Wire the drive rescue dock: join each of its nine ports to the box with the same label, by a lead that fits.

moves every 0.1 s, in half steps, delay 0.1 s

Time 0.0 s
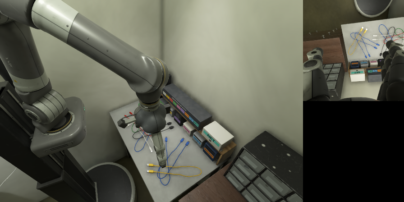C542 R494624330500600500464500593152t500408676i530590678m500590678r470590678e407513355

hold
Ri500503499r500503499
Ri500513494r500513494
Ri500520490r500520490
Ri500528483r500528483
Ri500521485r500521485
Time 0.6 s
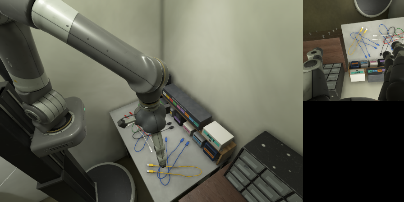C542 R494624330500600500464500593152t500408676i530611668m500590678r470611668e407513355

Ri500511491r500511491
Ri500505496r500505496
hold
Rt500501500i500507494m500499500r500507494
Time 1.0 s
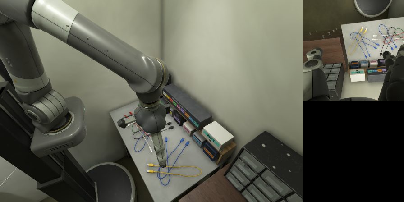C542 R494624330500600500464500593152t500407676i530620661m500590678r470620661e407513355

R505510507500496500500t500509500m500491500
R515524516502492499500t500512500m500488500
R525540527502486499500t500511499m500489499
R532556535501482497500t500509499m500490499
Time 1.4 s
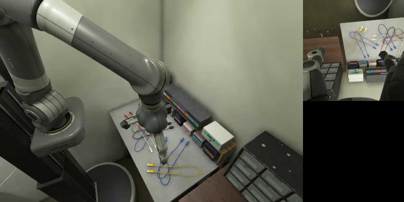C542 R497628334500600501459499591136t500418676i530625657m500578678r470625657e411514354

R538566544503480497500t500507500m500489500
R542574548503478497500t500507500m500488500
R544576550503478497500t500507500m500488500
R546576549506478498500t500507500m500488500
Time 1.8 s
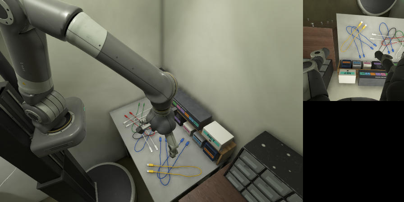C542 R506644344501600503445498583114t500427676i530625657m500564678r470625657e424519352

R546576549506478498500t500508500m500488500
R544576550503478497500t500508500m500488500
R544576550503478497500t500509500m500488498
R545576552505478496500t500509500m500488492
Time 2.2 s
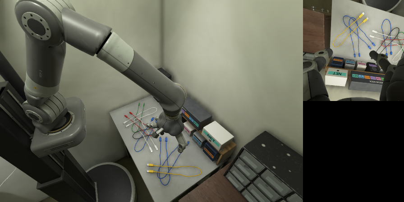C542 R515661355501600506431496573091t500435676i530625657m500549678r470625657e440528351

R547576551505480496500t500510500m500488487
R546576549503482497500t500510500m500488485
R544576550503482497500t500510500m500489490
R545576552503486497500t500509498m500490495
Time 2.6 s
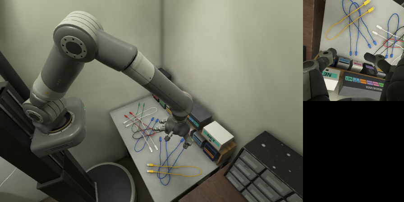C542 R525678366501600509421495562064t500446676i530625657m500533662r470625657e454541352

R546576549502490499500t500511491m500491498
R546576549t500512486m500488499
R544578550t500512484m500495500
R544578550t500511489m500495500
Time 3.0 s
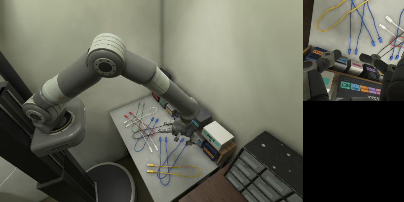C542 R535695378499600510419494558037t500461664i530625657m500521660r470625657e467557356

R543578546t500508494m500497500
R542580544t500507498
R536576538t500505500m500498500
R528570530t500506501e522566530
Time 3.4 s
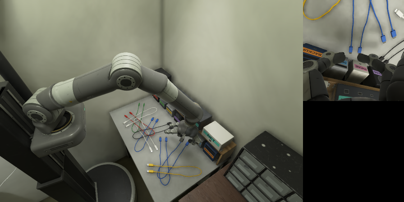C542 R544713388499600510419494558025t500470657i530625657m500519660r470625657e476575363

R518556521t500506501
R511542511t500505500
R506528504t500505500
R503516501t500500499m500499500
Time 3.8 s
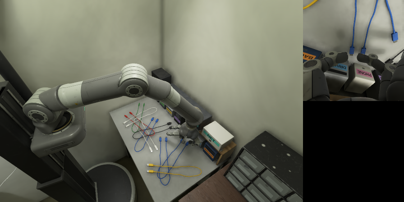C542 R546723391500600510419494558019t500476658i530625657m500518660r470625657e479585367

R502506499t500503498i500498501m500494497r500498501
Rt500503500i500500499m500500501r500500499
Rt500504499i500499501m500495498r500499501
R500500500t500502501i500502498m500503501r500502498
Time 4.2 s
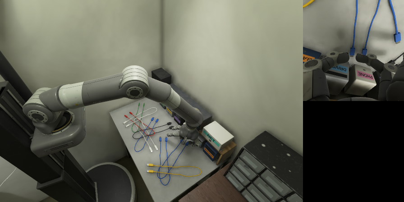C542 R547724391500599510419494558013t500479657i530624657m500516659r470624657e479585366

hold
R498510501
R498524501499504498500i500504496r500504496
R498536501499508498500i500505496r500505496
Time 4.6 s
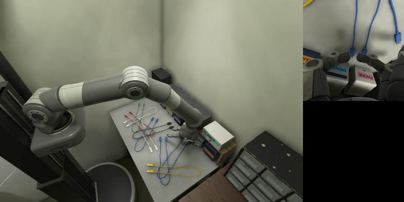C542 R547726391501600510420495559015t500480658i530620661m500518660r470620661e479587367

R498542501502508499500
R498542501502506499500
R500532500i500501499r500501499
R498522501
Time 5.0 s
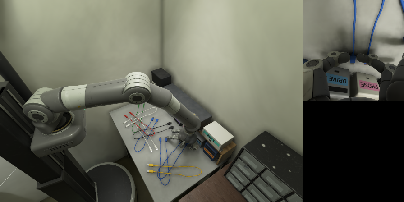C542 R546735391502599510422495563015t500480658i530625657m500518660r470625657e480594367

R500516500
R500512500
R500506500
hold
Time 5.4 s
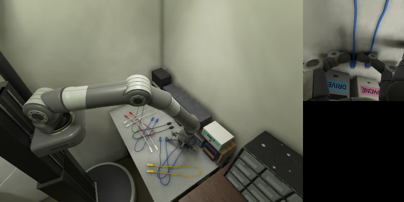C542 R546737391502599510422495563014t500481657i530625657m500518660r470625657e481596367

Rt500499501
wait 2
Rt500504501m500496500
hold
Rm500495501
Rt500503501m500495501
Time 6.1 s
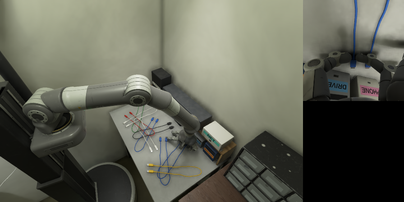C542 R547737391502599510422495563007t500484657i530625657m500514660r470625657e481596367

R498504501t500503501m500495500
Rt500503501m500495500
Rt500503501m500495500
Rt500503501m500499500
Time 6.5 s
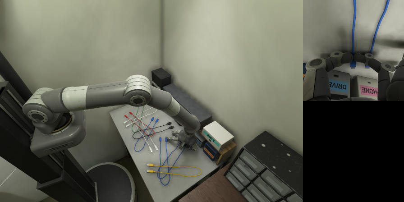C542 R547737391502599510422495563000t500487658i530625657m500509660r470625657e480596367

Rt500502499i500498501m500494497r500499501
Rt500502498i500497503r500497502
Ri500496504r500497503
Ri500496504r500497503
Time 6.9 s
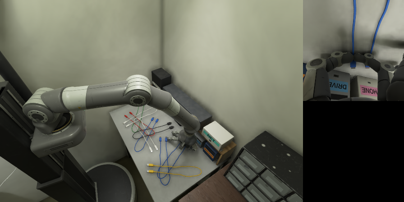C542 R547737391502599510422495563000t500487657i530623659m500509660r470622659e481596367

Ri500498502r500496503
Rr500499501
Rr500499500
Ri500506495r500507494
hold
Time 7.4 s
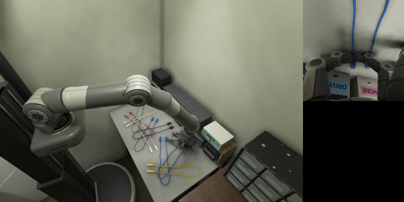C542 R547737391502599510422495563000t500487657i530621660m500509660r470621660e481596367

hold
hold
hold
hold
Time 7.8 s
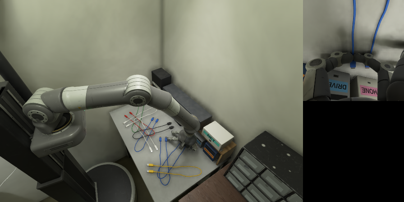C542 R547737391502599510422495563000t500487657i530624658m500509660r470626655e481596367

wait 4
R498488501
R498468501
R499444496498504501500
R496438491497510499500
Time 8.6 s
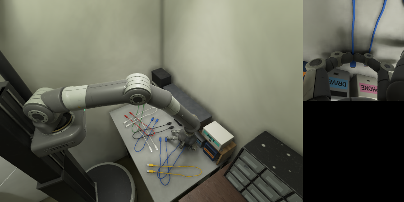C542 R546733391502599510423495563000t500487657i530624658m500508660r470626655e480590367

R497460480496526500500
R497490469492542501500
R509514478492540501500
R521526492496528500500
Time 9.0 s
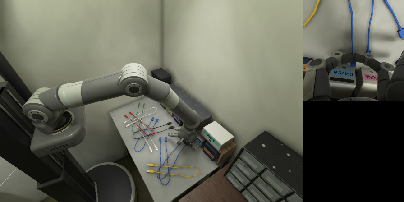C542 R546726386504600505439498579000t500487657i530624658m500508660r470626655e478585370

R524526502497514499500
R520520508
R514512508
R508508505
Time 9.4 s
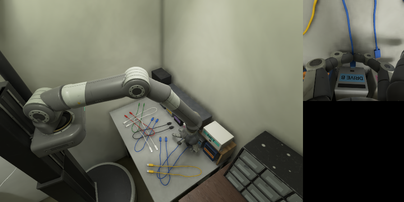C542 R551731386505600503447500585000t500487657i530624658m500508660r470626655e479592373

hold
hold
hold
hold
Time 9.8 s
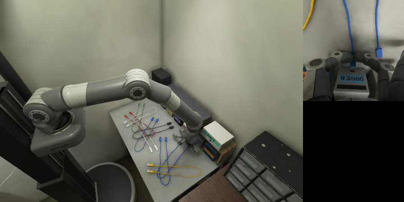C542 R551732387505600503446500584000t500487657i530624658m500508660r470626655e480592373

R506492504
R513488506
R514494508
R508504505498500501500
R508508505
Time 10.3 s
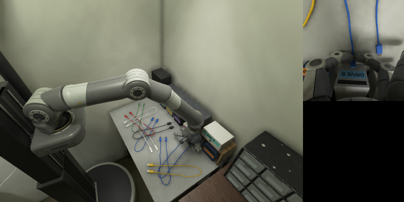C542 R554731388505600503446500584000t500487657i530624658m500508660r470626655e480594374

R508508505
R507506502
R505502502
hold
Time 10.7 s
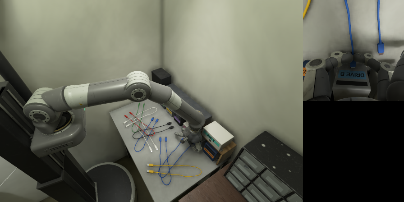C542 R555732389505600502447501584000t500487657i530624658m500508660r470626655e480597375

R503498501
hold
hold
R500502506503500497500
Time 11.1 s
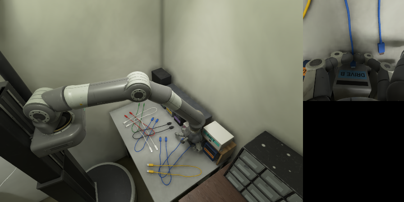C542 R555732389505600502447501584000t500487657i530624658m500508660r470626655e480597375

R500502511504500494500
R504500511
R509498512
R513498512
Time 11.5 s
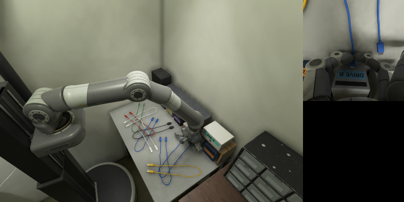C542 R555732390507600504447500585000t500486658i530624658m500508660r470626655e480596374

R513498512
R513498512
R514496514
R514496514
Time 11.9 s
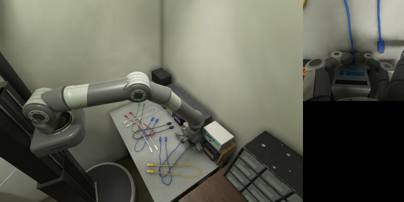C542 R556732390507600504447500585000t500486658i530624658m500508660r470626655e480597374

R514498514
hold
hold
R504498509t500503499i500502498m500496498
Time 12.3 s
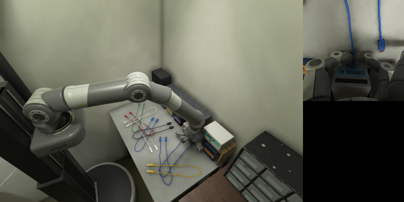C542 R557732391507600504447500585000t500486658i530624658m500508660r470626655e480597375

R500498506t500501499i500501499m500499499
Rt500499500i500501500m500501500
R500498504t500498500i500501500m500503500
R491488504500498500500t500496500m500504500
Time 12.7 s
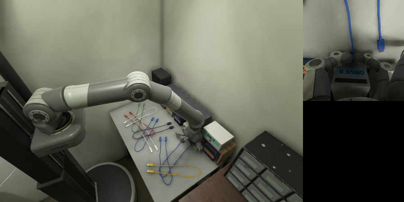C542 R557732391508600504447500585000t500485658i530624658m500508660r470626655e480596375

R477476500500494500500t500495500m500505500
R458466507500488500500t500495500m500508500r500499501
R442464522501480502500t500498500
R433468544501474502500t500499500i500504497r500499501e482438522
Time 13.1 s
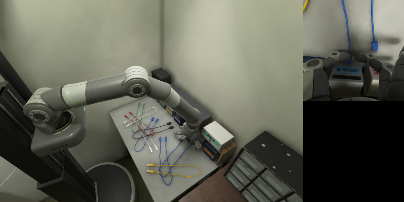C542 R550726393508600505441500581012t500480658i530621660m500515660r470626656e478584374

R432478558499472503500i500504496e481448529
R430484565499470503500i500503497e482458526
R433488566501468502500e484466525
R433488566501468504500
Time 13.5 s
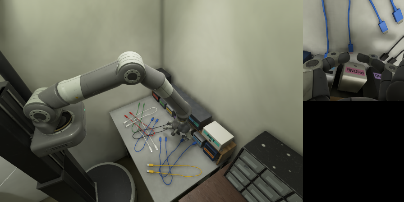C542 R535722405506600507425500566015t500480658i530624657m500518660r470625656e474574380

R433488568501470504500
R433490568501472502500
R432488570501476502500
R433488568501484502500
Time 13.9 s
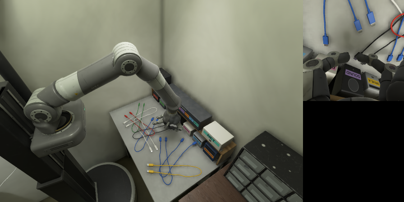C542 R520719420503600508412498547015t500479658i530624657m500518660r470625657e470568387

R433490568501492502500
R433492568501496502500
R433496568
R443508558
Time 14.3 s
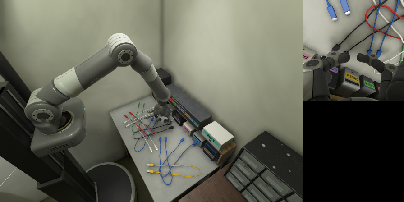C542 R505717435501600509409498542015t500479658i530624657m500518660r470625657e464564397

R455518545
R472526528500500500500
R486528514
R493520505e499516515
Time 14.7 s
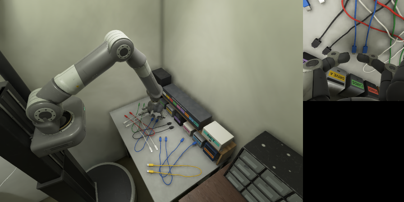C542 R496722444501600508409498542015t500479658i530624657m500518660r470625657e462567404

R498512501
hold
hold
hold
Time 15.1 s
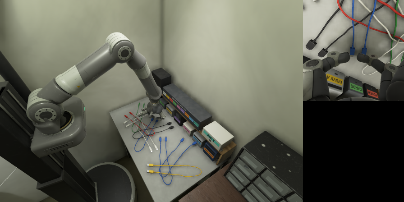C542 R496724444501600509409498542015t500479658i530624657m500518660r470625657e462568406

hold
R500514500501502502500
R499530498
R499540498501502504500
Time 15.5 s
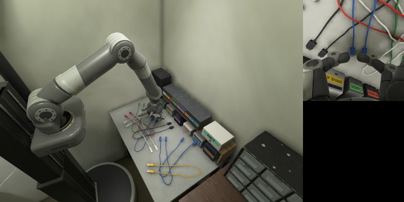C542 R496726444501600509409497542015t500479658i530624657m500518660r470625657e463571406

R499542498503502503500
R499538498503502501500
R499530498
R500520500
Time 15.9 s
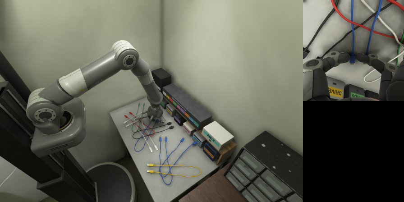C542 R495735443499599510410495543015t500479658i530624657m500518660r470625657e466578405

R500514500
R500508500
R499506498
hold
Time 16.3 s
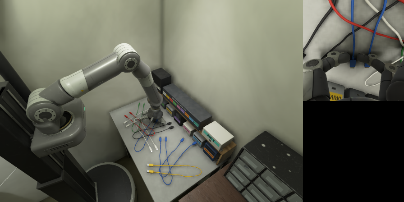C542 R496737444499599510410495543015t500480657i530625657m500518660r470625657e467580405

hold
hold
Rt500504501m500495500
hold
Rt500504501m500495500
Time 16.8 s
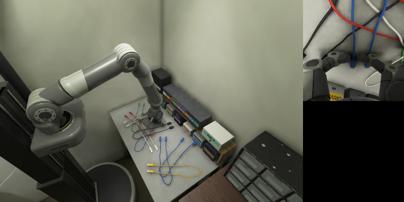C542 R496737443499599510410495543011t500482657i530625656m500516660r470625657e467580405

Rt500503501m500495500
Rt500503501m500495500
Rt500503501m500495500
Rt500503501m500495500
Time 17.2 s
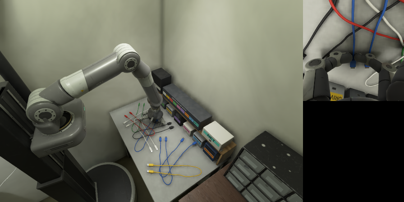C542 R496737443499599510410495544001t500486657i530625656m500510660r470625657e467579405

R498504501t500499500m500499499
Rt500502499i500497503m500494497r500498501
Ri500495504r500497503
Rt500503499i500494505r500497503
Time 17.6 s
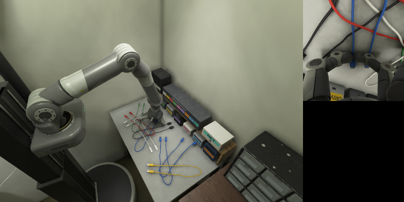C542 R496737443499599510410495544000t500486657i530625657m500509660r470623658e467580405

Rr500495504
Ri500495504r500498502
Rr500499501
Rr500498501
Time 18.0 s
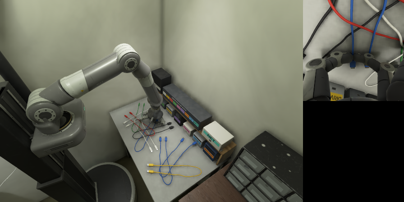C542 R496737444499599510410495544000t500486657i530622659m500508660r470620661e467580405

Ri500504496r500504496
Rr500507494
hold
hold
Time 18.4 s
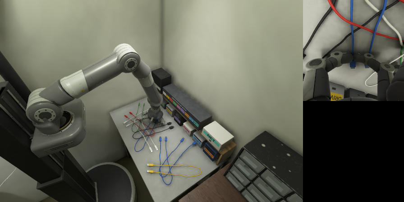C542 R496737444499599510410495544000t500487657i530625656m500509660r470625657e467580405

hold
Ri500501500
hold
hold
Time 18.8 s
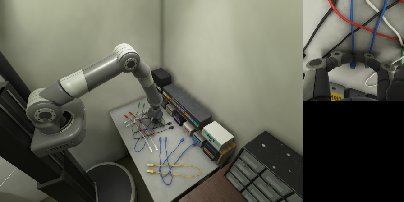C542 R496737444499599510410495544000t500487657i530627655m500509660r470627655e467580405

hold
hold
R498486501
R500468500
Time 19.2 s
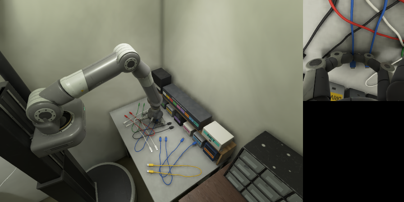C542 R496737444499599510410495544000t500486657i530626655m500508660r470627655e466579405

R504446505498506501500
R508438510497514499500
R517458522497530499500
R523484532496546500500
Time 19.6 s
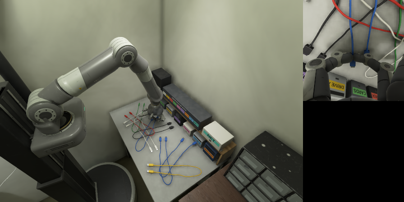C542 R497726445501600509414496551000t500486658i530626655m500508660r470627655e462570407

R529502536493554498500
R529508536493554498500
R532516535495542498500e480540555
R537524531497526499500e488548543
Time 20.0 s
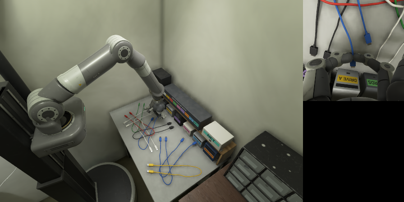C542 R503726453504600504440499580000t500486658i530626655m500508660r470627655e457576419

R532526522e501544521
R525520514500502500500e507532506
R515510507e505520502
R508506504e501510502
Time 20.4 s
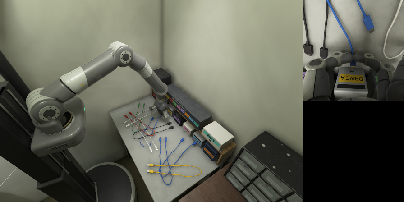C542 R509731457504600503447500585000t500486658i530626655m500508660r470627655e457584422

Re502504499
R500500500499500498500
hold
R500500500
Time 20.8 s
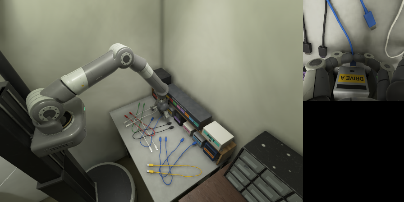C542 R510732458505600503447500585000t500486658i530626655m500508660r470627655e457584422

R503498501
R508494504500502494500
R515488505500504489500
R512494508499502492500
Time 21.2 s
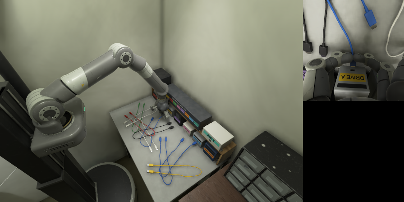C542 R511731458508600502448502585000t500486658i530626655m500508660r470627655e455583424

R511502507
R510508505
R508508504
R505506502
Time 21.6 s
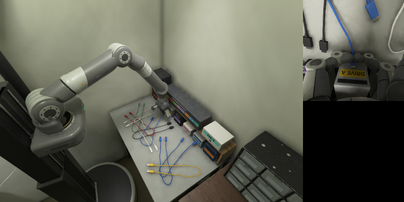C542 R514731460510599502448504585000t500486658i530626655m500508660r470627655e455586425

R506500504
hold
hold
hold
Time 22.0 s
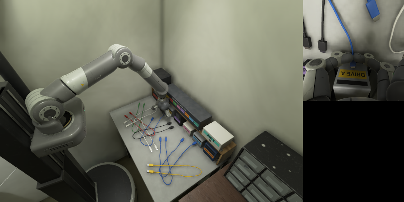C542 R514732460510599502448504585000t500487658i530626655m500508660r470627655e455586425

R500500500
R495500498
R493500498
hold
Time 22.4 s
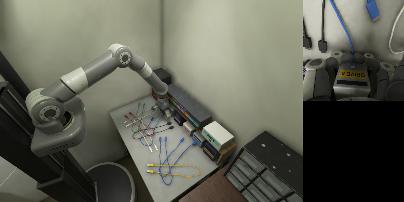C542 R513732459510599502448504585000t500487658i530626655m500508660r470627655e455585425

R500500500
R505502502
R508502504
R508500504
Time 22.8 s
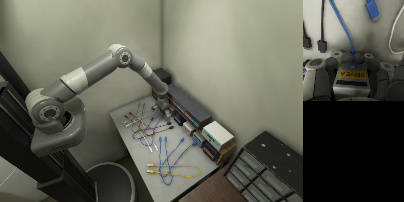C542 R514732460510599502448504585000t500487658i530626655m500508660r470627655e455586425

hold
R505498502
hold
hold
R502500506503498503500
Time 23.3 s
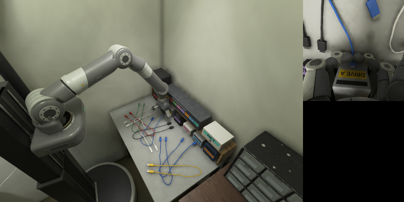C542 R514732460510599502448504585000t500487658i530626655m500508660r470627655e455587425

R502502510507496506500
R507502508506496504500
R510500509
R512498510
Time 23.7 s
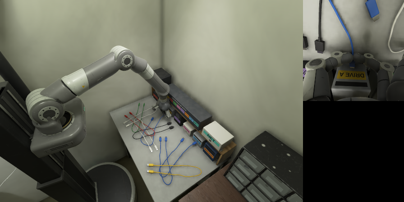C542 R514733461507600505447499585000t500486658i530626655m500508660r470627655e458588422

R516496513
R518496515
R521496516
hold
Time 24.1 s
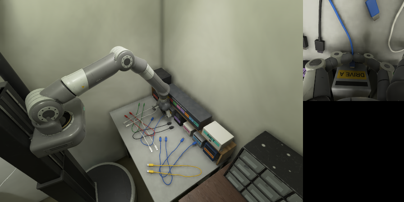C542 R514733461507600505447499585000t500486658i530626655m500508660r470627655e458588422

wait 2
R517496517502498499500
R516496520
hold
R518498521
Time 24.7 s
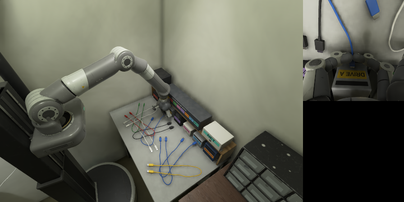C542 R514733461506600505448499585000t500485658i530626655m500507660r470627655e458588422

hold
R520496520
hold
hold
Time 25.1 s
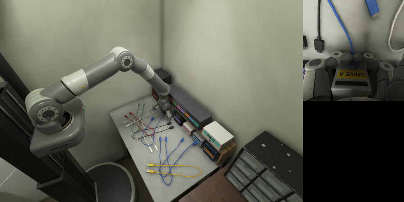C542 R515733462507600505448499585000t500485658i530626655m500507660r470627655e458589422

hold
hold
R508498510t500502500m500498499
R503498507t500500501m500499500
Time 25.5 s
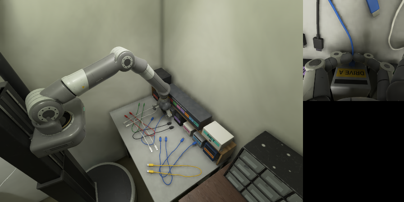C542 R515733462507600506447499585000t500485657i530626655m500508661r470626655e458588422

Rt500498500m500502500
R500496504t500497500m500503500
R492486496t500496500m500505500
R483474483t500493500m500509500
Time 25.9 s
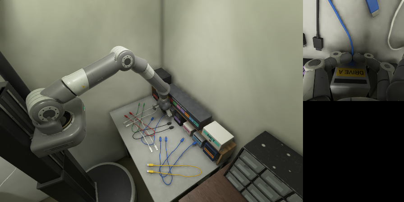C542 R515732462507600506447499585003t500483658i530626655m500510661r470626655e458586422

R479462456t500496500i500499501r500499501
R479460433t500499500
R490468416500496500500
R498476404501490502500i500499501r500499501
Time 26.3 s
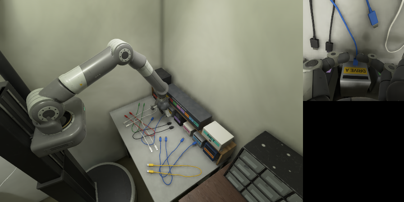C542 R511724451508600506446499584015t500479658i530626656m500518661r470626656e459573415

R503482399501476502500
R505482398501460502500
R505484400501450504500
R505484400501444504500
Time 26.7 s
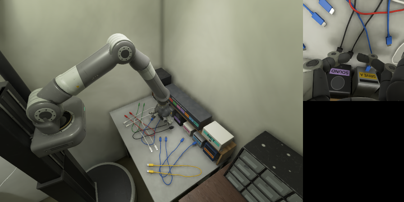C542 R512720429505600508428498569015t500480658i530625657m500518661r470625657e466566394

R505486398501440504500
R503490401501438504500e520494399
R505502415501446504500e516506417
R505514434501454502500e516518434
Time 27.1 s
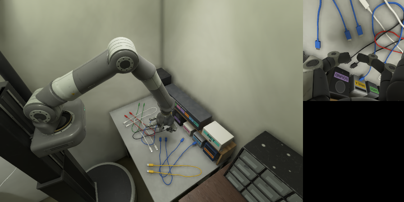C542 R513717407499599510405496531015t500480658i530625657m500518661r470625657e471564372

R504526458499468503500
R500530478499480503500
R500522494500490500500
R500514500500496500500
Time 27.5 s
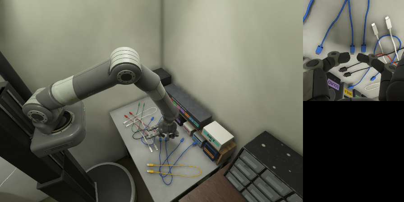C542 R513723399495599509401494509015t500480658i530625657m500518661r470625657e474570366

R500506500
hold
hold
hold
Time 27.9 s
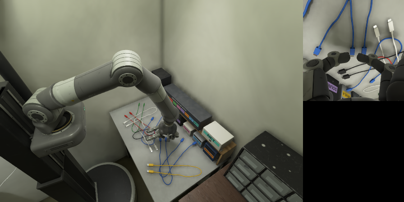C542 R513724399495599509400494508015t500480658i530625657m500518661r470625657e474570366

R499514498
R499530498499500498500
R497540499
R498542501
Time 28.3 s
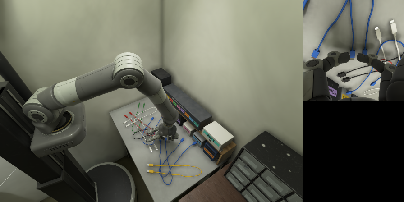C542 R513729399496600509400495508015t500480658i530625657m500518661r470625657e475574367

R497538499
R499528498
R501518497
R500514500
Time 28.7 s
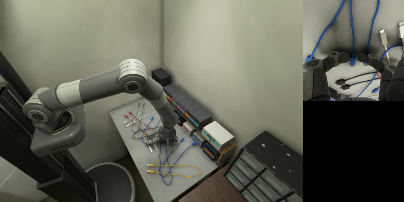C542 R513736399496600509400495508015t500480658i530625657m500518661r470625657e477580367

R500510500
hold
hold
Rt500503501m500495500
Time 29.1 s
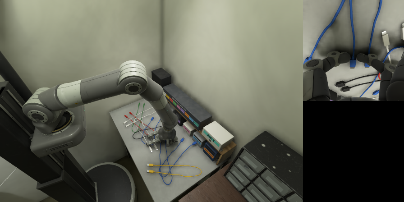C542 R513737399496600509400495508014t500480657i530625657m500518660r470625657e478581368

Rt500504501
Rm500495500
Rt500504501m500495500
Rm500495500
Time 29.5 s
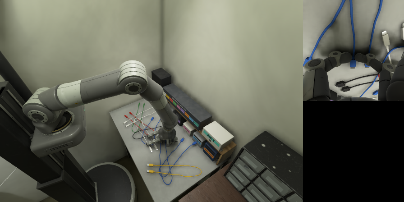C542 R513737399496600509400495508004t500484658i530625657m500512660r470625657e478581368

Rt500503500m500495499
Rt500504500m500495500
Rt500501500m500499500
Rt500502499i500498501m500494497r500498501
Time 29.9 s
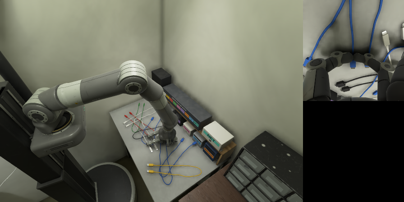C542 R513737399496600509400496508000t500487658i530625657m500509661r470625657e478581368

Rt500502498i500497502r500497502
Ri500497502r500497502
Ri500495504r500496503
hold
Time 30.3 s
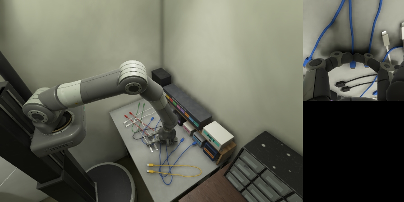C542 R513737399496600509400495508000t500486657i530623658m500508660r470621660e478581368

Rt500503499i500504497r500505496
R500504500
hold
hold
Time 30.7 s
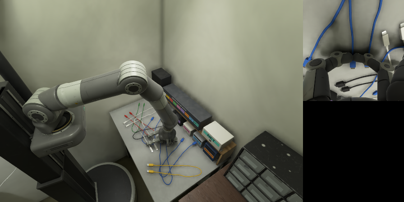C542 R513737399496600509400495508000t500487657i530627655m500508660r470625656e478581368

hold
hold
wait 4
R498482501
R495460504
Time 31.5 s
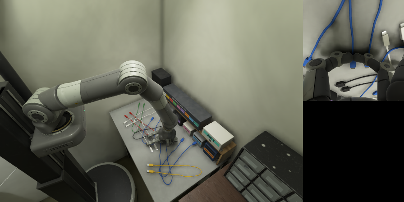C542 R513736399496600509400495508000t500487658i530627655m500508660r470626656e477580368

R484440519494508500500
R471434536487518500500
R458448565484528502500
R451472585482536503500e462472615
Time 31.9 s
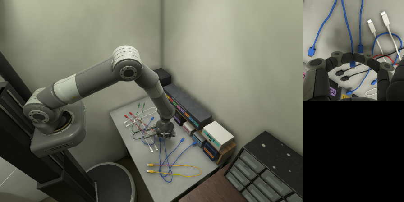C542 R507723407497600502402496521000t500487658i530627655m500508660r470626656e471567380

R453488597482538504500
R459494603482536504500
R465500605485534506500
R469502606489532504500
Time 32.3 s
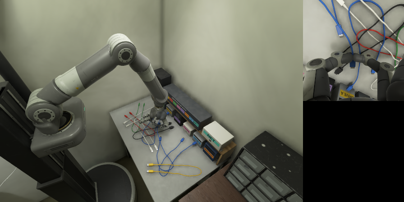C542 R497722428492599492412497548000t500487658i530627655m500508660r470626656e463568404

R473504604491532504500
R477506605493532503500
R480508606494530502500
R486508606498530501500
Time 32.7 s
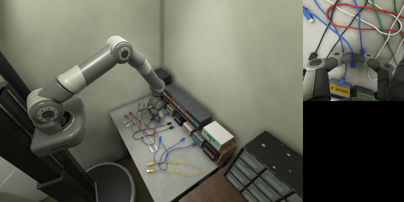C542 R492723452488598488427499568000t500487658i530627655m500508660r470626656e457576419

R494512605504530494500
R501518600510528486500
R509522586515524477500e469516542
R514524567518518474500e470508535
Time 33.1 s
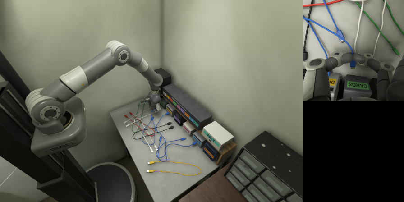C542 R492727473495600495443501582000t500487658i530627655m500508660r470626656e451584429

R521524544516508479500e481510522
R522522526510502488500e495518510
R519514512
R510508505
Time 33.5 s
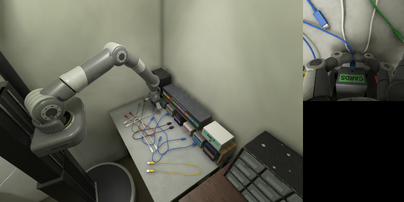C542 R496732481504600502447500585000t500487658i530627655m500508660r470626656e448587432

R505502502
hold
hold
hold
R507496502
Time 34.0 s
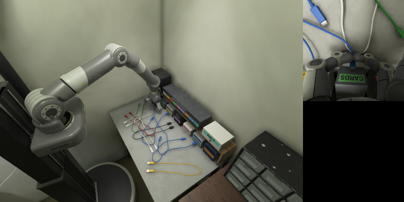C542 R496732481505600503446500584000t500487658i530627655m500508660r470626656e449588432

R515494505502500499500
R515498505
R512504504
R508508505
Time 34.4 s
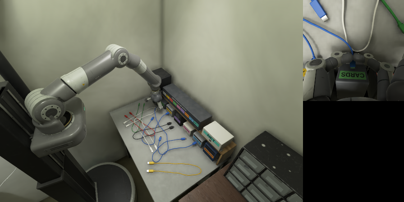C542 R499732482505600504446500584000t500487658i530627655m500508660r470626656e450590432

R508508505
R508504504
hold
R503498503
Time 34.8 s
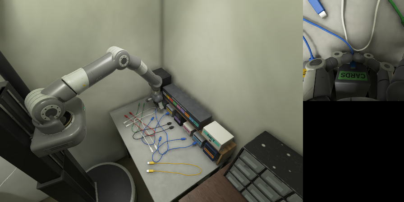C542 R500733483505600504446500584000t500487658i530627655m500508660r470626656e450592432

hold
hold
hold
R502498506503500497500
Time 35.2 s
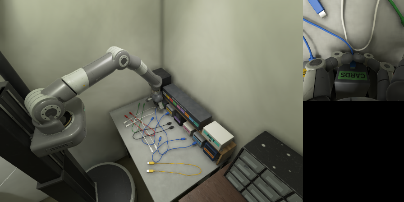C542 R500733483505600504447500584000t500487658i530627655m500508660r470626656e450592432

R502498510504500494500
R504498511
R510498509
R514498510
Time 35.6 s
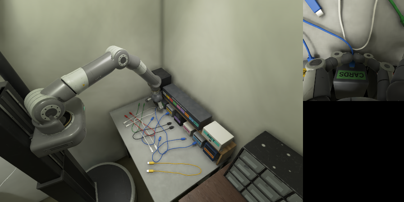C542 R500733484507600505447499585000t500486658i530627655m500508660r470626656e449591432

R517496511
R518496513
R521496516
R518496515501498497500
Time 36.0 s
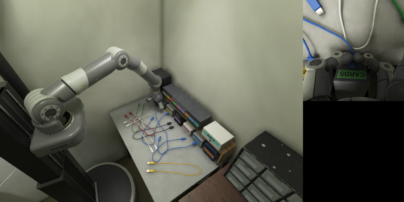C542 R502733485507600505447499585000t500486658i530627655m500508660r470626656e450593432

R512496510
hold
hold
R509496507t500502499m500498498
R505496507t500499500m500499500
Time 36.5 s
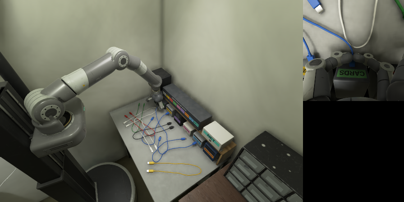C542 R502733485507600505447500585000t500486658i530627655m500508660r470626656e450592433

R504496505t500498500m500502500
R503494503t500497500m500503500
R495484498500498500500t500496500m500505500
R482472485500494500500t500492500m500509500
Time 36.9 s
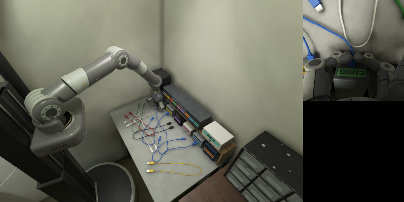C542 R502732485508600505447500585002t500484658i530627655m500510660r470626656e449590432

R468460465501482502500t500495500i500499501r500499501
R463454446501470502500t500498500
R464460428501456502500i500498501
R468468414501446502500i500499501
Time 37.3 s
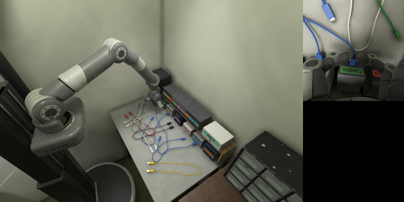C542 R495723476507600507433499574015t500479658i530626656m500518660r470625656e451574425

R469472407499450503500
R470474409499464503500
R473490423499480503500
R479510439
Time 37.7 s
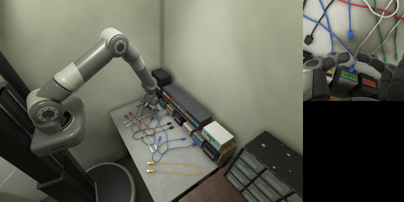C542 R488718456504600509413499549015t500479658i530625656m500518660r470625657e455563411

R488524462
R494530483
R498524494
R502514499
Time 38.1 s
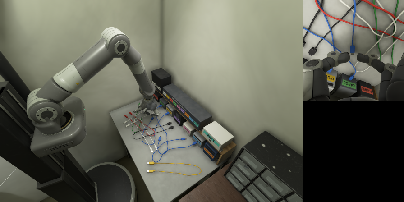C542 R486723450503600509412498547015t500479658i530625657m500518660r470625657e457565410

hold
hold
hold
R497514499
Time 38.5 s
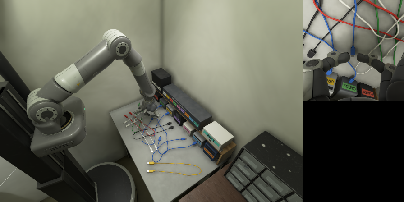C542 R486724449503600508412498548015t500479658i530625657m500518660r470625657e458566410

R497530499501500502500
R499540498501498502500
R501544497
R499538498
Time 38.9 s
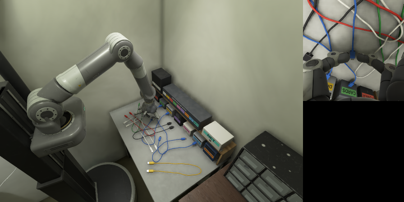C542 R486731449501600509412497547015t500479658i530625657m500518660r470625657e461573411

R498528501502500499500
R498520501
R500514500
R500508500
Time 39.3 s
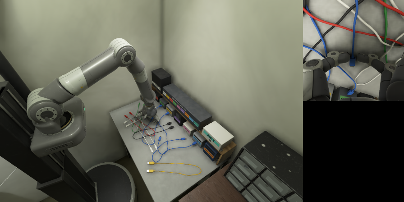C542 R486737449502600509412497547015t500479658i530625657m500518660r470625657e462577412

R500506500
R500504500i500499501
Ri500498501
Rt500500501
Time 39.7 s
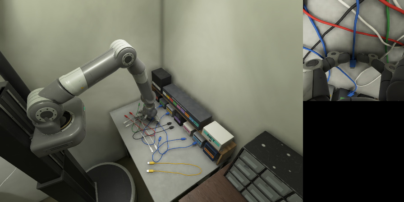C542 R486737449501600510412497547015t500480657i530626656m500518660r470625657e462577412

hold
Ri500498502
Rt500504501i500499502m500495500
hold
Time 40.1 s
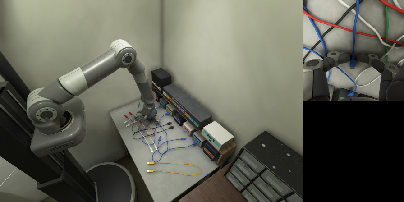C542 R486737449502600509412497547014t500480657i530626656m500518660r470625657e462577412

Rt500504500i500499501m500495500
Rt500504500m500495500
Rm500495500
Rt500503500m500495500
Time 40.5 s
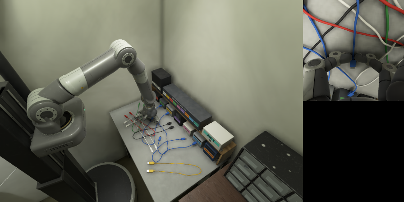C542 R486737449501600510412497547003t500485657i530626656m500511660r470625657e462577412

Rt500503500m500495500
Rt500504500m500498500
Rt500502499i500497503m500495497r500498502
Rt500502499i500495504r500496504
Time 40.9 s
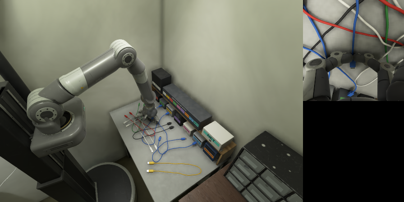C542 R486737449501600510412497547000t500487658i530626656m500509660r470625657e462577412

Ri500494505m500494497
Ri500495504r500498502
Ri500494505
hold
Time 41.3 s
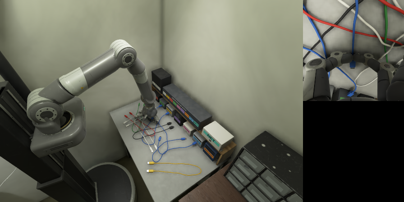C542 R486737449501600510412496547000t500486658i530624658m500508660r470621660e462577412

hold
Ri500503497r500505495
hold
hold
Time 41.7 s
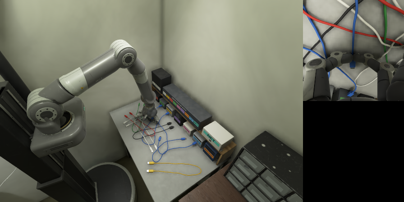C542 R486737449501600510412496547000t500486657i530624657m500508660r470623658e462578412

hold
hold
hold
hold
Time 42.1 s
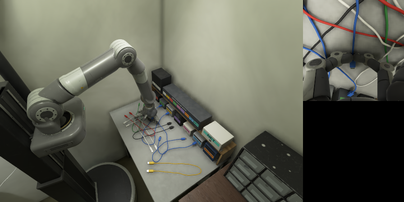C542 R486737449502600510412497547000t500486657i530626655m500508660r470626655e462577412

hold
hold
R500482500
R503458501
R508434504500504500500
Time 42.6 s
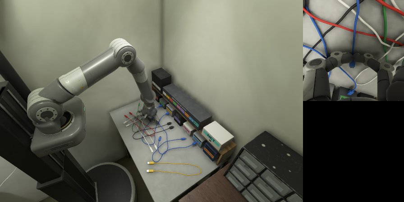C542 R486733449502600509412497547000t500486658i530626655m500508660r470626655e461574411

R512418508498510501500e475438490
R526410518496524501500e466438500
R535408525496538501500e460446508
R544408531496548501500e461454515
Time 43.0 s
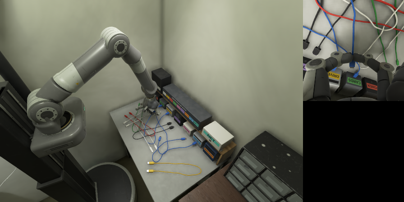C542 R491714453503600508421498562000t500486658i530626655m500508660r470626655e454560410

R547412534494550500500e462466518
R549430533496542500500e475484518
R548452531496530501500e487500516
R541476525498516501500e501514515
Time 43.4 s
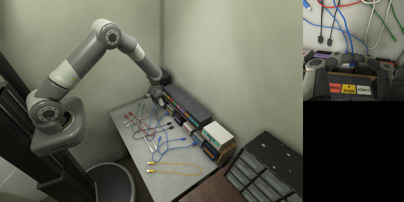C542 R502698460504600504445499583000t500486658i530626655m500508660r470626655e449556414

R533494520e508520510
R521504511500500500500e509518507
R513504506
R505502502
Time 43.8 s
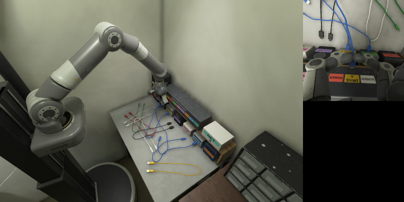C542 R507698463504600503447500585000t500486658i530626655m500508660r470626655e450560415

hold
hold
R507496506497500497500
R512494510494500496500
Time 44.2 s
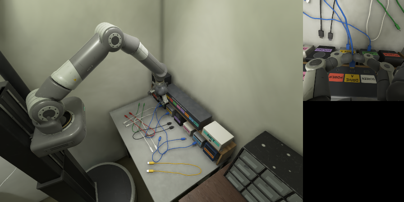C542 R508698463505600502447501585000t500486658i530626655m500508660r470626655e450560416

R512500510
R511506507497500499500
R510508503
R508506505
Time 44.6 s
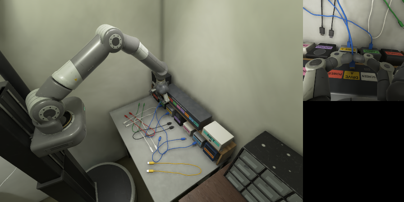C542 R510698465506600500447503584000t500486658i530626655m500508660r470626655e450563419

R506504504
R506500504
hold
hold
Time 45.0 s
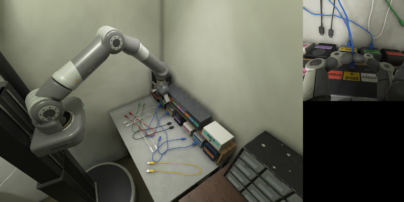C542 R510699465506600500447503585000t500486658i530626655m500508660r470626655e450564419

R500498500
R495498498
R493496498
hold
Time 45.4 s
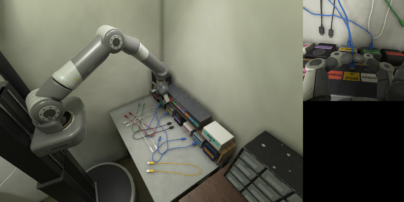C542 R509699465506600500447503585000t500486658i530626655m500507660r470626655e450563419

R501498504
R506500504
R508502504
R508500504
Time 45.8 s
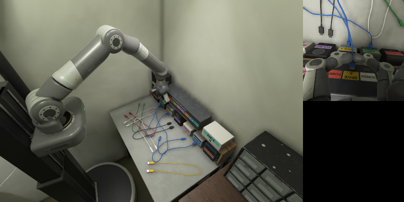C542 R510699466506600500447503585000t500486658i530626655m500507660r470626655e450564419

hold
hold
hold
R506498504503500497500
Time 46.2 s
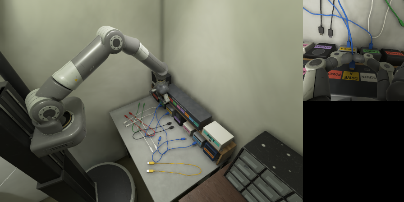C542 R510699466506600500447503585000t500486658i530626655m500507660r470626655e450564419

R507498506506500493500
R509498507504500494500
R514498508
R518498508
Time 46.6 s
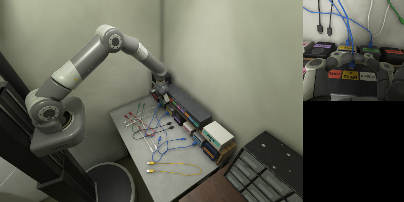C542 R510699466508600502447503585000t500486658i530626655m500508660r470626655e450563419

R521496509
R524494512
R526492514
hold
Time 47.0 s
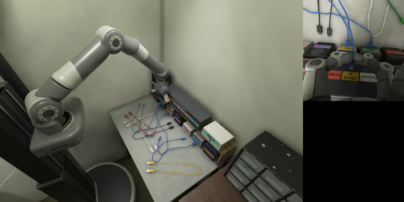C542 R510700467507600501448503585000t500486658i530626655m500508660r470626655e450564419

hold
R526488514
hold
R524488512
R515488507
R504490500
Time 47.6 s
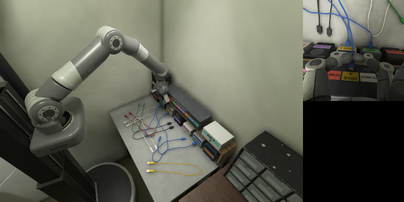C542 R510700466508600502448503585000t500486659i530626655m500508660r470626655e450564419

R493494494
R485500489
R482504487
R488500492
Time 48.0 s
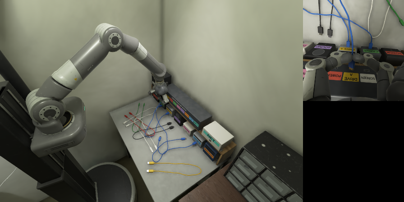C542 R508699465509600502447503585000t500486658i530626655m500507660r470626655e449561418

R494500496
hold
hold
hold
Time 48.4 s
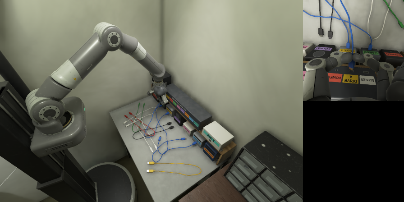C542 R507700464509600502447503585000t500486658i530626655m500507660r470626655e448560418

R500500500494500496500
R500502500489500493500
R499502503481500490500
R501502502475502486500
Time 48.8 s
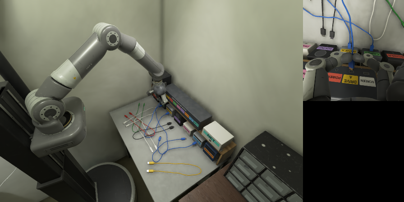C542 R507700464513599494447512584000t500486658i530626655m500507660r470626655e444562424

R500502504473502485500
R499502503473500485500
R499502503475500484500
R499502503477500485500
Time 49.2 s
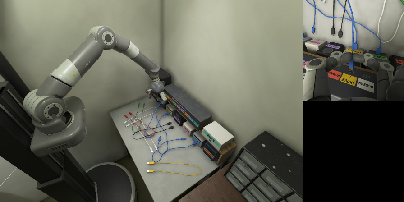C542 R508700464524594476451534580000t500486658i530626655m500507660r470626655e434568436

R499502503481500490500
R501502502487500494500
R502502499492500496500
R499500498497500497500
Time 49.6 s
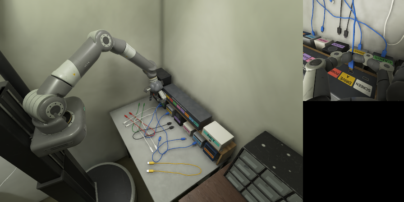C542 R508701464529589466453544576000t500486658i530626655m500507660r470626655e430574441

hold
R500500500499500498500
hold
R500500500
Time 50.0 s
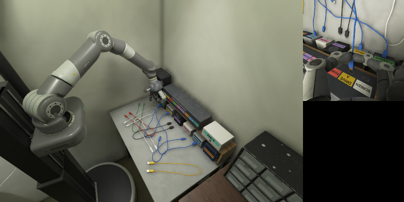C542 R508701464530589465454545576000t500486658i530626655m500507660r470626655e429574442

R501498502
R502494506
R505494509500502500500
R508498505
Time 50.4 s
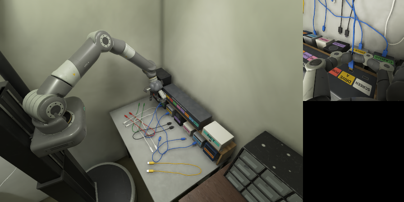C542 R508700465530589465454545576000t500486658i530626655m500507660r470626655e429574442

R510504503
R510504503
R507504502
R507504502
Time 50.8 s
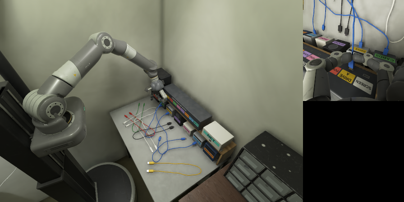C542 R510701466530589465454546576000t500486658i530626655m500507660r470626655e430576442

R505502502
hold
hold
R503490501505500496500
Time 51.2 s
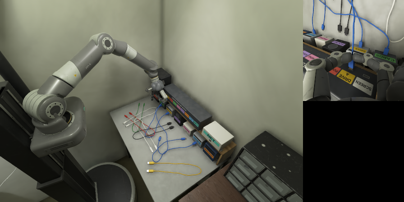C542 R511701466530589465454546576000t500486658i530626655m500507660r470626655e431577442

R501486504507500491500
R505488507
R509494507
R515496507
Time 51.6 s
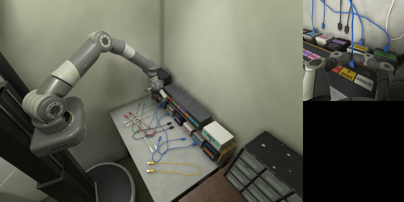C542 R511700466533589468456545578000t500485659i530626655m500508660r470626655e429575442

R517496511
R519494512
R523496515
R523496515
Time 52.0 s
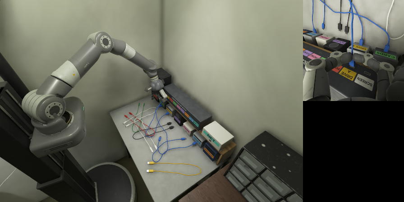C542 R511700467533589467457545578000t500485658i530626655m500508660r470626655e430576442

hold
hold
R525494514
hold
hold
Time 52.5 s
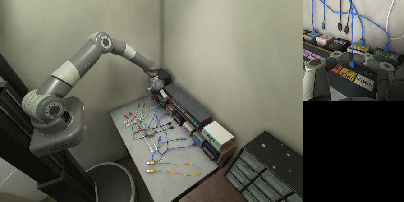C542 R511700466532589467457545578000t500485658i530626655m500508660r470626655e430576442

R525492516
hold
hold
R527494515
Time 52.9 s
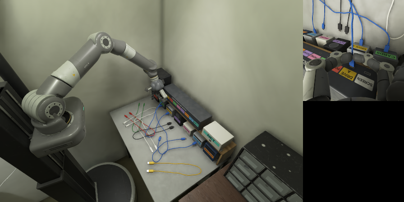C542 R512699467533589467457545578000t500485658i530626655m500508660r470626655e430576442

hold
hold
Rr500499501
Rr500498502
Rr500497503
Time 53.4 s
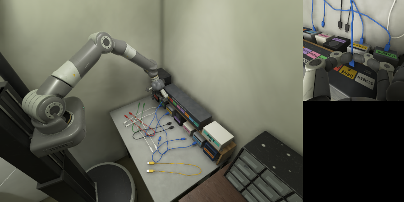C542 R512699467533589468455545577000t500485658i530626655m500508660r470626655e430576442

R512496508t500501499m500498499r500499501
R506496504t500499500m500501500r500500499
R503496503t500498500m500502500r500501499
Rt500497500m500504500
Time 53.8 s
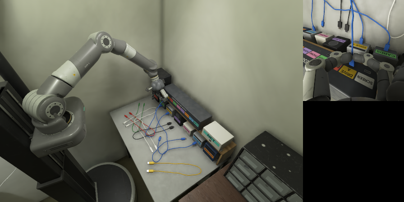C542 R512699467534589468455545577000t500485658i530626655m500508660r470625656e430575442

R496486495t500495500m500505500r500501499
R486472486t500491500i500500501m500510500
R473458467t500495500i500499501r500499501e471446490
R465450447t500498500
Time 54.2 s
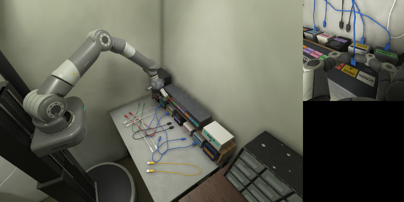C542 R510695465534589468456545578013t500479658i530626655m500515660r470626656e426568441

R465448430i500499501
R470450415
R477460404501502502500
R484470399504506505500
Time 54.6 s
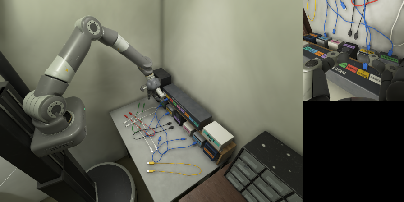C542 R503684449534589469456544578017t500478658i530625656m500519660r470625656e421551432

R497488396512510508500
R515510396518514513500
R531534405523516515500e574490434
R545554419525518514500e584514445
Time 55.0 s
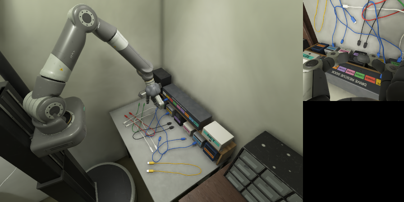C542 R504684426525594476460533585017t500478658i530625656m500519660r470625656e431543418

R551568436524516512500e595534445
R556576449521514511500
R556584468521512509500
R552590489521512509500
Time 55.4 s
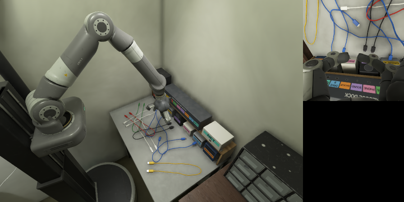C542 R515700414514598489468515594017t500478658i530625656m500519660r470625656e452553406

R536588523519512506500
R520580554517510504500
R505562571512506504500
R492544571509502501500
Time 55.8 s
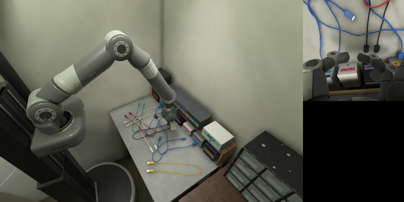C542 R522718420508600501476501597017t500478658i530625656m500519660r470625656e464569403

R488528560506502500500
R487516545
R492508529
R496504517502500499500
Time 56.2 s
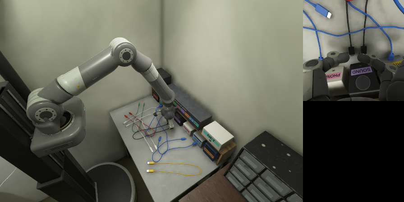C542 R519723432508600504477498597017t500478658i530625656m500519660r470625656e463573407

R498502507
hold
hold
R495514508
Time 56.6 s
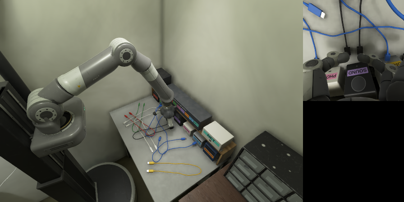C542 R519724434508600505477497597017t500478658i530625656m500519660r470625656e463573407

R489528517
R487540522500502500500
R489542523
R490538514
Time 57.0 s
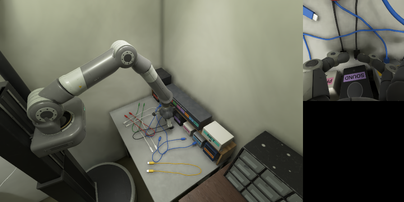C542 R517731437508600504478497598017t500478658i530625656m500519660r470625656e463580411

R497528503
R499518498
R500514500
R501508502
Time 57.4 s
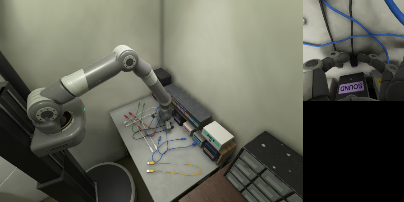C542 R516736438508600504478497598017t500478658i530625656m500519660r470625656e464584412

R500504500
hold
R500502500
R500502500
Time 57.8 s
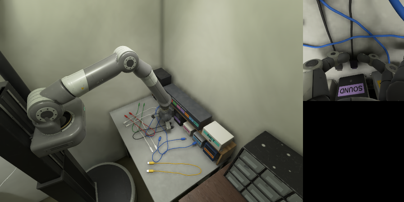C542 R516737438508600505478497598017t500479658i530625656m500519660r470625656e464584412

hold
Rt500504500m500496500
Rt500505500m500495500
Rt500505500m500495500
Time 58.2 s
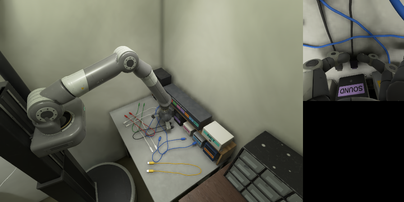C542 R516737438508600504478497598012t500481658i530625656m500517660r470625656e464584412

Rt500504500m500495500
Rt500503500m500495500
Rt500503500m500495500
Rt500504500m500495500
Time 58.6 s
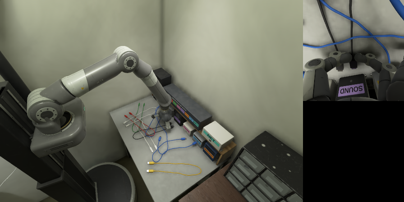C542 R516737438508600504478497598003t500484658i530625656m500511660r470625656e464584412

Rt500504500m500495500
Rt500504500m500495500
Rt500503498i500498502m500494497r500498502
Rt500503498i500496504m500494496r500496504
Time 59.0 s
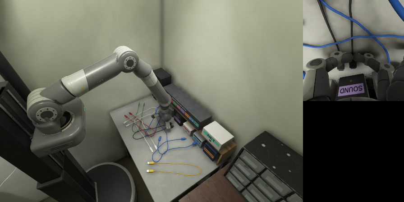C542 R516737438508600505478497598000t500486658i530625657m500508661r470625657e464584412

Ri500495504m500494496r500495504
Ri500497503r500495504
hold
Ri500498502m500494497r500498502
Ri500505495r500506495
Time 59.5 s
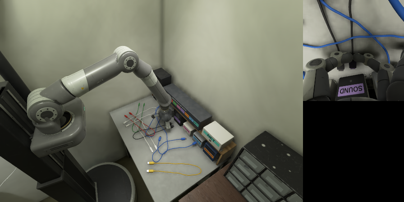C542 R516737439508600505478497598000t500486658i530621660m500508661r470620661e464584412

Rt500504498r500510490
Rr500510490
Ri500506495r500503497
Rr500498502
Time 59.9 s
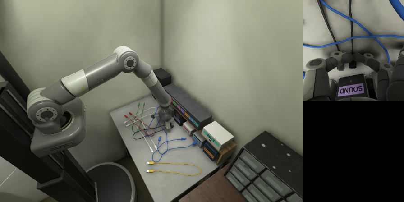C542 R516737438508600505478497598000t500486658i530622660m500508661r470629652e464584412

Ri500504496r500496504
Ri500501499
hold
hold
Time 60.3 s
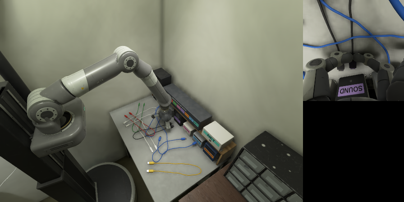C542 R516737438508600505478497598000t500486658i530627655m500508661r470626656e464584412

hold
R500484500
R501466497
R506466481
R508476459
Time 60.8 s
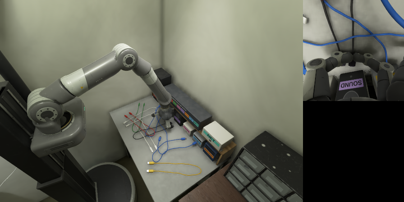C542 R516732437508600505478497598000t500486658i530626655m500508661r470626656e464580410

R514474439
R514468422
R509460411500498500500
R501456406498496501500
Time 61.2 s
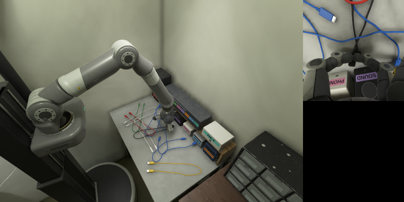C542 R519725421508600505478497597000t500486658i530626655m500508661r470626656e467571399

R482450411499492503500
R460448423499490503500
R433452452498488501500
R412458488499484503500
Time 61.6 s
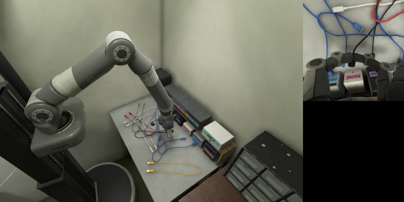C542 R511714405508600505470498595000t500486658i530626655m500508661r470626656e464557387

R404464519497482503500
R408468539496484501500
R417470557496482501500
R429470572497482503500e447470558
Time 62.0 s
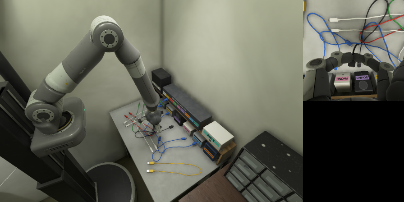C542 R491707412507600504457499591000t500486658i530626655m500508660r470626656e453546392

R449472585497482503500
R468476597497484503500
R492478603499490503500
R507480604500494500500
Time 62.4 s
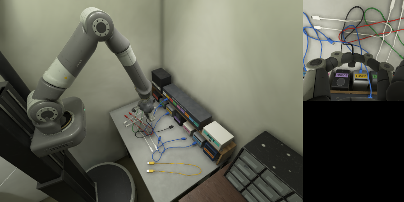C542 R483701432505600503448500585000t500486658i530626655m500508660r470626656e444544405

R521484603
R530486602
R537488599501500502500
R545492596
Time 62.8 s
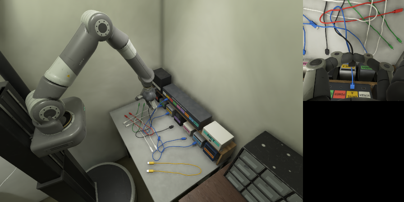C542 R489698455504600503447500585000t500486658i530626655m500508661r470626656e442549415

R544496584
R542500566
R535502547
R528504530e505528519
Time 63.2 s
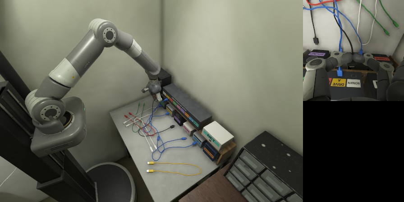C542 R498698470504600502447500585000t500486658i530626655m500508661r470626656e444558421

R519504516e502518512
R510502509
R505502502
hold
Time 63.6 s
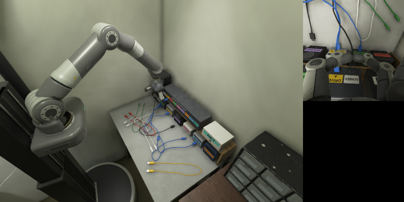C542 R501698473504600503447500584000t500486658i530626655m500508661r470626656e445561423

hold
hold
R503498503502500495500
R504496505505500492500
R504496505505500492500
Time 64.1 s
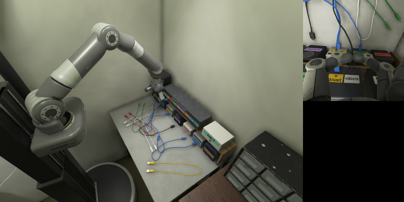C542 R501698473507600504446500584000t500486658i530626655m500508661r470626656e444560423

R504498505504500492500
R503500503504500492500
R501500502
hold
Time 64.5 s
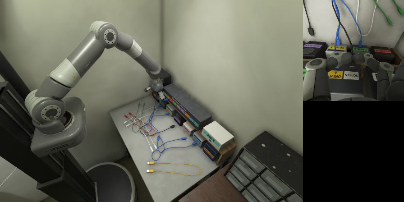C542 R502698474512599507447500585000t500486658i530626655m500508661r470626656e442559423

hold
hold
R502496499506500504500
R506492498511502507500
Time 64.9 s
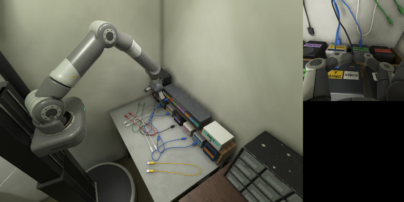C542 R502698474511599509447498584000t500486658i530626655m500508661r470626656e444559422

R510494498508502505500
R508502504
R507508508
R507506506
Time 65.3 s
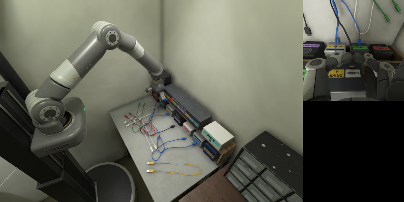C542 R504698475509599513447494585000t500486658i530626655m500508661r470626656e447560419

R505504502
R507500502
hold
hold
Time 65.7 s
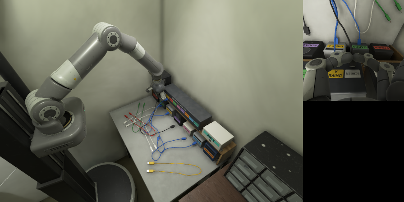C542 R505698475509599512447494585000t500486658i530626655m500508661r470626656e447560419

hold
R504500500508500504500
R504502500514500508500
R507500497516500509500
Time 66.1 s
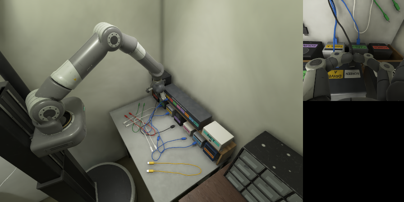C542 R504698475506598517448488584000t500486658i530626655m500508661r470626656e450560416

R506500500516498509500
R508500504
R508500504
hold
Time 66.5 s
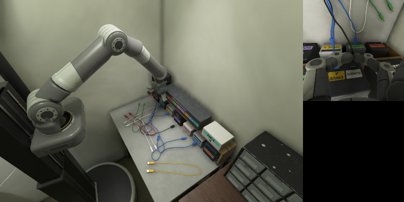C542 R505698475502597524448481583000t500486658i530626655m500508661r470626656e455561410

hold
R507502506498498501500
R504504509494496502500
R508502510496496501500
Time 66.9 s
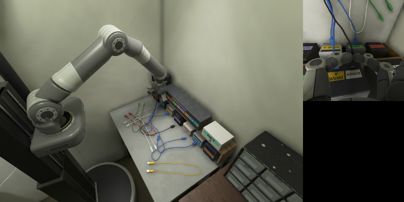C542 R505699476500598522447482583000t500486658i530626655m500508660r470626656e455562411

R512500510
R517498511
R521500511
R522500513500498500500
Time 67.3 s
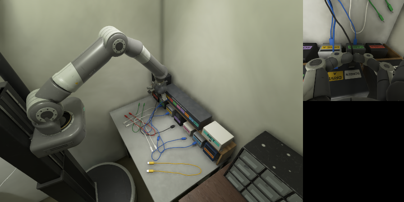C542 R505699476500598521447482583000t500486658i530626655m500507660r470626656e455563412

R525498514
R525498514
hold
hold
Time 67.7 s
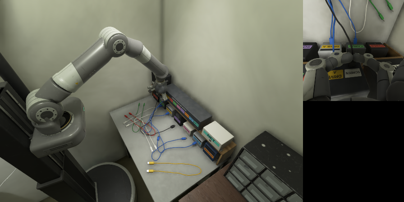C542 R506699477499598521448482583000t500486658i530626655m500507660r470626656e455564412

R511502507t500494500i500498502m500511500r500499501
R505502502t500492500m500514500
R503502501t500491500m500514500
R501500497t500492500m500505500
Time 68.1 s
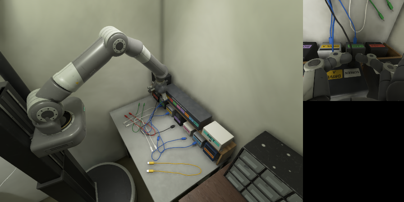C542 R506698477500598521447482583014t500482657i530625657m500519660r470625656e455563412

R492490490t500493501m500499500
R476480481499494503500
R459478477494476507500t500500501
R449486472489456511500t500503500
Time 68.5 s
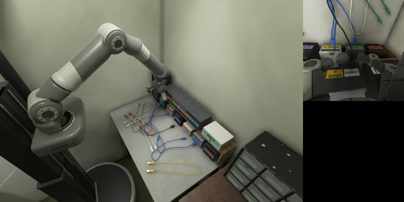C542 R501695474497598519440483578019t500476658i530624657m500518660r470625657e454559410

R449500472485444512500
R452508475483436511500
R455512476482432509500e496518525
R456516478481432507500
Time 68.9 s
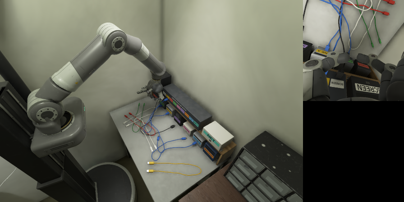C542 R490696467485599503412485545016t500479657i530624657m500518660r470625657e454560411

R456518480482432503500
R458518479483432500500
R458516479482432498500
R461516481483432496500
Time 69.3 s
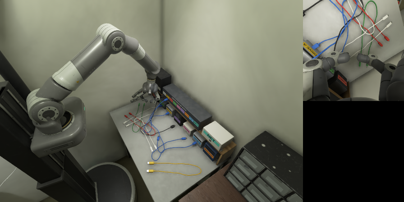C542 R481700462488598483401487497015t500479657i530624657m500518660r470625657e450562417

R461516482486430492500
R461516482488430492500
R461514481490432491500
R460514479493432492500
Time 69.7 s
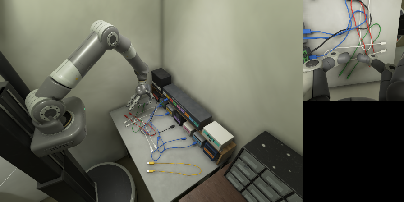C542 R473703458506596473415491448015t500479657i530624657m500518660r470625657e442558423

R462514478495432491500
R462514478496432491500
R460514479499432492500
R461516476499434492500e434478529
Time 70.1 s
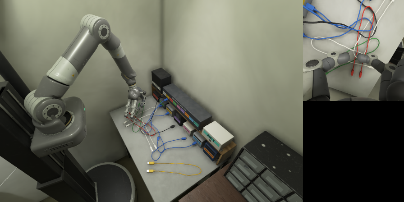C542 R465707453526594479453493412015t500479657i530624657m500518660r470625657e431553427

R463514475500436494500e426482532
R464514477501440497500e419488535
R470510481502454499500e423496533
R479508489503468501500e438502528
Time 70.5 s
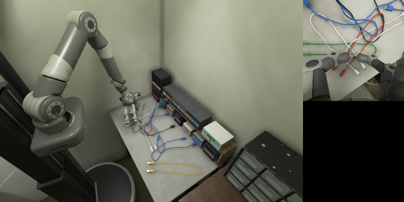C542 R458710449534594494495495400015t500479657i530624657m500518660r470625657e414550435

R486506490501476502500
R487508488499478503500
R487508488500478506500
R482512485499468515500
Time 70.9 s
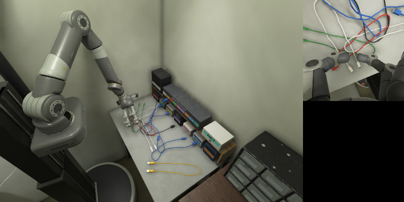C542 R454711447532595500514495401015t500479657i530624657m500518660r470625657e412550435

R479516484496458525500
R475520484491454533500
R475522486487456539500
R479524491484466538500
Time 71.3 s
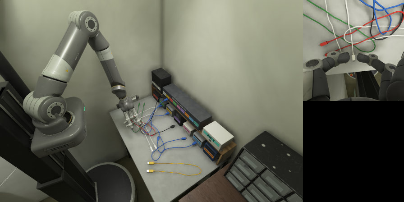C542 R448716443509600501546497411015t500479657i530624657m500518660r470625657e420551433

R486524492484478532500e491542538
R493528492487488522500e504542528
R496530495491494516500
R495524498
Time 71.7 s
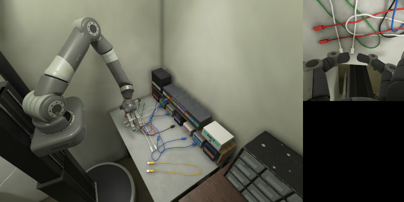C542 R446722441491599491557497418015t500479657i530624657m500518660r470625657e419561440

R498514501499500503500
R498506501
hold
hold
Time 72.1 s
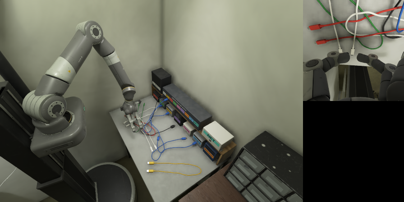C542 R445724441490599490557498418015t500479657i530624657m500518660r470625657e420562441

R499510498500512500500
R499520496500522500500
R498526494500528500500
R496528495500532500500
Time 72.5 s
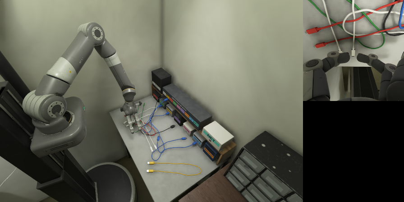C542 R445727441488599491544497410015t500479657i530624657m500518660r470625657e422565441

R496530495500534500500
R497530497499530498500
R499528496499518498500
R499524498502506499500
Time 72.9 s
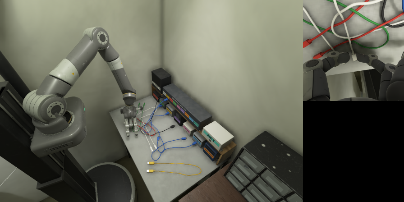C542 R444734440488599493525497403015t500479657i530624657m500518660r470625657e426571442

R500520500
R500514500
R500508500
R500506500
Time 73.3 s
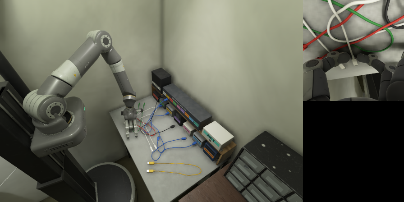C542 R444737440487599494524498403015t500479657i530624657m500518660r470625657e429573441

Rt500500501
R499504498t500500501m500498499r500499501
Rt500502499i500497503m500494498r500494505
Rt500504498i500493506m500491496r500493506
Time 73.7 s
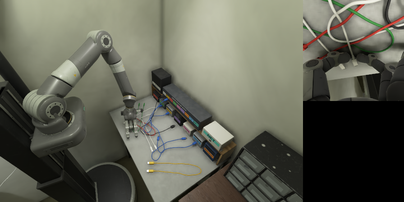C542 R444737440488599495525498403013t500480657i530624658m500516659r470623658e429573441

Rt500500501i500501499m500502501r500501499
Rt500502502m500499502
Rt500503502m500499503
hold
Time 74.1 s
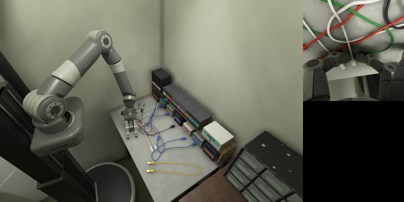C542 R444737440488599495525498403007t500483657i530624657m500513659r470623658e429573441

Rt500504501m500496501
Rt500504501m500500501
Rt500503499i500499501m500494497r500500501
Rt500510494i500496504m500482489r500495504
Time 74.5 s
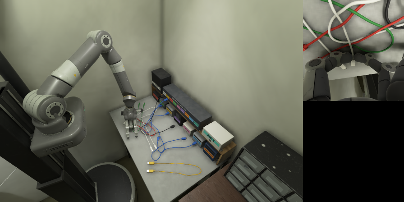C542 R444737440488599495525498403002t500486657i530625657m500511660r470625657e429573441

Rt500517489i500493506m500471479r500493506
Rt500519488i500491508m500470477r500490508
Rt500519488i500489509m500471477r500494505
Rt500518489i500489508m500473480r500496503
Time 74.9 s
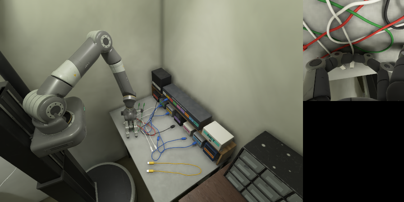C542 R444738440488599494524497403000t500487657i530620661m500507658r470612668e428573442

Rt500516490m500476483
Rt500514492i500491507m500478486r500499500
Rt500512493i500492506m500481488r500501499
Ri500509492r500511492
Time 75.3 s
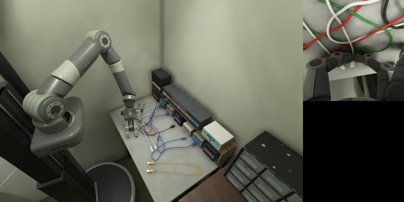C542 R444737440488599493524496403000t500487657i530618663m500508659r470611668e427573442

Rt500512493r500515488
Ri500507494r500514488
Ri500506494r500507493
Ri500501499
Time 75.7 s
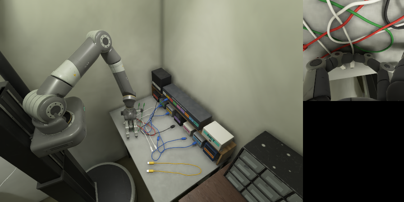C542 R444737440488599494524497403000t500487657i530626656m500508659r470625656e429573442

Ri500499500r500501499
Ri500499501
hold
hold
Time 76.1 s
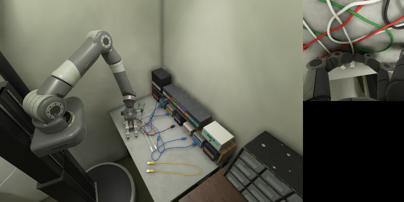C542 R444737440488599494524498403000t500487657i530623658m500508659r470627655e429573441

hold
R499488492
R499474479498498501500
R500476455498488501500
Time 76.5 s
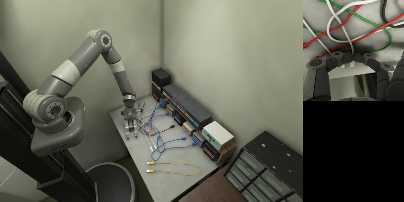C542 R444735438488599494525497403000t500487657i530625657m500508659r470626655e429570440

R501486440500474500500
R504494441500456500500
R503496450497440499500
R498498460496436500500
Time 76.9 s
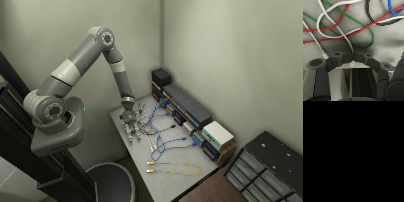C542 R445733426491599490554496416000t500487657i530625657m500508659r470626655e434567435

R497498463496436500500
R500500461497436499500
R500500461499436498500
R501504468499444498500
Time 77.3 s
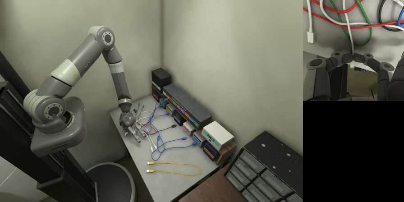C542 R445733417498599485588495453000t500487657i530625657m500508659r470626655e436566433

R500510477499454498500
R500514483499464498500
R498516490499474498500
R497514493499486498500
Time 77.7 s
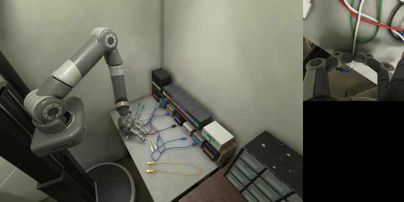C542 R445735413504599485598493480000t500487657i530625657m500508659r470626655e439569433

R499510496499492498500
hold
hold
hold
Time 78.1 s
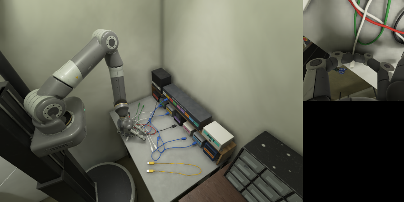C542 R445737413505599485598492484000t500487657i530625657m500508659r470626655e439570434

Rt500500499m500493496r500498502
Rt500491501m500512501
Rt500490501m500514501
Rt500491501m500515501
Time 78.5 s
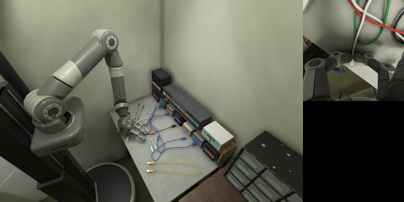C542 R445737413505599485598492484010t500482658i530625657m500515660r470625657e439570434

Rt500493500m500505500
Rt500499500m500499500
Rt500502500m500497500
R499484503t500503500
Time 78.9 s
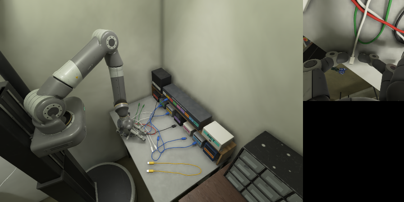C542 R445737413505599485598492484019t500477658i530625657m500519660r470624657e439570434

R498464505501504502500
R496450518501520502500
R494448534501542502500
R489454545500558504500
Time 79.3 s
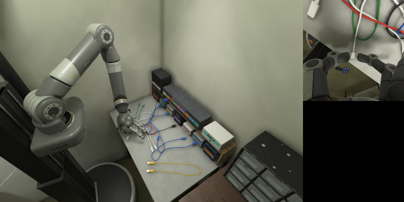C542 R444727417502599485594494467016t500479658i530625657m500518660r470624657e432561433

R488464549500566504500
R487472556501566504500
R482478566503562503500
R477494570503542503500
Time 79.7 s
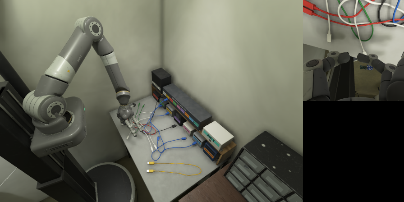C542 R441720429492599488567497426016t500479658i530625657m500518660r470624657e420557437

R475512571501520502500
R481518556
R486514542
R489510523
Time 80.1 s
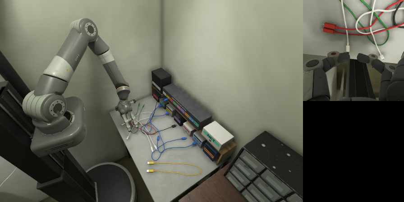C542 R436723442490599489560497420016t500479658i530625657m500518660r470624657e412561443

R497506514
R498504507
hold
hold
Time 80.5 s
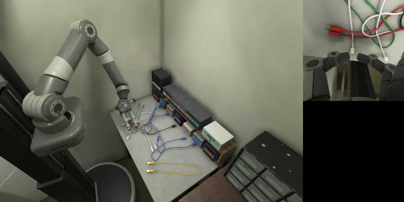C542 R435724444490599489561497421016t500479658i530625657m500518660r470624657e411562444

hold
R499514498
R499530498
R497540499502502499500
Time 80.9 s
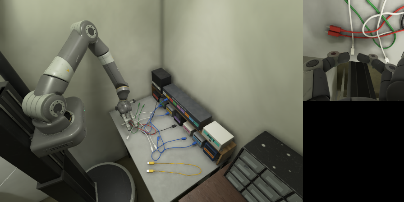C542 R435727444490599489561497421016t500479658i530625657m500518660r470624657e413565445

R497542499
R499538496
R500528500
R500520500
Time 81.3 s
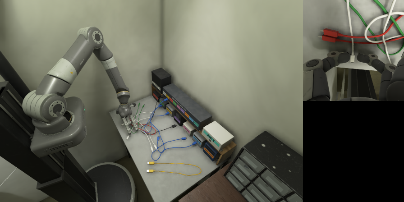C542 R435735444490599490560498420016t500479658i530625657m500518660r470624657e418571446

R499514498
R500508500
R500504500
R500504500t500499500m500499500
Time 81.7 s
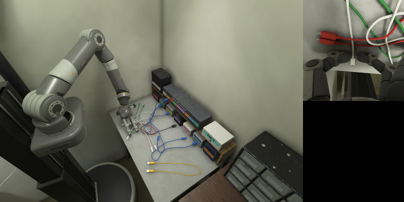C542 R435737444491599490560498420015t500480657i530625656m500518660r470624657e418573446

Rt500501499i500498502m500495498r500498502
Rt500503498i500494505m500492496r500493506
Rt500505498i500490508m500491496r500493506
Rt500502502i500499500m500498502r500502498
R498502501501500502500t500499502m500503503
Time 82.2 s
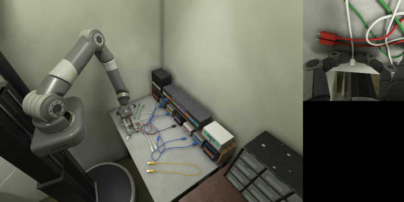C542 R435737444491599490560497420006t500482656i530624657m500511657r470619662e417573447

Rt500506497i500497503m500491496r500502498
R500502500t500514493i500496504m500478486r500493505
Rt500520488i500493506m500469477
Ri500493506r500492506
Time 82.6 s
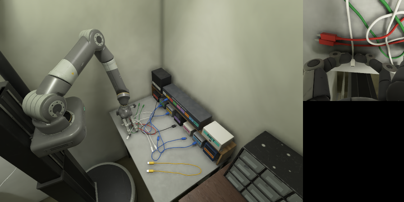C542 R435737444491599489560497420005t500484657i530624657m500512659r470619661e417573447

Rt500521487i500493506m500468476r500492505
Ri500492506r500492505
Rr500492505
Rt500522486i500492506m500467475r500492505
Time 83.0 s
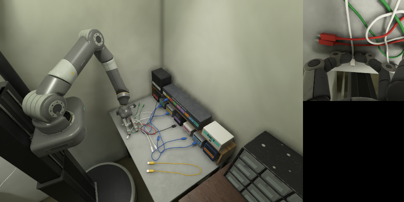C542 R435737444492599489560496420004t500484658i530622659m500512660r470612666e417573447

Ri500505496r500513490
Ri500505496r500517487
hold
Rr500509492
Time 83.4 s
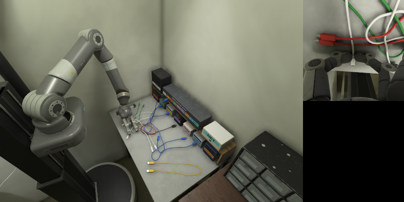C542 R435737444491599489560497420004t500485658i530626656m500512661r470623658e417573447

Rr500503497
Rr500500499
Rr500499501
hold
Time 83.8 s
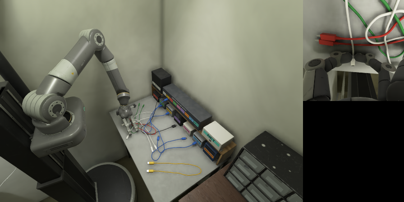C542 R435737444491599490560497420004t500485658i530626656m500512661r470626655e418573446

hold
hold
R498486505497502499500
R496466512495508498500
R496448525496526500500
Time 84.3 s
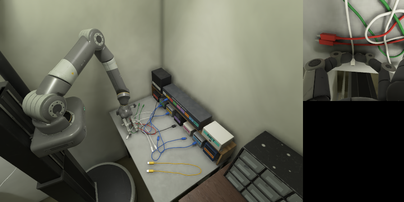C542 R435735445491599489558496419004t500485658i530626656m500512661r470627654e413570447

R497438533498546501500
R504440535499558503500
R506448534500566504500
R508454533498568507500
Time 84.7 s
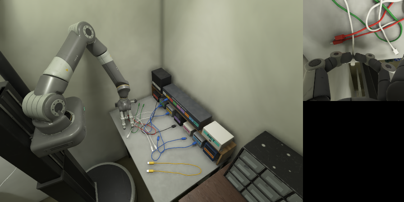C542 R434722452487599492525495403004t500485659i530626656m500512661r470627654e407562445

R512454532499566509500
R518454525501566508500
R520454520504568509500
R525454514504566511500
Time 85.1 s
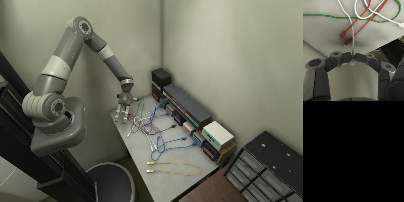C542 R437712458479598501474495403004t500485659i530626656m500512661r470627654e409556441

R528450511506566511500
R531448508508566510500
R532448501508566510500
R537446495510566509500
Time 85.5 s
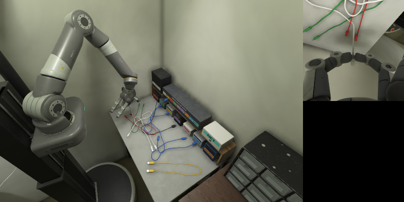C542 R443701461476596517430496429004t500485659i530626656m500512661r470627654e415547432

R539444490509566507500
R541440483507566506500
R542438476506566504500
R546438468503566501500
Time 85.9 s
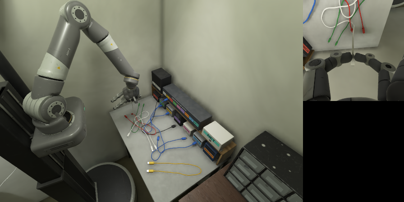C542 R452688459485593534404494472004t500485659i530626656m500512661r470627654e416536420

R547436459499566503500
R546436453495564504500
R546438446493564505500
R543444443491560505500
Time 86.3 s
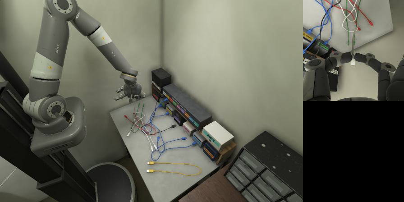C542 R463674449501593536403492523004t500485659i530626656m500512661r470627654e410526408

R540448440491556505500
R538452437491554505500e462480478
R537454433491554505500
R535456429492556507500
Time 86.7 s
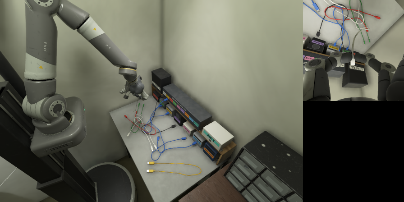C542 R472662435511595529422490562004t500485659i530626656m500512661r470627654e402520402

R535458423494558507500
R535460416493560505500
R535464410493564503500
R532466409494564502500
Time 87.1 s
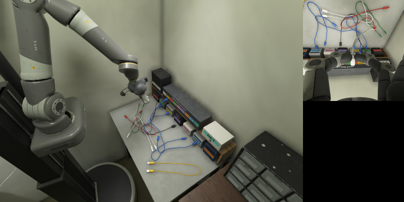C542 R480653418517597519458490590004t500485659i530626656m500512661r470627654e396518398

R530466408494564500500
R529466406493564498500
R528464408493564494500
R528462410494562489500
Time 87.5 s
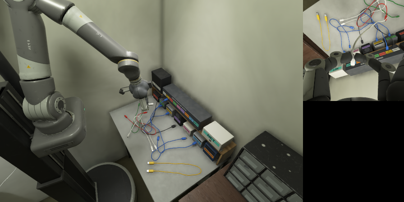C542 R487646397523597506506493600004t500485659i530626656m500512661r470627654e392519402

R527458413493560488500
R527448417491556482500
R528442426489550476500e470540569
R525442441490536478500e476536556
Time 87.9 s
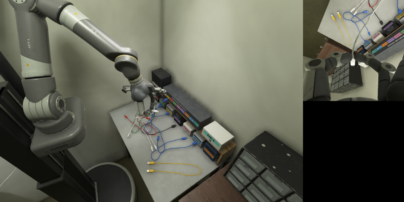C542 R493635378533594489548493587004t500485659i530626656m500512661r470627654e386526415

R522446456489522483500e483528540
R518456468491512488500
R513468478
R508480486497500497500
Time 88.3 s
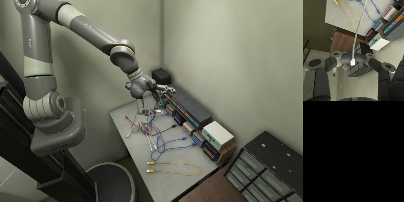C542 R497625368541588478560492579004t500485659i530626656m500512661r470627654e384529420

R505488492
hold
hold
R500500500
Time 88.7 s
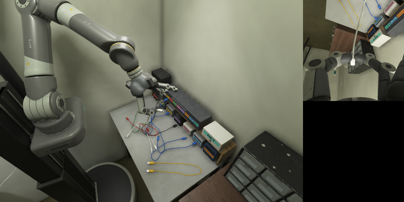C542 R498622367542588477560492579004t500485659i530626656m500512661r470627654e384529420

hold
hold
hold
hold
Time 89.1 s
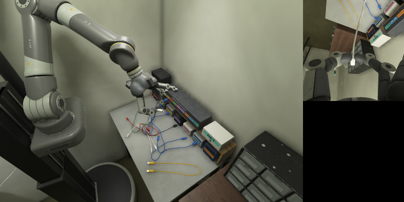C542 R498622367542588477560492580004t500485659i530626656m500512661r470627654e384529421

R497486499501504502500
R494472500501506502500
R490456502499510503500e487510511
R487446500500512504500e488512513
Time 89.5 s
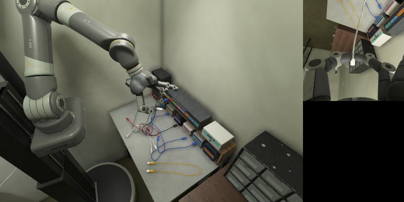C542 R497618367541588476563492578004t500485659i530626656m500512661r470627654e382531422

R487438499502512506500e490512512
R487434499500512504500e492510512
R485430499500512504500e491508510
R483430500500512504500e494506507
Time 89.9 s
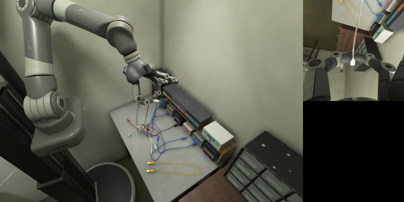C542 R494604367536589473570494572004t500485659i530626656m500512661r470627654e379533425

R485432499497512503500e493504505
R487432500497510503500e494502502
R485432501497508503500e496502501
R485432499496508501500e496502501
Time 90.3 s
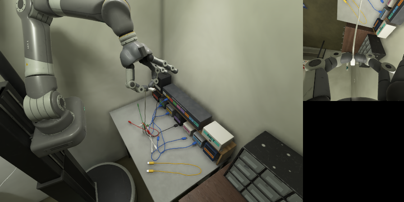C542 R491589367532590469575497566004t500485659i530626656m500512661r470627654e377534426

R487440500496506501500e496500500
R489450500496504501500e499500498
R493462498498504501500
R496474500498502501500
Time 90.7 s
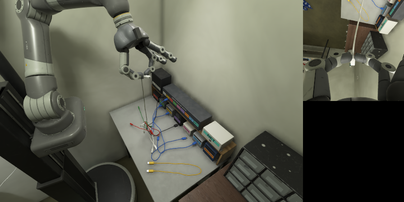C542 R488577367530589465578499563004t500485659i530626656m500512661r470627654e376534426

R496484500498502501500
R497490499
hold
hold
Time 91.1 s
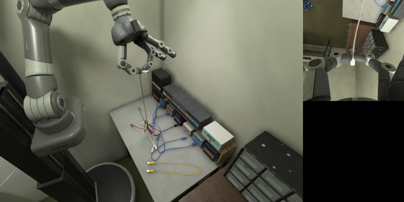C542 R487574367529588464578499562004t500485659i530626656m500512661r470627654e377534426

R500500500
hold
hold
hold
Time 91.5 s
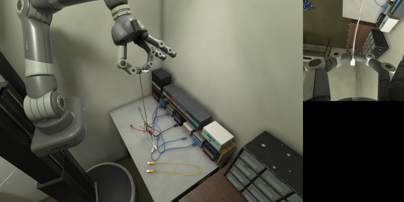C542 R487574367529588464579499562004t500485659i530626656m500512661r470627654e377534426

hold
hold
hold
hold
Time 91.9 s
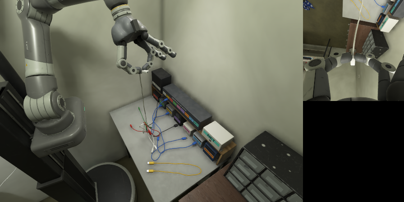C542 R487574367529588464578499562004t500485659i530626656m500512661r470627654e377534426

hold
hold
hold
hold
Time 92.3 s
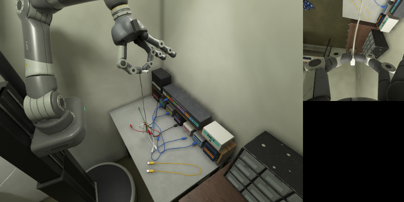C542 R487574367529588464578499562004t500485659i530626656m500512661r470627654e377534426

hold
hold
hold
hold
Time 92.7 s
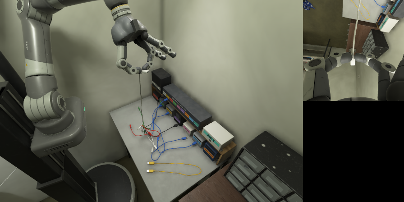C542 R487574367529588464578499562004t500485659i530626656m500512661r470627654e377534426

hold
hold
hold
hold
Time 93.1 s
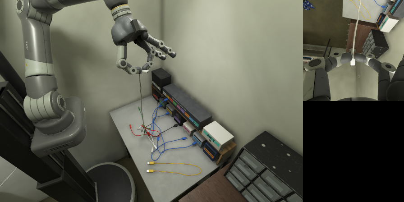C542 R487574367529588464578499562004t500485659i530626656m500512661r470627654e377534426

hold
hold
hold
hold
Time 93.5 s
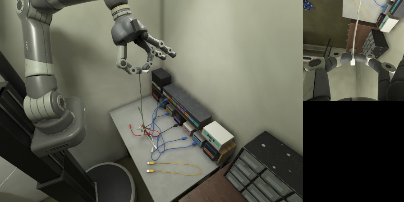C542 R487574367529588464578499562004t500485659i530626656m500512661r470627654e377534426

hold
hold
R494486502499498498500
R489472506497496497500
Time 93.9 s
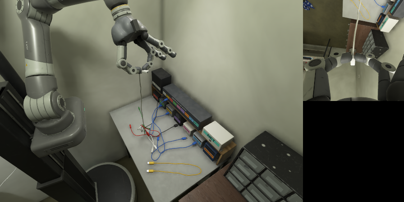C542 R487573367529588464578499562004t500485659i530626656m500512661r470627654e376535426

R485458512494496496500e479502501
R482448515494496496500e474502499
R480442516493494494500e475504501
R478436515492494495500e473506502
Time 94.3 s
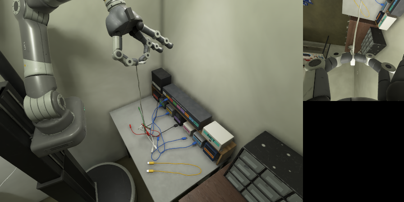C542 R484563370534586461576499565004t500485659i530626656m500512661r470627654e370536426

R477434517492494495500e477506500
R478436517492494495500e478504500
R481444513493494494500e482502498
R485452510494494496500e487502499
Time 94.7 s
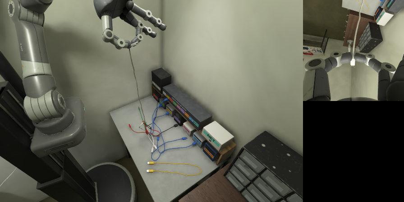C542 R479549373540581458573499569004t500485659i530626656m500512661r470627654e365536426

R488464509495496498500e491502499
R492474507497498497500e493500498
R495484504
R498490501
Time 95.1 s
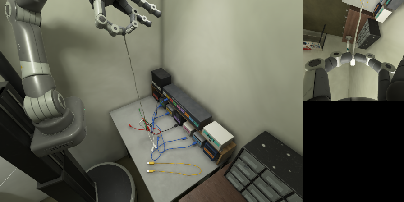C542 R477542375544579457571500571004t500485659i530626656m500512661r470627654e363537426

hold
hold
hold
hold
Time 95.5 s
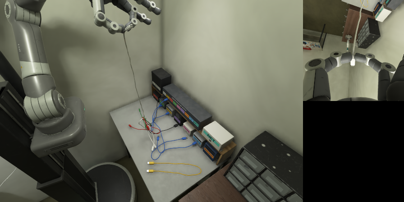C542 R477541375544579457571500571004t500485659i530626656m500512661r470627654e364537426

R496484500497500499500
R491468499496500495500
R487452499493500494500e497498497
R487444499493500494500e497494493
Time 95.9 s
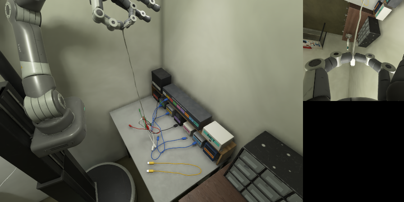C542 R475537375545577455571499571004t500485659i530626656m500512661r470627654e363537426

R490452497494500496500
R493466498497500497500
R496480500497500497500
R497490499
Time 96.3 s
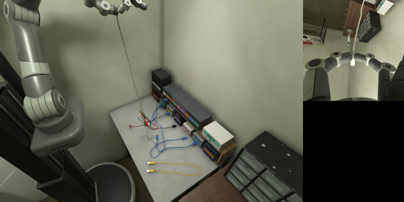C542 R473527375548574453571500571004t500485659i530626656m500512661r470627654e363536425

hold
R500498500
hold
hold
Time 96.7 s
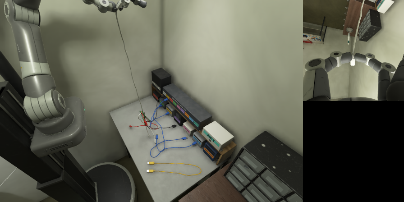C542 R473526375548573452571500571004t500485659i530626656m500512661r470627654e364536425

hold
hold
hold
hold
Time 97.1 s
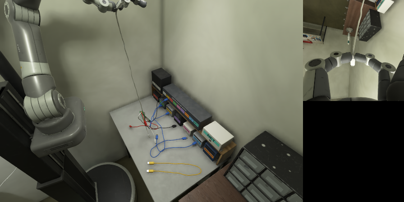C542 R473526375548573452571500571004t500485659i530626656m500512661r470627654e364536425

hold
hold
hold
R499500515503496503500
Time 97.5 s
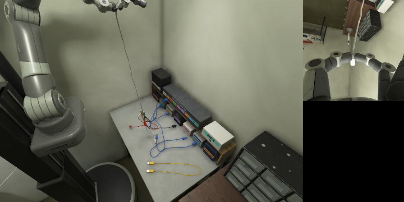C542 R473526375548573452571500571004t500485659i530626656m500512661r470627654e364536425

R498502535507492508500e496488482
R496506553510490509500e494484479
R497508567511488511500
R497510578509484514500e508496499
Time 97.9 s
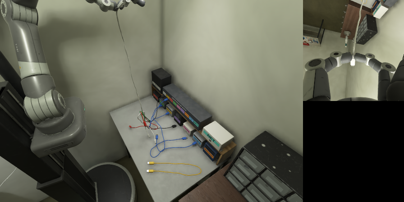C542 R473527384547578459566500575004t500485659i530626656m500512661r470627654e363534422

R499516584509482514500e507498502
R500518585509480512500e500496494
R499518584508480510500e493494488
R499520582507480508500e494494489
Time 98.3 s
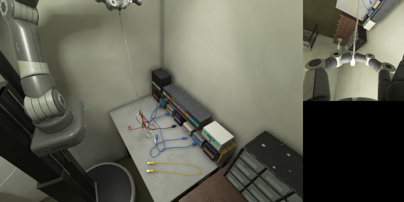C542 R472531403545584470555501583004t500485659i530626656m500512661r470627654e363533422

R499522584505480507500e493496492
R500522585504480505500
R500522585504480505500
R500526581504480505500
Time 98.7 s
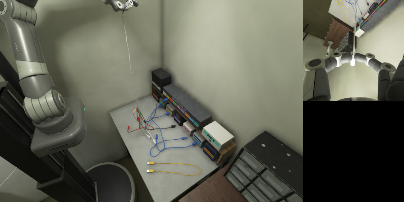C542 R472536422545587479542501591004t500485659i530626656m500512661r470627654e362534421

R500528581504480505500
R501528583506480504500e498500501
R503528582505480502500
R502530580505480502500
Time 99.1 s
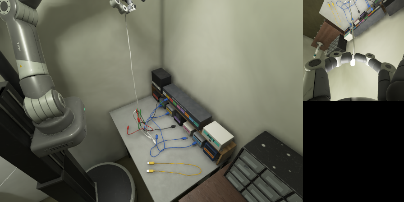C542 R472542440544589488528499596004t500485659i530626656m500512661r470627654e362534423

R502532580508482504500
R504534580508482504500
R505534575508482504500
R504530567508486504500
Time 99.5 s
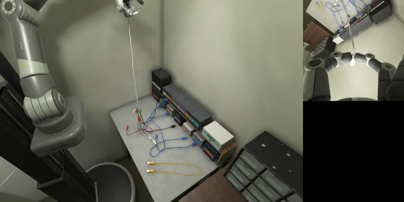C542 R472550458543590497515496599004t500485659i530626656m500512661r470627654e364536425

R504526556508490504500
R503520542508492504500
R502514529505494502500
R500506517503496501500
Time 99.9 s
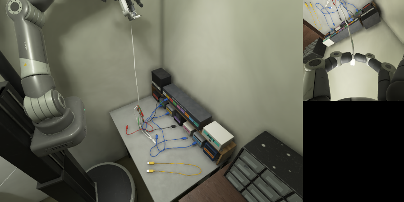C542 R473555470541591505508492599004t500485659i530626656m500512661r470627654e366537427

R500504511503498501500
R501502504503498501500
hold
hold
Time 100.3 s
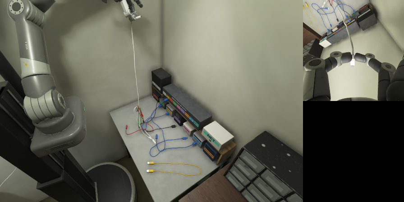C542 R473556472540592507506490599004t500485659i530626656m500512661r470627654e367537427

hold
hold
hold
hold
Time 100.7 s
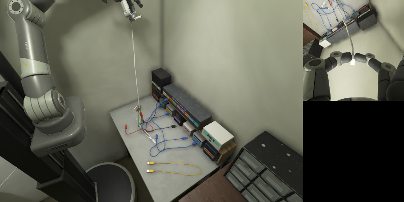C542 R473556472540592507506490599004t500485659i530626656m500512661r470627654e367537427

hold
hold
hold
hold
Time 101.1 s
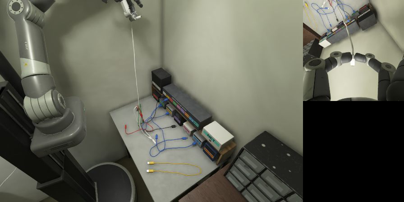C542 R473556472540592507506490599004t500485659i530626656m500512661r470627654e367537427

hold
hold
hold
hold
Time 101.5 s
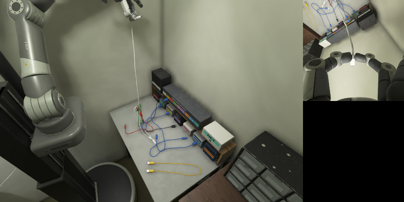C542 R473556472540592507506490599004t500485659i530626656m500512661r470627654e367537427

hold
hold
hold
hold
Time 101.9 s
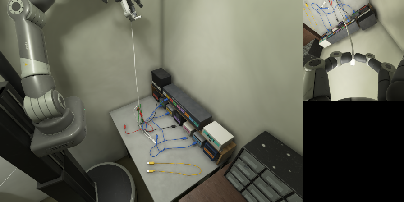C542 R473556472540592507506490599004t500485659i530626656m500512661r470627654e367537427

hold
R485500493500494506500
R468502484501488515500
R452504473502480523500
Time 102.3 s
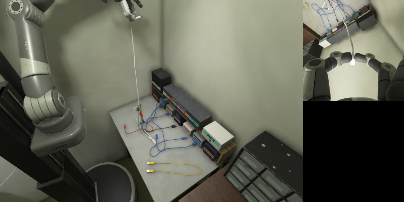C542 R471556471536593508503490599004t500485659i530626656m500512661r470627654e366534424

R441506469502472529500
R432510466500466534500
R427514465499460537500e516450423
R427518465497452537500
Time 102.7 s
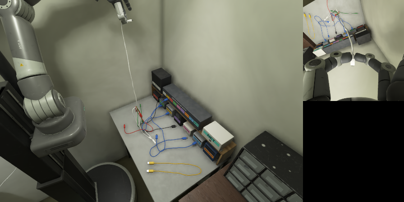C542 R457558465513598514483488598004t500485659i530626656m500512661r470627654e366525410

R428518463494448536500
R428522463492444535500
R429526465489440534500
R434530465488438530500
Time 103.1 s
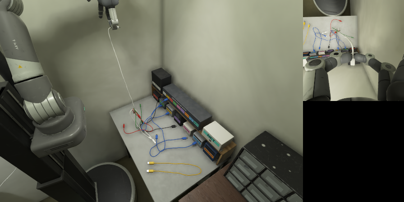C542 R440563456483598509449484584004t500485659i530626656m500512661r470627654e372518398

R438532466489438528500
R441542467488438526500e524490478
R446550469489442523500e528488472
R465554481498460518500e530488472
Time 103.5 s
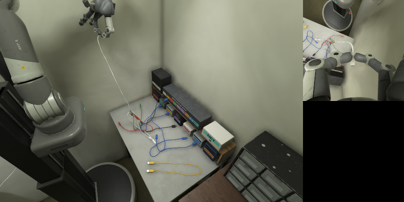C542 R427571449465593488419477554004t500485659i530626656m500512661r470627654e377515391

R488554492505480513500e526492478
R504544500507496508500e516496492
R512528508509506501500e504500499
R510516509506508498500e498500501
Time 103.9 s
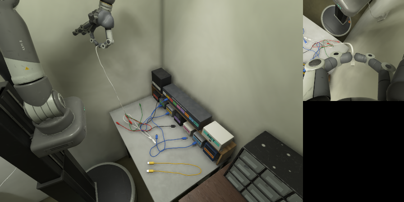C542 R424582447459590486415468543004t500485659i530626656m500512661r470627654e381514389

R504508505504504499500
R503504501502502499500
R502500499
hold
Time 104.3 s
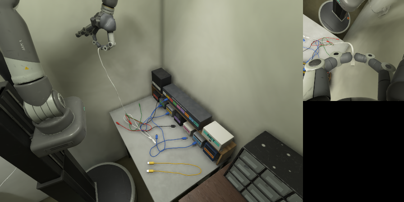C542 R425584448459591489416468544004t500485659i530626656m500512661r470627654e381514389

hold
hold
hold
hold
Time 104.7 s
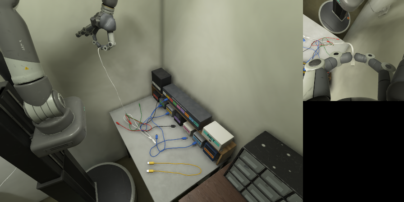C542 R425584448460591489416468544004t500485659i530626656m500512661r470627654e381514389

hold
hold
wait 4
R513512501502502495500
R527528503505504490500
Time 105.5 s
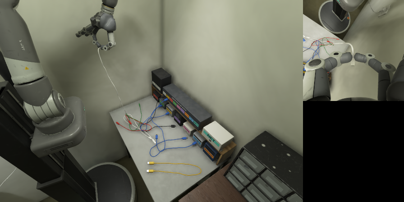C542 R426584449460591489416468544004t500485659i530626656m500512661r470627654e381514389

R543540505505504485500
R554548508508506480500
R565554508509508478500
R573556507509508478500
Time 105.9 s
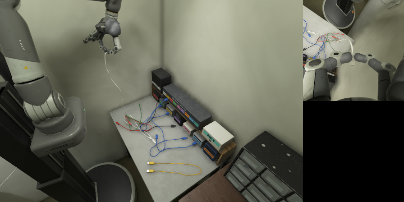C542 R436594450470595495415476547004t500485659i530626656m500512661r470627654e379516394

R580556502508510480500
R582554501508510480500
R581552500506510481500
R580550498506512483500
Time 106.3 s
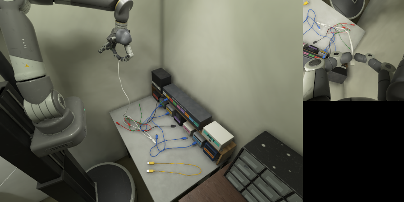C542 R453606451483599501416485552004t500485659i530626656m500512661r470627654e380520405

R582550497507512485500
R584548496505510485500
R586546496505510485500
R586546496506512487500
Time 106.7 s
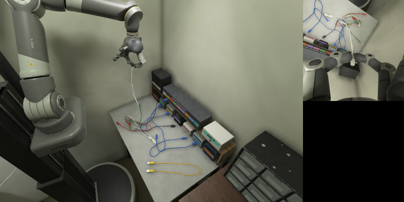C542 R471617450494600506419491558004t500485659i530626656m500512661r470627654e386526416

R587544493507512489500
R587542493507512491500
R589540492505514492500
R589534492505514492500
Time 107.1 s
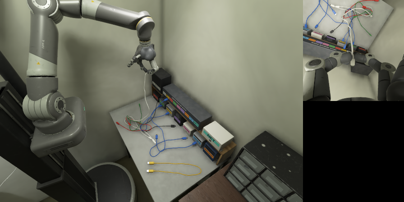C542 R491627449501600510424494565004t500485659i530626656m500512661r470627654e398534424

R591528492508514493500
R592516489510516492500
R584488486510518492500
R569458489511518489500
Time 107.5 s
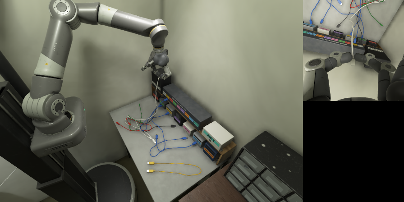C542 R510632447506599514432494573004t500485659i530626656m500512661r470627654e412540426

R544438492511516489500
R521434494510512492500
R508446499507508495500
R504462500505506496500e489490493
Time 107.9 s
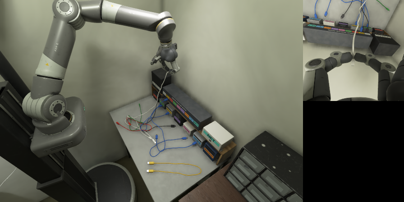C542 R519619446514597520440492580004t500485659i530626656m500512661r470627654e412536422

R502476499
R500486500
hold
hold
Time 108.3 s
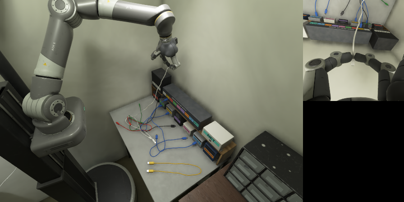C542 R519614446516596521441492581004t500485659i530626656m500512661r470627654e411535422

hold
hold
hold
hold
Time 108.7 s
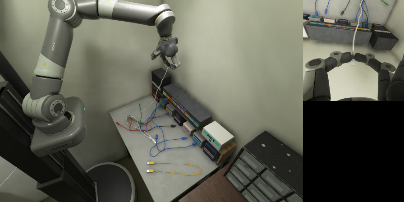C542 R519614446516596521441492581004t500485659i530626656m500512661r470627654e411535422

hold
hold
hold
hold
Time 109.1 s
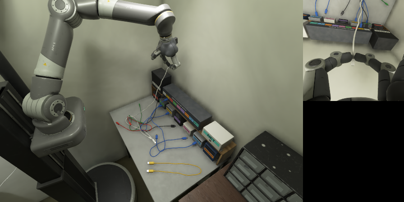C542 R519614446516596521441492581004t500485659i530626656m500512661r470627654e411535422

R501488497502502499500
R500474496
R499462496503502497500
R499452498503504497500
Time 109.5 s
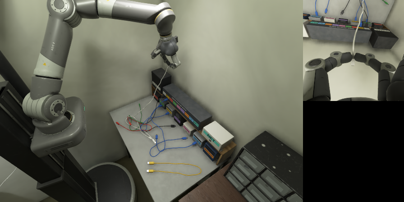C542 R520610445517596522442491581004t500485659i530626656m500512661r470627654e410533420

R500446500503504497500
R500442500503504497500
R500442500503504497500
R500440500505504496500
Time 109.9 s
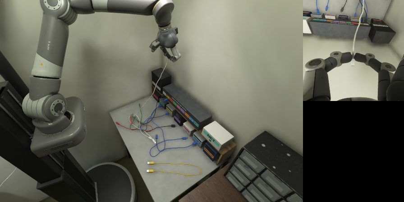C542 R520598445520595524445491583004t500485659i530626656m500512661r470627654e407530416

R500448500503504497500
R500456500503502497500
R501468502501502497500
R501476502
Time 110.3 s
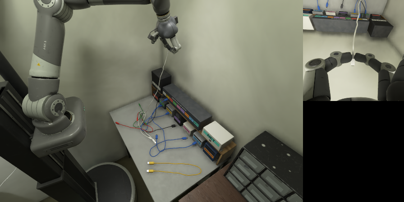C542 R520588445523594526446490584004t500485659i530626656m500512661r470627654e406527413

R500486500
R500492500502500499500
hold
hold
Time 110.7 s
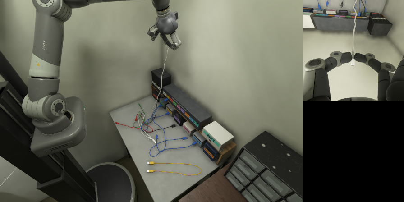C542 R520585446524593527447490584004t500485659i530626656m500512661r470627654e406527413

hold
hold
hold
hold
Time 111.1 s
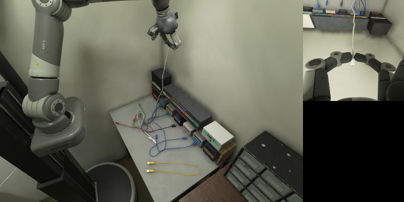C542 R520585446524593527447490584004t500485659i530626656m500512661r470627654e406527413

hold
hold
hold
hold
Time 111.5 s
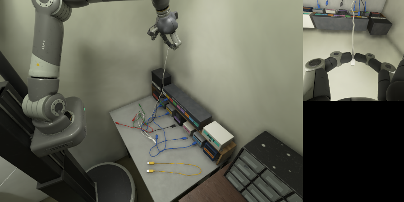C542 R520585446524593527447490584004t500485659i530626656m500512661r470627654e406527413

hold
R492486496500494500500
R482468496499488498500
R470450494501480497500
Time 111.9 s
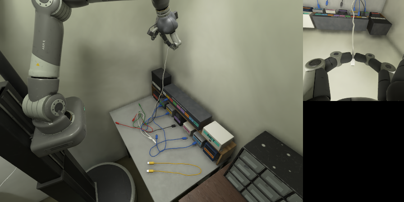C542 R519583446523593527444490582004t500485659i530626656m500512661r470627654e404525411

R462438495503474497500
R457432493503472497500
R449432489504468499500
R441436486507466502500
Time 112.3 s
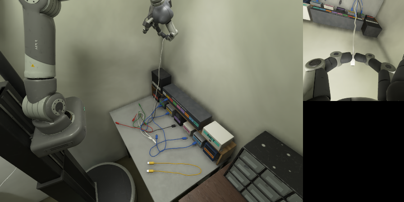C542 R510569444520592533429491570004t500485659i530626656m500512661r470627654e400519400

R438442478508466504500
R433452470507466506500
R429462465507466506500
R427474459505466509500
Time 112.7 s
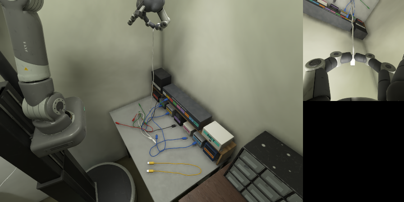C542 R496557439509590542414486548004t500485659i530626656m500512661r470627654e395513383

R427484453502468510500
R428494450499470509500
R429504448497472510500
R430512445493474509500
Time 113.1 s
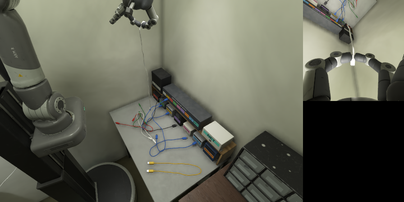C542 R480555429494590544406481527004t500485659i530626656m500512661r470627654e393511361

R435520445490480508500e491506418
R445526455491486505500e479506444
R456526463493492503500e475502467
R468524471493496503500e475502479
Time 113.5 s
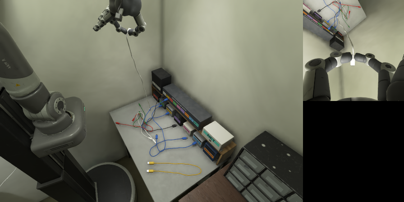C542 R467559418486592538403479515004t500485659i530626656m500512661r470627654e390512346

R476524477494500502500e478502487
R482524479494502500500e478502491
R483524483494504500500e479500495
R484524487494506502500e480500499
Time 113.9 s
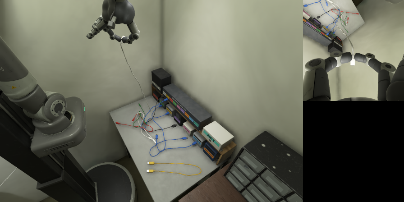C542 R462564413486593534403479516004t500485659i530626656m500512661r470627654e385512343

R488524485494506502500e480500503
R491524486496506500500e481498505
R492526490496506500500e481498507
R492528490494506502500e485498512
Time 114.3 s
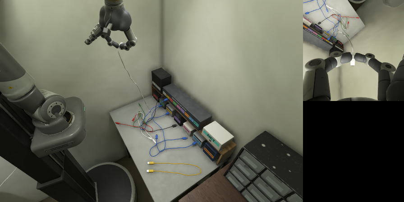C542 R459570410487594531404480522004t500485659i530626656m500512661r470627654e380512344

R495532491493508503500e488500513
R496538491491510504500
R496542491489512504500
R497538493489512504500
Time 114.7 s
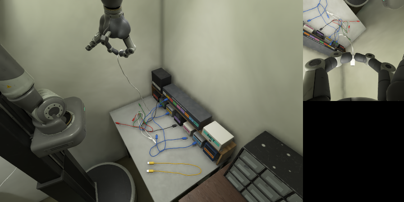C542 R458578408487596526407479529004t500485659i530626656m500512661r470627654e379512346

R499532496491508504500
R501520497494504502500
R501512497498502501500
R501504497498502501500
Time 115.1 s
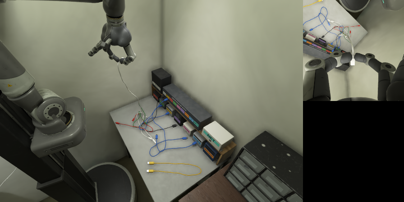C542 R458584407486597521409479535004t500485659i530626656m500512661r470627654e380511348

R500500500
R501500502500500500500
hold
hold
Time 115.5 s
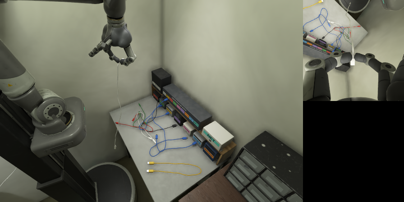C542 R458584407486597521409479536004t500485659i530626656m500512661r470627654e380511348

hold
hold
hold
hold
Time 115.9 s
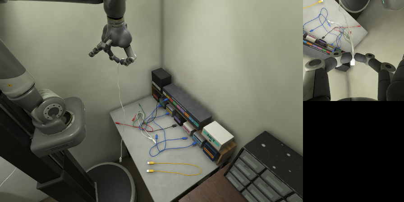C542 R458584407486597521409479536004t500485659i530626656m500512661r470627654e380511348

hold
hold
hold
hold
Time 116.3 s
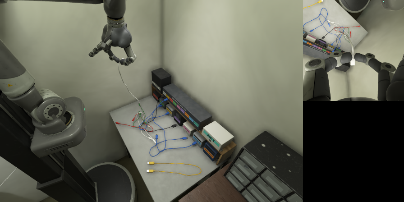C542 R458584407486597521409479536004t500485659i530626656m500512661r470627654e380511348

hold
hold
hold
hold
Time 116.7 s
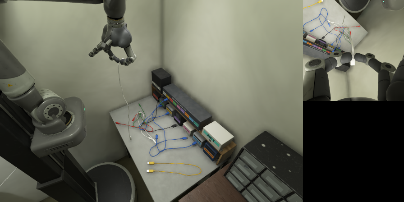C542 R458584407486597521409479536004t500485659i530626656m500512661r470627654e380511348

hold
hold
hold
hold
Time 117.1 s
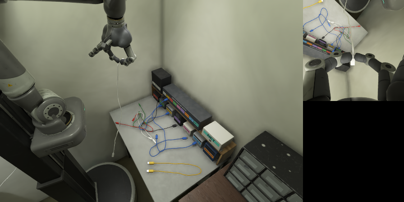C542 R458584407486597521409479536004t500485659i530626656m500512661r470627654e380511348

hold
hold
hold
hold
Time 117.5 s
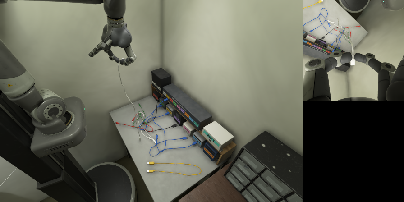C542 R458584407486597521409479536004t500485659i530626656m500512661r470627654e380511348

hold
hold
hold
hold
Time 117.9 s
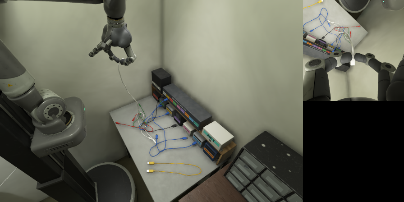C542 R458584407486597521409479536004t500485659i530626656m500512661r470627654e380511348

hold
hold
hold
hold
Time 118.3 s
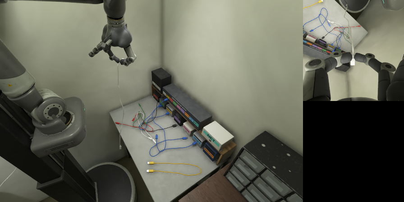C542 R458584407486597521409479536004t500485659i530626656m500512661r470627654e380511348

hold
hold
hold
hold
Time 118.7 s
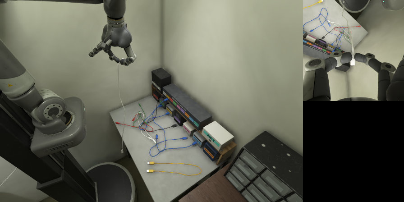C542 R458584407486597521409479536004t500485659i530626656m500512661r470627654e380511348

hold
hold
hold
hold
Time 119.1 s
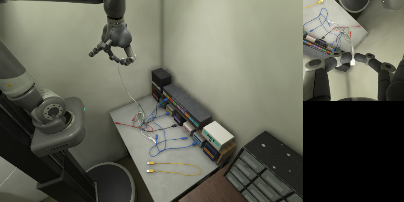C542 R458584407486597521409479536004t500485659i530626656m500512661r470627654e380511348

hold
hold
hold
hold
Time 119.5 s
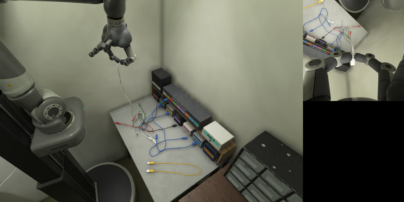C542 R458584407486597521409479536004t500485659i530626656m500512661r470627654e380511348

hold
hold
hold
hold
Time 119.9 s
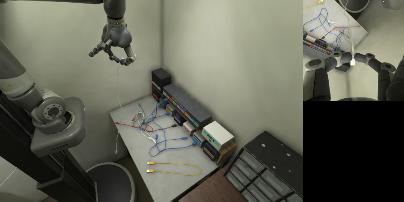C542 R458584407486597521409479536004t500485659i530626656m500512661r470627654e380511348

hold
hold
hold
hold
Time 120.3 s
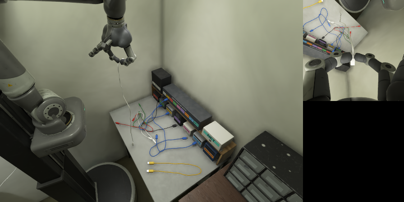C542 R458584407486597521409479536004t500485659i530626656m500512661r470627654e380511348

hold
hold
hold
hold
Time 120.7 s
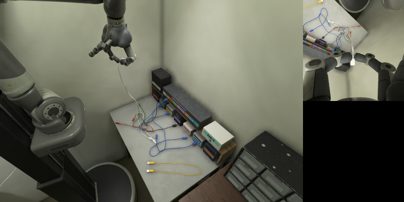C542 R458584407486597521409479536004t500485659i530626656m500512661r470627654e380511348

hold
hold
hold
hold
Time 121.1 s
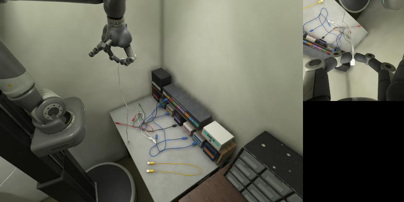C542 R458584407486597521409479536004t500485659i530626656m500512661r470627654e380511348

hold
R500502500
R500504500
R500506500
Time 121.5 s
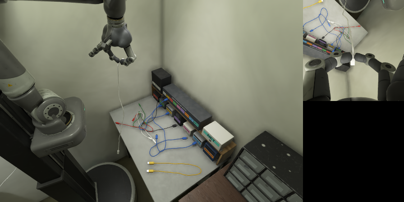C542 R458585407486597521409479536004t500485659i530626656m500512661r470627654e380511348

R500506500
R499504498
R499504498
R500504500
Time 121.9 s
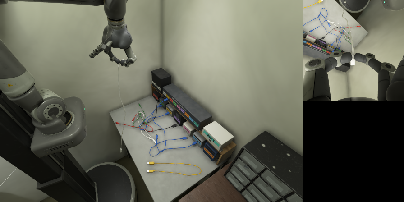C542 R458586407486597521409479536004t500485659i530626656m500512661r470627654e380511348

R500504500
hold
R500502500
R500504500
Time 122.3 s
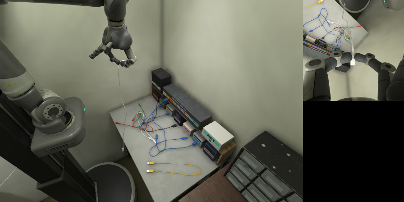C542 R458587407486597521409479536004t500485659i530626656m500512661r470627654e380511349

hold
R500502500
R500502500
R500504500
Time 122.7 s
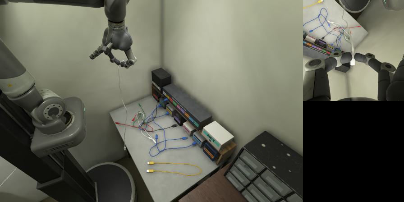C542 R458587407486597521409479536004t500485659i530626656m500512661r470627654e380511349

R500504500
R500504500
R500504500
R498506501
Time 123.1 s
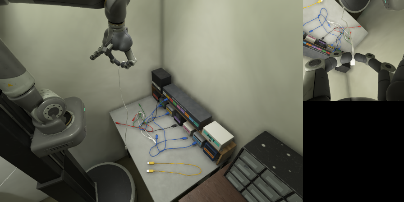C542 R458588407486597521409479536004t500485659i530626656m500512661r470627654e380511349

R498506501
R500506500
R500508500
hold
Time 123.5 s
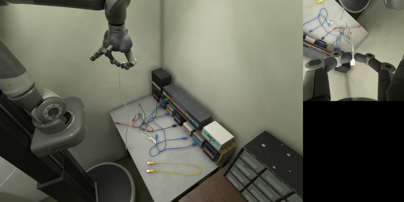C542 R458590407486597521409479536004t500485659i530626656m500512661r470627654e380511349

hold
hold
hold
R509498501
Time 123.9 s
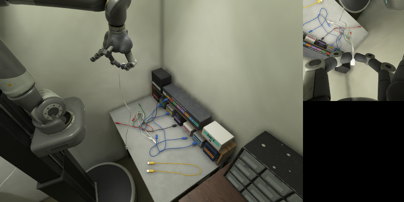C542 R458590407486597521409479536004t500485659i530626656m500512661r470627654e380511349

R518498502
R528498507
R535498513
R540498515
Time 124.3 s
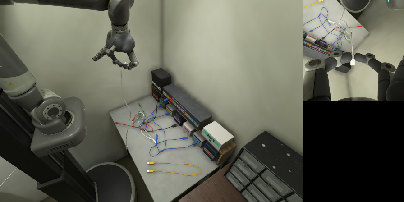C542 R463590408486597521409479536004t500485659i530626656m500512661r470627654e384511354

R542498516
R542500514
R541502512
R538502509
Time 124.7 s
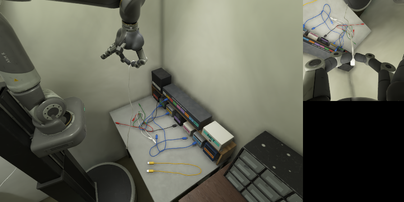C542 R472590411485597521409478536004t500485659i530626656m500512661r470627654e391511363

R531502510
R524502506
R517502504
R511500502
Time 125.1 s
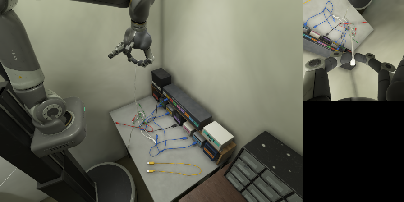C542 R478590413485597521409479536004t500485659i530626656m500512661r470627654e396511368

R506500500
hold
hold
hold
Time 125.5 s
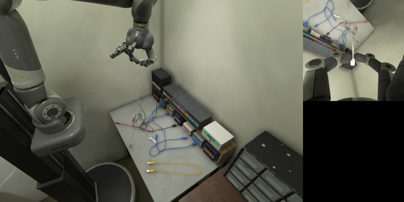C542 R479590413486597521409479536004t500485659i530626656m500512661r470627654e396511369

hold
hold
hold
hold
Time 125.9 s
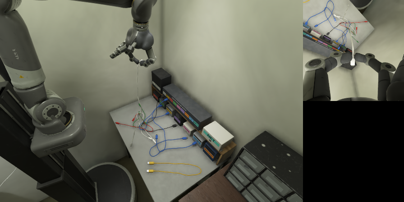C542 R479590413486597521409479536004t500485659i530626656m500512661r470627654e396511368

hold
hold
hold
hold
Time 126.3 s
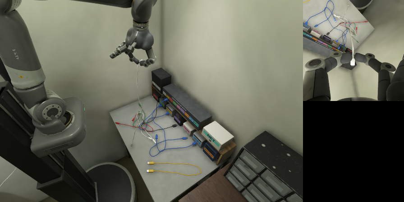C542 R479590413486597521409479536004t500485659i530626656m500512661r470627654e396511368

R509504484497504497500
R521508464493508494500
R533512445491512493500
R541516433488514490500
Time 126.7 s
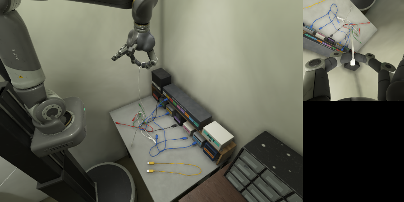C542 R484592406490598517411484542004t500485659i530626656m500512661r470627654e396511368

R549522426485518489500
R553524420482520487500
R555528420482522487500
R556532421485524489500
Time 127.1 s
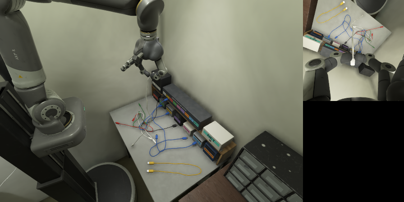C542 R495598389500600507417497556004t500485659i530626656m500512661r470627654e399512369

R555536424488524490500
R555540424488524490500
R556546426488526490500e540512532
R554550428490526491500
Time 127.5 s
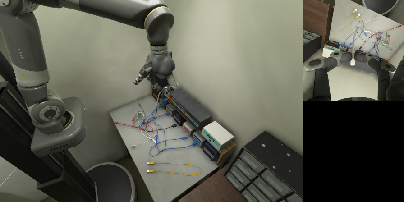C542 R508607372507600497429507571004t500485659i530626656m500512661r470627654e407514375

R554554433490526491500
R552558434490526491500
R549566437490522491500
R546572440490520491500e559534544
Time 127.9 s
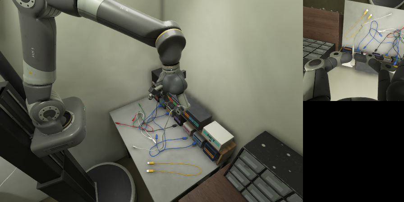C542 R519620357511599489444515582004t500485659i530626656m500512661r470627654e420519382

R542578448490518491500e563544560
R539582456488514492500e563548553
R532588460491512493500
R525594463493510494500
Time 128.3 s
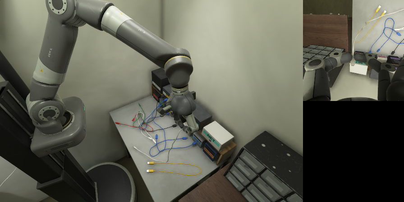C542 R528638347514597480455524586004t500485659i530626656m500512661r470627654e434529392

R519600471495506498500
R516602479498504501500
R512602487501502502500
R508604488503502503500e557550487
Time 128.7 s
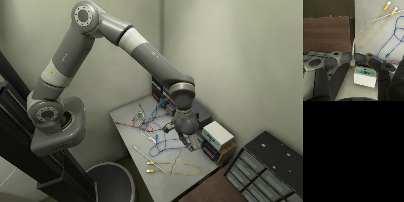C542 R531660341512597478459525587004t500485659i530626656m500512661r470627654e448541394

R505604492506502504500
R505604496508500505500
R504604500511498507500
R505604502513498506500
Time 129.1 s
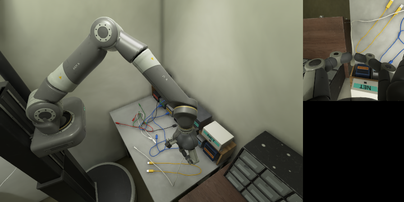C542 R532683340507598483458518589004t500485659i530626656m500512661r470627654e460553389

R507602506515498505500e548556456
R509600512515498505500e546560453
R516598515515496505500
R526596522517494504500
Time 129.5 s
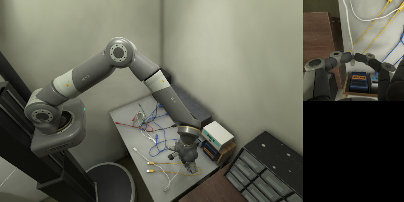C542 R535705343502600494456507589004t500485659i530626656m500512661r470627654e471568381

R537590531516494503500
R550578537511494502500
R564564545509492501500
R572554550506490500500
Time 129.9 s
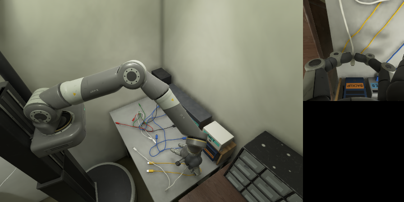C542 R545723351499600503451497587004t500485659i530626656m500512661r470627654e478587376

R573542547504492499500
R570534544504494499500
R558524536
R544518526501498497500
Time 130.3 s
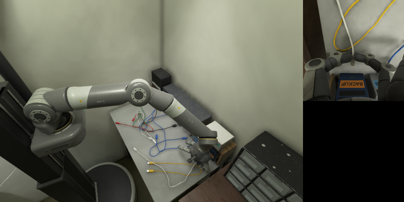C542 R560731360498600505447495585004t500485659i530626656m500512661r470627654e481607374

R530512519
R519510512
R513506506499500498500
R507502502
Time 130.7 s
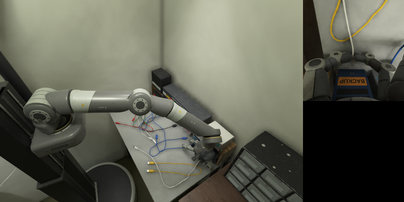C542 R565733363499600505447495584004t500485659i530626656m500512661r470627654e481616372

R503500501
hold
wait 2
R501500502504500494500
R503500503508500486500e504460500
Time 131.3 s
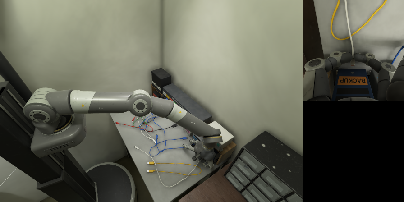C542 R565733364500600505447495584004t500485659i530626656m500512661r470627654e481614372

R503498503510502481500
R503496503511502479500
R501498504510500481500
R501498504508500486500
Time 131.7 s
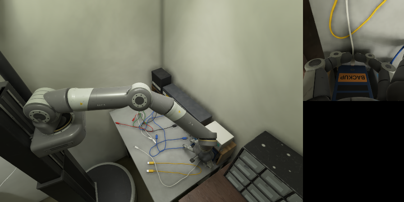C542 R566733365514598513447496585004t500485659i530626656m500512661r470627654e481604371

R502498499504500492500
hold
R500500500501500497500
hold
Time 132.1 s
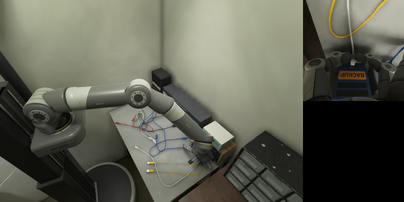C542 R567733365519597515446497584004t500485659i530626656m500512661r470627654e481601370

hold
hold
R501496502501500502500
R503492503501500504500
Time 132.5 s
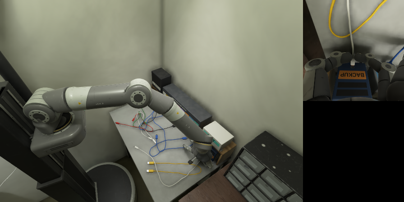C542 R567733365519597516447497584004t500485659i530626656m500512661r470627654e481601370

R506496504
R508502505
R508504505
R506502504
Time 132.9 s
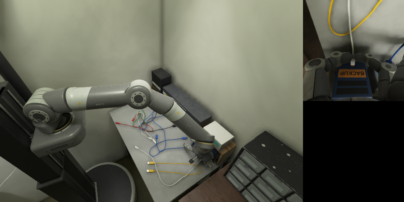C542 R568732366518597516447496584004t500485659i530626656m500512661r470627654e481603370

hold
hold
hold
R502500499
hold
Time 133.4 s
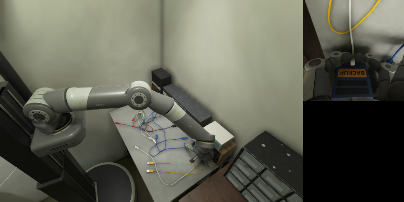C542 R569733366518597516447496584004t500485659i530626656m500512661r470627654e481604370

R502502499
R504502500
hold
hold
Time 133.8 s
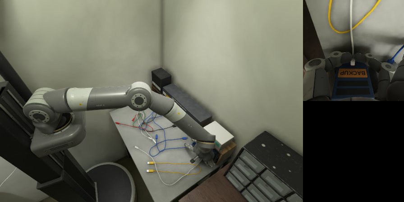C542 R570733366518597516447496584004t500485659i530626656m500512661r470627654e481605370

hold
R501500502
R501502502
R503502501
R503500503
hold
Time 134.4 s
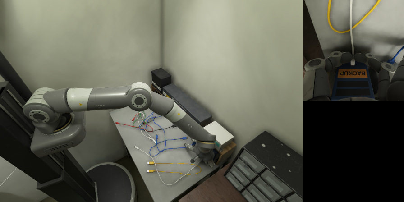C542 R570733367518597516447495584004t500485659i530626656m500512661r470627654e481606370

R503500503
hold
hold
R501496504
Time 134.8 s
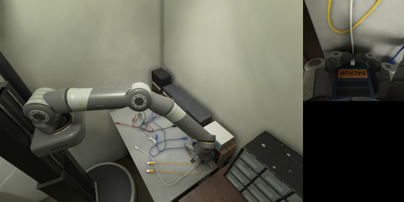C542 R570733367518597516447496584004t500485659i530626656m500512661r470627654e481606370

R500492506
R502492510
R507496512
R511496513
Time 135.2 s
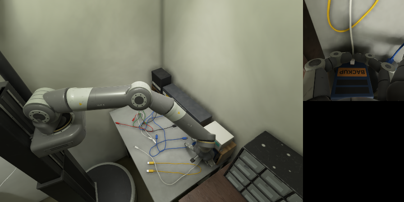C542 R570732367518597516447496585003t500484659i530626656m500511661r470627654e481605371

R515496516
R515494518
R513496519
R513498519
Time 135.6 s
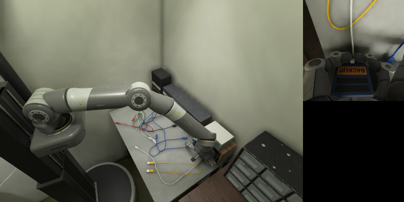C542 R571732368517597516447496585004t500484659i530626656m500511661r470627654e481606371

hold
R513498519
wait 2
R509498514500498500500
R507500508
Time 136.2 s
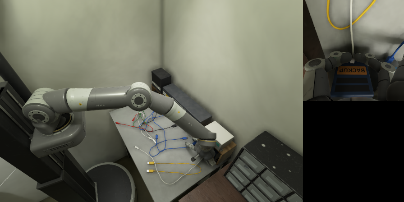C542 R571732368517597516447496585004t500484659i530626656m500511661r470627654e481606371

R504504505501498502500
R502508506499500503500
R502510506
R502510506499500503500
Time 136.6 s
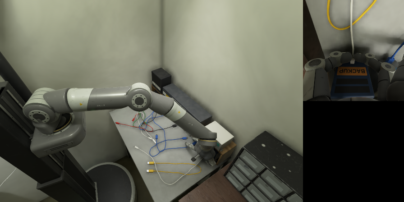C542 R570733368516598515447496585004t500484659i530626656m500511661r470627654e481607372

hold
R503502503
hold
hold
R505498507
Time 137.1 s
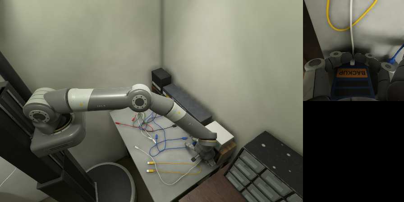C542 R570733368515598515447496585004t500484659i530626656m500511661r470627654e481608371

R509494507
R512494510
R516494513
R519494516
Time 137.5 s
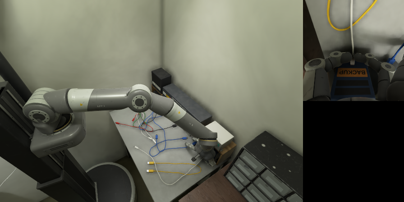C542 R570733368514598514447495585004t500484659i530626656m500511661r470627654e481609371

R522494519
R520494518r500499501
R520494520
Rr500497502
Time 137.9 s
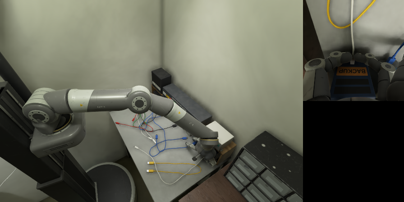C542 R571733368514598514447495584004t500484659i530626656m500511661r470627654e481611371

R521494522
Rr500496503
hold
R520494518t500517489m500474482r500499501
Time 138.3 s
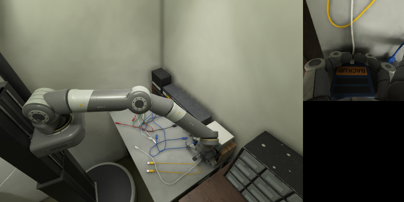C542 R571733368514598515446495584004t500484659i530626656m500511661r470625655e481611371

R511494513t500506497m500490495
R505494509t500499500m500501500r500501500
R504496509t500498500m500502500r500500499
R502494510t500496500m500504500r500500499
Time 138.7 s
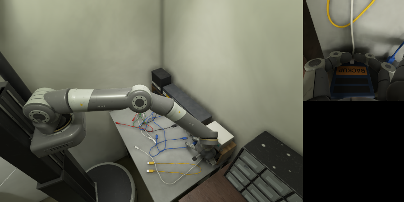C542 R571732368515598515446496584005t500483659i530626656m500511661r470625656e481609372

R494488507t500495500m500505500r500501498
R482480504t500495499i500499501m500506500r500499501e498458507
R465472504t500498498m500504499r500499501e496436508
R445470508t500501499m500502499r500502499
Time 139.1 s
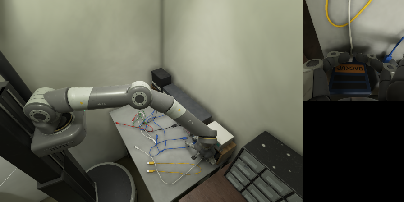C542 R569729370515598515446496584016t500478659i530626656m500517661r470623657e480600374

R429472520m500500499
R416474533t500502500r500502499
R408480545
R407484548
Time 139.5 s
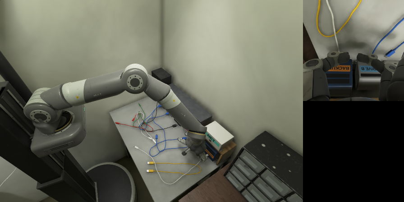C542 R552723375516598515447496585015t500480658i530625657m500518660r470625656e476581379

R406488550499506503500
R406490552499512503500e472442528
R409490553500520504500e472448528
R409490553500526504500
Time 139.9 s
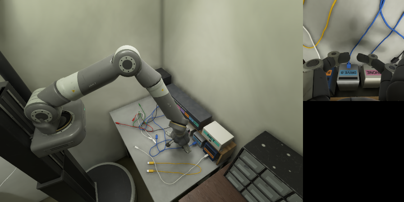C542 R532721386516598513453496588014t500480658i530625657m500518660r470625656e470567385

R407490554500532504500
R406490552500536504500
R406490552500538504500
R408492551498540507500
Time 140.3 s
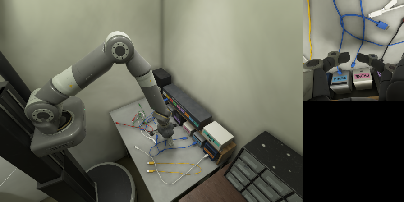C542 R511718397517598509477495597014t500480658i530625657m500518660r470625656e462558393

R409492553500540506500
R408492556500542504500
R408490551500542504500
R409492553500540506500e447482563
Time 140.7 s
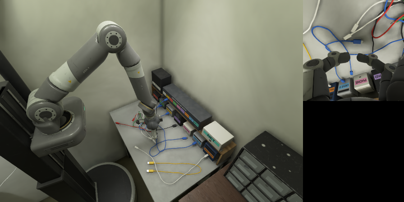C542 R491716409515599503509495599014t500480658i530625657m500518660r470625656e453552404

R414494556502540506500e436490575
R417498559501540504500e422496593
R437500560501532502500e416506595
R455504557501524504500e420516588
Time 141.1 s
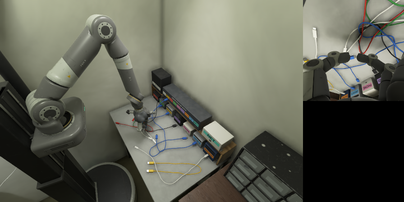C542 R473715421513599500538495592014t500480658i530625657m500518660r470625656e437551421

R465506556501522504500e421520579
R475510565501522502500e418530578
R483514579501522502500e417542576
R492518586501520502500e425548567
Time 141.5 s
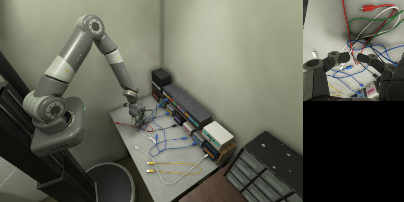C542 R466717435511599499553495584014t500480658i530625657m500518660r470625656e419558438

R504518580501516502500e444548551
R512518566500512500500
R512514549502508499500
R509510535
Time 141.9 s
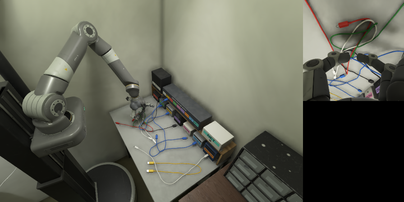C542 R467721451510600498563496578014t500480658i530625657m500518660r470625656e409568447

R506506521502502499500
R504502509
R501500504
hold
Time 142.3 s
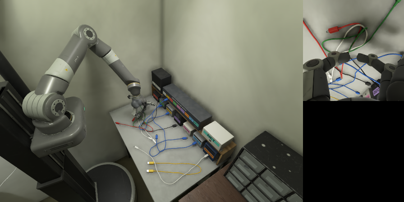C542 R467722455510600498564495577014t500480658i530625657m500518660r470625656e408570448

hold
R500512496504500500500
R499524492510498498500
R498532488512498498500
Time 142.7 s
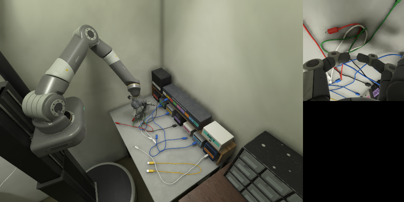C542 R467725455510599502563492577014t500480658i530625657m500518660r470625656e414569447

R498532490511500496500
R499530492507500497500e583496458
R500526496e565504467
R500520500503500501500e538510482
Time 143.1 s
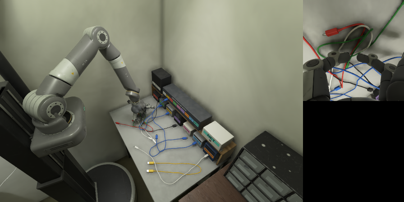C542 R467731453512599507563487577014t500480658i530625657m500518660r470625656e430569439

R499514503e521510492
R498508501e509504496
Re504502499
hold
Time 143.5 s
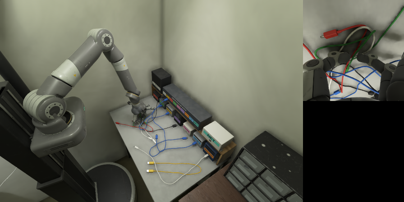C542 R467733453512599508563487577014t500480658i530625657m500518660r470625656e432571438

hold
R500498500t500502500m500497500
R500494500t500505500m500495500
Rm500495500
Rt500504500m500495500
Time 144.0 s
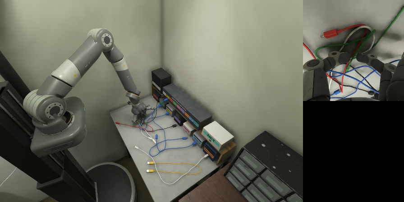C542 R467733453512599508563486577009t500483658i530625657m500515660r470625656e432570438

Rt500504500m500495500
Rt500504500m500495500
Rt500504500m500495500
Rt500505499m500494499
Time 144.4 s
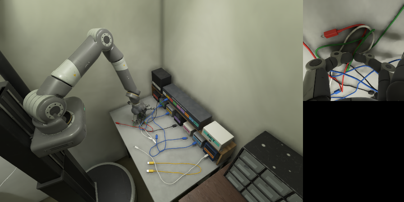C542 R467733453512599508563486576001t500486659i530625657m500510661r470625656e432570438

Rt500506499m500494499
Rt500505496i500499501m500492495r500498502
Rt500513491i500496504m500479486r500494505
Rt500520485i500492507m500468475r500493506
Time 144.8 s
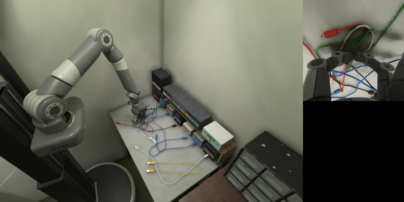C542 R467733453512599508563486577000t500488659i530625657m500509661r470624657e432570438

Rt500521485i500491507m500468474r500492506
Ri500492507r500492506
Ri500492506m500470476r500492506
Ri500492505r500492505
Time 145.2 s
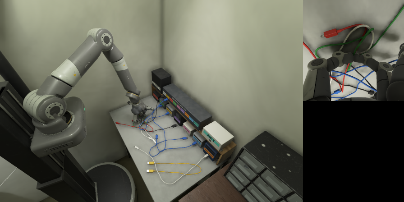C542 R467733453512599508563486577000t500490657i530615665m500506659r470615665e432570438

R498498505505500502500i500492505r500492505e508494493
R493494511510502505500i500493504r500492505
R489488517516504509500i500492504r500492505
R484482525519510512500i500493504r500492505
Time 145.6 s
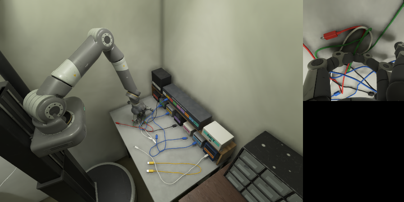C542 R466732455509599513564484575000t500490657i530605671m500506659r470605671e434568436

R477478534522520513500i500494503r500492504
R472478538519530510500i500494503
R473480536511538507500i500496502
R474484529506538504500i500497501r500498501
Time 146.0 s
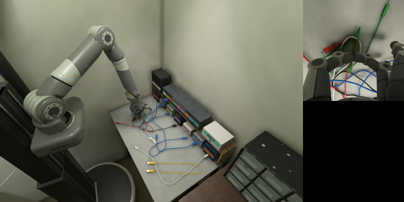C542 R461727463505597525578480560000t500490657i530597675m500506659r470596676e433565434

R482490520501532504500i500498501
R489494511501522502500
R494496507501512502500
R495498504500506500500
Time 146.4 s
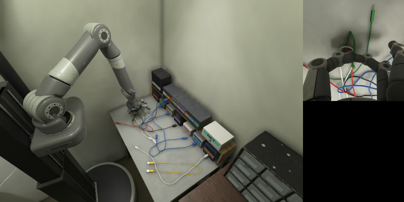C542 R457725467508596525589481541000t500490657i530595676m500506659r470595676e430563436

hold
hold
hold
Ri500507496r500507496
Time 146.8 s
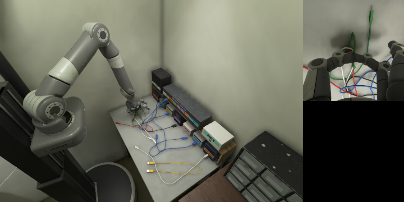C542 R457725467509596525590481540000t500490657i530595677m500506659r470595676e429563436

Ri500520488r500520488
Ri500520488r500520488
Ri500519487r500519487
Ri500515488r500514489
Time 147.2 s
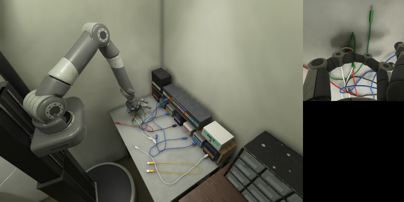C542 R457725467509596525590481540000t500490657i530613666m500506659r470613666e429563436

Ri500511491r500511491
hold
hold
hold
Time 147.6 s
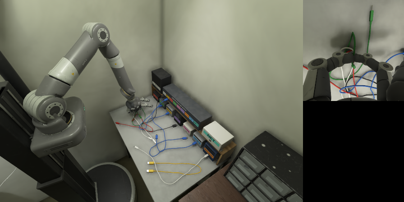C542 R457725467509596525590481540000t500490657i530626655m500506659r470626656e429563436

R492494507498514501500
R485490516496528501500
R478486521494542502500
R474486522493554505500
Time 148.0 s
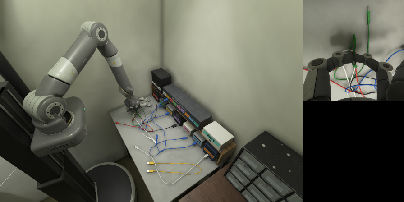C542 R454723470512597521596483522000t500490657i530626655m500506659r470626655e426561437

R474486521491562505500
R473490519490566508500
R471494515490568508500
R473496512491568510500e494504507
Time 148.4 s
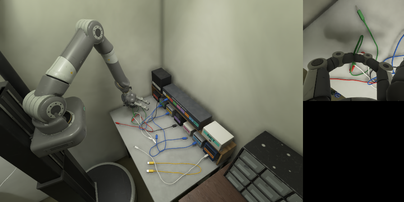C542 R448721473514599507596488473000t500490657i530626655m500506659r470626655e421560439

R474496510493568509500e504504500
R477498507493568511500e507508502
R474500505494566513500e505510502
R472502504494564513500e507510502
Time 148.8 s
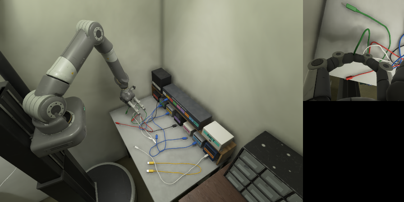C542 R442721475506600496570493429000t500490657i530626655m500506659r470626655e422562440

R475508501495558510500e510512503
R480512499497548510500
R489520498500532506500
R497524499501516504500
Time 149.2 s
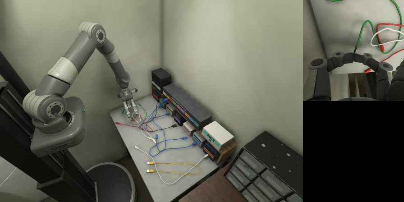C542 R438723475498600493540495409000t500490657i530626655m500506659r470626655e424565440

R502518499
R503510501
hold
hold
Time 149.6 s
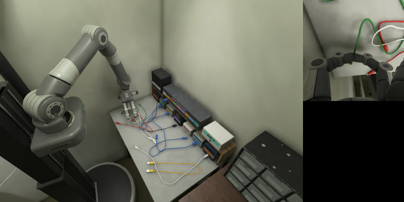C542 R438726475497600494538495408000t500490657i530626655m500506659r470626655e425568441

hold
R504510500497500499500
R510522503495500498500
R512530504494500500500
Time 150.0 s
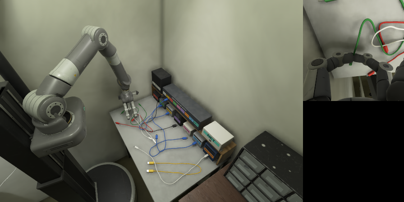C542 R439729475497600492538493408000t500490657i530626655m500506659r470626655e424570443

R514532503494500500500
R511530500496500500500
R507522502
R505514502
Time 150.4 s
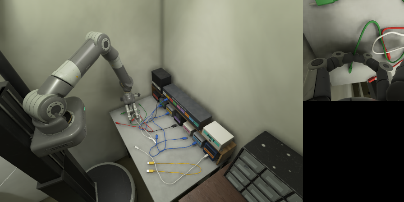C542 R441735476497599488538490408000t500490657i530626655m500506659r470626655e425577445

R502508499500500500500
hold
hold
hold
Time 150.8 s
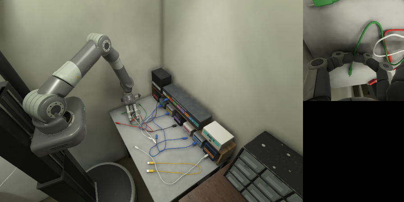C542 R441736476497599488538490408000t500490657i530626655m500506659r470626655e426578445

R500500500
hold
Rt500492501i500498502m500504499r500499501
Rt500487501m500516501
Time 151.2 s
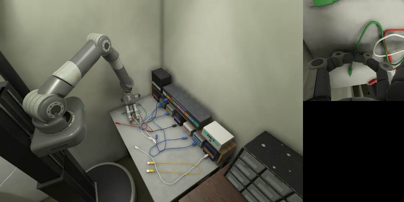C542 R441736476497599488538490408000t500489657i530626656m500506659r470626655e426578445

Rt500486501m500518501
Rt500489500m500515500r500499501
Rt500498500m500503500
Rt500502500m500496500
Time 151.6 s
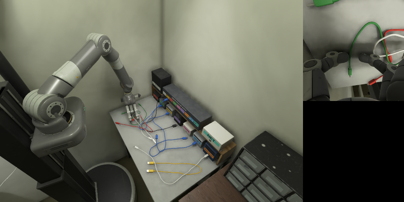C542 R441736476497599488538490408024t500476658i530624657m500524660r470625657e426578445

Rt500504500
hold
hold
hold
R500492500
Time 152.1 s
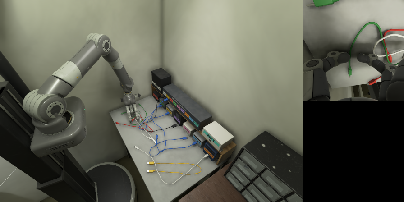C542 R441736476497599488538490408016t500480658i530624657m500518660r470625657e426578445

R499476498
R498460490496506508500
R498450477492518520500
R499452462493530528500
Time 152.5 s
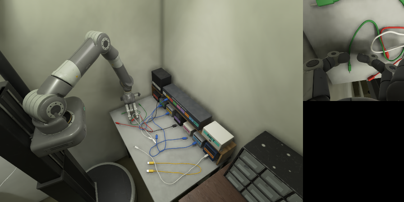C542 R441730474493599487535490407015t500480658i530624657m500518660r470625657e429573441

R492464445498540529500
R483478432500548522500
R476486426502554510500e550466439
R468490426504554499500
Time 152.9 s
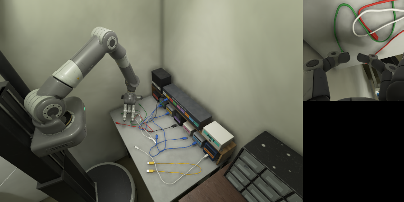C542 R438723462473596491506492400015t500480658i530624657m500518660r470625657e442566428

R459490430502550489500
R453492437498538484500
R451494450496518482500
R458500462496504484500
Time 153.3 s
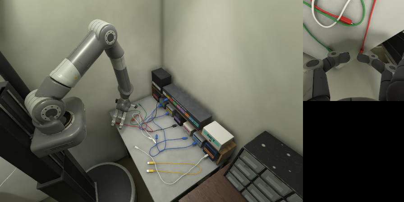C542 R429721447480598500472495404015t500480658i530624657m500518660r470625657e437556426

R467508476495500487500
R480514486
R492512495497498497500
R499508498
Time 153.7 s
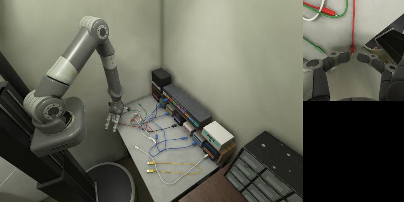C542 R423723443488599498471495404015t500480658i530624657m500518660r470625657e431557431

hold
hold
hold
R500514500
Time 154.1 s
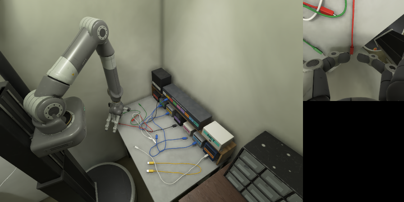C542 R423724443488599498472494404015t500480658i530624657m500518660r470625657e430557432

R502530499502502499500
R504540499502504499500
R504542499
R502536499
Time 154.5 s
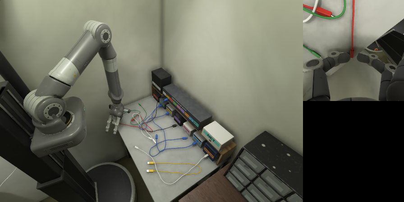C542 R424730443488599498470495405015t500480658i530624657m500518660r470625657e434565434

R500528500
R502520499
R501514497
R500508500
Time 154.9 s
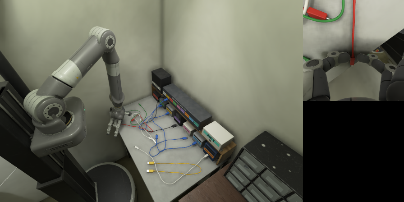C542 R424736442488599498470495405015t500480658i530624657m500518660r470625657e436570435

R500504500
R500502500
hold
hold
Rt500503500m500495500
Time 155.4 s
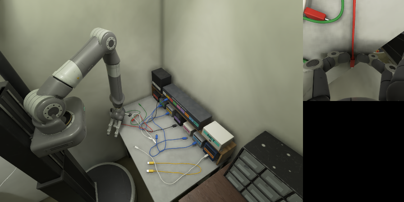C542 R424737442489599499470495405015t500480658i530624657m500518660r470625657e436570435

hold
Rt500503500m500495500
Rt500504500m500495500
Rm500495500
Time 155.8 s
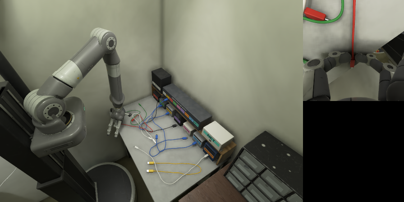C542 R424737442489599499470495405006t500483658i530624657m500513660r470625657e436570435

Rt500504500m500495500
Rt500504500m500496500
Rt500504500m500495500
Rt500502498i500499501m500495497r500499501
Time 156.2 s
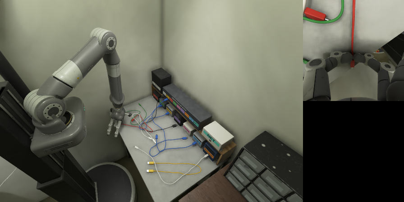C542 R424737442489599499470495405000t500486658i530624657m500509661r470625657e436570435

Rt500503498i500498502m500494496r500497503
Rr500495504
Ri500497502m500494497r500496503
hold
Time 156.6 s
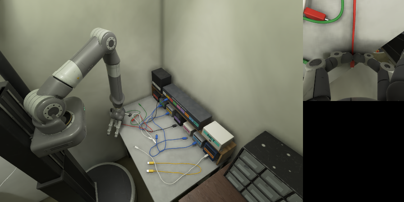C542 R424737442489599499470495405000t500486658i530622660m500508660r470620661e436570435

Ri500499501r500498502
Ri500497502r500498502
R500496500
R500486500
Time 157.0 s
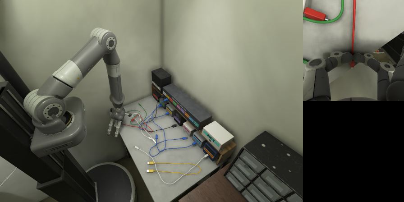C542 R424737442489599499470495405000t500486658i530618662m500508660r470618662e436570435

R500472500i500499501
R500460500r500499501
R499458498
R500464500
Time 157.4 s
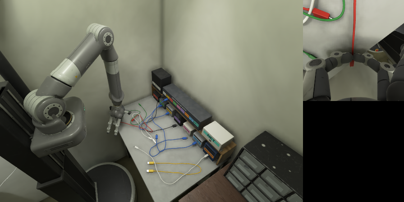C542 R424729442489599499470495405000t500486658i530617663m500508660r470618663e433562433

R500476500r500501499
Rr500502498
hold
Rr500499500
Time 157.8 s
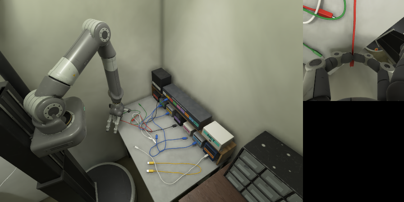C542 R424726442489599499470495405000t500486658i530617663m500508660r470619662e432559432

Rr500498502
Ri500486509r500487509
Ri500482511r500480512
Rr500489507
Ri500489505r500491504
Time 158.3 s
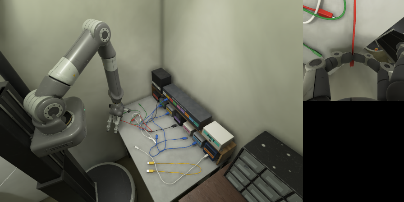C542 R424726442489599499470495405000t500486658i530604672m500508660r470604672e432560432

Ri500492503r500492503
Ri500492503
Ri500492502r500492502
Ri500493502r500492502
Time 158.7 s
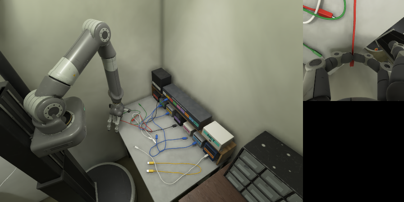C542 R424726442489599499470495405000t500486658i530593676m500508660r470595675e432560432

hold
hold
R502486506502502506500
R507476512504506511500
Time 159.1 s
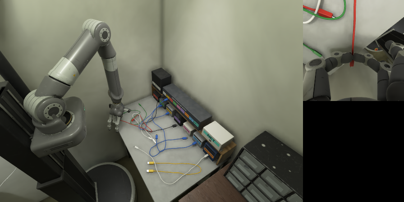C542 R424725443487599499470495405000t500486658i530588678m500508660r470588677e433559431

R515478522506516521500
R518484530507528529500
R524490536511536536500e595530424
R528492541515540539500e602544413
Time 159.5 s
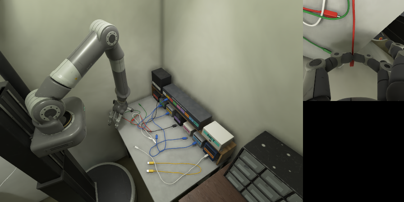C542 R427721449469595508454492412000t500486658i530588678m500508660r470588677e448560418

R533494543519546540500e602558402
R538498544523552538500e599568388
R540500545525556533500
R543500546523558528500
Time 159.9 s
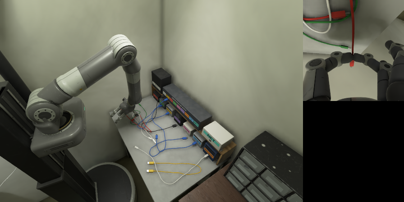C542 R434720460453580536427487433000t500486658i530588678m500508660r470588677e469574397

R547500545520562520500
R550500543515566516500
R553498538506564511500
R552496536497562510500
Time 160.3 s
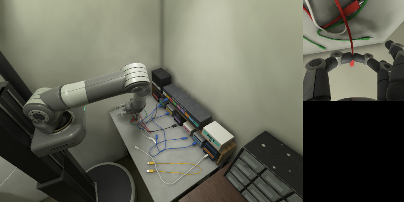C542 R445720470467571563406482472000t500486658i530587678m500508660r470588677e480592369

R555492533489562511500e509608381
R562490530481562511500e500592421
R568486528475560514500e500542478
R566488527473556519500
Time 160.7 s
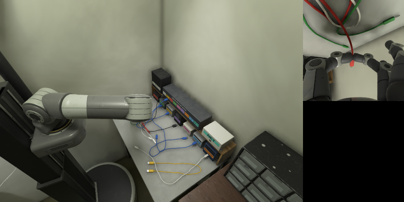C542 R459718477490577563406473519000t500486658i530587678m500508660r470588677e481607355

R558490523474546521500e501440570
R548492519479536518500e496432581
R540494517482528515500e493452562
R532498516484522515500e495478543
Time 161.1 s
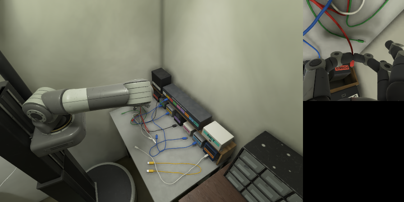C542 R470717481495586551420466550000t500486658i530587678m500508660r470588677e480596369

R534504523485524516500
R542512533484526521500
R541524547485524523500
R536538557487520522500
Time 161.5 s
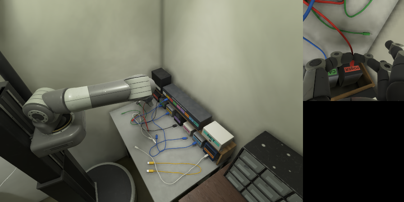C542 R479719488490590542437462567000t500486658i530587678m500508660r470588677e480602378

R527546560490512514500
R517548556494504507500
R509540546497502503500
R506530532
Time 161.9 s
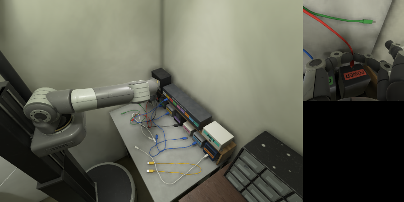C542 R483730500484592537444461573000t500486658i530587678m500508660r470588677e477616391

R503518520501500497500
R500510513
Ri500495500r500493501
hold
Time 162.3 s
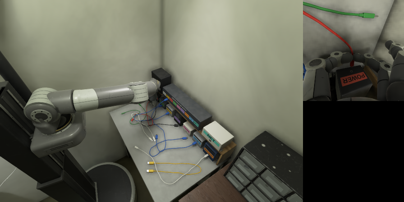C542 R483732503485592537444461573000t500486658i530586678m500508660r470584678e475619394

Rr500495500
Rr500496500
Rr500498500
hold
R504498500
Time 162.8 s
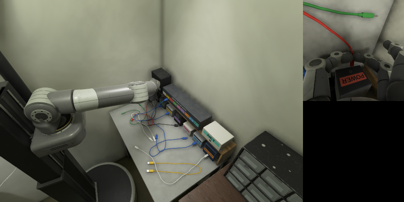C542 R483732503485592537444461573000t500486658i530582678m500508660r470578678e475619394

R511494502
R516490503
R513496506
R509504507
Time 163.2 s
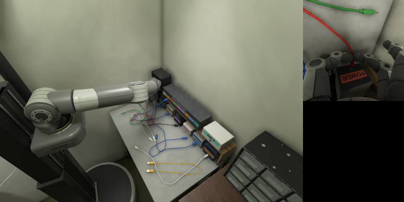C542 R486731504485592537443461573000t500486658i530582678m500508660r470578678e475620395

R505508509
R505508509
R504504505
R505500502
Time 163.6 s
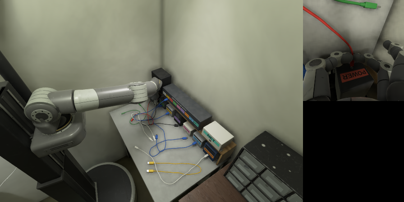C542 R487733506485592537444461573000t500486658i530582678m500508660r470578678e474622397

hold
hold
R500496500
R499494498
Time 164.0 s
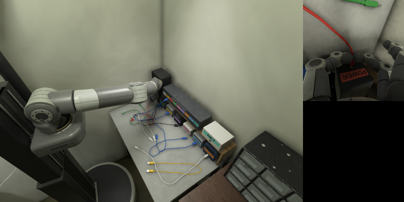C542 R487732506485592537444461573000t500486658i530582678m500508660r470578678e474622397

hold
R502498499
R503500503
R503502503
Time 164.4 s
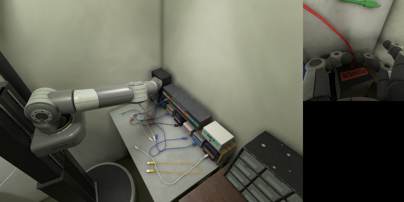C542 R487732506485592537444461573000t500486658i530582678m500508660r470578678e474621396

hold
R503500501
hold
hold
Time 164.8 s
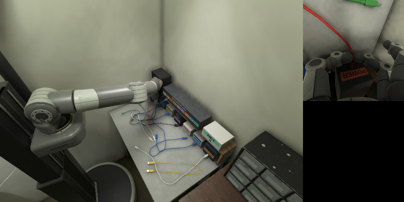C542 R488732506485592537443461573000t500486658i530582678m500508660r470578678e474622397

R503498501
R504498500
R507498502
R508498504
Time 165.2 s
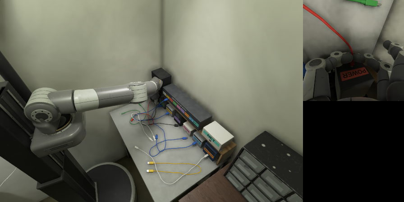C542 R488732506485592537443461573000t500486658i530582678m500508660r470578678e474622397

Rr500501500
hold
hold
R501502508504502494500
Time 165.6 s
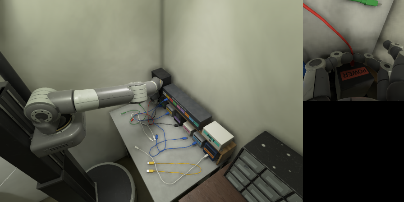C542 R488732506485592537443461573000t500486658i530582678m500508660r470579678e474622397

R495502510507502491500e504494494
R499498509506500493500
R507496508
R514496510
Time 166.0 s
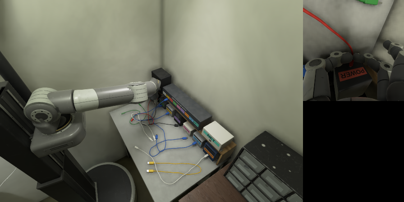C542 R487732507489591540442461572000t500486658i530582678m500508660r470579678e474621396

R517494511
R519492512
R522492513
hold
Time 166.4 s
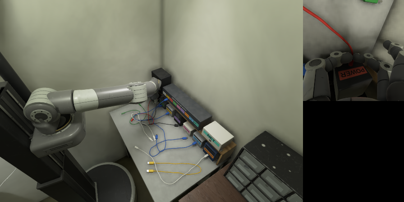C542 R488732507488591540442461572000t500485658i530582678m500508660r470579678e474622396

hold
hold
hold
R511492507
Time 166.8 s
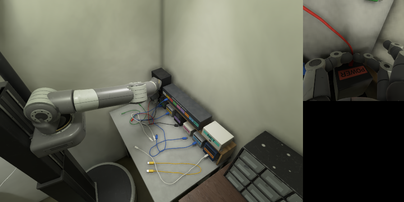C542 R488732508488591540442461572000t500485658i530582678m500507660r470578678e474622397

R505492502
hold
hold
Rt500500499m500510507
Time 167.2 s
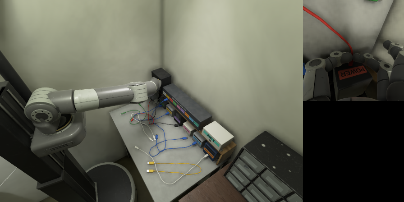C542 R488732508489591540442461572000t500485659i530582678m500507660r470578678e474621396

Rt500500499m500514505
Rt500501500m500517508
Rt500501500m500518506
Rt500501500m500518506
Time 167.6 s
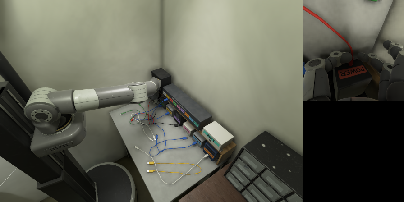C542 R488731508489591540442461572016t500484659i530582678m500524668r470578678e474621396

Rm500517503
Rm500515501
Rm500514499
Rm500512499
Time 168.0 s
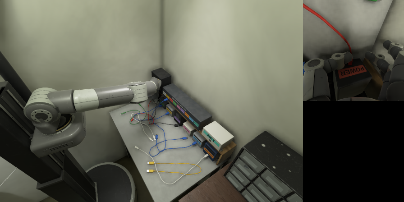C542 R488731508489591540442461572035t500486659i530582678m500544671r470578678e474621396

hold
hold
R505498496
R505496490m500501500
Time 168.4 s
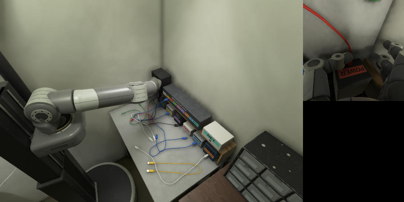C542 R488731507489591541442461572042t500486659i530582678m500551670r470578678e474621396

R499494485m500501501
R489492481498500501500m500499504
R488484473490502497500m500496504
R491476465484502491500m500496504
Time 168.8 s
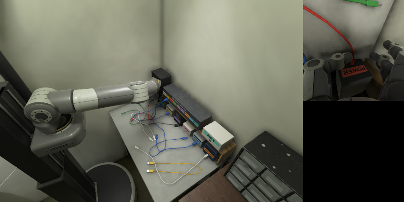C542 R487729503490592538442464573042t500486659i530582678m500551673r470578678e476615393

R493468458477502489500m500499504
R494466451472504489500m500501503
R493468453472504489500
R494472462477504489500m500501501
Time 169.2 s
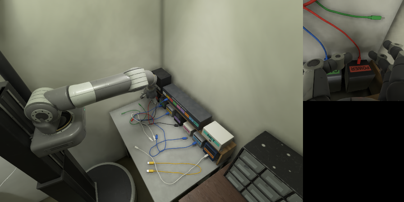C542 R486722493499598521442482579041t500486659i530582678m500550677r470579678e474598398

R497480474485502493500
R497490486490500497500e496488506
R500498494
R499500498
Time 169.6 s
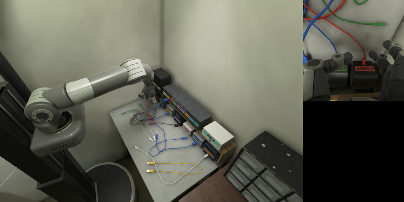C542 R486720489503599514442490581042t500486659i530582678m500551678r470579678e473594399

hold
hold
R494482496t500484505i500531488m500496500r500530490
R486462490t500482499i500542479m500488489r500546478
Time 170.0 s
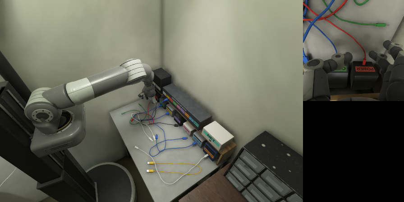C542 R485718488503599514442491581044t500483660i530590676m500550678r470585677e473592399

R478440482m500488488
R474428469498502501500m500487485
R482426447498504501500m500489491e497430448
R498436426m500489495r500502499e493424436
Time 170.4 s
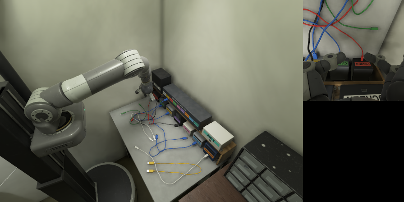C542 R481704481504599513443491582040t500470657i530624657m500533662r470624657e472578392

R519458409t500500501m500491498e491430435
R536476403499502503500t500504502e499454428
R545490402499504503500t500504501m500498499e507478421
R551498402t500507498i500498502m500493496r500497503e507490421
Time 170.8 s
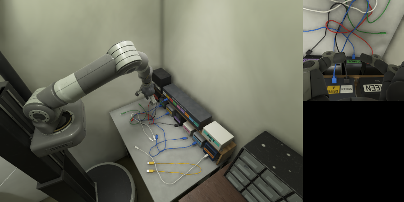C542 R487697461504599513445491583030t500471658i530624657m500525660r470625657e471566376

R554502405t500502500i500501500m500497500r500499500e507500423
R556502409t500503501e505504423
R556506409498502501500t500502500i500499501m500495499e504508426
R558510410t500511495i500494505m500482491r500499500
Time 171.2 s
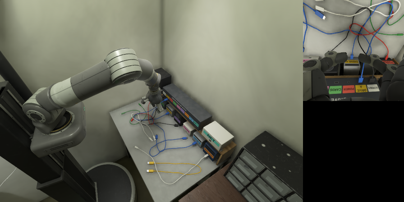C542 R499698440503599513445491583023t500475658i530625657m500521659r470619662e473567359

R561512413498502501500t500502499i500499500m500497499r500505496
R563518417t500499501i500502498m500507503r500505496
R570526425498502501500r500505496e508542446
R573538438500504500500r500505496e513556461
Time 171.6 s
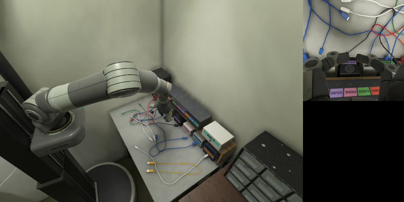C542 R514702422503599512446491584019t500477657i530624657m500520659r470622660e474573346

R569558474500504500500
R559572510
R541572536
R522560543499502498500
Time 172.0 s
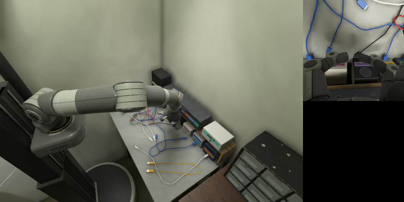C542 R527716422502599512448490585023t500476657i530625657m500522660r470623659e479589349

R508542540
R500528534
R498518522
R498510511
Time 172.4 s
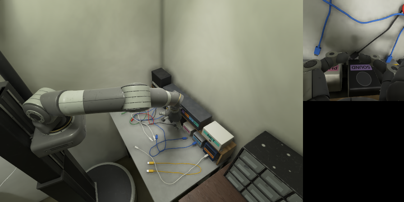C542 R528724428502599512448491585023t500476658i530625657m500522660r470623659e480595356

hold
R499500503
hold
hold
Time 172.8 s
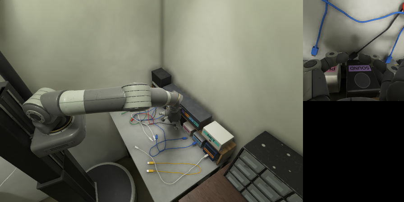C542 R528724429503599512448491585023t500476658i530625657m500522660r470623659e480595357

R495510515
R490522531e504524522
R489532538
R490538536
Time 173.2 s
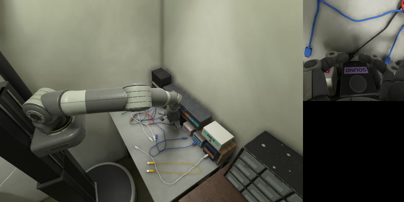C542 R526728435502599512448491585023t500476658i530625657m500522660r470623659e481599361

R491538522
R496536512
R500528504
R498520501
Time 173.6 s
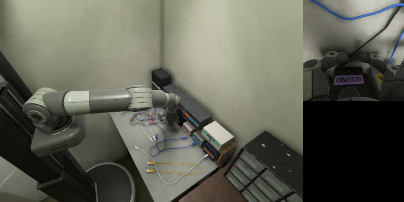C542 R525736438502599512448491585023t500476658i530625657m500522660r470623659e481605366

R500512500
hold
Rt500499502
hold
R498506501
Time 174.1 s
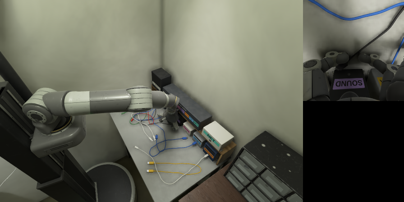C542 R525737438503599512448491585022t500477656i530625657m500522660r470623659e481606366

Rt500498503r500503497
Rt500503502m500496500r500502498
hold
R498508501t500504501m500496500
Rt500503501m500496500
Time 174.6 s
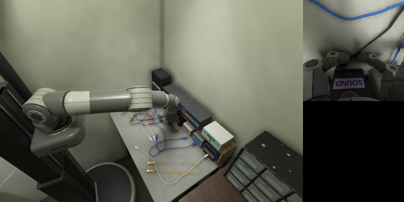C542 R525737438503599512448492585015t500480657i530625657m500518660r470623659e481606366

Rm500496500
Rt500502501m500496500
Rt500502501m500496500
Rt500502501m500496500
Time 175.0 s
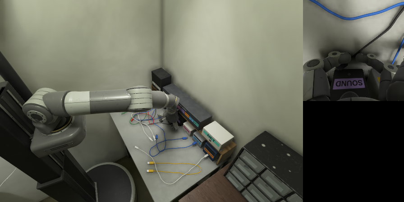C542 R525737438503599512448491585008t500483656i530625657m500514660r470623659e481606366

Rt500503501m500496500
Rm500495500
Rt500503501m500495500
Rt500503501m500495500
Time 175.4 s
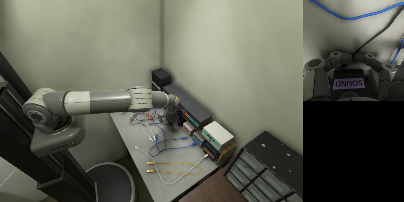C542 R525737438503599512448491585001t500485657i530625657m500510660r470623659e481606366

Rt500503501m500495500
Rt500503501m500495500
Rt500504501m500498500
Rt500502499i500499501m500493496r500502498
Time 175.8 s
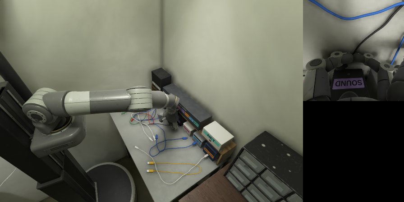C542 R525737438503599512448491585000t500487657i530625657m500508661r470623659e481606366

Rt500510493i500495505m500481487r500499501
Rt500517488i500493506m500470477r500495504
Rt500519487i500493506m500468474r500492507
Ri500492506r500491507
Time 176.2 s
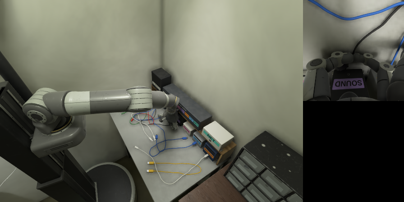C542 R525737438503599512448491585000t500488657i530619662m500507660r470620661e481606366

Rt500520487i500492506
Ri500492506m500468473
Ri500492505r500492506
Rt500520486i500492505
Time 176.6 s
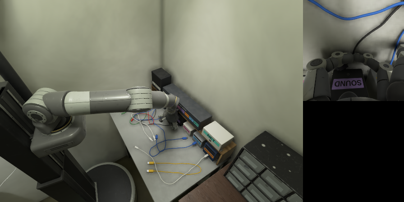C542 R525737438503599513448491585000t500488657i530610669m500507660r470619662e481606366

Ri500493504m500467473
R500506496498500501500i500492505r500492506
Ri500510493r500508493
Ri500518486r500515486
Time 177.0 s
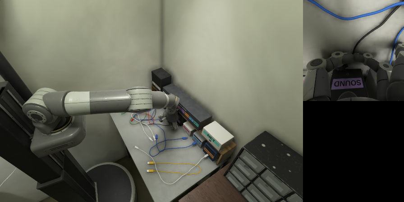C542 R525737439502599513448490585000t500488657i530608670m500507661r470618663e481606366

Ri500518486r500517484
Ri500515487r500507493
Ri500505495r500498502
Ri500499500r500494506
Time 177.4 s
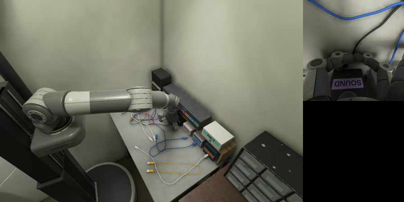C542 R525737438503599512448491585000t500489657i530627655m500507661r470631651e481606366

Rr500495506
Ri500501499
hold
hold
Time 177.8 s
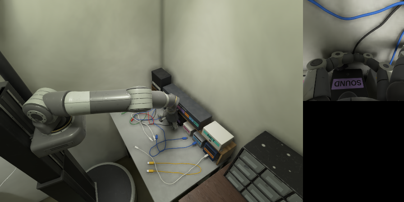C542 R525737438503599512448491585000t500489657i530622660m500507661r470626656e481606366

R502498495503498501500
R503486490505498502500
R504472483506500504500
R504466475506500504500r500501499
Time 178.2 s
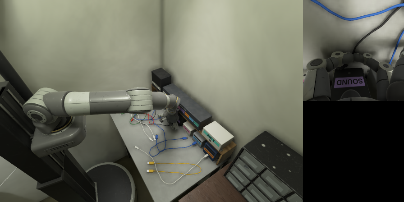C542 R525734436501599515448488584000t500488658i530622659m500506661r470625657e481605362

R504478460505498502500i500504496
R504496447
R501506444497498499500
R493510447495498498500i500504496e496494467
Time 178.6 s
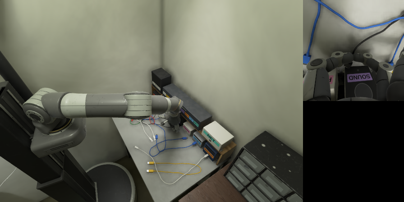C542 R526732426500599516447486583000t500488658i530623659m500506661r470625657e481602353

R488512456495498498500e497494474
R484514463495498498500
R485514476495498498500
R488512485495498498500
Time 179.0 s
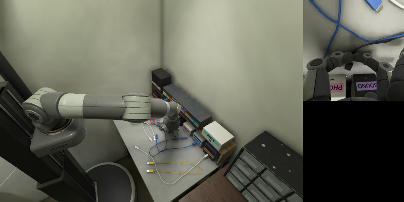C542 R523735418502599513445490583000t500488658i530623659m500506661r470625657e480600349

R491508493495500498500
R497504497
R497502499
hold
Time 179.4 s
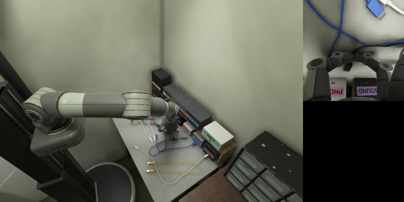C542 R522736417503599511445493583000t500488658i530623659m500506661r470625657e480599350

hold
hold
Rt500494501i500503497m500506498r500500499
Rt500487502m500516498
Rt500486500m500519497r500502498
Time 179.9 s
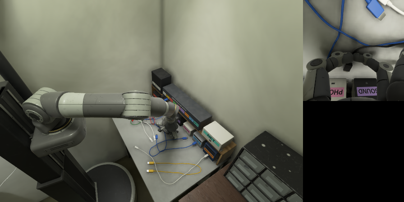C542 R522736417503599511445493583002t500485658i530622659m500510659r470622660e480599350

Rt500491500m500512500
Rt500498499m500502501
hold
Rt500502500m500497501
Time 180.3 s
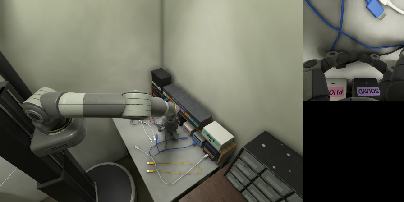C542 R522736417503599511445493583021t500477657i530622659m500521660r470623658e480599350

R500498500
R503488501500504500500
R505476502499512498500
R510466505497520499500
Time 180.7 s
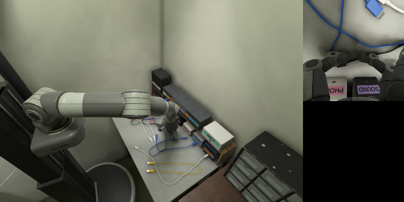C542 R523733417504599510449493585018t500478658i530622659m500519660r470623658e480596351

R514462508496528500500
R515466507495530498500
R510476505495522498500
R508486504497512499500
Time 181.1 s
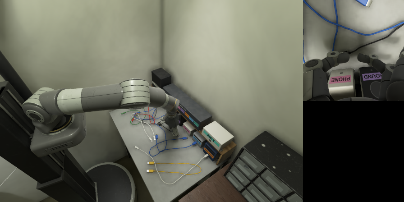C542 R525726418507600506466497594018t500478658i530622659m500519660r470623658e479589356

hold
R500498500500502500500
hold
R500500500
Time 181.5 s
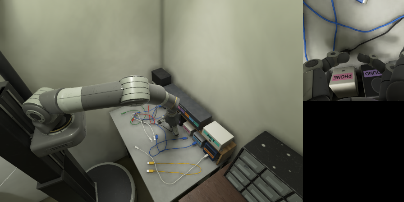C542 R526725419507600506469497595018t500478658i530622659m500519660r470623658e479588357

R501510502501502502500
R499526509503508503500
R499536513504510500500e505530509
R498540511502508499500e505534509
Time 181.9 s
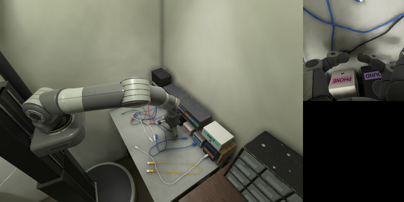C542 R526730420506600507473495596018t500478658i530622659m500519660r470623658e480592358

R498538507500506500500e504530511
R500530504
R501520502
R498510501
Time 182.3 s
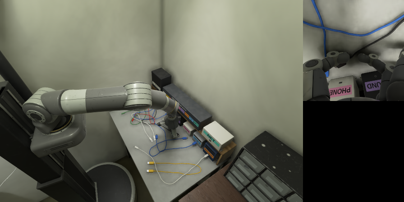C542 R526737421506600507476495597017t500479657i530622659m500519660r470623658e481598360

R497506499
hold
hold
Rt500501501i500502498m500496500r500501499
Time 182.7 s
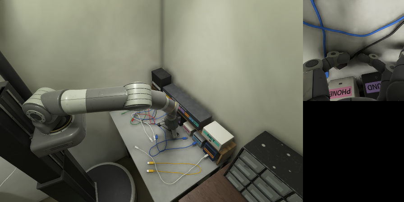C542 R526737421507600507476495597017t500479657i530622659m500519660r470623658e481598361

Rt500502501m500495500
Rt500503501m500495500
Rt500503501i500503497m500495500
Rt500503501m500495500
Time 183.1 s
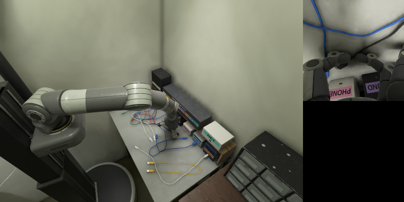C542 R526737421507600507476495597009t500482657i530621660m500514660r470622659e481598361

Rt500503501m500495500
Rt500503501m500495500
Rt500503501m500495500
Rt500503501m500495500
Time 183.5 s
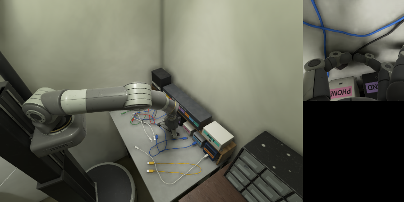C542 R526737421507600507476495597000t500485657i530621661m500508660r470622659e481598361

Rt500504501m500495500
Rm500495500
Rt500499500m500499499
Rt500508495i500502498m500486491r500500499
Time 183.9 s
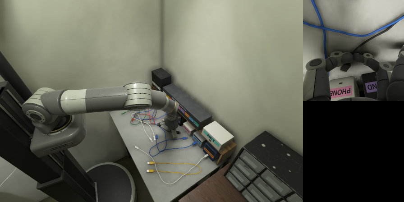C542 R526737421507600507476495597000t500486658i530621661m500507661r470622659e481598361

Rt500516490i500499501m500475481r500497503
Rt500521486i500495504m500468473r500494505
Ri500493505r500493505
Ri500492506r500492506
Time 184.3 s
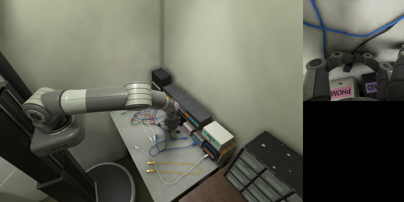C542 R526737421507600507476495597000t500487657i530616664m500506660r470616665e481598361

Ri500492506m500468474r500492505
Rr500492505
R498506501500500500500t500502499i500507494m500486492r500509493
Rt500500499i500513489m500499500r500518486
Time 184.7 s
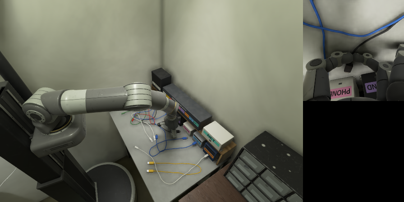C542 R525737422507599508476494597000t500487657i530614666m500506660r470610669e481598360

R499506498t500501500r500518485
Rt500502499i500511489r500512489
Ri500504496r500503497
Ri500501499m500498499
Rr500501499
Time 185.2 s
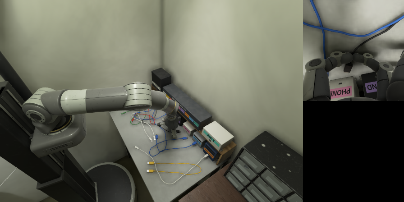C542 R525737421507600507476495597000t500486657i530624658m500507660r470625657e481598360

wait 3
R496496495
R492488490503504501500
R490480480504510500500
R489478470504518500500
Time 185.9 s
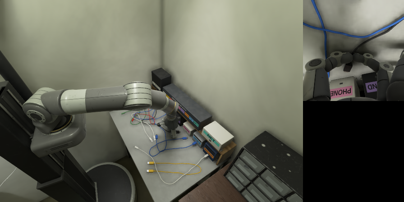C542 R524736420507599508478494597000t500486657i530624658m500507660r470625657e480594358

R485484461503526501500
R486490456503532501500e493460498
R491496452500536500500e492456518
R495500453500538500500i500503497e492458535
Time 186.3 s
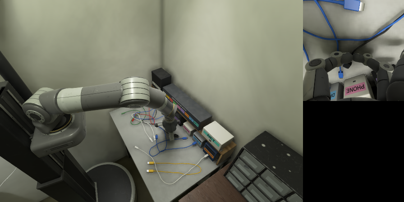C542 R522733411508599509499491600000t500486657i530624658m500507660r470625657e479585358

R498502454501542502500e491462544
R501504452498544501500e492472546
R504508458496540501500e495484543
R503510469496536501500e496492540
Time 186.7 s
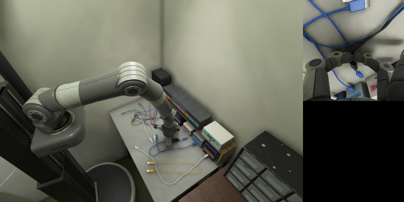C542 R522733401510599505531492595000t500486657i530624658m500507660r470625657e477579367

R503514484496524501500e498502535
R499514496496514501500e499508532
R497510503496506501500
R497506503
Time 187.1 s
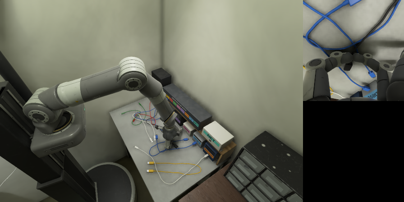C542 R522736398510599502546494588000t500486657i530624658m500507660r470625657e477580373

hold
hold
hold
Rt500495501i500502498m500511500r500500499
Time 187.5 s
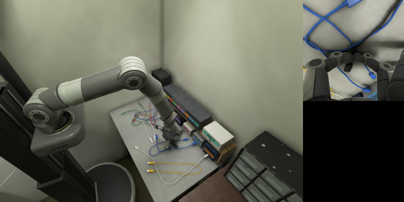C542 R522736398510600501546495588000t500486657i530624658m500507660r470625657e477580374

Rt500489500m500518499
Rm500516500r500502498
Rt500494500m500507500r500503497
Rt500499500m500500501r500503497
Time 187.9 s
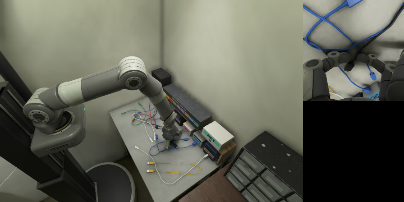C542 R522737398510600501546495589022t500477657i530623658m500522660r470622660e477580374

Rm500498500r500504496
hold
R500498500
R501488497
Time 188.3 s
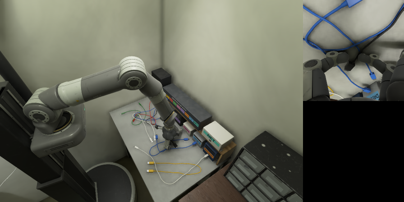C542 R522737398510600501546495589021t500477657i530623658m500521660r470621660e477580374

R506470493500498500500
R511456489500494500500
R517450483500492500500
R517454483500492500500
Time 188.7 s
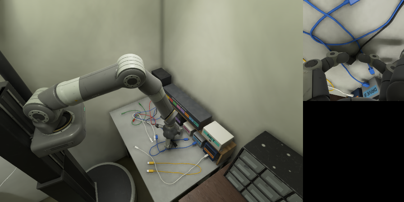C542 R523729396510599501543495590020t500477657i530623658m500521660r470622660e475574369

R514464486500494500500
R508478493
hold
hold
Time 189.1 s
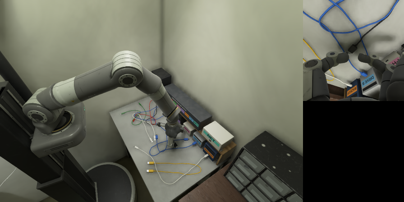C542 R526722394510599502540494591020t500477657i530623658m500521660r470622660e474570365

hold
hold
R499510503500504500500t500492500m500508500
R498520505500510500500
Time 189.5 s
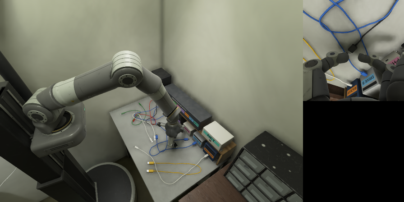C542 R526723394510599501541495591023t500476658i530623658m500522660r470622660e474571366

R496528506500516500500
R495532508500518500500
R494534507500518500500
R494532507500516500500
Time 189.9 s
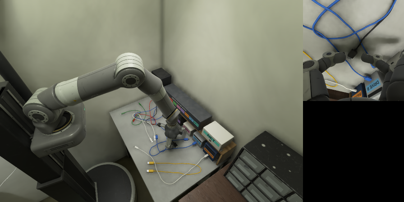C542 R525730396510600500553495585036t500470657i530623658m500529660r470622660e476576371

R497528503500510500500
R498526501
R500520500
R500514500
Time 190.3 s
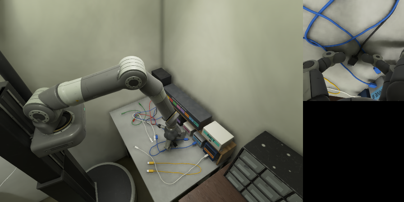C542 R524736396509600500557495582036t500469657i530623658m500529660r470622660e477580374

R500508500
R500506500
hold
Rt500500501m500500501
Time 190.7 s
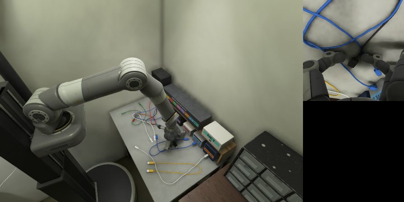C542 R524737396510600500557495582036t500469657i530623658m500528660r470622660e477581374

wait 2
Rt500505501i500501499m500497501r500503497
Rm500496501
Rm500495500
Rt500503500m500495500
Rt500503500m500495500
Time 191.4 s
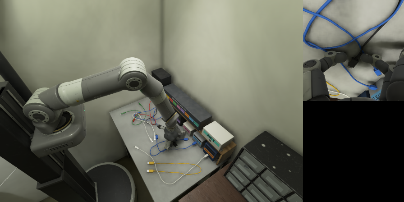C542 R524737396510600500557495582029t500473658i530623659m500526660r470621661e477581374

Rm500495500
Rt500503500m500495500
Rt500503500
Rt500504500m500496501
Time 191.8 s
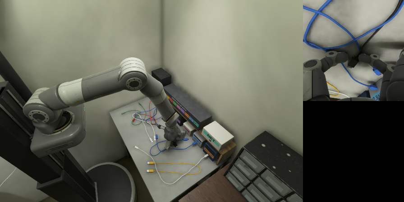C542 R524737396510600500557495582023t500475658i530622659m500521659r470621661e477581374

Rm500496501
Rt500504500m500496501
Rt500504500m500501500
Rt500504500
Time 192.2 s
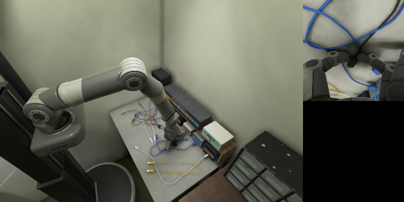C542 R525737396510600500557494582017t500479658i530622659m500519660r470621661e477581374

Rt500504500
Rt500504500
Rt500504500
Rt500504500
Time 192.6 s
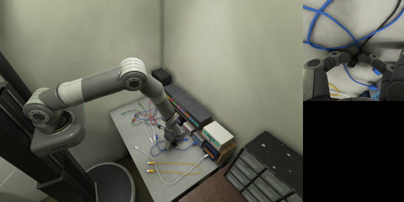C542 R524737396510600500557495582015t500482658i530622659m500520659r470621661e477581374

Rm500501501
Rt500503500
Rt500503500
Rt500503500
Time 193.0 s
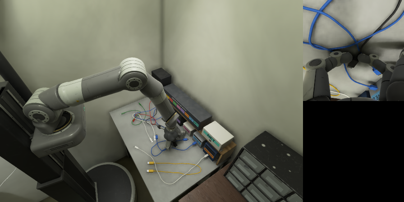C542 R524737396510600500557495582012t500485658i530622659m500521659r470621661e477581374

Rt500503500
Rt500503500
Rt500503500
Rt500502498m500495499
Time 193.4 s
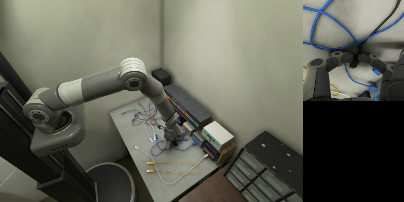C542 R524737396510600500557495582009t500488658i530622659m500521659r470621661e477581374

Rt500509493i500499501m500482491r500501499
Rt500516488i500495504m500471483r500497502
Rt500518487i500492507m500472481r500494505
Rt500515490i500491507m500477486r500493505
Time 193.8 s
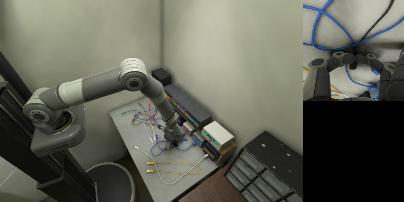C542 R524737396510600500557495582000t500492655i530619662m500513656r470616664e477581374

Rt500517489i500492506m500475484r500495503
Rt500518488i500492506m500473482r500496503
Ri500492505r500493504
Rt500519487i500493505m500472480
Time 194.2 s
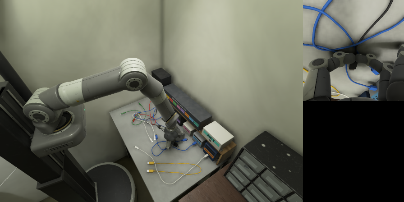C542 R524737396510600500557494582000t500493656i530614666m500513658r470610669e477581374

Rm500471480r500496502
R499500496i500492505r500494503
R499492498t500519486i500495503r500493504
R499488498
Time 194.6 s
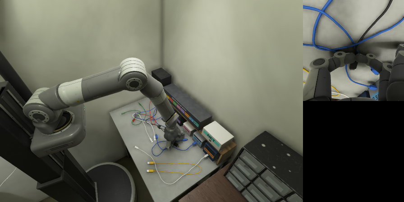C542 R525737396510599501557494582000t500493657i530611668m500513659r470604672e477580373

R499492498i500494504m500470478r500495503
R500496500t500519485i500493504
hold
Ri500498501r500499500
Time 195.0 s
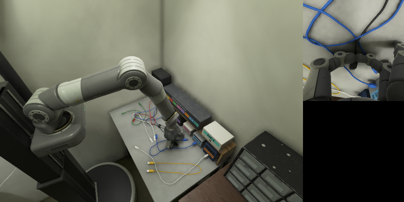C542 R525735396510600500557494582000t500494657i530604673m500513659r470598675e477580373

Ri500497501
hold
R500498500i500496502r500498501
R500490500i500494503r500497501
R500478500
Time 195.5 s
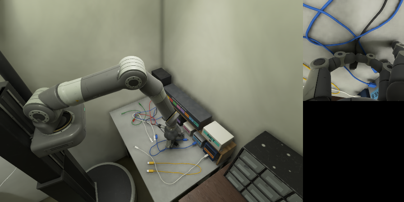C542 R525734396510600500557495582000t500494657i530600674m500513659r470596676e476579373

R500464500
R500458500i500497501
R500462500
R502472499
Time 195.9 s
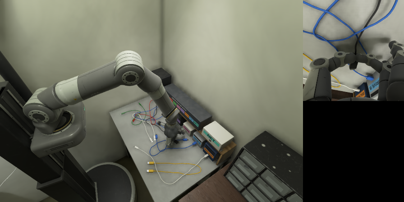C542 R524726396510600500557495582000t500494657i530595676m500513659r470594676e474572372

R502486499
hold
hold
hold
Ri500494502r500496500
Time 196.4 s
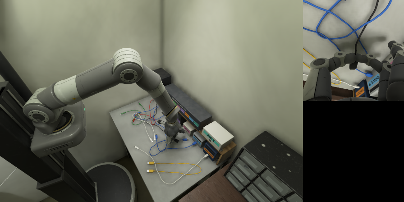C542 R525724396510600500557495582000t500494657i530594676m500513659r470594676e474571371

hold
Rr500495501
Rr500493501
Rr500493501
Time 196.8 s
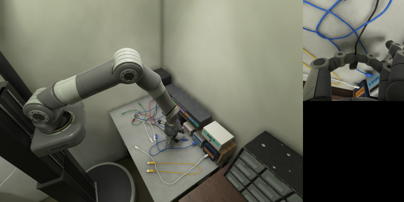C542 R525724396510600500557495582000t500494657i530589678m500513659r470588677e474571371

hold
hold
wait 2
R498480505499494498500
R494460513497486499500
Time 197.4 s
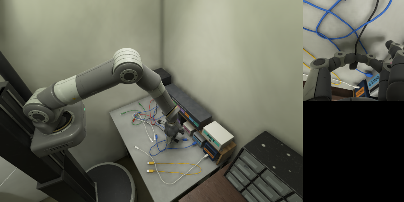C542 R525724396510600500556495583000t500494657i530589678m500513659r470583678e473570372

R487442528493476498500
R482432543490468497500
R475426559488460496500
R471424564487458494500
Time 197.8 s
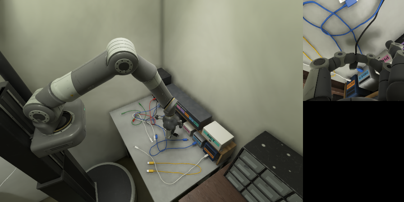C542 R522711403512599497538498592000t500494657i530589678m500513659r470583678e466558377

R468428570489456493500
R466436575491456493500
R463446578493456492500
R461452583493456494500
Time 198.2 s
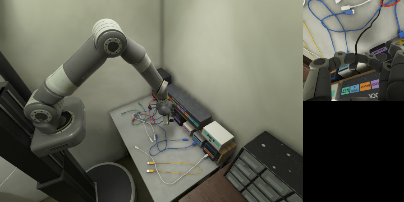C542 R514696419520598495505504600000t500494657i530589678m500513659r470583678e456546386

R459458586497458497500
R460464588501460497500
R459474590502460499500
R457480591503460501500
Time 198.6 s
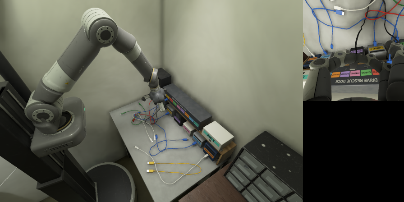C542 R505687438524597500473506596000t500494657i530589678m500513659r470583678e450542391

R458488593506462504500
R458494593507466508500
R460500592508470510500
R462504593507474514500
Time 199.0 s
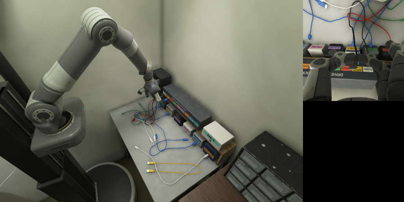C542 R495684459519598510447502585000t500494657i530589678m500513659r470583678e453545393

R462514593509484518500
R466524592510494520500
R470534592508498522500
R476540590510500526500e550596520
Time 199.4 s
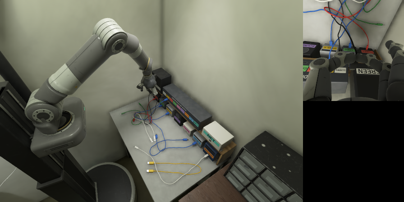C542 R487688480504599517439489579000t500494657i530589678m500513659r470583678e461559398

R488542577510500526500e553608506
R501538559508500521500e548610501
R510528543507502512500e533590498
R512520532505502507500e521566499
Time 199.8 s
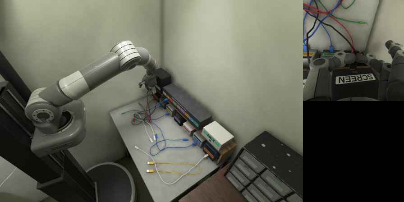C542 R485697496487597521442475578000t500494657i530589678m500513659r470583678e470582399

R510510520e511540500
R506504511e506522500
hold
R500500500
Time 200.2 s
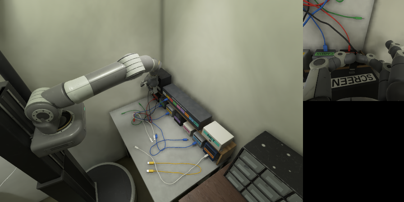C542 R486699500485596523443473578000t500494657i530589678m500513659r470583678e472588399

hold
hold
R507498502497498497500
R513498506493498494500
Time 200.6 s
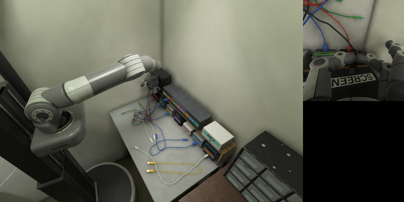C542 R487699500486597522443474578000t500494657i530589678m500513659r470583678e472588400

R512500508494500496500
R509504507
R508506505
R506504504
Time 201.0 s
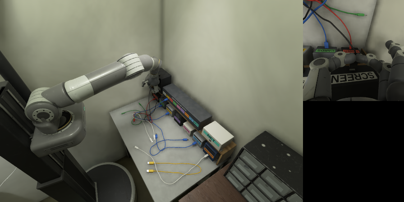C542 R489699501488597519442477578000t500494657i530589678m500513659r470583678e470589403

R506502504
hold
hold
R503504501499500492500
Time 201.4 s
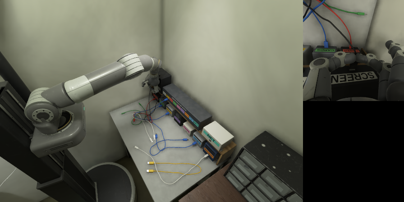C542 R489700501489597520442477578000t500494657i530589678m500513659r470583678e470589403

R502506499500500487500
R503502501499500492500
R507500502
hold
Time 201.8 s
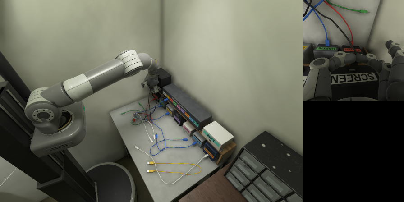C542 R489701501495598520441481578000t500494657i530589678m500513659r470583678e469586404

hold
hold
R502496499
R497494497
hold
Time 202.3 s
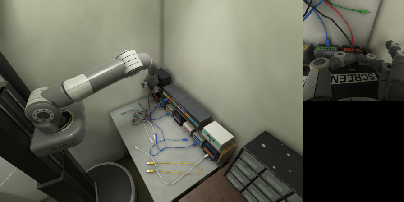C542 R489700501495598520441481578000t500494657i530589678m500513659r470583678e469585404

hold
hold
R503500501
R505500502
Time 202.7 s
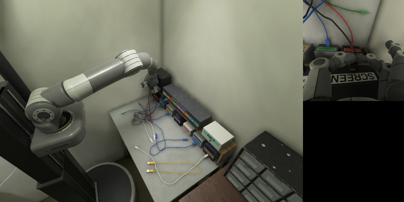C542 R489700501495598519441481578000t500494657i530589678m500513659r470583678e469585404

R508500504499500498500
R510500503
R508498504
hold
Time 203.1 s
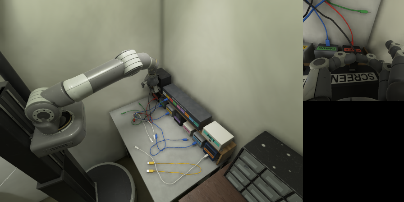C542 R489700501495598519440482578000t500494657i530589678m500513659r470583678e469586405

hold
hold
R505494502503502497500
R503492503505504492500
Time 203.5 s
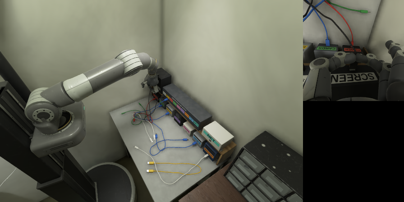C542 R489700501496598520441482578000t500494657i530589678m500513659r470583678e469585404

R508492504
R510494505
R515496505
R517496506
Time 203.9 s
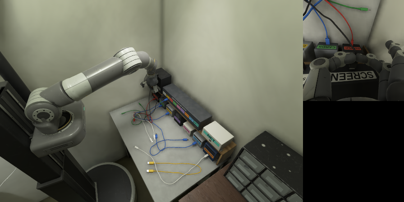C542 R490700502499598521441482579000t500494657i530589678m500513659r470583678e468583405

R515496507
hold
hold
hold
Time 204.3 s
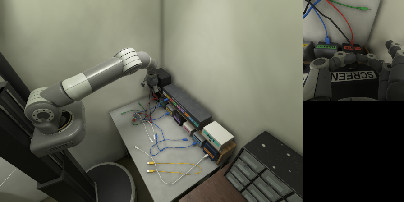C542 R490700502499598521441482579000t500494657i530589678m500513659r470583678e468584405

hold
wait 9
R517494504
R521492505
R524492508
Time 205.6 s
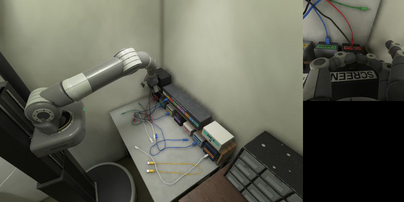C542 R490700502499598521441482578000t500494657i530589678m500513659r470583678e468584405

R527492509
R520496508
R521492509
hold
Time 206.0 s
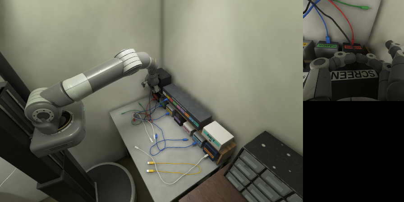C542 R491700502498598521440483578000t500494657i530589678m500513659r470583678e468585405

hold
R513492506
R507492502
hold
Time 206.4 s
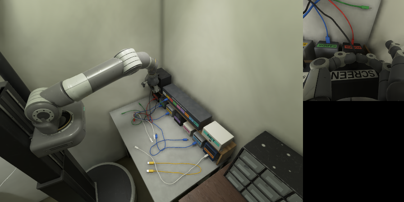C542 R491700502499598521441482579000t500494657i530589678m500513659r470583678e468584405

R507494502
hold
R507494502
Rt500501500m500489495
Rt500501500m500511502
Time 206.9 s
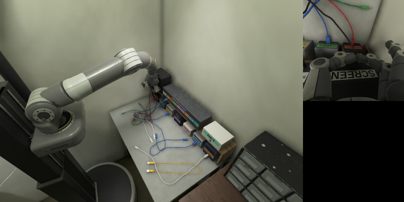C542 R491700502499598521441482579000t500494658i530589678m500513659r470583678e468584405

Rt500501500m500517507
Rt500501499m500517507
Rm500518505
Rm500518504
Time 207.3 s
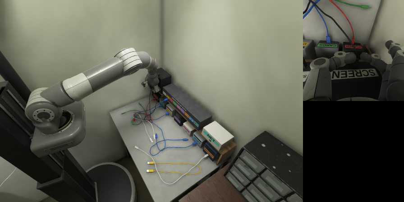C542 R491699502499598521441482579014t500494658i530589678m500531666r470583678e468583404

Rm500519503
Rm500515502
Rm500509501
hold
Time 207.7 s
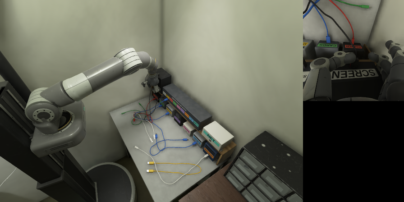C542 R491699502499598521441482579034t500493658i530589678m500550669r470583678e468583405

hold
hold
hold
hold
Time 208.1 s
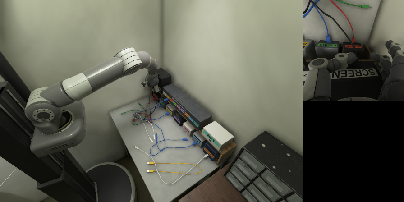C542 R491699502499598521441482579034t500494658i530589678m500552670r470583678e468583404

R503498497
R501496491
R496494484
R489490481m500500502
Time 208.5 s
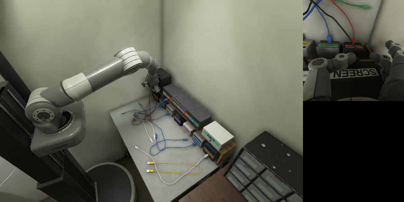C542 R491698500499598521441482579034t500494657i530589678m500552670r470583678e469582403

R489484472497500499500m500497504
R493476464495500498500m500494504
R494470455492500496500m500495504
R496466448490502497500m500499504
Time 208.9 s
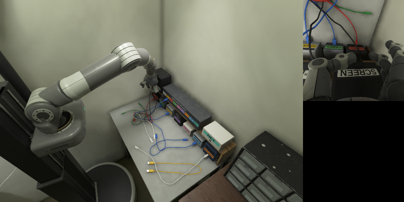C542 R490694493502598518441486579030t500494657i530589678m500548674r470583678e468573399

R494468451490502497500
R493474460493502498500m500503502
R497484474496500500500e496482484
R499490485496500500500m500501501e500494489
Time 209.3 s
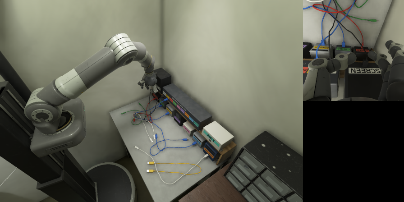C542 R489688484504599514442491581033t500494657i530589678m500550677r470583678e466565394

R500496494e499498498
hold
hold
hold
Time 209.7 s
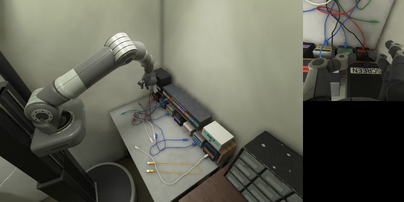C542 R489687483504599513442492581033t500494657i530589678m500551678r470583678e466565394

R506500481t500483506i500536479m500496500r500531487
R512502459t500473500m500488488r500542479
R521504437504500500500m500488487
R526506422508502499500m500488484
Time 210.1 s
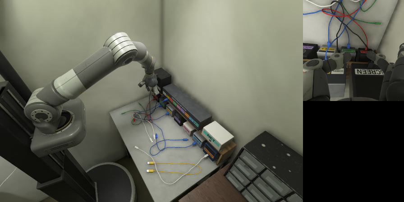C542 R491688475504599514442491581041t500475659i530622659m500539669r470620661e467563388

R530510410519504499500t500493499m500489491e514484401
R533514405529506498500t500498501m500489496e515492375
R536522401535510497500t500501502m500490499
R536528403537512497500t500504502m500495500
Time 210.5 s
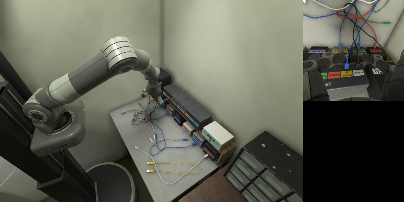C542 R499691455507595532446477581034t500469657i530623658m500526660r470624657e469561363

R538536413523514498500t500506501m500495500
R540542419504518499500t500504500m500495500
R542546424487520500500t500503500
R545546426477518502500t500503500
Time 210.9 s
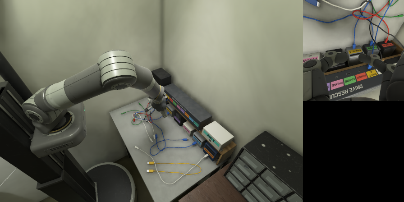C542 R508700436512592537456472585023t500474658i530623658m500521660r470624657e470563352

R545544426474514503500t500504500
R547544425472510506500t500500499m500498499e516532509
R552544427472504506500t500503497i500499501m500492496r500496503e520544501
R558546431474502505500t500501499i500501499m500498499r500499500e522552500
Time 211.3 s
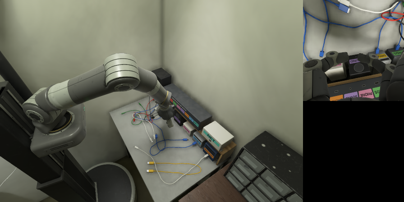C542 R519710419510598517463488592018t500476657i530623658m500517659r470623658e473570353

R565544439481500505500t500502500m500502501r500501499e522558500
R570542446486500503500t500501501i500502498e520560497
R567536456492500501500
R560528467496500500500
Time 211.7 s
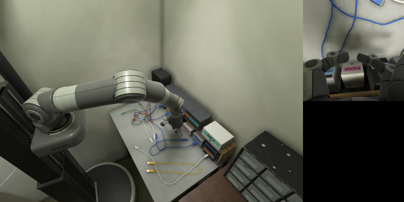C542 R533720407507600506463497593018t500478658i530623659m500519660r470625657e478583352

R547520476i500503497
R532514484
R520508490
R511504496
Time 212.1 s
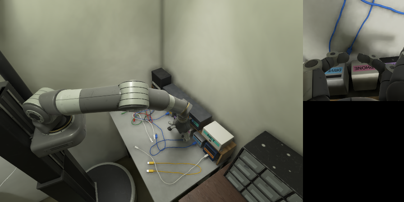C542 R541723403507600506463497593018t500478658i530622659m500519660r470625657e479590351

R506502498
R502500499
hold
hold
R498516501500502500500
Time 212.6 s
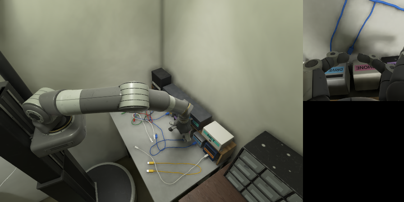C542 R542723403508600505463498593018t500478658i530622659m500519660r470625657e479590351

R498532501500506500500
R496542501500508500500
R496546500500508500500
R497540499
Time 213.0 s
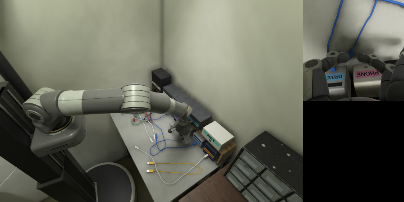C542 R541732403507600505468498595018t500478658i530622659m500519660r470625657e480596354

R497530499500502500500
R500518500
R500512500
R498510501
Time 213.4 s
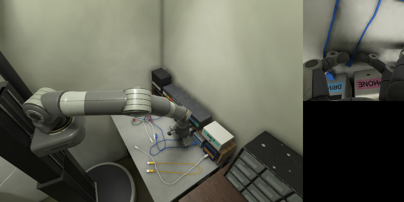C542 R541737403507600505469498595018t500478658i530622659m500519660r470625657e481600355

hold
Rt500500501
hold
R500504500m500501500
hold
Rt500503501i500502498m500496501
Rt500504501
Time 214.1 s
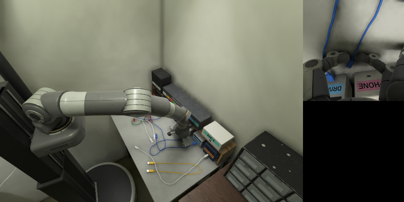C542 R541737403508600505469498595017t500479657i530622659m500519660r470625657e481600355

R499504503m500495501
Rt500504500m500495500
Rm500495500
Rt500503500m500495500
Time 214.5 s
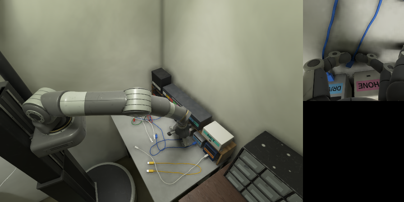C542 R541737403508600505469498595007t500483657i530621660m500513660r470625657e481600355

Rt500503501m500495501
Rt500503501m500496501
Rt500504501m500495501
Rt500499500m500495500
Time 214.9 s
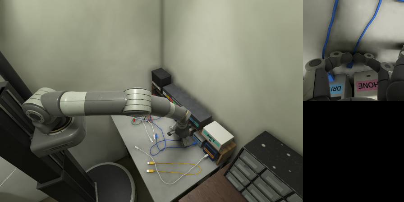C542 R541737403508600505469498595000t500486657i530621660m500508660r470625657e481600355

Rm500495500
Rt500503498i500502498m500494496r500498502
Ri500501499m500495497r500496504
Ri500501499r500495504
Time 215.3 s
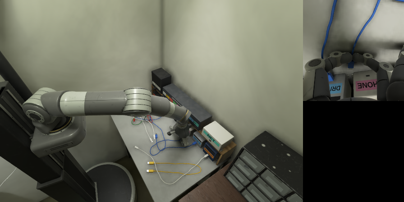C542 R541737403508600505469498595000t500485657i530621661m500506660r470624658e481600355

Ri500501499r500497503
hold
Ri500501499r500498501
R499502496r500499500
R497492493501502502500i500501499r500499500
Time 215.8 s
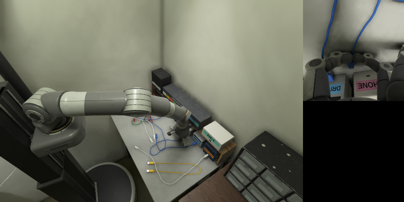C542 R541737403508600505469497595000t500486657i530620661m500507660r470619662e481600355

R495480487503506501500r500500501
R489470472502520499500
R482468453503536501500i500502498r500498502
R479476444503548501500
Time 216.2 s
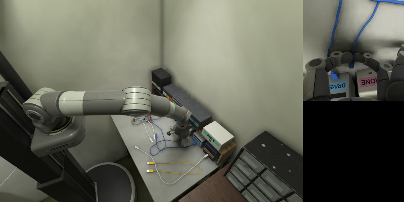C542 R539733399508600506480496598000t500486658i530618663m500507660r470619662e479592351

R476486441500554500500i500502498r500499500
R470494443500558500500e489454500
R466500449500558500500r500499500e493464509
R462506455499556503500i500505496r500501500e493466522
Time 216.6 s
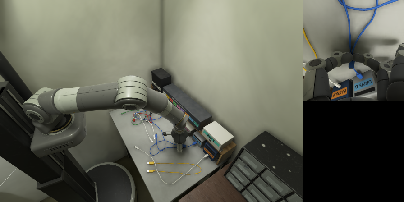C542 R533730386510599503522495597000t500486658i530615665m500507660r470617663e477581351

R460510462499554503500e495470538
R458514469498548501500e496474551
R461518476498538501500r500502498e498484556
R473518485498526501500e500496547
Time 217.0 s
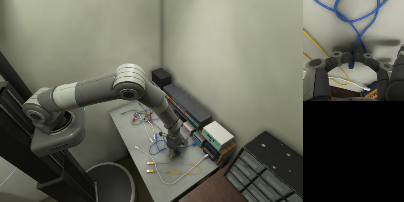C542 R525733378510600499557495582000t500486658i530619662m500507660r470618663e476576360

R483520489498516501500e503508531
R492516495
R495510498500502500500
hold
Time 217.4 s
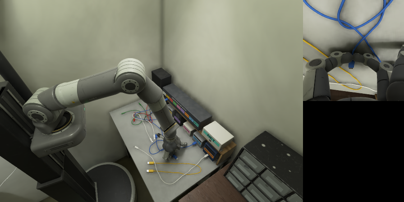C542 R521736376509600498566496575000t500486658i530619662m500507660r470616664e477577364

Rr500504497
Ri500501499
Rr500503498
Rm500495497
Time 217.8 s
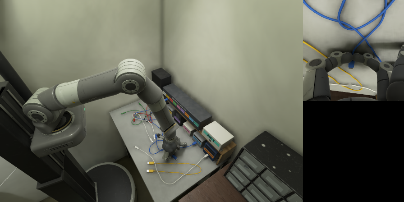C542 R521737376510600498566495575000t500486658i530618663m500507660r470619662e477578364

Rt500500499i500504497m500500498r500502498
Rt500493500i500505496m500509499r500504496
Rt500489502i500505496m500515500r500505495
Rt500490501i500504496m500514501
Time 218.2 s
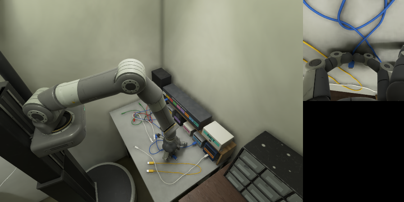C542 R521736376510600498566495575005t500483657i530621660m500511659r470621660e477578364

Ri500503497r500503498
Rm500504500
hold
Rt500499500
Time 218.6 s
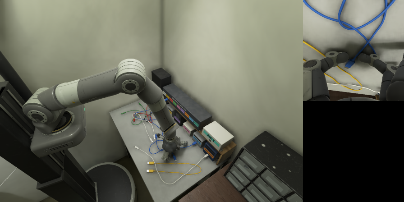C542 R521736376510600498566495575024t500475658i530624657m500523660r470625657e477578364

hold
R500498500
R497482499
R494466500
R479470508
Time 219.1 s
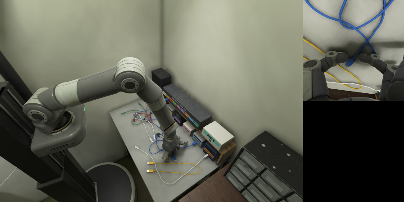C542 R521733376510599498566495575025t500475658i530624657m500523660r470625657e475574364

R462484518
R442488533501498497500
R426484543500494496500
R418482550502472489500
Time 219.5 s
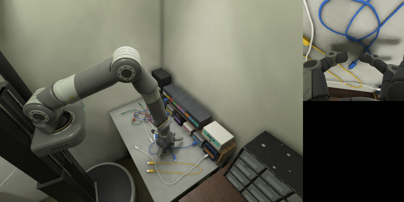C542 R509729382512599499564493576025t500475658i530624657m500523660r470625657e471566375

R417484557503450486500
R426488558505438485500
R437490554509434484500e469494576
R445492548510434486500e482500543
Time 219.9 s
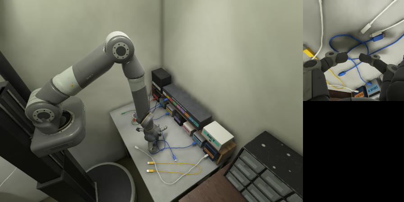C542 R492726395522597511524484596025t500475658i530624657m500523660r470625657e463562396

R453494545511432489500e492502520
R459496543512432491500
R462496542512432493500
R464496541511432496500
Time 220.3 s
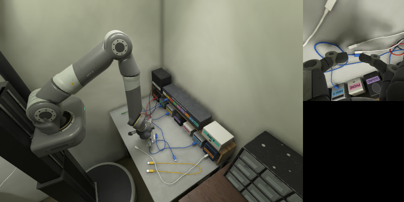C542 R483724405518594530472476593025t500475658i530624657m500523660r470625657e462562399

R465496539510430498500
R469496537511430500500
R472496538509432501500
R473496536507434502500
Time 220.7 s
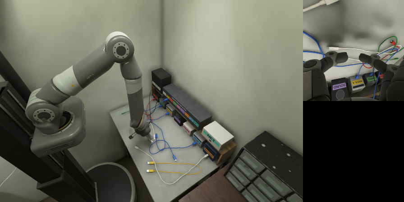C542 R475723414500591541429471564025t500475658i530624657m500523660r470625657e465563393

R473496536505434502500
R473496536503434501500
R474496538501434502500
R472496540500430500500
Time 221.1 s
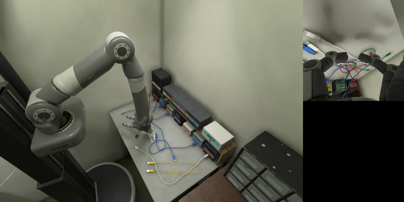C542 R468722422478590538407469520025t500475658i530624657m500523660r470625657e463563398

R470496541499430498500
R469494542499430496500
R467494542498430494500
R466494545498430494500
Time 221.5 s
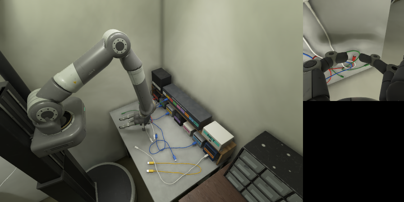C542 R460721430465591521409472469025t500475658i530624657m500523660r470625657e456564412

R466494545497432493500
R464494546498432490500
R462494546502432489500
R458494548504432488500
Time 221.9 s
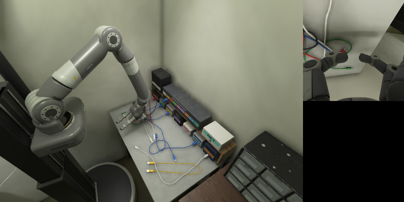C542 R452720440465594502435478427025t500475658i530624657m500523660r470625657e443563425

R457494550506432487500
R454496554508434486500
R452498559510434486500
R450502566512434487500
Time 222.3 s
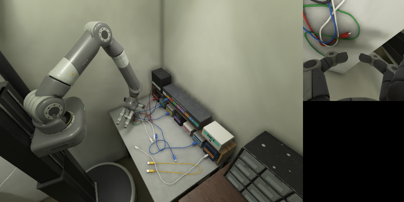C542 R443719452477597492479488403025t500475658i530624657m500523660r470625657e430561434

R448506573513438489500
R454512571512458491500
R463514565509478495500e472514523
R476514550505492496500
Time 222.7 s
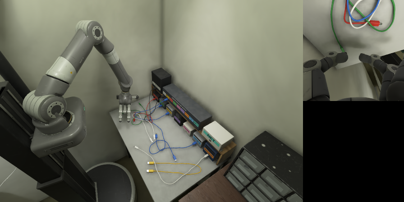C542 R433722467486599494513496401025t500475658i530624657m500523660r470625657e420562440

R484512536504500499500
R489510521
R495504515
hold
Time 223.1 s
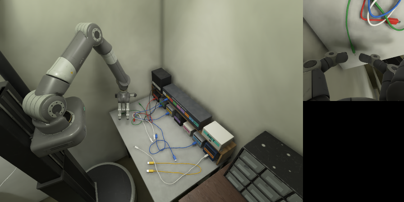C542 R430724473486599495513497401025t500475658i530624657m500523660r470625657e418565443

hold
hold
hold
R500516500500496500500t500504500m500496500
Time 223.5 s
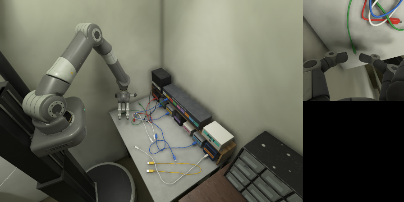C542 R430724473486599495513497401025t500475658i530624657m500523660r470625657e418565443

R500532500500492500500t500505498i500498502m500493497r500499501
R500542500500488500500t500503500i500501500m500497500r500500499
R501544502500488500500t500504498i500498502m500493497r500499501
R500538500t500509496i500495504m500486493r500495504
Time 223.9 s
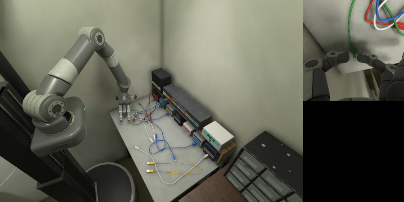C542 R430732473486599494520497402016t500479657i530624657m500518659r470622659e419572446

R499528498501498497500t500501500i500499500m500498500r500502498
R500518500t500497502i500504496m500506504r500503497
R500512500i500507494
R500508500
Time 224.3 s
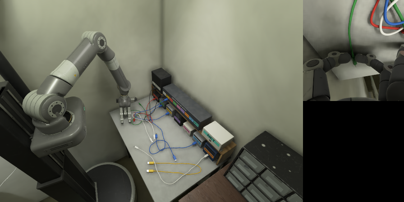C542 R430737473488599494521497402014t500480658i530620661m500517660r470624657e420576447

R500506500
Rm500501500
R499504498
Rm500501500
hold
Rt500503502m500497501
Rt500504501m500496501
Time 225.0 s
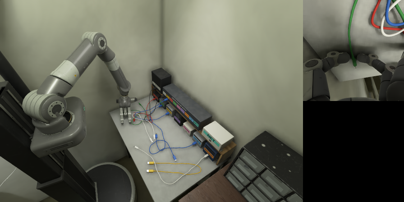C542 R430737473488599495521497402016t500479657i530625657m500519659r470625657e420577447

hold
Rt500504500m500495500
Rm500495500
Rt500503501
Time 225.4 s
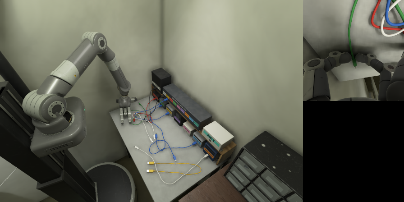C542 R430737473488599495521497402006t500484657i530625657m500513660r470625657e420577447

Rt500503501m500496501
Rt500503501m500499501
Rt500500501m500501500
Rt500502499i500499501m500495498r500498502
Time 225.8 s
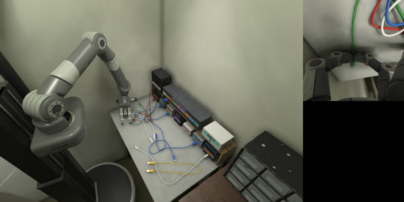C542 R430737473488599495521498402001t500486658i530625657m500510660r470625657e420576447

Ri500498502r500496504
Ri500497503r500495504
Rm500495498r500497503
Ri500498502
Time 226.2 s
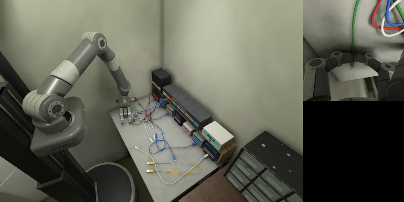C542 R430737473488599495521497402000t500486657i530622659m500509660r470620661e420577447

Rr500498501
Ri500504496r500506495
Ri500507493
hold
Ri500507493
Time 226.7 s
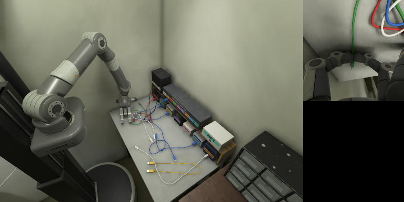C542 R430737473488599495521497402000t500486657i530624658m500509660r470625657e420577447

Ri500504496
Ri500502498
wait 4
R502484493498492501500
R505466485496482501500
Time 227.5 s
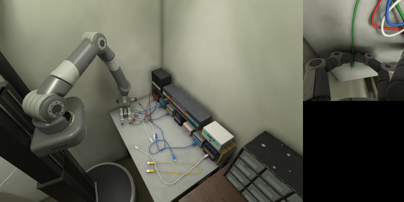C542 R430737473488599494522497402000t500486657i530625657m500509660r470624657e420575447

R508454471497466499500
R509454456497450499500
R514460446497440499500
R517470438496436500500
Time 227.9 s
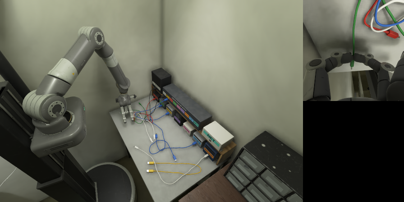C542 R432728466491599490550496414000t500486657i530625657m500509660r470624657e419566443

R520478435496432500500
R524482433497432499500
R528484432497434499500e513474478
R534486430497434497500e511478479
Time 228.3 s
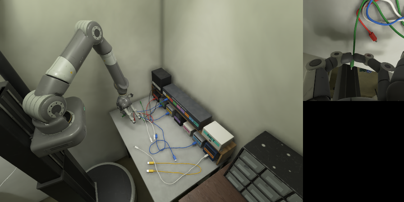C542 R437723451499599485586494450000t500486657i530625657m500509660r470624657e421559438

R539488428499434496500e508480482
R544488428499432496500
R549490426499432496500
R556492428499434496500
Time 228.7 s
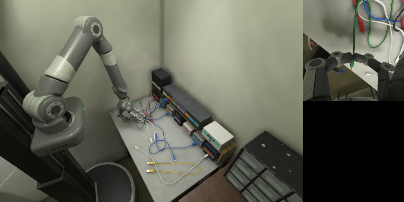C542 R447720435509599486600491501000t500486657i530625657m500509660r470624657e423555434

R560492433500434496500
R564494438500434496500
R568496442500434496500
R574500451499434498500
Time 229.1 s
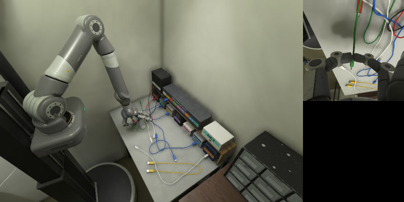C542 R460719421517598494586488550000t500486657i530625657m500509660r470624657e427555432

R578502462499434498500e538518488
R579504472499434498500e540520487
R580506485500434500500e546522481
R583508499500434500500e548522475
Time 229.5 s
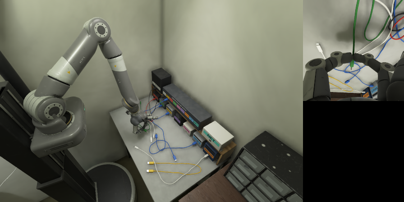C542 R477719414518598503550488586000t500486658i530625657m500509660r470624657e437559428

R584512509498434501500e547526476
R587514521497434499500e539534485
R588516531497434499500e532544499
R588518540496434500500
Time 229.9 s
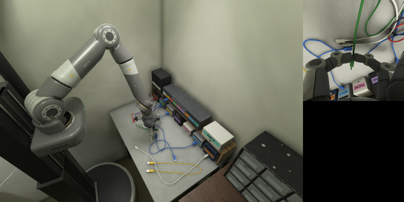C542 R496722417514598510500490599000t500486658i530625657m500509660r470624657e446567425

R587522544496440500500
R582526548499444498500
R572526544502456499500
R559524538502468499500
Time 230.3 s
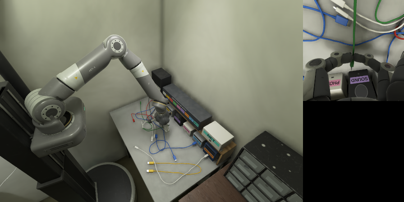C542 R514728427509599513457492590000t500486658i530625657m500509660r470624657e452581427

R544520526502480499500
R530516519504488499500
R519510512504494499500
R510506505
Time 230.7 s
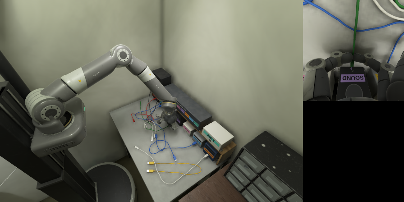C542 R523732433506599516444491582000t500486658i530625657m500509660r470624657e456589425

R505502502
hold
hold
hold
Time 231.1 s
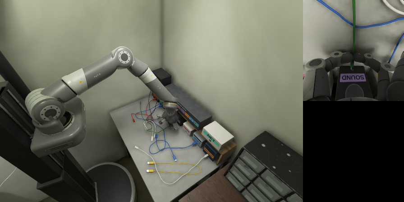C542 R524733433506599516444490582000t500486658i530625657m500509660r470624657e456589425

R506500511497500510500
R511502519493500515500
R510506515493500511500
R507506508
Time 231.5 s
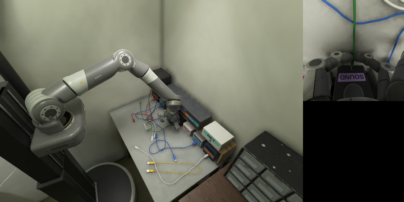C542 R526733436499599512445489583000t500486658i530625657m500509660r470624657e456595426

R508504504
R508502505
hold
hold
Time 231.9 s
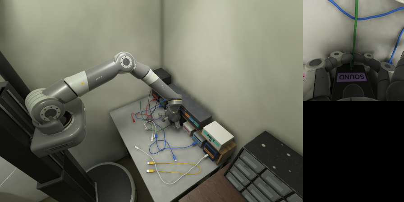C542 R527734437499599512445489583000t500486657i530625657m500509660r470624657e457597426

hold
R503500501
hold
R505500502
R508498505
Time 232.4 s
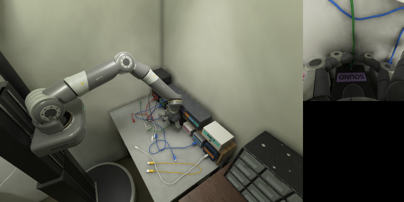C542 R527734437499599512445489583000t500486658i530625657m500509660r470624657e457597426

hold
hold
R503498501504500494500
R497498499507500489500
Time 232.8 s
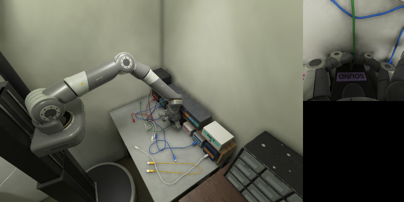C542 R527734437499599513445489583000t500486658i530625657m500509660r470624657e457596426

R502498499
R506500504501500497500
R511500507
R514498510
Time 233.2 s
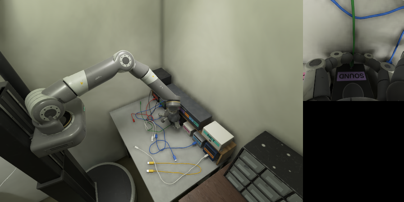C542 R527734437504599515444489582000t500486658i530625657m500509660r470624657e457595426

R515498507
R516496509
R521494509
R523494511
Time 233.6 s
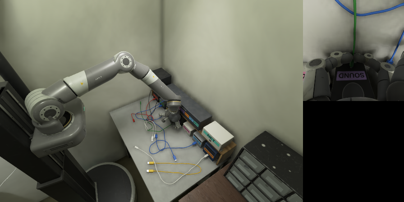C542 R528734438503599515444489582000t500486658i530625657m500509660r470624657e457596425

R523494511
hold
hold
R524490512
R526490512
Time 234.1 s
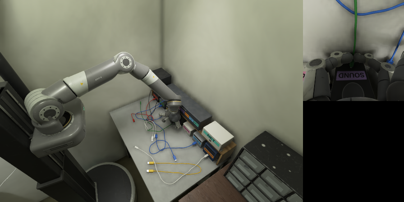C542 R529734438503599515444489582000t500486658i530625657m500509660r470624657e457596425

R526490512
R528490513
hold
R523494511
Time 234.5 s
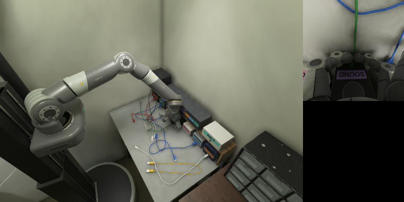C542 R530734438503599515444489582000t500486658i530625657m500509659r470624657e457597425

hold
hold
R514494508t500491501i500501499m500511501r500501499
R506494504t500485501m500518501
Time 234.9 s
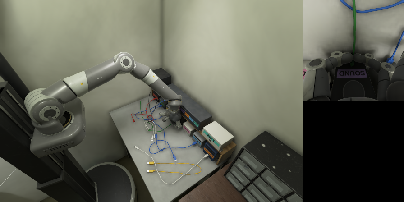C542 R530733438504599515444490582002t500485658i530625657m500510659r470624657e457596425

R503496503t500484501m500519500
R499494498t500492500i500501499m500509500
R499480498t500499499m500501500
R499464496t500502499m500497500
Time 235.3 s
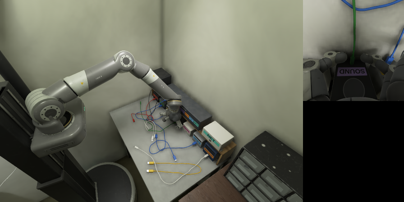C542 R530731438505599516444489582031t500472658i530624658m500526660r470624658e457594426

R494458485t500502500m500497500
R491460469
R486452456
R478440448502502499500
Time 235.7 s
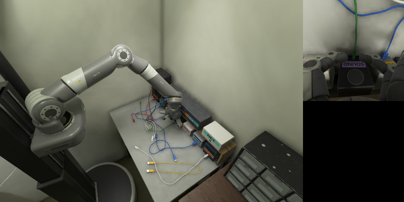C542 R528722433505599516444489582026t500474658i530624658m500524660r470624658e455584424

R457438454504510494500
R437446468505520490500
R418464497505530485500
R408482517503536484500
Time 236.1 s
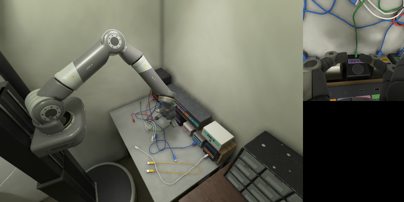C542 R516710426515597519456490589026t500474658i530624658m500524660r470624658e447564422

R412494529501534487500
R422500531501532491500
R423504533500536494500
R414506539498540494500
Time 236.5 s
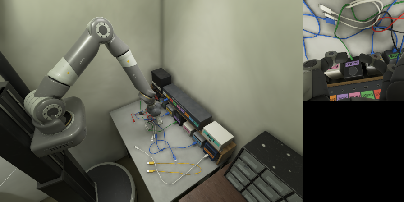C542 R498710433528595514481491598026t500474658i530624658m500524660r470624658e435556427

R405504544495544498500
R404504545494548502500
R405504544496548508500
R405504544499546513500
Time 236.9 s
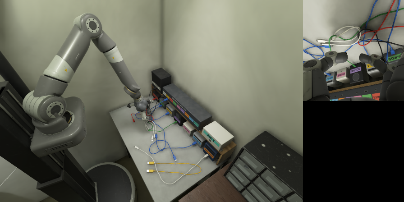C542 R477711442529596500516495599026t500474658i530624658m500524660r470624658e423552432

R408504545502542516500
R407510543504540518500
R417516540505534519500
R433526532506526517500
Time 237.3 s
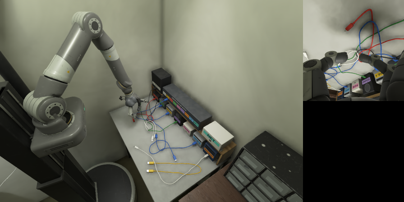C542 R456713451516599495546497589026t500474658i530624658m500524660r470624658e426551429

R456532521505516513500
R477534513504506509500
R489526506
R496516501503500501500
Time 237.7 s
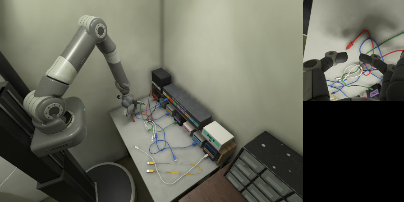C542 R449720454510599496552498585026t500474658i530624658m500524660r470624658e430556431

R500506500
hold
hold
R502520499500502500500i500501499m500499500r500501499
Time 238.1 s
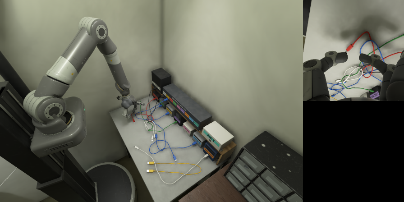C542 R449720454510599497552497585026t500474658i530624658m500524660r470624658e429557432

R501540502501504497500t500500499m500498499
R501556502503506497500t500504498i500498502m500492497r500498502
R501558502503508497500t500501499i500501499m500498499r500501499
R502546499t500504499i500499501m500494498r500499501
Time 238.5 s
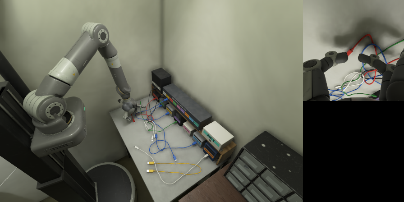C542 R450731454511599498556496583019t500476657i530622659m500519658r470622659e427567439

R502532499t500499501i500502498m500504502r500503497
R500520500i500503497
R500512500i500503497
R499508498i500504497
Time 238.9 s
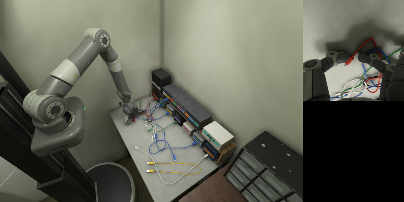C542 R450737455511599498557495582023t500476658i530622659m500522660r470622659e427571442

R499506498r500504497
Ri500502498
Rr500502498
hold
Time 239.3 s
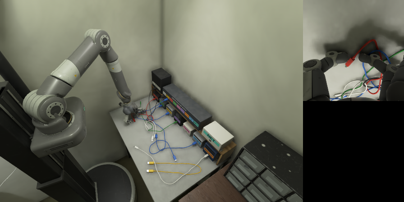C542 R450737454511599498557495582023t500476657i530625657m500522660r470625657e427572442

hold
Rt500504501m500495500
hold
Rt500504501m500495500
Rt500503501m500495500
Rt500503501m500495500
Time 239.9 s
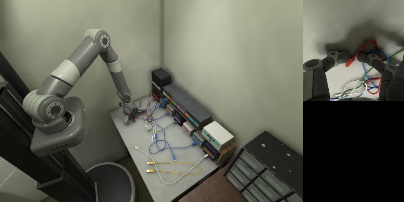C542 R450737454511599498557495582014t500480657i530625657m500517660r470625657e427572442

Rm500495500
Rt500498500m500495500
Rt500502499i500499501m500494497r500499501
Rt500511494i500494505m500482489r500494505
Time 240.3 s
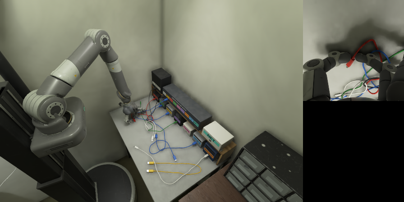C542 R450737454511599498557495582009t500481657i530625657m500513660r470625657e427572442

Rt500519489i500493506m500472479r500493506
Rt500519489i500492506m500475482r500493506
Rt500515493i500492506m500480488r500492506
Rt500511495i500492506m500484492r500492506
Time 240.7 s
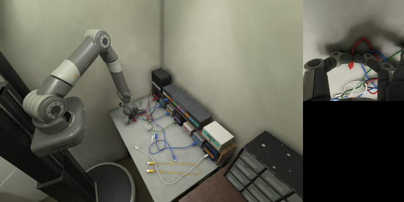C542 R450737454511599498557495582000t500485656i530618663m500507657r470618663e426572442

Rt500509496i500492505m500487494r500492506
Rt500508497i500492505m500490496r500492505
Rt500506498i500492505m500493497r500495503
Rt500504499i500494504m500497499r500500499
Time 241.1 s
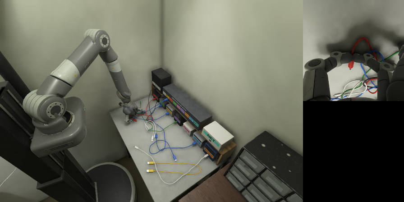C542 R450737455512599499557494582000t500485658i530613666m500507658r470608670e426572442

Ri500504498r500504497
Ri500516487r500517487
Ri500517485
Ri500510491r500513490
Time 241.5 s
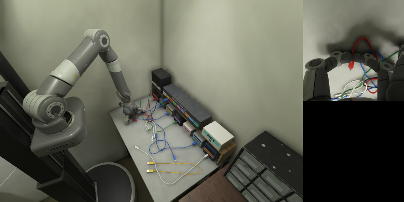C542 R450737454512599499557495582000t500486658i530623659m500508659r470617663e426572442

Ri500506494r500506495
Ri500502498
Ri500499501
Ri500497502
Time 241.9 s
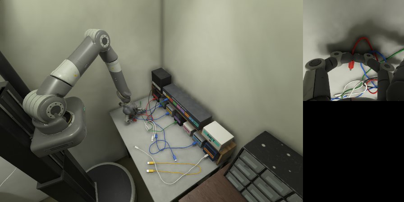C542 R450737454512599498557495582000t500486658i530629653m500508659r470624657e426572442

hold
hold
R501484497
R503464497500498500500
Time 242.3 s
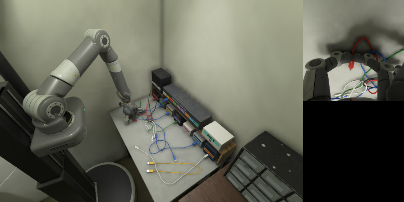C542 R450737454511599498557495582000t500486658i530626655m500508659r470624658e426571442

R504442494499494498500r500503497
R510426492499488498500i500501500
R521416492499480498500
R533416490497472499500
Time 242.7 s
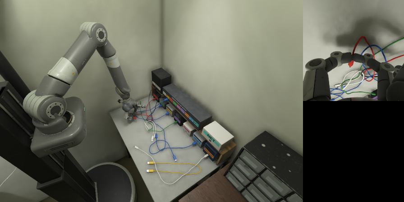C542 R451723453513599499551494586000t500486658i530627654m500508659r470624658e426557434

R545420489497466499500
R558428489497460499500
R567436490500456500500
R571446490500454500500
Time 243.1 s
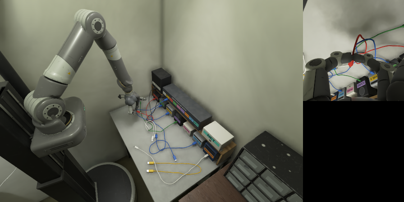C542 R462706451514599502524495597000t500486658i530627655m500508659r470624658e436545416

R571456490500456500500
R568466494501458502500
R569474496501460502500
R571480495499462503500
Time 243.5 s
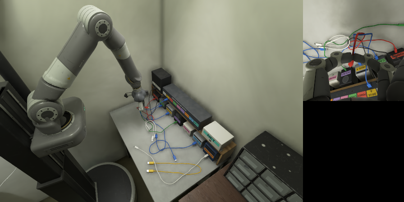C542 R478697450513599506491495599000t500486658i530627655m500508659r470624658e448544398

R570486497500462504500
R570492499500464506500
R576500504498466507500
R579508507498468505500
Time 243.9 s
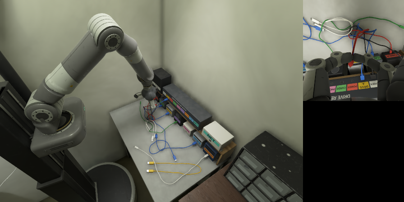C542 R493694449507599508464495593000t500486658i530627655m500508659r470624658e460552386

R574514511498474505500
R565516514497480503500
R548516514498488501500
R531512514500494500500
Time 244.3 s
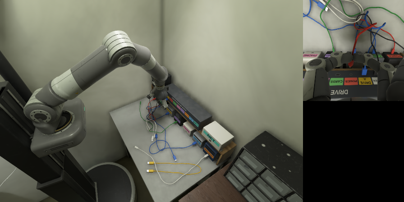C542 R509697452502600507448495585000t500486658i530627655m500508659r470624658e468564385

R518506508
R510504505499500498500
R505502502
hold
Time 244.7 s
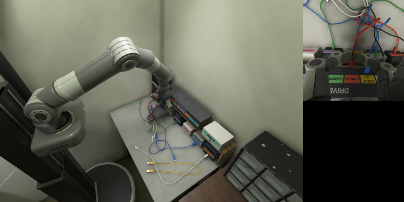C542 R512698453502600506447496584000t500486658i530627655m500508659r470624658e469566386

hold
R507494506505494496500e504500488
R511488513508490493500
R511496511
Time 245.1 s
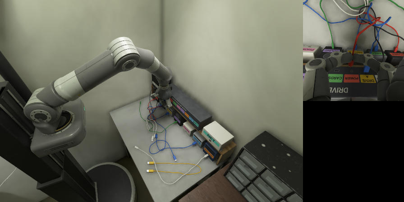C542 R513698455504600509444495583000t500486658i530627655m500508659r470624658e469566384

R510504509501498497500
R506506504
R503502501
hold
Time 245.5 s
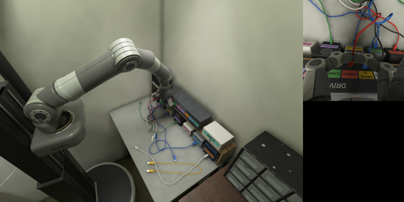C542 R515698456505599510442495582000t500486658i530627655m500508659r470624658e470567385

hold
R503500501
R505502502
R508502504
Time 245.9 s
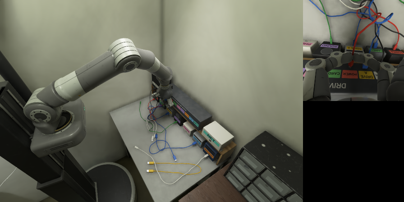C542 R515698456505599510442495582000t500486658i530627655m500508659r470624658e470568385

R508500504
R508498504
hold
hold
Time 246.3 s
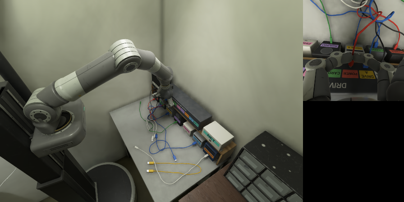C542 R516698457505599510443495582000t500486658i530627655m500508659r470624658e470568385

R503502501502504499500
R504504500502508499500
R507504502500506500500
R510502505
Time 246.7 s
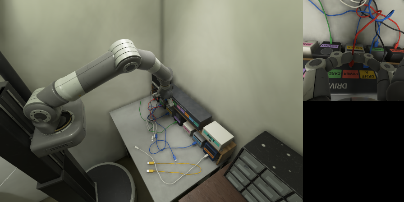C542 R516699457506599510446495584000t500486658i530627655m500508659r470624658e470569386

R514500508
R516498509
R519496510
R521494511
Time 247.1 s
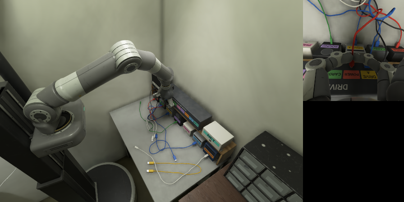C542 R517699457505599509446495584000t500486658i530627655m500508660r470624658e471570386

hold
hold
hold
R508496505t500498500i500498502m500506500r500502498
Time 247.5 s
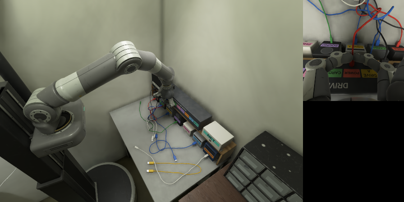C542 R518699457505599509446495584000t500486658i530627655m500508660r470624658e471570387

R505496502t500490500m500514500
Rt500489500m500516501
R504494499t500489501m500508501
R495484491t500491500
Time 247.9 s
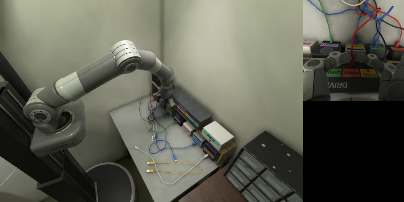C542 R518699458505599510446495584018t500480657i530625657m500521660r470623658e470569386

R478474481500502500500t500497500m500499500
R460460468500512500500t500502500m500499500
R447452456499524503500
R440452443499540503500
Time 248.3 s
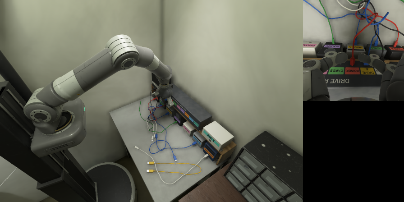C542 R512692453507599510451495587022t500475657i530625657m500521660r470623658e465557382

R437456434499552503500
R436462432499560503500t500501500
R441470433499566503500
R450482440499568503500
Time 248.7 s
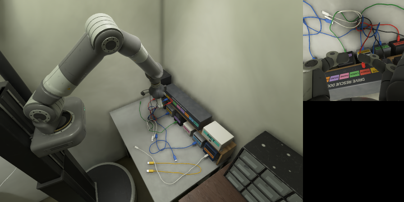C542 R498683438509599507490494599020t500477658i530625657m500521660r470623658e452540379

R456490446499568503500
R464498454499566503500e468474506
R469502456499566503500
R476510458499568503500
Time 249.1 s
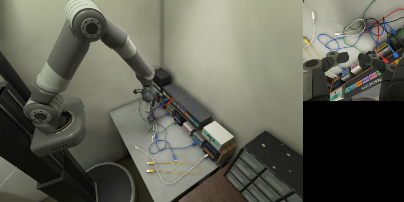C542 R489681426510599502541494591020t500477658i530625657m500521660r470623658e444533380

R481518460499568503500
R485524465499566503500
R489530466501566502500
R494540468501566502500
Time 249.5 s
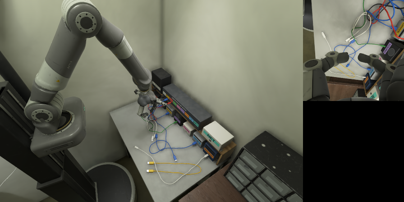C542 R485685418508600497581495559020t500477658i530625657m500521660r470623658e442533385

R499548468501566502500
R504558471501566502500
R509568473500566500500
R514582474500566500500
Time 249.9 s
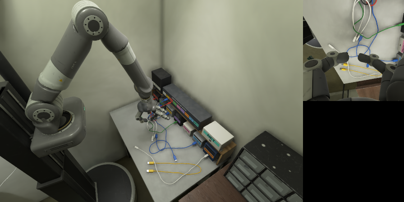C542 R486697411504600495599497511020t500477658i530625657m500521660r470623658e449541391

R515588477502562499500
R515584482502546499500
R512572487501530497500
R506554493501514497500
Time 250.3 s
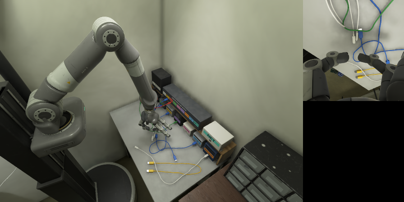C542 R489716406501600494595497470020t500477658i530625657m500521660r470623658e459555397

R501540497
R501524497500500500500
R501512497
R500504500
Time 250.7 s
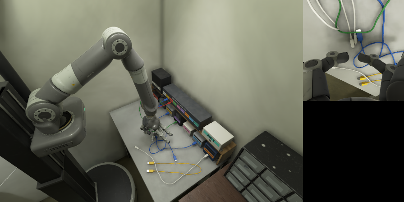C542 R489724406501600494594497466020t500477658i530625657m500521660r470623658e461561398

hold
R500500500
hold
R500502500r500502498
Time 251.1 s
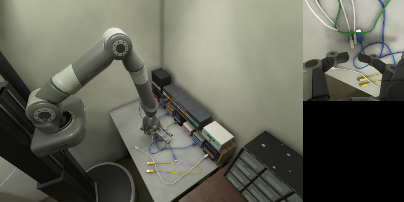C542 R489724406501600494594497466020t500477658i530625657m500521660r470623658e461561398

R500512500t500502499i500499501m500495498r500501499
R499524498499498498500t500502500i500500499m500498500r500502498
R499536498t500503499i500499501m500495498r500501499
R499540498500496500500t500501501i500501498m500501501r500503497
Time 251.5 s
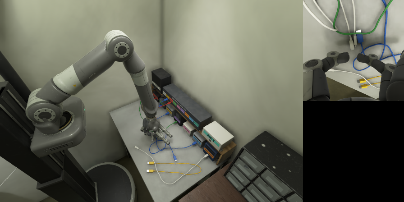C542 R489729405502600494594496467015t500479657i530622659m500518659r470622659e463565400

R499534498i500504497
R500526500r500504496
R498520501i500503497
R500514500i500501499r500504496
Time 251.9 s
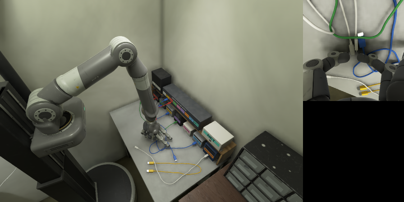C542 R489735405502600494595496468016t500479658i530625657m500519660r470622660e465571401

R500508500
R500506500
hold
hold
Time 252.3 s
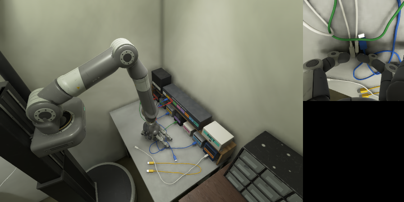C542 R489737405502600494595496468016t500479658i530625657m500519660r470622660e466572402

hold
hold
Rt500505500m500495500r500503497
hold
Rt500505500m500495500
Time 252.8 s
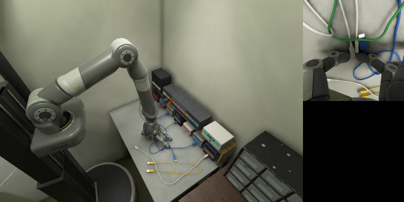C542 R489737405502600494595496468012t500481658i530625657m500517660r470621660e466572402

Rt500504500m500495500
Rt500501499i500499501m500497499r500503497
Rt500503497i500495504m500494496r500501499
Ri500493506m500494496r500498501
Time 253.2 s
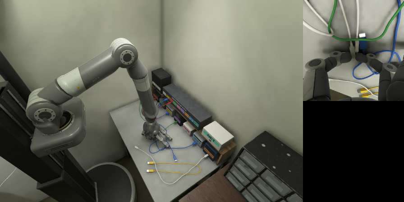C542 R489737405502600494595496468007t500483659i530625657m500514661r470621661e466572402

Ri500493506m500494497r500498502
Ri500492506r500498501
Rt500503499i500492506r500499501
Rt500502499i500492505m500496499r500499501
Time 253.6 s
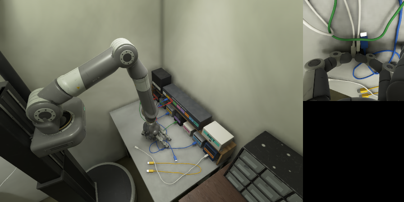C542 R489737405502600494595496468005t500484657i530615665m500512659r470614666e466572402

Rt500503499i500492505m500495498r500499500
R493492498499504496500t500504498i500492505m500494497r500497502
R484484497497510493500i500492505m500493497r500496503
R466482496495522491500i500492505m500494497r500492505
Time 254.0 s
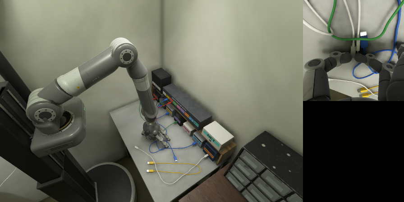C542 R489735405504600493594494466005t500484658i530607670m500512659r470612667e463570405

R450484491495534491500t500503498i500492504m500495498r500495503
R439490491497542493500t500504498i500493503m500494497r500498501
R434498488499546496500i500495503m500493497r500496502
R439504491498542501500t500505497i500496502m500492496r500495503
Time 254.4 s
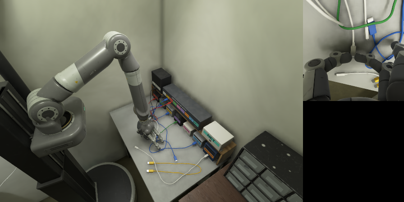C542 R477733403507599489581488442005t500484658i530598674m500512660r470607671e455567415

R449508494501534502500t500506497r500495503
R461514498501522502500r500496502
R476516498503512503500
R487514500503506503500t500505497m500493496r500498501
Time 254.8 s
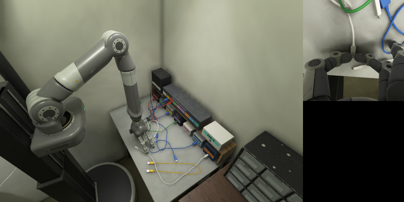C542 R467735402504599488566489426004t500484658i530595676m500512660r470600674e455569416

R495510498t500503498m500495497r500498501
R497506499501500502500t500504498i500501500m500494497
Ri500499500m500493497
Rt500505498m500492496
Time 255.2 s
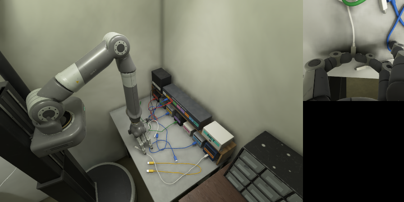C542 R466736402504599489565490425005t500484658i530597675m500512660r470599675e455569417

Ri500498501m500491495
Rt500506497
Rr500498501
R500500500500500500500
hold
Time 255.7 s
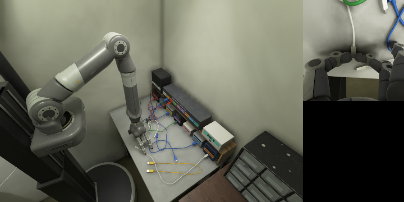C542 R466736402504599489565489425005t500484658i530597675m500512660r470599675e455569417

hold
hold
hold
R500500500500500500500
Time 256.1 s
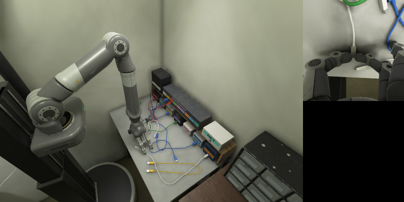C542 R466736402504599489565489425005t500484658i530596676m500512660r470598675e455569417

hold
hold
hold
Rt500505497i500499500r500501499
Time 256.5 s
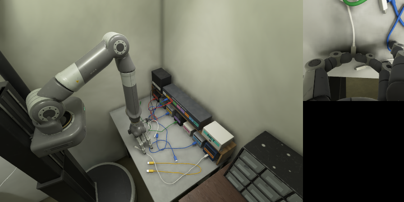C542 R466736402504599489565489425005t500484658i530596676m500512660r470598676e454569418

Rt500500498i500506497m500498497r500510494
Rt500494500i500520488m500506499r500517490
Rt500491501m500510500r500516490
Rt500492501i500516489r500516489
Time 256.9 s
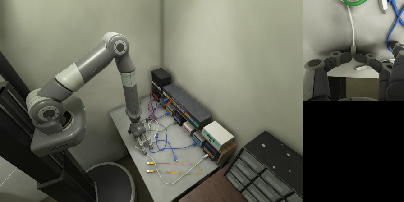C542 R466736402504599489565489425009t500482657i530608669m500514659r470610669e455570417

Ri500512491r500513490
Rt500498500i500509493
Ri500506495
R500494500501500502500
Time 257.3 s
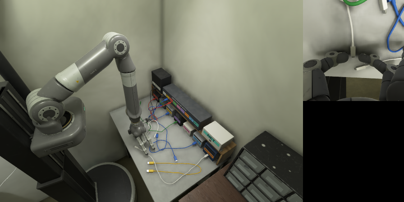C542 R466736402504599489565489425023t500476658i530623658m500522660r470624658e455570417

R502482499501500504500
R511468500503494503500
R526456505503484501500
R543450512501474502500
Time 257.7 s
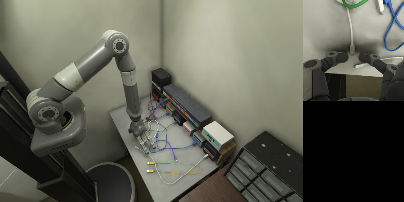C542 R468731402503599490568491427023t500476658i530624657m500522660r470623658e454563413

R559454516501466502500
R571460518501464502500
R575464517501472502500
R571472518501482502500
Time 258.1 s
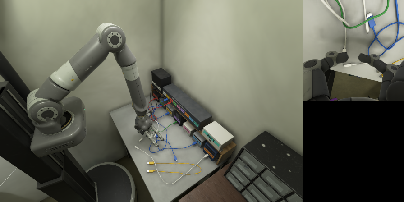C542 R481721406504600492584492446023t500476658i530625657m500522660r470623658e454556406

R559492514
R545510511500498500500
R524524506
R508524504
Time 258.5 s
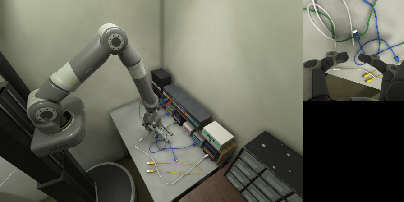C542 R493720409504600492587493451023t500476658i530625657m500522660r470623658e458560405

R500518500
R500508500
R500504500
hold
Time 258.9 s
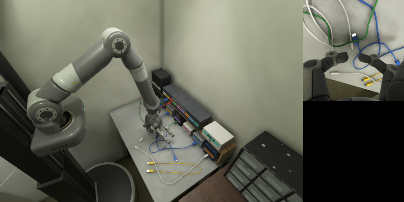C542 R493724409504600492587493451023t500476658i530625657m500522660r470623658e459562405

hold
R499510498t500503500m500498500
R499522498500498500500t500503499i500499501m500496499r500501499
R498532501t500509496i500495505m500487494r500498501
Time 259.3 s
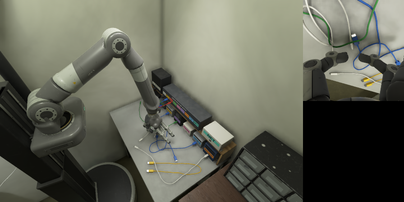C542 R493726409504600492587493451021t500477658i530625657m500521660r470623658e460564406

R501534502500498500500t500502499i500500501m500497499r500501499
R500532500t500507497i500496503m500489495r500499500
R500526500t500499502i500502498m500504504r500505495
R500520500i500504496r500505496
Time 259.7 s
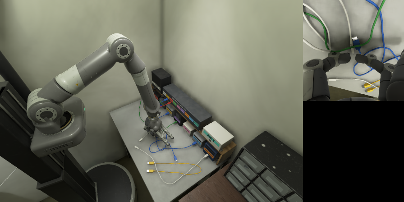C542 R493733409503600492587493452006t500482656i530620661m500512656r470619662e462570407

R500514500t500497502i500505496r500508493
R500510500i500505496m500503501r500505496
R500504500r500503497
hold
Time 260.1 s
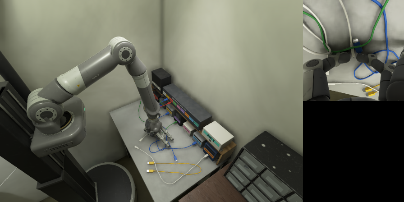C542 R493735409504600492587493452013t500480658i530623658m500517659r470624658e462572408

Rm500502501
R500502500
hold
Rt500505500m500497501
Rm500496501
Rt500505500
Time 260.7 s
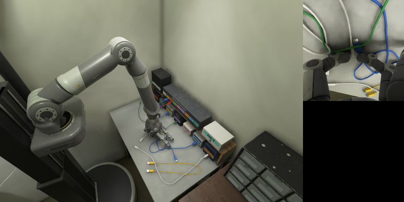C542 R493735409504600492587493452011t500482658i530623658m500516659r470624657e462572408

Rt500504500m500496501
Rt500504500m500496501
Rt500504500m500496501
Rt500501499i500501499m500499500
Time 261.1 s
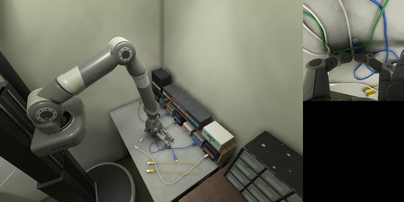C542 R493735409504600492587493452002t500486658i530623658m500511659r470625657e462572408

Rt500503498i500499501m500495498r500496504
Rt500505497i500494505m500492496r500493506
Rt500506497i500491507m500491496r500493506
Ri500491507r500492506
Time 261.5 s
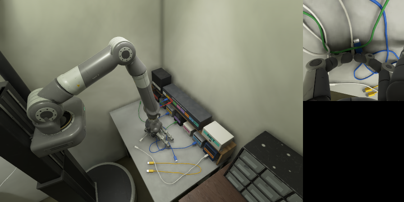C542 R493735409504600492587493452001t500486658i530620662m500510659r470620661e462572408

Ri500492506r500492506
Ri500492505r500492506
Ri500492505r500492505
Rt500505497i500494504r500492505
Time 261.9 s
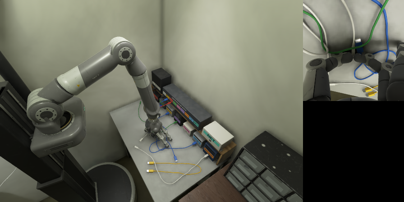C542 R493735409504600492587493452001t500486658i530609669m500510659r470611668e462572408

R497502499i500493504r500493504
R493498494497500499500i500495503r500493504
R489494487496500495500
R480494482497500493500i500498501r500495502
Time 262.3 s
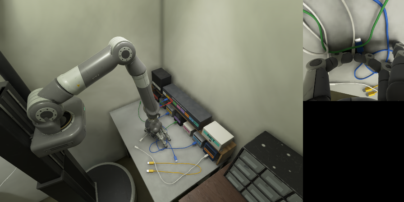C542 R492735409505599491587492452000t500486658i530602674m500510660r470602673e461571410

R474494478497500493500
R471498473r500496501
R468500471497500499500t500506497i500498500r500496502
R469504475
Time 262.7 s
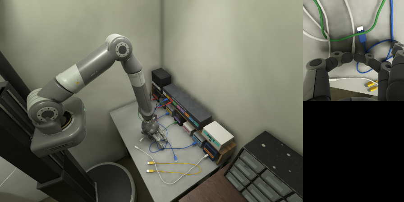C542 R487734403509599489587487452000t500486658i530600675m500510660r470597675e458570412

R473504480i500498501
R479504484i500496502
R487502488501500502500
R491502493
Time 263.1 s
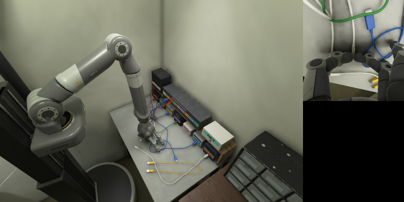C542 R481735399509599489587487452000t500487658i530596676m500510660r470594677e459570412

R494502496
hold
hold
hold
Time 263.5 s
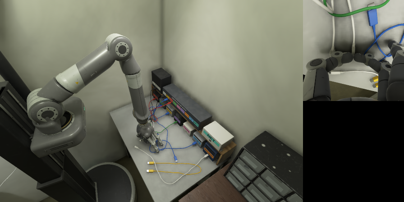C542 R480735398508599489587488452000t500487658i530595677m500510660r470594677e459569412

Rt500503498m500496498
Rt500500501m500499500
Rt500498500m500501500
Rt500497500m500503500
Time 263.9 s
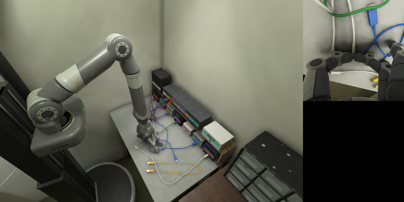C542 R480735398508599489587488452001t500487658i530595677m500511660r470594677e459569412

Rt500495500m500505500
Rt500492500i500509496m500508500r500509496
Rt500491500i500517491m500510500r500517491
Ri500523486r500523486
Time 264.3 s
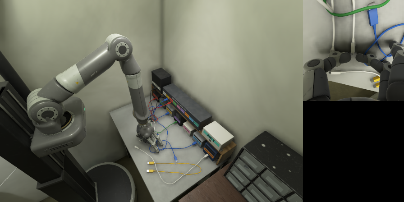C542 R480735398508599489587488452016t500479658i530603673m500518660r470603673e459570412

Ri500519487r500519487
hold
Rt500499500i500506494r500506494
Ri500504496r500504496
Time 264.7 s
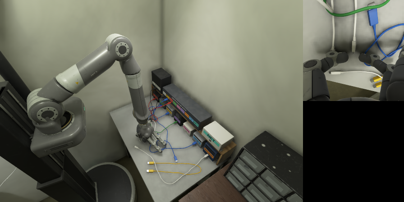C542 R480735398508599489587488452023t500476658i530621660m500523660r470621660e459570412

Rt500499500i500504496r500504496
R502500499i500503497r500503497
R504502499
R509502501
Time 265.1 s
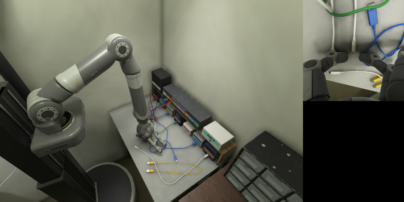C542 R481735398508599489587488452024t500475658i530619662m500523660r470619662e459570411

R511500502i500503497r500503497
R513500501i500506494r500503497
R511500500i500507494r500503497
R508498499
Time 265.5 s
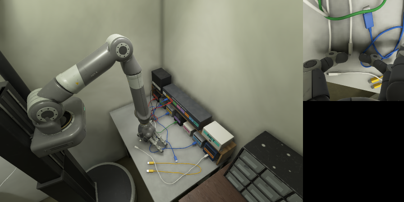C542 R483735399508599489587488452024t500475658i530619662m500523660r470616664e460570411

R509498496i500504497r500505496
R511498496i500503497r500506495
R509500495r500505496
R509502495r500505496
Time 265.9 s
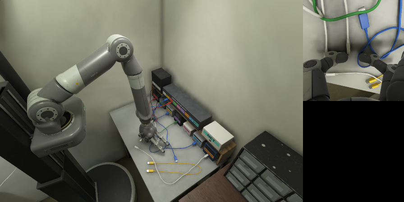C542 R485735398508599489587488452025t500475658i530624658m500523660r470619662e460570409

Rr500505496
R502502499r500505496
hold
R500500500
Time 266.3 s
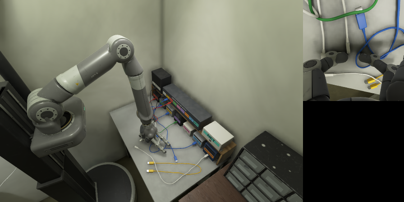C542 R486735397508599489587488452025t500475658i530625657m500523660r470623658e461570409

hold
R498500507r500502498
R495500521
R493500528
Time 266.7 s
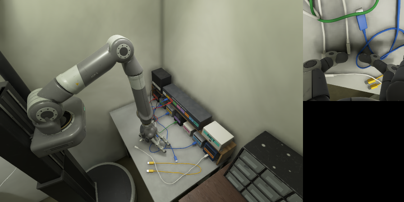C542 R486735399508599489587488452025t500475658i530625657m500523660r470623659e460570410

R491500527r500503497
R490500519
R491498510
R491498504
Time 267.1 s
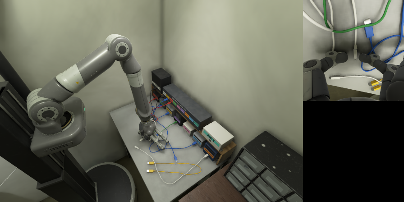C542 R484735404508599489587488452025t500475658i530625657m500523660r470623659e458570414

R493498503
R493498503
R493498505
R491500505
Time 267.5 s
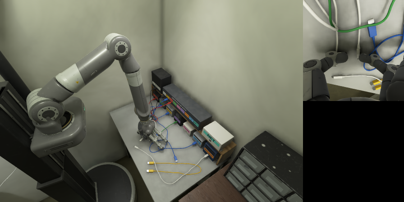C542 R482735404508599489587488452025t500475658i530625657m500523660r470623659e457570415

R491502505
R494502502
R498502501
hold
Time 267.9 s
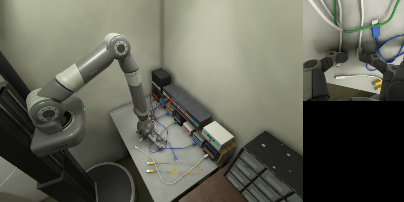C542 R480735405508599489587488452025t500475658i530625657m500523660r470622659e456570416

hold
hold
R497500499503500503500
R496502500505500507500t500501500
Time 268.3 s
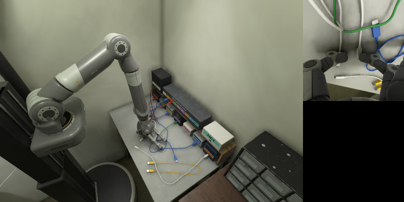C542 R480735405507599490587489452025t500475658i530625657m500523660r470622659e457570414

R498502501505500509500
R498502501503500507500
R498502501501500504500
R498500501
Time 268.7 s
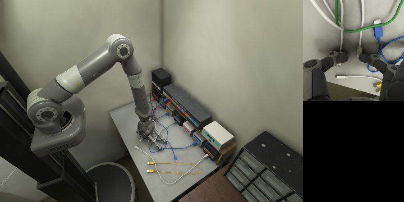C542 R480736405502600492588494452024t500476658i530625657m500523660r470622659e460570409

R498496501
R500490500t500499500
R507480502
R515474505
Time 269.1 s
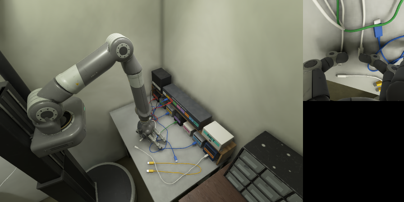C542 R480733406502600492588494452024t500475658i530625657m500523660r470622659e460568408

R525474510
R528478513
R518486508
hold
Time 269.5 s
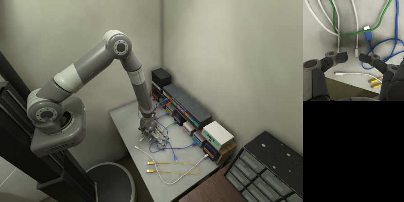C542 R485729408502600492588494452024t500475658i530625657m500523660r470622659e459564407

hold
hold
R485496501499506503500t500501500r500502498
R471492502495510504500t500506497i500497503m500491496r500500499
R461488504493514505500t500503500i500500501m500497500r500502498e480488520
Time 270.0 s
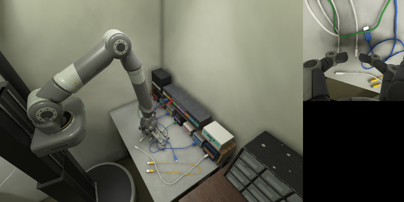C542 R483728408501600492586495450024t500475658i530625657m500523660r470622660e457563409

R455486506493516505500t500505498i500498502m500492497r500502498
R458486503493514505500t500512494i500496503m500483491r500501499
R467488502493512505500t500500501i500501499m500498500r500505496
R481494501t500506498i500499500m500492497r500502498
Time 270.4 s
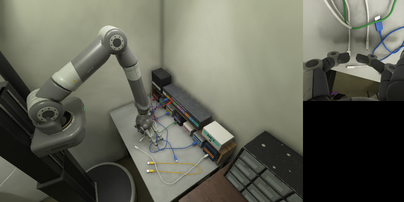C542 R474725408497599487580495441002t500484654i530620661m500509654r470619662e452561413

R494500500498502501500t500495504i500505496m500510507r500505496
Ri500505496m500508505r500505496
Ri500503497
Rt500496501i500504496m500505501
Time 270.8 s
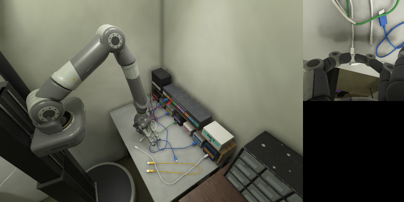C542 R472725409496599485579494439012t500481657i530622659m500516660r470623659e452561414

R500512500t500498500
R500526500
R500536500
R500540500
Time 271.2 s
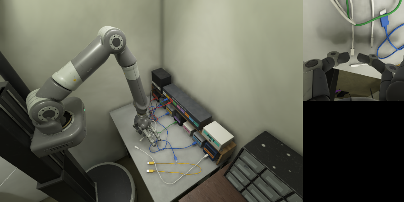C542 R472729409495599485579495439017t500479658i530625657m500519660r470625657e454565415

R500536500
R499528498
R500520500
R500514500
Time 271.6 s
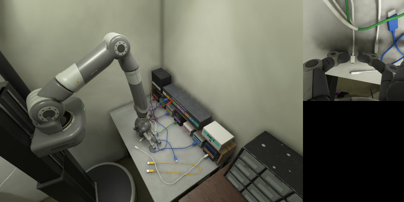C542 R472736408495599485579495439017t500479658i530625656m500519660r470625657e456571417

R500508500
R500504500
Rt500499501
hold
Rt500498502
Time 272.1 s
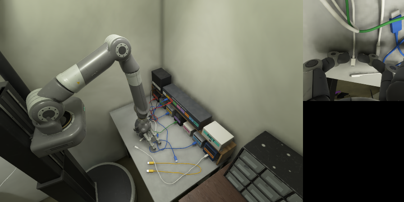C542 R472737409495599486579495439017t500479657i530625656m500519660r470625657e456572417

hold
Rt500503502m500496500
Rt500504501m500495500
hold
R501504497t500503501m500495500
Rt500503501m500495500
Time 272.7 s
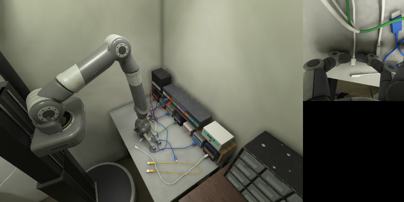C542 R472737409495599486579495439009t500483657i530625656m500515660r470625657e456572417

Rm500495500
Rt500500501m500499500
Rt500505497i500497503m500488493r500497502
Rt500513492i500493506m500477484r500494505
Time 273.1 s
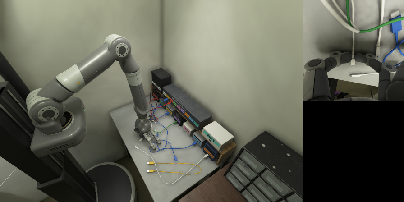C542 R472737409496599486579495439005t500484657i530625657m500512660r470624658e456572417

Rt500519487i500493506m500469475r500493506
Ri500492506r500492506
Rt500520487i500492506m500467475r500492506
Ri500492506r500492506
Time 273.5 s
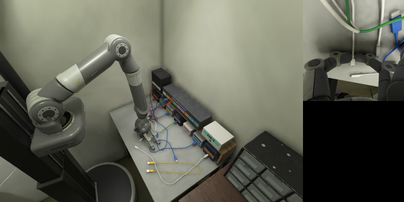C542 R472737409496599486579495439004t500484657i530617663m500512660r470615665e456572417

Ri500492505r500492505
Rt500521486i500492505m500467474r500492505
Ri500492505m500466474r500492505
Ri500502498r500503498
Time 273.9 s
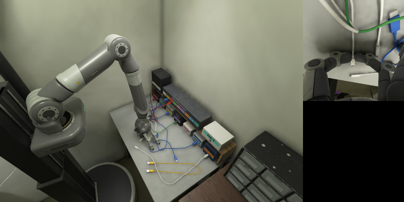C542 R472737409496599485579494439004t500484657i530614665m500512661r470605671e456572418

Ri500514488r500519486
Ri500516486r500519486
Rr500515488
Ri500504497r500507494
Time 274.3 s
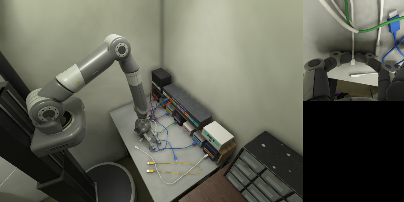C542 R472737409496599485579494439004t500484657i530627654m500512661r470623658e456572417

Ri500499501
Ri500497503
hold
hold
hold
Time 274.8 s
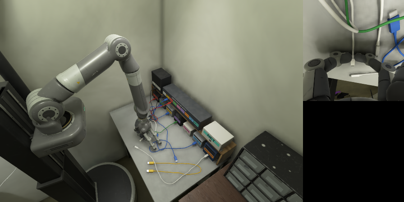C542 R472737409496599485579494439004t500484657i530626655m500512661r470626655e456572417

R502488499502490499500
R507470497504480499500
R518458496504464499500
R528456496504450499500
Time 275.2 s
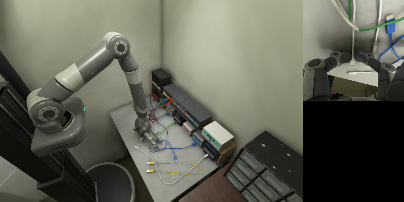C542 R474732408499599487588495453004t500484658i530626655m500511661r470626655e455566414

R537464495502442499500
R543476495500438500500
R547484493500436500500
R549490494500436500500
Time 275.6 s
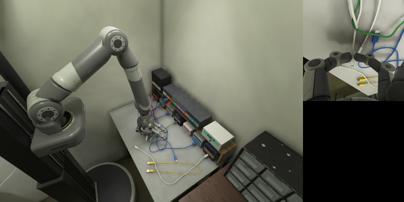C542 R483726407505599489600495498004t500484658i530626655m500511661r470626655e456561409

R549494494500436500500
R550496496500436500500
R552496497500436500500
R552498497500436500500
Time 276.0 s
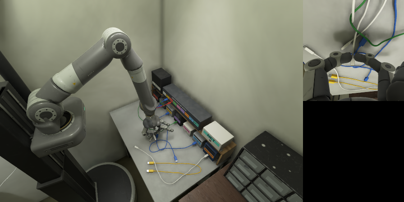C542 R495725407509599492589495546004t500484658i530626655m500511661r470626655e461562401

R552500497502436499500
R552502497503436501500
R554504497503436501500
R557506498503436501500
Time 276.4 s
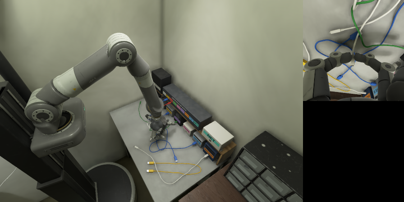C542 R507725406511599499556495583004t500484658i530626655m500511661r470626655e468565386

R554506501501440502500e534534415
R550506503501444502500
R548508501503446501500
R546510502503448501500
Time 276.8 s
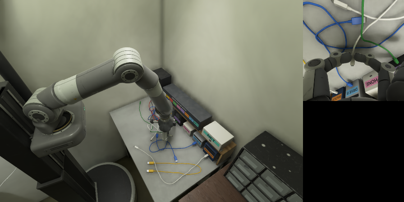C542 R518726407509600504514495599004t500484658i530626655m500511661r470626655e475573369

R544510505503450501500
R544512505503452501500
R544514505501452502500
R545514507501454502500
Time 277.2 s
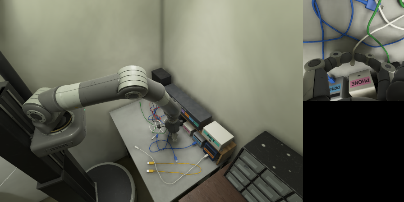C542 R528729408505600507477494597004t500484658i530626655m500511661r470626655e479585359

R541516508500460500500
R537516508500466500500
R529514508502472499500
R522512507501480497500
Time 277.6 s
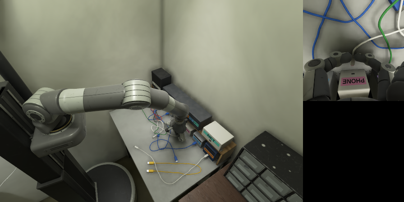C542 R536732410502600508452494587004t500484658i530626655m500511661r470626655e480595358

R513508506499490498500
R506504504500494500500
hold
hold
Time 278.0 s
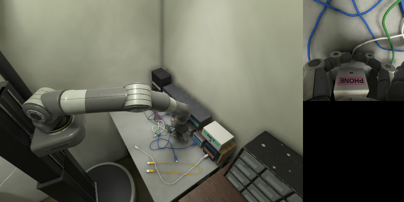C542 R538734411502600509447494584004t500484658i530626655m500511661r470626655e481598358

hold
hold
R507494502500498496500
R513490501504498492500
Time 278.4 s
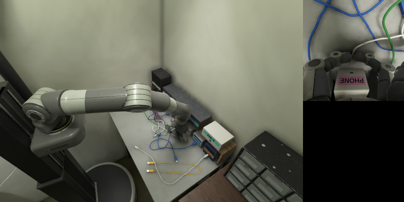C542 R538733411503600509446494584004t500484658i530626655m500511661r470626655e481597358

R513488501505498492500
R511490502505496492500
R513496506
R509504507501500497500
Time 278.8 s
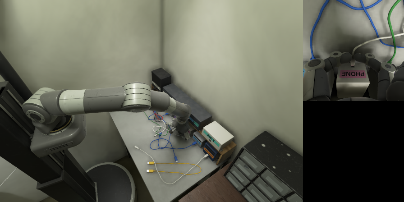C542 R541731411508599512444495583004t500484658i530626655m500511661r470626655e480595357

R504506505499500498500
hold
hold
hold
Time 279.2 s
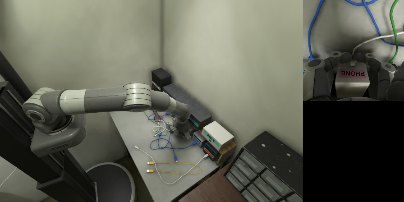C542 R542732412509599512444495583004t500484658i530626655m500511661r470626655e481596358

R500498500
R503500501
R506504504
R506506504
R506504504
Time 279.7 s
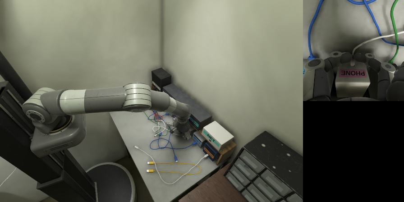C542 R543733413509599512444495583004t500484658i530626655m500511661r470626655e481597358

hold
hold
R505498502
R506498504
R508498505
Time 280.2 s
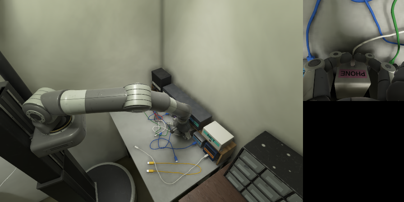C542 R543733413509599512444495583004t500484658i530626655m500511661r470626655e481598359

R511498507
R511498507
R510498505
R510498505
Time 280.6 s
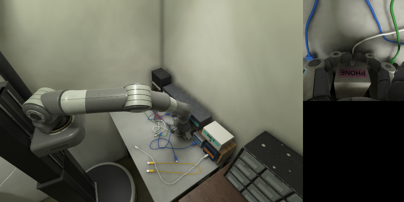C542 R544733413509599512444495583004t500484658i530626655m500511662r470626655e481598359

hold
hold
hold
R510494505
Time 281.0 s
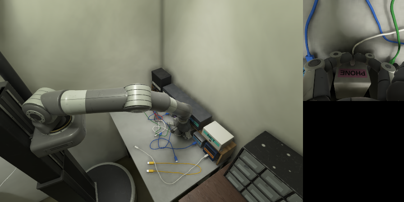C542 R544733413509599512444495583004t500484658i530626655m500511662r470626655e481599359

R510492505
R513490506
R513490506
R513492506
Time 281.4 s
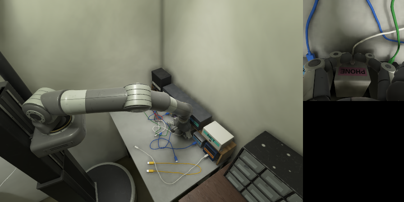C542 R545732414509599512444495583004t500485658i530626655m500512662r470626655e481598359

R508494504
R507496502
hold
hold
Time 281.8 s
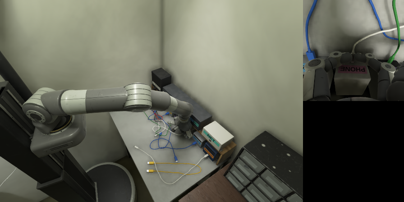C542 R545731414509599512444495583004t500485658i530626655m500512662r470626655e481598360

R499496496501502502500
R489494489501504502500
R480492475501510502500
R477490466503514501500
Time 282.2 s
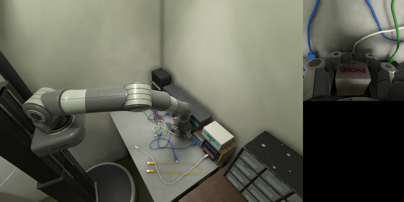C542 R543730412509599512447495585003t500485658i530626655m500512663r470626655e480595357

R479496456503518503500e495482463
R488500451501524502500e494484468
R496504448500526500500
R501506451500526500500
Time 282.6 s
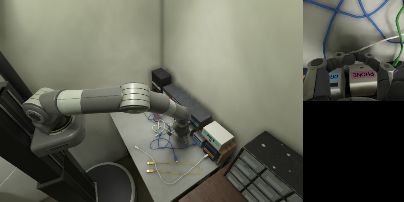C542 R540730401510599512462493592000t500492652i530626655m500510662r470626655e479591351

R504510460498522501500
R502508478498512501500
R500504496
hold
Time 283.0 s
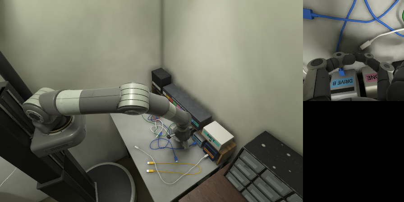C542 R541732396511599510472494596000t500492652i530626655m500509662r470626655e479591350

R495496504500502500500t500491506i500499501m500495494r500498501
R483486513502510499500t500486506m500510498
R470480524502518499500i500499501r500499501
R464486529503524501500
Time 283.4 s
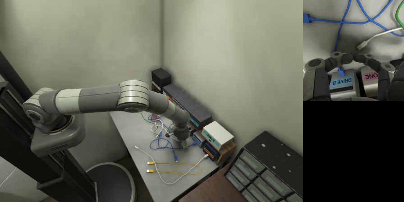C542 R537729399513599510479493598009t500482657i530625656m500515660r470624657e478586352

R463496531503524501500
R467500525503520501500
R474498521500516500500
R481498513500512500500
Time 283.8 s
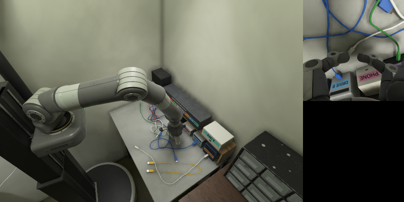C542 R530729404514599510495491599017t500478658i530625657m500519660r470625657e477580360

R489500511500508500500
hold
hold
R499508498
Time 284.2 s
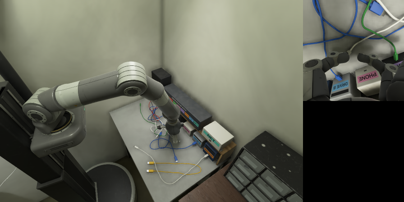C542 R529729405514599509499491600018t500478658i530625657m500519660r470625657e477579362

R497514499
R498518501
R500520500
R498524501
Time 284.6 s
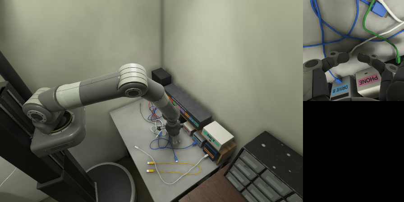C542 R529733405514599509498491600018t500478658i530625657m500519660r470625657e478582363

R498524501
R500520500
R500514500
R500510500
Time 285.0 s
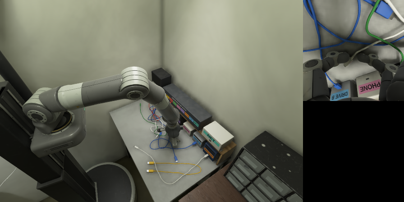C542 R528737405514599509499491600017t500479657i530625657m500519660r470625657e479585364

hold
R501506502
hold
Rt500499502
hold
Rt500503502m500496500
Rt500504502m500495500
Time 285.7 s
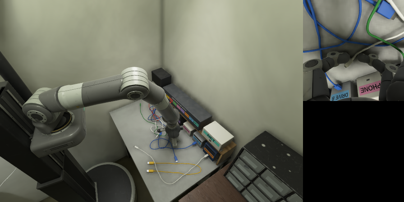C542 R528737405514599509499492600017t500479657i530625657m500519660r470625657e479586365

Rt500504501m500495500
R499506503503500501500t500503501m500495500
Rt500502501m500495500
Rt500502501m500495499
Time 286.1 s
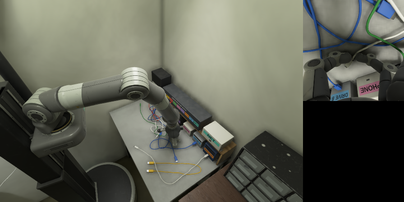C542 R529737405514599509499491600006t500484657i530625657m500513660r470625657e479586364

Rt500503501m500494499
Rm500495500
Rt500498501m500495500
Rm500495500
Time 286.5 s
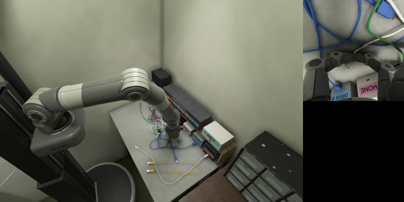C542 R529737405514599509499491600000t500486657i530625657m500509660r470625657e479586364

Rm500494500
Rt500503500i500499501m500495497r500499501
Ri500496503r500497503
Ri500495504m500496497r500495504
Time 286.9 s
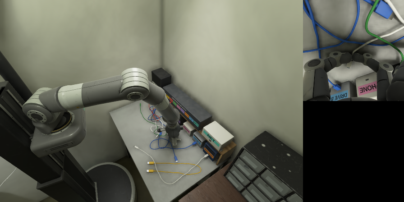C542 R529737406514599510499491600000t500485657i530624657m500506660r470624657e479586364

Ri500495504r500496503
hold
Ri500498502r500498501
Ri500507494r500507494
hold
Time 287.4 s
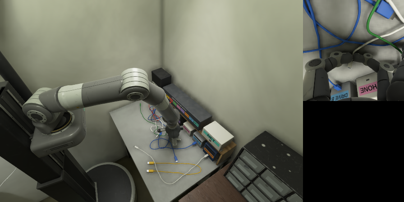C542 R529737406514599510499491600000t500486657i530619661m500507660r470619661e479586364

Ri500506495
hold
hold
hold
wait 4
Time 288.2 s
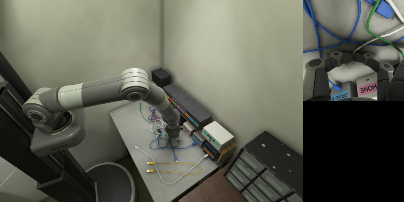C542 R529737406514599510499491600000t500486657i530626655m500507660r470626655e479586364

R500494500
R502484499503496501500
R506470498503490503500
R507464497503482503500
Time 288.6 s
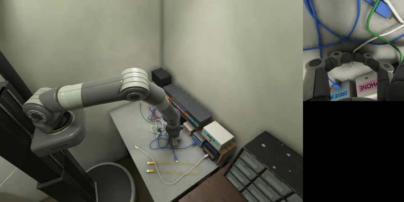C542 R529734405512599511495490599000t500486657i530626655m500507660r470626655e479584360

R513470501501472504500
R517482504500462504500
R517492506499458503500
R519496506498456501500
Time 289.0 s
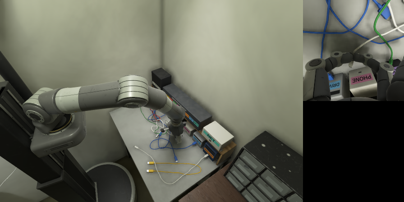C542 R532729406507599513469489595000t500486658i530626655m500507660r470626655e479587352

R518502508496460501500
R519506512494466500500
R516512513493476498500
R514510510495486498500
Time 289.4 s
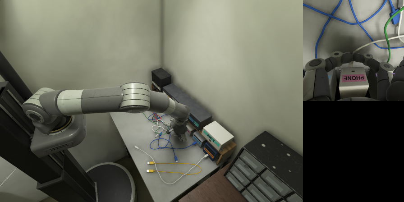C542 R536730408503599511446493584000t500486658i530626655m500507660r470626655e480593354

R508508505497494497500
R505504502
hold
hold
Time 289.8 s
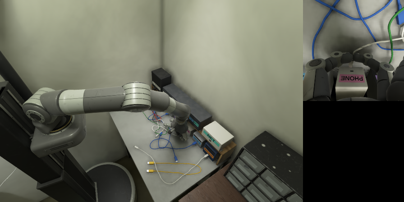C542 R537732409504599509444495582000t500486658i530626655m500507660r470626655e480594356

R505496509500498494500
R510496515501496491500
R510500515502498493500
R507506508
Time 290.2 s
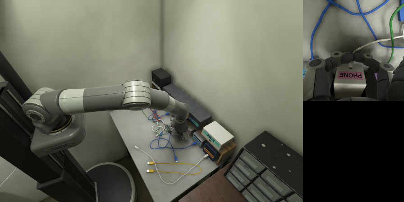C542 R539731412509599510442497582000t500486658i530626655m500507660r470626655e480594358

R505504502
hold
hold
hold
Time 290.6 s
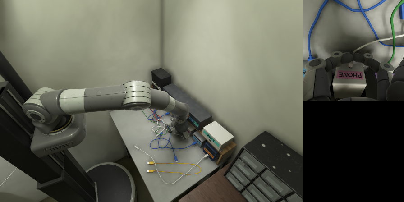C542 R539732412509599510442497582000t500486658i530626655m500507660r470626655e480594358

R498500501492500495500
R496498501486502490500e498478539
R498500507489502493500
R504504505
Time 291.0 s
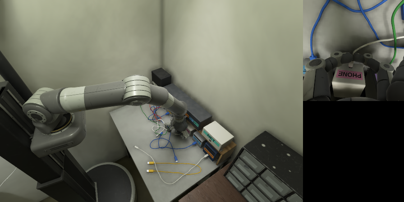C542 R539732413513599503443505582000t500486658i530626655m500507660r470626655e480592364

R510508503
R510508503
R507504506
hold
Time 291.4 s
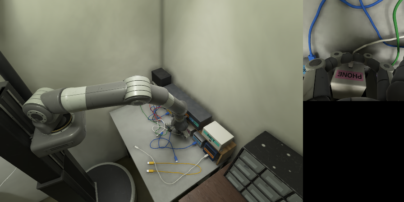C542 R541733413513599503443505582000t500486658i530626655m500507660r470626655e480594365

R505498502
hold
hold
R501498502
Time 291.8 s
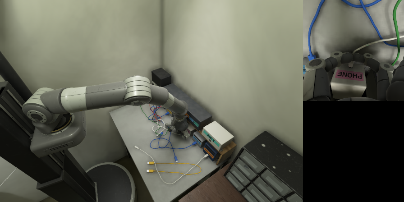C542 R541733413513599503443505582000t500486658i530626655m500507660r470626655e480594365

hold
R501498502
R501496502
hold
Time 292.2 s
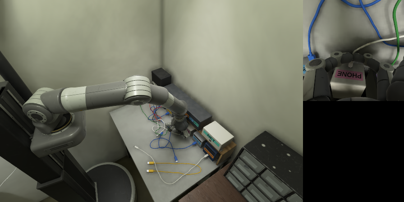C542 R541733413513599503443505582000t500486658i530626655m500507660r470626655e480594365

R503498503
R505500502
hold
hold
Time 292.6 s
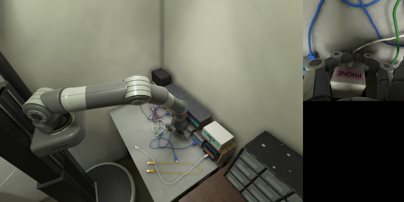C542 R541733413513599503443505582000t500486658i530626655m500507660r470626655e480594365

R508498504502502499500
R513498506503506501500
R515498507
R515500507
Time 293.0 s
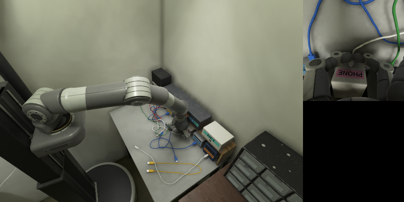C542 R542733414512599503446504584000t500485658i530626655m500507660r470626655e481595365

hold
hold
R511496511494498496500
R512496510489498493500
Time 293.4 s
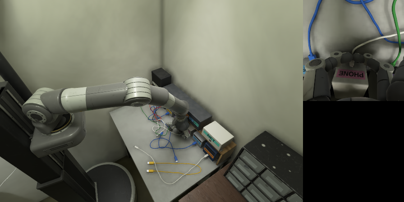C542 R542733413513599501446506584000t500485658i530626655m500507660r470626655e480595367

R515494511491498493500
R518492515496498495500
R520492514
R521494516
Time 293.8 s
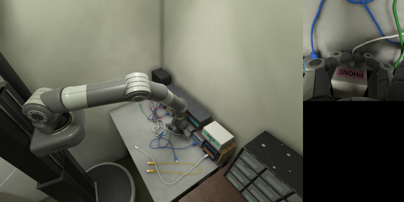C542 R543732414516599497446511584000t500485658i530626655m500507661r470626655e480594371

R516496513499498498500
hold
hold
R509494507t500502499m500496498
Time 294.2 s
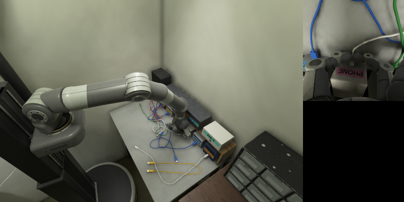C542 R543733414515599496446512584000t500485658i530626655m500507661r470626655e480595372

R504494505t500501499m500499499
R503494503t500499500m500501500
R503492503t500498500m500502500
R500480500506500504500t500496500m500504500
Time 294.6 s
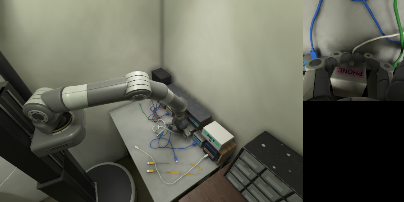C542 R543732414516599497446512583000t500485658i530626655m500508661r470626655e480593372

R492464496512502508500t500495500m500505500
R474450486515508511500t500493500i500499501m500509500r500499501
R456442480516518513500t500497500
R441448479512532510500
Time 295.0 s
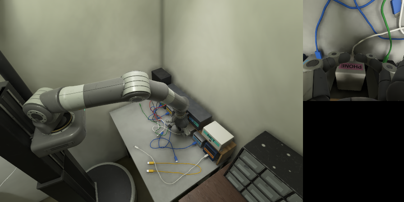C542 R538722412509599506452499588014t500479658i530626656m500516660r470626656e479585360

R432460478509544507500i500499501r500499501
R434472484506552504500t500501500
R443482485501554504500
R450488491501554504500
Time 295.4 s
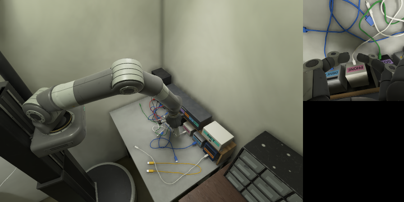C542 R524715408509599507487494599015t500479658i530625657m500518661r470625657e474570359

R457490493501556504500e484462525
R460492496501558502500e485466533
R462496495499562503500
R463496499499564503500
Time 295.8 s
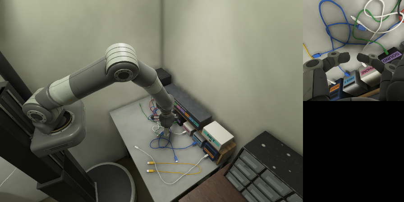C542 R515714407510599504532493595015t500480658i530625657m500518661r470625657e470562367

R466496500500564500500
R470498499500564500500
R472500500501564502500
R475500503501564502500
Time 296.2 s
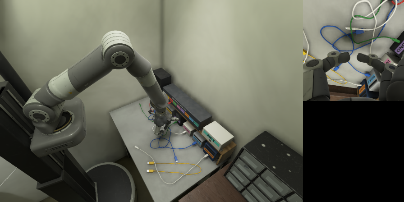C542 R508713407510599500573493568015t500480658i530625657m500518661r470625657e466557378

R475500503500564500500
R477502502500564500500
R480502503500564500500
R482504504500564500500
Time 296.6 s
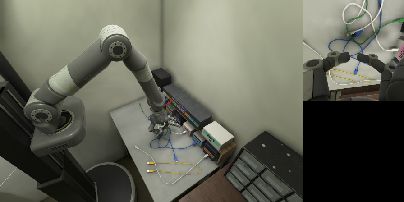C542 R503714407509600496597493525015t500480658i530625657m500518661r470625657e462555388

R482506504500564500500
R483510506500564500500
R485512506500564500500
R487514505502564499500
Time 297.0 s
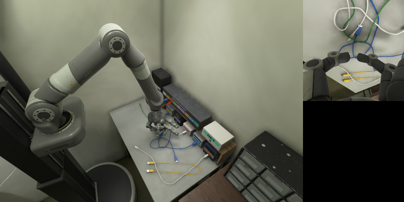C542 R499716408506600492597493475015t500480658i530625657m500518661r470625657e460556396

R489518506502562499500e501516519
R491522505500554500500
R493524505500546500500
R496522506500536500500
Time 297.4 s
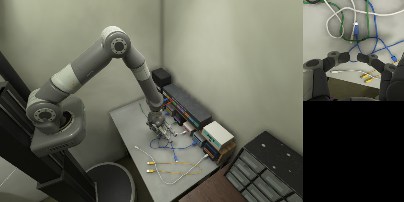C542 R497720409502600491577493437015t500480658i530625657m500518661r470625657e460561401

R497518503500526500500
R498512501500514500500
R498508501500508500500
hold
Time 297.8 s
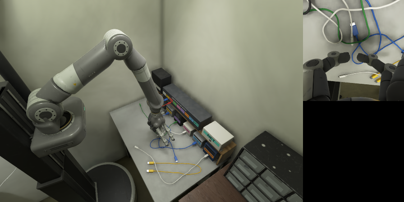C542 R497723410501600491567493427015t500480658i530625657m500518661r470625657e461563403

hold
hold
R497510497505494492500
R493522494511490483500
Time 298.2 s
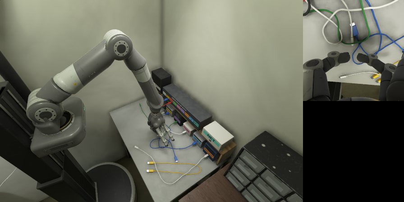C542 R497724410503600493568492427015t500480658i530625657m500518661r470625657e461563403

R490530491514486480500
R490532491516486479500
R497534497510492486500
R506534504504498494500
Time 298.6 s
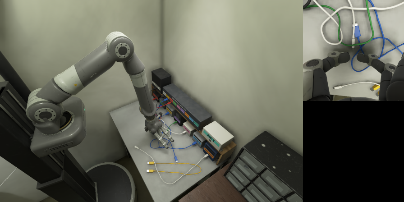C542 R496731409516599503573490433015t500480658i530625657m500518661r470625657e463567403

R511528511
R510518509
R507508508
R504504505
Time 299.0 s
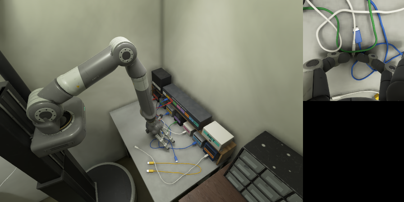C542 R498736411517598503573490433015t500480658i530625657m500518661r470625657e464571404

R503502503
hold
hold
R503500503
R507500506
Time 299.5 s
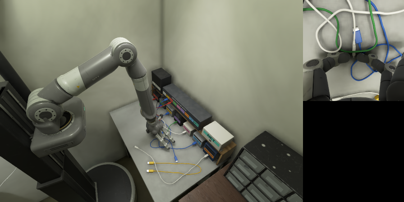C542 R498736411517598503573490433015t500480658i530625657m500518660r470625657e464572404

hold
R501500502m500500499
hold
hold
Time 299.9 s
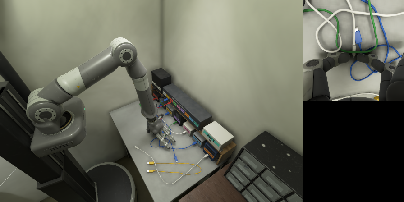C542 R499736412517598503573490433015t500480658i530625657m500518660r470625657e464572404

hold
Rt500505500m500496501
hold
Rt500505500m500495501
Rt500504500m500495500
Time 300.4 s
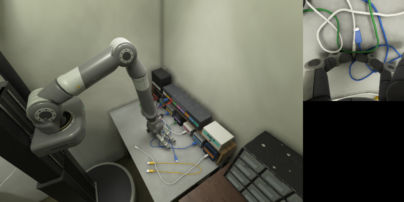C542 R499736412517598503573490433007t500484658i530625657m500515661r470625657e464572404

Rt500504500m500494500
Rt500504500m500494500
Rt500500499m500497498
Rt500503498i500497502m500493496r500496504
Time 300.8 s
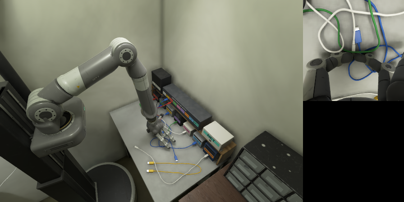C542 R499736412517598503573490433002t500486659i530625657m500511661r470625657e464572404

Ri500495504r500493506
Rt500504498i500494505r500493506
Ri500492506r500495504
Ri500492506r500495504
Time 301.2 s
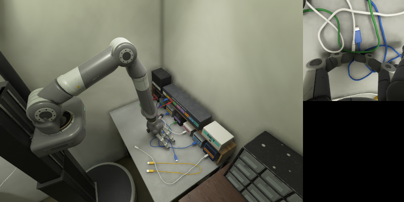C542 R499736412517598503573490433001t500486658i530618662m500510660r470618663e464572404

Ri500493505
R495500498i500495504r500496503
R489496493498502501500
R478494487496504501500
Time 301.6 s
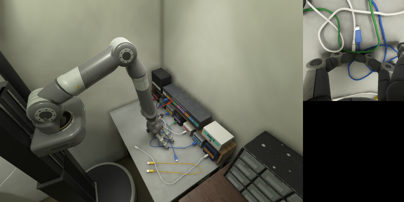C542 R498735411517599503573489432000t500486658i530611668m500510660r470614666e464571405

R466494483496506501500m500494497r500498501
R456496480496508501500t500504497i500498501m500493496r500497502
R449498478496510501500t500505497i500497502m500492496r500495503
R449500477497510503500i500496503r500493504
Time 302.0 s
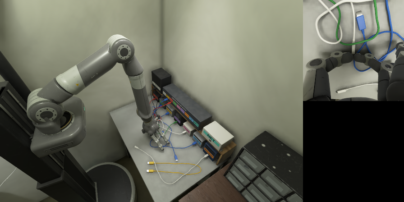C542 R489735407516599499569488428000t500487658i530609669m500510660r470610668e461569409

R449502478498510505500t500503498i500494503m500495497r500493504
R452502480500508504500i500498501r500494503
R454502481500506504500i500501499
R465504485500506504500i500499500r500499500
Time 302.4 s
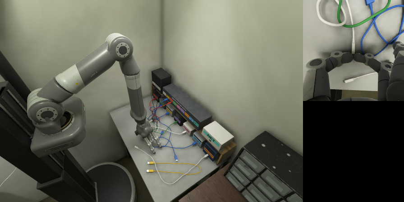C542 R478735402513599498565490424000t500486658i530605671m500510660r470603672e460568409

R475504490i500499500r500501499
R482504492501502502500
R490502495501502502500
R495500498
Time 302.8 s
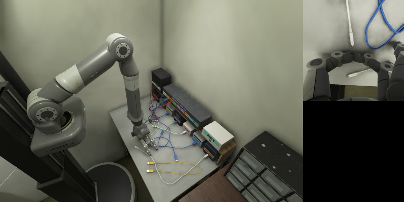C542 R474736401511599497563491423000t500488657i530604672m500508659r470603671e460569409

Rt500503499i500497501m500496498r500498502
R500500500i500495503m500495498r500495503
Rt500504498i500494503m500494497r500494504
Rt500504498i500495503m500493497r500494503
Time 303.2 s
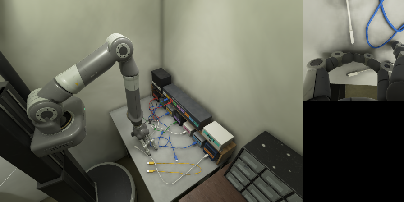C542 R473736401511599497563491422000t500488657i530600674m500507659r470600674e460569409

R503496501t500503498i500498501m500495497r500498501
R504486505497498503500t500499499i500510494m500501499r500506497
R511480513493494509500t500494501i500520488m500508501r500519488
R524480523486490514500t500492501i500519488m500510501r500520487
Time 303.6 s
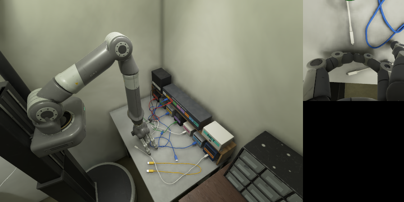C542 R474733402508600495564491424000t500487657i530607670m500509659r470606671e459566409

R536484533481488518500i500515489m500509501r500516489
R541494542478486521500i500511492r500511491e489522534
R539506541477486519500e497540533
R530516534480488516500
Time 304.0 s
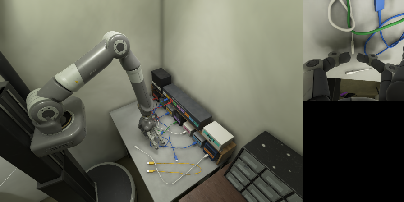C542 R482732410495598480573489433014t500481658i530623658m500518660r470623658e456570416

R518522521487492511500
R508524510493496505500
R503520503
R500512500
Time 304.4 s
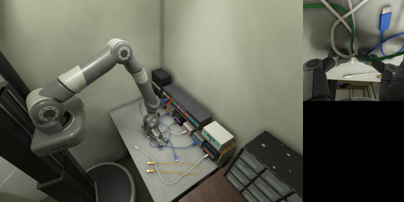C542 R485737413491596473576489436014t500481658i530624657m500518660r470625657e457578420

R500506500
Rt500499501
hold
Rt500498502
hold
Rt500503502m500495501
Rm500495500
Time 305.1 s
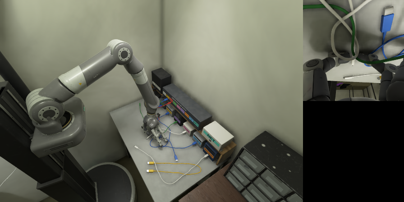C542 R485737413491596473576489436014t500481657i530624657m500518660r470625657e457578420

Rt500504501m500495500
Rt500503501m500495500
Rt500503501m500495500
Rm500495500
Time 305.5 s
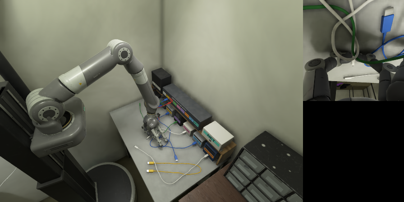C542 R485737413492596473576489436003t500485657i530624657m500512660r470625657e457579420

Rt500503501m500495500
Rt500501499i500499501m500494497r500499501
Rt500510494i500494505m500481487r500494505
Rt500518488i500493506m500470477r500493506
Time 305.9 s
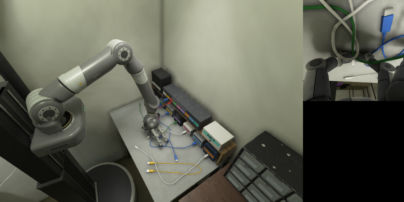C542 R485737413492596473576489436000t500486657i530624657m500510661r470624657e457579420

Rt500520486i500492506m500467473r500492506
Ri500492506r500492506
Rt500520486i500492506r500492506
Ri500492505r500492505
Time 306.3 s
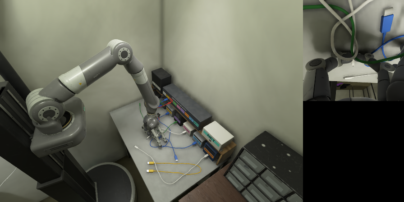C542 R485737413492596473576489436000t500487657i530614665m500510661r470615665e457579420

Ri500492505r500492505
Ri500499501r500499500
Ri500514489r500515489
Ri500518485
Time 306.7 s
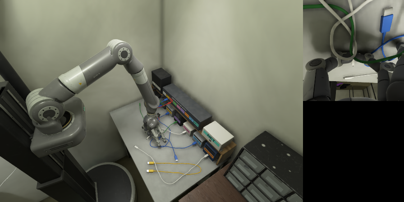C542 R485737413492596473576488436000t500487657i530611668m500510661r470608669e457579420

Ri500518485r500512491
Ri500509493r500507494
Ri500501500
Ri500497503
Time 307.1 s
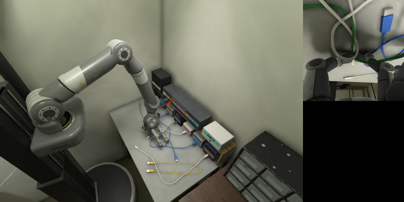C542 R485737413492596473576489436000t500487657i530630652m500510661r470624657e457579420

Ri500497503
hold
hold
R500488496502496499500
R502470495506488498500
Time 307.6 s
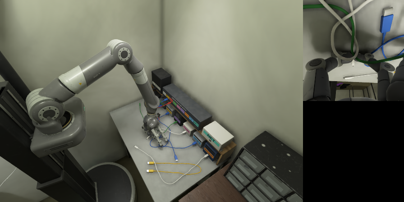C542 R485737413492596473576489436000t500487657i530626655m500510661r470626656e457577420

R507450495507472495500
R511436494508458493500
R517436494507446491500
R521444494507440489500
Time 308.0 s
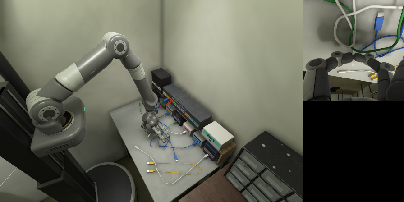C542 R487725412502598478589488457000t500487657i530626655m500510661r470626656e452564416

R519456495505444492500
R516468496504454492500
R513478495502464493500
R508486499502474495500
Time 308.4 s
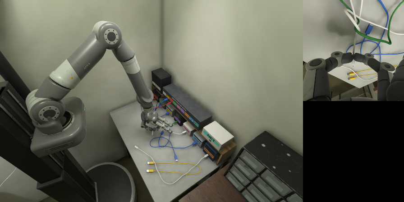C542 R492716411516598485598483494000t500487657i530626655m500510661r470626655e447556415

R506492500500484496500
R504496499499492498500
hold
hold
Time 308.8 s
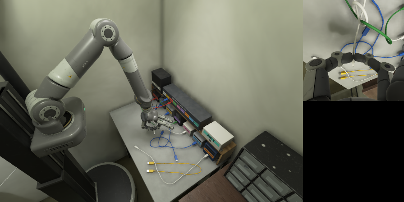C542 R493715411520597488598481505000t500487657i530626655m500510661r470626656e446554415

hold
R503492501502488495500
R507484502505474492500
R513478501507462489500
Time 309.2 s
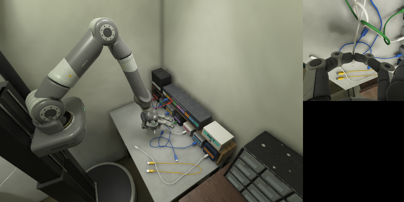C542 R494713411524597492596477514000t500487657i530626655m500510661r470626656e444553416

R519476499507452485500
R519476499510446481500
R519476499512444481500e483506523
R522478500516444479500e502514512
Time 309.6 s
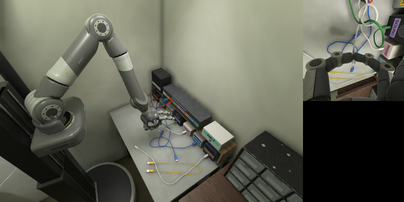C542 R498708412536593511580464548000t500487657i530626655m500510661r470626655e439552420

R522482500520446480500e525518493
R522484502523446481500
R523484504526446479500
R526486507533448481500
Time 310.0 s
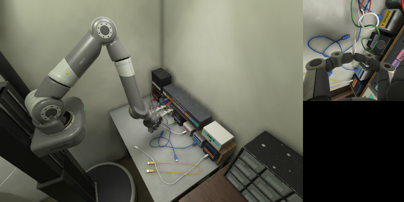C542 R503703414539583541548444568000t500487657i530626655m500510661r470626655e448557415

R527488509536448482500
R529490510539450485500e585556413
R528490513544450488500e583570407
R529492515546454491500
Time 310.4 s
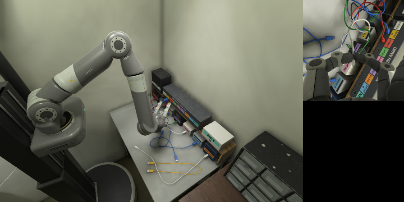C542 R508700417525562574514422560000t500487657i530626655m500510661r470626655e465568398

R530494517547458495500
R530496517546460498500
R529498519542466499500
R529500521539470502500
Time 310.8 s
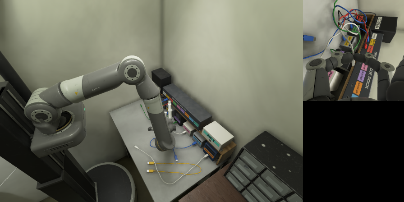C542 R513699422500534594498406534000t500487657i530626655m500510661r470626655e478586379

R527500522536474504500
R526500522532478505500
R526500524530480506500
R524502525523484504500
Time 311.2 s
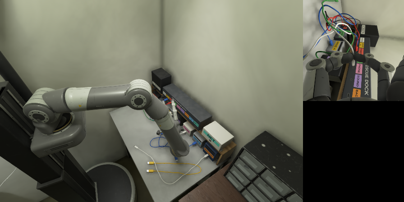C542 R518698427481509598498400509000t500487657i530626655m500510661r470626655e481607366

R523502521516490503500
R517502517510494503500
R513502512507496502500
R510500509
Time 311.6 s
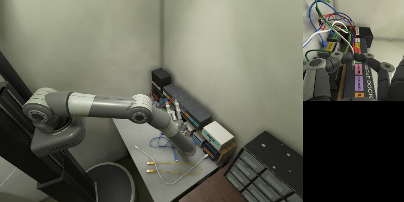C542 R522699431474500597499400500000t500487657i530626655m500510661r470626655e481620364

R505502507
R501500504
hold
hold
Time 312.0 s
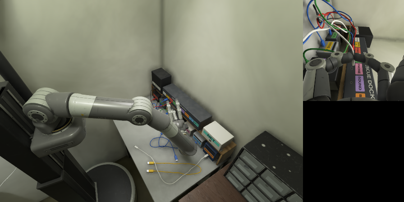C542 R523699432474500597499400500000t500487657i530626655m500510661r470626655e480621364

hold
hold
R508500505500496504500
R519500512498492507500
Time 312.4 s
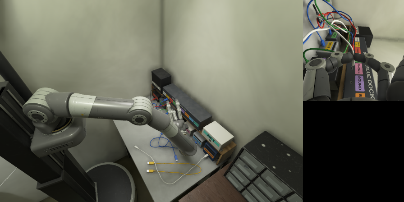C542 R523699432473500596501400500000t500487657i530626655m500510661r470626655e480622364

R523502515498492507500
R520502514498494505500
R512500510
R508498510501500502500
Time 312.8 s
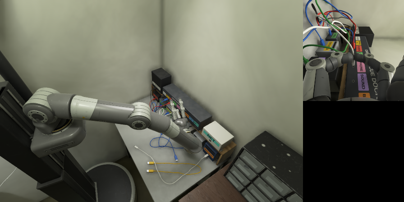C542 R527699435468500595504400502000t500487657i530626655m500510661r470626655e479630365

hold
hold
hold
R501500502
R502500506
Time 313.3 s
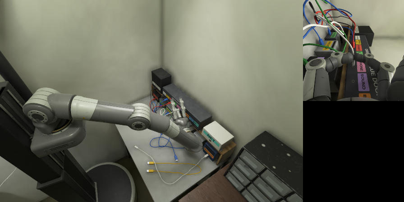C542 R528699436469500595505400501000t500487657i530626655m500510661r470626655e478631365

R505500507
R505500507
R504500505
R504498505
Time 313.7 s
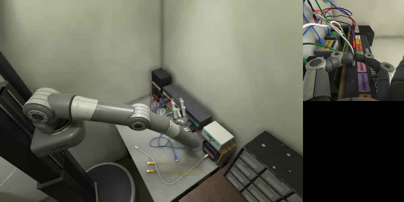C542 R528699437468500595505400501000t500487658i530626655m500510661r470626655e478633366

R505498502
hold
hold
hold
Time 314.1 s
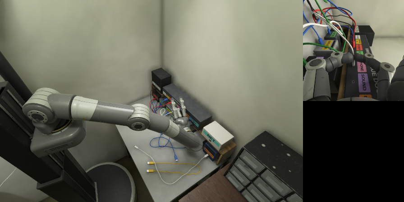C542 R529699437468500595505400501000t500487658i530626655m500510661r470626655e478633366

R506498504
R508498505
R511498507
R511498507
R511498507
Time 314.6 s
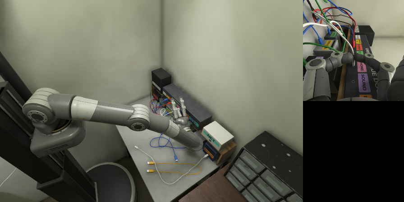C542 R529699438468500595505400501000t500487658i530626655m500510661r470626655e477634366

hold
hold
R506500504
hold
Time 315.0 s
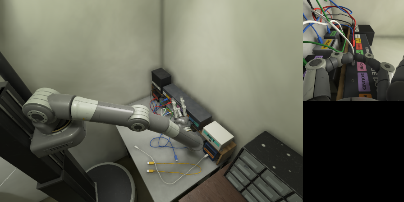C542 R530699438469500595505400501000t500487658i530626655m500510661r470626655e477635366

hold
R506500504
hold
R507500506
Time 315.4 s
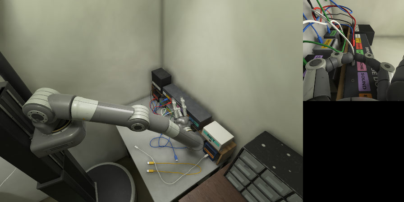C542 R530699438469500595505400501000t500487658i530626655m500510661r470626655e477635366

hold
R506500504
hold
hold
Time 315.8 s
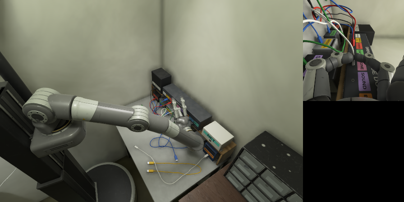C542 R530699438468500595505400501000t500487658i530626655m500510661r470626655e477636366

R503500501t500494501i500498501m500502497r500499501
R498500501t500489500m500512498
Rt500488501m500514498
R497500499t500491501
R500498487t500498500m500503501
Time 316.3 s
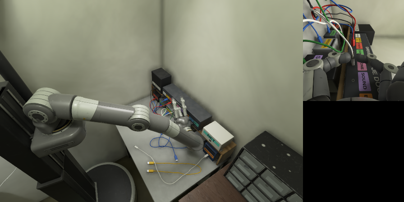C542 R530699438469500595505400501019t500478658i530624657m500520659r470625656e477635366

R502498476497500499500t500501500m500498501
R502496465492502496500t500502500
R500492460487502494500
R496488455483504494500
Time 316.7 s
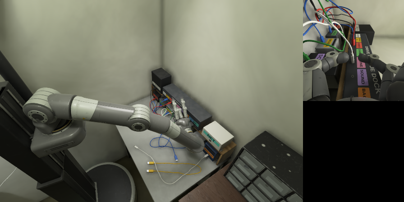C542 R530699432470504595503400505019t500477658i530624657m500520660r470625656e479627363

R490488450478506491500
R487486447471510490500
R485484448466512489500
R485484448464514490500e489382551
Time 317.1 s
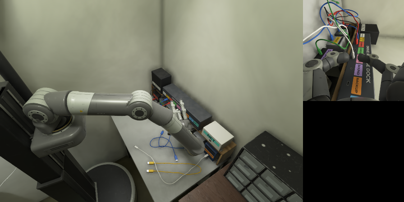C542 R529696421477523595498403523019t500478658i530624657m500520660r470625656e481602367

R482486447460518491500i500500501
R480486448456522491500
R478488446452528492500i500500501
R479492444449534496500
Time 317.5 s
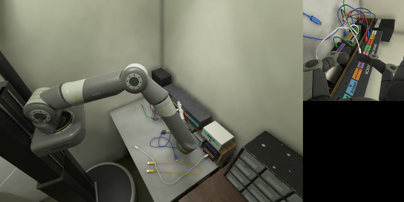C542 R525694409495552585497415552018t500478658i530625657m500520660r470625656e474577381

R479496444449540500500
R482500447448546504500i500501499
R486504452452550507500i500502498e432454602
R490508457455552511500
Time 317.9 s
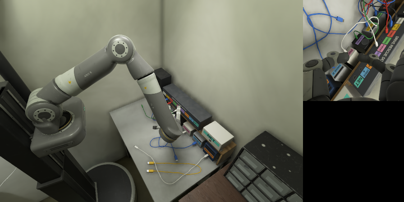C542 R522694396518579558519439577018t500478658i530623659m500520660r470625656e461562401

R493512460459556515500
R497516465464558518500
R501520468470556518500
R505524474476552515500e477530553
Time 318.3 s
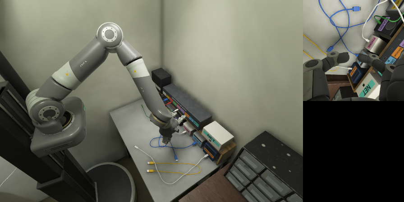C542 R520696386525594524557466575018t500478658i530623659m500520660r470625656e451561415

R508524480480548516500e487538545
R507526485486546514500e496542536
R509526484490544512500
R511530483490544512500
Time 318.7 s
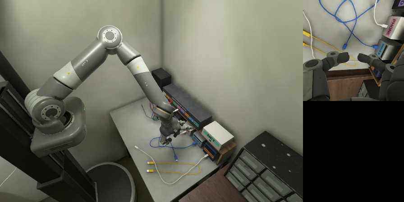C542 R522701380519598503584482552018t500478658i530623659m500520660r470625656e450569423

R511534485492544514500
R512542487496546512500
R514548486497548510500
R515556488497544510500
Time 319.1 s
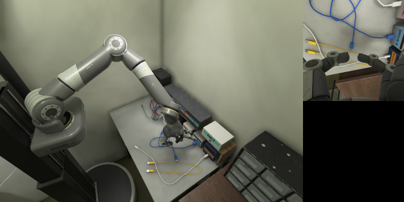C542 R524710377509599494598493520018t500478658i530623659m500520660r470625656e455581424

R512560493498538507500
R509552496500526504500
R504540499501514502500
R503524501
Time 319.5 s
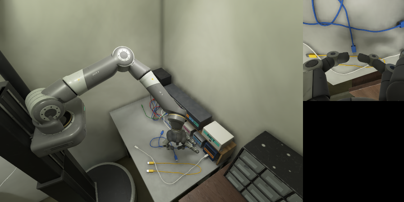C542 R527721375501600491600498496018t500478658i530623659m500520660r470625656e459592422

R502514499
hold
hold
hold
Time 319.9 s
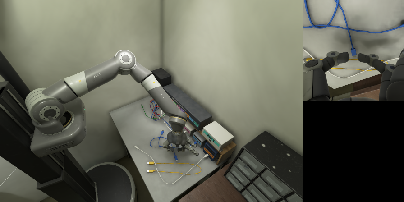C542 R527724375501600491600498494018t500478658i530623659m500520660r470625656e460593421

R498514501500502500500
R498528501500504500500
R497540499499504498500
R497544499
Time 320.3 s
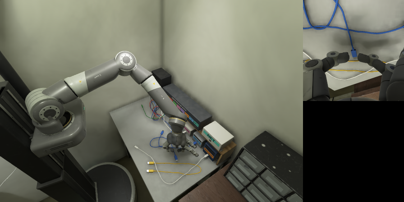C542 R527728375501600491600498493018t500478658i530623659m500520660r470625656e461597421

R498538501
R502528499
R501520497
R500514500
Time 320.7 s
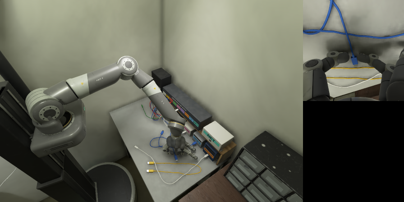C542 R526736375502600491600497492018t500478658i530623659m500520660r470625656e462602420

R501508502
R498504501
hold
R500502500
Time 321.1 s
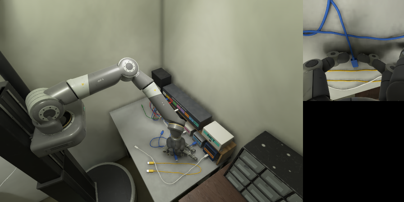C542 R526737375502600491600497492018t500479657i530623659m500520660r470625656e462603420

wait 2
Rt500504501i500502498m500495500
hold
Rm500495500
Rt500504500m500495500
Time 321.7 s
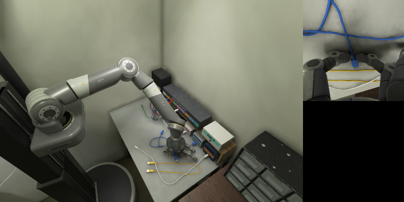C542 R526737375502600491600497492010t500482658i530622660m500515660r470625656e462603420

Rm500495500
Rt500503500m500495500
Rt500503500m500495500
R500502500t500504500m500495500
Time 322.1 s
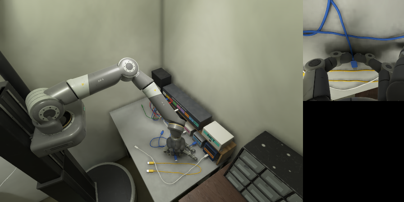C542 R526737375502600491600497492001t500485658i530622660m500510660r470625656e462603420

Rm500499500
Rt500499500m500499499
Rt500502498i500501499m500494497r500497503
Rr500495504
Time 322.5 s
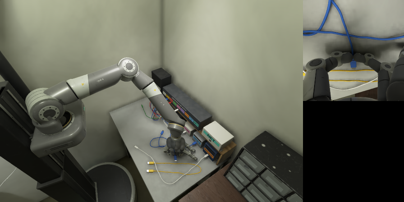C542 R526737375502600491600497492000t500486657i530622660m500509660r470625657e462603420

Ri500500499r500495505
Ri500500499r500496503
Ri500501499r500497502
Rr500499500
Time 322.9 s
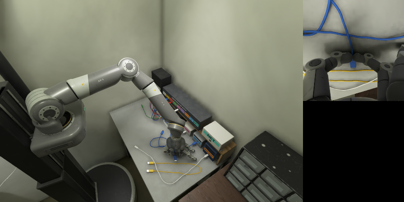C542 R527737375502600491600497492000t500486657i530619662m500508660r470617664e462603420

hold
Ri500506495r500507494
Ri500508493
Ri500509492r500507494
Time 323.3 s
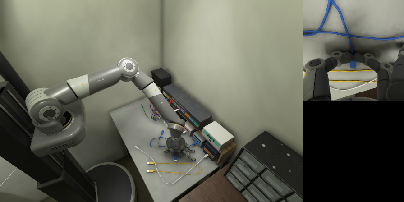C542 R526737375502600491600497492000t500486657i530622659m500508660r470616664e462603420

Ri500503498r500507494
Ri500498501r500507494
Ri500497503r500507494
hold
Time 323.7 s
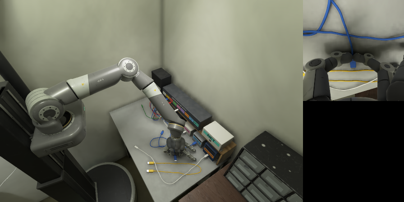C542 R526737375502600491600497492000t500486657i530624657m500508660r470620661e462603420

hold
hold
hold
R498484501502494499500
R496462501501486497500
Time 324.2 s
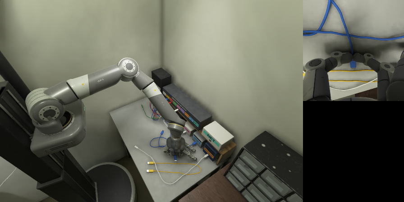C542 R526737375502600491600497493000t500486657i530623658m500508660r470623659e462602420

R496440506501472497500r500503497
R495432508501458497500e480442514
R495432510503448497500e480440510
R494436513504442499500r500504497
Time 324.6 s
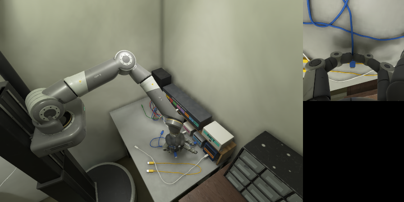C542 R525724377507600494598495518000t500486657i530623658m500508660r470623658e458589423

R497442516502438499500
R499452520502436499500
R500458522502434499500
R501462521500436500500
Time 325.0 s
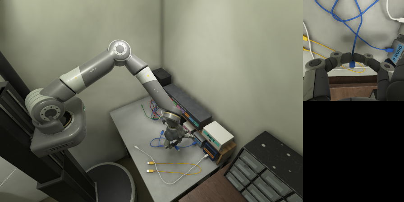C542 R525712381510600500579492561000t500486657i530623658m500508660r470626655e455578422

R504466522500436500500
R507470525501436502500
R510472526503436501500
R512472527502436499500
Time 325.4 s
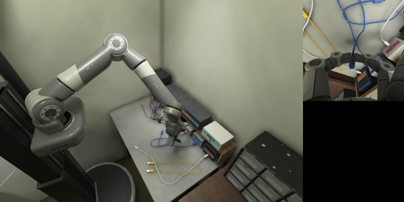C542 R526705386509600505539492592000t500486657i530623658m500508660r470627655e454573420

R514474531500436500500
R518476536501436502500e500500500
R525480538498436501500
R532484539498438501500
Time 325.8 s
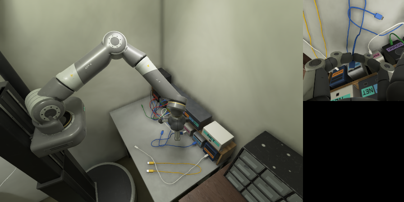C542 R529699394505600509491492599000t500486657i530623658m500508660r470627655e454572420

R536488540498446501500
R539494537497454499500
R535502532497468497500
R528504524497482497500
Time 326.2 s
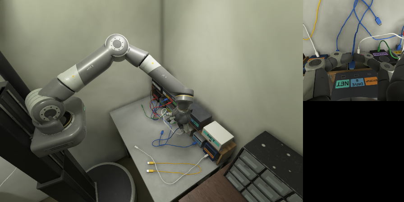C542 R537697402502600508453494588000t500486657i530623658m500508660r470627655e456576420

R518502515499492498500
R510502505499496498500
hold
hold
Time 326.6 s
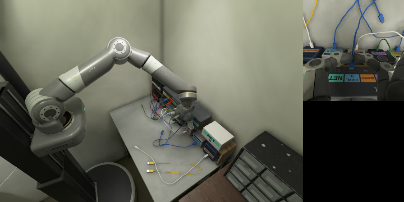C542 R541698405502600506447496585000t500486657i530623658m500508660r470627655e457578420

hold
R506498504
R511498511502498499500
R511502511
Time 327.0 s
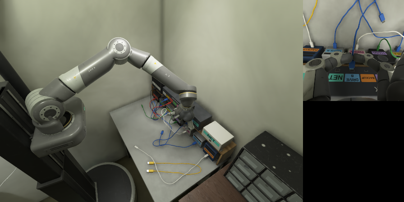C542 R542698406503600507447496585000t500486657i530623658m500508660r470627655e457578420

R509506507
R508508504
R508506504
R507504506
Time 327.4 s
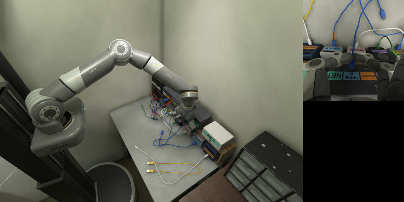C542 R544699407503600507446495584000t500486657i530623658m500508660r470627655e458580419

R506500504
R506498504500500500500
hold
R503500503
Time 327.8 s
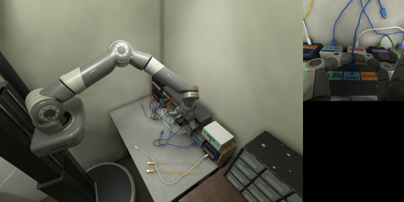C542 R544699407502600507446495584000t500486657i530623658m500508660r470627655e459581419

hold
hold
R504498505501500497500
R505496507504500494500
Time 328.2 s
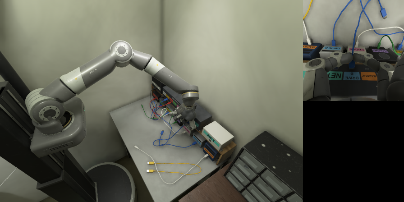C542 R544699407503600507447496584000t500486657i530623658m500508660r470627655e458581419

R508496510
R512498510
R515500511
R518498515
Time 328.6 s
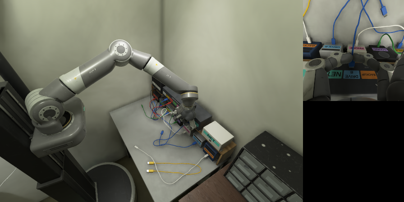C542 R545699408505600508447495584000t500486657i530623658m500507660r470627655e458581419

R522498518
R522498519
R520498518
hold
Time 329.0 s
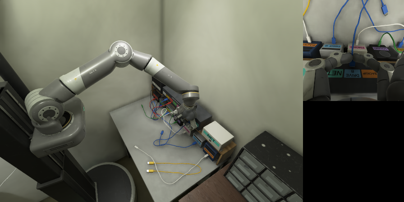C542 R546699408504600508447495585000t500485657i530623658m500507660r470627655e459581418

hold
R507498508t500494501i500501498m500512501r500498502
R503498501t500493501m500514500
R500500500t500492501i500502498m500515500
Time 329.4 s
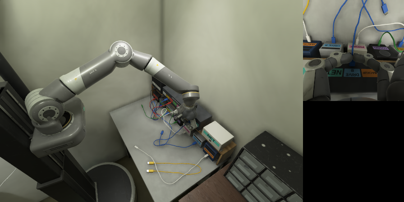C542 R546699409505599509447495585005t500484657i530622659m500512660r470626656e459581419

R500498500t500494501i500503497m500505500
R490484497501498502500i500503497m500499500
R478470493501494502500t500499500i500505496
R456462491503488501500t500502500i500503497
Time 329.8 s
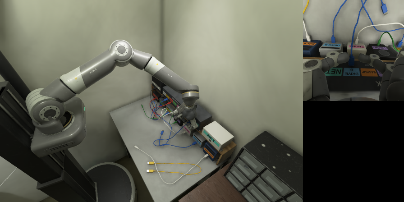C542 R545697408504599509446495584019t500477658i530620661m500520660r470625657e457577419

R434464490503482503500
R416478493503474503500i500505496
R407494496503468503500i500503497
R406514501501466502500
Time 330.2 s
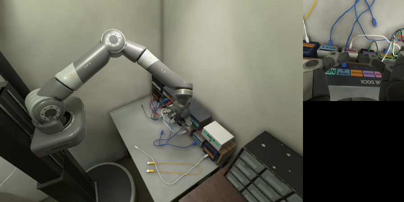C542 R529691406502599512433492573016t500479658i530621661m500519660r470625657e449564421

R409532508499466503500i500505496
R418548516498468501500i500505496
R431562521497470499500
R448576526497476499500i500503497
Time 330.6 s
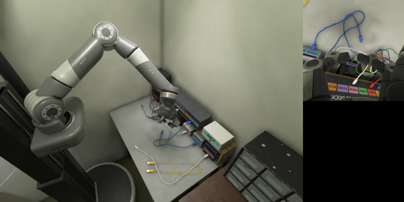C542 R510699409499599512416493554016t500479658i530623659m500519660r470625657e443563425

R465584526497480497500
R484580521499486496500
R496568517499492496500
R504550509e507542514
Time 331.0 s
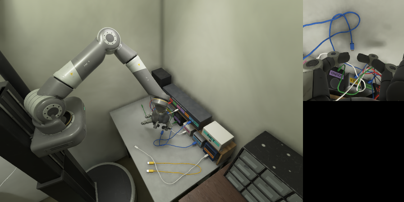C542 R504716414500600510410495542016t500479658i530625657m500519660r470625657e445573430

R506536504499500498500
R505524502
R503512501499500498500
R500504500
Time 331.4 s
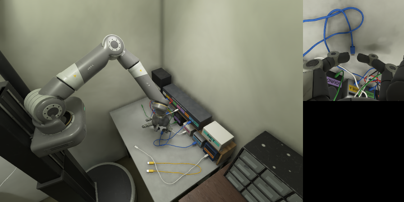C542 R505724415501600509409497542016t500479658i530625657m500519660r470625657e446579431

hold
R500500500
hold
R500502500
R500514500500498500500
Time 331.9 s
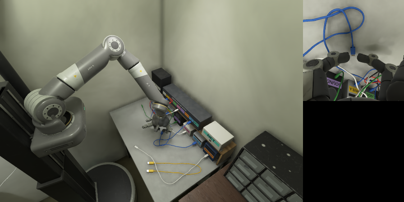C542 R505724415501600509409497542016t500479658i530625657m500519660r470625657e446579431

R501530497500494500500
R501540497502490499500
R499544498502490499500
R499538498
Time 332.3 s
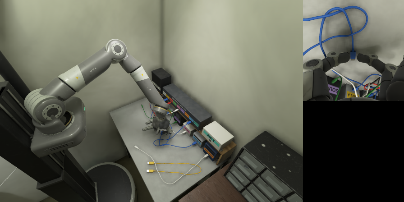C542 R505732415501600510407497536016t500479658i530625657m500519660r470625657e449585431

R500530500
R501520502
R500514500
R500508500
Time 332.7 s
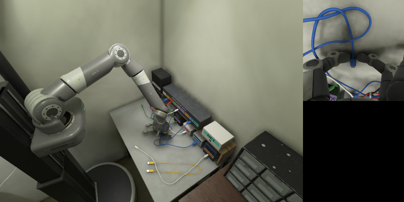C542 R505737415501600510407497536016t500479658i530625657m500519660r470625657e451589430

hold
R498504501
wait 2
Rt500503501m500496501
Rt500504501
Rm500495501
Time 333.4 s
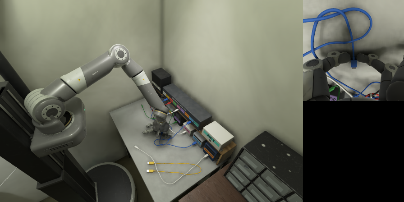C542 R505737415501600510407498536011t500482657i530625657m500516660r470625657e451589430

Rt500503500m500495500
Rt500503500m500495500
Rt500503500m500495500
Rt500503501m500495501
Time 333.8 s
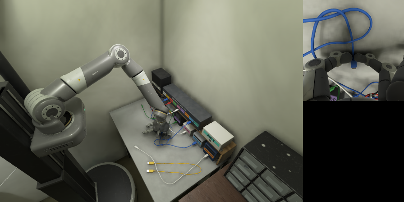C542 R505737415501600510407497536001t500485657i530625657m500510660r470625657e451589430

Rt500503501m500495501
Rt500499500m500499500
Rt500503498i500498502m500495497r500498502
Ri500496504m500494497r500496504
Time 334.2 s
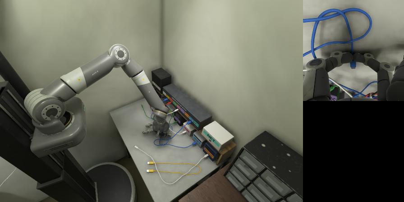C542 R505737415501600510407497536000t500486657i530624657m500508660r470624657e451589430

R499504498t500503499i500495504r500495504
Ri500497503
hold
Ri500497502r500499501
Ri500506494r500507494
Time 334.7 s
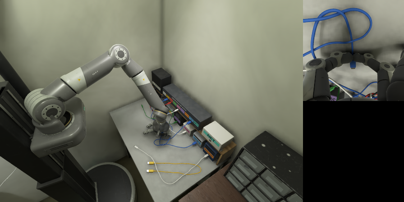C542 R505737415501600510407497536000t500486657i530621661m500508660r470619661e451589430

Ri500509491
Ri500509491
Ri500504496
Ri500500501
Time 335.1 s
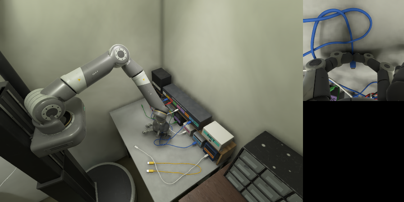C542 R505737415501600510407497536000t500486657i530628653m500508660r470626656e451589430

Ri500499501
Ri500498502
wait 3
R497488497
R493468498499500503500
R492444501500502504500
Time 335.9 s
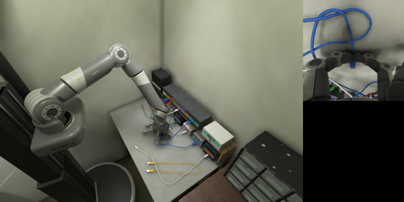C542 R505736415501600510407497536000t500486658i530626655m500507660r470626656e450586431

R487430500500504506500
R486420507500508506500
R485416512500512504500
R484416521501514504500
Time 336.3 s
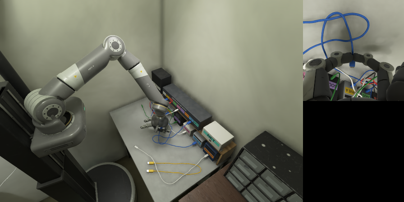C542 R502720416498599510409494540000t500486658i530626655m500507660r470626656e444573431

R485420529501520504500
R491424540501526504500
R496428546500530504500
R507438557499536503500
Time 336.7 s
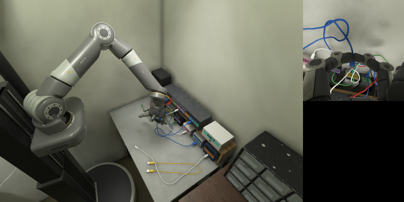C542 R499702423497599512417491555000t500486658i530626655m500507660r470626656e434560431

R522452564500540500500
R541474564498540501500
R558494557496536500500
R557512545496526500500
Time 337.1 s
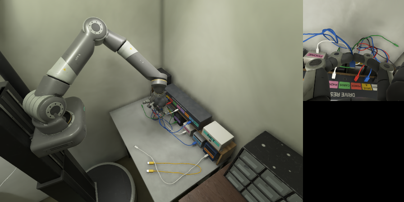C542 R506693436500599510436492577000t500486658i530626655m500507660r470626656e430563435

R552518532497516499500
R541518519497510499500
R530514512
R520508508499502498500
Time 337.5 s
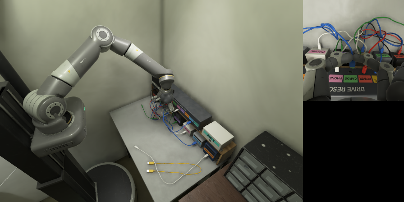C542 R516697443501600507446495584000t500486658i530626655m500507660r470626656e435571437

R510504505
R504502500
hold
hold
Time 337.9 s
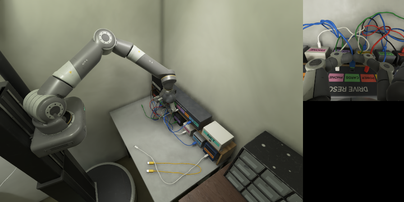C542 R518698443502600507446495584000t500486658i530626655m500507660r470626656e436573437

hold
R507496506499502496500
R512494510496502495500
R512498508
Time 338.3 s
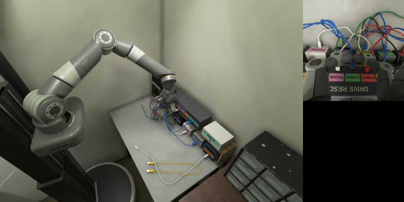C542 R519697444504600506447497585000t500486658i530626655m500507660r470626656e435573438

R508506505
R508508504
R507508506
R506504504
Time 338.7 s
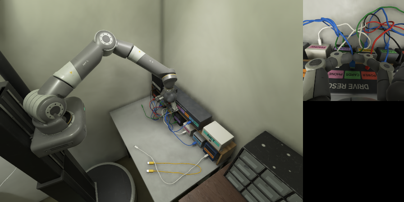C542 R521698446504600505447498585000t500486658i530626655m500507660r470626656e436576438

R505500502
R507498502
hold
hold
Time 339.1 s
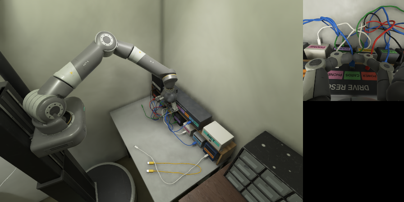C542 R522699446504600505447498585000t500486658i530626655m500507660r470626656e436576438

hold
R500498500
R495498498
R493494498497500497500
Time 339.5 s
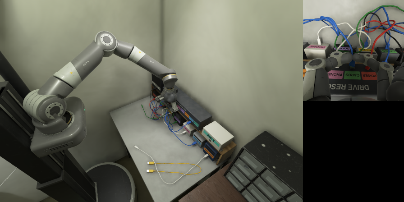C542 R521699446504600505447498585000t500486658i530626655m500507660r470626656e436575438

R496490500492500495500
hold
hold
hold
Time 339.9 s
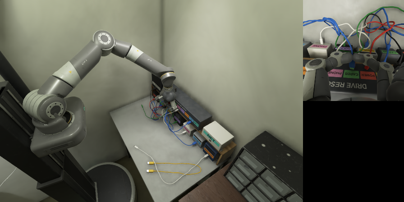C542 R521698446506600501447502585000t500486658i530626655m500507660r470626656e433575440

hold
R498500501500500504500
R500502500502502510500
R502502499500502513500
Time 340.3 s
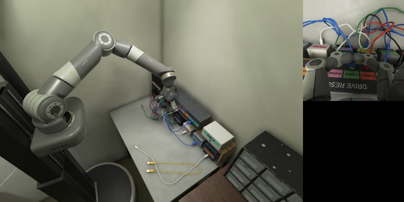C542 R520698446503600502447500585000t500486658i530626655m500507660r470626656e435576439

R501502497500502513500
R501504502
R503504501
R503502501
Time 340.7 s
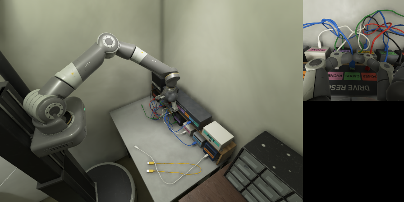C542 R521699446497600502448497585000t500486658i530626655m500507660r470626656e439578437

hold
hold
R501502502
R503502501
R503502503
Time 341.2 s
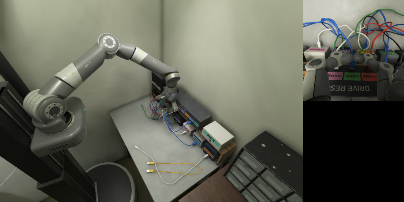C542 R521699446497600502448497585000t500486658i530626655m500507660r470626656e439579437

R505502502
R505502502
R505500502
hold
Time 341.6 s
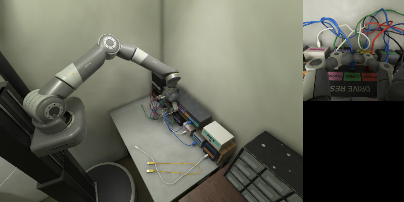C542 R522699446497600502448497585000t500486658i530626655m500507660r470626655e440579437

R505500502
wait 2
R506500504
R508498505
hold
R511498507
hold
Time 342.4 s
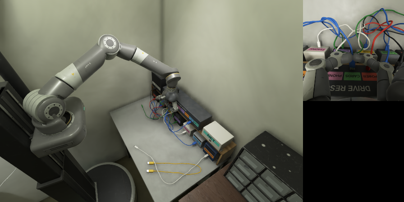C542 R522699446497600502448497585000t500486658i530626655m500507660r470626655e440580437

hold
hold
R509500507502498493500
R509500507501498487500
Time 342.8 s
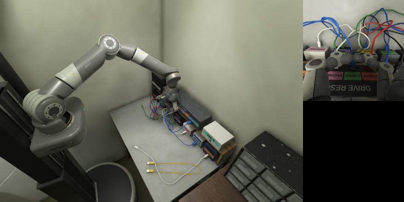C542 R522699446498600502448498585000t500486658i530626655m500507661r470626655e439579437

R507498508500498483500
R507498508500496483500
R507498508500496483500
R509500507498498484500
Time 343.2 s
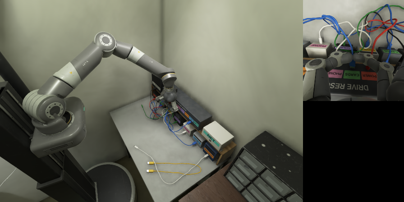C542 R522699446509600502446503584000t500486658i530626655m500508661r470627655e433576441

R509500507498498490500
hold
R508502505499500498500
Rr500498503
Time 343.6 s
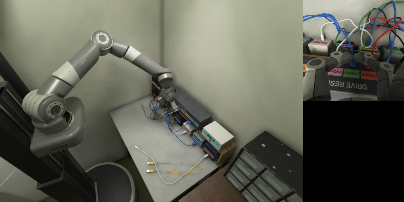C542 R522699446515599502446506584000t500486658i530626655m500508661r470627654e430576442

Rr500497504
R509502507r500495504
R510502509r500495505
R512502510r500495505
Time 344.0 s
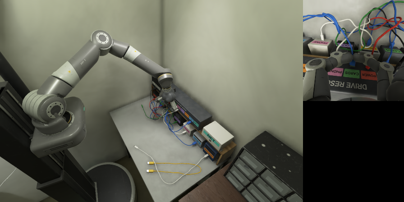C542 R522699446515599503446506584000t500486658i530626655m500508661r470627655e430576442

R515502511
R518502513
R518502515
R521504516
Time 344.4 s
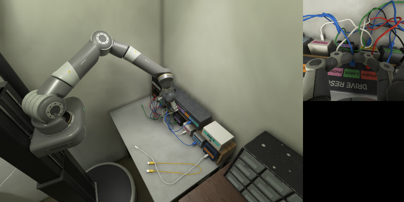C542 R522699446514599503446506584000t500486658i530626655m500508661r470626656e431576441

Rr500504496
Rr500505495
hold
Rr500502498
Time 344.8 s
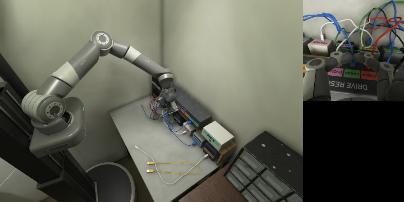C542 R522699446514599502446506584000t500486657i530626655m500508661r470630652e431576442

hold
R518500515498500494500r500499500
R516500513498500490500
R511498513498500488500
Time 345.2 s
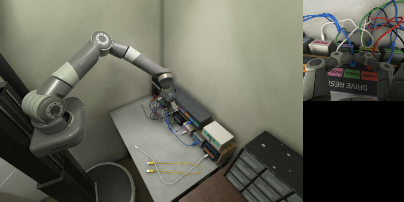C542 R522699446517599501447508584000t500486657i530626655m500508661r470631651e429576443

R512500510496502489500r500493507
R512502508494502489500r500493507
R510502509494502489500r500494507
Rr500492508
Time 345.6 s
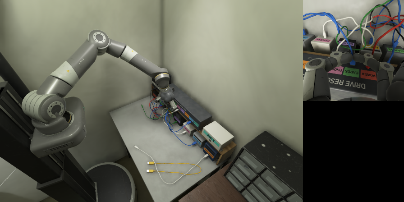C542 R523698446524597500447513584000t500486658i530626655m500508661r470630651e425575445

Rr500488511
R509506507r500486512
hold
hold
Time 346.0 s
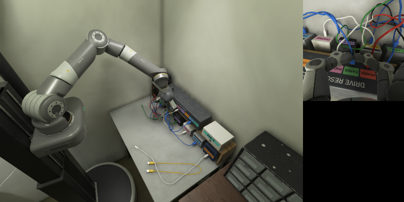C542 R522698447525597501447513584000t500485658i530626655m500508661r470628653e425575444

R511506507499504496500
R511506507503504497500
R513506506504504499500
R513504506504502499500
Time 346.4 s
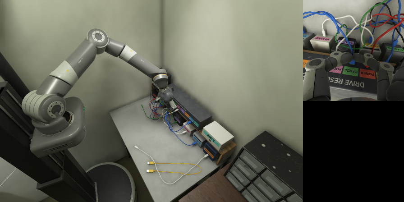C542 R523698447525597504447510584000t500485658i530626655m500508661r470625656e426573443

R514504508r500502498
R514504510499502498500r500505495
R514502510r500507493
R513500512
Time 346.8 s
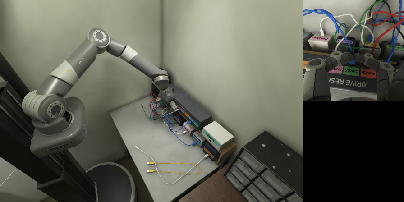C542 R523699447525597506447508585000t500485658i530626655m500508661r470627654e428573442

Rr500500501
Rr500498503
hold
hold
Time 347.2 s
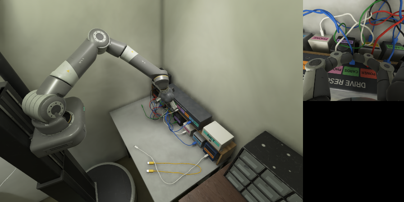C542 R523699448525597506448509585000t500486658i530626655m500508661r470630652e427574443

R508500504t500494500i500498502m500511499r500495505
R502498499t500493500m500513499r500494506
R499498498t500492500m500513499r500493507
R499498498t500493500m500508500r500495505
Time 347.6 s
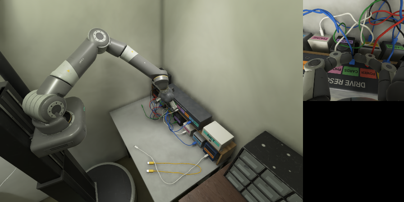C542 R523699448525597506448508585012t500482657i530625656m500517659r470627654e427573442

R492486495501498504500t500495501m500501501r500497503
R480474492504494509500t500500501m500498501
R461464493505484513500t500502501r500498501
R441462496504472516500t500503500m500498500r500500499e492450478
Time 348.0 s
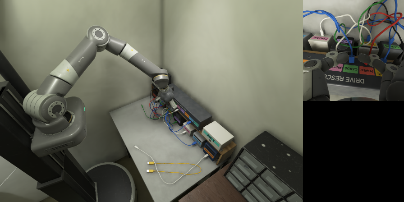C542 R520695447521597509444504583019t500477658i530625657m500520660r470624658e427566439

R424470503504462516500e484452480
R414482511501456515500e479456484
R413494520500452511500e476466492
R414504526499450509500r500501500
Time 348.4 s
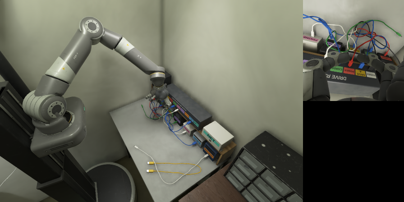C542 R503689448507599515422496563016t500479658i530625657m500518660r470624657e422556436

R415514534498448505500
R421520540497450503500
R425528550497452503500
R432532553497454503500
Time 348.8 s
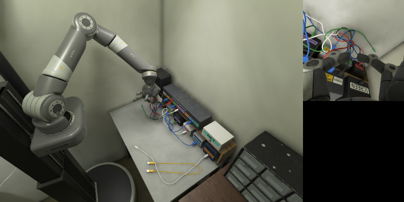C542 R485692456498599514404494528015t500480658i530625657m500518660r470625657e415555438

R439536559498456501500
R448540562500458500500
R456546566502462499500
R463554565501466497500
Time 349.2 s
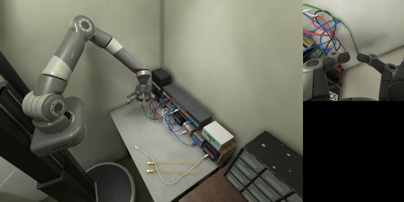C542 R472701469494599512400494495015t500480658i530625657m500518660r470625657e411561444

R473560564501470497500
R480562561503474497500
R493560550504480499500
R503556535504488499500
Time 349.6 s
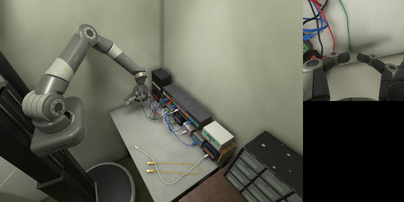C542 R466714483493599511404496473015t500480658i530625657m500518660r470625657e411574449

R507544523504494499500
R507530514
R507518506
R505510502
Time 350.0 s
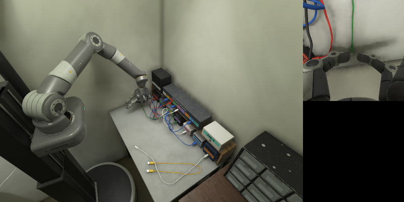C542 R467723487493599512405497469015t500480658i530625657m500518660r470625657e413581451

R503506501501500497500
R500502500
hold
hold
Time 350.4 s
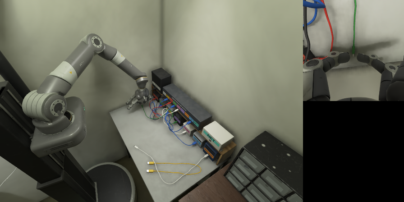C542 R468724488494599512405498469015t500480658i530625657m500518660r470625657e413581451

R499514498501500502500
R497530499
R497542499
R498542501
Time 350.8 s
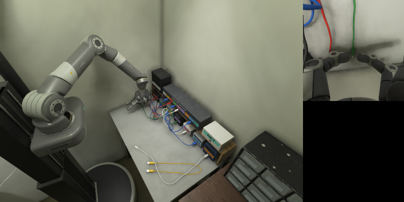C542 R467728488493599513405497469015t500480658i530625657m500518660r470625657e415585452

R499538498
R502528499
R499520498
R497514499
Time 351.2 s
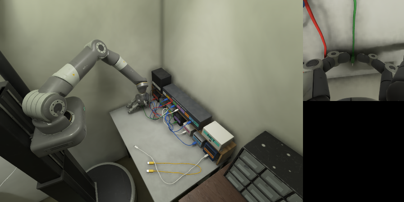C542 R467736488493599513405497469015t500480658i530625657m500518660r470625657e417591452

R500508500
R500504500
R500504500
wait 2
Rt500504501m500495500
hold
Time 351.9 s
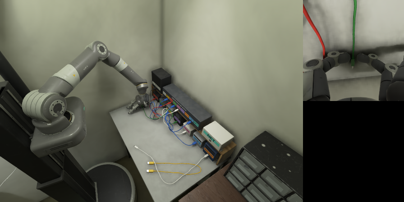C542 R467737487493599513405498469014t500480657i530625657m500518660r470625657e417591452

hold
Rt500503501m500496501
Rt500503501m500496501
Rt500503501m500496501
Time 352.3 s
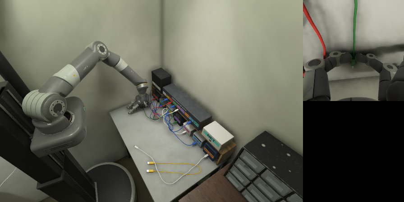C542 R467737488493599513405498469004t500485657i530625657m500512660r470625657e417591452

Rt500503500m500495500
Rt500503498i500499501m500493496r500499501
Rt500511493i500494505m500480488r500496503
Rt500519487i500493506m500470477r500493506
Rt500521486i500492506m500467474r500493506
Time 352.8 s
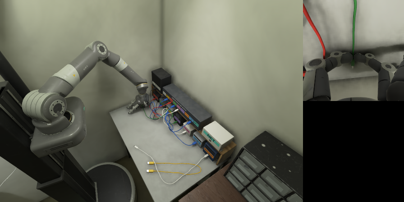C542 R467737487493599513405498469001t500486658i530622659m500511660r470622659e417591452

Ri500492506r500492506
Rm500469476r500492506
Ri500492506r500492506
Rt500520487r500492505
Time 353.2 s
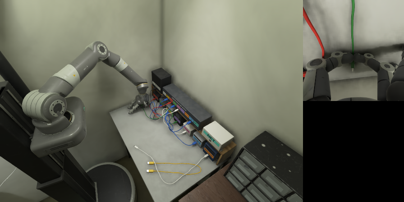C542 R467737487492599512405497469000t500488657i530619661m500508659r470613667e417592452

Ri500510491r500513489
Rt500520486i500513488r500513490
Ri500513488m500469475r500516487
Ri500505495r500510491
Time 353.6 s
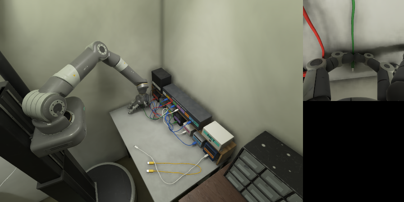C542 R467737487493599512405497469000t500488657i530628653m500508660r470622660e417591452

R500504500500498500500i500498502r500504496
Ri500495505r500500499
Rr500499501
hold
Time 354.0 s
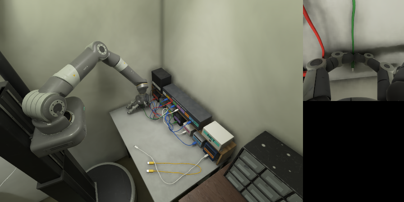C542 R467737487493599512405497468000t500488657i530628653m500508660r470626655e417592452

hold
hold
R491488493499502503500
R481472484497506503500
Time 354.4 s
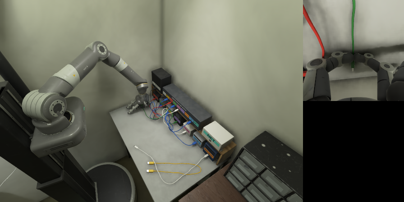C542 R467737487493599512405497468000t500488657i530627655m500508660r470627655e416590452

R475452469496510501500
R472440453495516504500
R474436437495522504500
R481438426495528504500
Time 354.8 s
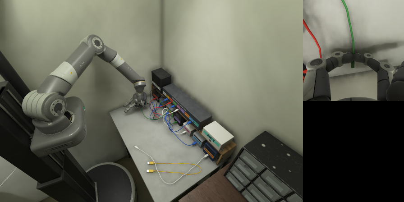C542 R461726479492599510403494478000t500488657i530627655m500508660r470627655e412576450

R491442418495532504500
R498446415495536504500
R508450414496538506500
R516452411498538505500
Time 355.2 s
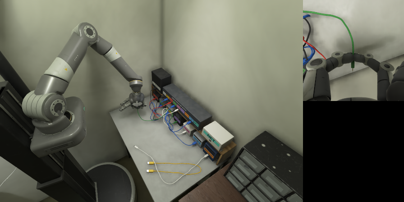C542 R459714461492599510400492504000t500488657i530627655m500508660r470627655e412562444

R525454412497538503500e512458470
R532456413497538503500
R540460419497538503500
R549462420498538501500
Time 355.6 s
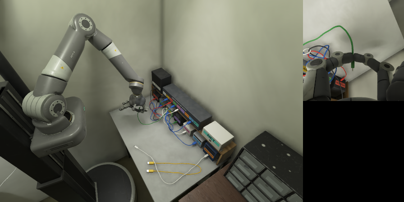C542 R465704442493599511406489533000t500488657i530627655m500508660r470627655e416553436

R557464423498538501500
R564466431498538501500
R570472437498536501500
R577476443498534501500
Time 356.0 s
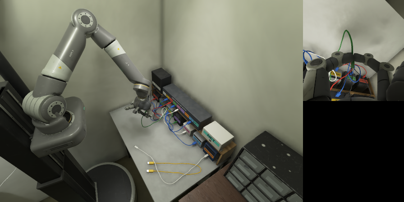C542 R479696426496599512420489559000t500488657i530627655m500508660r470627655e424549430

R585478453498532501500
R591484464497530499500
R596492477497526499500
R598500493497522499500
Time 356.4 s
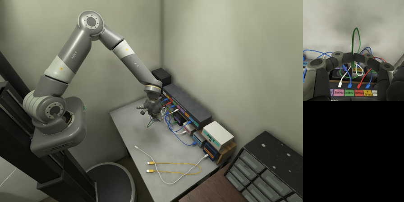C542 R498692417498599512436490576000t500488657i530627655m500508660r470627655e434554427

R599508508496516500500
R594516518494510500500
R580522526494506502500
R563524526494504502500
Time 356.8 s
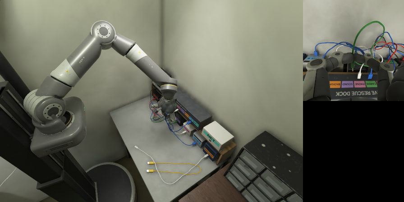C542 R519694419498600508445492583000t500488657i530627655m500508660r470627655e444567427

R544518522494500500500
R530514517496498500500
R517508511498500501500
R508504505
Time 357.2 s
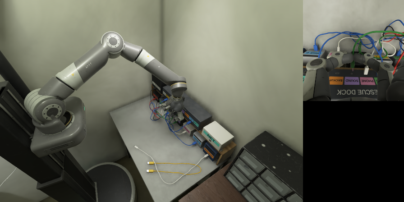C542 R528698423496600504445495584000t500488657i530627655m500508660r470627655e449575428

R504500500
R500500500
hold
hold
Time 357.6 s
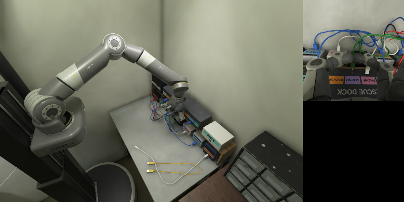C542 R529698424496600504446495584000t500488657i530627655m500508660r470627655e449576428

R507496506498504505500
R510494509497508510500
R512502508499506509500
R508508505
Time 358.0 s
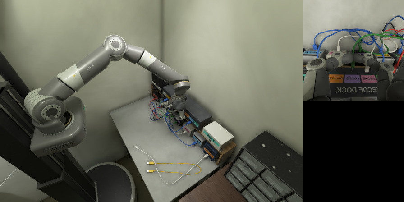C542 R530698425492600503449494586000t500488657i530627655m500508660r470627655e452579426

R505506502
hold
R500500500
hold
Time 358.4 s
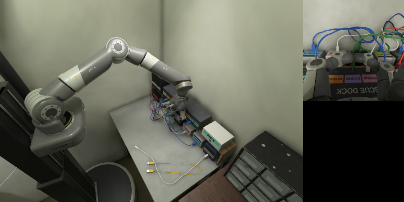C542 R531699426491600503449493586000t500488657i530627655m500508660r470627655e452580426

hold
R499498498
hold
R503502501
R506506504
R508506505
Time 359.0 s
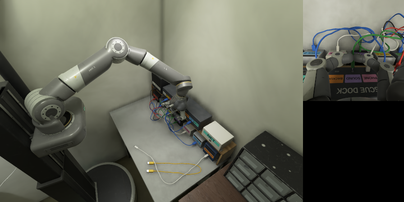C542 R531699426491600503449493586000t500488657i530627655m500508660r470627655e453580426

R508504505
hold
hold
hold
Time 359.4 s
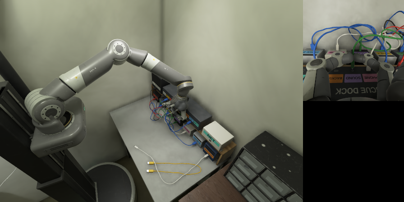C542 R533700426491600503449493586000t500488657i530627655m500508660r470627655e453582425

R501496502505494492500
R499492503509490484500
R500492504
R505496507
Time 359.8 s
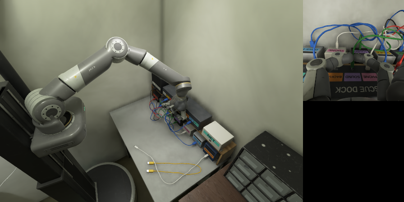C542 R533699427498600507445493583000t500488658i530627655m500508660r470627655e451578426

R509498507
R510496509501498497500
R508496510
R511496513
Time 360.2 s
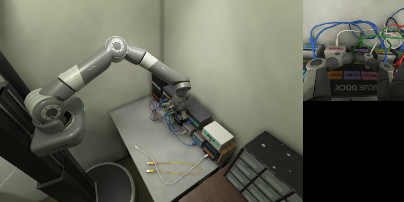C542 R534699427498600506445494583000t500488658i530627655m500508660r470627655e451579426

R514496514
R512496515
Ri500499501r500499500
Rr500502498
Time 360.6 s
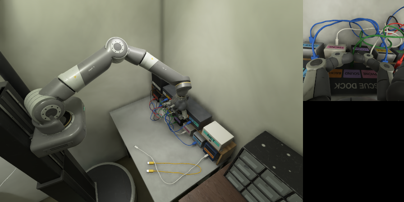C542 R535699428498600506445494583000t500488658i530627655m500508660r470626655e452580426

Rr500502498
hold
Rt500502498i500499501m500488491r500497503
R505498507500500500500t500490501m500513500r500496503
R500500500t500489500i500499501m500515499r500496503
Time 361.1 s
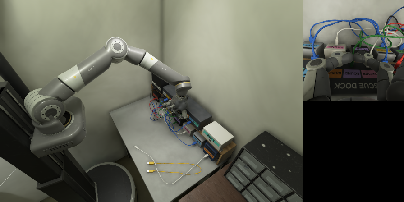C542 R535699428498600507445494583000t500487658i530626656m500507660r470626655e452579426

Rt500490500m500517500r500498502
R497498497t500495500m500505501r500498502
R489484493500498500500t500501500m500498501r500499501
R478468487502492499500r500499500
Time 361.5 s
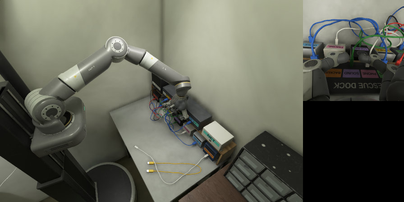C542 R534699428499600507444494583021t500477658i530625657m500522660r470623659e451577427

R460460474504480499500r500502498
R444460463504468499500
R431468458504458499500
R427480455502450499500
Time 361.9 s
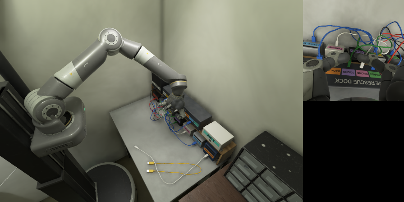C542 R525690422499600510430493571016t500479658i530625657m500518660r470624657e444563425

R427492455503444501500e476458492
R428500456503442501500e479466491
R429508458500442500500e484468487
R431512458500442500500e488472485
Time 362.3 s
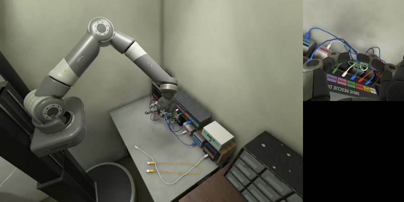C542 R509689412496599510407492535015t500480658i530625657m500518660r470624657e439554422

R433516459502442499500e493478488
R435520458502442499500
R437524462503442501500
R437528464503444501500
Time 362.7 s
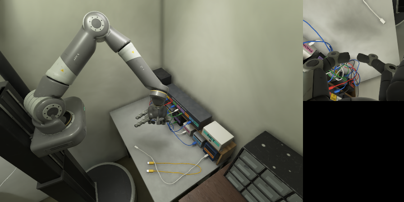C542 R494693403492599509401493491015t500480658i530625657m500518660r470624657e439550419

R439532463502444499500
R440536465502444499500
R442542466503448501500
R445548467503452501500
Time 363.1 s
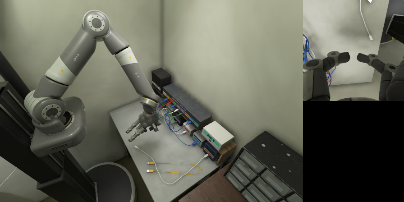C542 R480701395489599507413494451015t500480658i530625657m500518660r470624657e442550416

R450554470502454499500
R453560473502460499500
R460560479502470499500
R470556483502478499500
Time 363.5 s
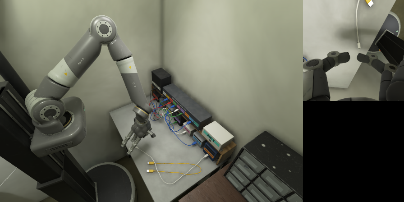C542 R469713388487599505433495426015t500480658i530625657m500518660r470624657e450556413

R481546488502486499500
R488536492502494499500
R494524496
R497512499
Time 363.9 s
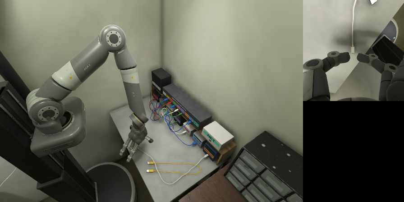C542 R466723386487599506440497420015t500480658i530625657m500518660r470624657e456562410

R500504500
hold
hold
R500500500
R500502500
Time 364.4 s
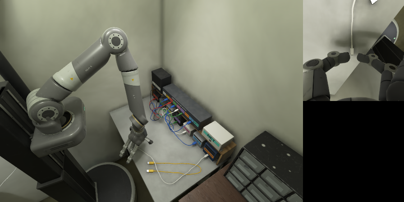C542 R466724386487599506440497420015t500480658i530625657m500518660r470624657e456563410

R498514501500496500500
R499530503502494499500
R500542504502492499500
R500546504500492500500
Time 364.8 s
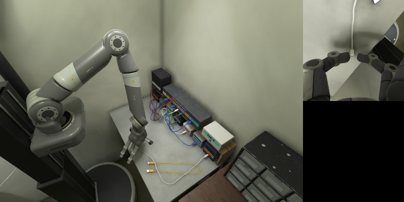C542 R465728386487599506443498418015t500480658i530625657m500518660r470624657e459568410

R499538503
R498528501500498500500
R502518499
R502514499
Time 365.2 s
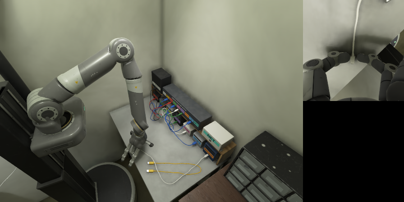C542 R465736387487599505446497416015t500480658i530625657m500518660r470624657e462574411

R500508500
R500506500
Rt500499500i500499501m500497499
Rt500502499i500494505m500494498r500496504
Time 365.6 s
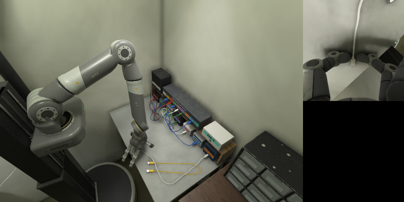C542 R466737387487599506446498416014t500480657i530625657m500518660r470624657e462575411

Rt500504498i500493506m500491496r500493506
Ri500493506r500493506
Rt500501502i500504496m500499502r500503497
Rt500502503m500499504r500506495
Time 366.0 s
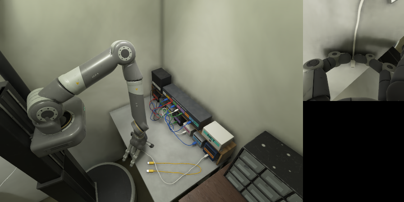C542 R466738387487599506446498416003t500483655i530618663m500510656r470618662e462575411

Rt500502503i500506495
R497502499t500503502m500497501
Rt500504501m500497501
R498504501500500500500t500504501
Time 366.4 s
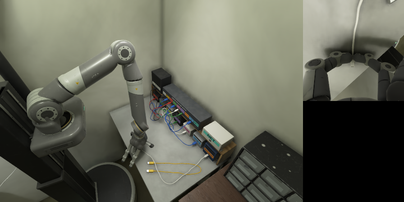C542 R466737387487599506446498416000t500486657i530625656m500509659r470625657e462575410

Rt500505497i500498502m500489494r500497502
Rt500512492i500495505m500477484r500494505
Rt500520486i500491507m500468474r500493506
Ri500492507m500469475r500492506
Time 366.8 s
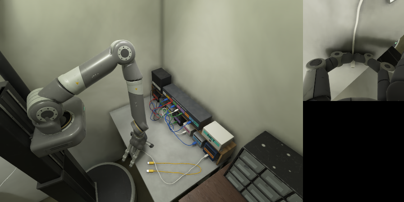C542 R466738387487599506446498416000t500487657i530622660m500508659r470621660e462575411

Ri500492506r500492506
Ri500492506r500492506
Ri500492505r500492505
Ri500492505r500492505
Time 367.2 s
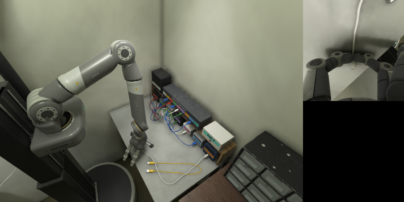C542 R466738387487599506446498416000t500488657i530611668m500508659r470611667e462575411

Ri500493504m500469475r500492505
Ri500492504r500492505
Rr500492504
Ri500494503r500495502
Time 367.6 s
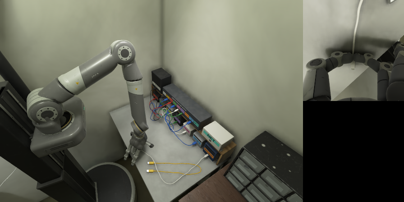C542 R466738387487599506446498416000t500488657i530602673m500508659r470602674e462575411

Ri500494503r500497501
Ri500493503r500497501
Ri500501499r500502499
R500504500i500516490r500517490
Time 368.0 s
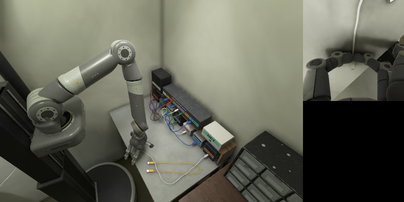C542 R465738387487599505445498416000t500488657i530600674m500508659r470596675e462575411

Ri500519487r500520488
Ri500519487r500519487
Ri500514489r500515488
Rr500511491
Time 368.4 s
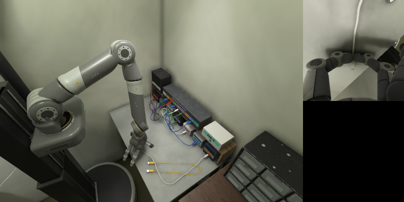C542 R465738387487599506446498416000t500488657i530621660m500508659r470617663e462575410

Ri500503497
hold
hold
hold
R503486501498510501500
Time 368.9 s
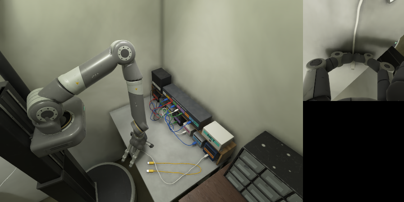C542 R465738387487599506446498416000t500488657i530626656m500508659r470626656e462575410

R507470502497520499500
R514458503496532500500e480462503
R521454505496540500500
R526454507496548500500
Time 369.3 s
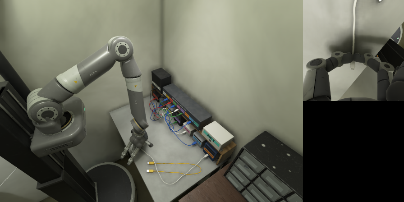C542 R468731387489599505431496428000t500488657i530626656m500508660r470626656e458567410

R528456507496552501500
R533458507496554501500
R535460508498554501500
R536462510498554501500
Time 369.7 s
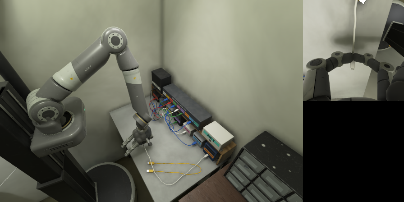C542 R475721389491599507408494461000t500488657i530626656m500508660r470626656e454560411

R540464509498556501500
R543464512498556501500
R544464514499556503500
R548464514499556503500
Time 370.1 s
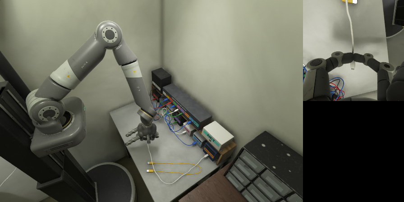C542 R483713392493599509400493502000t500488657i530626656m500508660r470626656e450556412

R551464515501556502500
R554462518500554500500
R557460521498552501500
R563460526498552501500
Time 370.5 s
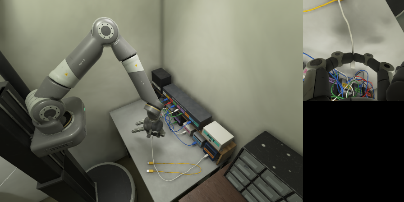C542 R495704395496599510410492543000t500488657i530626656m500508660r470626656e447554414

R570460527500550500500
R578464533498544501500
R584472535496540501500
R586484542496534501500
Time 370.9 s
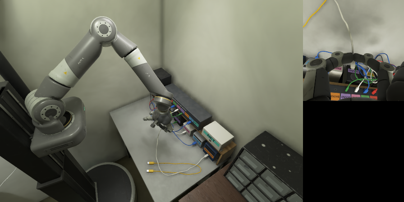C542 R511696402499600510431492572000t500488657i530626656m500508660r470626656e446558418

R587496544494526502500
R577506541494518502500
R564514534494510502500
R546514526496504501500
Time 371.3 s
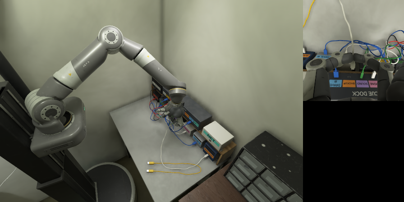C542 R529695411498600505445494583000t500488657i530626656m500508660r470626656e452570421

R532512518498502501500
R519508510
R508506505499500498500
R503502503
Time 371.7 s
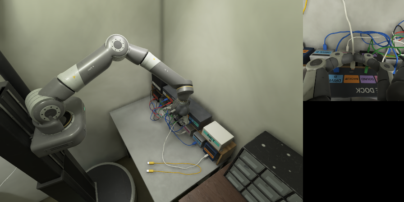C542 R535698415497600504446495584000t500488657i530626656m500508660r470626656e455575421

hold
hold
hold
R508498504497502503500
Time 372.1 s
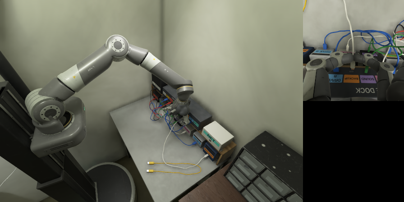C542 R535698415498600503446496584000t500488657i530626656m500508660r470626656e454575421

R517498504494504507500
R517504504495502504500
R510510505
hold
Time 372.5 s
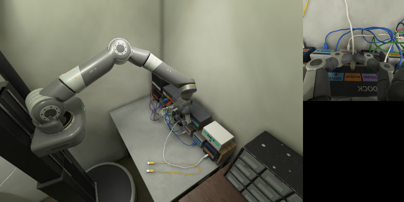C542 R538699416495600500447497585000t500488657i530626656m500508660r470626656e457580421

hold
hold
R503502501
R505504502
R505504502
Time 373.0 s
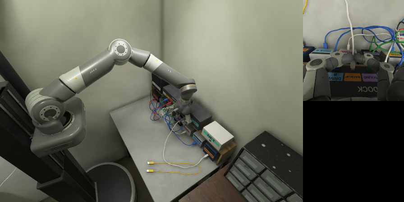C542 R538699416495600500447497585000t500488657i530626656m500508660r470626656e457580420

R505504502
R503502503
R505500502
hold
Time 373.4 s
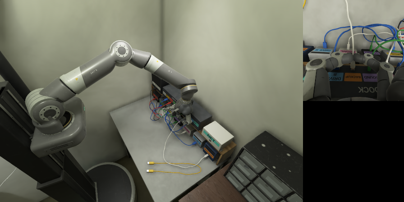C542 R539700417495600501447497585000t500488657i530626656m500508660r470627655e458581420

Rr500498502
Rr500496504
Rr500494506
hold
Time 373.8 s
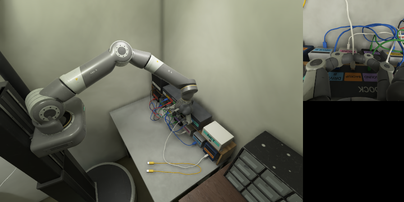C542 R539700417495600501447497585000t500488657i530626656m500508660r470626656e458581420

R502496506502498495500
R501492508505496490500
R504492509503498490500
R506494511r500506493
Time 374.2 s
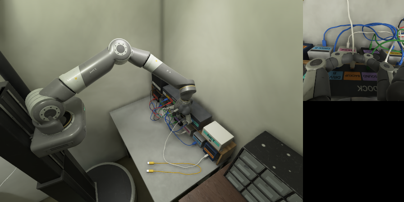C542 R539699417499600503446497584000t500488658i530626656m500507660r470623659e456579421

R511494511r500507493
R512494510
R511494511r500507493
R511494511
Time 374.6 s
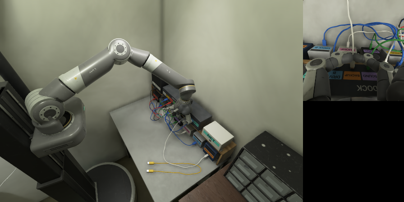C542 R539700417499600503446497584000t500488658i530626656m500507660r470627655e456579421

Rr500501498
hold
hold
R513494512
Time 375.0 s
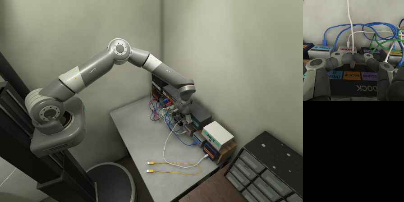C542 R539699417499600502446497584000t500488658i530626656m500507660r470625657e456579421

R514494514
R516494513r500504496
R516494515r500507493
hold
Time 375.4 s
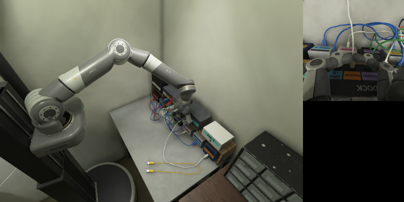C542 R540700417499600502446497584000t500488658i530626656m500508660r470626656e456580421

R517494517
Rr500502498
Rr500499501
Rr500498502
hold
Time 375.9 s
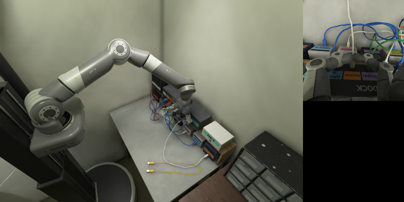C542 R540700417499600502446498584000t500488658i530626656m500508660r470627655e456580421

hold
R518494515
hold
R521494516
hold
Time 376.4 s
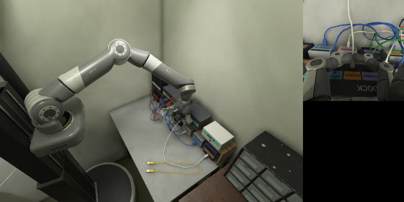C542 R540700417499600502446498584000t500488658i530626656m500508660r470626656e457580421

R522494518
hold
R522494518
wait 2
Rr500492507
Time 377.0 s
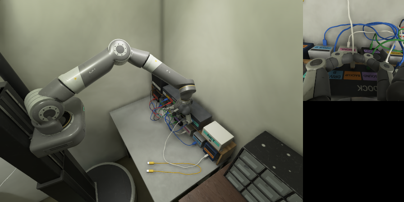C542 R540700417499600502446498584000t500488658i530626656m500508660r470626656e457580421

hold
hold
Rr500498502
Rr500501500
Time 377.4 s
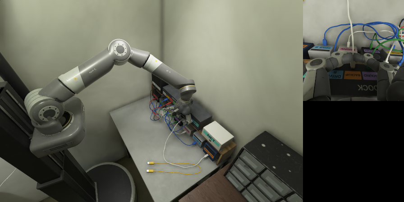C542 R540700417499600503446497584000t500488658i530626656m500508660r470617664e457580421

Rr500501499
hold
hold
Rr500499501
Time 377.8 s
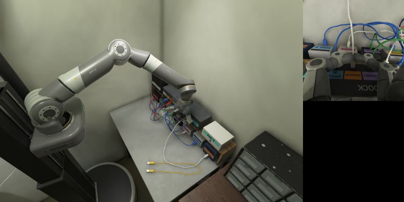C542 R540699417499600503446497584000t500488658i530626656m500508660r470617663e457580421

Rr500498501
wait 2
R520496518499500496500r500497502
R520494518496500495500
R520496518493500494500
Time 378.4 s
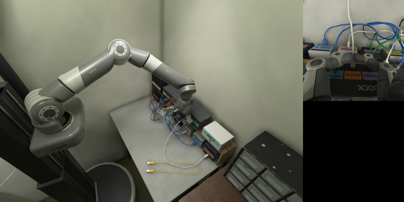C542 R540699417499600502446498584000t500488658i530626656m500508661r470618662e456580421

R518496519493500492500
R513498519491500493500
R513498519491502493500
R513500519491502493500
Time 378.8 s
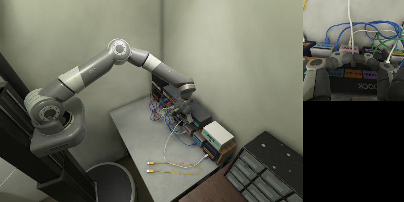C542 R541699417501600500445501583000t500488658i530626656m500508661r470620661e455580422

hold
hold
R505502509500502500500t500493501i500499501m500509499r500506495
R499502503508502505500t500489500m500513498
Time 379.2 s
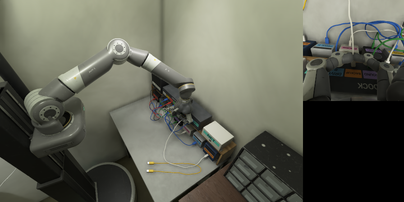C542 R541699417502600500445501583000t500488658i530626656m500508661r470619661e456579421

R497500499506500504500t500488500m500515498r500508493
R497496497t500489501m500509501
R490484495500496500500t500497500m500501501
R482470485502492499500t500501500m500497501r500499501
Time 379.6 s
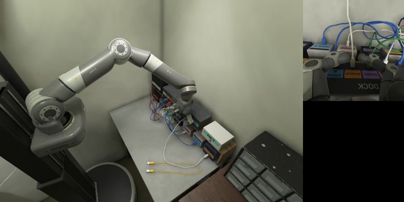C542 R540699417499600505444495583021t500477658i530625657m500521659r470627655e456577420

R469462469506480500500t500503500r500498502
R459462458506464500500
R453472454504452500500
R450482452504446500500
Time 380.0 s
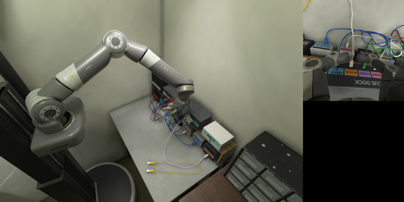C542 R533691410499600509429493570016t500479658i530625657m500518660r470625656e453565416

R451492450502442499500
R453498449502440499500
R455504448500440500500
R458506450500440500500
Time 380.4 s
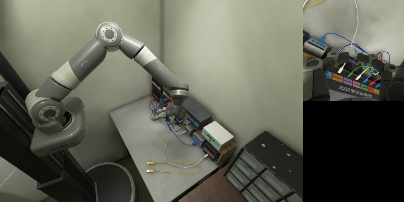C542 R522689399495599509405493532015t500479658i530625657m500518660r470625657e452557411

R458510452501438502500
R460514451500436500500
R461518453502436499500
R462520455502436499500
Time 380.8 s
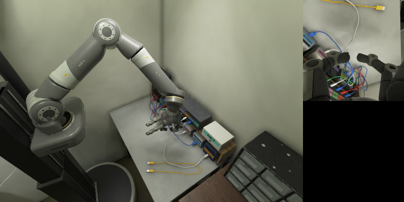C542 R513692388492599507402493484015t500479658i530625657m500518660r470625657e452554406

R464522454500436500500
R465524453500436500500
R466528455500436500500
R468532454500436500500
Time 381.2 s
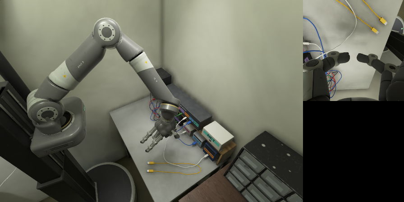C542 R505697378490599503421494439015t500479658i530625657m500518660r470625657e455553401

R467538457500436500500
R469542458500438500500
R472550459500438500500
R475556460500438500500
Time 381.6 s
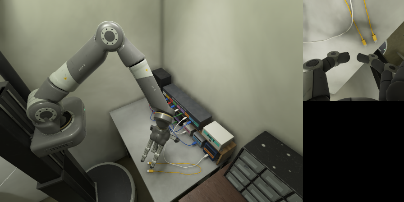C542 R499706368490599499459494409015t500479658i530625657m500518660r470625657e460556395

R479560467500448500500
R485560476502460499500e533530462
R490550485500472500500e527528469
R496536491500482500500e517522483
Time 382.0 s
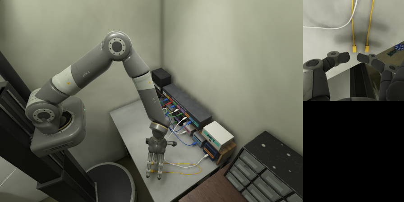C542 R494719362490599496494495400015t500479658i530625657m500518660r470625657e466562388

R499522496
R497512499499496498500
hold
R500500500500500500500
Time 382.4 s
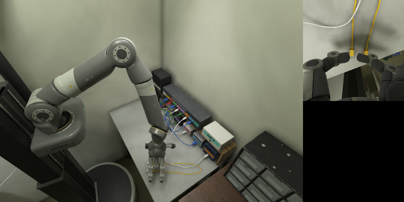C542 R494724361491599495501495400015t500479658i530625657m500518660r470625657e468565387

hold
R500500500
R498502501
R498514501
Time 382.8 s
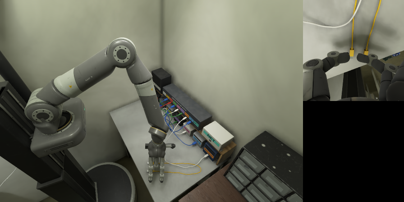C542 R494724361491599495501495400015t500479658i530625657m500518660r470625657e468565387

R498528501
R498538501500502500500
R497542503
R496536501
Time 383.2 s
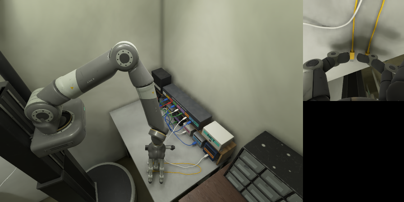C542 R494731361491599495500495400015t500479658i530625657m500518660r470625657e471571386

R498528501
R501520502
R500514500
R502508499
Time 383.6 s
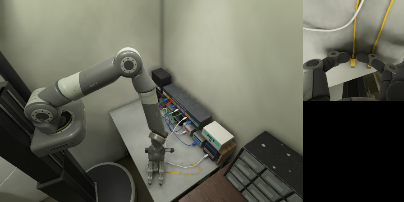C542 R493736361491599495500495400015t500479658i530625657m500518660r470625657e473575386

R500504500
hold
hold
Rt500503500m500495500
hold
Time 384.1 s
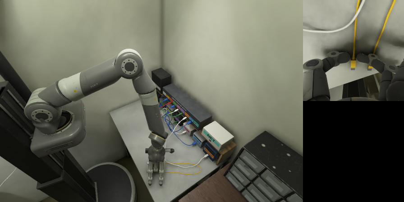C542 R493737361491599495500495400015t500479658i530625657m500518660r470625657e473576385

Rt500503500m500495500
Rt500504500m500495500
Rt500504500m500495500
Rt500504500m500495500
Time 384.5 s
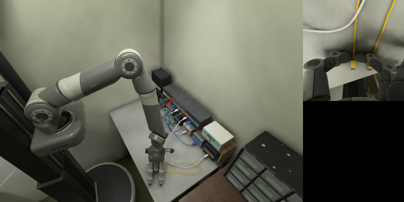C542 R493737361491599495500495400005t500483658i530625657m500511660r470625657e473576385

Rt500504500m500496500
Rt500499500m500499500
Rt500507495i500496503m500487492r500496503
Rt500515490i500493506m500475482r500493506
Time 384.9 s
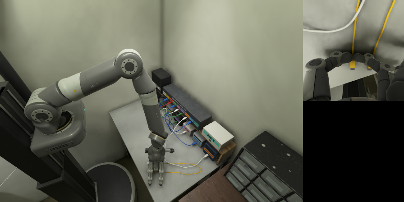C542 R493737361491599495500495400000t500485658i530625657m500509660r470625657e473576385

Rt500518489i500493506m500473480r500493506
Rt500515491i500492506m500477483r500492506
Rt500513492i500492506m500479486r500492506
Rt500510495i500492505m500483490r500492506
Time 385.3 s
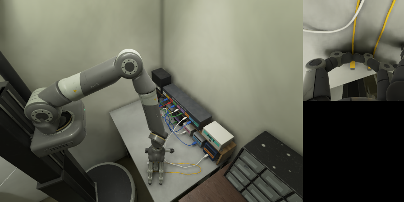C542 R493737361491599495500495400000t500487657i530616664m500507660r470616664e473576385

Rt500508496i500492505m500487492r500492505
R500502500t500506497i500492505m500490495r500492505
R500502500t500504498i500495504m500494497r500497502
Ri500514489r500517488
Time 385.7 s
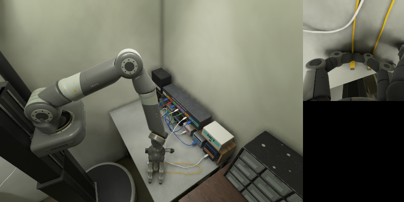C542 R493737361491599494500494400000t500486658i530612667m500507660r470606670e473576386

R500502500502500499500i500518485r500519486
R500502500i500518485r500516487
Ri500508492
Ri500500499
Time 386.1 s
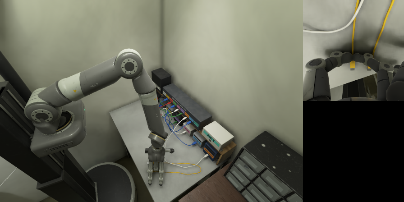C542 R493737361491599495500495400000t500486658i530629653m500508660r470624657e473575385

Ri500497503
Ri500499501r500503497
hold
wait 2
R500482500500504500500
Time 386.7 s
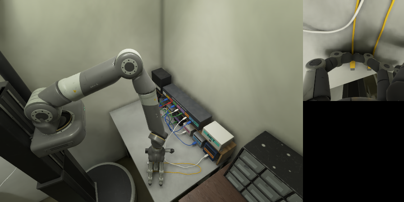C542 R493737361491599495500495400000t500486658i530626655m500508660r470623658e473575385

R503460501500508500500
R510438503502520499500
R514424503502536499500
R521420505500552500500
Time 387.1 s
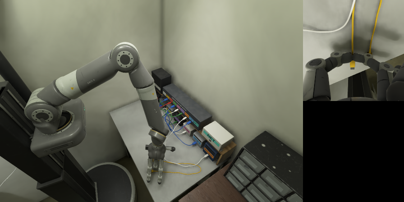C542 R495725362491600497484496401000t500486658i530626655m500507660r470623658e468566387

R528426507501564502500
R533438507501568502500
R536446506501568502500
R536454506498568501500
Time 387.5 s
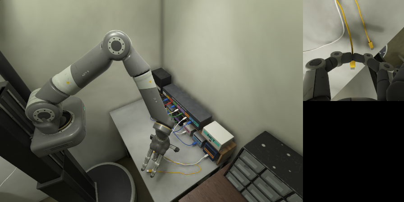C542 R502710363491600502438496422000t500486658i530626655m500507660r470623658e463559392

R538460505498570501500
R540464504501568502500
R543468501501568502500
R545470500498568501500
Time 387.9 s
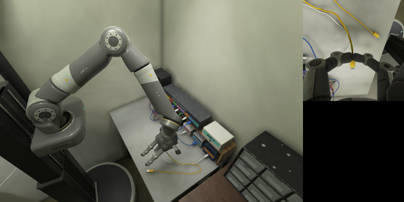C542 R511702364492599506407495464000t500486658i530626655m500507660r470623658e462558394

R548472501498570501500
R551476500501568502500
R556478496501568502500
R561480497500568500500
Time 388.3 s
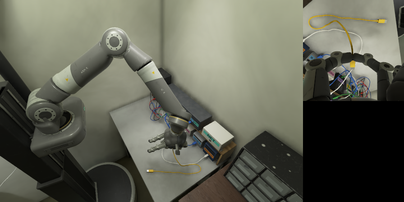C542 R522696364495599509402493516000t500486658i530626655m500507660r470623658e463561395

R563484498498568501500
R570488499498566501500
R577492499497564499500
R584500503497560497500
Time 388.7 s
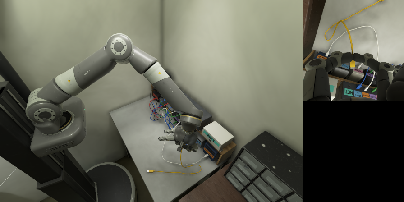C542 R538693364499600509422493562000t500486658i530626655m500507660r470623658e467567395

R588506508497552497500
R580512508495538498500
R569516508494526496500
R553516510496514495500
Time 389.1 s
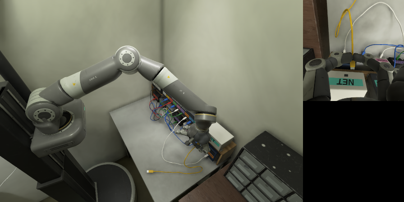C542 R555696366502600505445497583000t500486658i530626655m500507660r470623658e472580393

R536512510497506497500
R521508505497502497500
R511506502
R505502502
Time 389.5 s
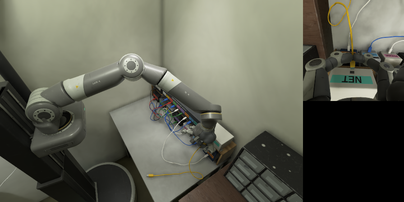C542 R561698367504600503447500585000t500486658i530626655m500507660r470623658e474585393

hold
hold
hold
R508496505504502500500
R517496511509504501500
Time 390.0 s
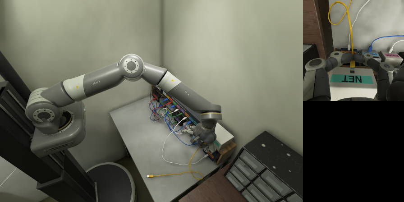C542 R562697368504600504448499585000t500486658i530626655m500507660r470623658e474585392

R516500509
R511506507
R507506506
R506504504
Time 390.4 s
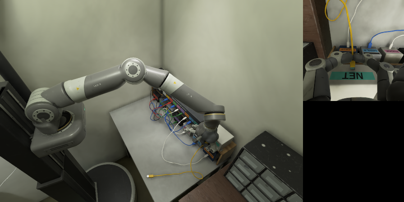C542 R565698370504600507449496586000t500486658i530626655m500507660r470623658e475588389

R505504502
R505502502
hold
hold
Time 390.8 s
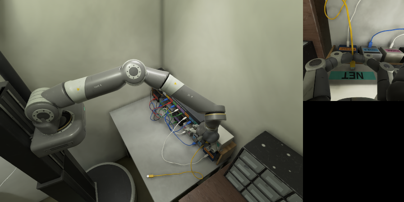C542 R565699370504600507449496586000t500486658i530626655m500507660r470623658e476589389

R500500504501496497500
R500502506501494497500
R504502509501496497500
R508500510
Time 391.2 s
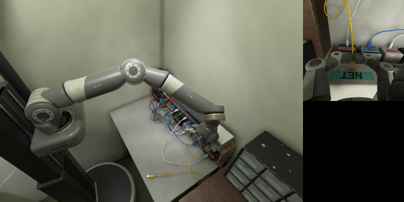C542 R565699371505600508446496584000t500486658i530626655m500508660r470623658e476589389

R510500509
R511500511
R511498513
R514498514
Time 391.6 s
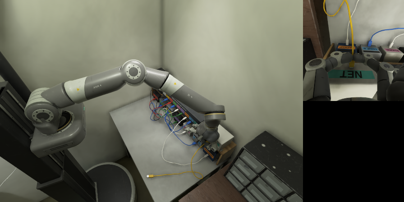C542 R566699372505600508446496584000t500486658i530626655m500508660r470623658e476590389

R516496515
R518496519
R515496518
hold
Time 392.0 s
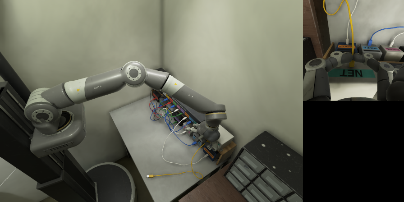C542 R567699372505600507447496584000t500486658i530626655m500507660r470623658e476591389

hold
R504496505t500499500i500499502m500507500r500502498
R499498498500500500500t500493500m500513500
R499500498t500492500m500515500
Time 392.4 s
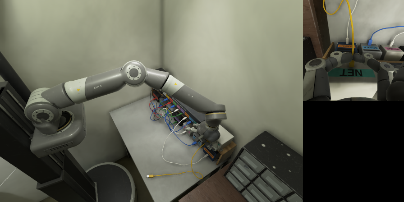C542 R567699372505600508447496585005t500484658i530626656m500512660r470623658e476590389

R497498497t500492499m500507500
R489484493500494500500m500501500
R477468485503488501500t500499500m500498500
R457462478503476501500t500502500
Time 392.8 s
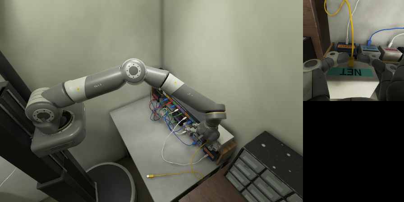C542 R565695371505600509443496582018t500477657i530625657m500519660r470623659e475586389

R442464470503462501500
R432472472501450504500e481436494
R427482472501442504500e482444492
R427492470501438502500
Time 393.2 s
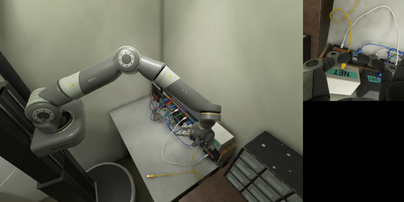C542 R551689364500599511418494557016t500479657i530625657m500518660r470623659e471572389

R427498470499438503500
R430504473499438503500
R432508472501436502500
R434512473500436500500
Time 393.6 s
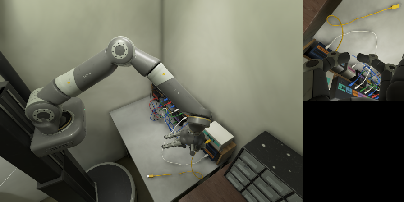C542 R535690358495599510401494512015t500479657i530625657m500518660r470623659e467564388

R434514473498436501500
R435518475498434501500
R440520476500434500500
R441522475501436502500
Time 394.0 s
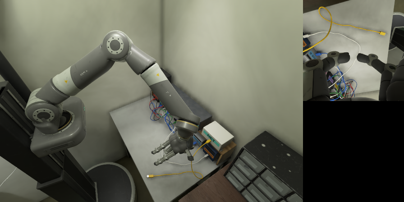C542 R521694352492599506407495463015t500479657i530625657m500518660r470623659e465559388

R442524477501436502500
R443528479498436501500
R445532480498434501500e497490486
R448536481500434500500
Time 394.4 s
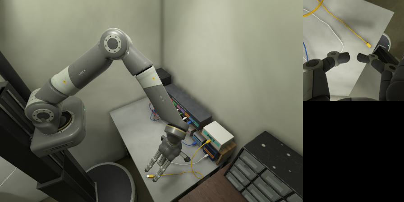C542 R508700347489599501437494423015t500480657i530625657m500518660r470623659e464557385

R451540478500438500500
R452550480500438500500
R453558483500440500500
R461560487500448500500
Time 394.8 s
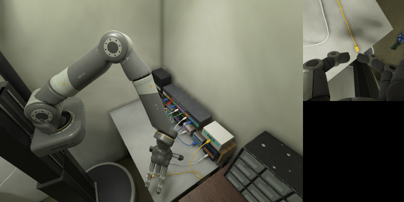C542 R498711343490599496480494402015t500480657i530625657m500518660r470623659e466558379

R472558489500458500500
R483548494500472500500
R490536497500482500500
R493524498500490500500
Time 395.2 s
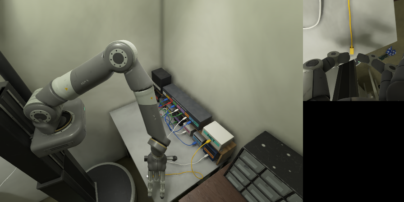C542 R494722341491599494504495400015t500480657i530625657m500518660r470623659e470564374

R497514499
hold
R500500500500500500500
hold
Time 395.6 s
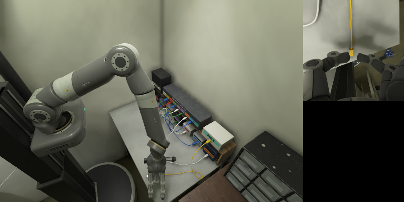C542 R493724341491599494506495400015t500480657i530625657m500518660r470623659e471565373

hold
R498514501
R497528503
R498538505
R500542504501502497500
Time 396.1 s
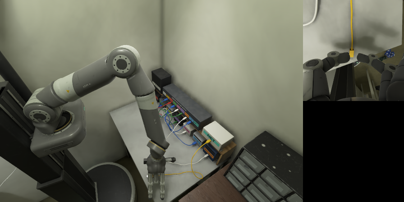C542 R493728341491599494505495400015t500480657i530625657m500518660r470623659e473569373

R499538503
R499528498
R500518500
R500514500
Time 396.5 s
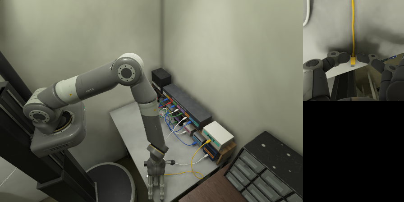C542 R493735341492600495505495400015t500480657i530625657m500518660r470623659e475574370

R500510500
hold
hold
R500500500
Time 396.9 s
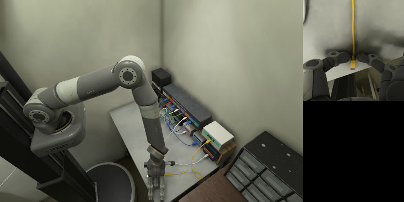C542 R493737341492600495505495400015t500480657i530625657m500518660r470623659e476575369

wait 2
Rt500503500m500496500r500502498
Rt500504500m500495500
Rm500495500
Rt500504500m500495500
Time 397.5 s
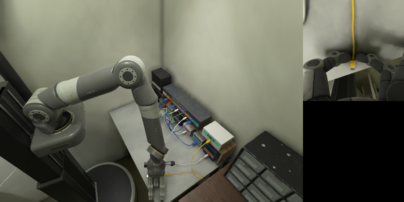C542 R493737341492600495505495400008t500482657i530625657m500514660r470622659e476575369

Rm500495500
Rt500504500m500495500
Rt500504500m500495500
Rt500504500m500496500
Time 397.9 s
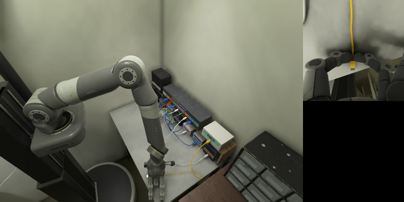C542 R493737341492600495505495400000t500486658i530625657m500509661r470622659e476575369

Rt500503498i500499501m500494497r500502498
Rt500503498i500498502m500494496r500501499
Ri500497503m500494496r500500499
Rm500494497r500500499
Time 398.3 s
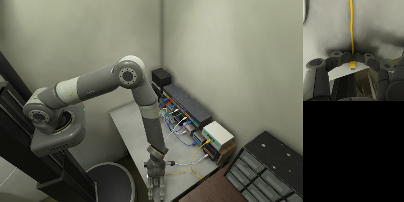C542 R493737341492600495505495400000t500486658i530623658m500509660r470620661e476575369

Ri500498502r500501499
hold
hold
Ri500505495r500507494
Rr500507494
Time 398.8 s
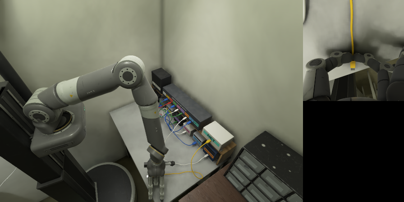C542 R493737341492600495505495400000t500486658i530622660m500508660r470619662e476575369

Rr500507494
Ri500505495r500505495
hold
Rr500502498
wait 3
R501482502500502500500
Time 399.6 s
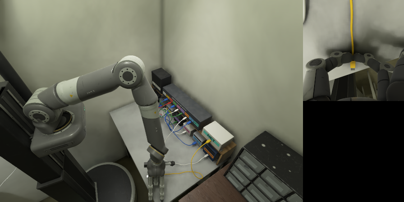C542 R493737341492600495505495400000t500486658i530623658m500508660r470624658e476575369

R501462504500508500500
R505442507500520500500
R509430514503532501500
R515424522503548501500
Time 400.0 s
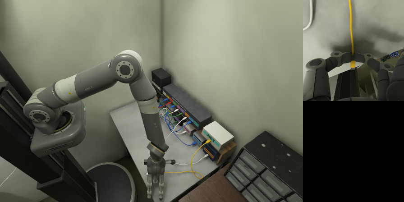C542 R493728343492600496494495400000t500486658i530623658m500508661r470624658e471566374

R519428527500560500500
R520438531500566500500
R523448532501566502500
R525454533501566502500
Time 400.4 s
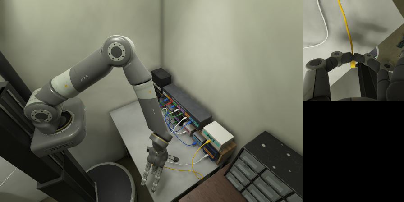C542 R497713349491600501450496414000t500486658i530623658m500508661r470624658e465558383

R525460533499566503500
R528464534498564501500
R530466536500564500500
R530470536501566502500
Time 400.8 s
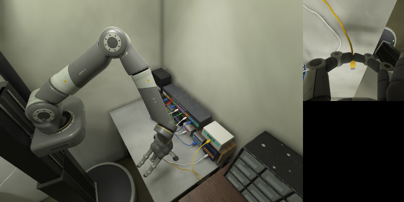C542 R503704357492600504414496448000t500486658i530623658m500508661r470624658e461556391

R530474536501564502500
R534476539500564500500
R536476540500564500500
R538478539499562503500
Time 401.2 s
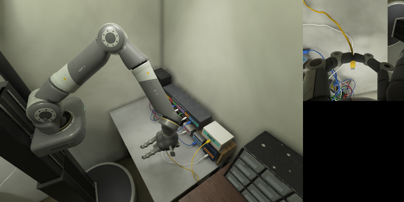C542 R510698365494600508400495496000t500486658i530623658m500508661r470624658e459556397

R541482540501562502500
R544486543501562502500
R547488545501560502500
R550490548500558500500
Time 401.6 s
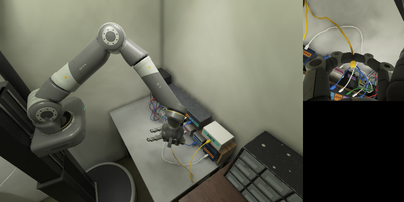C542 R520694375497599510410493542000t500486658i530623658m500508661r470624658e458558402

R556494547498556501500
R562500552498552501500
R568508551497546499500
R562514545497534499500
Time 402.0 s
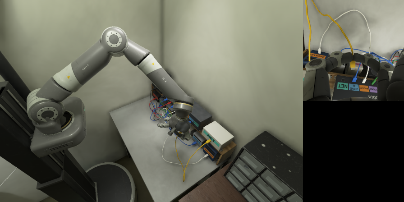C542 R533693386500600509434493575000t500486658i530623658m500508661r470624658e459566408

R555516537497522499500
R542514527499512498500
R530512517499504498500
R516508509499502498500
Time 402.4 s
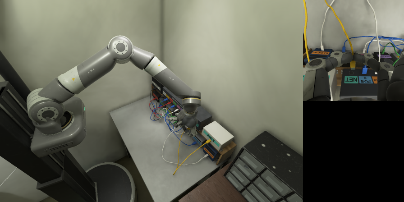C542 R544696393502600507446495584000t500486658i530623658m500508661r470624658e463574409

R508504505
R505500502
hold
hold
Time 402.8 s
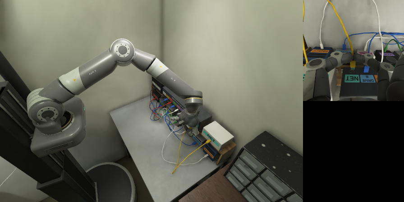C542 R545697394502600507447495585000t500486658i530623658m500508661r470624658e463576409

hold
R507498506501502497500
R514500510503504497500
R514502508
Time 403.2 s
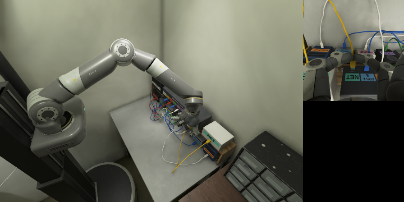C542 R547697396504600508448495585000t500486658i530623658m500508660r470624658e463576409

R510506505
R508508505
R507508506
R505504502
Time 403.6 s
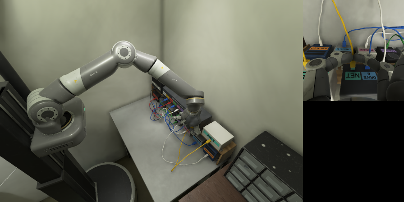C542 R549699397504600508448495585000t500486658i530623658m500508660r470624658e464578409

R504500500
hold
R501500502
hold
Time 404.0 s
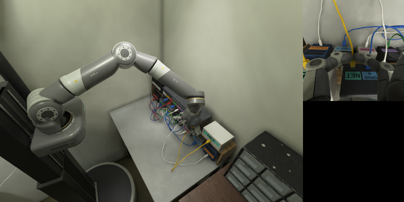C542 R550699397504600508448495585000t500486658i530623658m500508660r470624658e464579409

hold
hold
R500500504499496498500
R499502509501494497500
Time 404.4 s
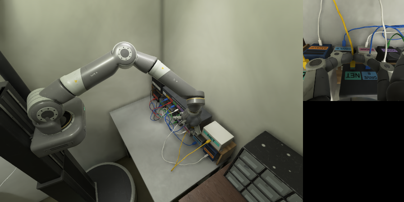C542 R550699397504600508447495585000t500486658i530623658m500508660r470624658e464578409

R504502509
R507500508500498500500
R509500507
R512500508
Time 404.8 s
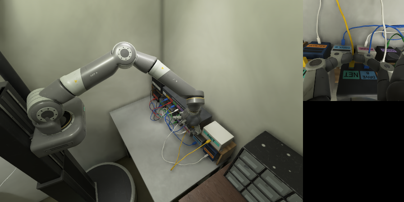C542 R550699398505600508446495584000t500486658i530623658m500508660r470624658e464579409

R512500510
R513500512
R516500513
R516498515
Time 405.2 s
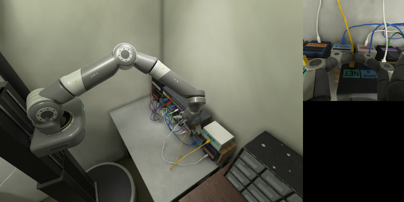C542 R552699399504600508446495584000t500486658i530623658m500508660r470624658e465580409

hold
hold
R505498507t500498500i500503497m500506500r500501499
R500498500t500488500m500517499
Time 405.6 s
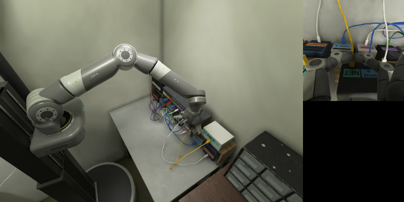C542 R552699399505600508446495584000t500486658i530623658m500508660r470624658e465580409

R499500498t500477501m500528499
R497498497t500471500
R489484493t500481500m500513500r500502498
R478468491t500494500m500504501
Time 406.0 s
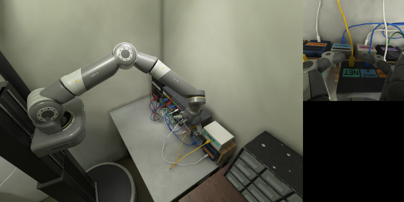C542 R551698399505600509445495584050t500461658i530623659m500534659r470623658e464578409

R458454486502500499500t500502501
R441448479504500499500t500504500
R426448472503500497500
R416454470502500495500
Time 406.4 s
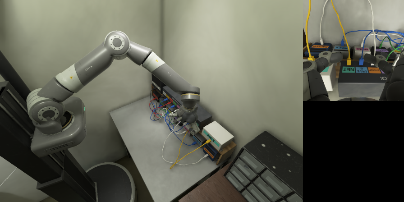C542 R539687394507599511445495584049t500463658i530623659m500535660r470623659e456563410

R408462472502498495500
R407468473502498495500e443420485
R405472474502500493500
R405476474502500493500
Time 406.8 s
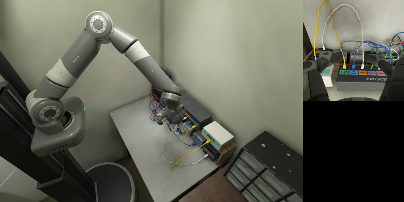C542 R519680388513598513444496583048t500463658i530623659m500535660r470623659e443545407

R414484477500498496500
R429490482500498496500
R448494485
R462496489500500500500
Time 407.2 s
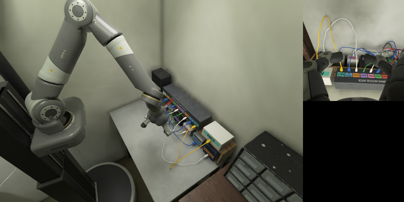C542 R503677384517597514443498582048t500463658i530623659m500535660r470623659e433534402

R476498494500500500500
R487498499
hold
hold
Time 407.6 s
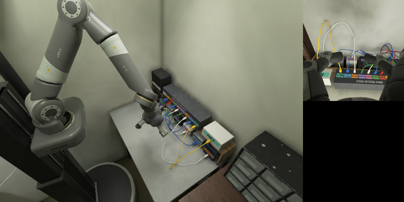C542 R499676383518597514443498582048t500463658i530623659m500535660r470623659e431532401

hold
hold
hold
hold
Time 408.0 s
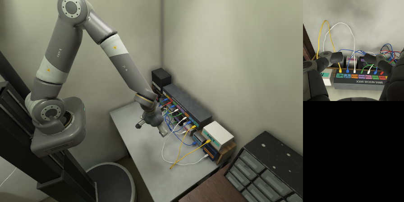C542 R499676383517597514443498582048t500463658i530623659m500535660r470623659e432532401

hold
hold
hold
hold
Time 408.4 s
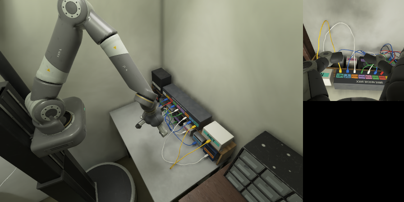C542 R499676383517597514443498582048t500463658i530623659m500535660r470623659e432532401

done
